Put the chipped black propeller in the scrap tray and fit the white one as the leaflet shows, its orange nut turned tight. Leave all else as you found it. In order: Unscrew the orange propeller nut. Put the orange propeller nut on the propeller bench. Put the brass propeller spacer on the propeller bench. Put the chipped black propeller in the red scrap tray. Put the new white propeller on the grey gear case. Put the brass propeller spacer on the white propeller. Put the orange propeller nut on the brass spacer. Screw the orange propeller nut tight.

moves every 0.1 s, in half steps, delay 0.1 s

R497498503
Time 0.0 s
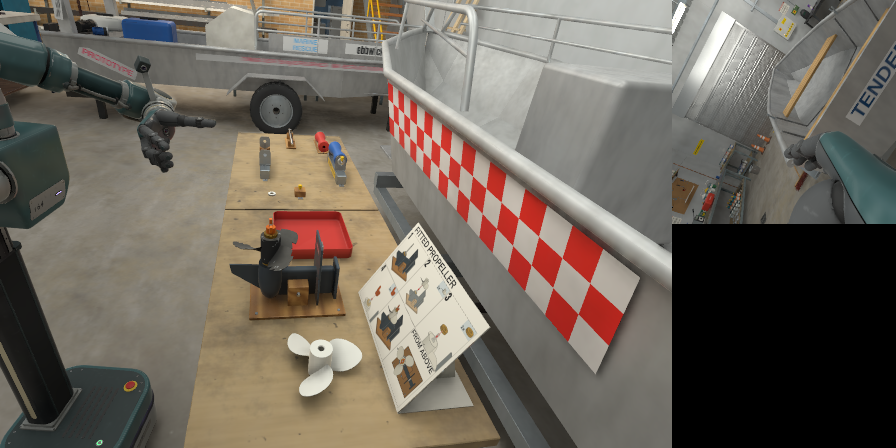C530 R435556423590495457459518411096t515488623i521606624m504606625r487607622l472604602e353526414

R497494503
R497480503e502484499
R497464503e502466499
R497450503e500456500
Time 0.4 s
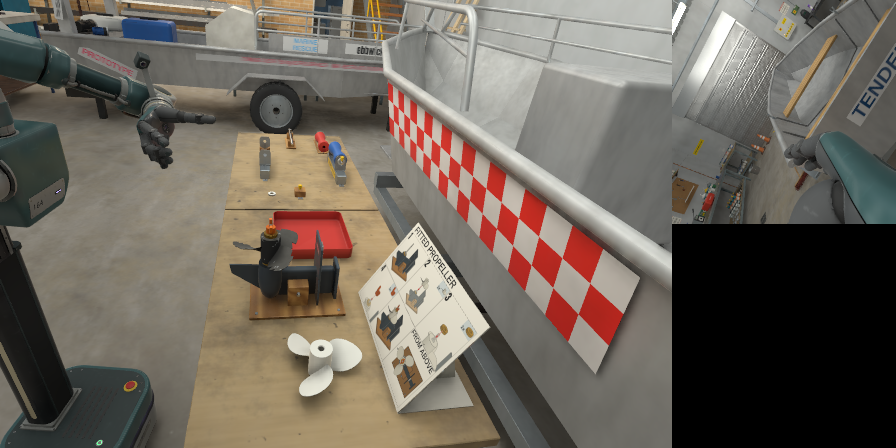C530 R435553423590495457459518411096t515488623i521606624m504606625r487607622l472604602e352525414

R497448503e498456501
R499452503e500458500
R499458503e502460499
R497464503e504462499
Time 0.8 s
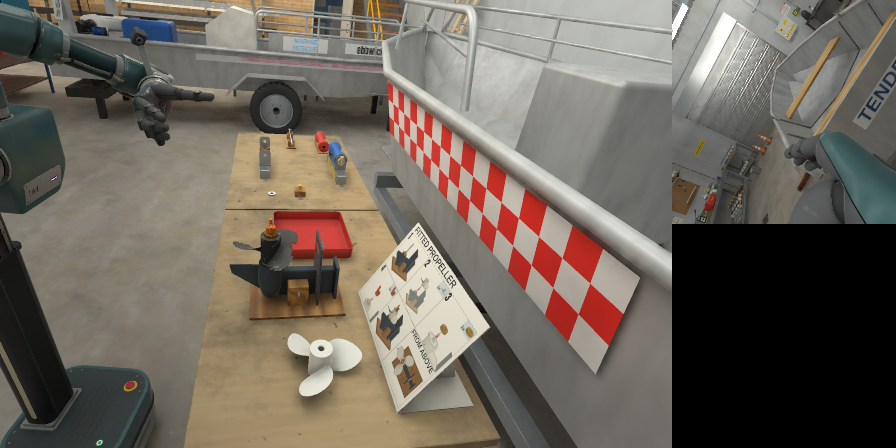C530 R435543423590495457459518411096t515488623i521606624m504606625r487607622l472604602e352515414

R497474503e508464500
hold
hold
hold
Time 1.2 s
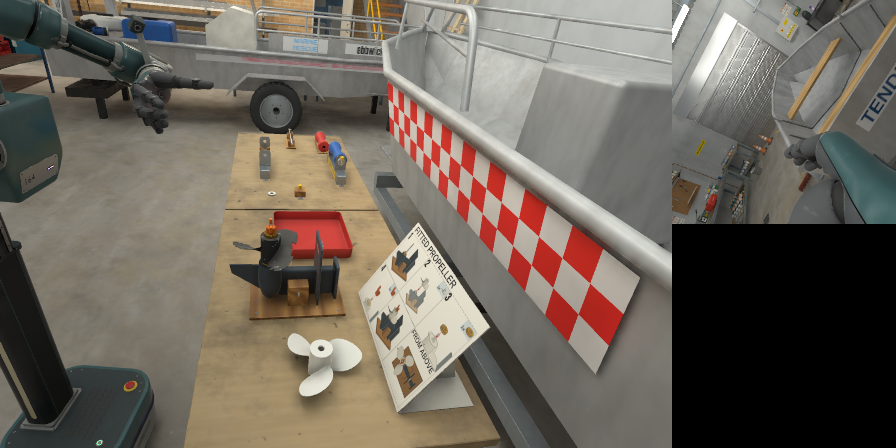C530 R435539424590495458459518411096t515488623i521606624m504606625r487607622l472604602e353508414

hold
hold
B501501500
B508507502
B518517506
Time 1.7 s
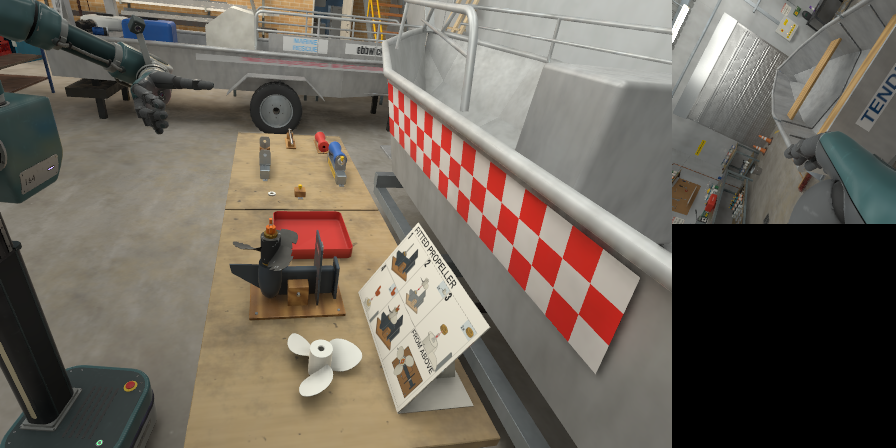C530 R435539424590495457459518411096t515488623i521606624m504606625r487607622l472604602e353508414

B529528510
B537536513
B541541514
B542541514
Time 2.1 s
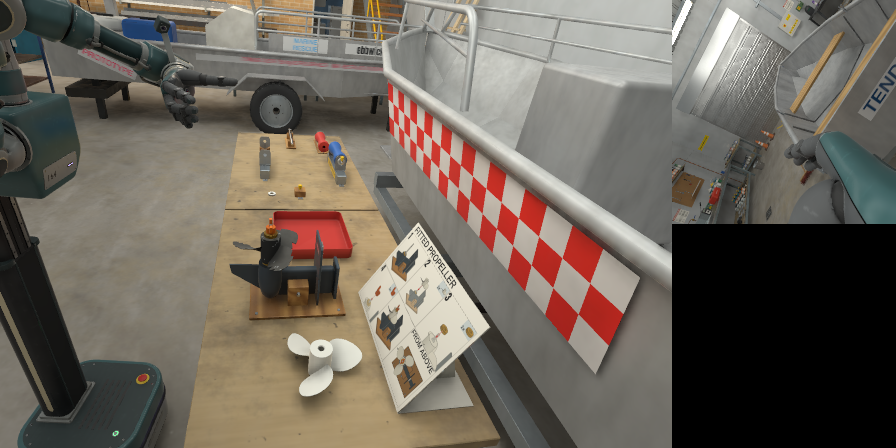C530 R447538438592495460461518409096t515488623i521606624m504606625r487607622l472604602e366509426

B540539513
B535533511
B526525509
B515515506
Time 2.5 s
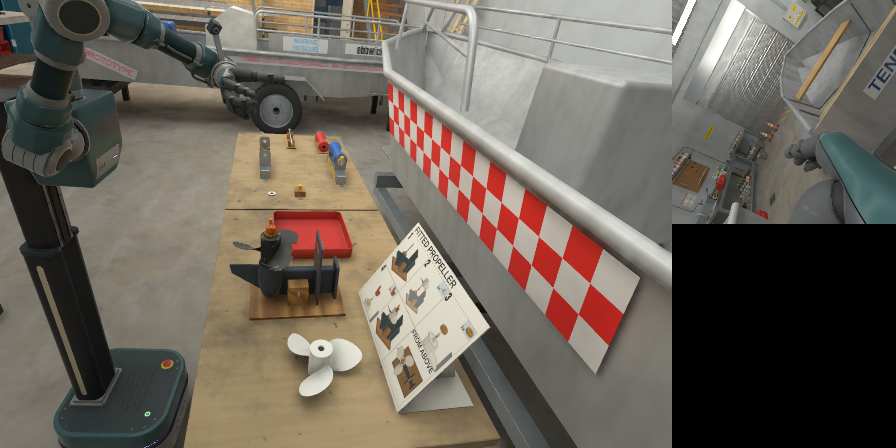C530 R467539461593495463465518408096t515488623i521606624m504606625r487607622l472604602e384508445

hold
hold
hold
hold
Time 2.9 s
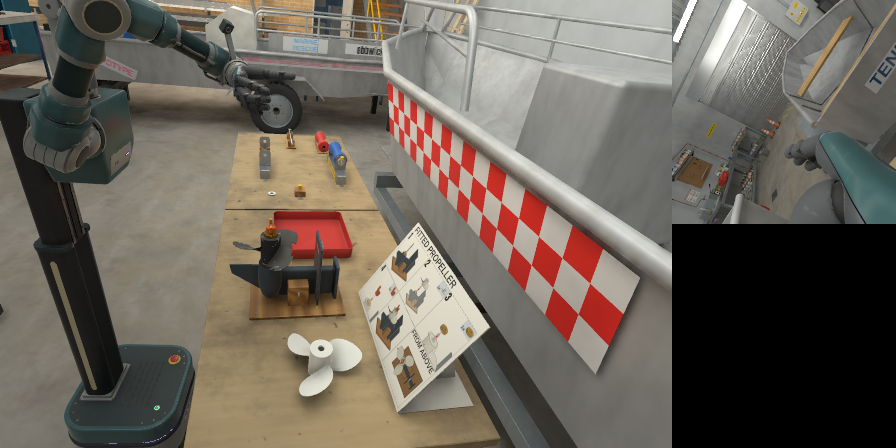C530 R469538466593495464466518408096t515488623i521606624m504606625r487607622l472604602e388508449

R506502506
hold
hold
hold
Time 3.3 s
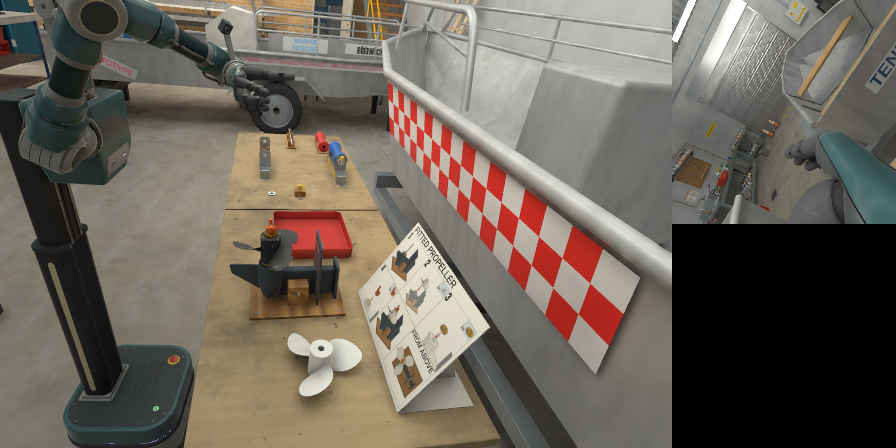C530 R470539466593495464466518408096t515488623i521606624m504606625r487607622l472604602e388508450

hold
hold
hold
Rr500497501
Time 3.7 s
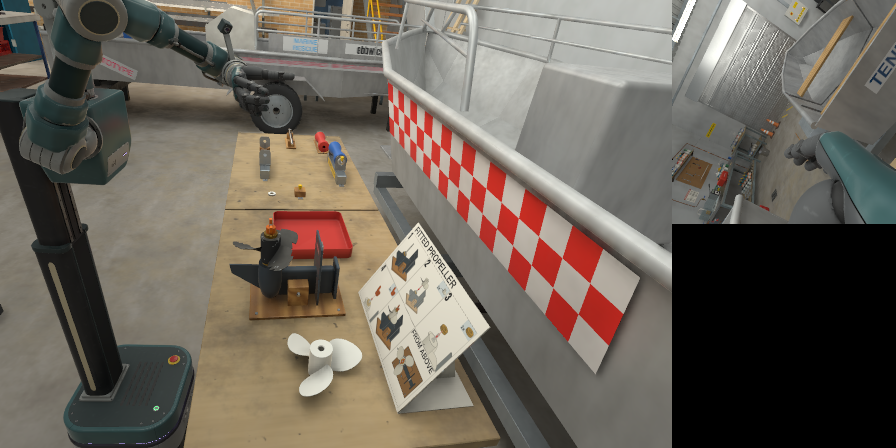C530 R470539465593495464466518408096t515488623i521606624m504606625r487607622l472604602e388508449

Ri501500500m501500500r500476499l501488505
Ri502500500m502500500r501442481l504457504
Ri502500500r502441455l507438480
Rr503463450l506451456
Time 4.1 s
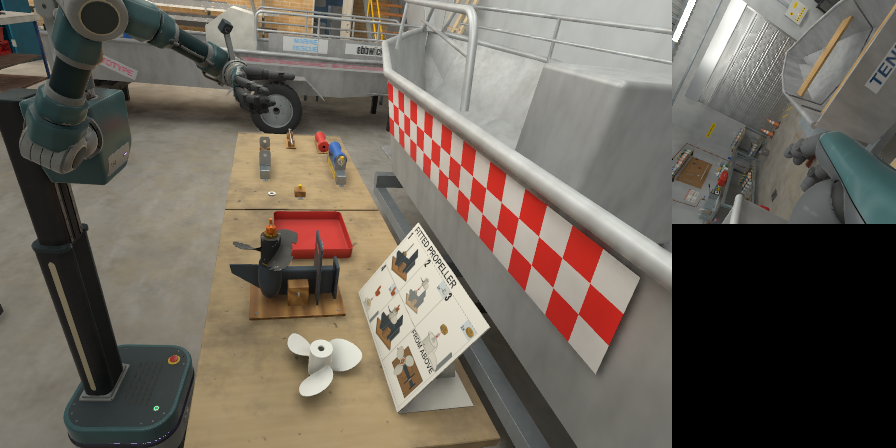C530 R470539466593495464466518408096t515488623i523605624m505606625r488561612l474574609e388508449

Rr502490468l503479457
Rr501499490l500498479
Rr500500498l500500495
R499506503503500503500t500503501i500493501m500496500r500501496l500501496
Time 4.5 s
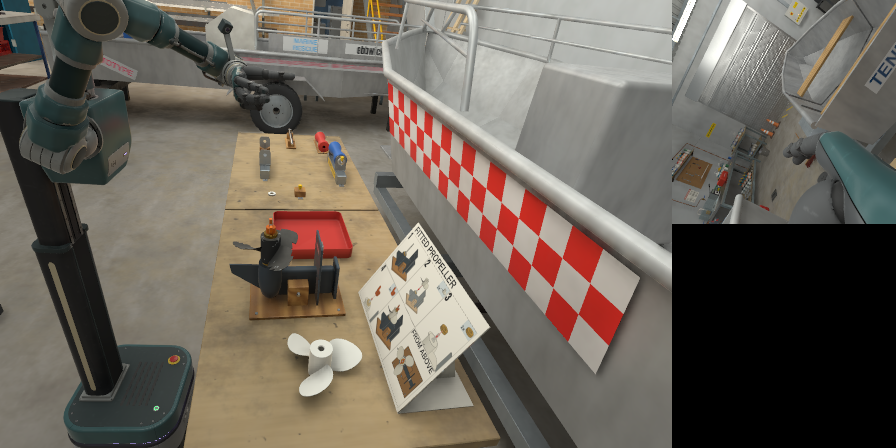C530 R470539466593495464466518408096t515488623i523606624m506606625r490540570l479538563e388508449

R503530503512496511500t500509501i500488501m500491500e520516477
R506560506521492521500t500511501i501486500m500488500e530524463
R508594512535488531500t500511500i501488500m500488500e535532458
R505614524545484538500t500511500i500488500m500488500e538538453
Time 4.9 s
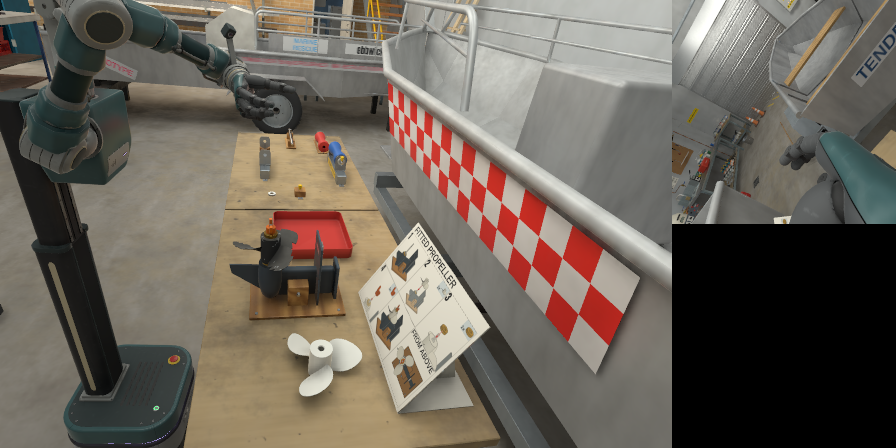C530 R471548466594510468467525409080t515498624i524591625m506596625r490540567l478539559e392511445

R496620535552484538500t500513500i500488500m500488500e542546447
R486618544554486540500t500514500i500495500m500488500e545556444
R477612553558488538500t500505500i500496500m500495500e540558448
R468604565560488538500t500503500m500495500e536556453
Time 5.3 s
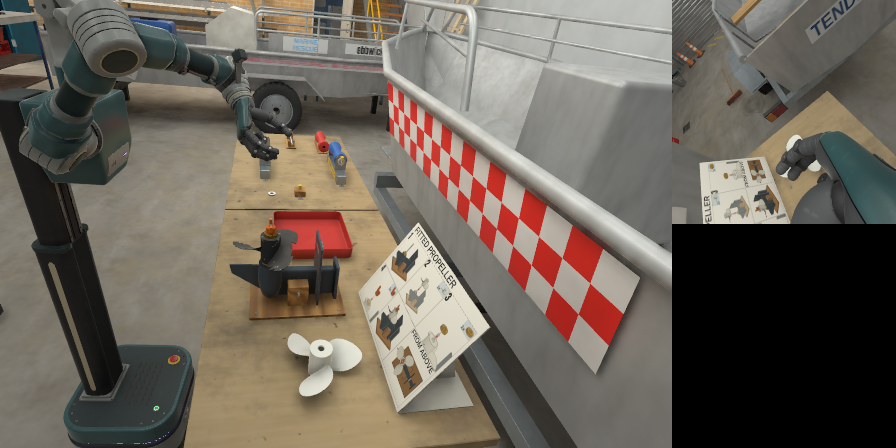C530 R470576475589545489465549420052t515513624i524580625m506581625r490540567l478539559e400521435

R459592578564490539500t500499500i500499500m500499500e532556456
R452580588568492537500t500509499i500496500m500495499r500500498l501500499e529560458
R446564596573496538500t500502500i500499500m500499500r500500499l501500500e527562458
R442546604577500539500t500506500i500496500m500496500e525566459
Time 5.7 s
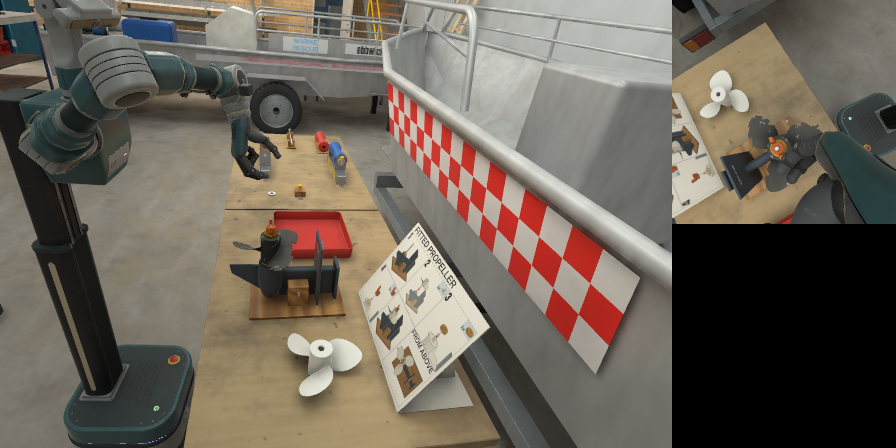C530 R461596493573565522453571447044t515517624i524577625m506577625r490540566l479539559e407532426

R442522610583506539500t500498500i500501500m500501500r500500501l500500501e521568460
R445500612585510538500
R452474607585516538500
R463452597586522540500
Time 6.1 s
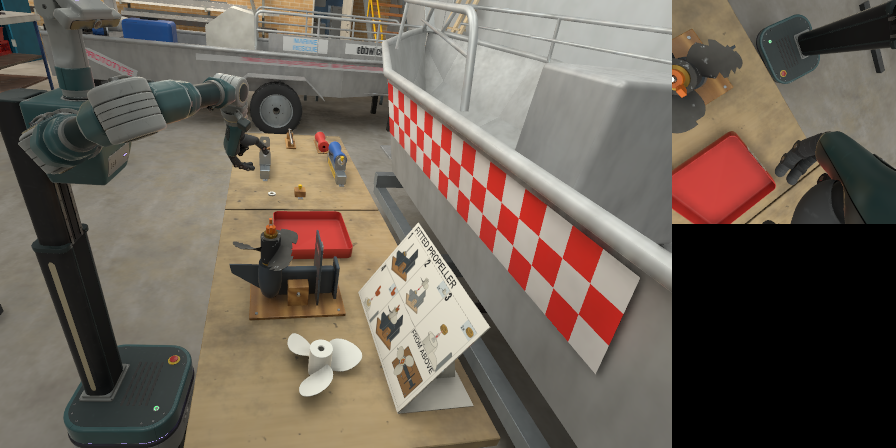C530 R449599517557559557430571496045t515517624i524577625m506577625r490540566l479539560e412546418

R480434584584528541500
R497424566582532541500
R516418545578538543500
R535420525573544544500
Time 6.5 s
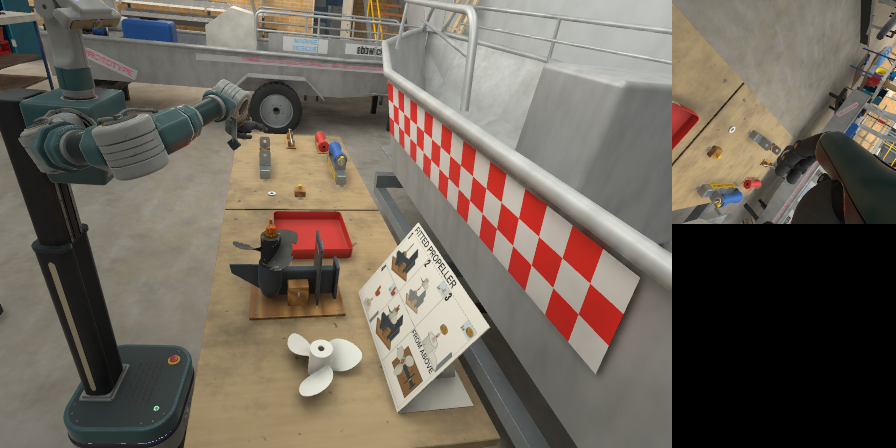C530 R446584534557536574418533548046t515516624i524577625m506578625r490540566l479539560e414560412

R559434501565552547500
R575452479557558549500
R586472459550564552500
R587492442544566555500e463428489
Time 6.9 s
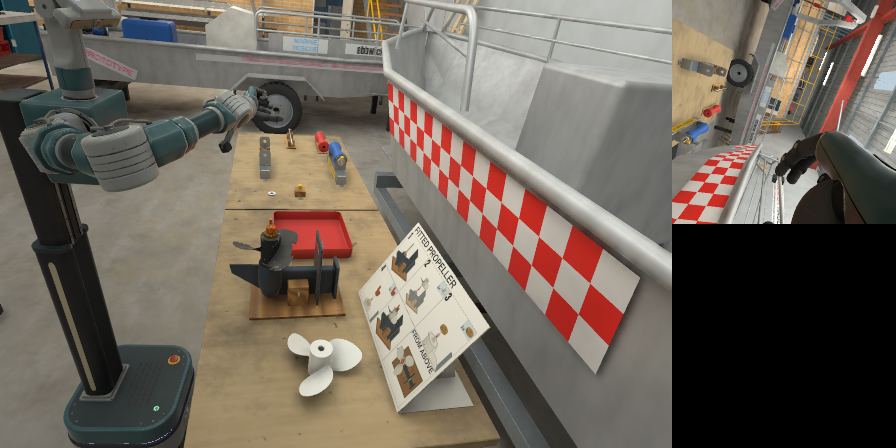C530 R461571531574529561443477579046t515516624i524577625m506578625r490540566l479539560e411563407

R584516428537566558500
R581540416529566560500
R566560410521564560500
R547576410515560562500
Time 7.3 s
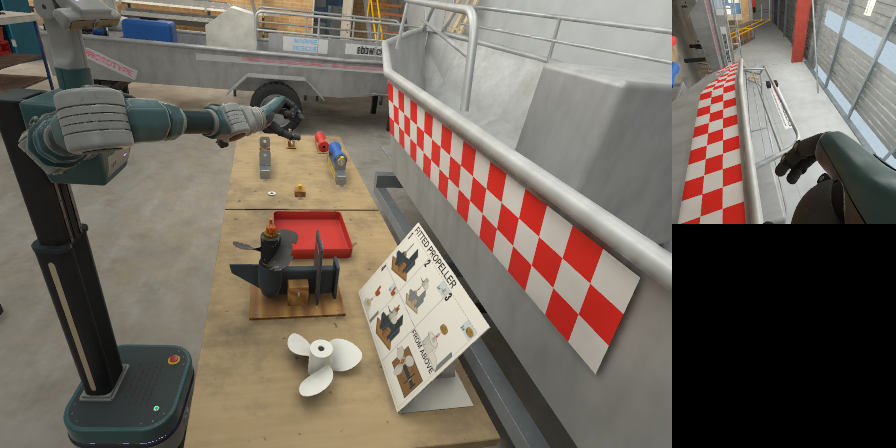C530 R479577514579551534502443582046t515516624i524577625m506578625r490540566l479539560e404548407

R525586413510556564500e479444519
R507594416506552565500e484460516
R486598423502546566500e487470512
R470598430499540565500e489468518
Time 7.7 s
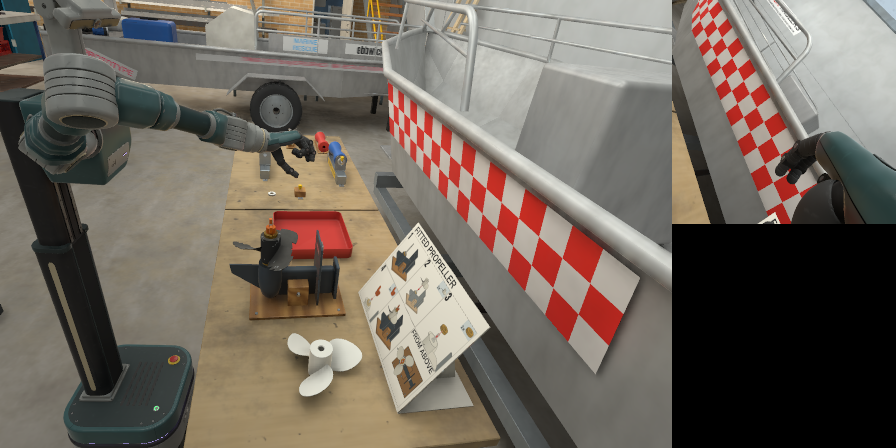C530 R483598495555583512558452566046t515516624i524577625m506578625r490540566l479539560e400538409

R454586441496532560500e490466522
R447574452494526556500e495484510
R448560462497520549500e500506494
R451550471497516543500e504526480
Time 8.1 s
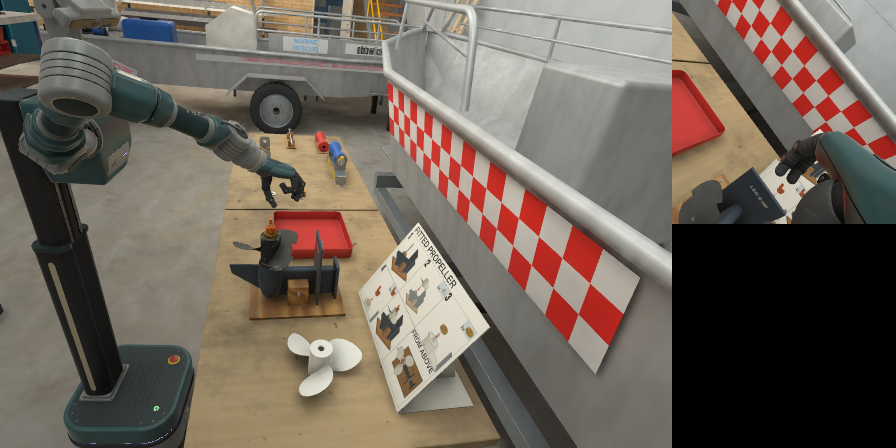C530 R472616482516599502586485550046t515516624i524577625m506578625r490540566l479539560e398534411

R466530484498508528500e505526482
Re501514491
R495500504499500503500
hold
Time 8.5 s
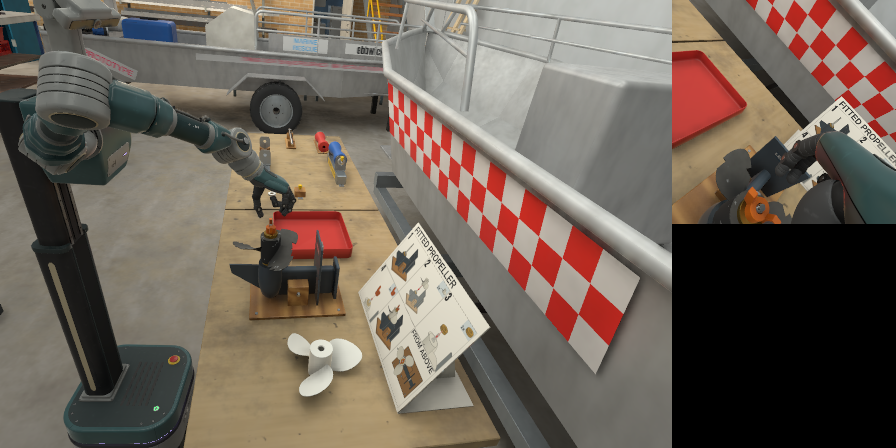C530 R466622478500600501589500545046t515516624i524577625m506578625r490540566l479539560e398538408

R497498503
R496508499e503516489
R491522499e509532481
R491536499500498500500e512544477
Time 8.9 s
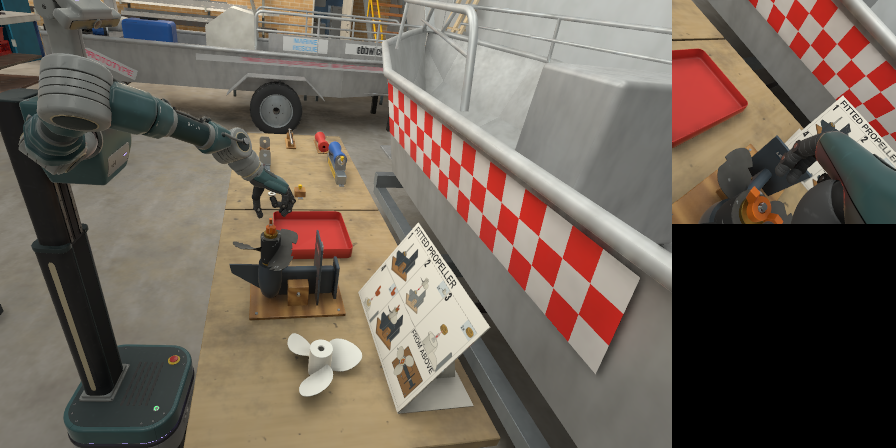C530 R466623478500600500589500545046t515516624i524577625m506578625r490540566l479539560e398538408

R494542500e514550479
R494538502500498500500e514546483
R497530503e511534488
R497520503e506522494
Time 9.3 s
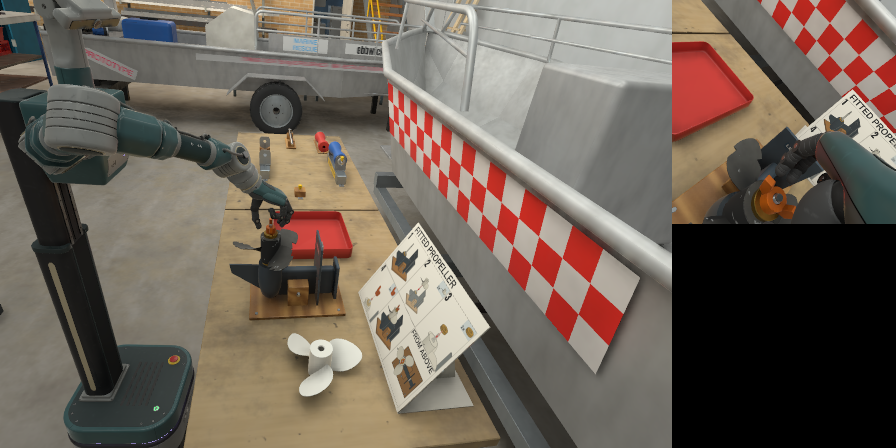C530 R465631478499600500588500547046t515516624i524577625m506578625r490540566l479539560e401548404

hold
hold
Rt500501500i500499500
Rt500507500i500493500m500494500
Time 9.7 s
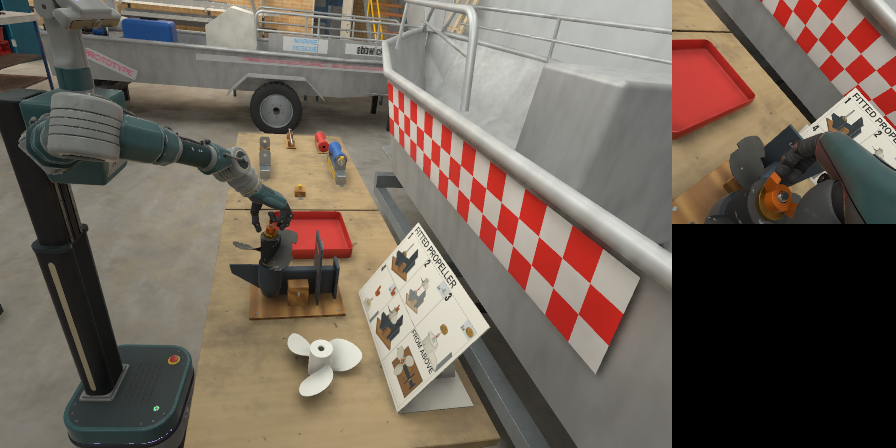C530 R465633478500600500588500547046t515516624i524577625m506578625r490540566l479539560e402550403

Rt500512500i500488500m500489500
Rt500511500i500488500m500489500
Rt500510500i500489500m500489500
Rt500508500i500494500m500496500
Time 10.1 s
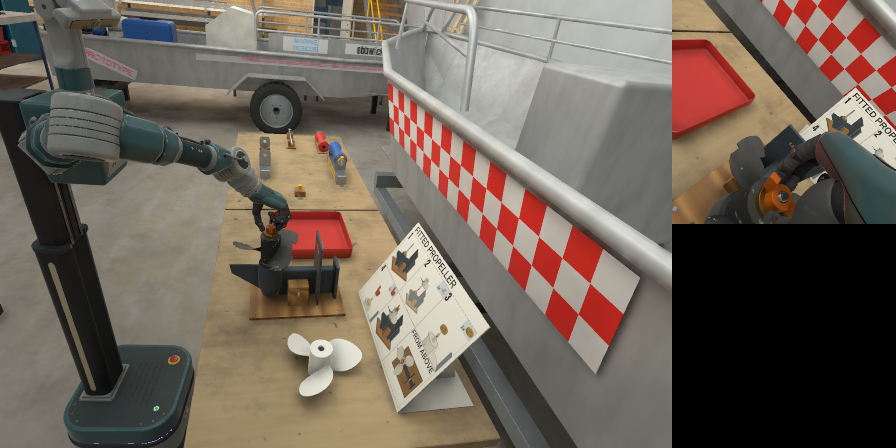C530 R465633478500600500588500547024t515527624i524565626m506567625r490540566l479539560e402550403

Rt500502500i500499500m500501500
Rt501506498i499495498m500496498r500500499l500500499
Rt502518494i498489496m500489496r500500497l500500498
Rt502524491i497485495m500485495l501500497
Rt502520493i498487496m500488496r500500497
Rt502519493i498488496m500490496r500500497l501500497
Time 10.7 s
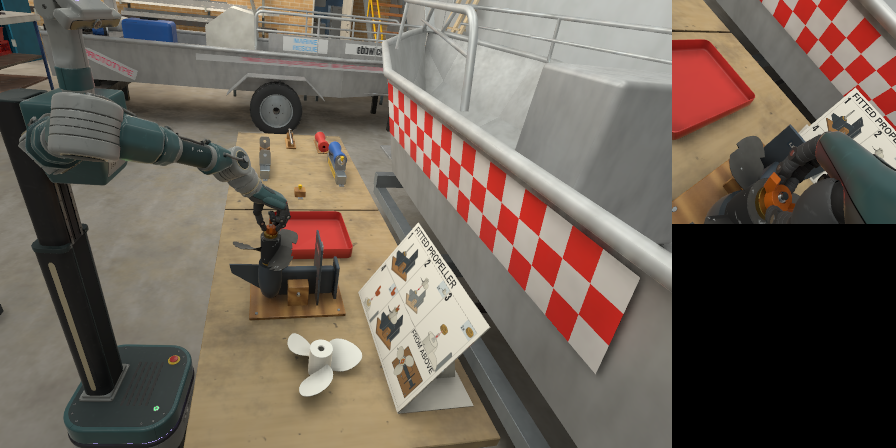C530 R465633478500600500588500547017t515531624i524562625m506564625r490540564l479539558e402550403

hold
Rr500500497l500500498
Rt502521492i498487496m500488495r499500497l500500498
Rt502524491i497486495m499487494l500500498
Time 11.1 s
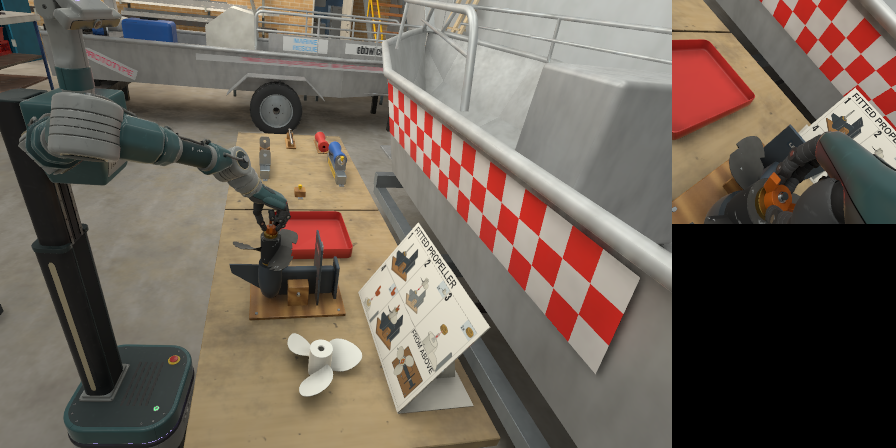C530 R465633478500600500589500547017t516531624i524562625m506564625r491540560l479539554e402550403

R496500501500484500500t503528488i497484494m499485493r500501497l500501498
R498500501500460500500r500501498e496516487
R501500502500446500500l500501499e496544474
R499500503500442500500t500527488i497483493m500487494r500501499l500501499e501572468
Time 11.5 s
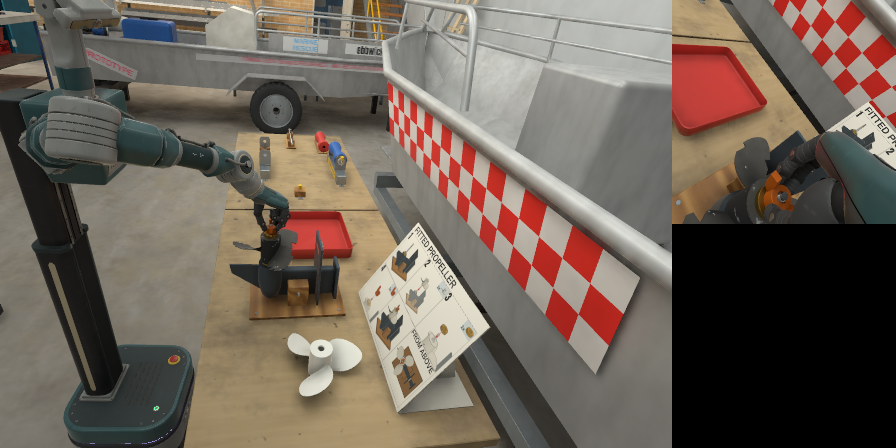C530 R465633478500600500578500562016t519531624i524563626m505563624r490541557l479540552e401551402

R497500503500438500500t497528488m500489495e504586472
R495500504500432500500t494527489i498481493r500501499l500501499e509588482
R495500504502428499500e515590493
R495500504500416500500t490527488m501491496r499501499e527580513
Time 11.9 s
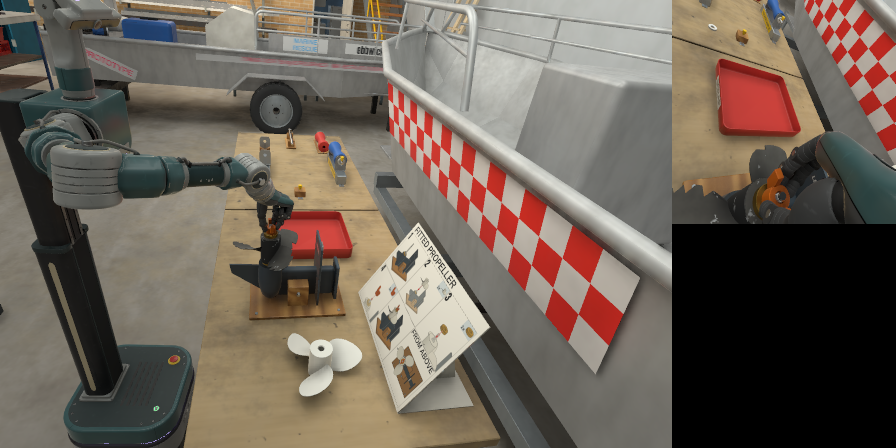C530 R466633478499600500543500590016t523532623i523564626m505561624r490542556l478541551e402567397

R494500502500402500500
R497502503500396500500t495526489i497484494
R501502504500396500500i497487495m500487494r500501500e559518569
R502500506500396500500t503526490
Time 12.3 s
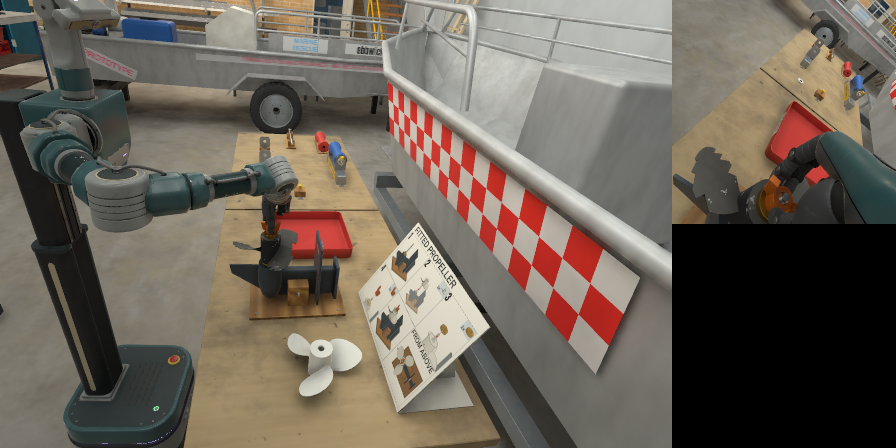C530 R465633477500600500474500596016t512531623i524560625m506564625r490542556l478542551e410580403

R500500506500402500500t502520493i498491497m499490496
R500500506500438500500t500507498i499497499m500497499
R498500507497476499500t499500500i500501500m500501500r500499500
R497500505497496499500t498500500i500501500m500502501
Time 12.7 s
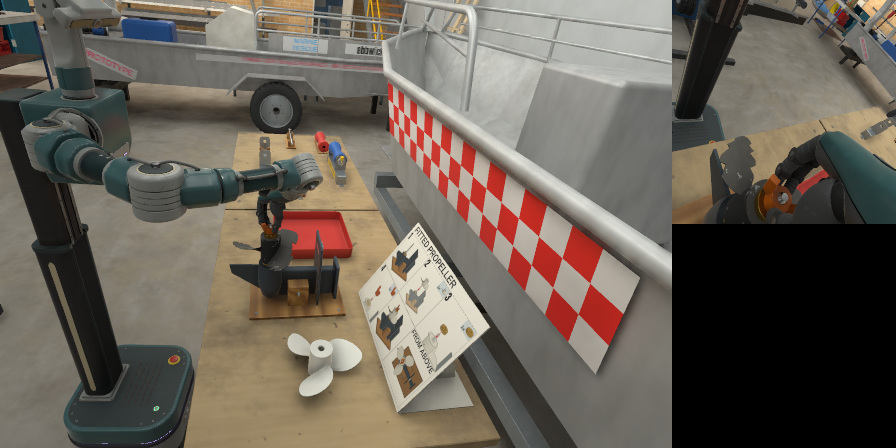C530 R465633477499600501427499568018t514529624i524561625m506563625r490543556l478542551e420582417

Rt498500500i500502500m500503501
Rt498500499i500502500m500503500
Rt499497499i500507500m500506500r500500501l500499501
Rt500490500i500513500m500511500r500500503
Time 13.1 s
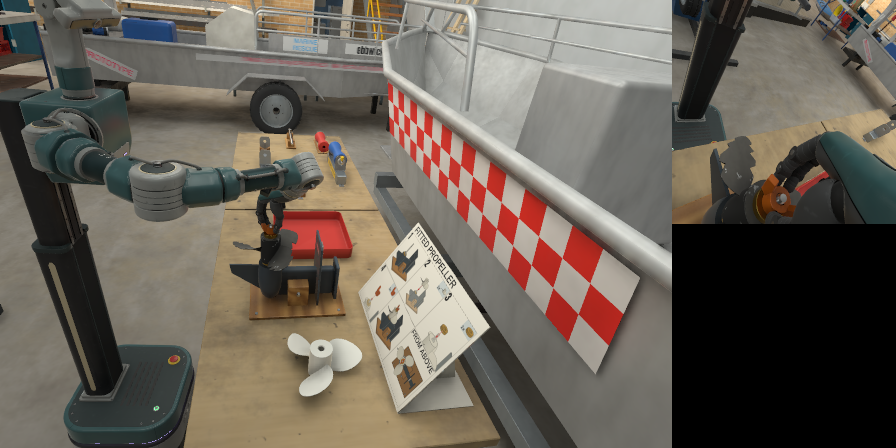C530 R466634478499600500426499567024t513526624i524563625m506567625r490542556l478542551e421582418

Rt501483500i500517500m500515500r500499504l501498505
Rt502488501m500510500r500498507l501499504
Rt502495500r500499505
Rr500499505l501499503
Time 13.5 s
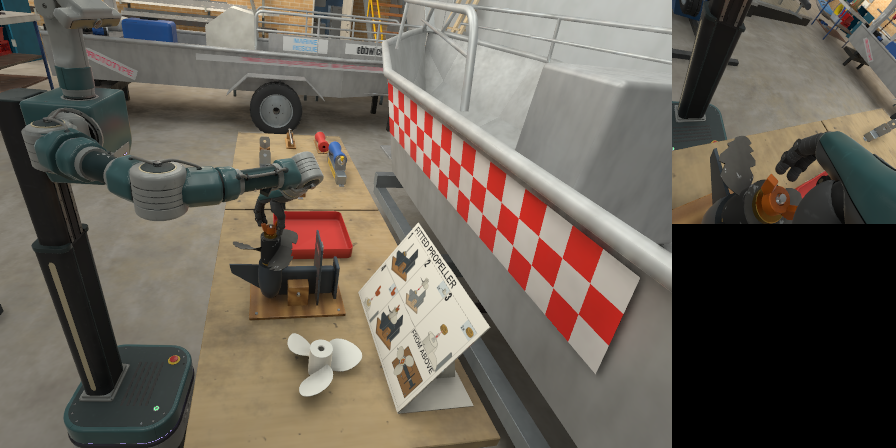C530 R466634478500600500426500567054t514511624i524580625m506581625r490540562l479540555e421582418

Rr500500502
Ri499500500r500500502l500499502
Rl500500502
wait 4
R495498504
hold
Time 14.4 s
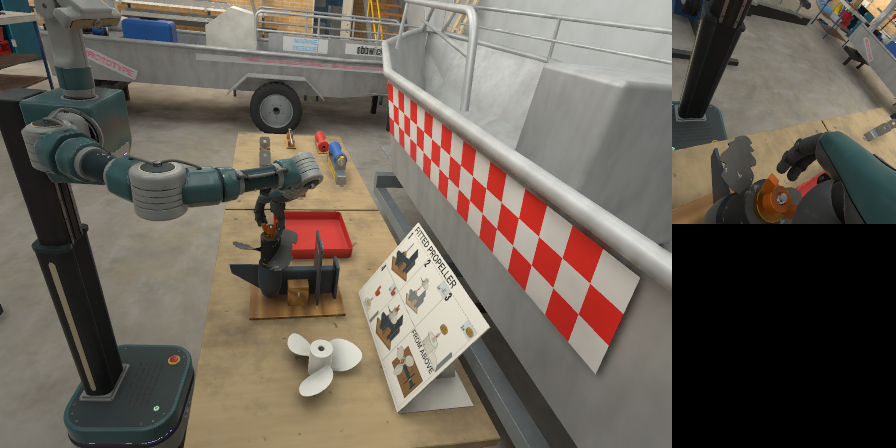C530 R466634478500600500426500567054t515512624i523581625m506581625r490540566l479539559e421582417

hold
hold
R485502505490500488500e495484491
R472506511481500479500e491476484
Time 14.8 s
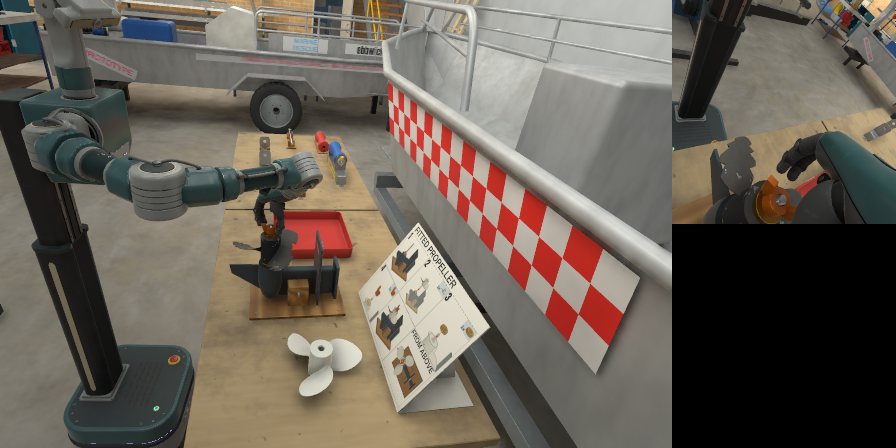C530 R465634478501600499426501568054t515512624i523581625m506581625r490540566l479539559e421582417

R478502517484500484500e496484495
R493500525e506494513
R506500532499502498500
R505500536500506500500
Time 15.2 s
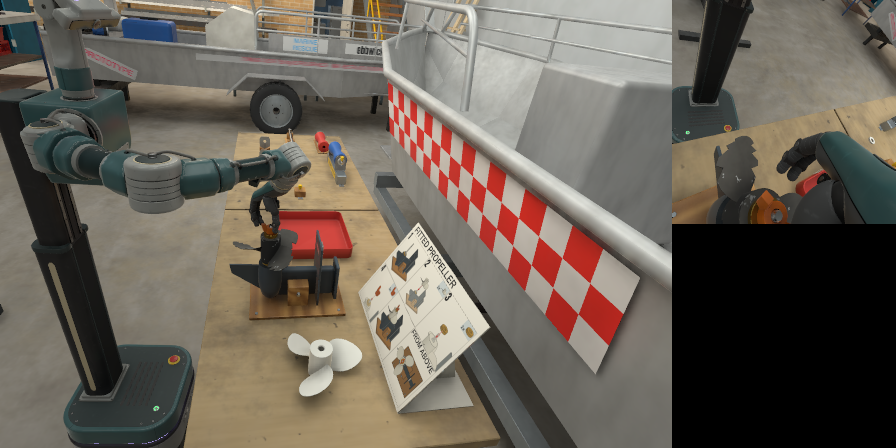C530 R463635481510599490427514567056t516510624i523581625m506581625r490540566l479539559e420578416

R495496537500508500500t498504500
R481498533500508500500t499505501
R472498523502508499500t499508501
R466498513502508499500t501509501
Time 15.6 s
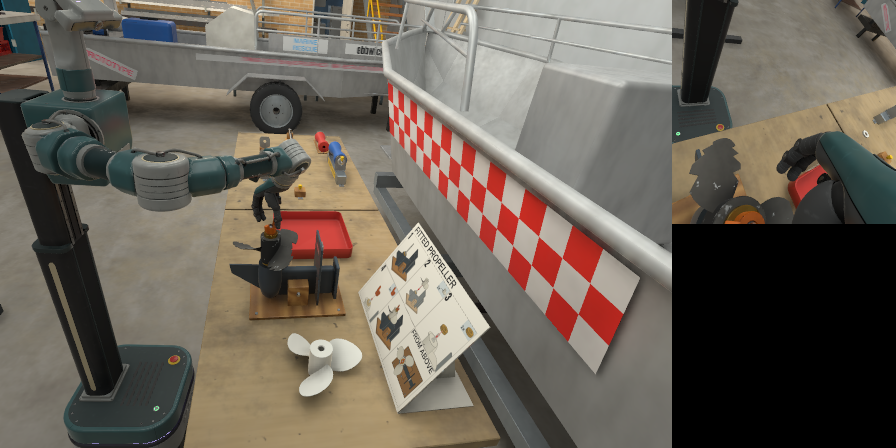C530 R462634488509599490431514571059t513507624i523581625m506581625r490540566l479539559e422578419

R466498500500510500500t503509500
R469498489500510500500t505507500
R478498477500510500500t505505500
R489500472500508500500t505503500
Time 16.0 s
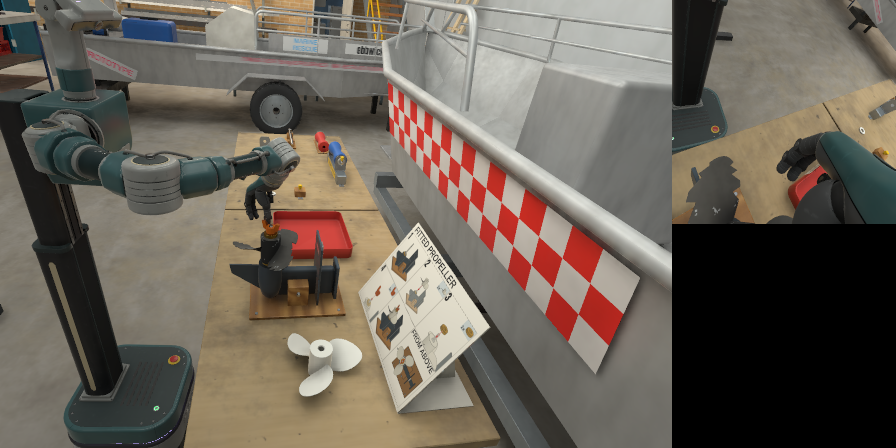C530 R456634487509599489436514575050t512516624i523581625m506581625r490540566l479539559e419578415

R503500470500508500500t505500500
R514502471501510502500t505497500e492496488
R525502480501510502500t504495500e499500498
R532502490500510500500t502493500e507500510
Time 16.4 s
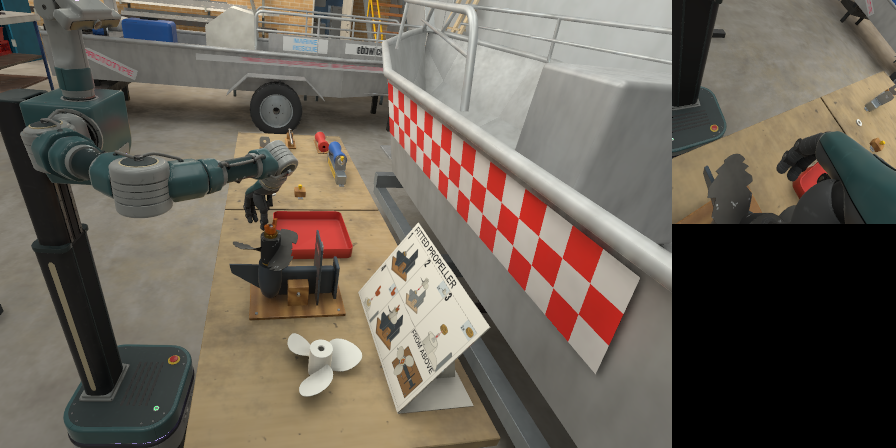C530 R457634482508599489441514579047t518519624i523581625m506581625r490540566l479539559e416577411

R533502504500508500500t499492500e512504517
R531500518500508500500t496493500e516502524
R522498529500508500500t493495500
R511498536500508500500t492499500
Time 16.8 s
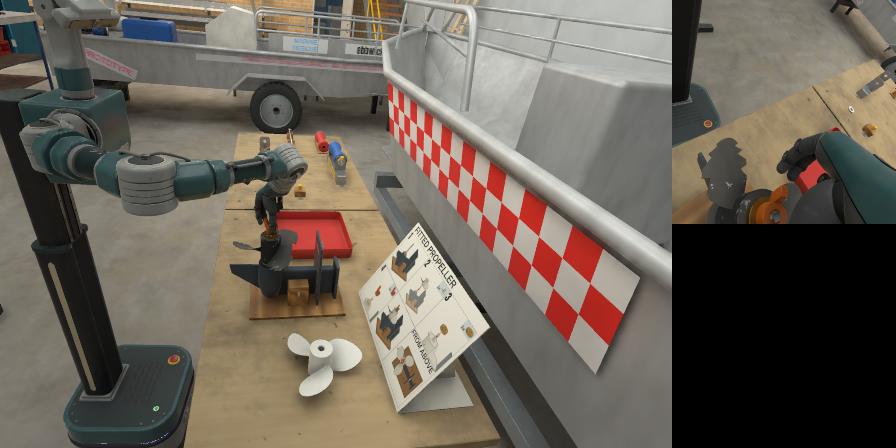C530 R464634482507599488446514583057t522509624i523581625m506581625r490540566l479539559e418577414

R497498537499508498500t491503500
R484498534499508498500t493507500
R472496525500508500500t496509500
R467496515502508499500t500510500
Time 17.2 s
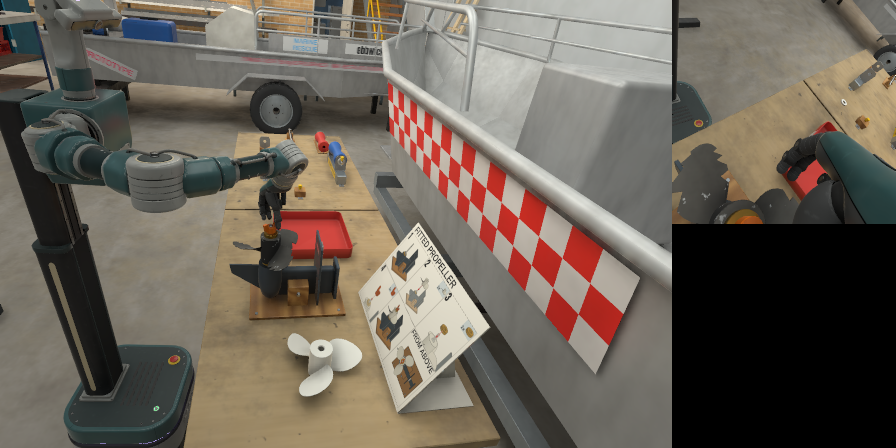C530 R464634489507599487452514586061t510505624i523581625m506581625r490540566l479539559e420577417

R466496500500508500500t503510500
R469498489500508500500t506508500
R478500477500510500500t507505501
R489500472500510500500t508503501
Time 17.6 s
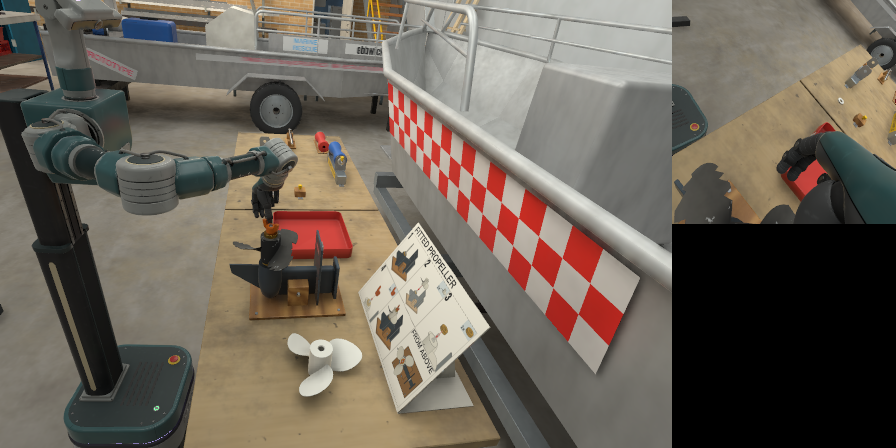C530 R458634489506599487456514589051t509515623i523581625m506581625r490540566l479539559e418577413

R501500470500510500500t508500501
R512500471500508500500t507496500e489500485
R524502478500508500500t504494500e500496500
R532502488500510500500t501493500
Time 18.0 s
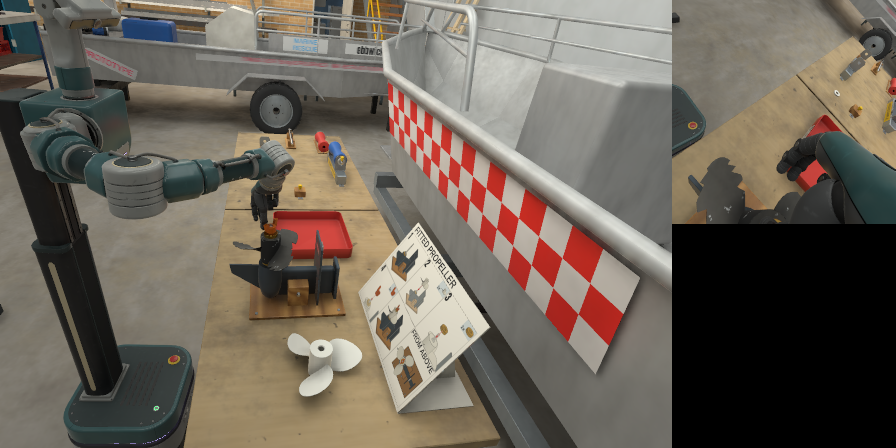C530 R459633483505599487462514591047t519519624i523581625m506581625r490540566l479539559e415577409

R532502503500510500500t498493500
R532500515500508500500t495494500
R523498528500508500500t493496500
R513498536500508500500t492500500
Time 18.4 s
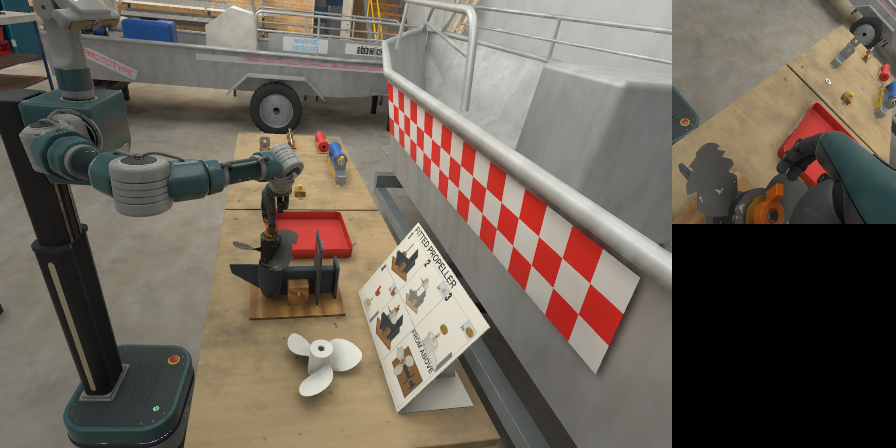C530 R466634483504599486469514594058t522508624i523581625m506581625r490540566l479539559e417577411

R499498536500508500500t492505500
R485496534502508499500t494509500
R475496527502508499500t498511500
R467498516499508498500t502512501
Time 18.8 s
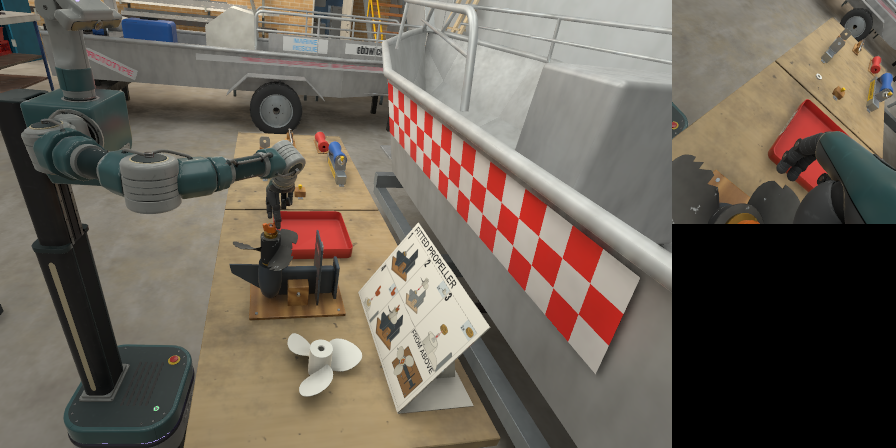C530 R466634490503599487475513596060t509505624i523581625m506581625r490540566l479539559e419577414

R465498501500508500500t505510501
R467498489500508500500t507507501e481492472
R478500477500508500500t507504500
R487500473500510500500t508501500
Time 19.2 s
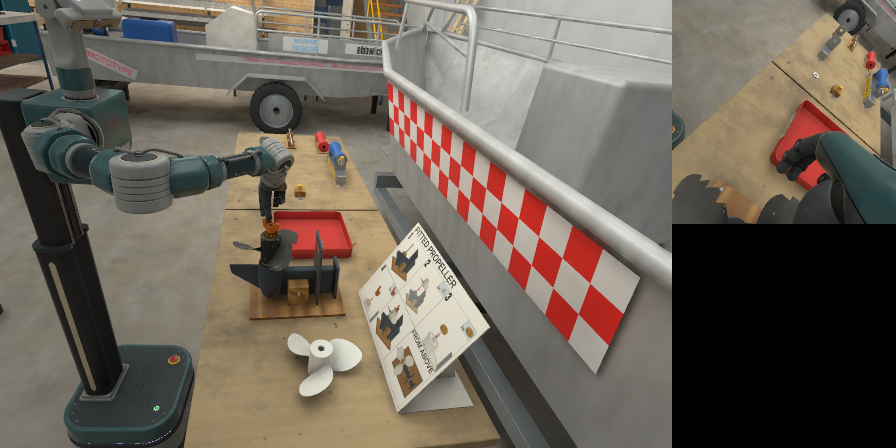C530 R460633490503599487480514597048t511518624i523581625m506581625r490540566l479539559e416575411

R501502468500510500500t507498500
R511502469500510500500t505495500
R524502476500508500500t502493500
R531502486500508500500t499493500
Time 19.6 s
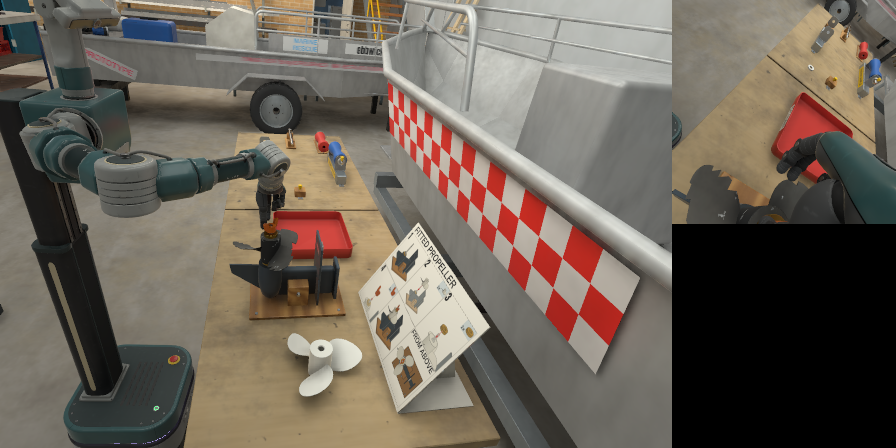C530 R461633484502599486487514598048t519518624i523581625m506581625r490540566l479539559e413575406

R534502502500508500500t497493500
R532500515500508500500t494495500
R523498526500508500500t493498500
R513496534500508500500t492502500e515494522
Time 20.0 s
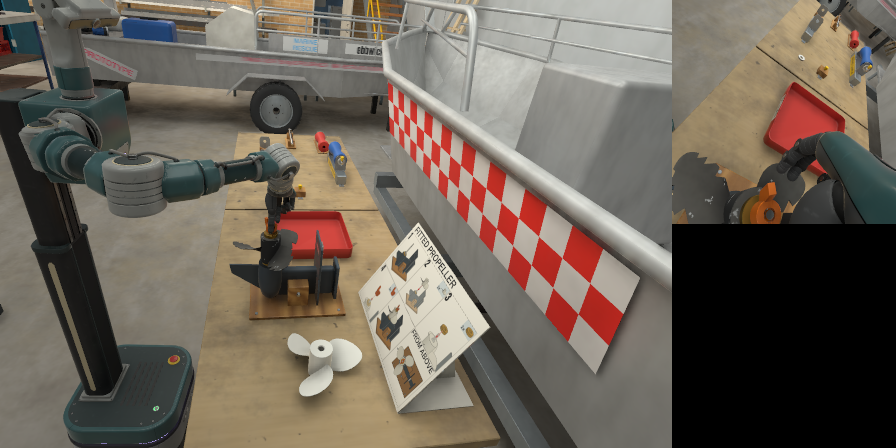C530 R468634483500599486493514599059t520507624i523581625m506581625r490540566l479539559e415576409

R501496537500508500500t493506500e509490516
R488496535499508498500t496510500
R475496527499508498500t500511501
R467498516500508500500t504511501
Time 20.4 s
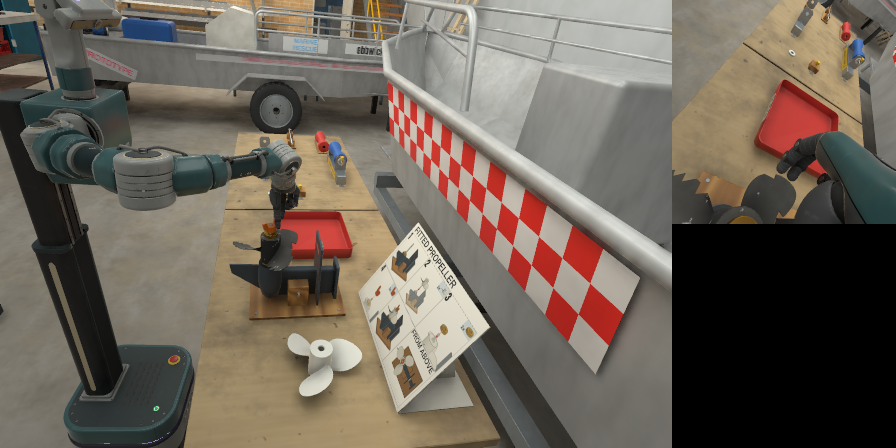C530 R468633490500599486499514599059t508507624i523581625m506581625r490540566l479539559e417574413

R465498502500510500500t507509501
R465500490500510500500t509505500
R474500479500510500500t509502500
R485500471501510502500t508499500
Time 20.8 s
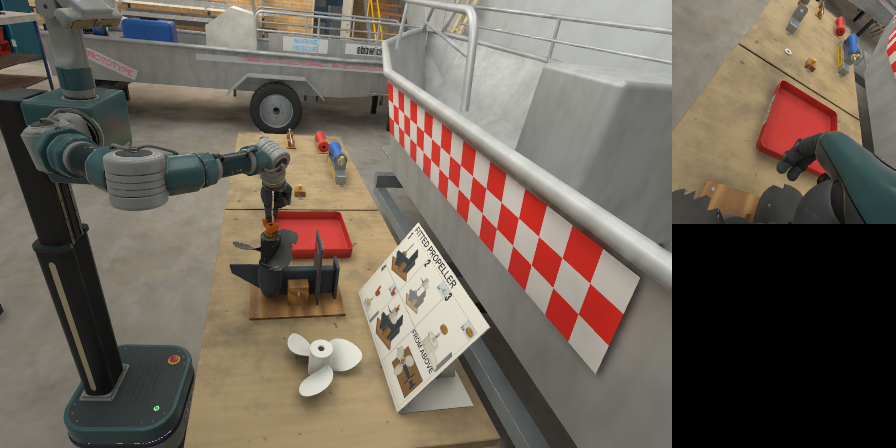C530 R462633490499599486505514599047t512519624i523581625m506581625r490540566l479539559e415573409

R501502468500508500500t505496501
R513502469500508500500t502494501
R522502476500510500500t500494500
R529500487500510500500t498494500e504496505
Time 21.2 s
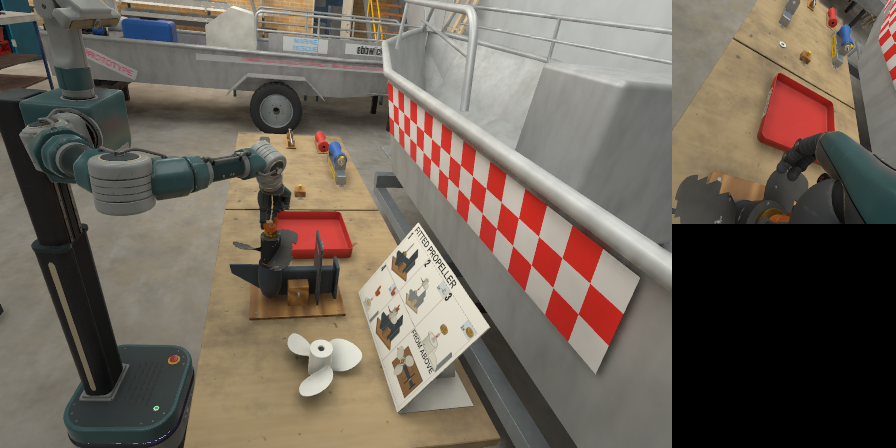C530 R463633483498599486512514598049t520517625i523581625m506581625r490540566l479539559e412574405

R532500503500508500500t496494500
R531498511502506499500t494496500
R518498509502504499500t495500500
R499496498506502498500t497502499
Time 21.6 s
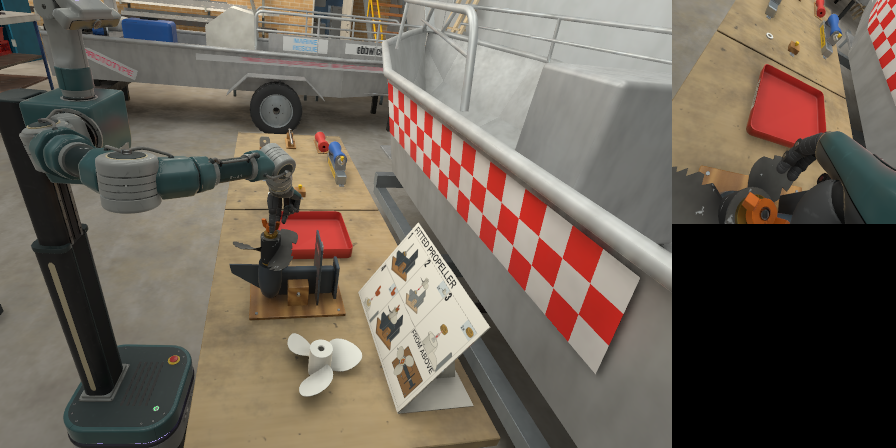C530 R470633483497599487517514598057t516509625i523581625m506581625r490540566l479539559e413573407

R476492478515500495500t498503500
R461492464524500495500t500502500
R470494472518500497500
R487498492t501501500
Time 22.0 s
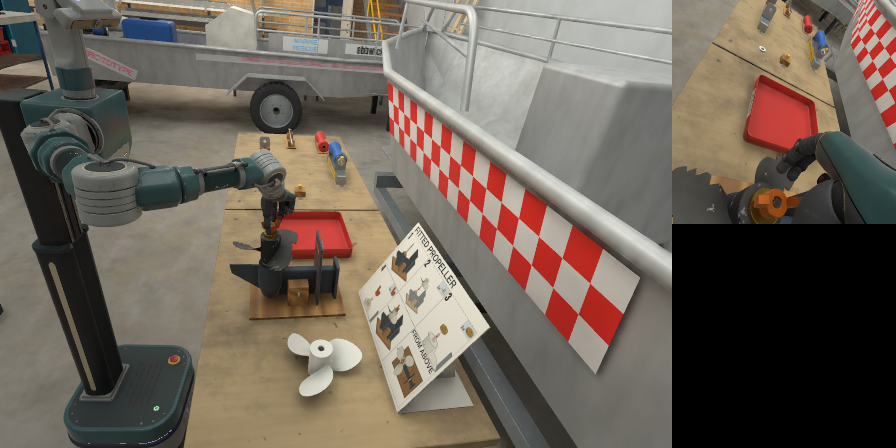C530 R466632478500600499518501598054t514511624i523581625m506581625r490540566l479539559e407576400

hold
R500502506500500500500t501503500i500497500m500497500
Rt500508500i500492500m500492500
Rt500512500i500488500m500488500
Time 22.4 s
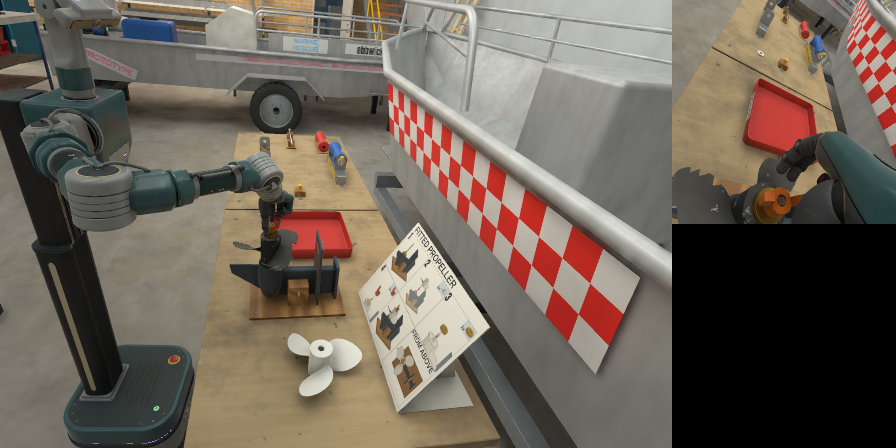C530 R466632478500600500518500598051t515513624i523579625m506580625r490540566l479539559e405577398

Rt500511500i500488500m500488500
Rt500511500i500489500m500488500
Rt500510500i500490500m500490500
Rt500509500i500495500m500495500
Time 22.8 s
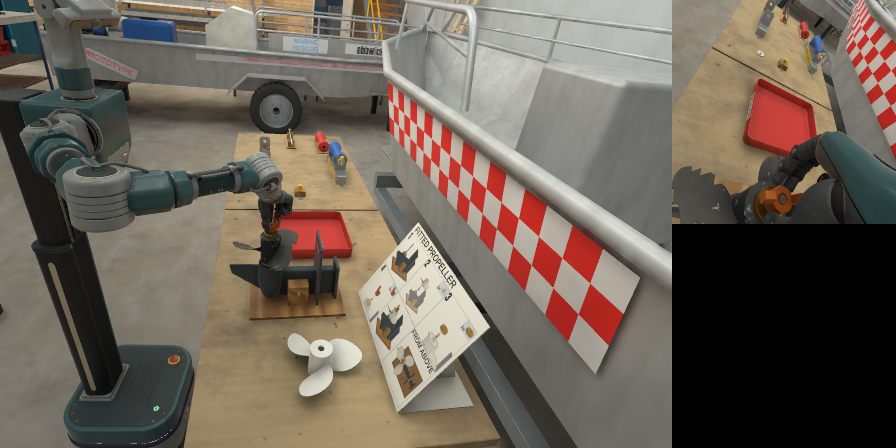C530 R465632478500600500518500598023t515527625i523565625m506565626r490540566l479539559e405577397

Rt500501499i501500500m500499499
Rt501508497i500498499m500495498r500500499l500500499
Rt501515495i499494498m499491496r500500497l500500498
Rt502520493i498491497m499489495l501500497
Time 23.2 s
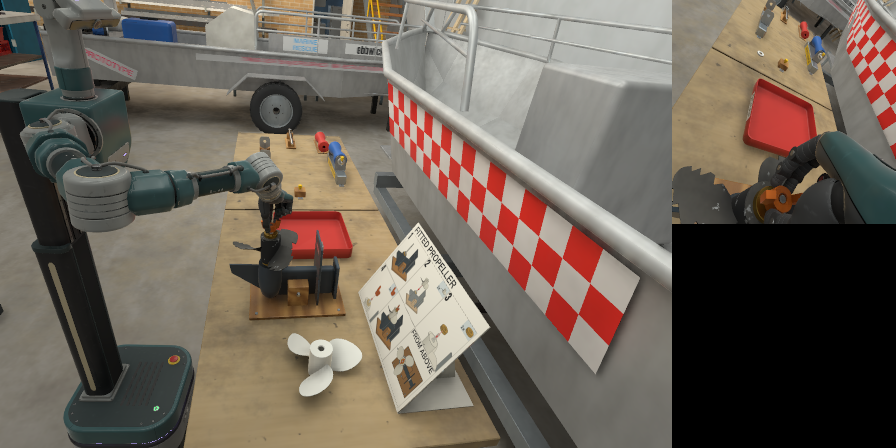C530 R465632478500600500518500598019t515528624i524562625m507564626r490540566l479539559e405577398

Rt501519494r500500497l501501497
Rt501516495i499494498m500490496r500500497
Rt500513497i499495499m500492497r500500497l501501498
Rr500500497l500500498
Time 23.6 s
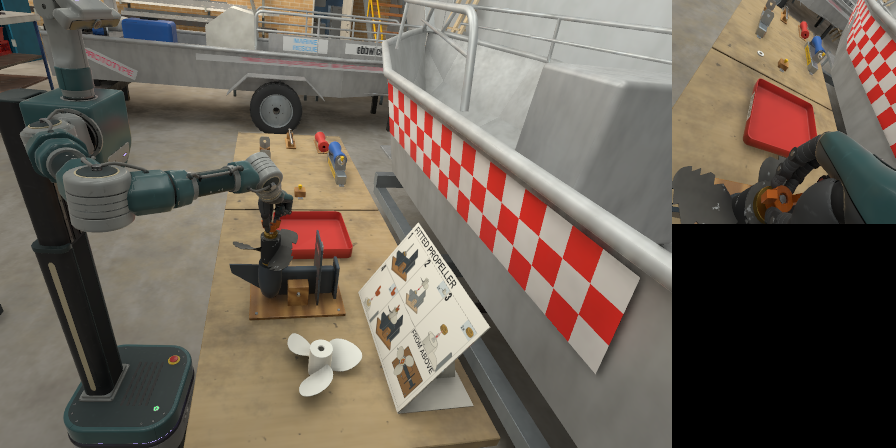C530 R465632478500600500518500598017t516529624i524561625m506563625r490540562l479540555e405577397

R497496503r500500497l500500498
R497482503l500500498
R499468503t500514496r500501497l500501498
R499462503
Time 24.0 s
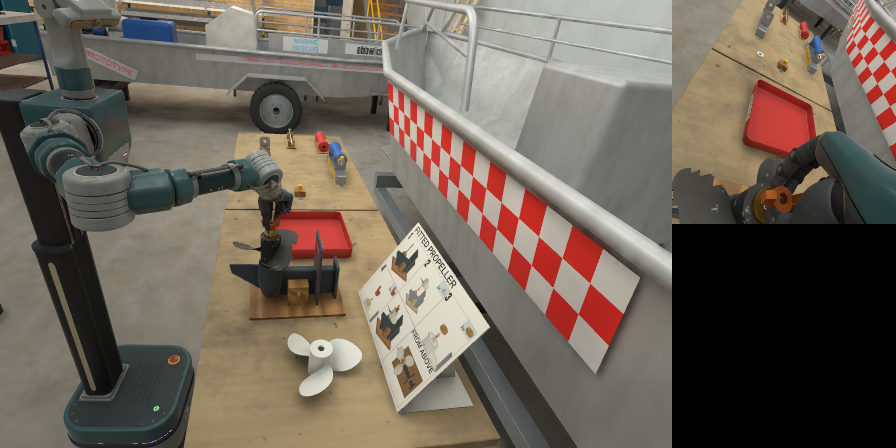C530 R465630478500600500518500598018t515529624i523561625m506563625r490540559l479540553e405577397

R499464503
R497478503
R496492501r499501499l500501499
Re500496500
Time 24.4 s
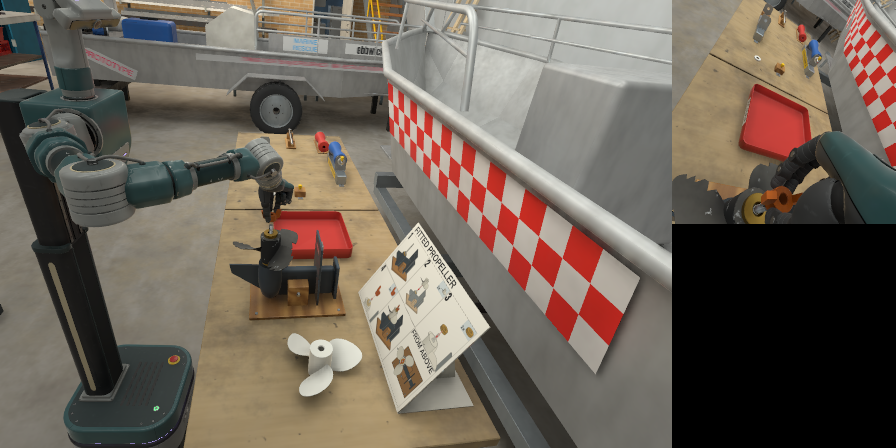C530 R465624478500600500518500598018t515529624i523561625m506563625r490541557l479541552e405575398

hold
hold
R495494485500504500500
R490492461500512500500
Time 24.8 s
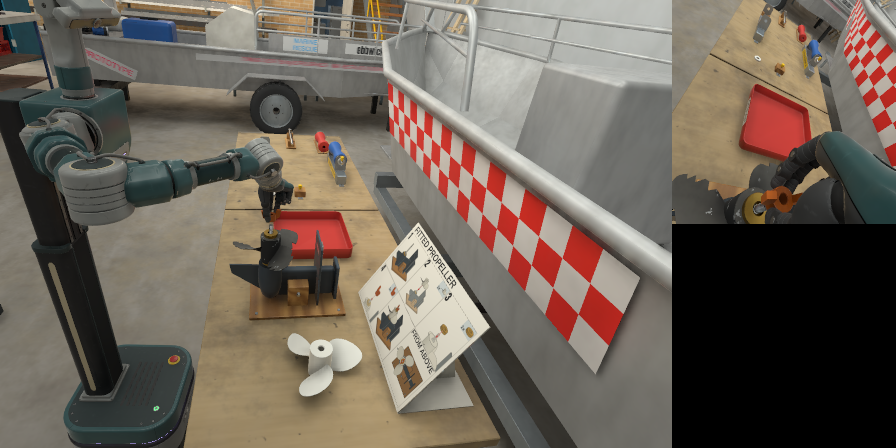C530 R465624478500600500518500598018t515529624i523561625m506563625r490542556l478542551e405574397

R483498432500522500500
R479514412500532500500
R480538410500540500500e426510450
R483562417498548501500
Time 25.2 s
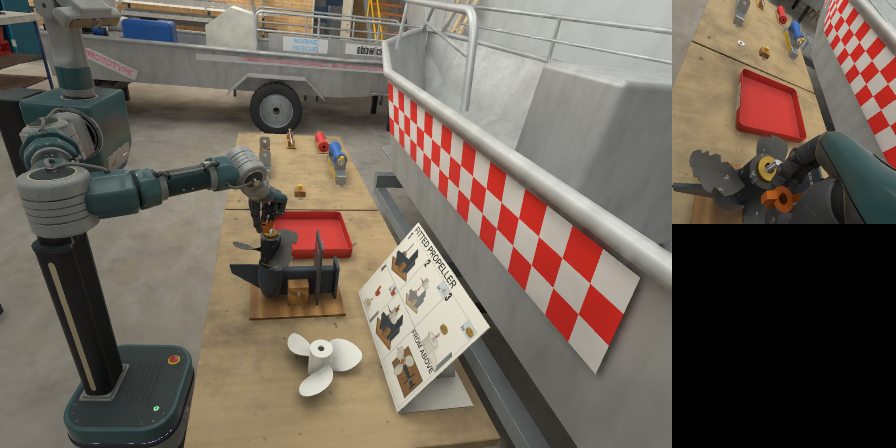C530 R462626462500600501537499593018t515529624i523561625m506563625r490542556l478542551e394576389

R485578431498552501500t499513496r500501500
R486588442498556501500
R488596447498558501500t500515496m500491497
R488600455499558498500t501518495i499494498m500490496
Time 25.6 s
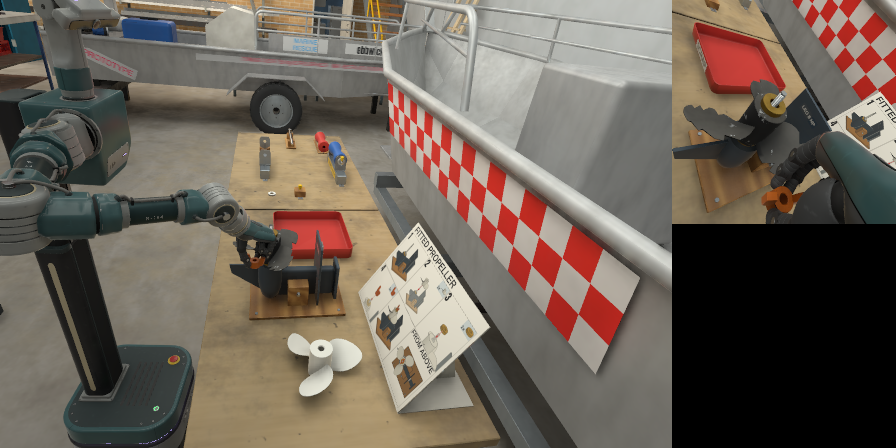C530 R460643446499600500570501571018t514529624i523561625m506563625r490542556l478542551e380580381

R488602462499558498500t502520494i499493497m500488495
R490602468499556498500t502519494m499488495
R492606473499554498500
R493606477497550499500
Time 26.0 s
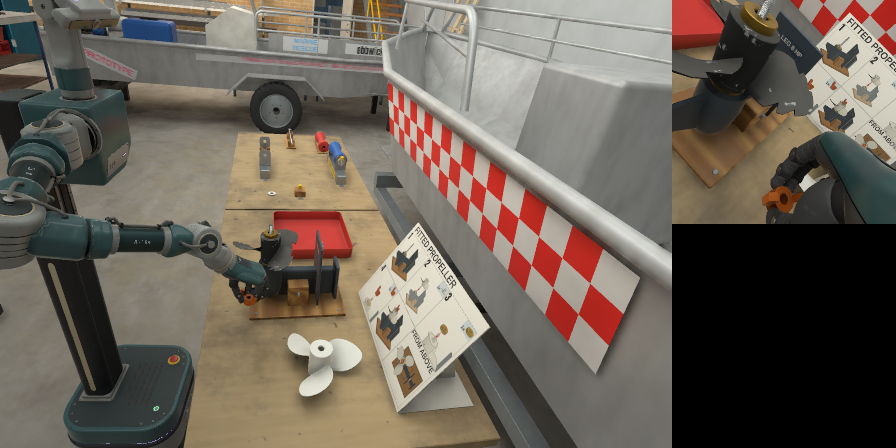C530 R458666438500600501593500536017t514529624i523560625m506563626r490543556l478542551e376585379

R494598481498542501500e528534514
R496588487500532500500e528534516
R498570492499522498500e521534514
R497552497497516499500e516528512
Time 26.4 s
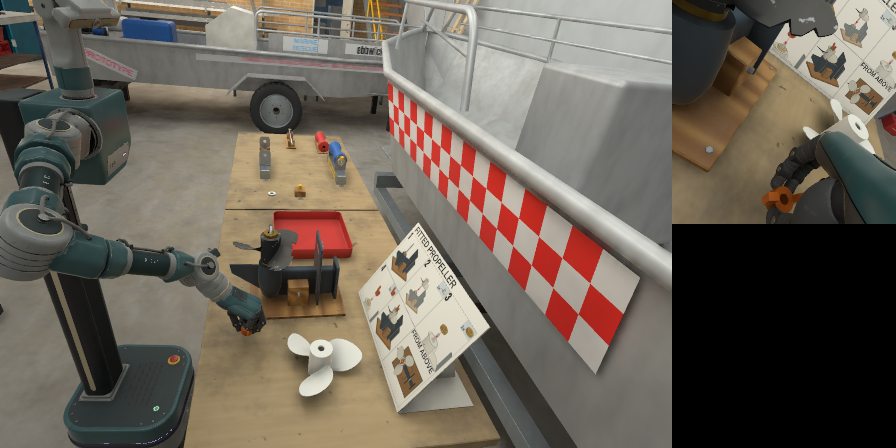C530 R457687434499600501600501509017t514530624i523560624m506563626r490543556l478542551e382592382

R497536499t501516496i499495499m500489496
R499528503t501513496i500497499m500491496
R499514503
hold
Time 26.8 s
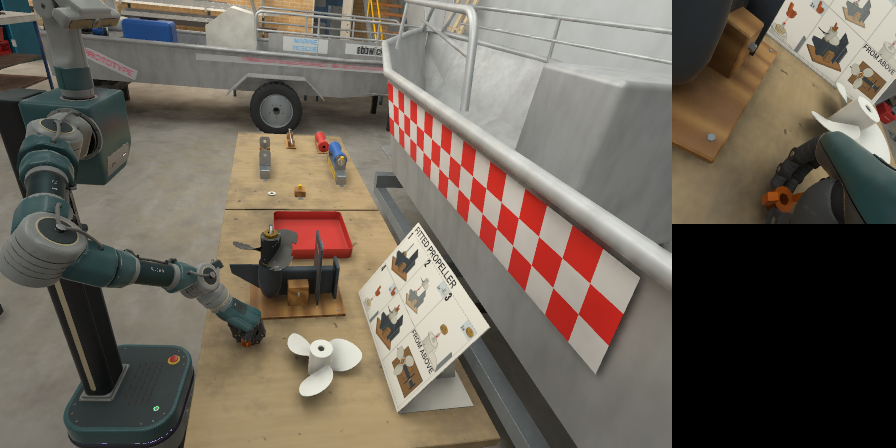C530 R457694434500600500600500504017t514529624i524560625m506563625r490543556l478542551e384597384

R496502501t502516496i499496499m500490497
Rt502517495i499495499m500489496
Rt501514496i499496499m500491497
Rt500505499i500499499m500497499
Rt500499500i500501500m499500500
Rt500499500i500502500m499501500
Rt500498500i500502500m500502500
Rt500498500i500503500m500503500
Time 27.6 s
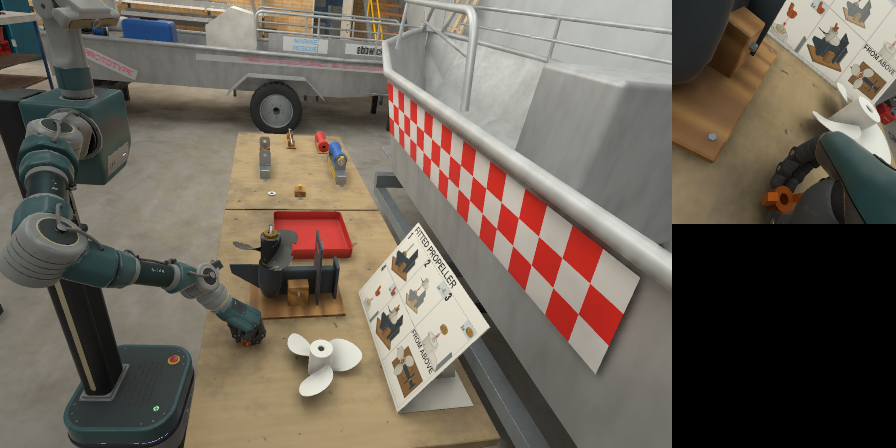C530 R457694434500600500600500504020t514527624i524562625m506565626r490543556l478542551e385597385

Rt500494500i500507500m500506500r500499501l500499501
Rt500490500i500512501m500513500r500497503
Rt501492500i500511501m500513500r500498506l501498505
Rm500511499l501499504
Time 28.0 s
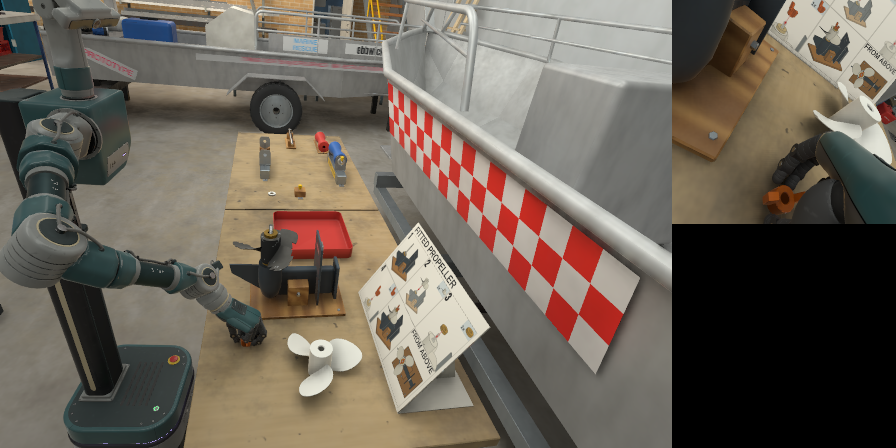C530 R457694434500600500600500504033t514522624i524569625m506571625r490541557l478541552e385598385

Rr500500503
Rm501500500r500500502l500500502
R499494503m500496501r500500502
R499476503m500495501r500500502l500500502
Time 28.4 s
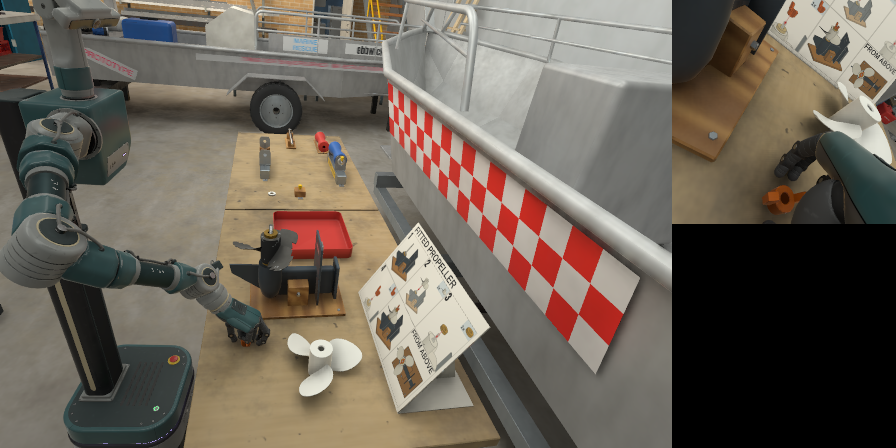C530 R457694434500600500600500504046t515517624i524576626m506581625r490540562l478540556e385597385

R499452503t500502500i500499500m500499500r500500503l501500503
R500418506502496499500t500501500m500499500
R502390512502490499500t500506499i499496499m500498499r500500501
R502374520500486500500t500501500i500499500m500498500
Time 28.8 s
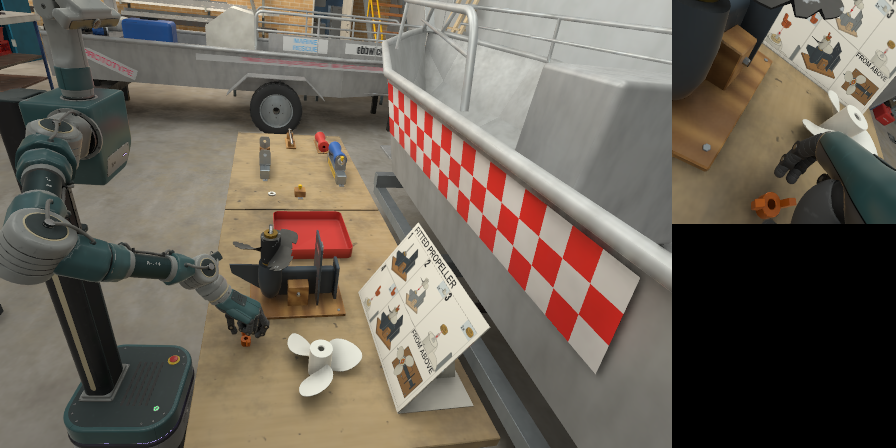C530 R457684434500600500600500505043t515518624i524575626m506578625r490540566l479539559e381593382

R503372530500482500500t500503500i500498500e479458488
R506374540500478500500t500499500i500501500m500498500e489462493
R509376548501476502500t500499500e501468497
R507380556501476502500m500499500
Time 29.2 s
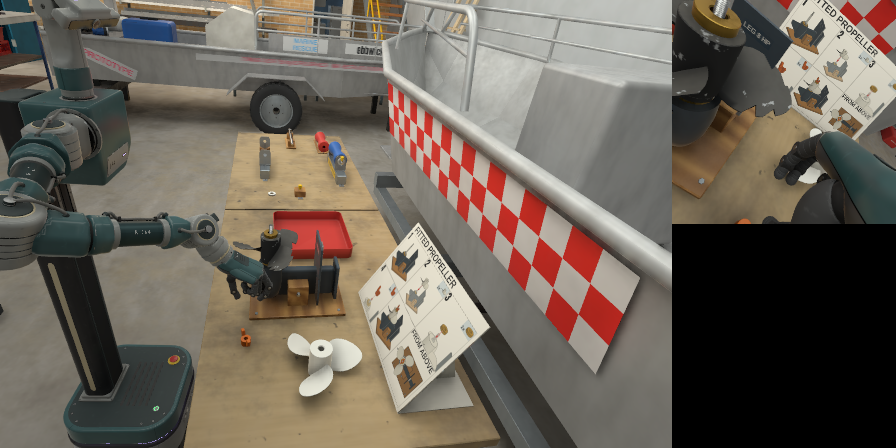C530 R458657440501600500598499518038t515521624i524573625m506575625r490540566l479539559e377585380

R510384564500476500500
R512394578500478500500
R516408591500480500500
R518436605500482500500e574464544
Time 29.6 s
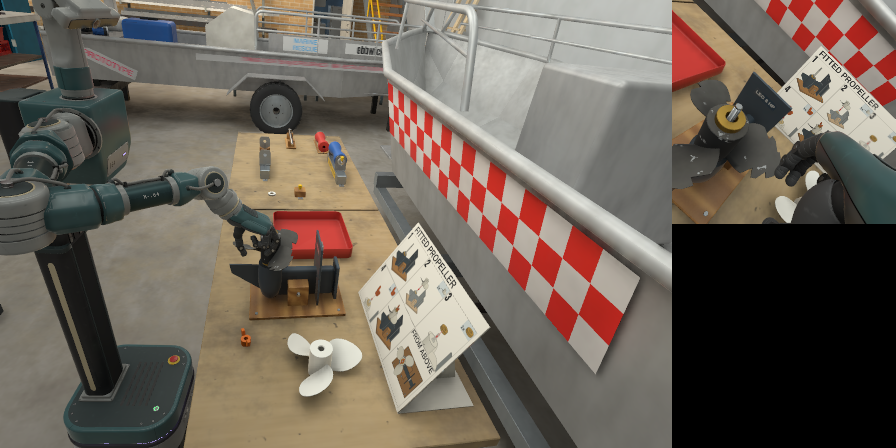C530 R461633453500600500594500535039t515520624i524574625m506574625r490540566l479539559e383579382

R517464610500484500500
R513490590500488500500
R507504563500494500500
R503506530
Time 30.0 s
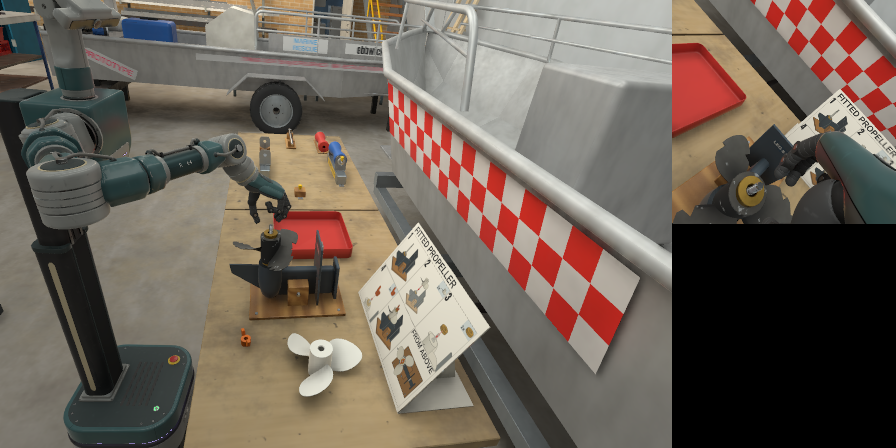C530 R465624474500600500589500546039t515520624i524574625m506574625r490540566l479539559e399573392

hold
R496500501
hold
R497502503
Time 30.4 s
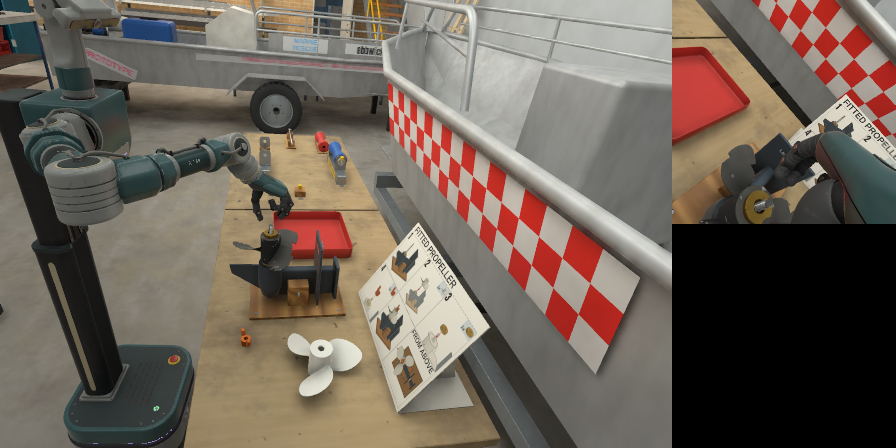C530 R465625478500600500589500546039t515520624i524574625m506574625r490540566l479539559e401573395

R499516503
R500530500
R502538499
R500540500
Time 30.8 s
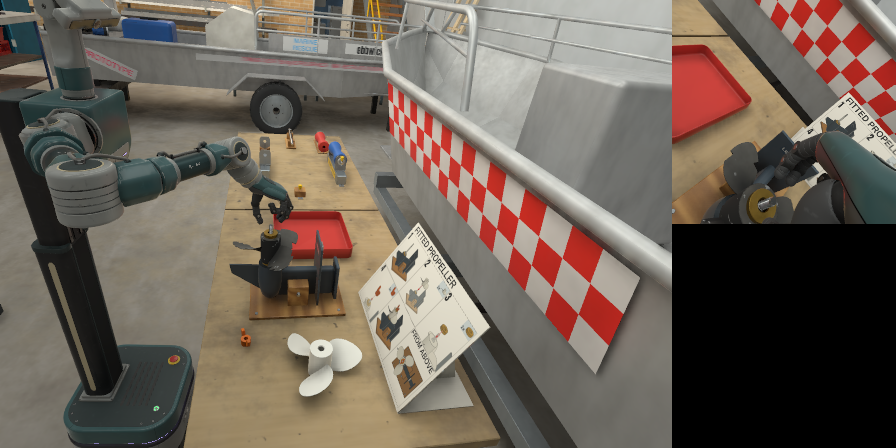C530 R465628478500600500589500546039t515520624i524574625m506574625r490540566l479539559e402574395

R498534501
R497526503
R497520503
R497518503
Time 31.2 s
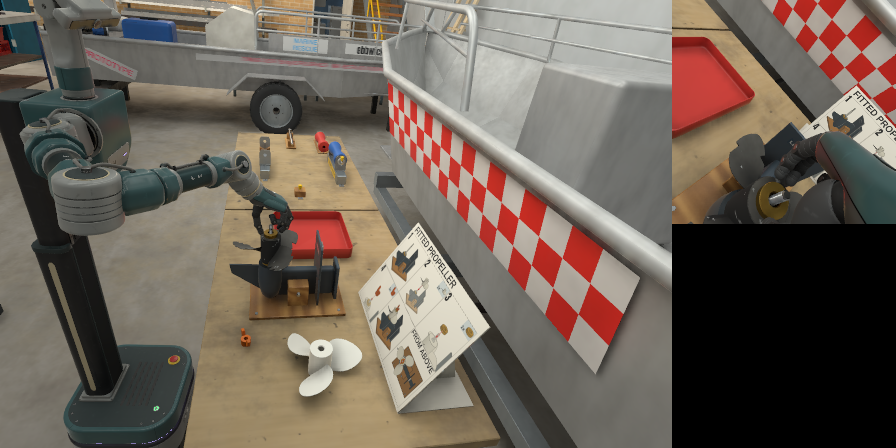C530 R466635478500600500589500546039t515520624i524574625m506574625r490540566l479539559e402578395

R498510501
R496506501
hold
Rm500501501
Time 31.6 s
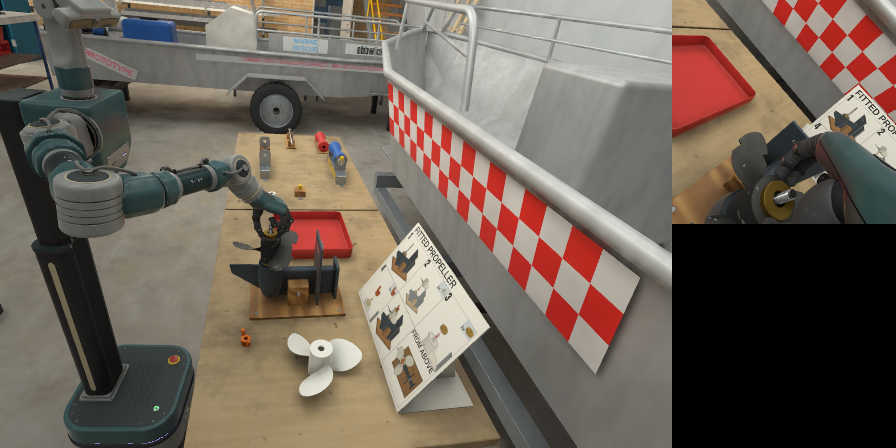C530 R466637478501600501589499546039t515520624i524574625m506574624r490540566l479539559e402579395

hold
R496502501
R496500501t500502500i500498500m500499501
Rt500504500i500496500m500497501
R496500501t500504500i500496500m500496500
Rt500499500i500499500m500495500
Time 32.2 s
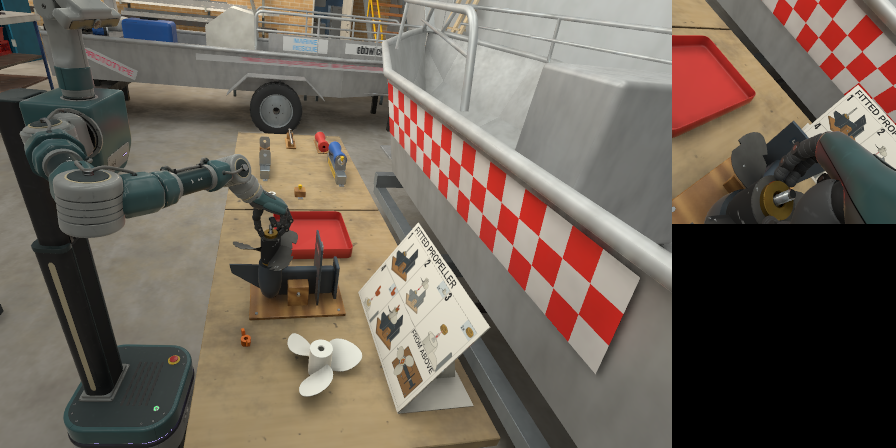C530 R466637478501600500589499546036t515521624i524572625m506573625r490540566l479539559e402579395

Ri500501500m500495500
Rt500503500i500499500m500499500
Rt501510499i500496500m500498499r500501498l500500498
Rt501515497i499493499m500495498r500500497
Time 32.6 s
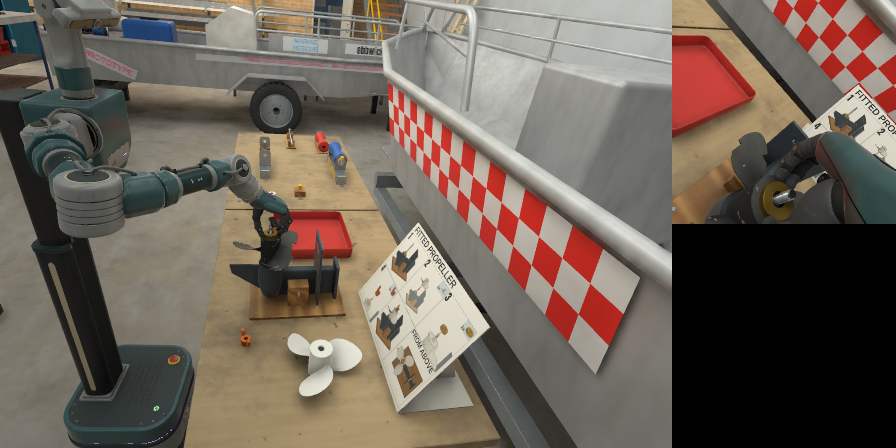C530 R466637478500600500589499546034t515521624i524571625m506570625r490540566l479539559e402579395

Rm500494498r500500497l500500497
R498498501t500513497i499492498m500491497r500500497
R498492501r500500497l501501498
R499484503r500500497l501501498e497488497
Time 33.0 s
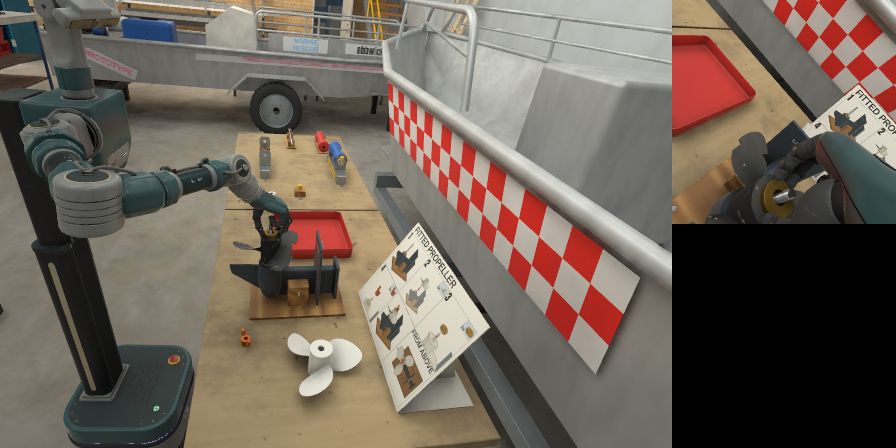C530 R466637478500600500589500546030t515524624i524569625m506570625r490540562l479540556e402579395

R497476503m500492498r500500497l500501498e497484499
R497470503
R497466503i499494499r500501497l500500498
R499468503
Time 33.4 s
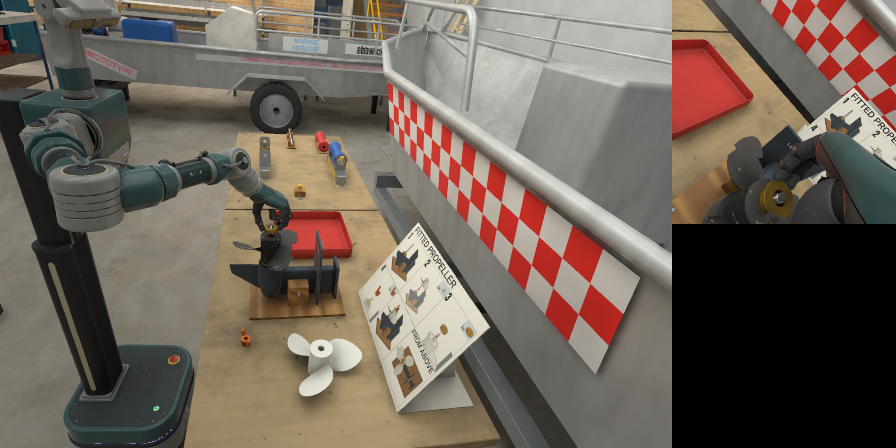C530 R466632478500600500589500546030t515524624i524569625m506570625r490540559l478541554e402576395

R499470503l500501498
R499476503
R496482501r500501499l500501499
hold
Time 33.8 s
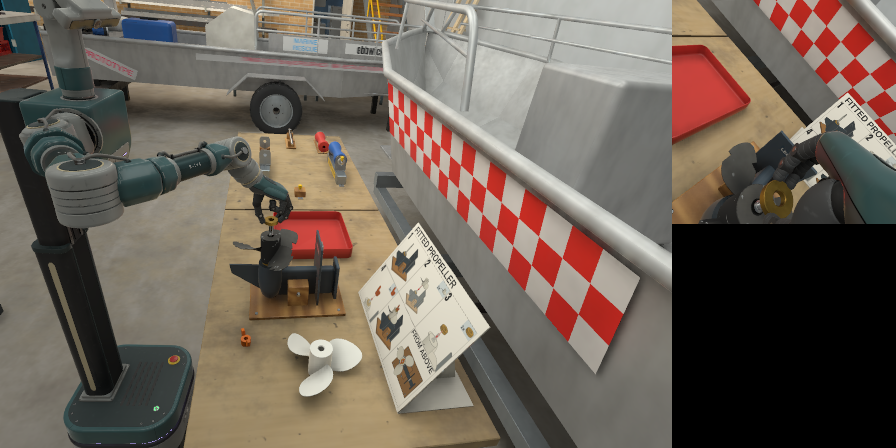C530 R466626478500600500589500546030t515524624i524569625m506570625r490541557l478542552e402574395

hold
Rr499501499
hold
R498496501
R496484487500502500500
R496474466500506500500
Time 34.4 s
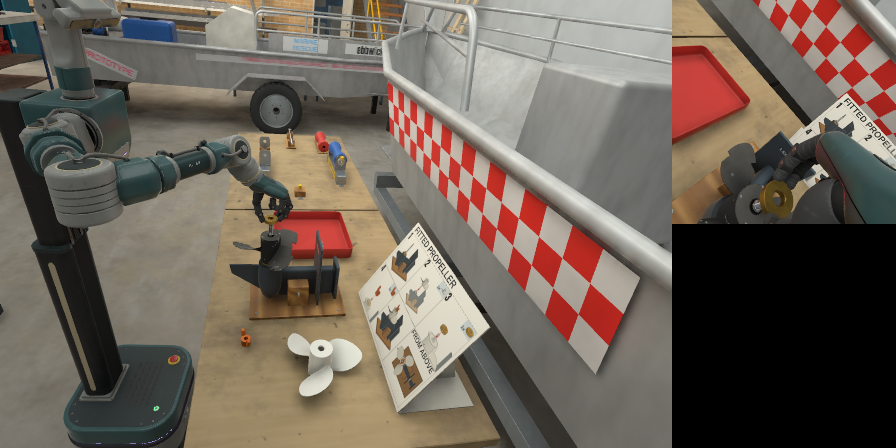C530 R466625477500600500589500546030t515524624i524569625m506570625r490543556l478542551e401574395

R492474435500514500500
R490486409500520500500
R489516397500526500500e432512456
R489546399500530500500
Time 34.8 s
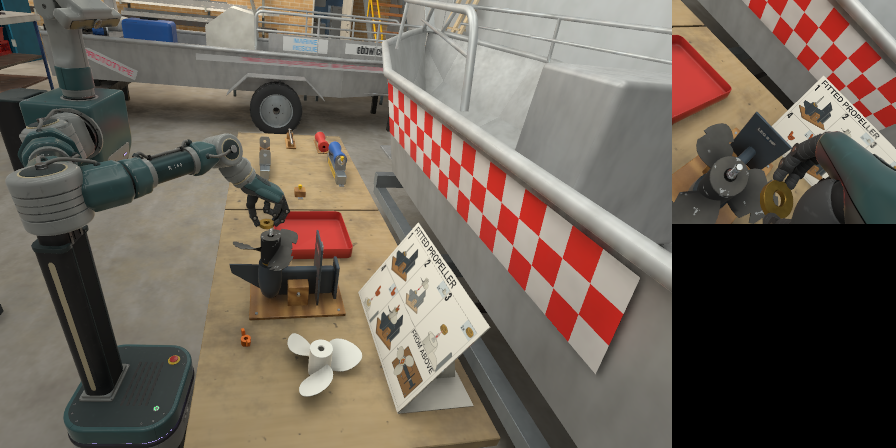C530 R465622461500600501594500535030t515524624i524569625m506570625r490543556l478542551e392574388

R491566411498532501500
R491578419498534501500
R491586425498536501500
R490588428500538500500
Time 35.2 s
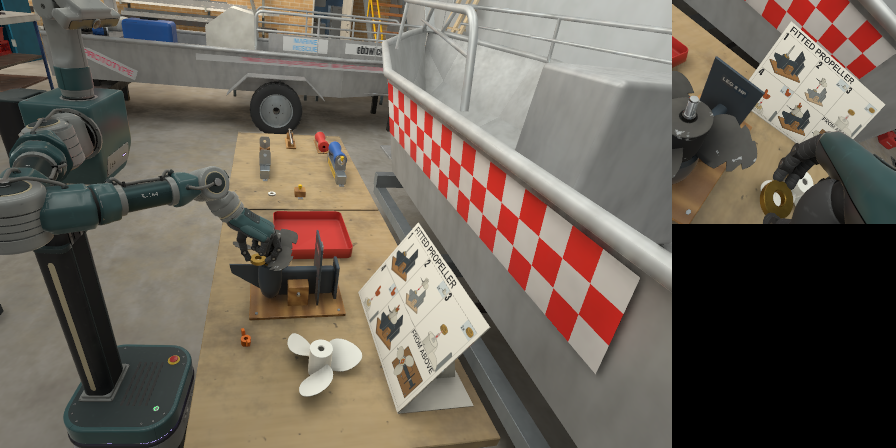C530 R463637441500600500599500511030t515524624i524569625m506570625r490543556l478542551e380579381

R491592432499538498500
R493594437497538499500
R492598442498536501500
R493600444498534501500e509516503
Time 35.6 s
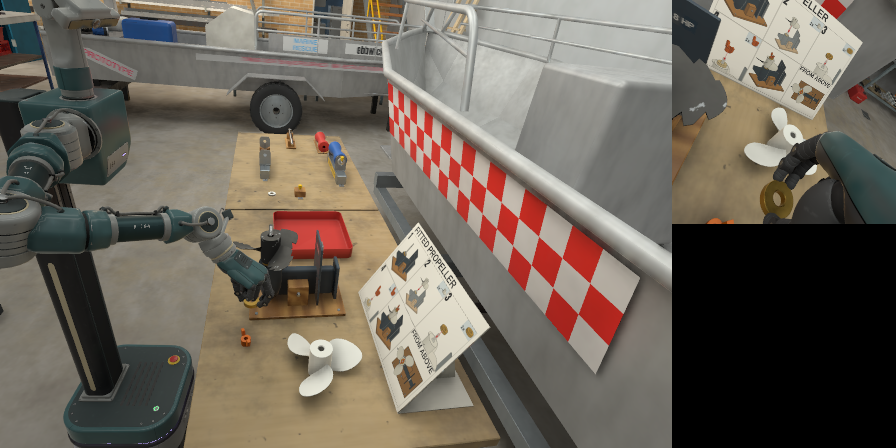C530 R462657427500600501599500483030t515524624i524569625m506570625r490543556l478542551e376584379

R493600445499532498500e518520509
R493598452499530498500e520526511
R492592461500524500500e523528512
R495578470497518499500e523524512
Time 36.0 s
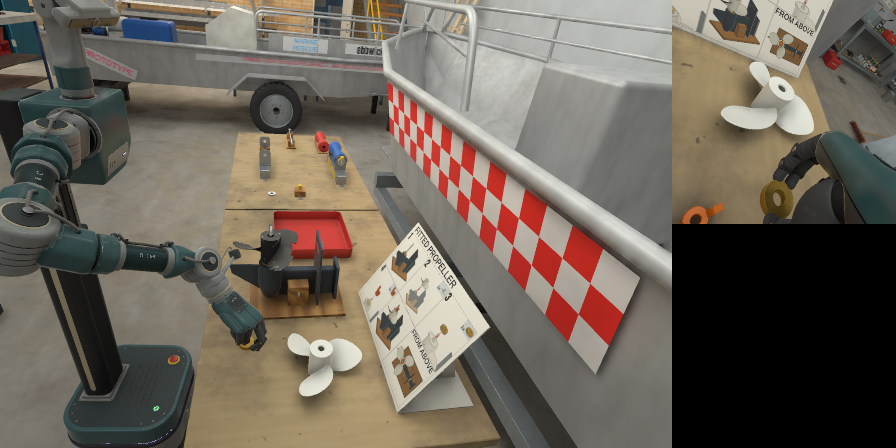C530 R461680415500600501592501461030t515524624i524569625m506570625r490543556l478542551e379589381

R497560484497512499500
R496544493
R497532499500502500500
R498524501500502500500
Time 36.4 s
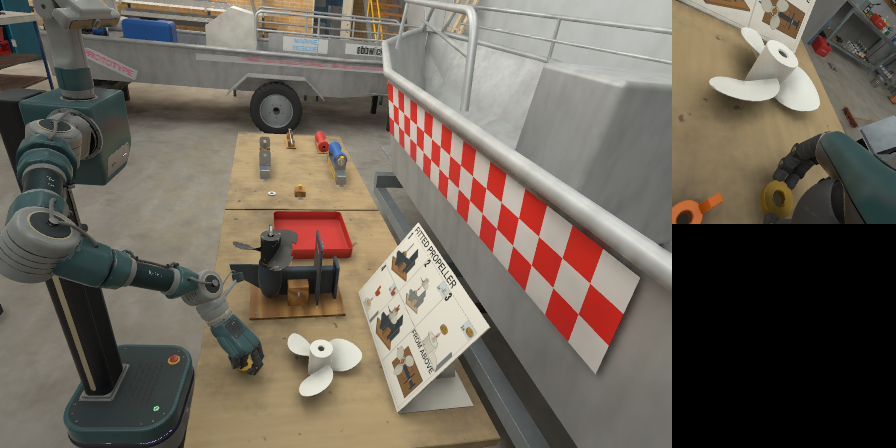C530 R461692411500600500589500454030t515524624i524569625m506570625r490543556l478542551e383594383

R498512501
R498502501
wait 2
Rt501507499i500497500m500496499
Rt500501500i500500501m500499500
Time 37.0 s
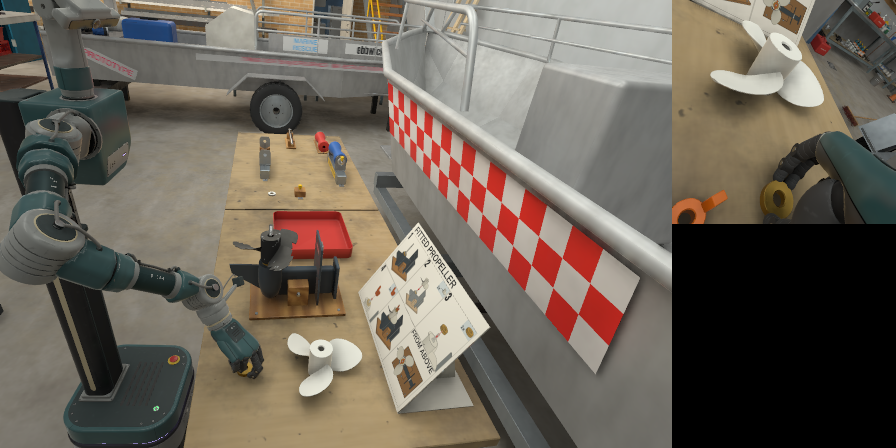C530 R461695411500600500589500454030t515524624i524569625m506570625r490543556l478542551e385595384

Rt500499500i500501500m500501500
Rt500499500i500502500m500502500
Rt500499500i500504500m500503500
Rt500498500i500504500m500503500
Rt500495500i500507500m500506500r500500503l501498502
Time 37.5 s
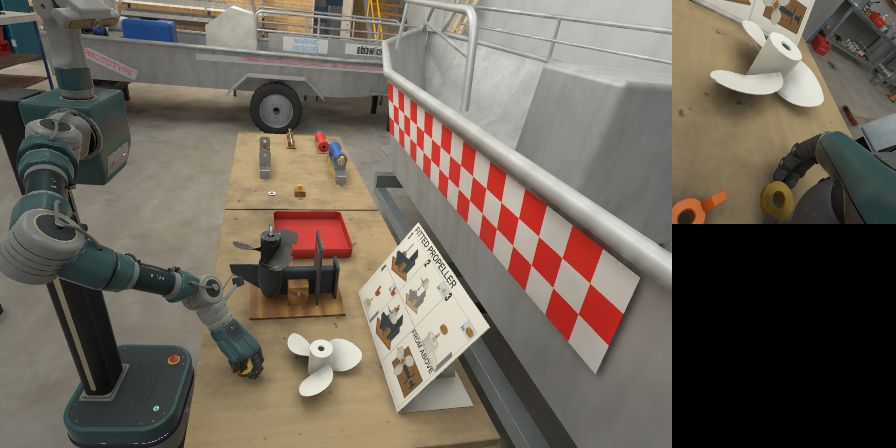C530 R461695411500600500589500454035t515521624i524570625m506572625r490543556l478542551e385595384

Rt500495500i500508500m500506500r500499503l500499503
Rt500495500i500507500m500505500r500498507l501498505
Rt500496500i500506500m500504500r500499504l500499504
R497490503t500492500i500509500m500507500r500500504l500500503
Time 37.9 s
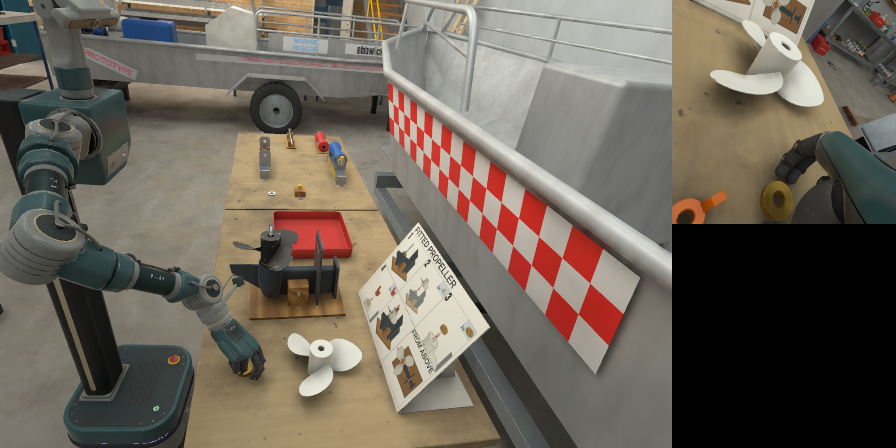C530 R461695411500600500589500454045t515517624i524577625m506577625r490541561l478540555e385595384

R499472503t500486500i500515500m500513500r500500502l500500502
R500442506501500497500t500485500i500514500m500514500r500500502
R497412516507498496500t500491500i500507500m500509500r500500502l501500501
R497396532511498495500t500497500m500503500l501500501
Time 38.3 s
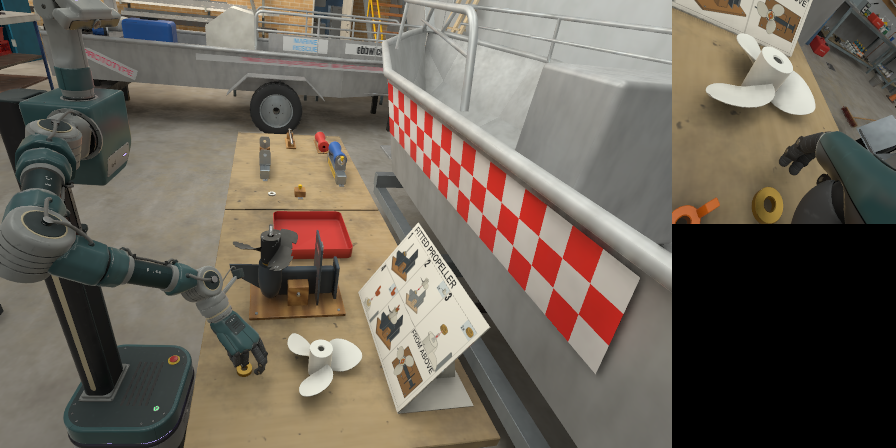C530 R461686412501600501589500454075t515502624i524593625m506591625r490541564l478540558e382593383

R502394552517498493500i500499500
R502400568520496492500r500499501e480472489
R503404577522496489500l500499501
R504408580524496488500
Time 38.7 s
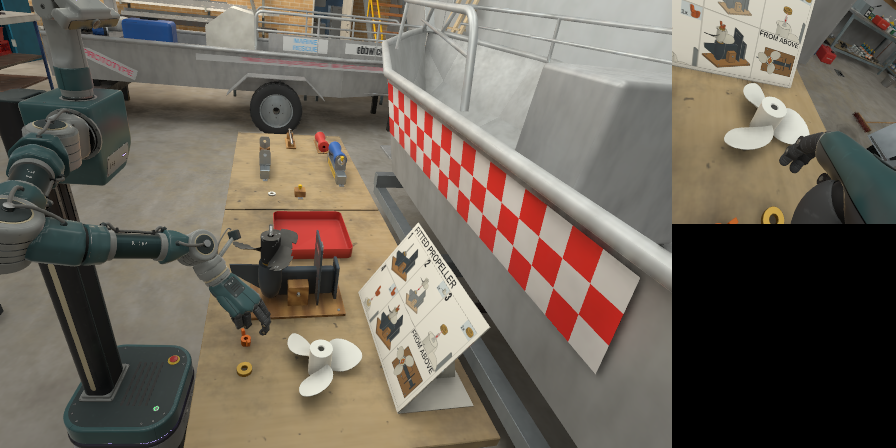C530 R461664424507599514590500456076t515501624i524593625m506593625r490540566l479540559e375587379

R503412583524496488500
R502416587526496488500
R501420592526496490500
R503424596524496490500
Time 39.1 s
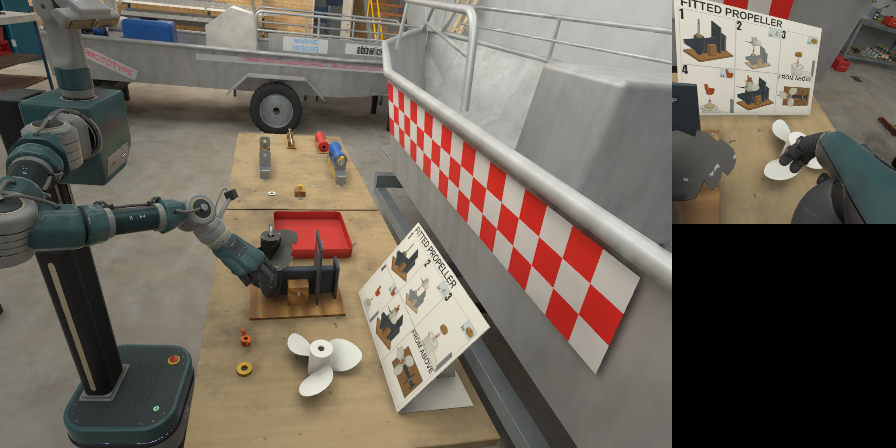C530 R463645443515594532591500458076t515501624i524592625m506593625r490540566l478539560e375584379

R504428599524496488500
R505438603522496491500e546492519
R505450603518496492500e556488526
R503466591513498494500
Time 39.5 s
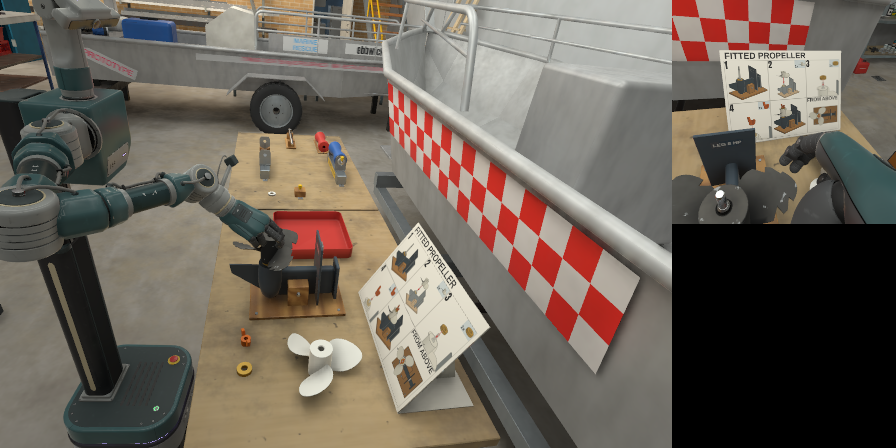C530 R464630464520586547592500461076t515501624i524592625m506593625r490540566l478539560e383583382

R501482569510500497500
R500492542
R499496517
hold
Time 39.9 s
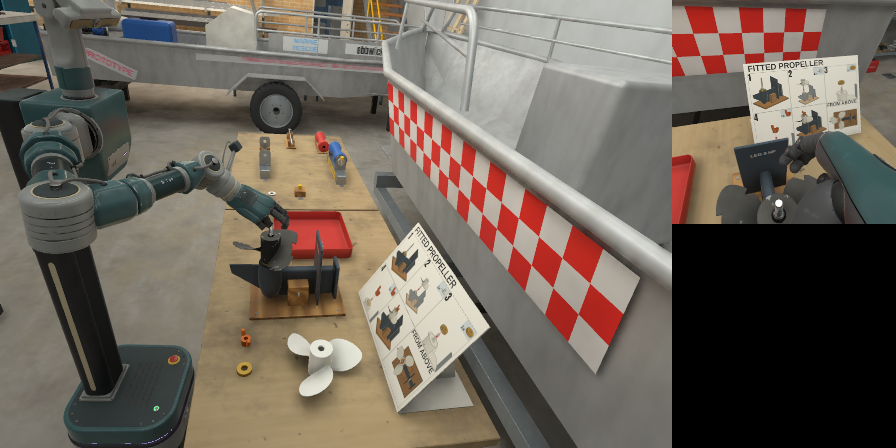C530 R465627477522582552592500461076t515501624i524592625m506593625r490540566l478539560e393582388

hold
hold
R498518501
R500538500
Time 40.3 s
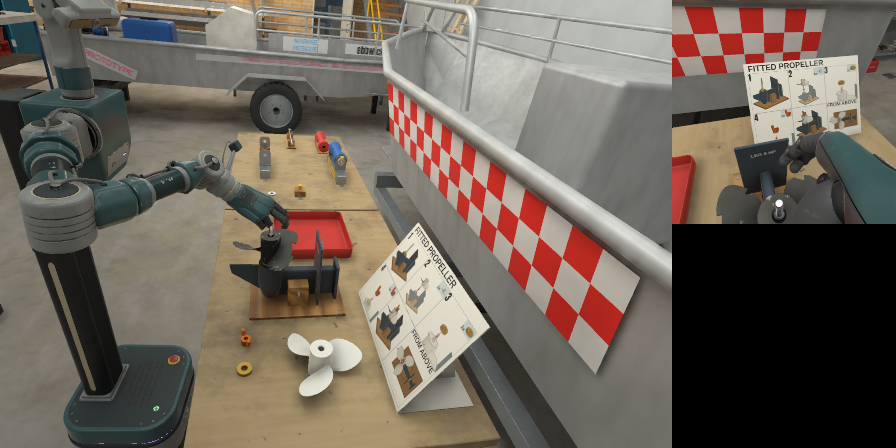C530 R465627477522582552592500461076t515501624i524592625m506593625r490540566l478539560e393582388

R500554500
R498562501
R497556503499498498500e500518500
R497540503
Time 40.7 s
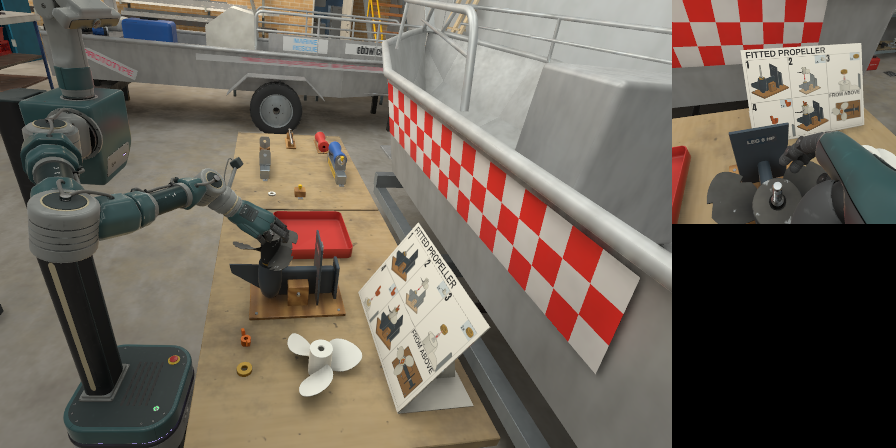C530 R465639477521582552592501461076t515501624i524592625m506593625r490540566l478539560e394587388

R497520503
hold
hold
Rt500503500i500496500m500497500
Rt500508500i500490500m500491500
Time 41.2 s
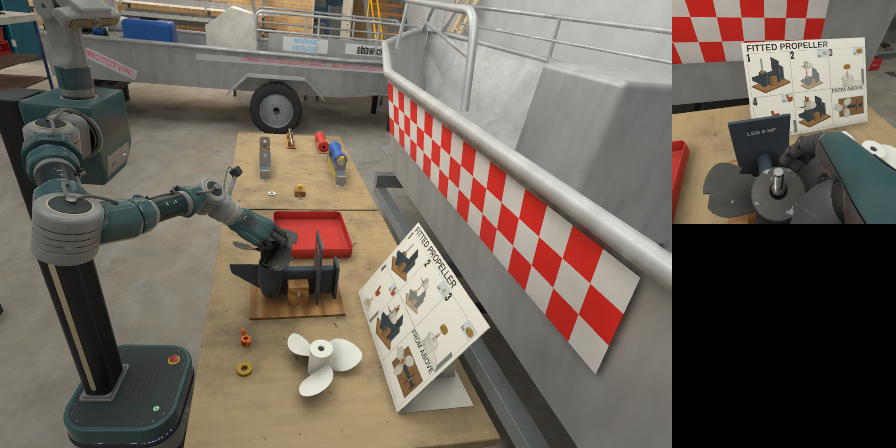C530 R465643477522582552592500462076t515501624i524592625m506593625r490540566l478539560e394589389

Rt500512500i500487500m500488500
Rt500511500i500487500m500488500
Rt500511500i500495500m500490500
Rt500503500i500501500m500499500
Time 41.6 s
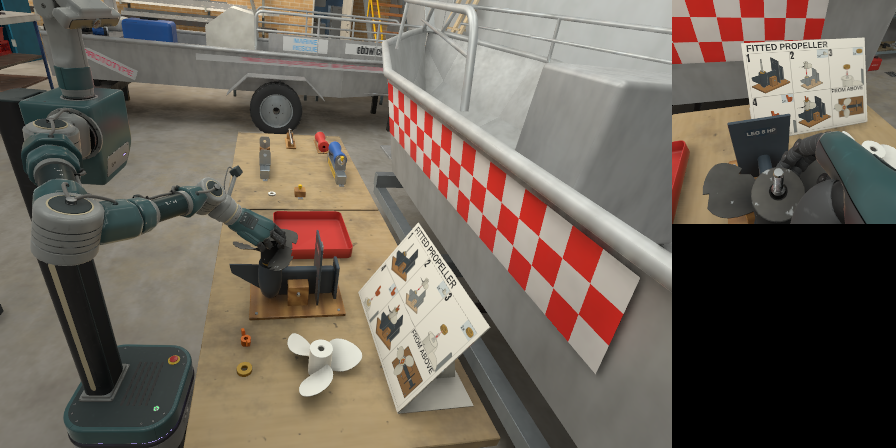C530 R465643477522582552592500462052t515513624i524579625m506580625r490540566l478539560e394589389

Rt501505500i500497500m500498500
Rt501517497i499490499m500492498r500500498l501501498
Rt502529494i498483498m499485496r500500497
Rt502531492i498483497m499484495l501501497
Rt503533491i498480496m499482495r500500497
Rr500500497l501500498
Rt502532492r500500497l500500498
Rt502530493i499482497m500484496r500500497l500500498
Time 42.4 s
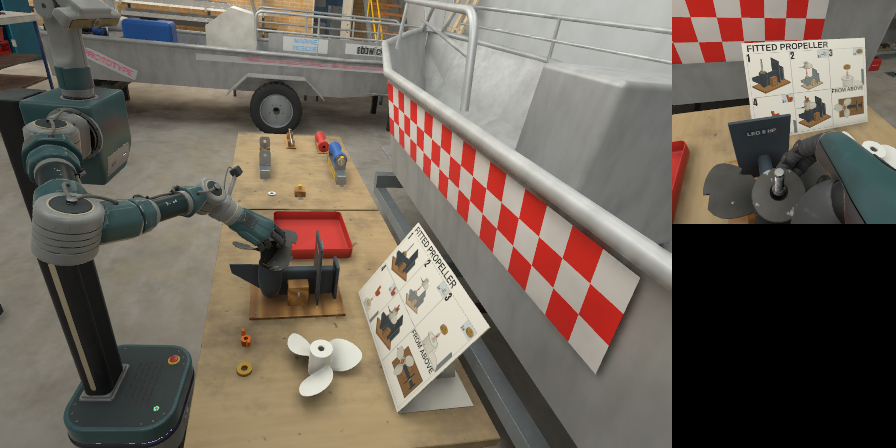C530 R465643477522582552592500462048t515515624i523578625m506578625r490540561l479540556e394589389

Rt502528493i499484497m500485496l500500498
R498496501t501524495i499486498m500487497r500501497l500501498
R498474501t501522496m500488498l500501498
R498448501t501521496i499487498l500501498
R497420503i499488498m500488497r500501499
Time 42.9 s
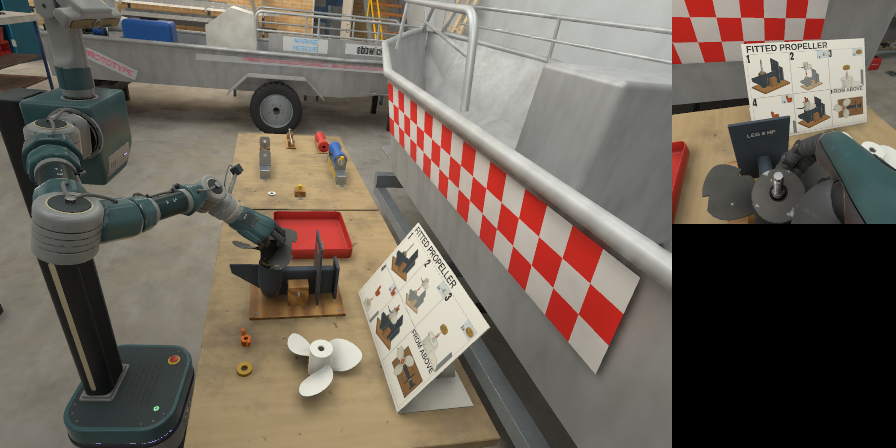C530 R466640477521583552592500462048t514514624i524578626m506578625r490541558l478541552e394588389

R496404501t503520496m500489497r500501499l500501499
R496398501r500501499
R499404503t503522496r500501499e496458499
R499418503t504525496i498487498m500488497r500501499
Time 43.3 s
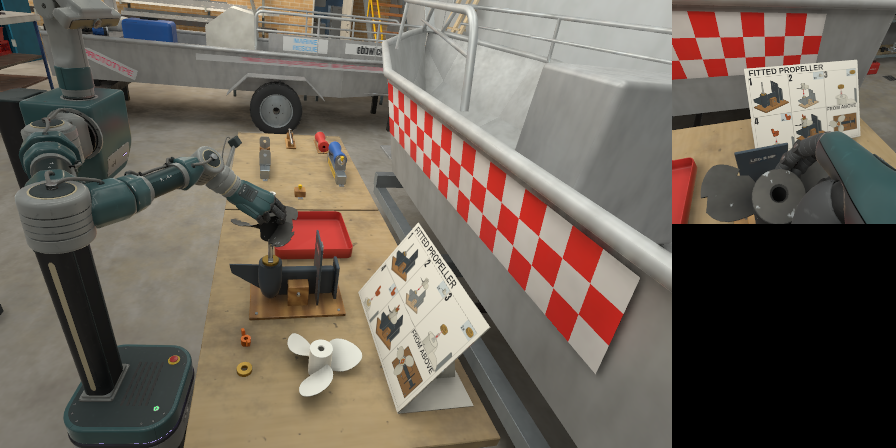C530 R465621477522582552592500462048t514514624i524577625m506578625r490542556l478542551e393582388

R499434503t504527495i498486498m500487497
R497462503
hold
Rt504526495
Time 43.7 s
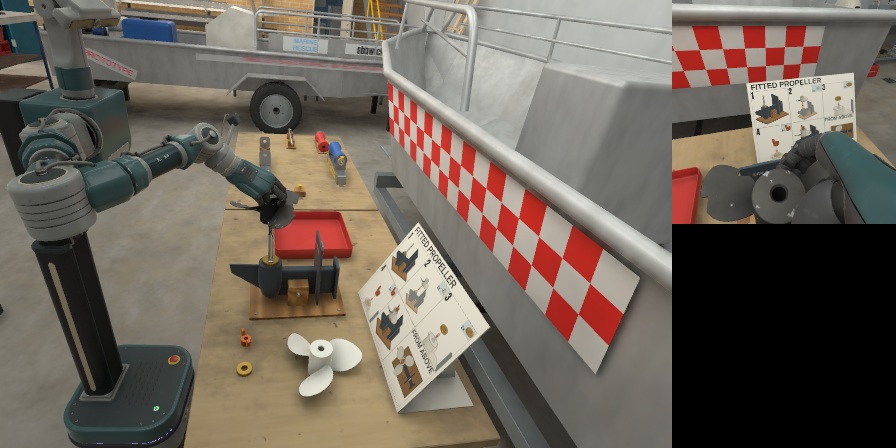C530 R465610477522583552592500462048t514514624i523577626m506578625r490542556l478542551e393576388

hold
R499496504t504525496i499487498m500488497
R504490520
R509486541500498500500
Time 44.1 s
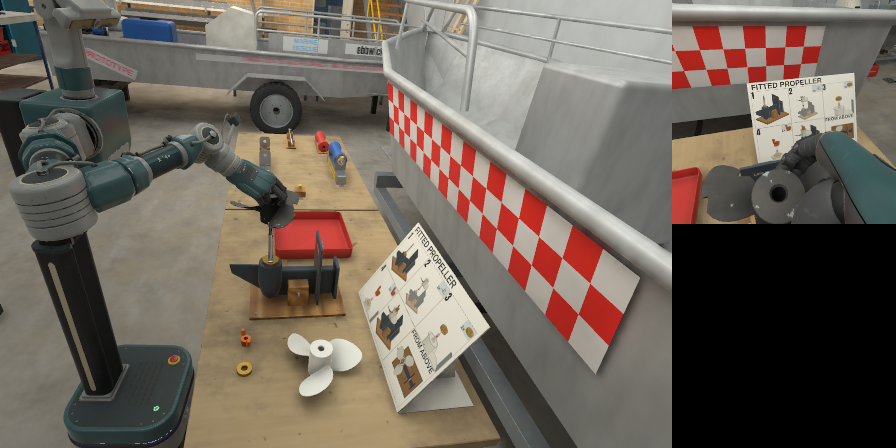C530 R466610477522583552592500462048t514514624i524577626m506578625r490542556l478542551e393576388

R517488574500494500500t503524496i499488498
R524494597500490500500t503523496m500489497e572490563
R528510609500488500500e572492570
R527526607499486498500e567504573
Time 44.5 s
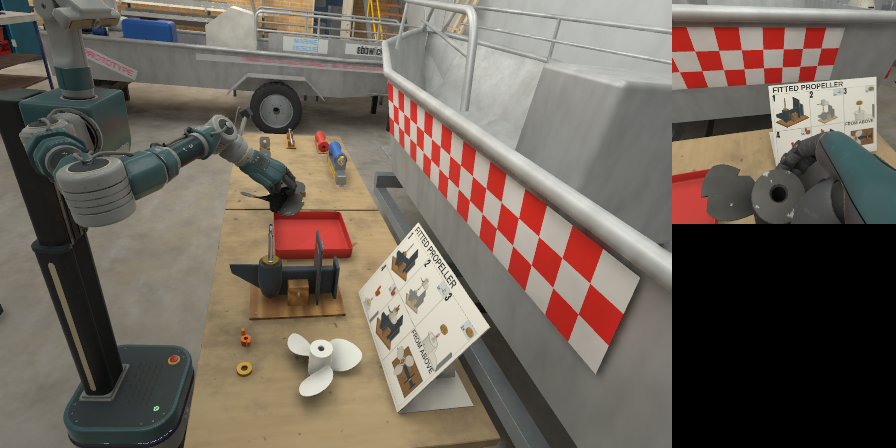C530 R470609494518583553594500467048t514514625i524577626m506578625r490542556l478542551e405574397

R525540601501484497500e558518572
R525550595502484499500e551526570
R524562591500484500500e547538571
R523568587499482498500e542540569
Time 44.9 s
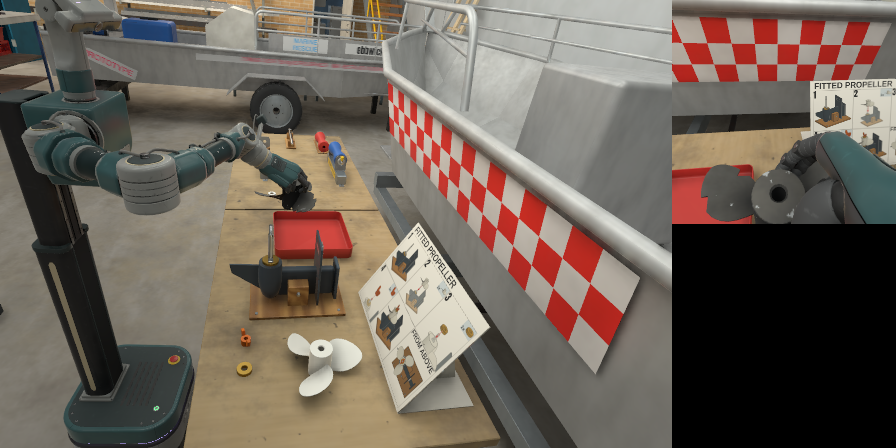C530 R476619516512583555598500478048t514514625i524577626m506578625r490542556l478542551e418577414

R520574586501482497500
R519576582502482499500e527546567
R521576579500482500500e525542572
R521578579499482498500e522542577
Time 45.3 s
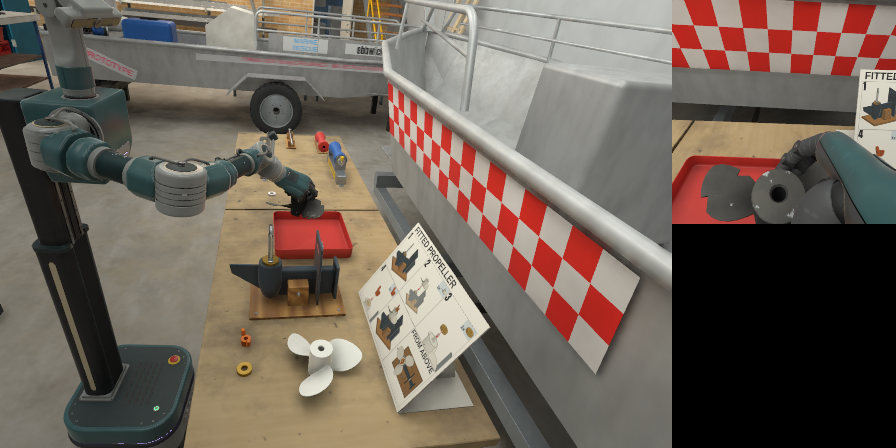C530 R481635534504582556600501492048t514514625i524577626m506578625r490542556l478542551e426586429

R521580579501484497500e516548579
R521578579502484499500e512544584
R520578578500484500500e508544592
R520578578499486498500t504523496e501546598
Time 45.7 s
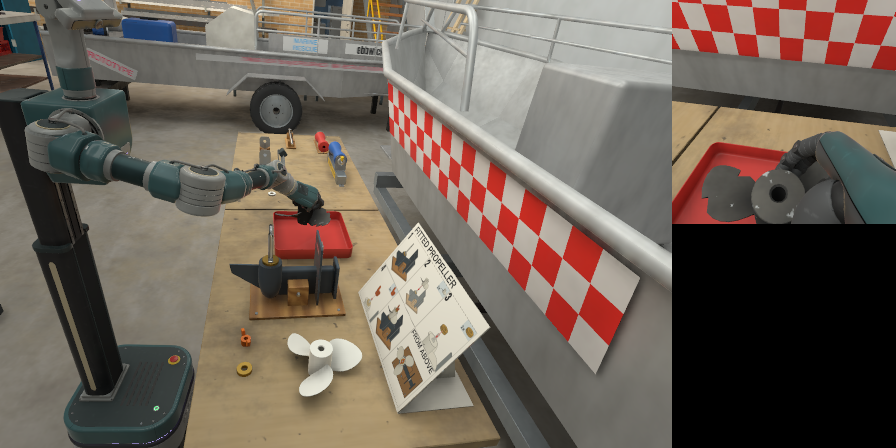C530 R486653552497582557600501505048t514514625i524577626m506578625r490542556l478542551e430595446

R519574576501490497500e494544600
R517568568501492497500
R509562543
R503556516500498500500
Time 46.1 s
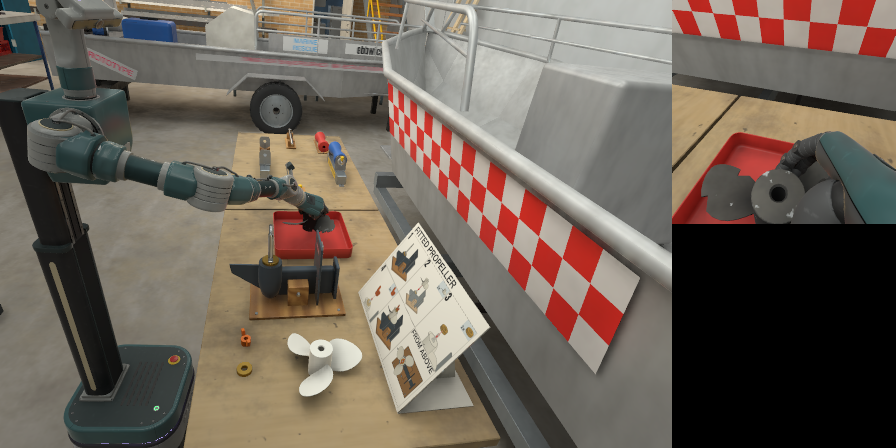C530 R490669568493582556599500513048t515514625i524577626m506578625r490542556l478542551e429604467

R499546498e484544524
R498532494e485544513
R497516497
R497502499
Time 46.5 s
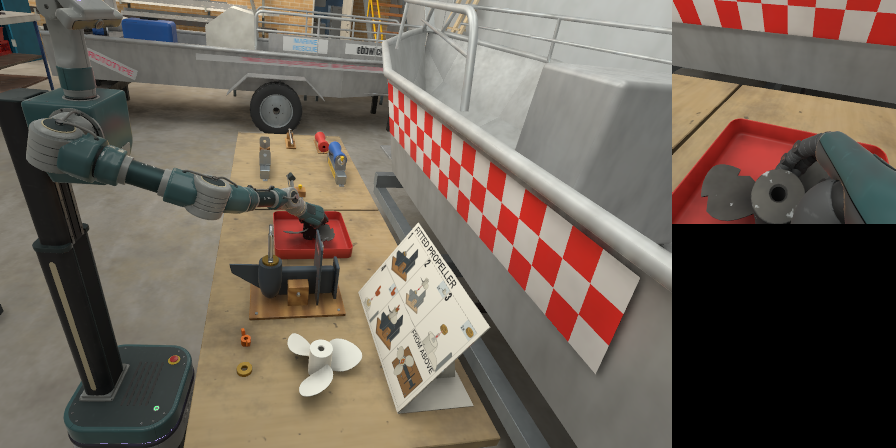C530 R491679568492582556599501513048t515514625i524577626m506578625r490542556l478542551e425613473

hold
hold
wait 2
R495496497
hold
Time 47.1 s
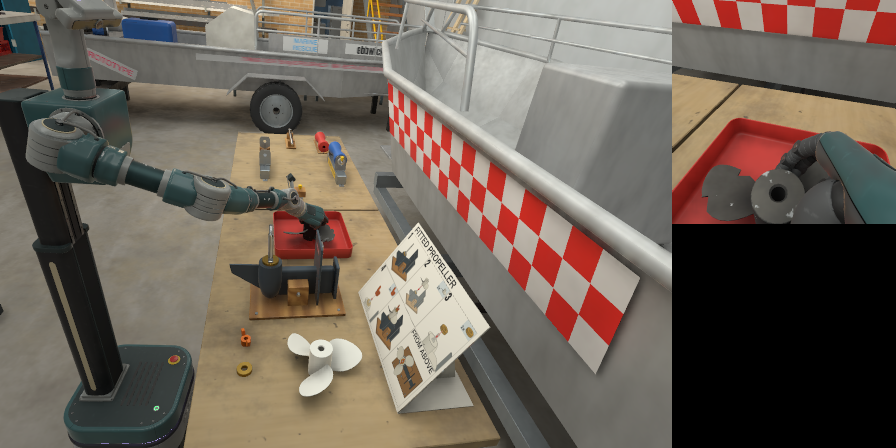C530 R491679568492582556599500513048t515514625i524577626m506578625r490542556l478542551e425613473

R495496497
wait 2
R496498499t502518497i499491498m500492498
Rt501506500i500497500m500497500
Rt500499500i500501500m500501500
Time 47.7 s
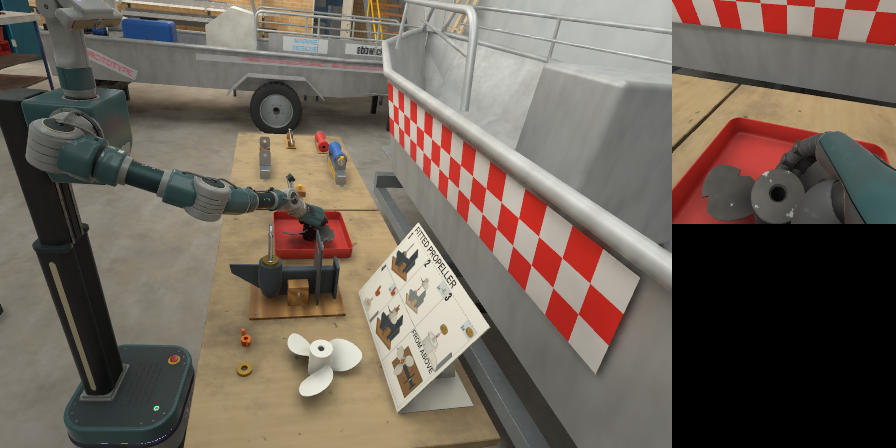C530 R491679568492582556599500513050t515513625i524578626m506578626r490542556l478542551e425614472

Rt500499500i500501500m500501500
Rt500499500i500502500m500502500
Rt500498500i500502500m500502500
Rt500495500i500506500m500505500r500499501l500499501
Rt500491500i500510500m500510500r500497503l500500503
R498500501r500498506l501498505
Rt500496500l500499503
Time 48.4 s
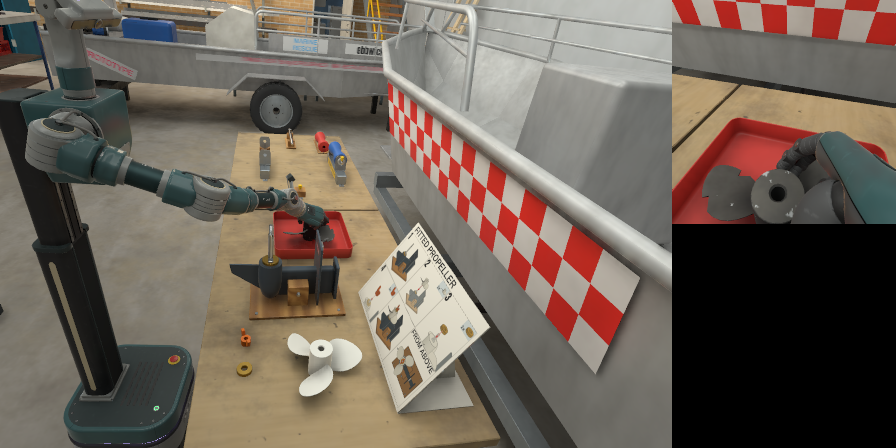C530 R491679568492582556599500513063t515507625i524586626m506585626r490541557l478541552e425614472

R496496501t501497500i500503500m500504500r500500503l501498504
R496478499r500500502
R497456497r500500502l501499503
R498438488500504500500r500500502
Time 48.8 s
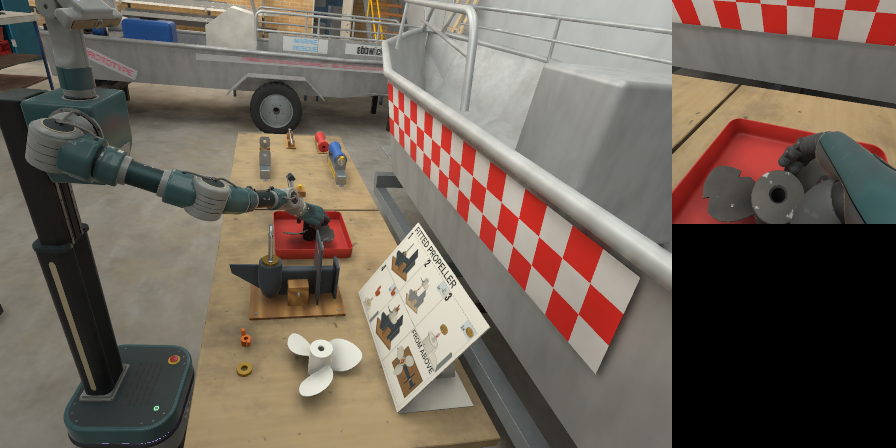C530 R491677568492582556599500513075t515501625i524591626m506592626r490540562l479539557e425613472

R498428473500510500500r500500502l500500502
R500422446500516500500r500500502e516462432
R502422418500522500500e512460412
R505424402500526500500e504466406
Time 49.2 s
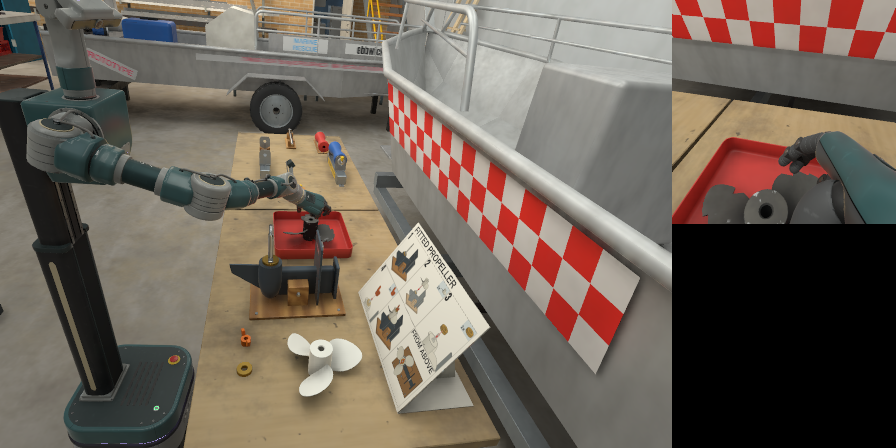C530 R491663562497582557600500506076t515501625i524592626m506593626r490540565l479539560e428606461

R504426398502530499500e497470411
R503430396500532500500e493468416
R505434394501536502500e488470422
R505442389501538502500e483476426
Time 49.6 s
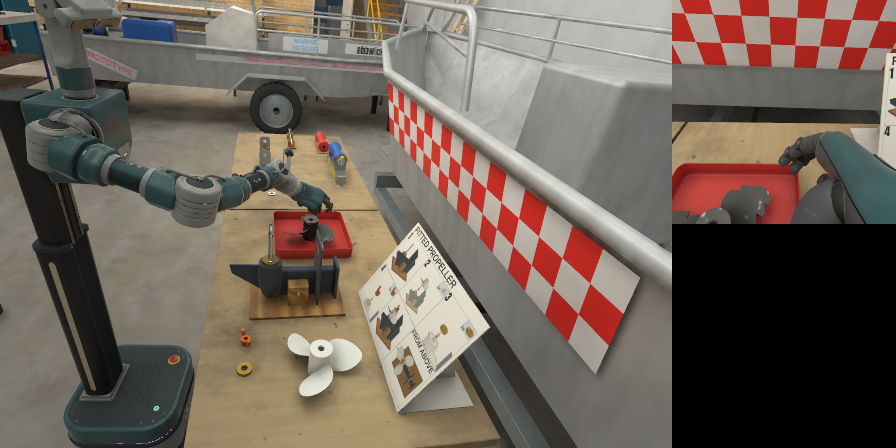C530 R493647539510582557599499484076t515501625i524592626m506593626r490540566l479539560e428599441

R505446387500540500500e480478431
R504454384500542500500e477480434
R505462383500544500500e477480440
R507472381500544500500e474486443
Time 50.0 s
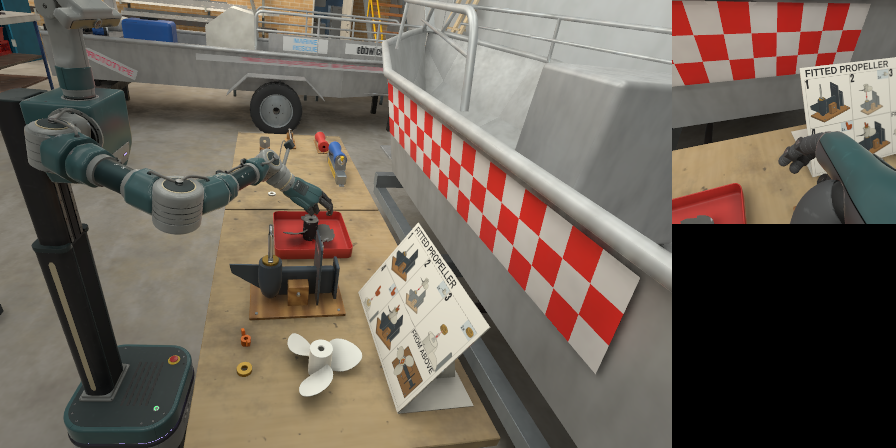C530 R495635515526581552590500456076t515501625i524592626m506593626r490540566l479539560e424594425

R506482379500544500500e473488448
R507492376500544500500
R507502376500546500500
R506514379500544500500e474506464
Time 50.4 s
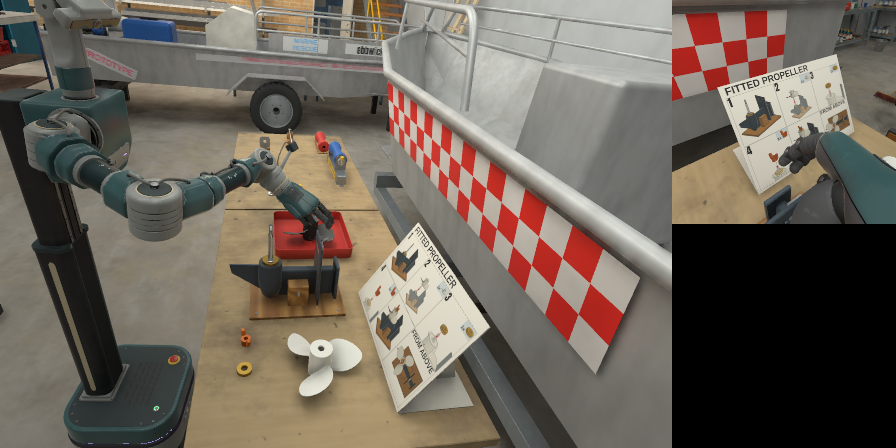C530 R497630488542580542570500429076t515501625i524592626m506593626r490540566l479539560e418591413

R507524381498544501500e475506468
R507534382498542501500e477510472
R506542385500540500500e478514476
R505550389499540498500e479518479
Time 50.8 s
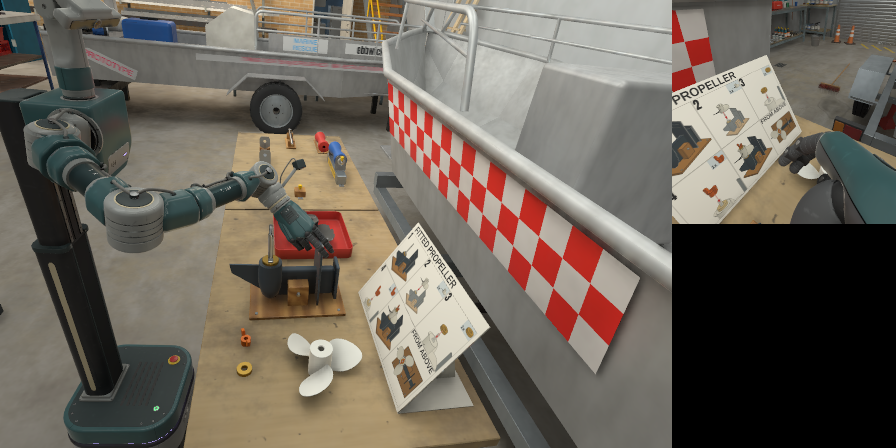C530 R500635461553580526544500410076t515501625i524592626m506593626r490540566l479539560e412593406

R506556391499538498500e483522486
R507562395500534500500e484524488
R506566400499532498500e487524493
R504568405497528499500e491524497
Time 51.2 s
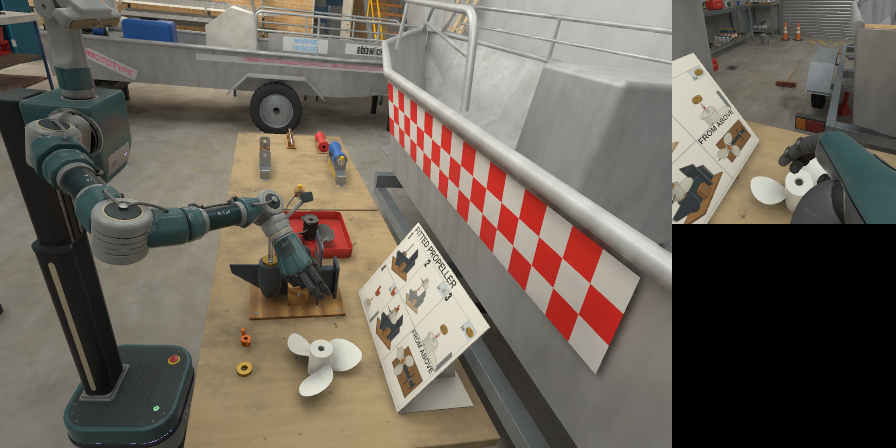C530 R502647436559580511518501402076t515501625i524592626m506593626r490540566l479539560e408597402

R504568413498524501500e494524502
R503554434500516500500
R501536458499510498500
R498516480
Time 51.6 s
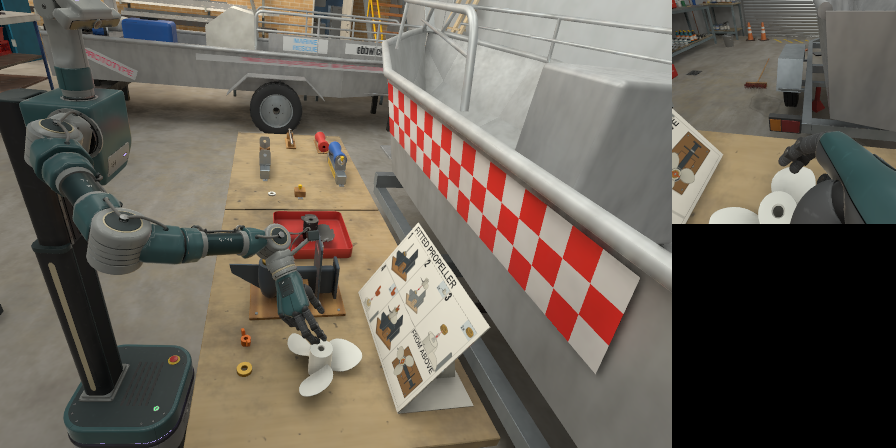C530 R504662417560580500500500400076t515501625i524592626m506593626r490540566l479539560e406602402

hold
hold
hold
R498498501
hold
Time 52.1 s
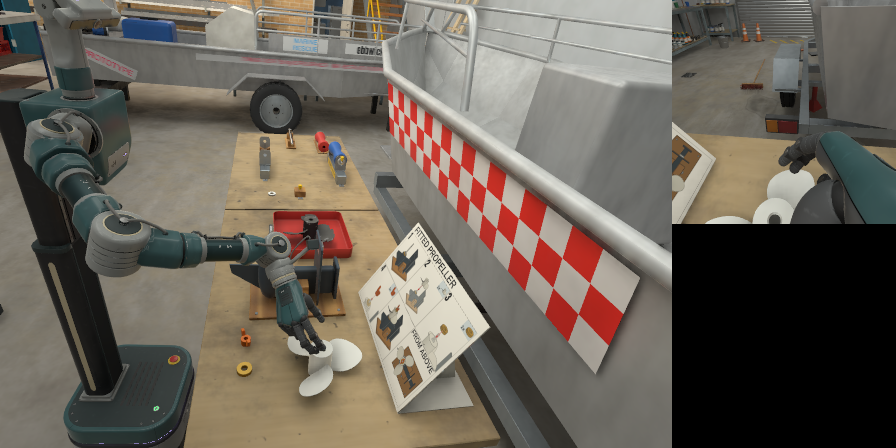C530 R504664414560580499498500400076t515501625i524592626m506593626r490540566l479539560e406603402

R501508502
R504524507
R507544508
R504560507
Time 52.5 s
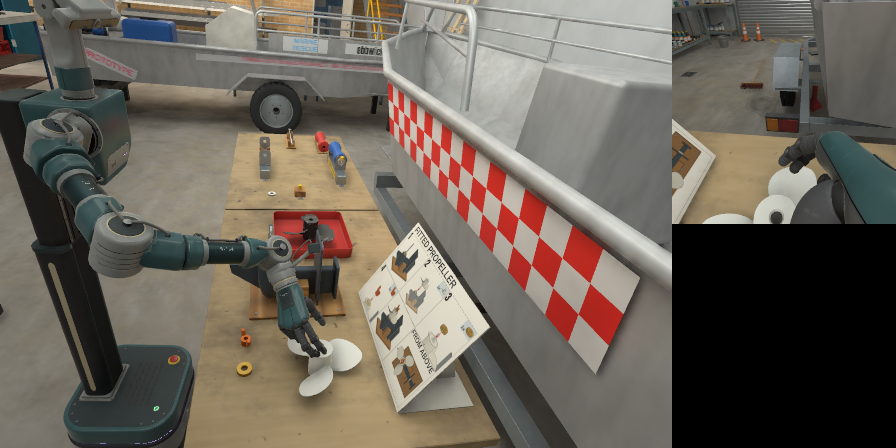C530 R505668414560580499498500400076t515501625i524592626m506593626r490540566l479539560e406604403

R501560502
R496548501e508520518
R496530501
hold
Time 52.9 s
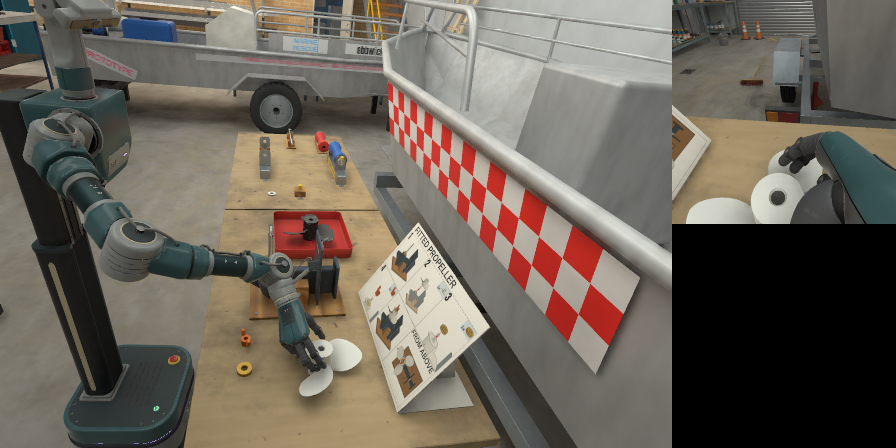C530 R505680415560580499498500400076t515501625i524592626m506593626r490540566l479539560e408610407

hold
hold
Rt500504500i500496500m500495500
Rt500509500i500491500m500489500
Rt500510500i500490500m500488500
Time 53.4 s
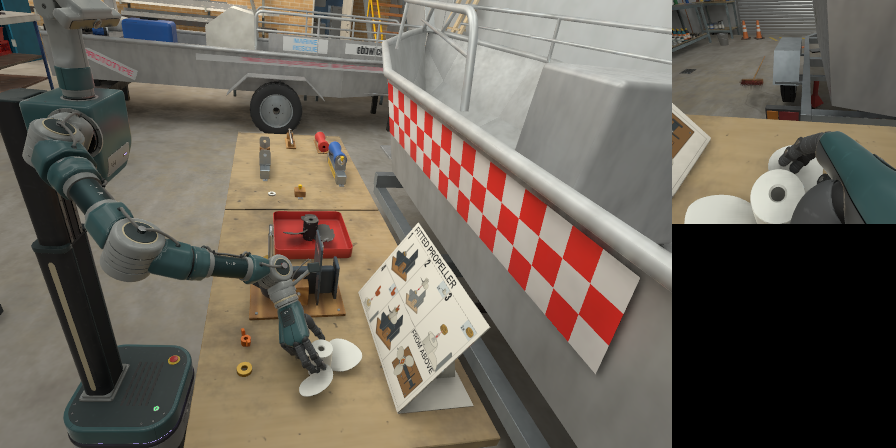C530 R505681415560580499498500400075t515502625i524591626m506592626r490540566l479539560e408611408

Rt499510499i500490499m500488499
Rt499509499i500491499m500494499
Rt500498500i500495500m500495500
Rt500504500i499498500m500497499
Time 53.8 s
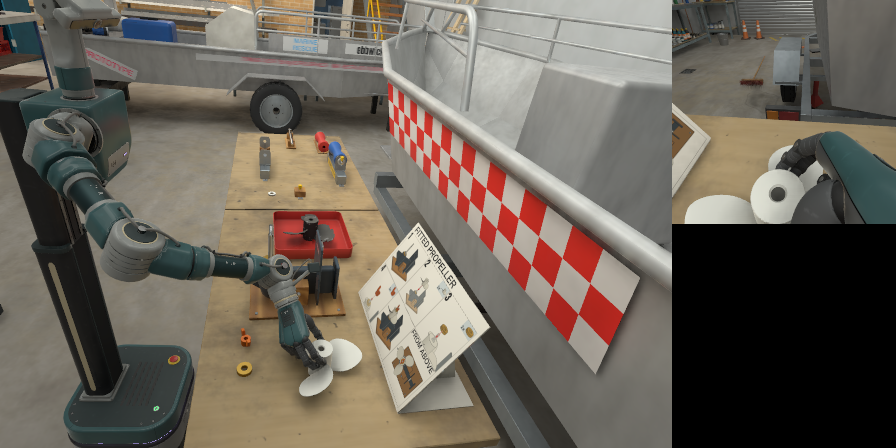C530 R506681415560580499498500400051t515512624i524578625m506578625r490540566l479539560e408611408

Rt501518498i499493499m500491498r500501498l500500498
Rt502531494i499488498m500487496r500500497l501500497
Rt502534492i499486497m500485495
Rt502534492i498483497m500482495r500500497l501501497
Rr500500497
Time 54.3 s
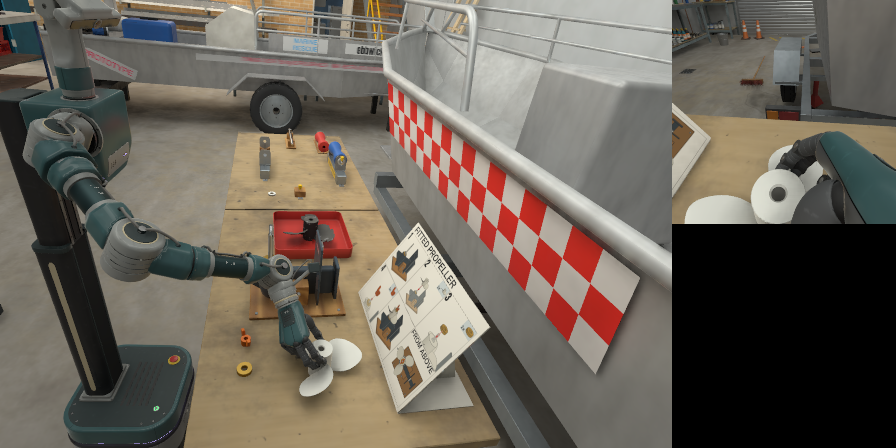C530 R506681415560580499498500400048t515514624i524577625m506577625r490540563l479539557e408611408

Rt502531492i498484497m499483495l500500498
Rt502529494i499486498m499484496r500500497l500500498
Rt501527495i499487498m500486497l500500498
Rt501524496i499488498m500487497r500501497l500501498
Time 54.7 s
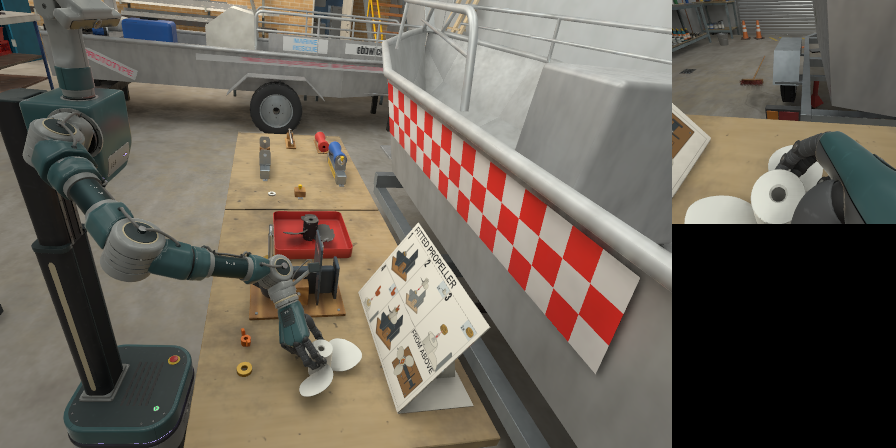C530 R506681415560580499498500400048t515513624i524576625m506577625r491540559l479540554e408611408

Rt501522496i499490498m500488497l500501498
R499498504t501520497i499491498m500489497r499501498
Rt500519497r499501499l500501499
Rt501520497l500501499
Rt501523496i498489498m500488497r500502499
Rt501525495i498488498m500487496
R499494503
R497478503m499486496
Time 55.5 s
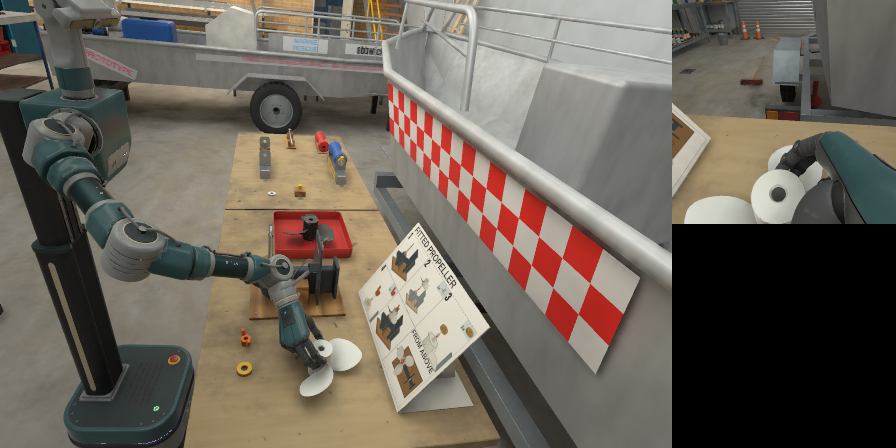C530 R506681415560580499498500400048t515513624i524576625m506577625r490543556l478542551e408611408

R497460503t502526495
R498446501
R496446501
R496464501
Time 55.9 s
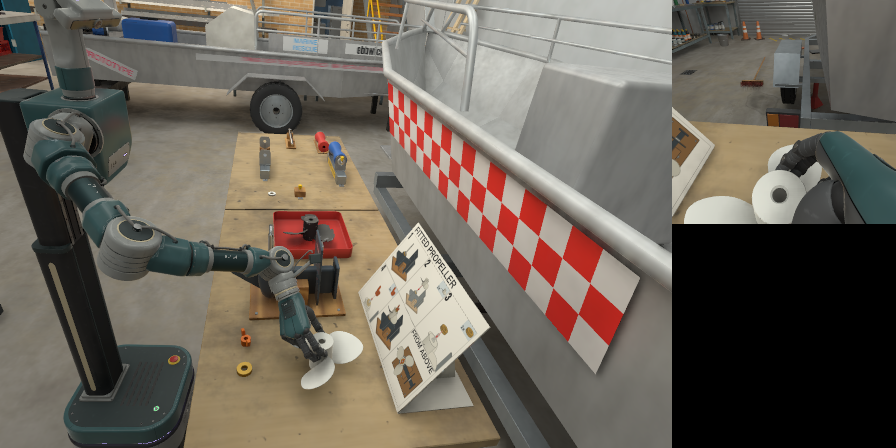C530 R506673415560580499498500400048t514513624i523576625m505577625r490543556l478542551e408608406

hold
hold
Rt504525495
hold
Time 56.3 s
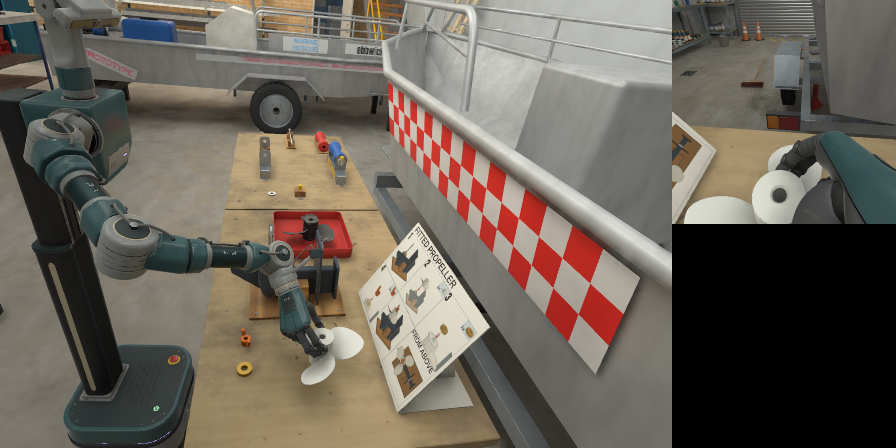C530 R506671415560580499498500400048t514513624i523576625m505577625r490543556l478542551e407607405

R492486509500496500500
R484470517500486500500e490482480
R476448531500468500500e472466458
R466428544500448500500e452454440
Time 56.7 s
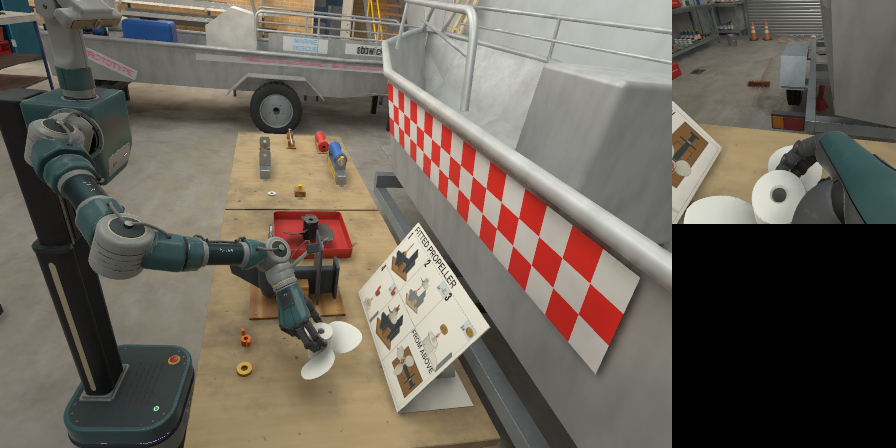C530 R504667418560580503506500400048t515513624i523576625m505577625r490543556l478542551e406605403

R462414552500432500500
R464414551501424502500
R469418547501422502500
R474422544503420501500
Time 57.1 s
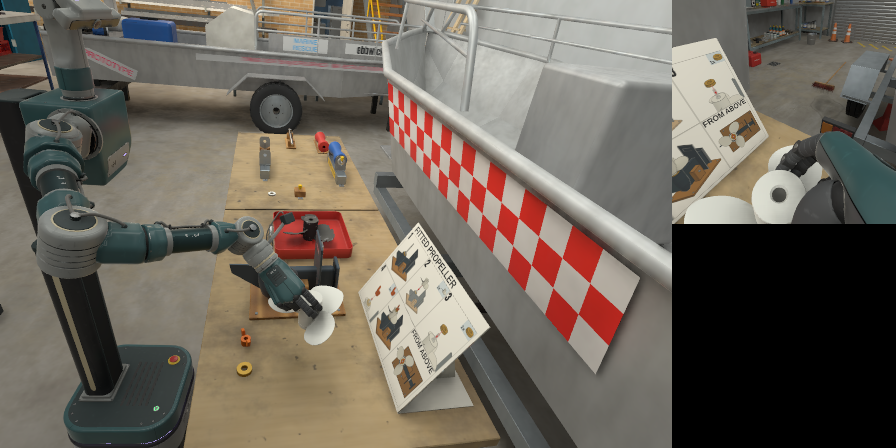C530 R496651429550580531553500415048t515513624i523576625m505577625r490543556l478542551e394595390

R477428541502424499500
R480436536502432499500e471462482
R482442535502436499500e486460490
R485444532501440497500
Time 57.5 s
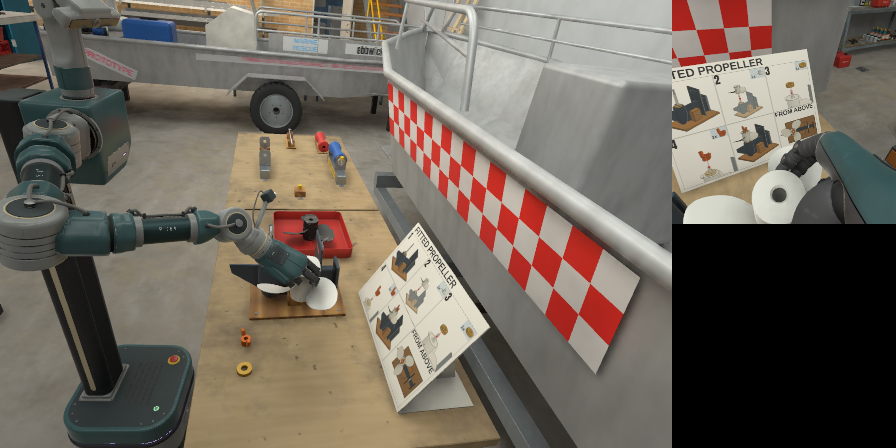C530 R491638437526581553589501454048t515513624i523576625m505577625r490543556l478542551e384587383

R485444532501442497500
R484444534500440500500
R481440541500434500500
R479438546502428499500
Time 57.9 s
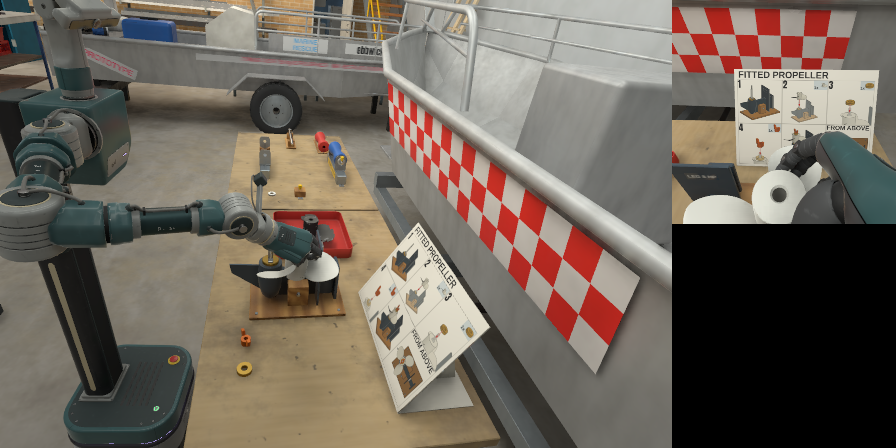C530 R486627444501581558600501497048t515513624i523576625m505577625r490543556l478542551e385583383

R475436554502424499500
R470436560502422499500
R465438570502422499500
R459444578502422499500e575490558
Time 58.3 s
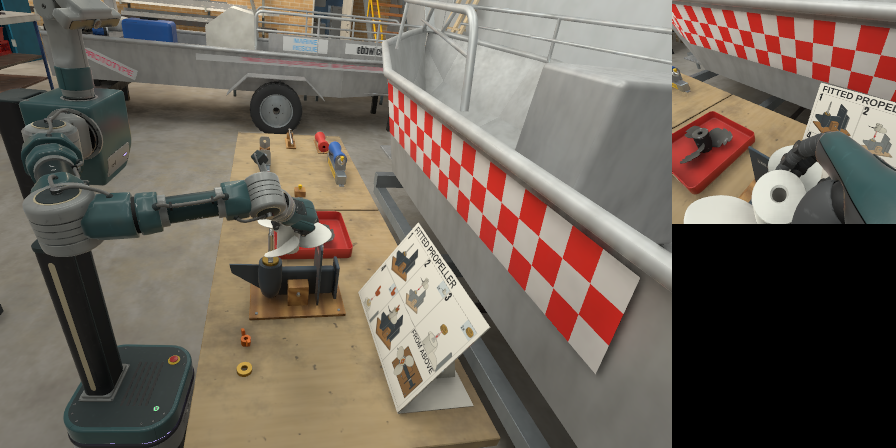C530 R480615455470581550586500551048t515513624i523576625m505577625r490543556l478542551e395584389

R452458588500424500500e572488563
R448476594500430500500e564496564
R454494579500448500500e547502550
R467504554500468500500e529502533
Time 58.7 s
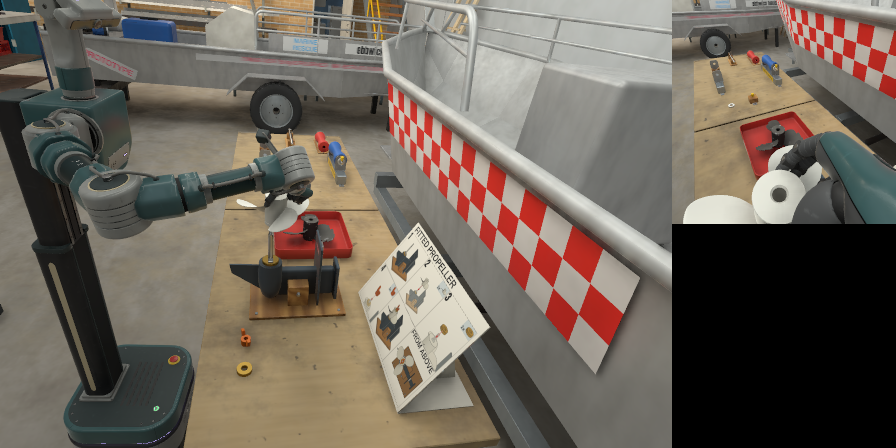C530 R469608473449581528548500588048t515513624i523576625m505577625r490543556l478542551e409582401

R481504525500486500500e514502517
hold
R498498501
hold
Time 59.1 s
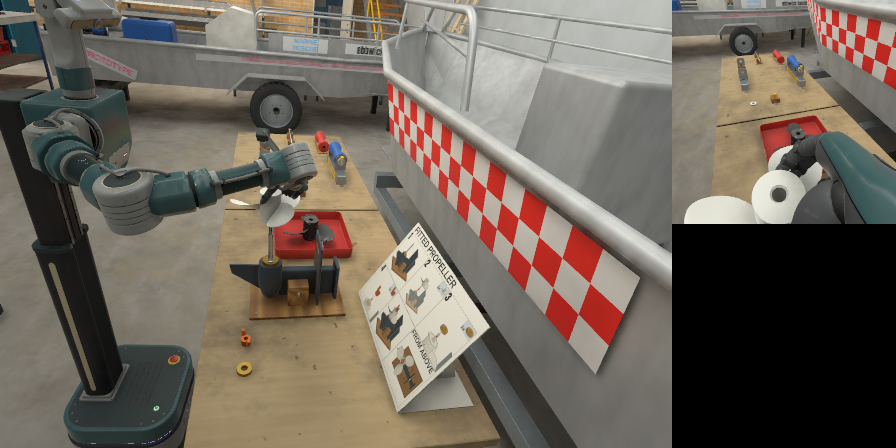C530 R466609477447581523540500592048t515513624i523576625m505577625r490543556l478542551e412582405

hold
Rt503524496m501487497
R497496503
R497496505
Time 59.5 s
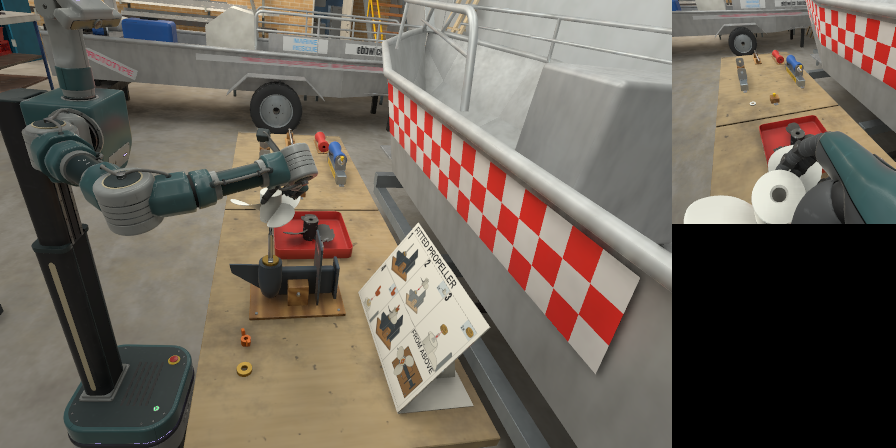C530 R466610477447581523540500592048t515513624i524576625m506577626r490543556l478542551e412582405

hold
hold
hold
R498516501t503523496i499489498
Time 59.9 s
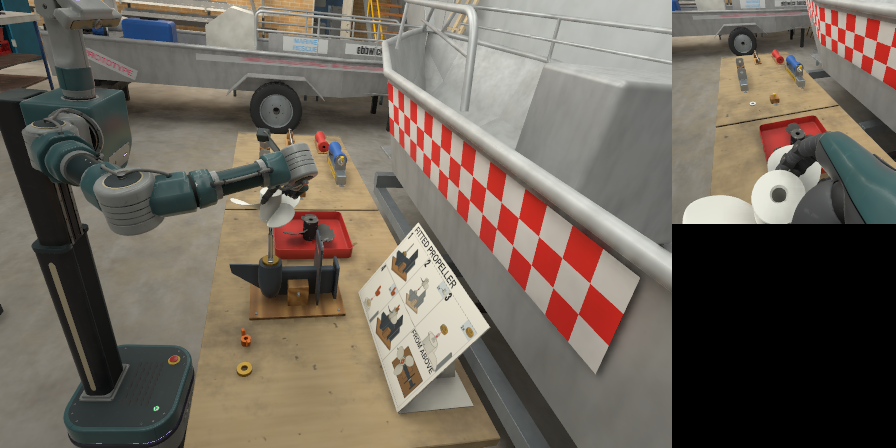C530 R466610478447581523540500592048t515513624i524576625m506577626r490543556l478542551e413582405

R498538501
R498556501498500501500
R498564501
R497570503499500498500
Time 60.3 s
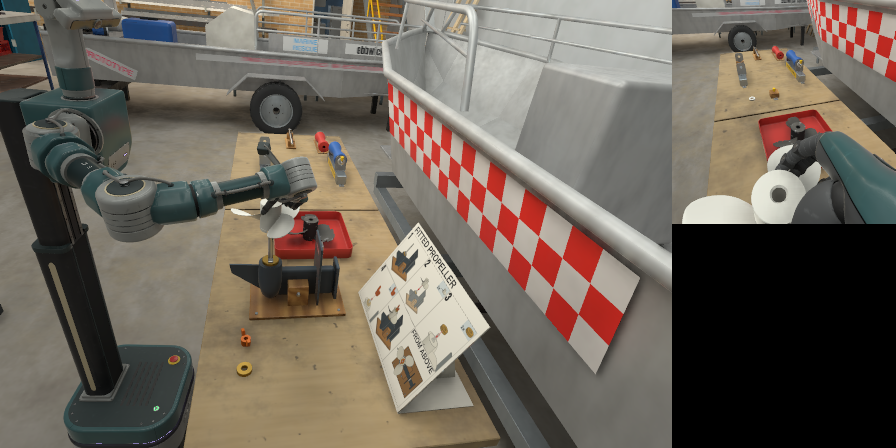C530 R466619477447581523540500592048t515513624i524576625m506577626r490543556l478542551e412586405

R497570503e499526503
R496566501
R496558501
R496546501
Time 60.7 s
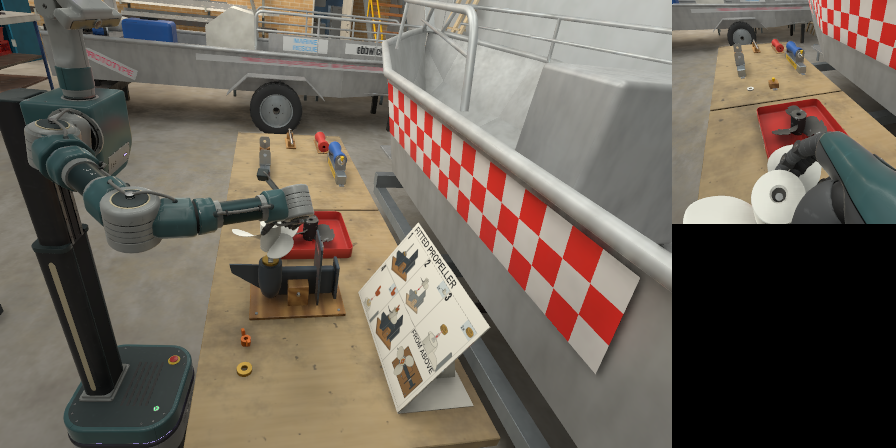C530 R466635478447582523540500592048t515513624i524576625m506577626r490543556l478542551e412592406

R496534501
R497526503
R497520503
R496510501
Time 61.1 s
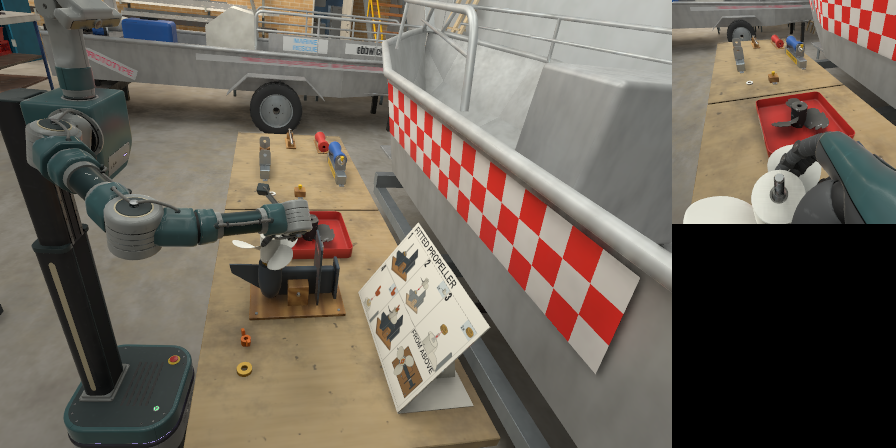C530 R466643478447582523540500592048t514513624i524576625m506577626r490543556l478542551e412596406

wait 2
R496504501t502512499i499495499m499493498
Rt499500500i499500500m500499500
Rt500499500i500501500m500501500
Rt500499500i500501500m500501500
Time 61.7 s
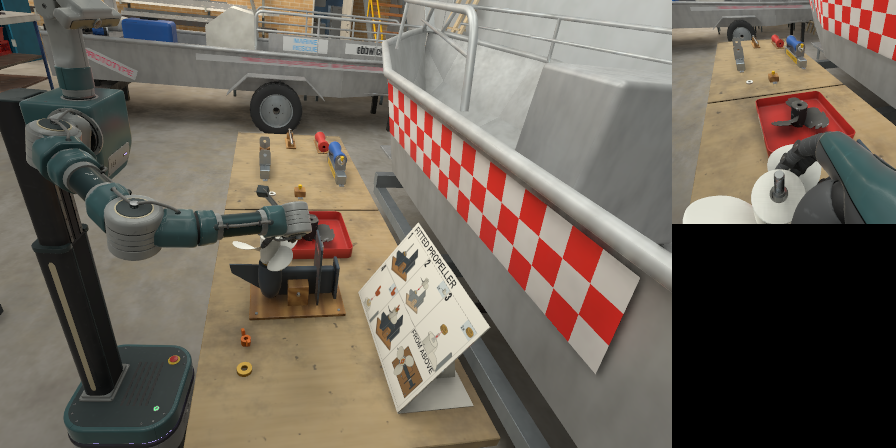C530 R466643478447582523540500592050t515512624i524577625m506578626r490543556l478542551e412597407

Rt500498500i500502500m500502500
Rt500497500i500503500m500502500
Rt500493500i500509500m500509500r500499504l501498502
Rt500492500i500511500m500511500l501497503
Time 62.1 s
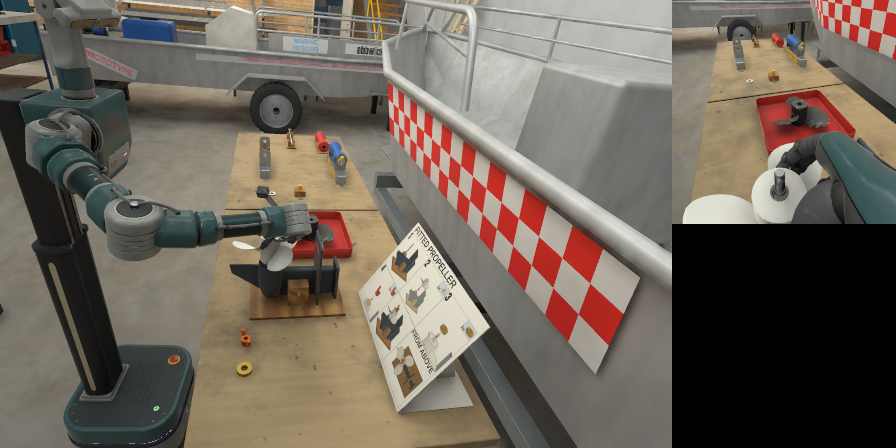C530 R466644478447582523540500592055t515510624i524580625m506580626r490543556l478542551e412597407

Rt500495500r500498507l500498505
Rm500503500
Rr500501503l500499503
Rr500500502l501500502
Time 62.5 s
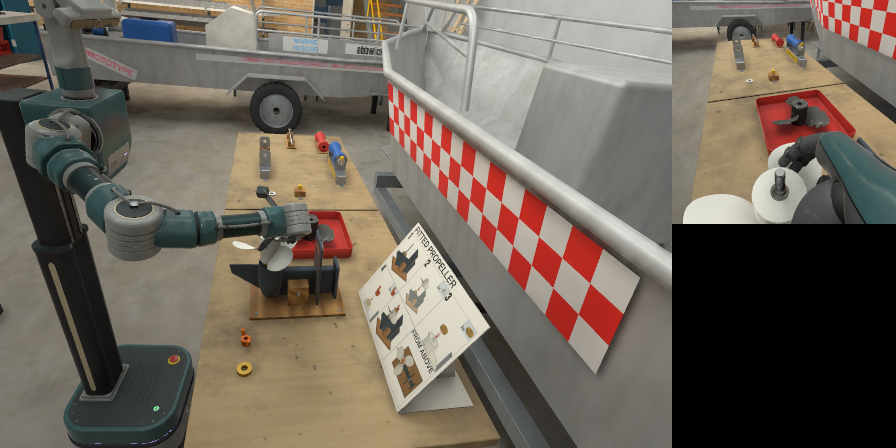C530 R466644477447582523540500592072t515503624i524590625m506591626r490541563l478539556e412597407

R499488503r500500502l501500502
R499468503r500499502
R498440501499504498500t500506500i500494500m500495499l500500502e496468489
R494410495496512495500t500512500i500488500m500489499
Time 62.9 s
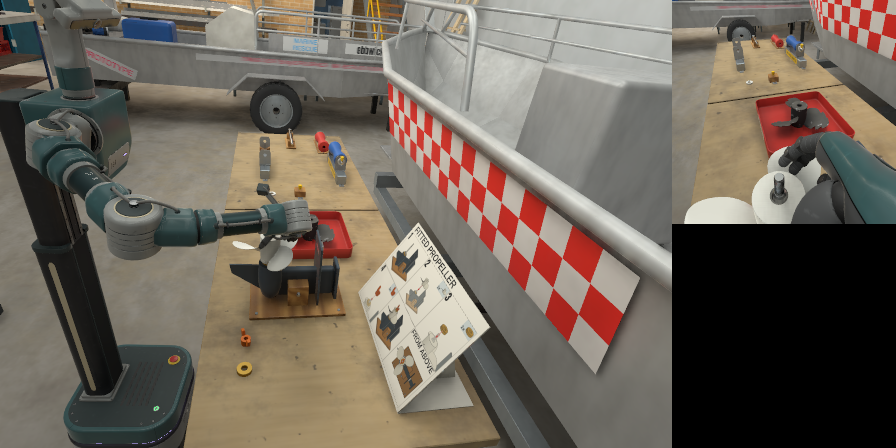C530 R466641478447582523540500592072t515503624i524590625m506590626r490541565l479539558e412596406

R493408477495520491500t500512500i500488500m500488500
R489430451495524489500i499497500m500497500l500501500
R487468424492530488500t500499500i500499500m500499500
R487510404490538487500t500499500i500499500m500499500
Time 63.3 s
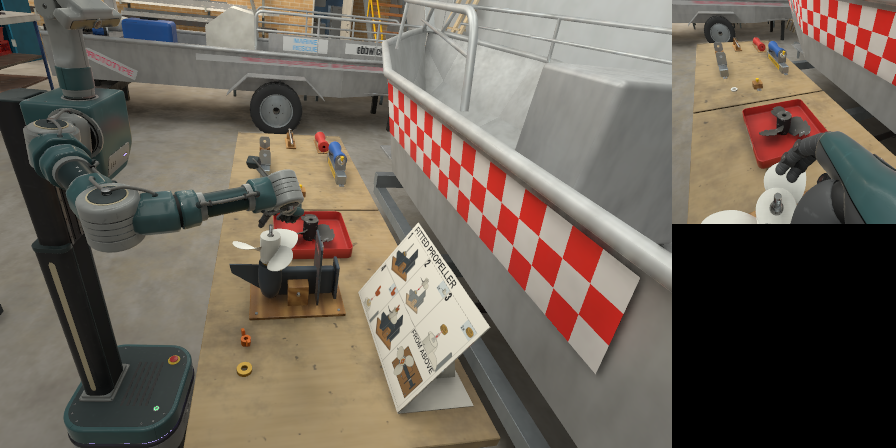C530 R466624472455585527551500586049t515515624i524579625m506579625r490541566l479539560e405587398

R484542396486546483500t501511499i500492500m500492499r500500499l500500499e403494432
R483564398482550483500t500502500i500498500m500498500r500500501l501500500e399492439
R483574407480552483500t500506500i500497500m500497500r500499500
R484582415477554486500t499496500i500503500m500502500r500500501l500500501
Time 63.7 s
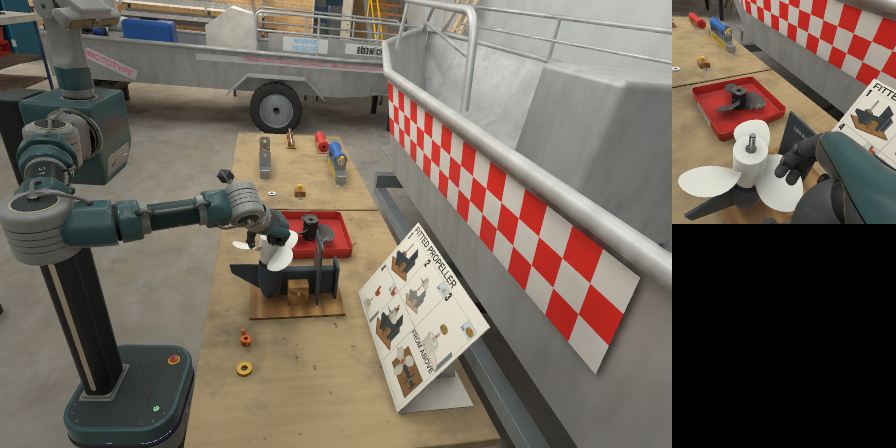C530 R464632450475592529576500564039t516520624i524575625m506575625r490541565l479539559e385585383

R486588421476556489500i500502500m500501500
R487592424476554491500t500497500
R488596428475552493500
R489600432475548495500
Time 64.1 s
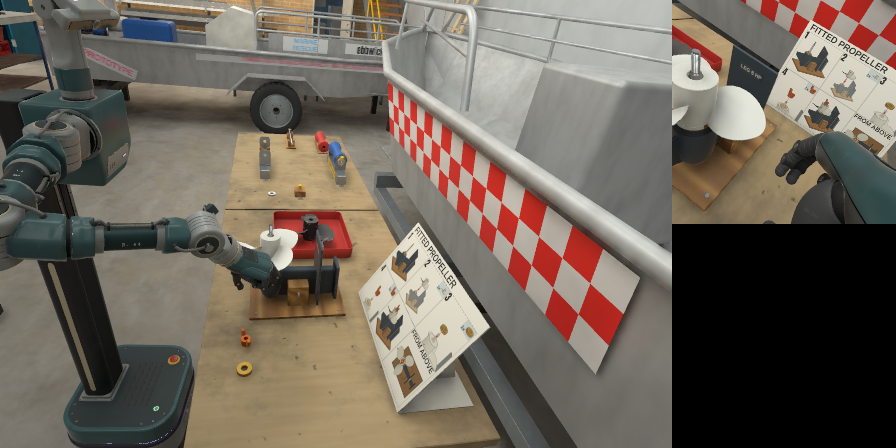C530 R462651432494598520596501529045t515517624i524577625m506577625r490540566l478539560e370586378

R491602438478544496500
R492602442480538498500
R494586454483528499500
R494564468490518501500
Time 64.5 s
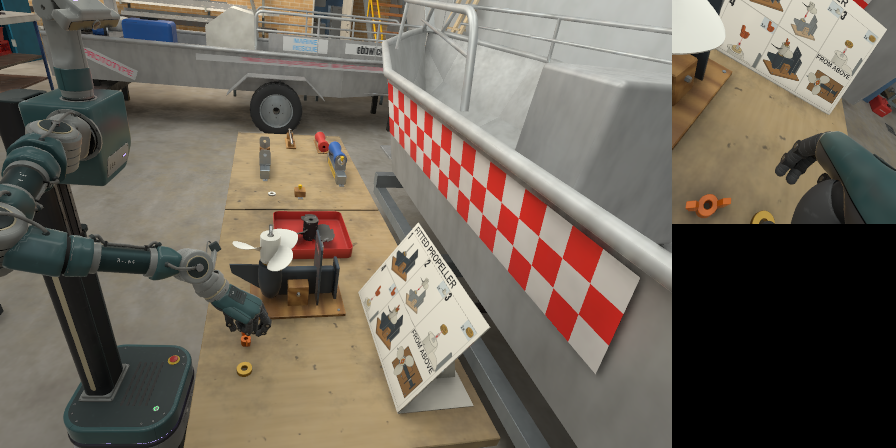C530 R461672417500600505600500496045t515517624i524577625m506577625r490540566l478539560e370590378

R497538482494510500500
hold
R498502501498502501500
hold
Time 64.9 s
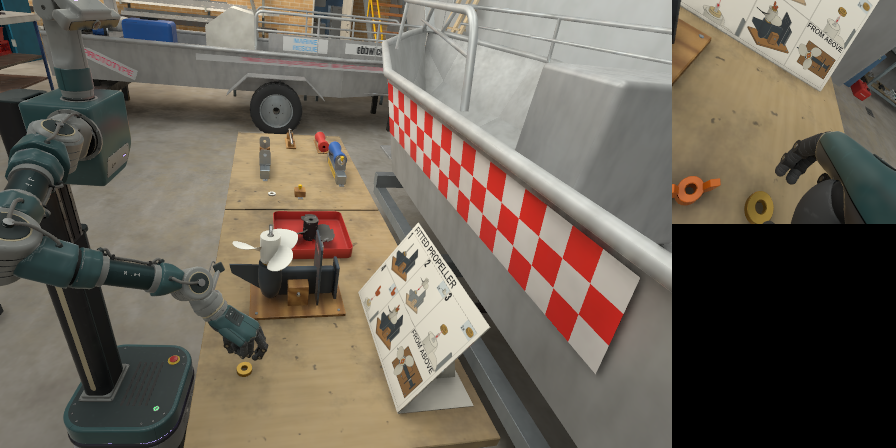C530 R460682412500600501599500488045t515517624i524577625m506577625r490540566l478539560e372593379

hold
hold
R498498501
hold
R498498501
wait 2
R499514498
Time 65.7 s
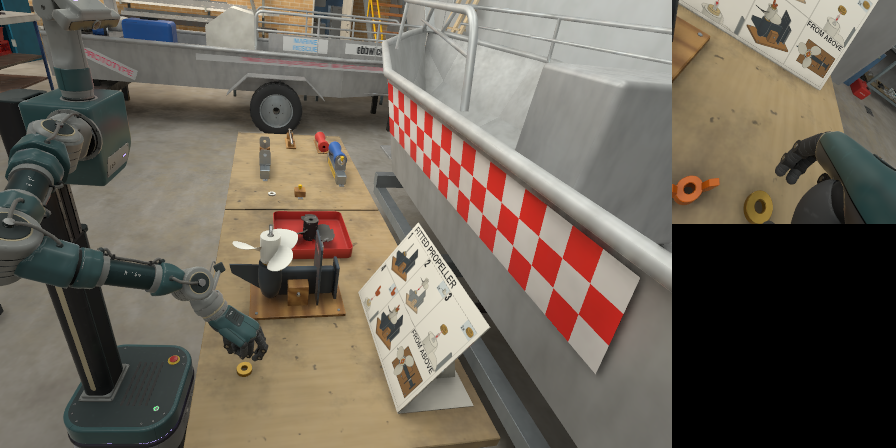C530 R460682412500600500599500487045t515517624i524577625m506577625r490540566l478539560e372593379

R499530496
R499540498
R500538500e519508509
R498532501e515510508
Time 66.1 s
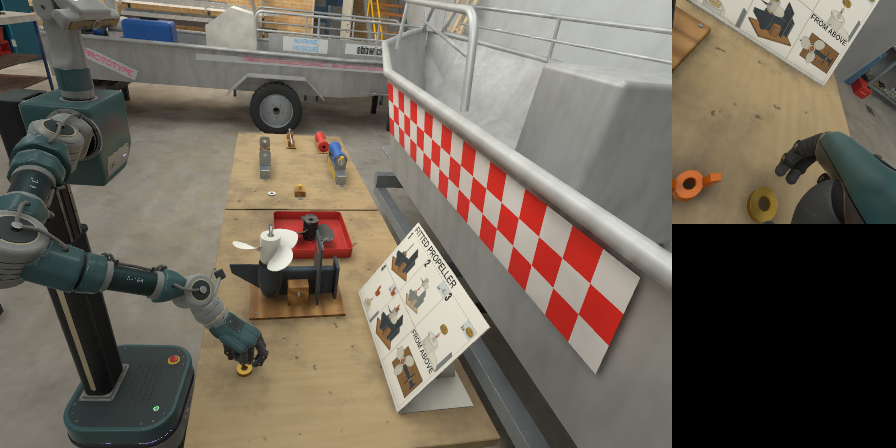C530 R461687411500600500599500487045t515517624i524577625m506577625r490540566l478539560e374595380

R499524503e508514506
R496522501e506514505
R498516501e508508504
R498508501
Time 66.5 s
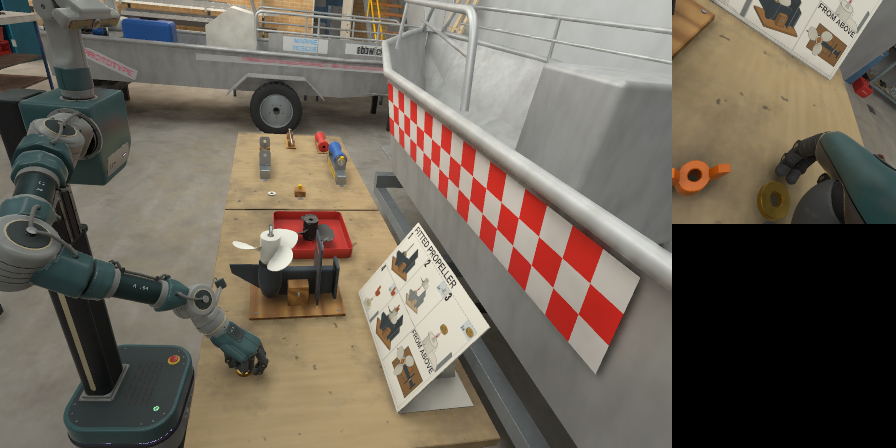C530 R461694411500600500599500487045t515517624i524577625m506577625r490540566l478539560e377597381

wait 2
R497500503
R497498503t500503500i500498500m500498500
Rt500509500i500492500m500492500
Rt500502500i500499500m500499500
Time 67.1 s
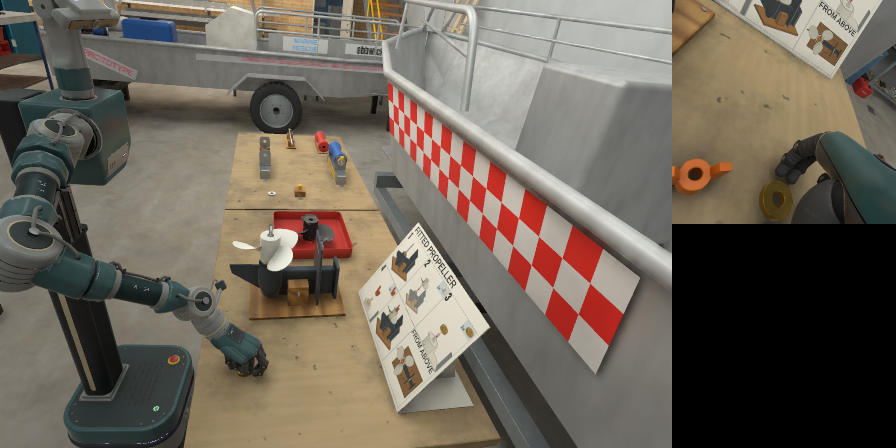C530 R461695411500600500599500487044t515517624i524577625m506577625r490540566l478539560e377597381

Rt500507499i500497500m500497500r500500498l501500498
R498498501t501513498i499494499m500495499r500500497
Rt501515497i499492499m500493498l501500497
Rm500493498r500500497
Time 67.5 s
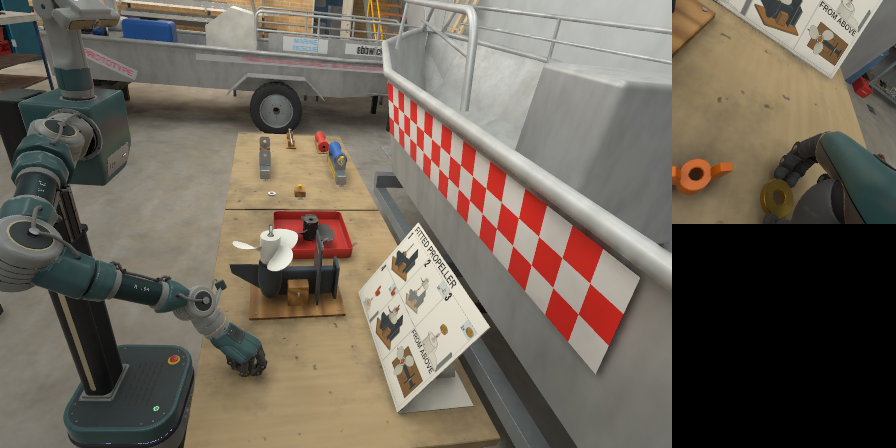C530 R461695411500600500599500487032t515524624i524572625m506572625r490540565l479539558e377597381

Rt501513497i500492499r500500497l500500497
Rr500500497
R496494501r500500497l500500498
R497490503r500500497l500501498
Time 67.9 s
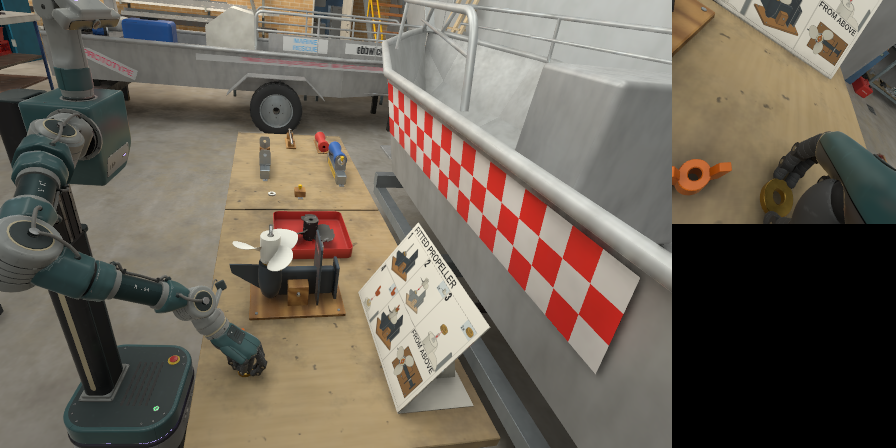C530 R461694411500600500599500487031t515525624i524571625m507571625r490540561l479539555e377597381

R499482503
R499476503r500501498l500501498
R499472503
R499472503
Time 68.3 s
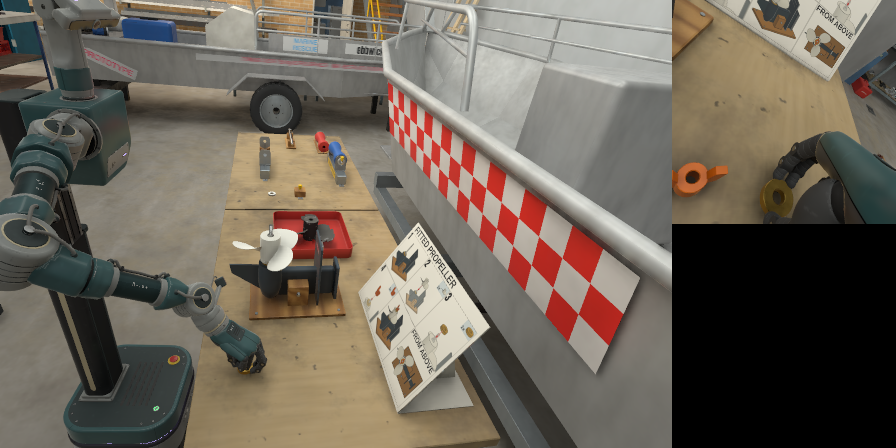C530 R461691411500600500599500487031t515525624i524571626m507571625r491540558l479541553e376596380

R498478501r499501499l500501499
R496486501
hold
Rr500501499
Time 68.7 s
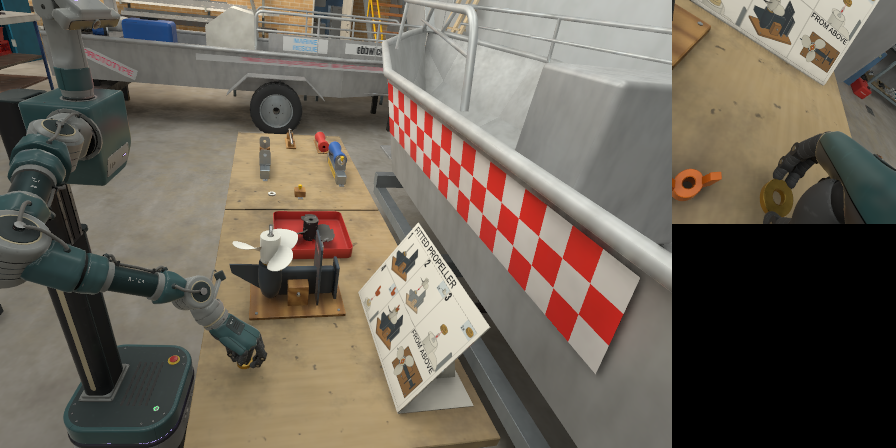C530 R460687411500600500599500487031t515525624i524571626m507571625r490542557l478542552e374594380

R499498503
hold
R499496504
R498482515500498500500
R499462530500494500500
R502436547499490498500
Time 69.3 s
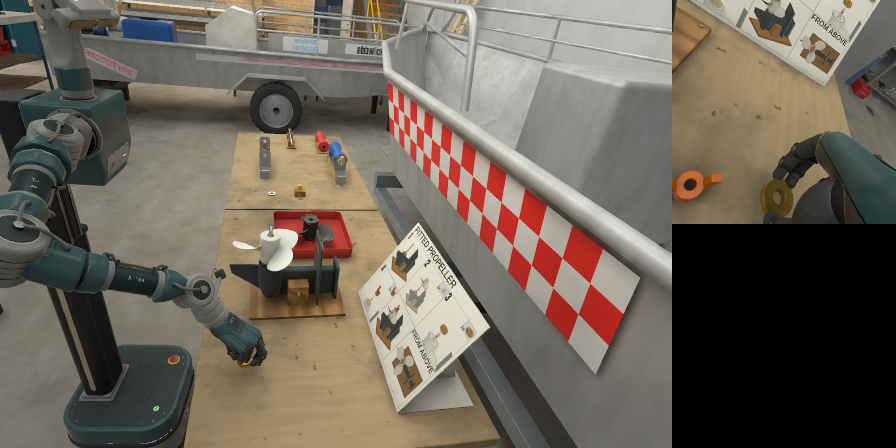C530 R461686412500600500599500488031t515525624i524571626m507571625r490542556l478542551e374594380

R503418562500486500500
R503406570500482500500
R504404572500478500500
R505402570500476500500e511474501
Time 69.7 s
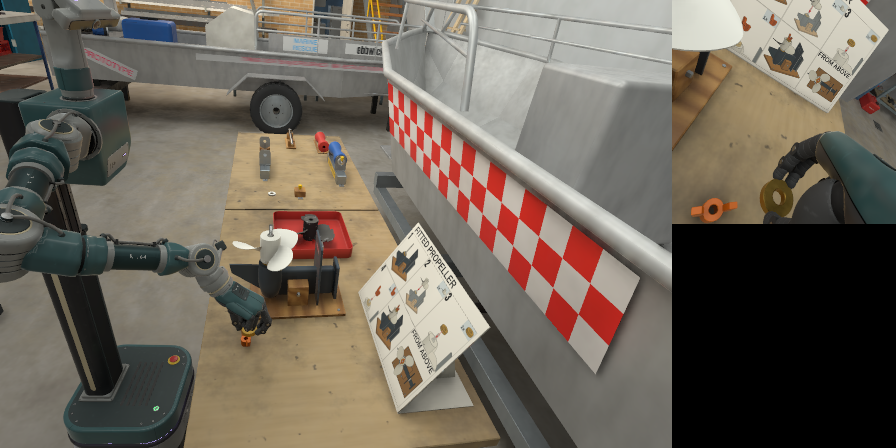C530 R461669424500600500600500498031t515525624i524571626m507571625r490542556l478542551e374590379

R504402568500474500500e516474503
R503402570501474502500e518480505
R504404572501474502500
R504406574500474500500
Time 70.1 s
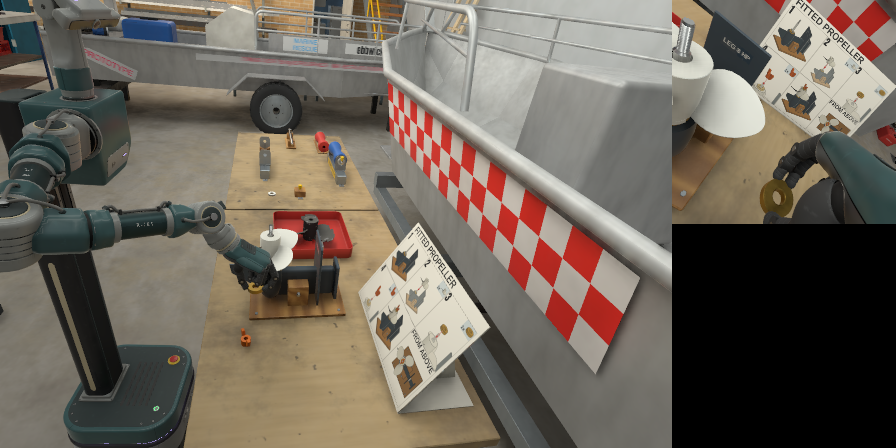C530 R463649439500600500599500516031t515525624i524571626m507571625r490542556l478542551e377586380

R504410579500474500500
R504416587502476499500
R504428595502478499500
R504452601500480500500
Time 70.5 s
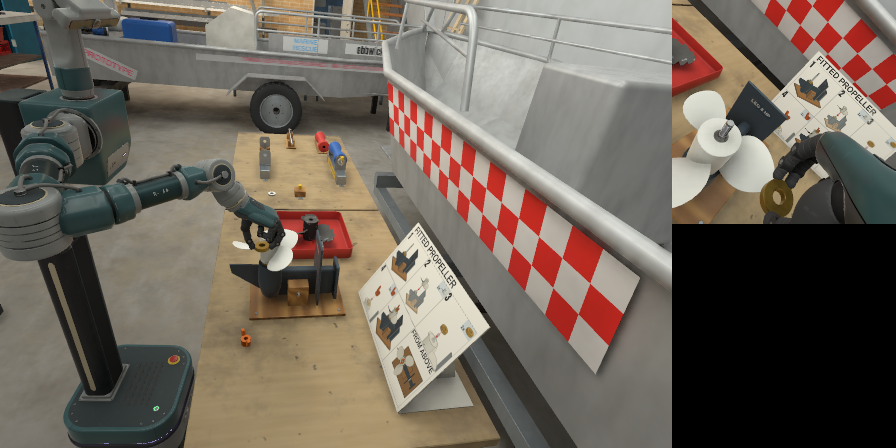C530 R464629455500600500594500535031t515525624i524571626m507571625r490542556l478542551e386582384

R506476601500484500500e567484546
R504500580500490500500
R502516552500494500500
R497514524
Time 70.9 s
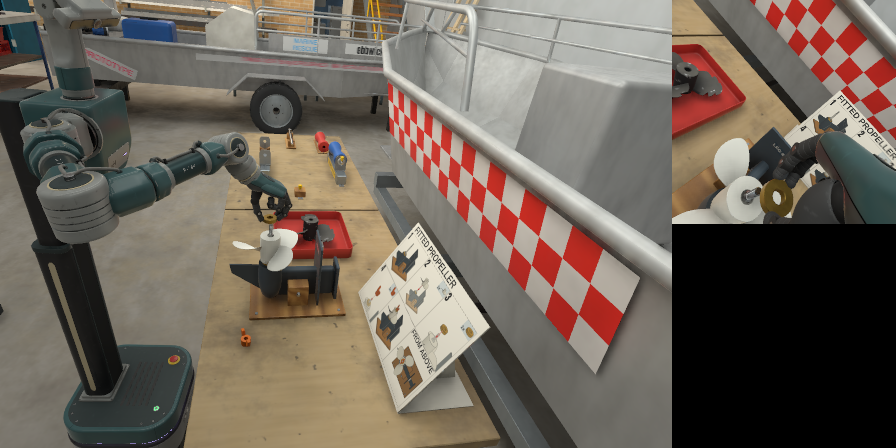C530 R465623475500600500589500546031t515525624i524571626m507571625r490542556l478542551e400580393

hold
R496500501
hold
hold
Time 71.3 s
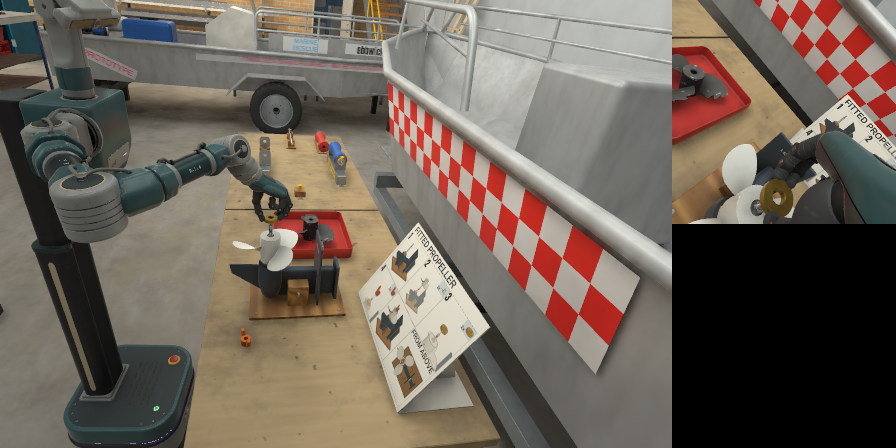C530 R465625478500600500588500547031t515525624i524571626m507571625r490542556l478542551e402580395

R499498503
R498502501
R497512499
R497518497
R497518499
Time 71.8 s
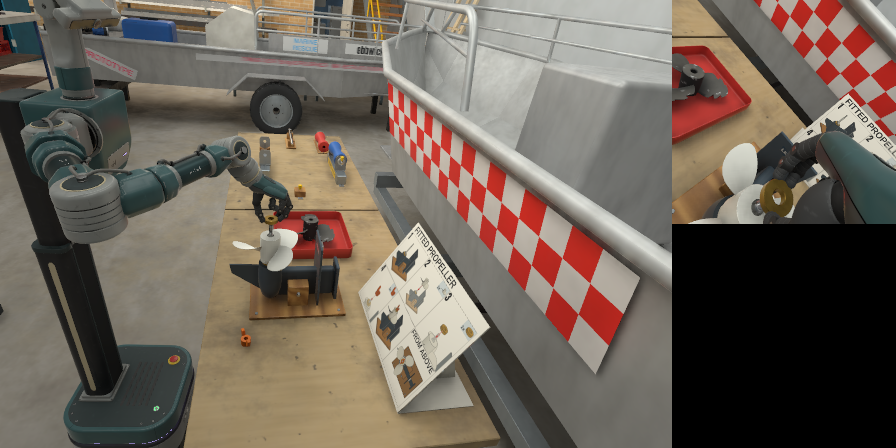C530 R465627478500600500588500547031t515525624i524571626m507571625r490542556l478542551e402581394

R496514501
Rt502513497i498492498m500495499r500501499
hold
hold
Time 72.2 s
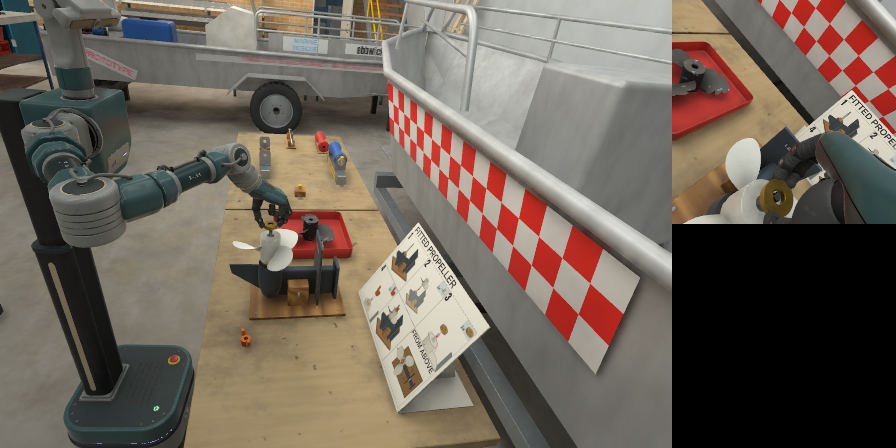C530 R465630477500600500588500547031t515525624i524571626m507571625r490543556l478542551e401582394

R499510503
R499520503
R497524503
R497522503
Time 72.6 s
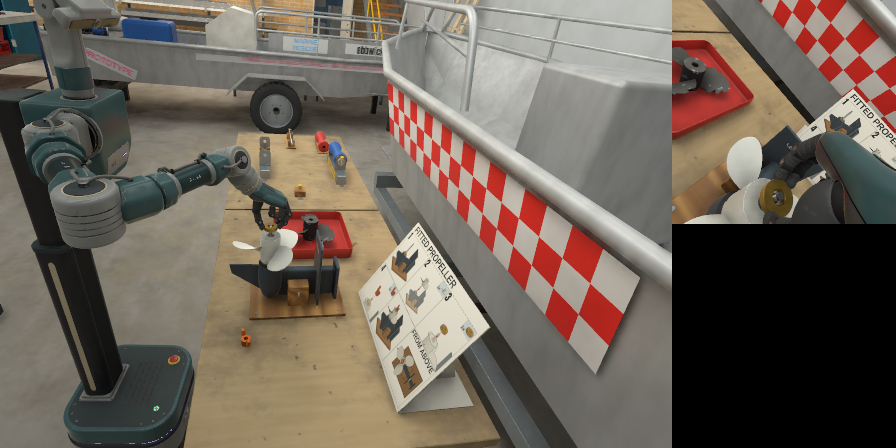C530 R465632477500600500588500547031t516525624i524571625m507571625r490543556l478542551e401583394

R497520503
R498516501
R498510501
hold
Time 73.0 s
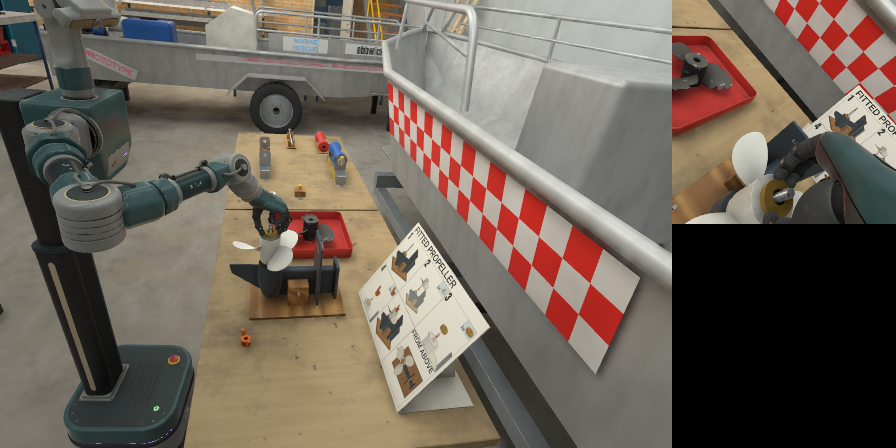C530 R465637477500600500588500547031t516525624i524571625m507571625r490543556l478542551e401585394

hold
Rt500507498i499496499m500497499
Rt501500500i500500501m500499500
Rt500499500i500501500m500501500
Rt500499500i500502500m500502500
Rt500498500i500503500m500503500
Rt500498500i500503500m500503500
Rt500497500i500504500m500503500
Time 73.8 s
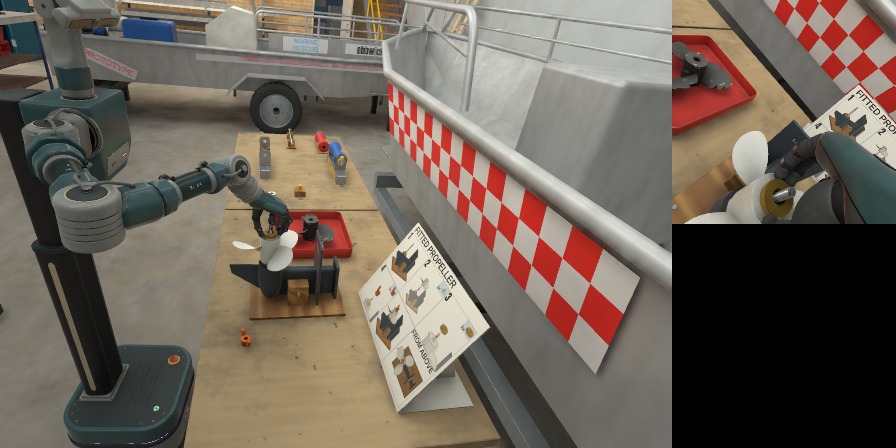C530 R465637477500600500588500547036t516522624i524573625m507574625r490543556l478542551e401585394

Rt500498500i500504500m500503500
Ri500504500
Ri500502500m500502500
R497488503t500499500i500499500m500504501
R497466503i500499500
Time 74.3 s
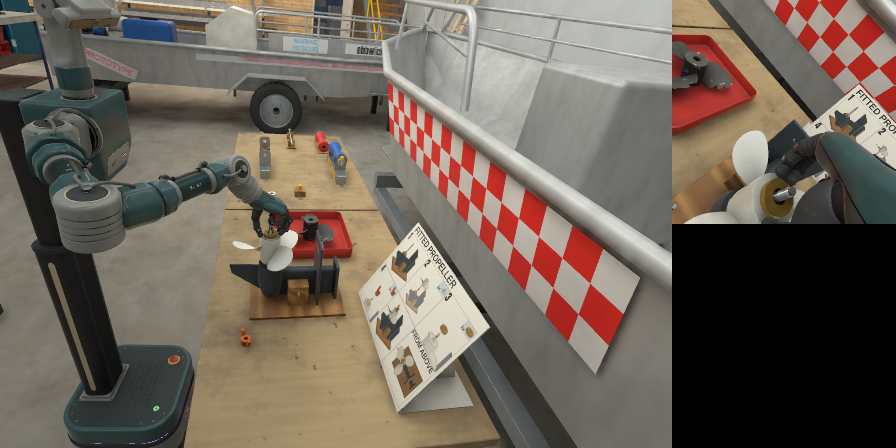C530 R465637477500600500588500547041t516520624i524577625m507575624r490543556l478542551e401585394

R495440491t500498500m500501500r500498502l500499502
R491424471m500498500r500499504l501498503
R487440445r500497504l501497504e454474466
R481482420t499499500r500499506l501499505
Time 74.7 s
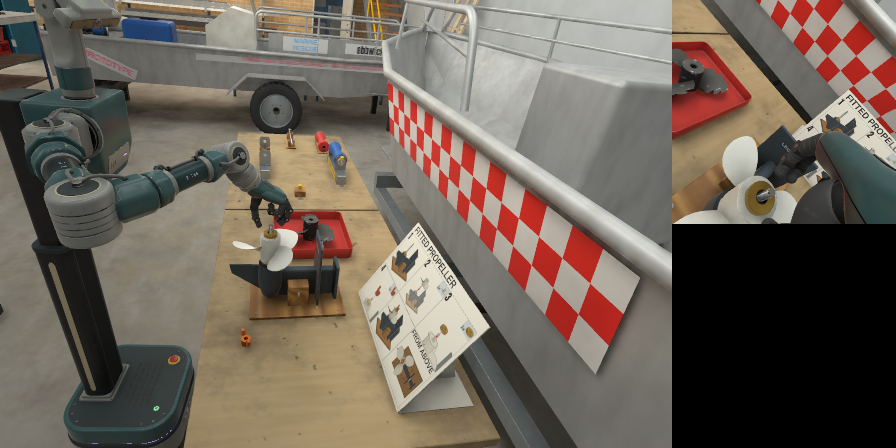C530 R465626474500600500589500547043t516518624i523576625m507578625r490542558l478541553e399582392

R480532408r500499503
R480572410r500500502l500500503
R481598420r500500502
R482612430l500500502
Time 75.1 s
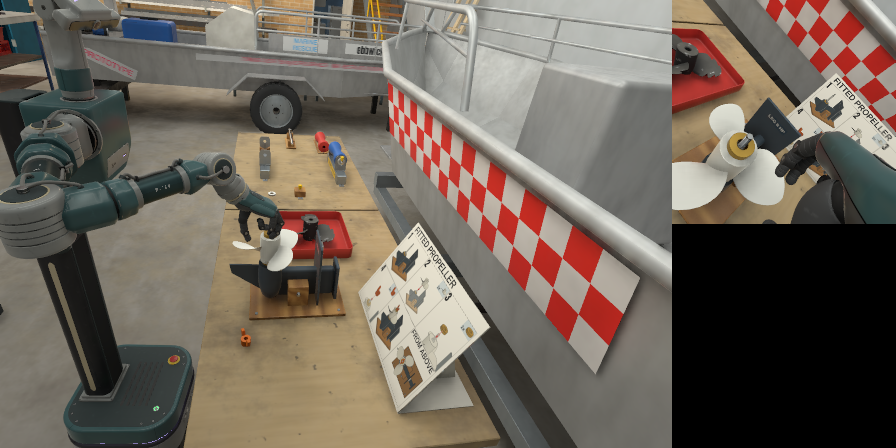C530 R461631456500600500589500547043t515518624i523576625m507576625r490540563l479539558e384583383

R485616438r500500502
R486620442r500500502e472512490
R486622450
R489620457
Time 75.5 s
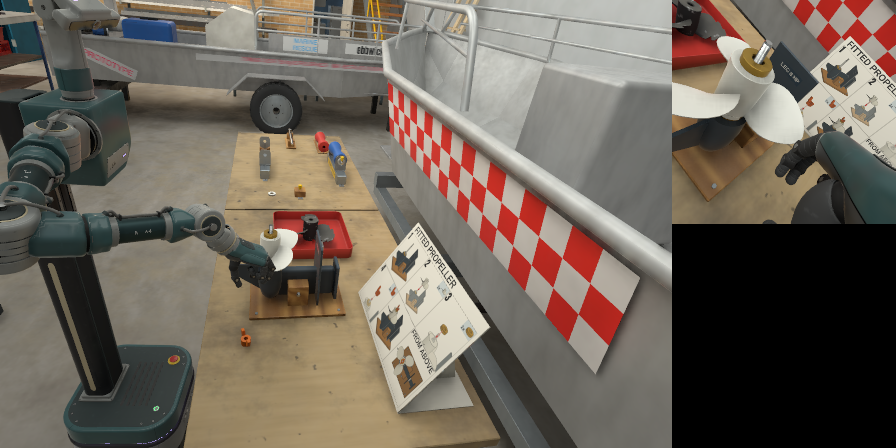C530 R458656441500600500588500547043t515518624i523576625m507576625r490540565l479539560e375587379

R490606468500498500500
R492576482
R493546492
hold
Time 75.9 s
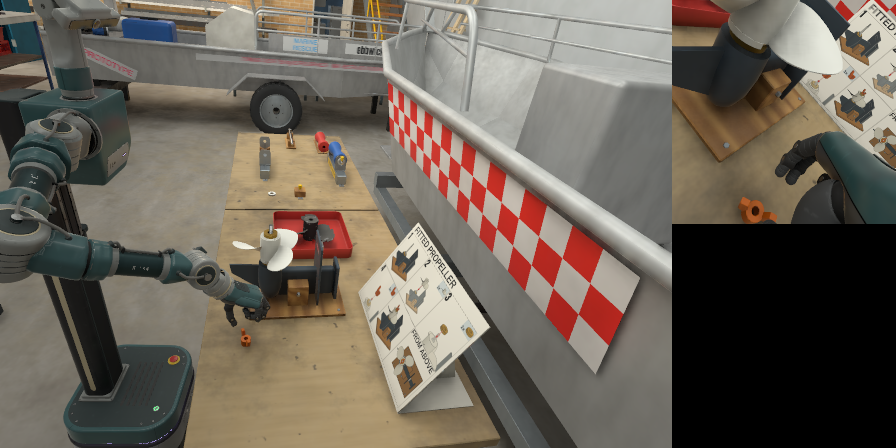C530 R457678434499600501588500548043t515518624i523576625m507576625r490540566l479539560e376592380

R499502503
hold
hold
R498514501499498498500
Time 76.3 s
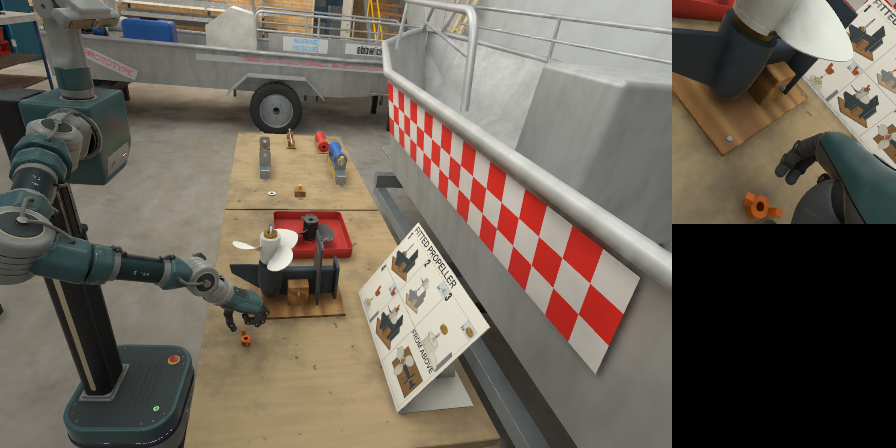C530 R457681433500600500588500548043t515518624i523576625m507576625r490540566l479539560e376593380

R498530501499494498500
R498542501500492500500
R499546503500492500500
R497542503
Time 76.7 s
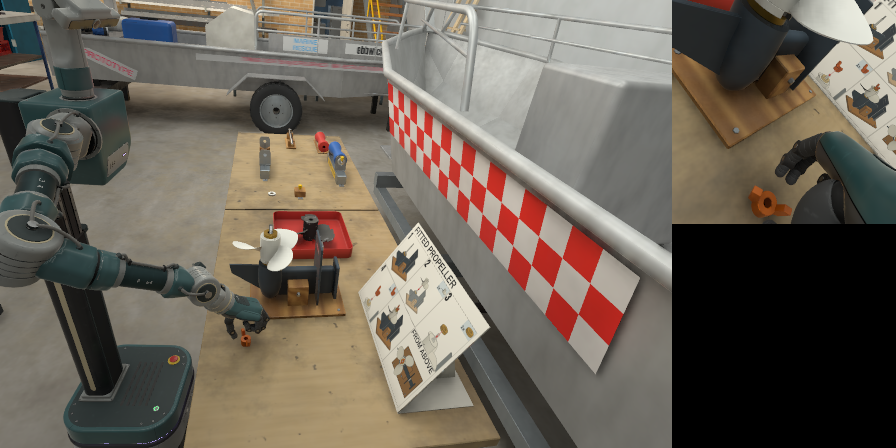C530 R457688433500600501586500551043t515518624i523576625m507576625r490540566l479539560e378595381

R497530503
R497514503
R499502503
hold
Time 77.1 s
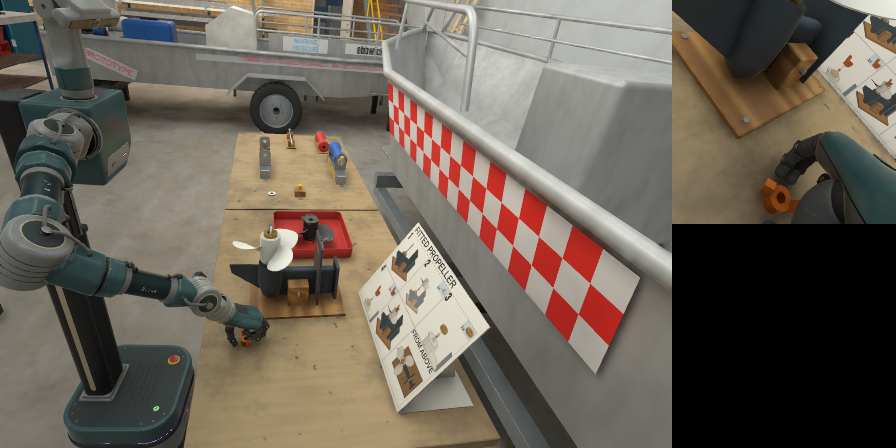C530 R457694433500600500585500552043t515518624i523576625m507576625r490540566l479539560e381598383

Rt500502500i500498500m500497500
Rt500508500i500492500m500491500
Rt500511500i500488500m500488500
Rt500511500i500488500m500488500
Rt500510500m500494500
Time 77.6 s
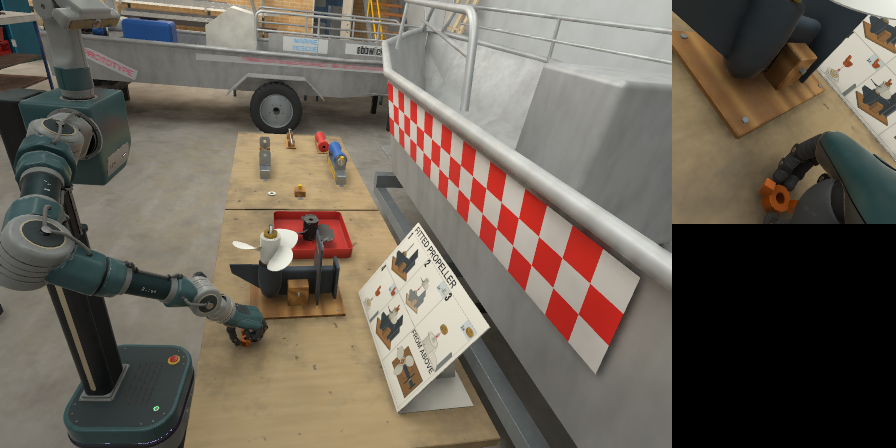C530 R457694433500600500585500552025t515526624i524567625m507566626r490540566l479539560e381598383

Rt500498500i500495500m500499500
Rt501505498i500497499m499496498r500500499l500500499
Rt502513496i499494498m499493497r500500497l500500497
Rt502518495i499494498m499492497l501500497
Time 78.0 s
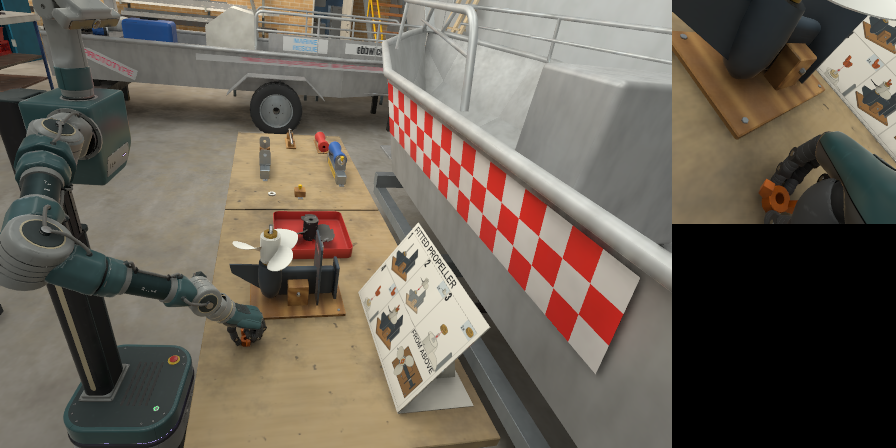C530 R457693433500600500585500552020t515527624i524563626m506563625r490540565l478539559e381598383

Rr500500497
Rt501517495i498491497m500492497r500500497l501501498
Rl501500498
Rt501517495i498490497r500500497l500500498
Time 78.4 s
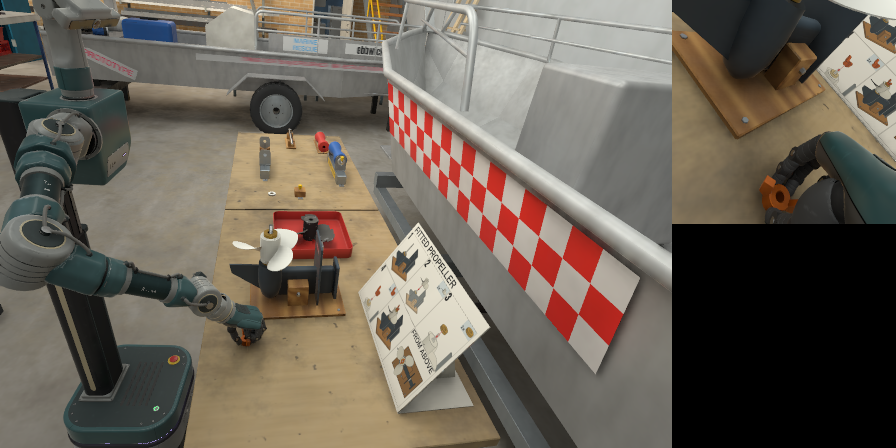C530 R457694433500600500585500552018t515529624i524563625m506562625r490540561l479540556e381598383

R497496503t501518495m500492497r500500497l500500498
R497484503t502519494l500500498
R497472503m500491497r500501498l500501498
R497464503l500501498
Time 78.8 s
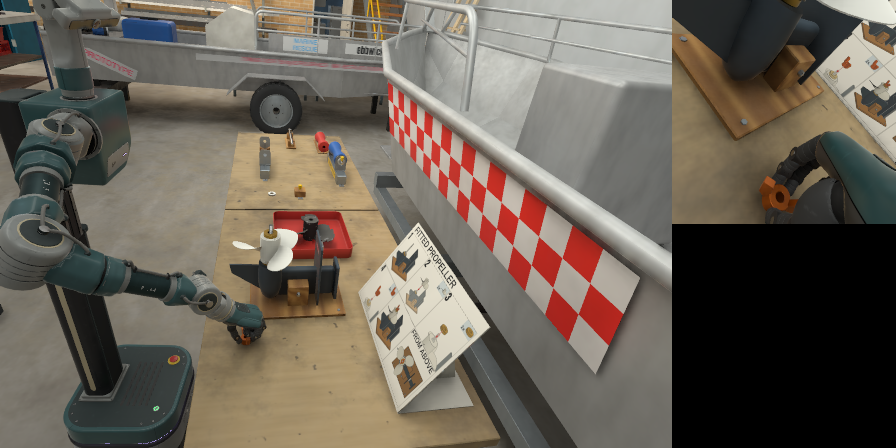C530 R457692433500600500585500552018t515529624i523563626m506562625r491540558l479540553e380597382

R497466503
R497478503r499501499l500501499
Rt501516495i499491497m500492497l500501499
Rt501513496i499492497m500494497r499501499
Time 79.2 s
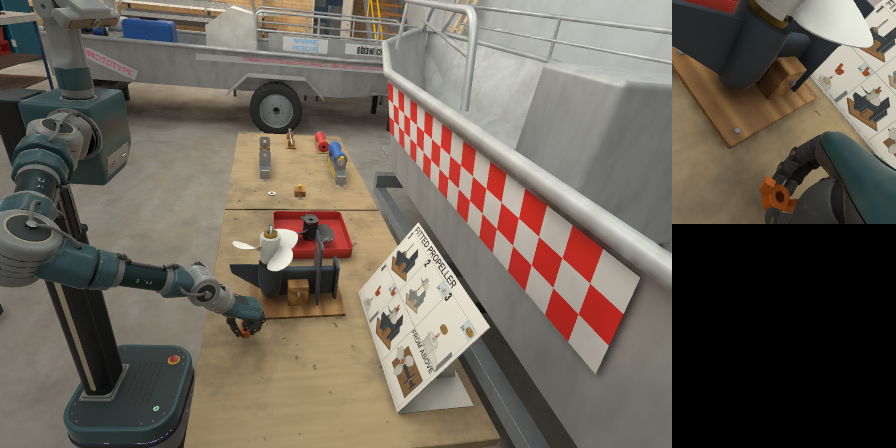C530 R457686433500600500585500552018t515529624i523563626m506562626r490541557l478541551e378595381

Rr500501499
Ri499493498
Rr500501499
hold
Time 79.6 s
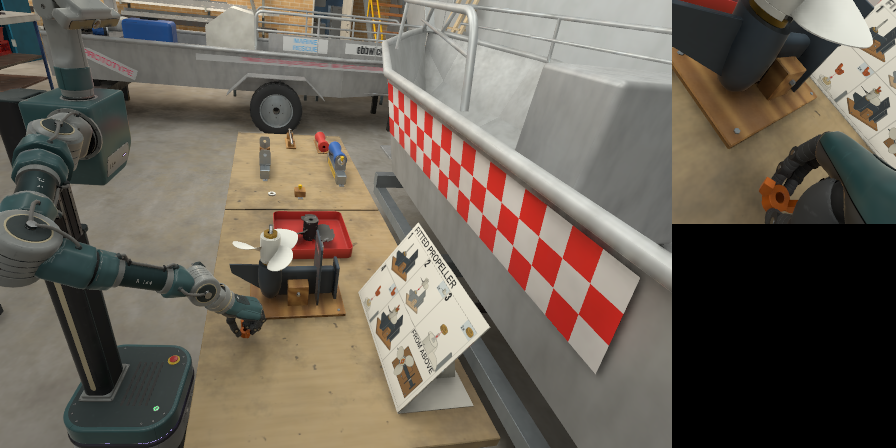C530 R457686433500600500585500552018t515529624i524563625m507562625r490542556l478542551e378595381

R497500503
hold
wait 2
R497476505500498500500
R499450509500496500500
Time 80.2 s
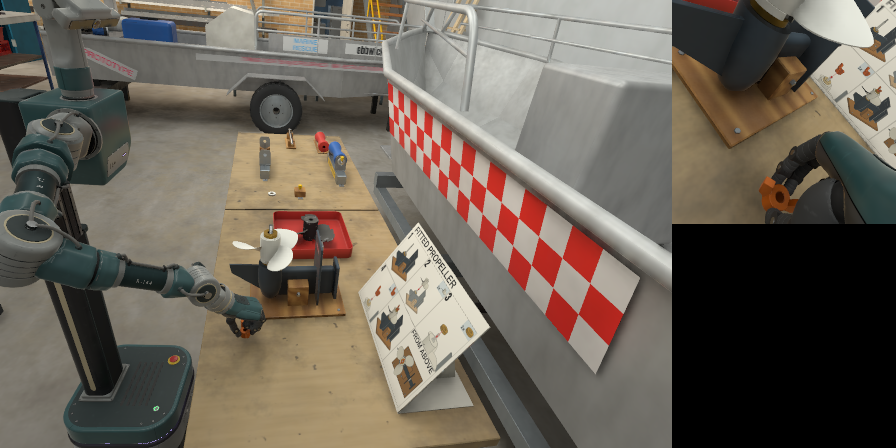C530 R457686433500600500585500552018t515529624i524563625m507562625r490543556l478542551e378595381

R501420516500490500500
R503398524500486500500
R504386534500482500500t501514496i498492498e496466495
R505386542500478500500t501516495i498491497m499493497e504470499
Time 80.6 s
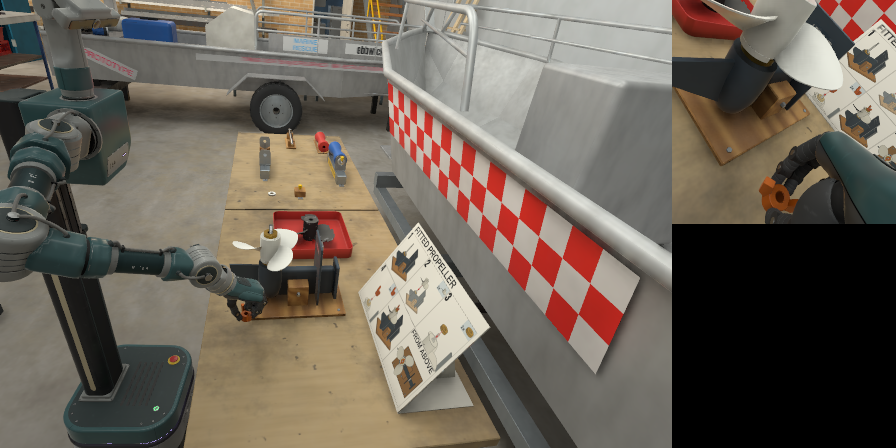C530 R457671436500600500582500558018t515529624i524563625m507562625r490543556l478542551e375590379

R507388550500476500500t501518495i498490497m499492497
R507392556501476502500t502519494i499489497m499491497
R511396562501476502500
R511400568500476500500i498489496
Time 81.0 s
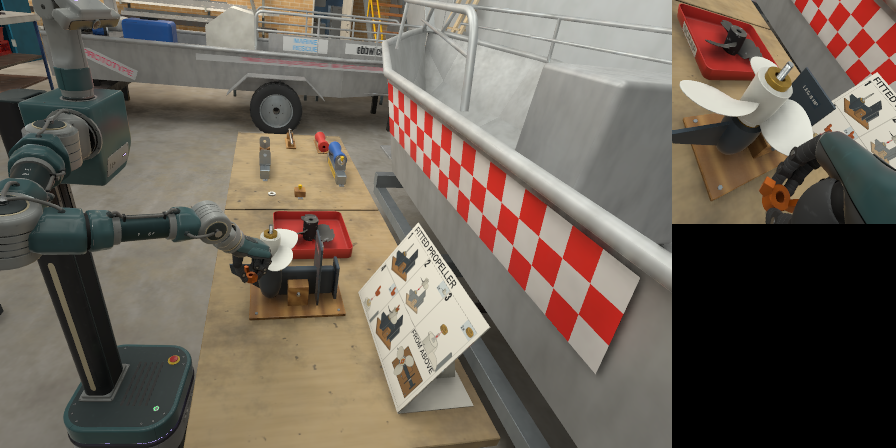C530 R459647445500600500571500571018t515529624i524563625m506562625r490543556l478542551e377585380

R513406576500478500500
R514414584500480500500
R515436594500482500500e567478540
R516460598500484500500e572480549
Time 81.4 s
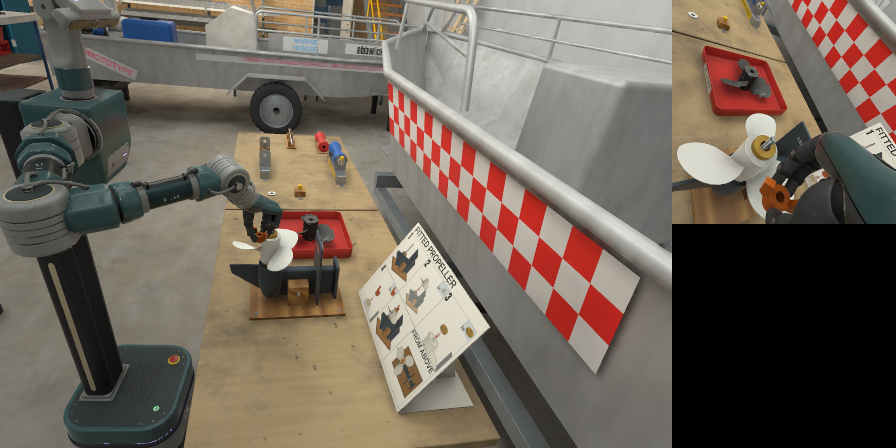C530 R462627461500600500558500582018t515529624i523563625m506561625r490543556l478542551e389581385

R512492578501490502500
R507514550500494500500
R501516523
hold
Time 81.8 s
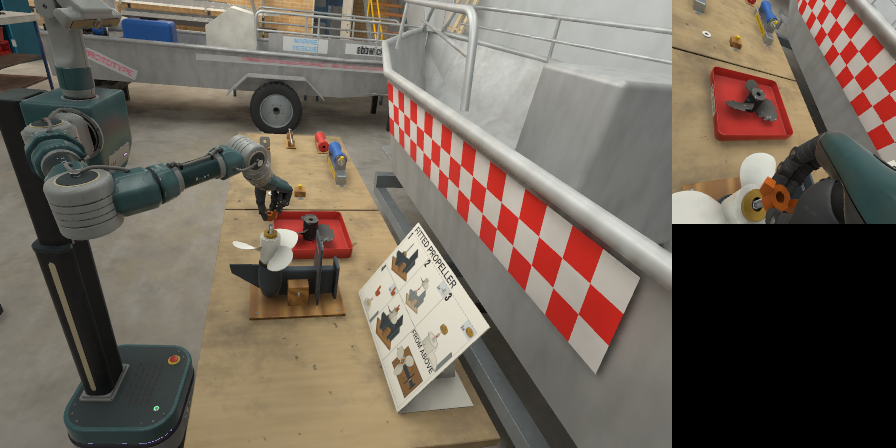C530 R465623477499600500551500586018t515529624i523563625m506561625r490543556l478542551e401579394

hold
hold
R501510502
R503520501
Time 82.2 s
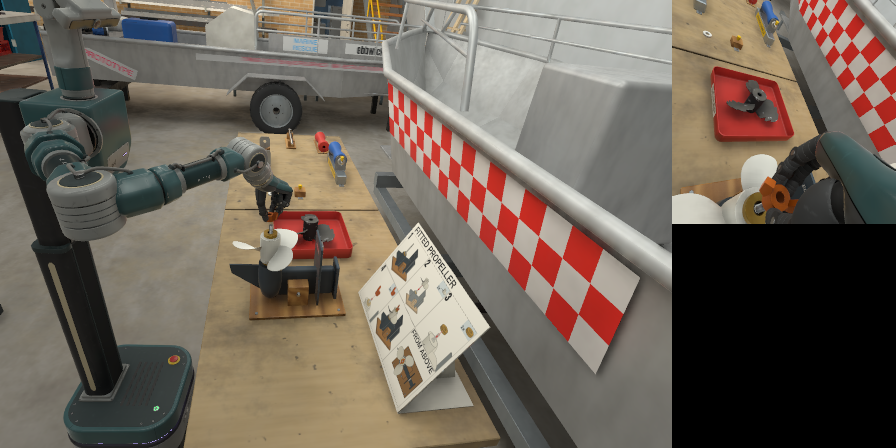C530 R465624478500600500550500586018t515529624i523563625m506561625r490543556l478542551e402579394

R500524500
R496520501
R496512501
hold
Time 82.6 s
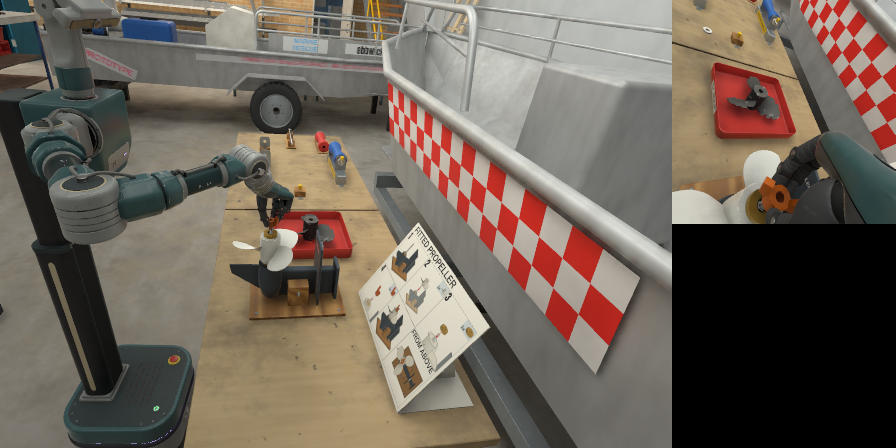C530 R466629478500600500550500586018t515529624i523563625m505561625r490543556l478542551e402581394

hold
hold
R497510503
R497518503500506500500
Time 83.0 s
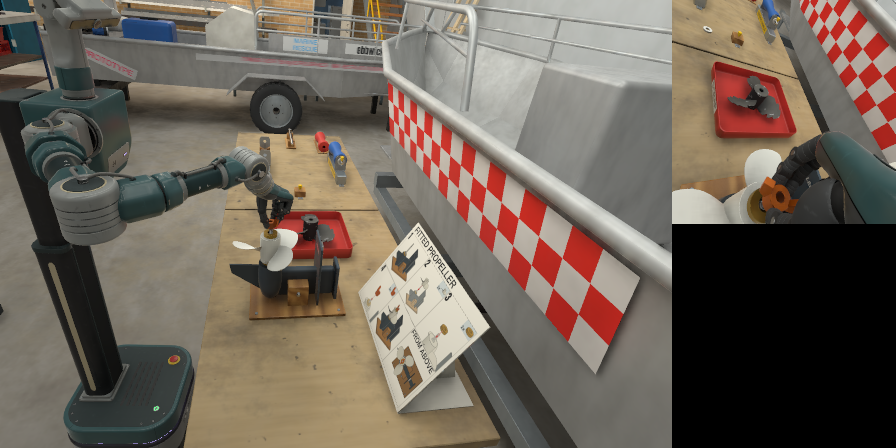C530 R466629478500600500550500586018t515529624i523563625m505561625r490543556l478542551e402581394

R497516503500534500500
R495506504500564500500
R495500504498582501500
R495500504498590501500
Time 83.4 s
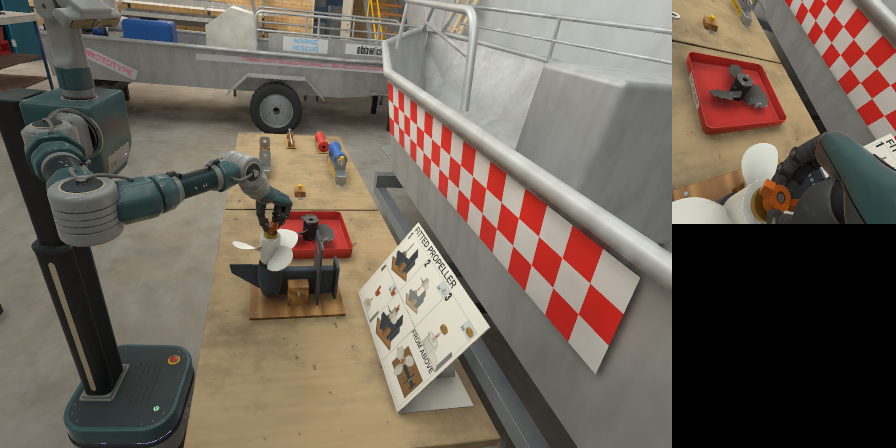C530 R466632478500600500570500572017t513529624i523562625m505562625r490543556l478542551e401581393

R497500503499596498500
R497500503499600498500
R497500503498588501500t503512497i499494498m500494498
R497500503498550501500t500502500i500499500m500499500
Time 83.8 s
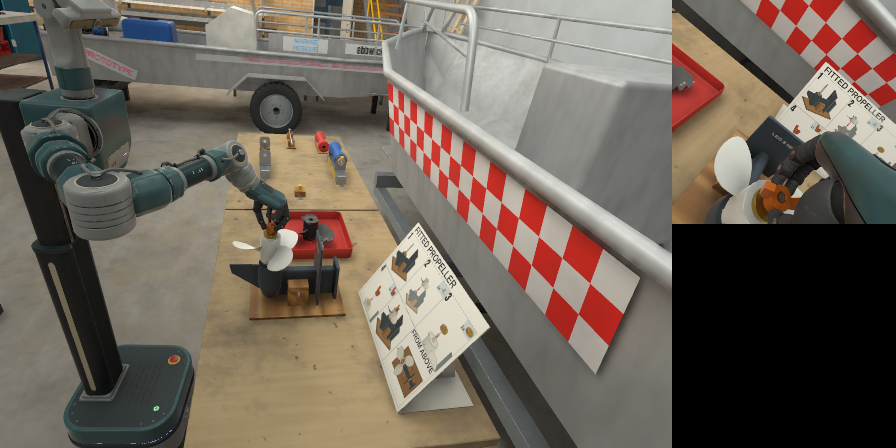C530 R466632478500600501599500511017t512529624i523562625m506562626r490543556l478542551e406581399

Rt500499500i500501500m500501500
Rt501499500i500502500m500501500
Rt501498500i500502500m500501500
Rt501497500i500502500m500502500
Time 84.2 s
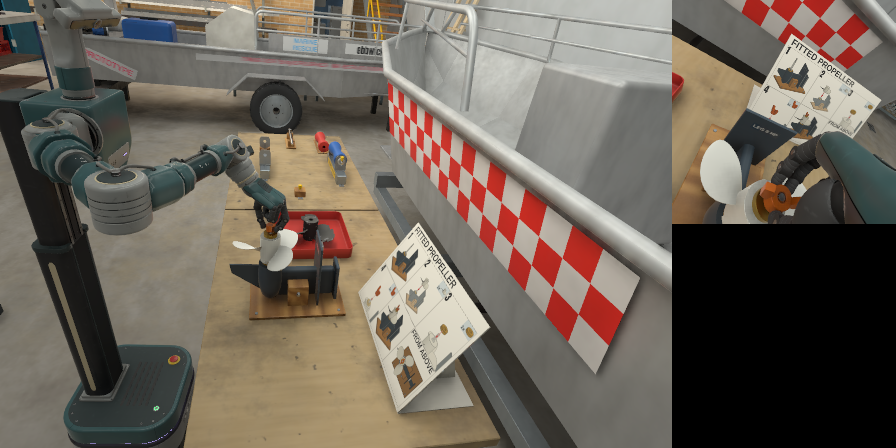C530 R466632478500600500599500489022t512528624i524564625m506565626r490543556l478542551e410581402

Rt501493500i500508500m500509499r500499502l500499502
Rt502488500i500513500m500516499r500499504l500499503
Rt502488500i500514500m500515499r500497505l501497504
Rm501508500r500499506l501499505
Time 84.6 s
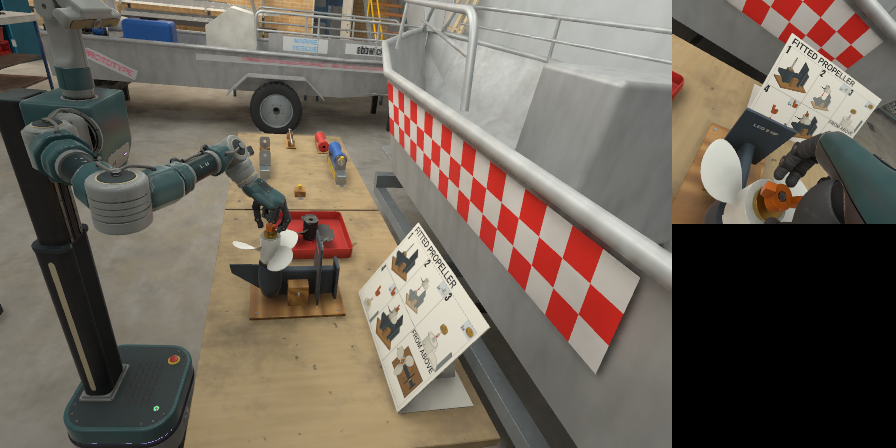C530 R466632478500600500599500489042t513518624i524575625m506577625r490542559l478541553e410581403

Rr500500504
Rr500500504l500500503
Rt501499500r500500502
Rr500500502l500500502
hold
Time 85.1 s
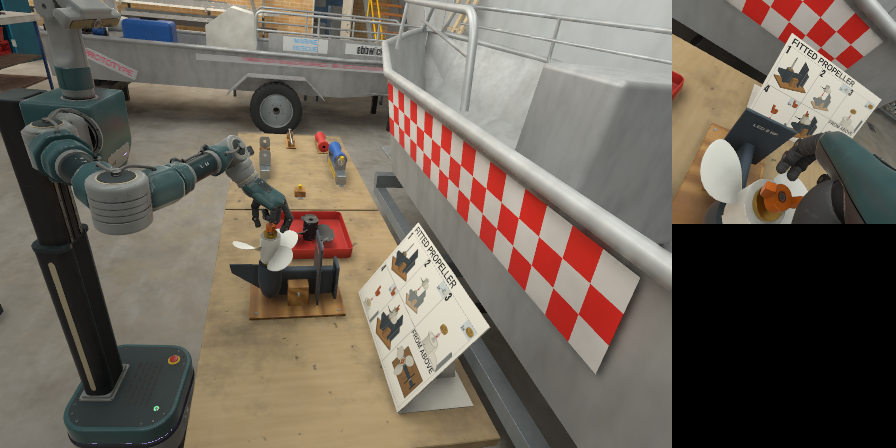C530 R466632478500600500599500489054t515512624i524581625m507582625r490541565l478539559e410581403

Rr500500501
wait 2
R511502501500500515500e505530509
R521506500503500529500e513526515
R523508507503500522500
R521500514
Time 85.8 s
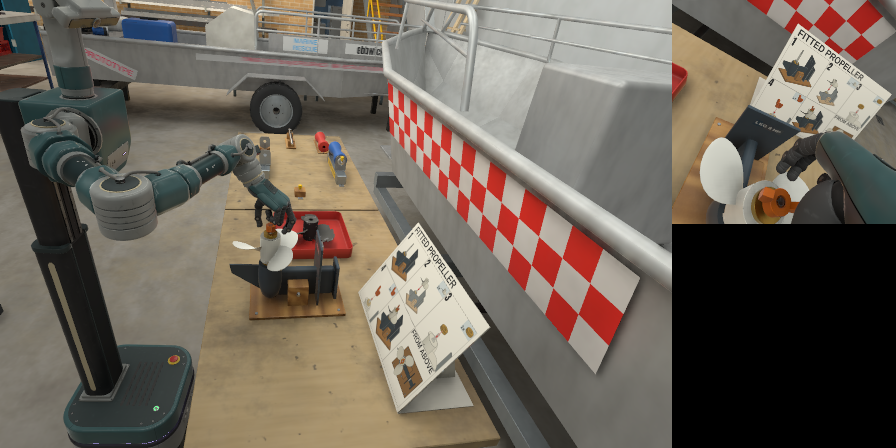C530 R468633478489599501599511489054t515512624i524581625m507581625r490540566l478539559e412585404

R520496523500492500500
R522498524500484500500
R526500517500480500500
R530500508501478497500t500503501
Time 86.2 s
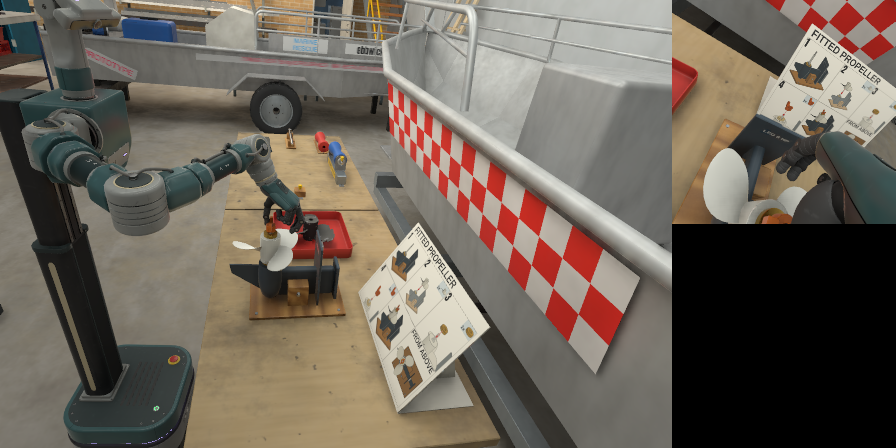C530 R473633481485599501599515495056t515510624i524581625m507581625r490540566l478539559e415585409

R526498496501478497500t500506501
R521498485499480498500t498508500
R509500476500480500500t496508500
R497500471500478500500t493506499
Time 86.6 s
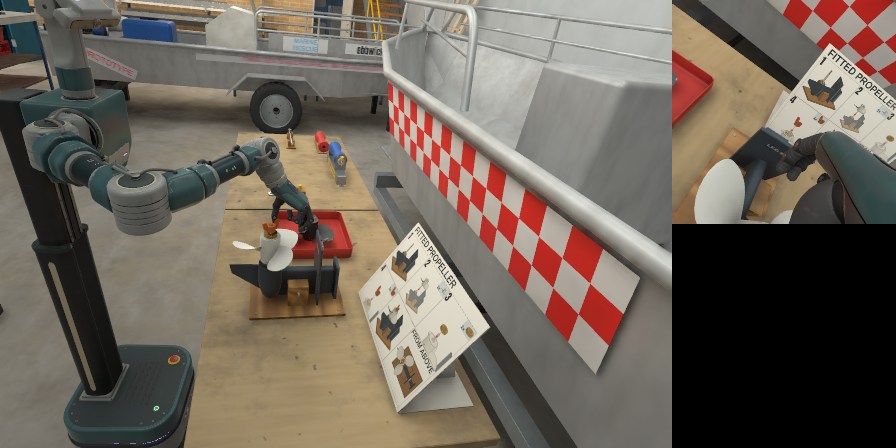C530 R478633482486599499598514511055t521511625i524581625m507581625r490540566l478539559e415585409

R485502471500478500500t491502500
R473502479500478500500t491498500
R464504492500478500500t493494500
R461502508500478500500t496493500
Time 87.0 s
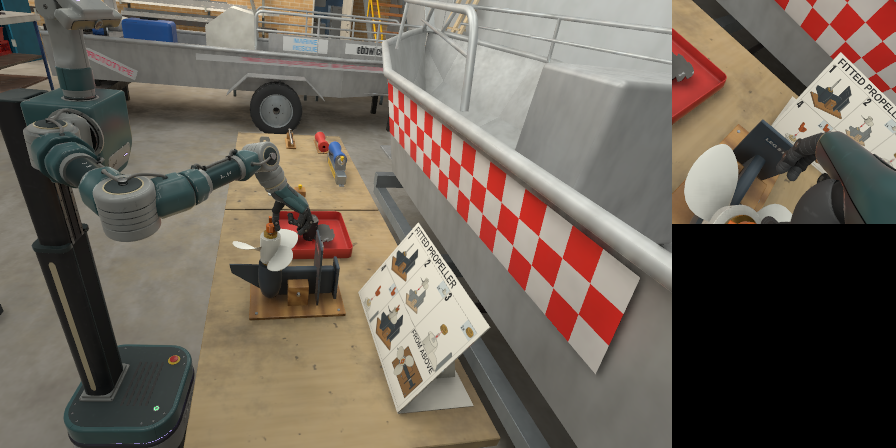C530 R477633476486599497596514525046t514520624i524581625m507581625r490540566l478539559e411585404

R463502522500480500500t499493500
R472500530500480500500t502493500
R480500538500478500500t504494500e506498506
R492500540502478499500t506496500e513496515
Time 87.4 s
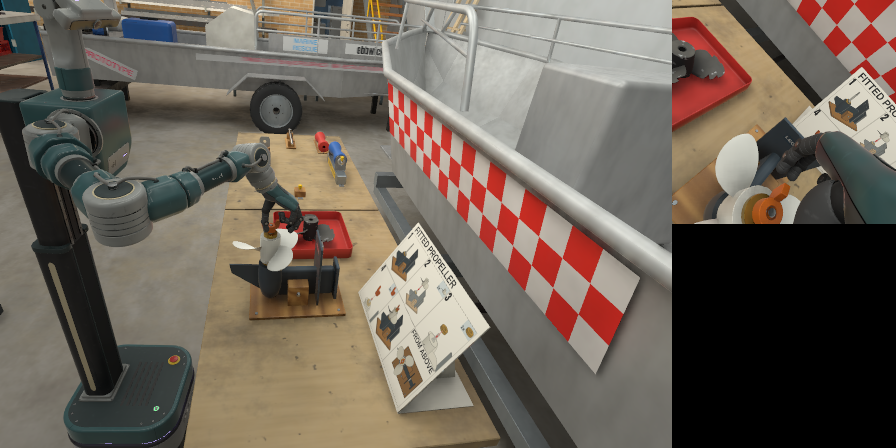C530 R470633479487599494590514540053t508513624i524581625m507581625r490540566l478539559e409586402

R506498538501480497500t507499500
R515498533500480500500t507502500
R524498522500480500500t506506500
R526500511500480500500t504508501
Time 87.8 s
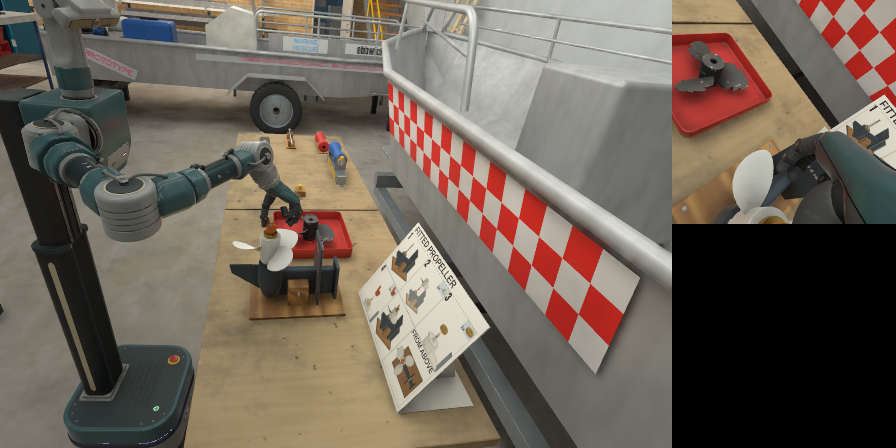C530 R470634486488599493583514554061t514504624i524581625m507581625r490540566l478539559e413586406

R524498497499480498500t501509501
R520498483499480498500t498509500
R513500473500480500500t494507500
R501500468500480500500t492503500
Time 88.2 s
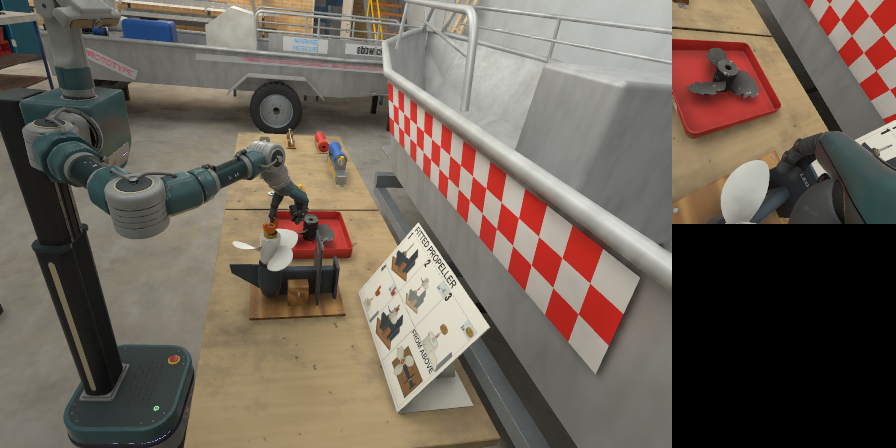C530 R475633487489599491573514567053t523513624i524581625m507581625r490540566l478539559e415586408

R486502469500480500500t491499500
R473504475500480500500t491494500
R463504482500478500500t494489501
R458504494500478500500t498486501
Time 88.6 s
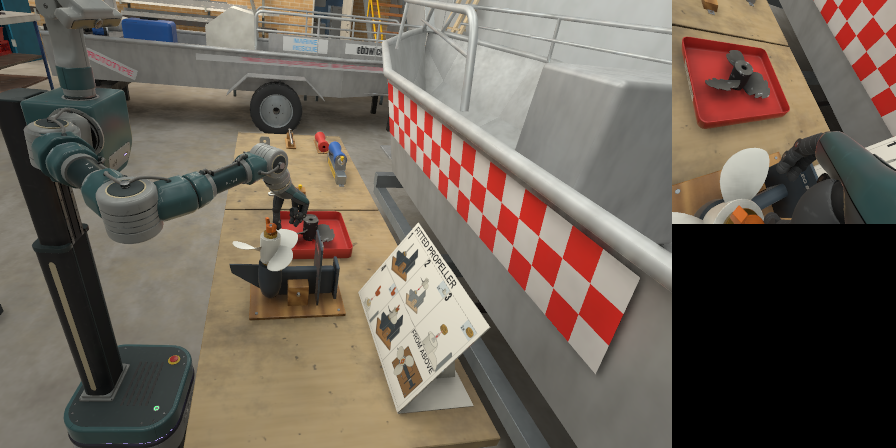C530 R474633482491599490563514577042t513524623i524581625m507581625r490540566l478539559e412587404

R457502511500480500500t502487501
R463500524500480500500t505491500
R475500533500480500500t506495500
R486500536500480500500t507499500
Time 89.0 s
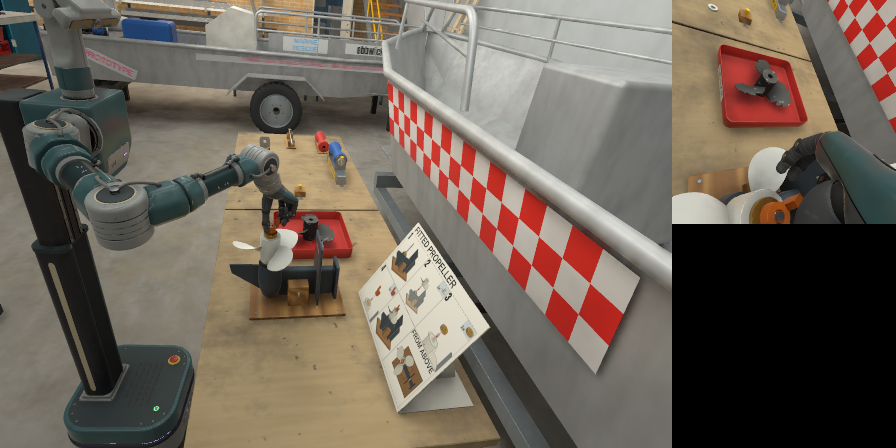C530 R467634482493599488550513586057t509509624i524581625m507581625r490540566l478539559e410588402

R498500534500480500500t507502500
R508498531500480500500t506506500e523496528
R518498524500480500500t504508500
R524498511500480500500t501510500
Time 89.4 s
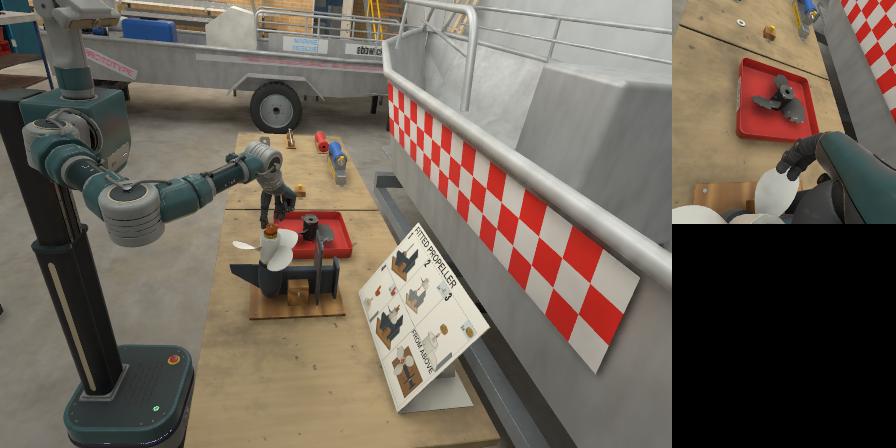C530 R466634489495599487536514592063t517503624i524581625m507581625r490540566l478539559e413589407

R526498496500478500500t497510501
R522500485499478498500t494507501
R514500472499480498500t492503501
R504502465500480500500t490499500
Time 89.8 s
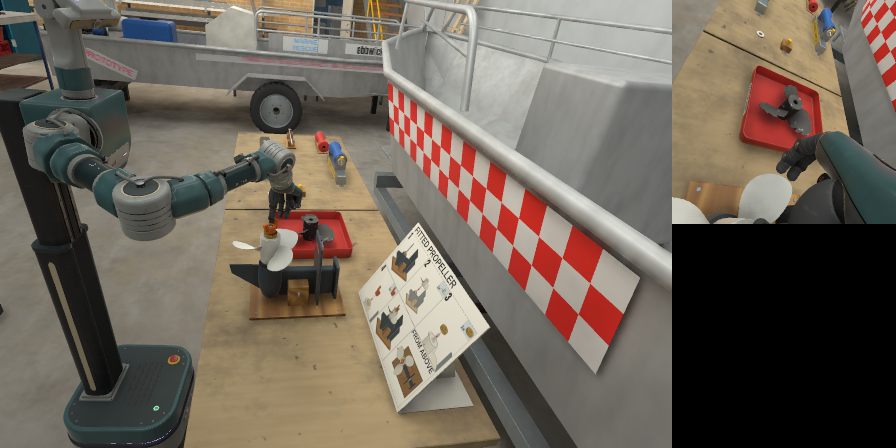C530 R470634490497599487521514597049t523517624i524581625m507581625r490540566l478539559e416589411

R491502465500478500500t490494500
R477504467500478500500t493489500
R465502475500480500500t498488500
R458500488500480500500t502489500
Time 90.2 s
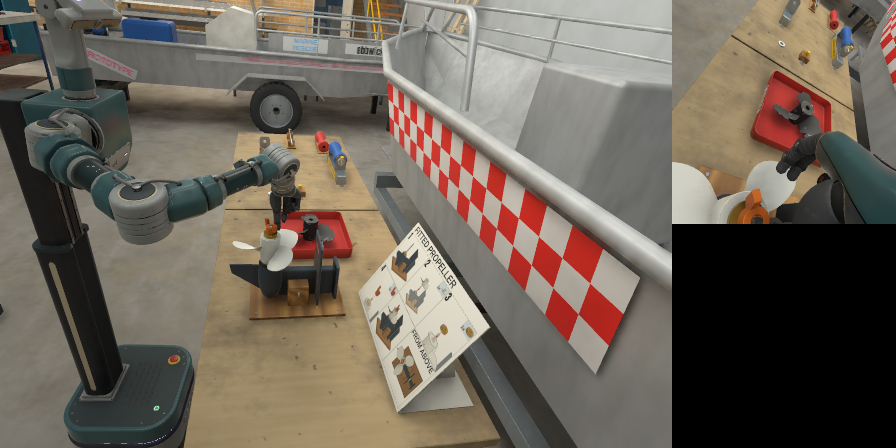C530 R470634484499599486505514599046t509520624i524581625m507581625r490540566l478539559e415590408

R458498505500480500500t506492500
R463500516498480501500t507496501
R472500525498480501500t508500501
R480500531501480502500t508503501
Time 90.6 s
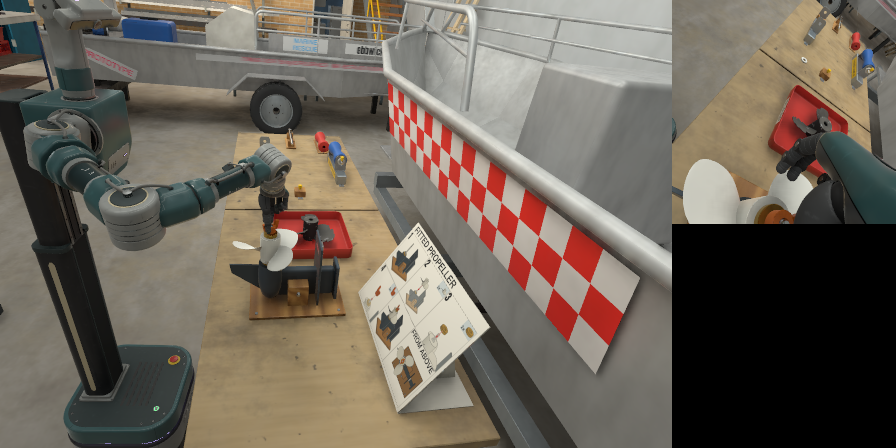C530 R462634483502599486490514599060t510506624i524581625m507581625r490540566l478539559e413591406

R494500533501480502500t506507501e518500526
R505500530500480500500t503509500e522496531
R515498522499478498500t500511500
R524498511499478498500t496510500
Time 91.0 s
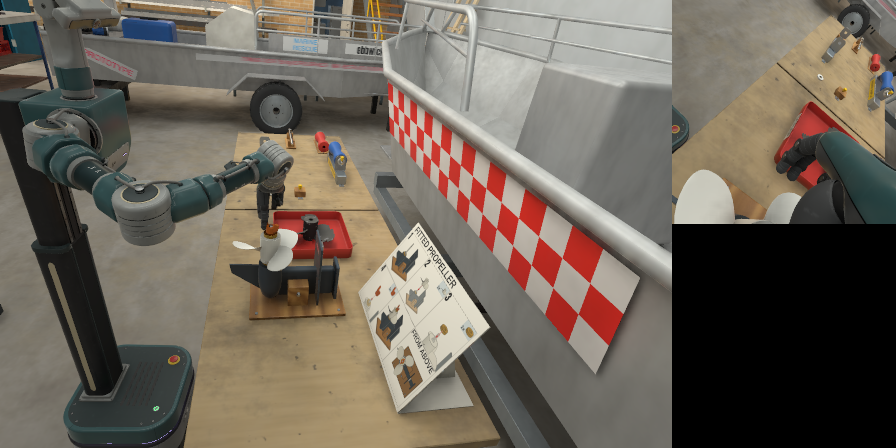C530 R460634489503599486475514596060t521506625i524581625m507581625r490540566l478539559e416591411

R529500497502480499500
R527500485502480499500t492502500
R516502472500478500500t490498500
R508502464499478498500t490494500
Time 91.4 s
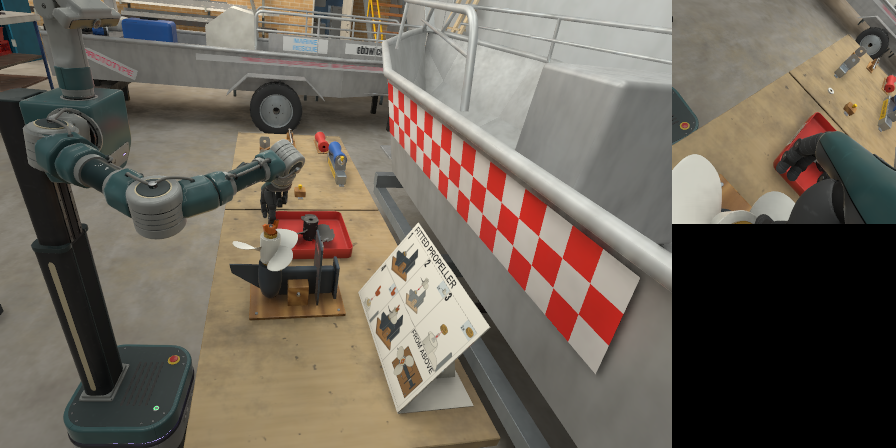C530 R464634490505599488461513591045t521521624i524581625m507581625r490540566l478539559e420591416

R494502462500480500500t494491500
R482500464500480500500t498490500
R470500472498480501500t502491500
R462500480498480501500t506494501
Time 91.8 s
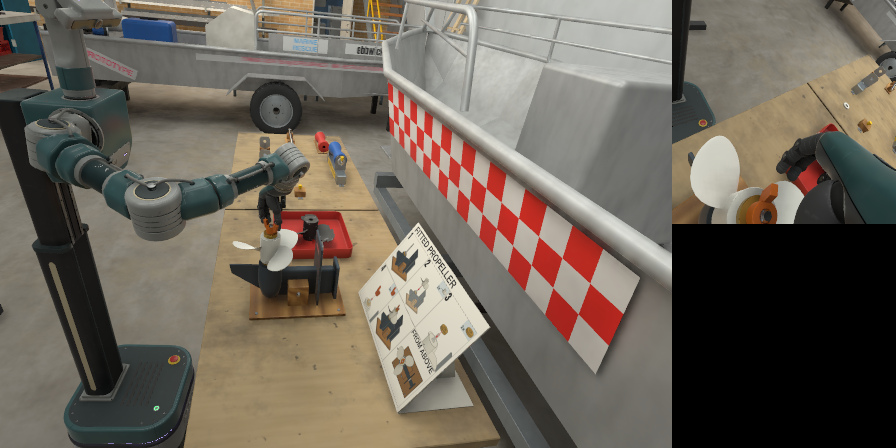C530 R464634483507599489446513583051t507515624i524581625m507581625r490540566l478539559e419591414

R461500495500480500500t508497501
R464498505500482500500t509502501
R476498505501488502500t508505501e499496498
R497496497503496503500t506508500
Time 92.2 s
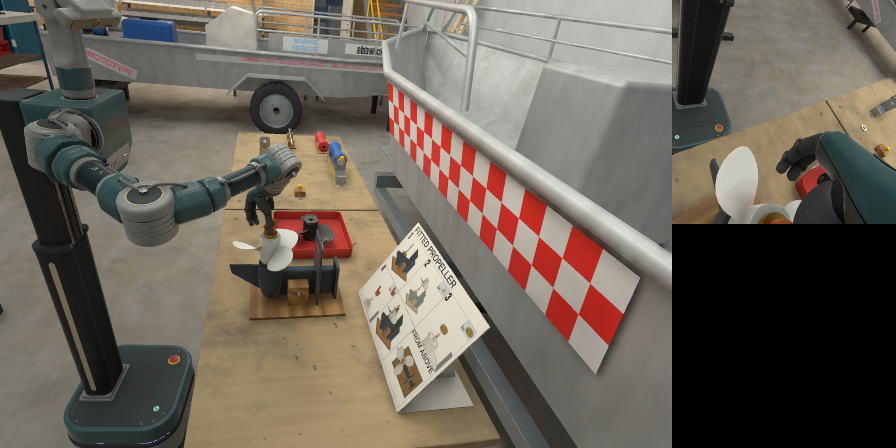C530 R457635480509599490435514574062t512504624i524581625m507581625r490540566l478539559e417592412

R536494487512500511500t504509500
R563494480518502517500t502508500
R550498486514502512500t499503500
Rt497500500
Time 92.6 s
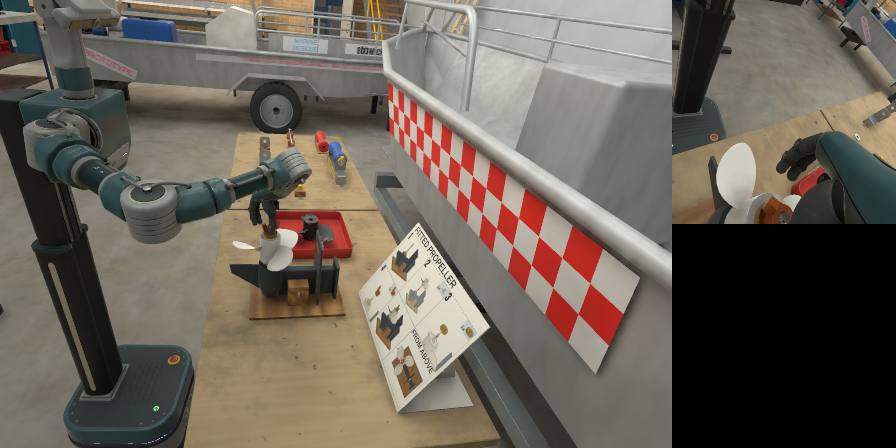C530 R463634478501600498433502574053t518513624i524581625m507581625r490540566l478539559e419592415

hold
Rt498499500
R498498501t499499500
hold
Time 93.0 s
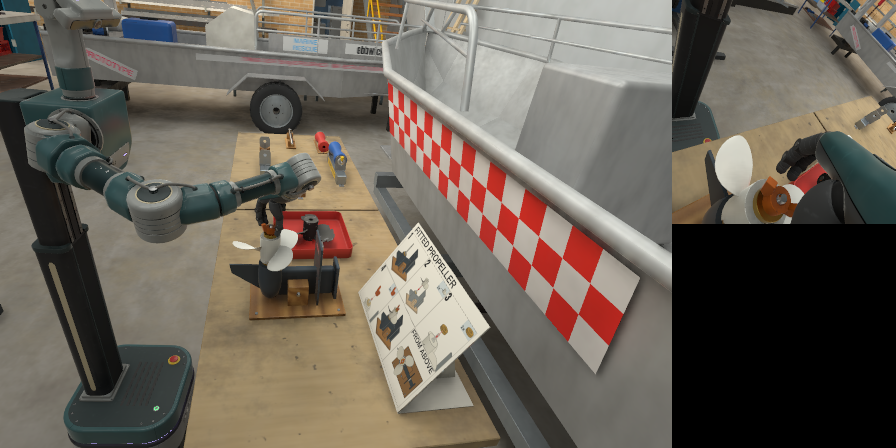C530 R465634478500600500433500574053t515513624i524581625m507581625r490540566l478539559e419593416

R501498502
R500498500
hold
R498500501
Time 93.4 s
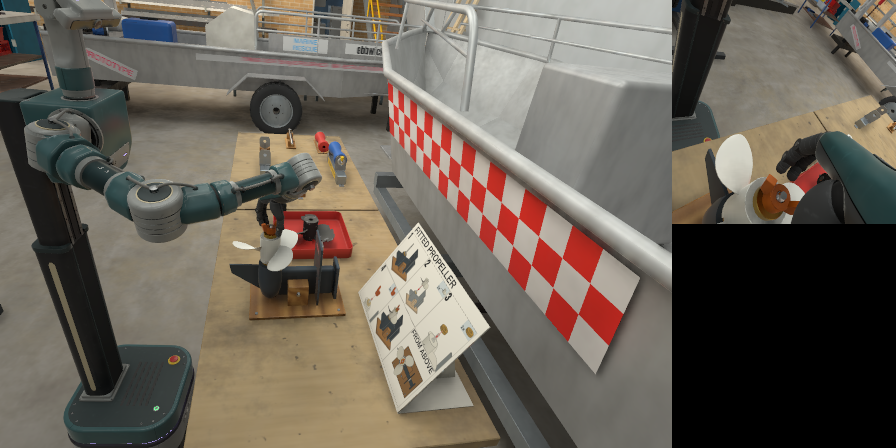C530 R466634478500600500433500574053t515513624i524581625m507581625r490540566l478539559e419593416

hold
hold
Rt500506500i500494500m500494500
R497498503t500511500i500489500m500489500
Rt500512500i500488500m500488500
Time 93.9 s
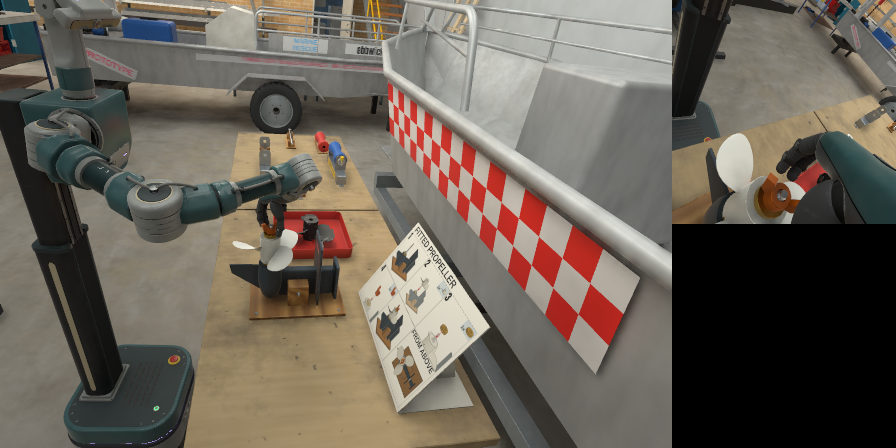C530 R466634477500600500433500574051t515514624i524580625m507580625r490540566l478539559e419593416

Rt500511500i500488500m500488500
Rt500510500i500488500m500488500
Rt500509500i500495500m500494500
Rt500504500i499500500m500499500
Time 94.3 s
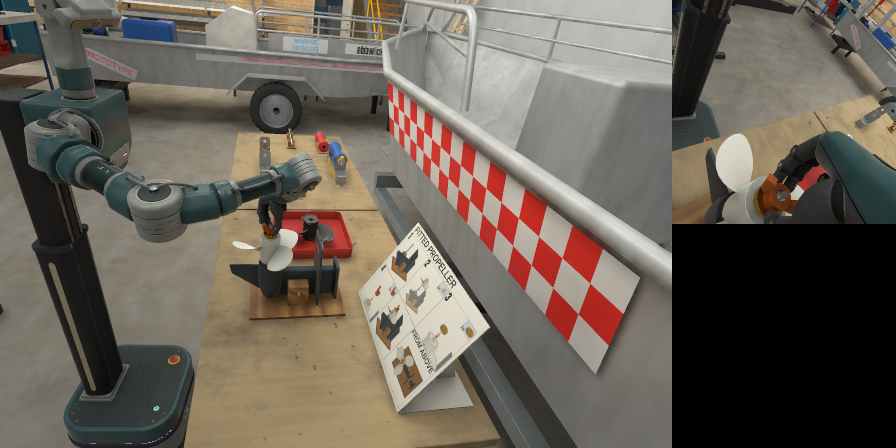C530 R466634477500600500433500574022t515528625i524565626m507565626r490540566l478539559e419593416

Rt501510497i499494498m499494497r500500499l500500499
Rt502521492i498487496m499488495r500500497l500500497
Rm499488495l501500497
R499500503500522500500i498487496m500488495r500500497
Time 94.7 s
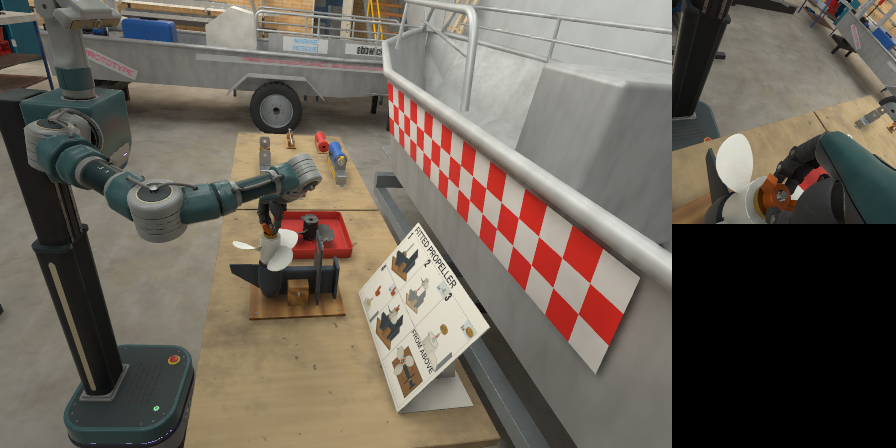C530 R466634477500600500433500574017t515531624i524564626m506563625r490540564l478540558e419593416

R499500503498564501500r500500497l501501498e468500451
R498500501498596501500t503523492i498486496m500487495l501501498
R498500501499606498500t503526490i497485495m499486494r500500497l500500498
R498500501499604498500t504529488i497484494m499485493l500500498
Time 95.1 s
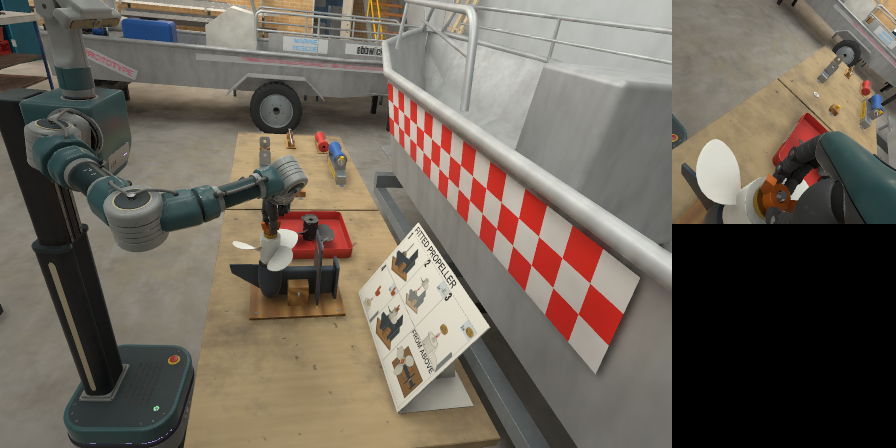C530 R466634477499600499477500597017t515530624i525562626m507562625r490540561l479540555e413593408

R498500501500600500500t504528489m499486494r500501497l500500498e447486443
R498500501500596500500t504526490i497486495l500501498
R498500501499592498500r500501498l500501498
R498500501499588498500t508524492i496488496m499487495
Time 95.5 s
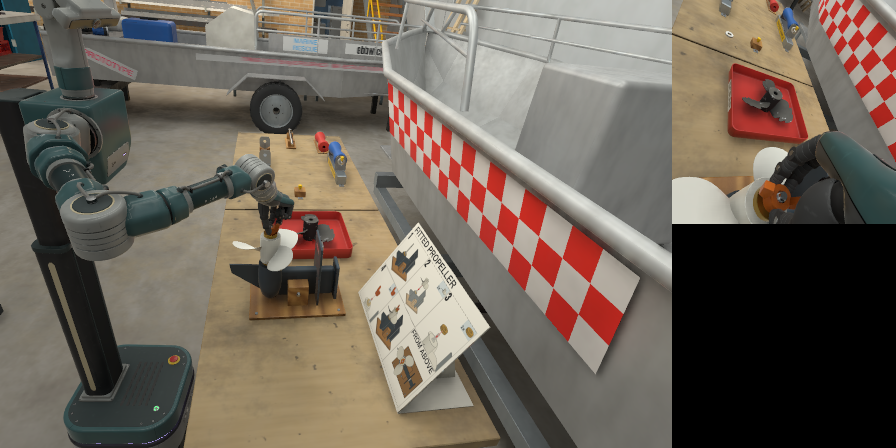C530 R466634477499600500547501588016t510531624i525561625m507562625r490541558l479541552e403590396

R499500503499588498500t511522492r499501499l500501499e496520499
R499500503500592500500t513521493i497489496m498488494r499501499e509550516
R500500500500600500500t515520494i498490497m498488495
R500500500497606499500i498492497r500501499
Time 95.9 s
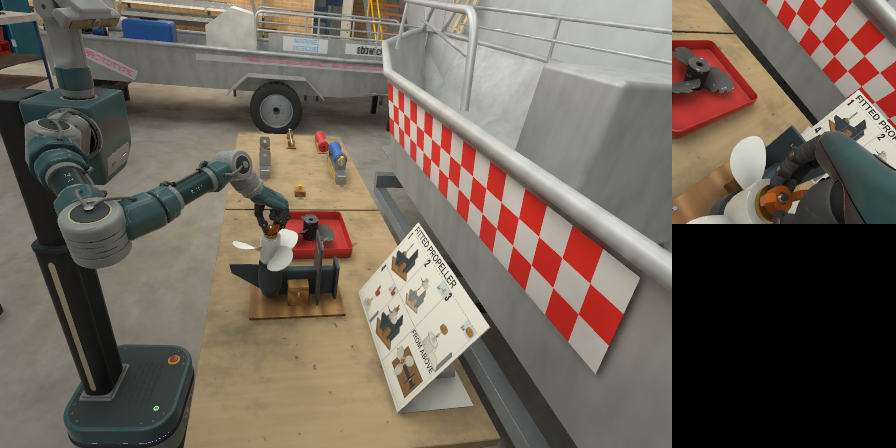C530 R466634478499600501591500540016t507531623i524560625m506563626r490542556l478542551e401594395

R500498500497582499500t516520494
R501498497497540499500t518520494m499487495
Ri498495498
Ri499496499m498486494
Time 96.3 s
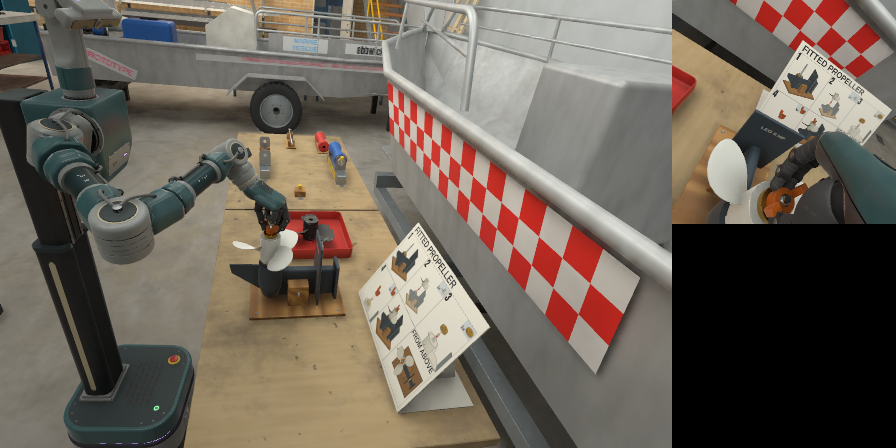C530 R466634479501600501600499496018t511529624i524558624m507565627r490543556l478542551e408597402

Rt512521493m498486494
Rt506510498i499498500m499493498
Rt499500500i500500499m500499500
Rt500499500i500501499m500501500
Rt500499500m499502500
Rt501498500i500502500m499502500
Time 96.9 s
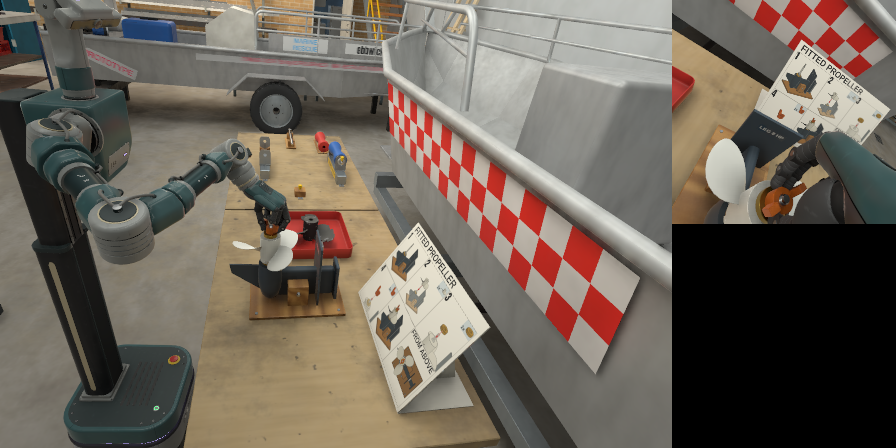C530 R466634478501600500600499496022t511527625i524560624m509567627r490543556l478542551e408597402

Rt500497499i500503500m499503499
Rt502492499i500511500m499507498r500498503l500500502
Rt503489500i500517501m499512498r500498507l501498505
Rt503488500i500517501m498515497r500500505l500499503
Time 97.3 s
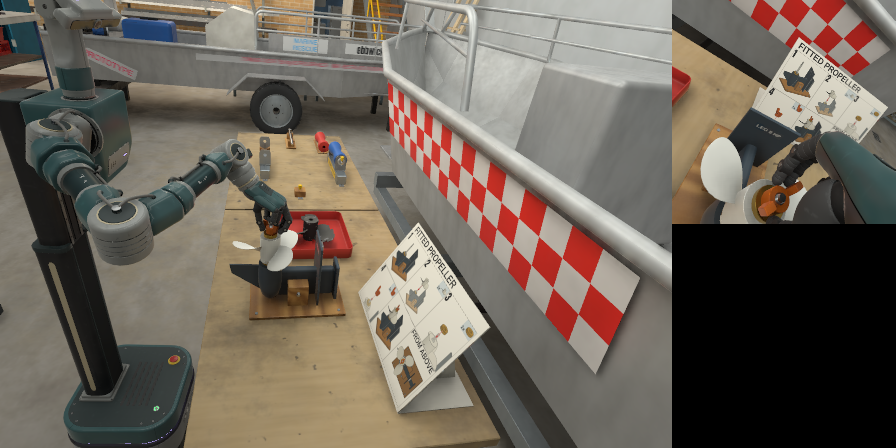C530 R466634477501600500600499495034t512521624i524568624m508574626r490541558l478542552e408597402

Rm498508500r500500502l501498505
Rt501496500m499502500r500500502
Rm500498501
R496486501r500500502l500500502
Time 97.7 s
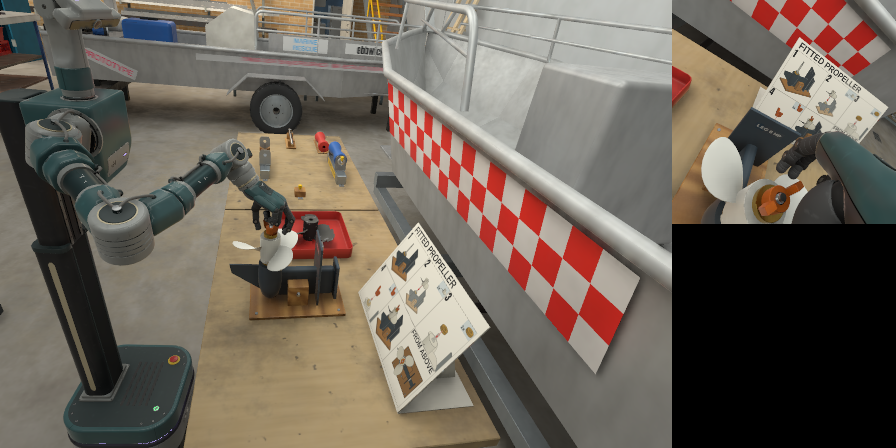C530 R466634477500600500600500495056t515511624i524582625m506584625r490541563l479539558e408597402

R496464501r500500502
R508444498503502501500t500495500i500506500m500505500r500500502
R523434493504504501500t500489500i500512500m500511500
R544426480508506500500t500489500i500511500m500511500r500499501
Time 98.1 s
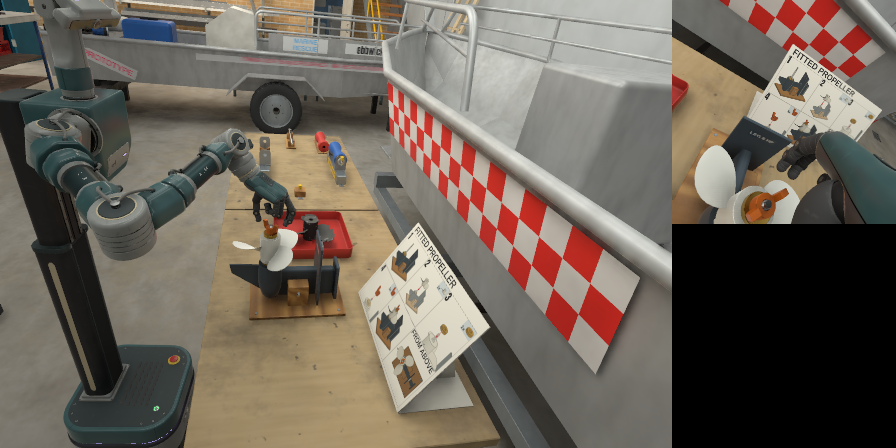C530 R468625477500600501600500494061t515509624i524585625m506586625r490541565l478539559e409594403

R564418470512510498500
R572406463516514497500m500502500
R569398466518516497500
R559390469518518497500
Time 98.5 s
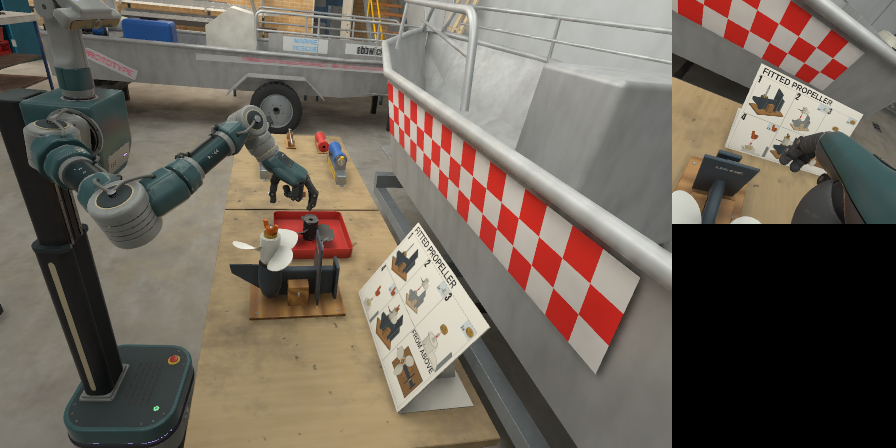C530 R482607470501599511599500486079t515499624i524594625m506594625r490540566l479539559e411588404

R549384470520520496500
R537380472521520493500e507450510
R527378473520520492500
R507386475520520492500
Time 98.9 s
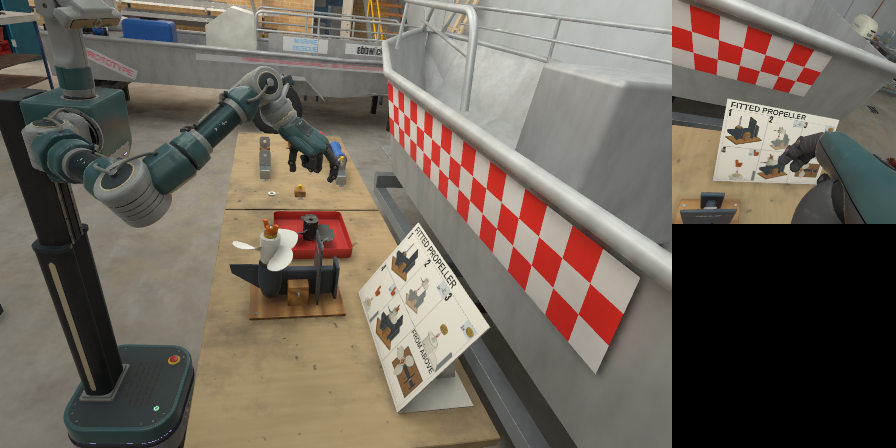C530 R492581464507596525596500472080t515499624i524594625m506594625r490540566l479539559e414579407

R482408476517518493500
R454450479515514493500
R431502482515514493500
R421550483515514493500
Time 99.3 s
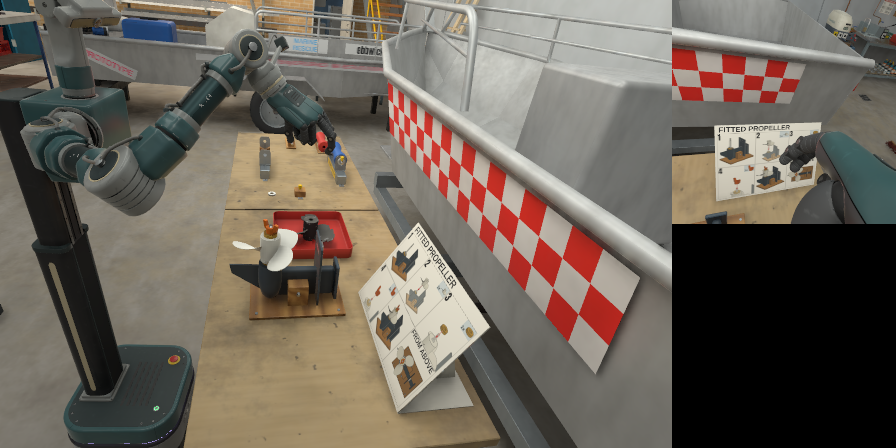C530 R487566459516592536592500460080t515499624i524594625m506594625r490540566l479539559e412573406

R417584484515516493500e421554422
R421602489515514493500
R426606492513512494500
R440590496509510495500
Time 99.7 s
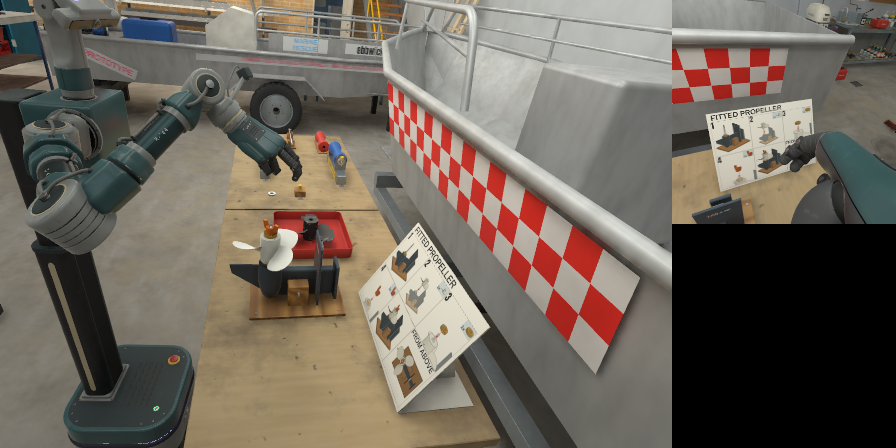C530 R471584455526586544587500450080t515499624i524594625m506594625r490540566l479539559e397583390

R458566499506506498500
R477538501504502499500
R490516501
hold
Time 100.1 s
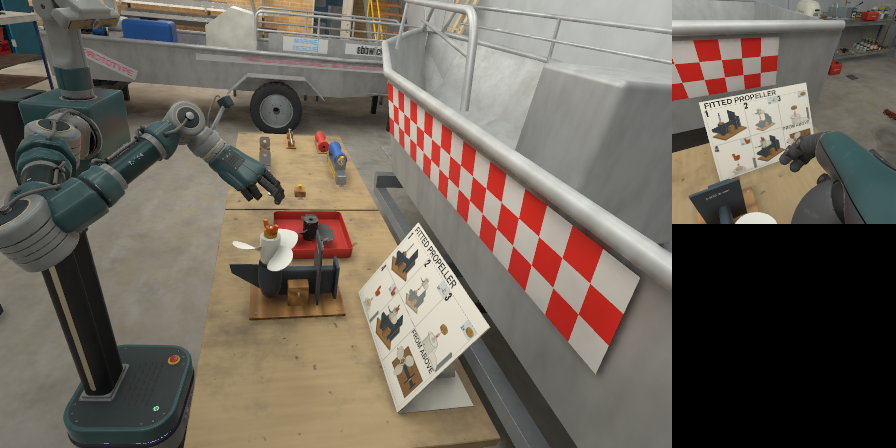C530 R464596454530583546585500447080t515499624i524594625m506594625r490540566l479539559e384588383

hold
hold
hold
hold
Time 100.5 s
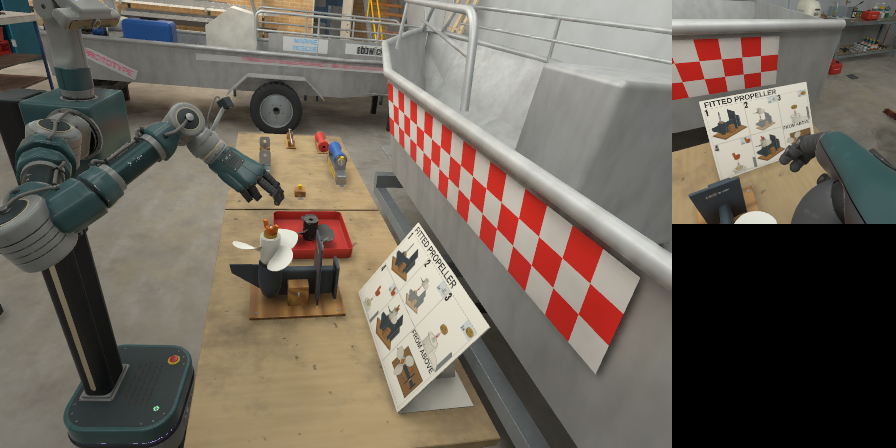C530 R464596454529584546585500447080t515499624i524594625m506594625r490540566l479539559e383588383

R497498503
hold
hold
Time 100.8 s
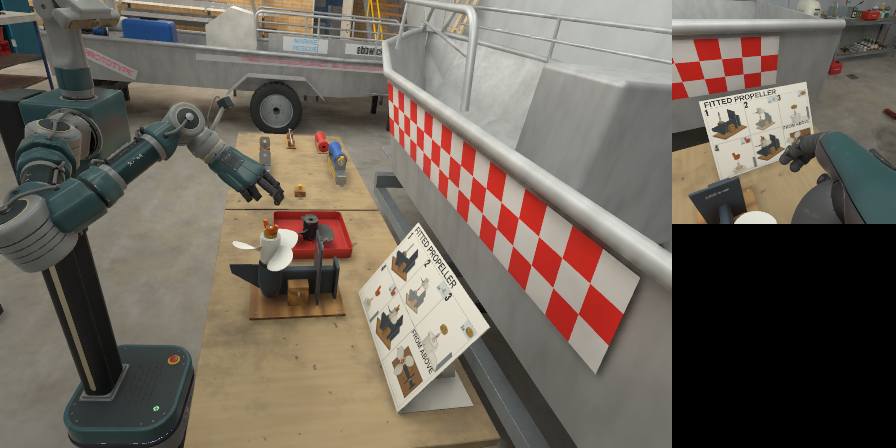C530 R464596454529584546585500447080t515499624i524594625m506594625r490540566l479539559e383588383

R497498503
done
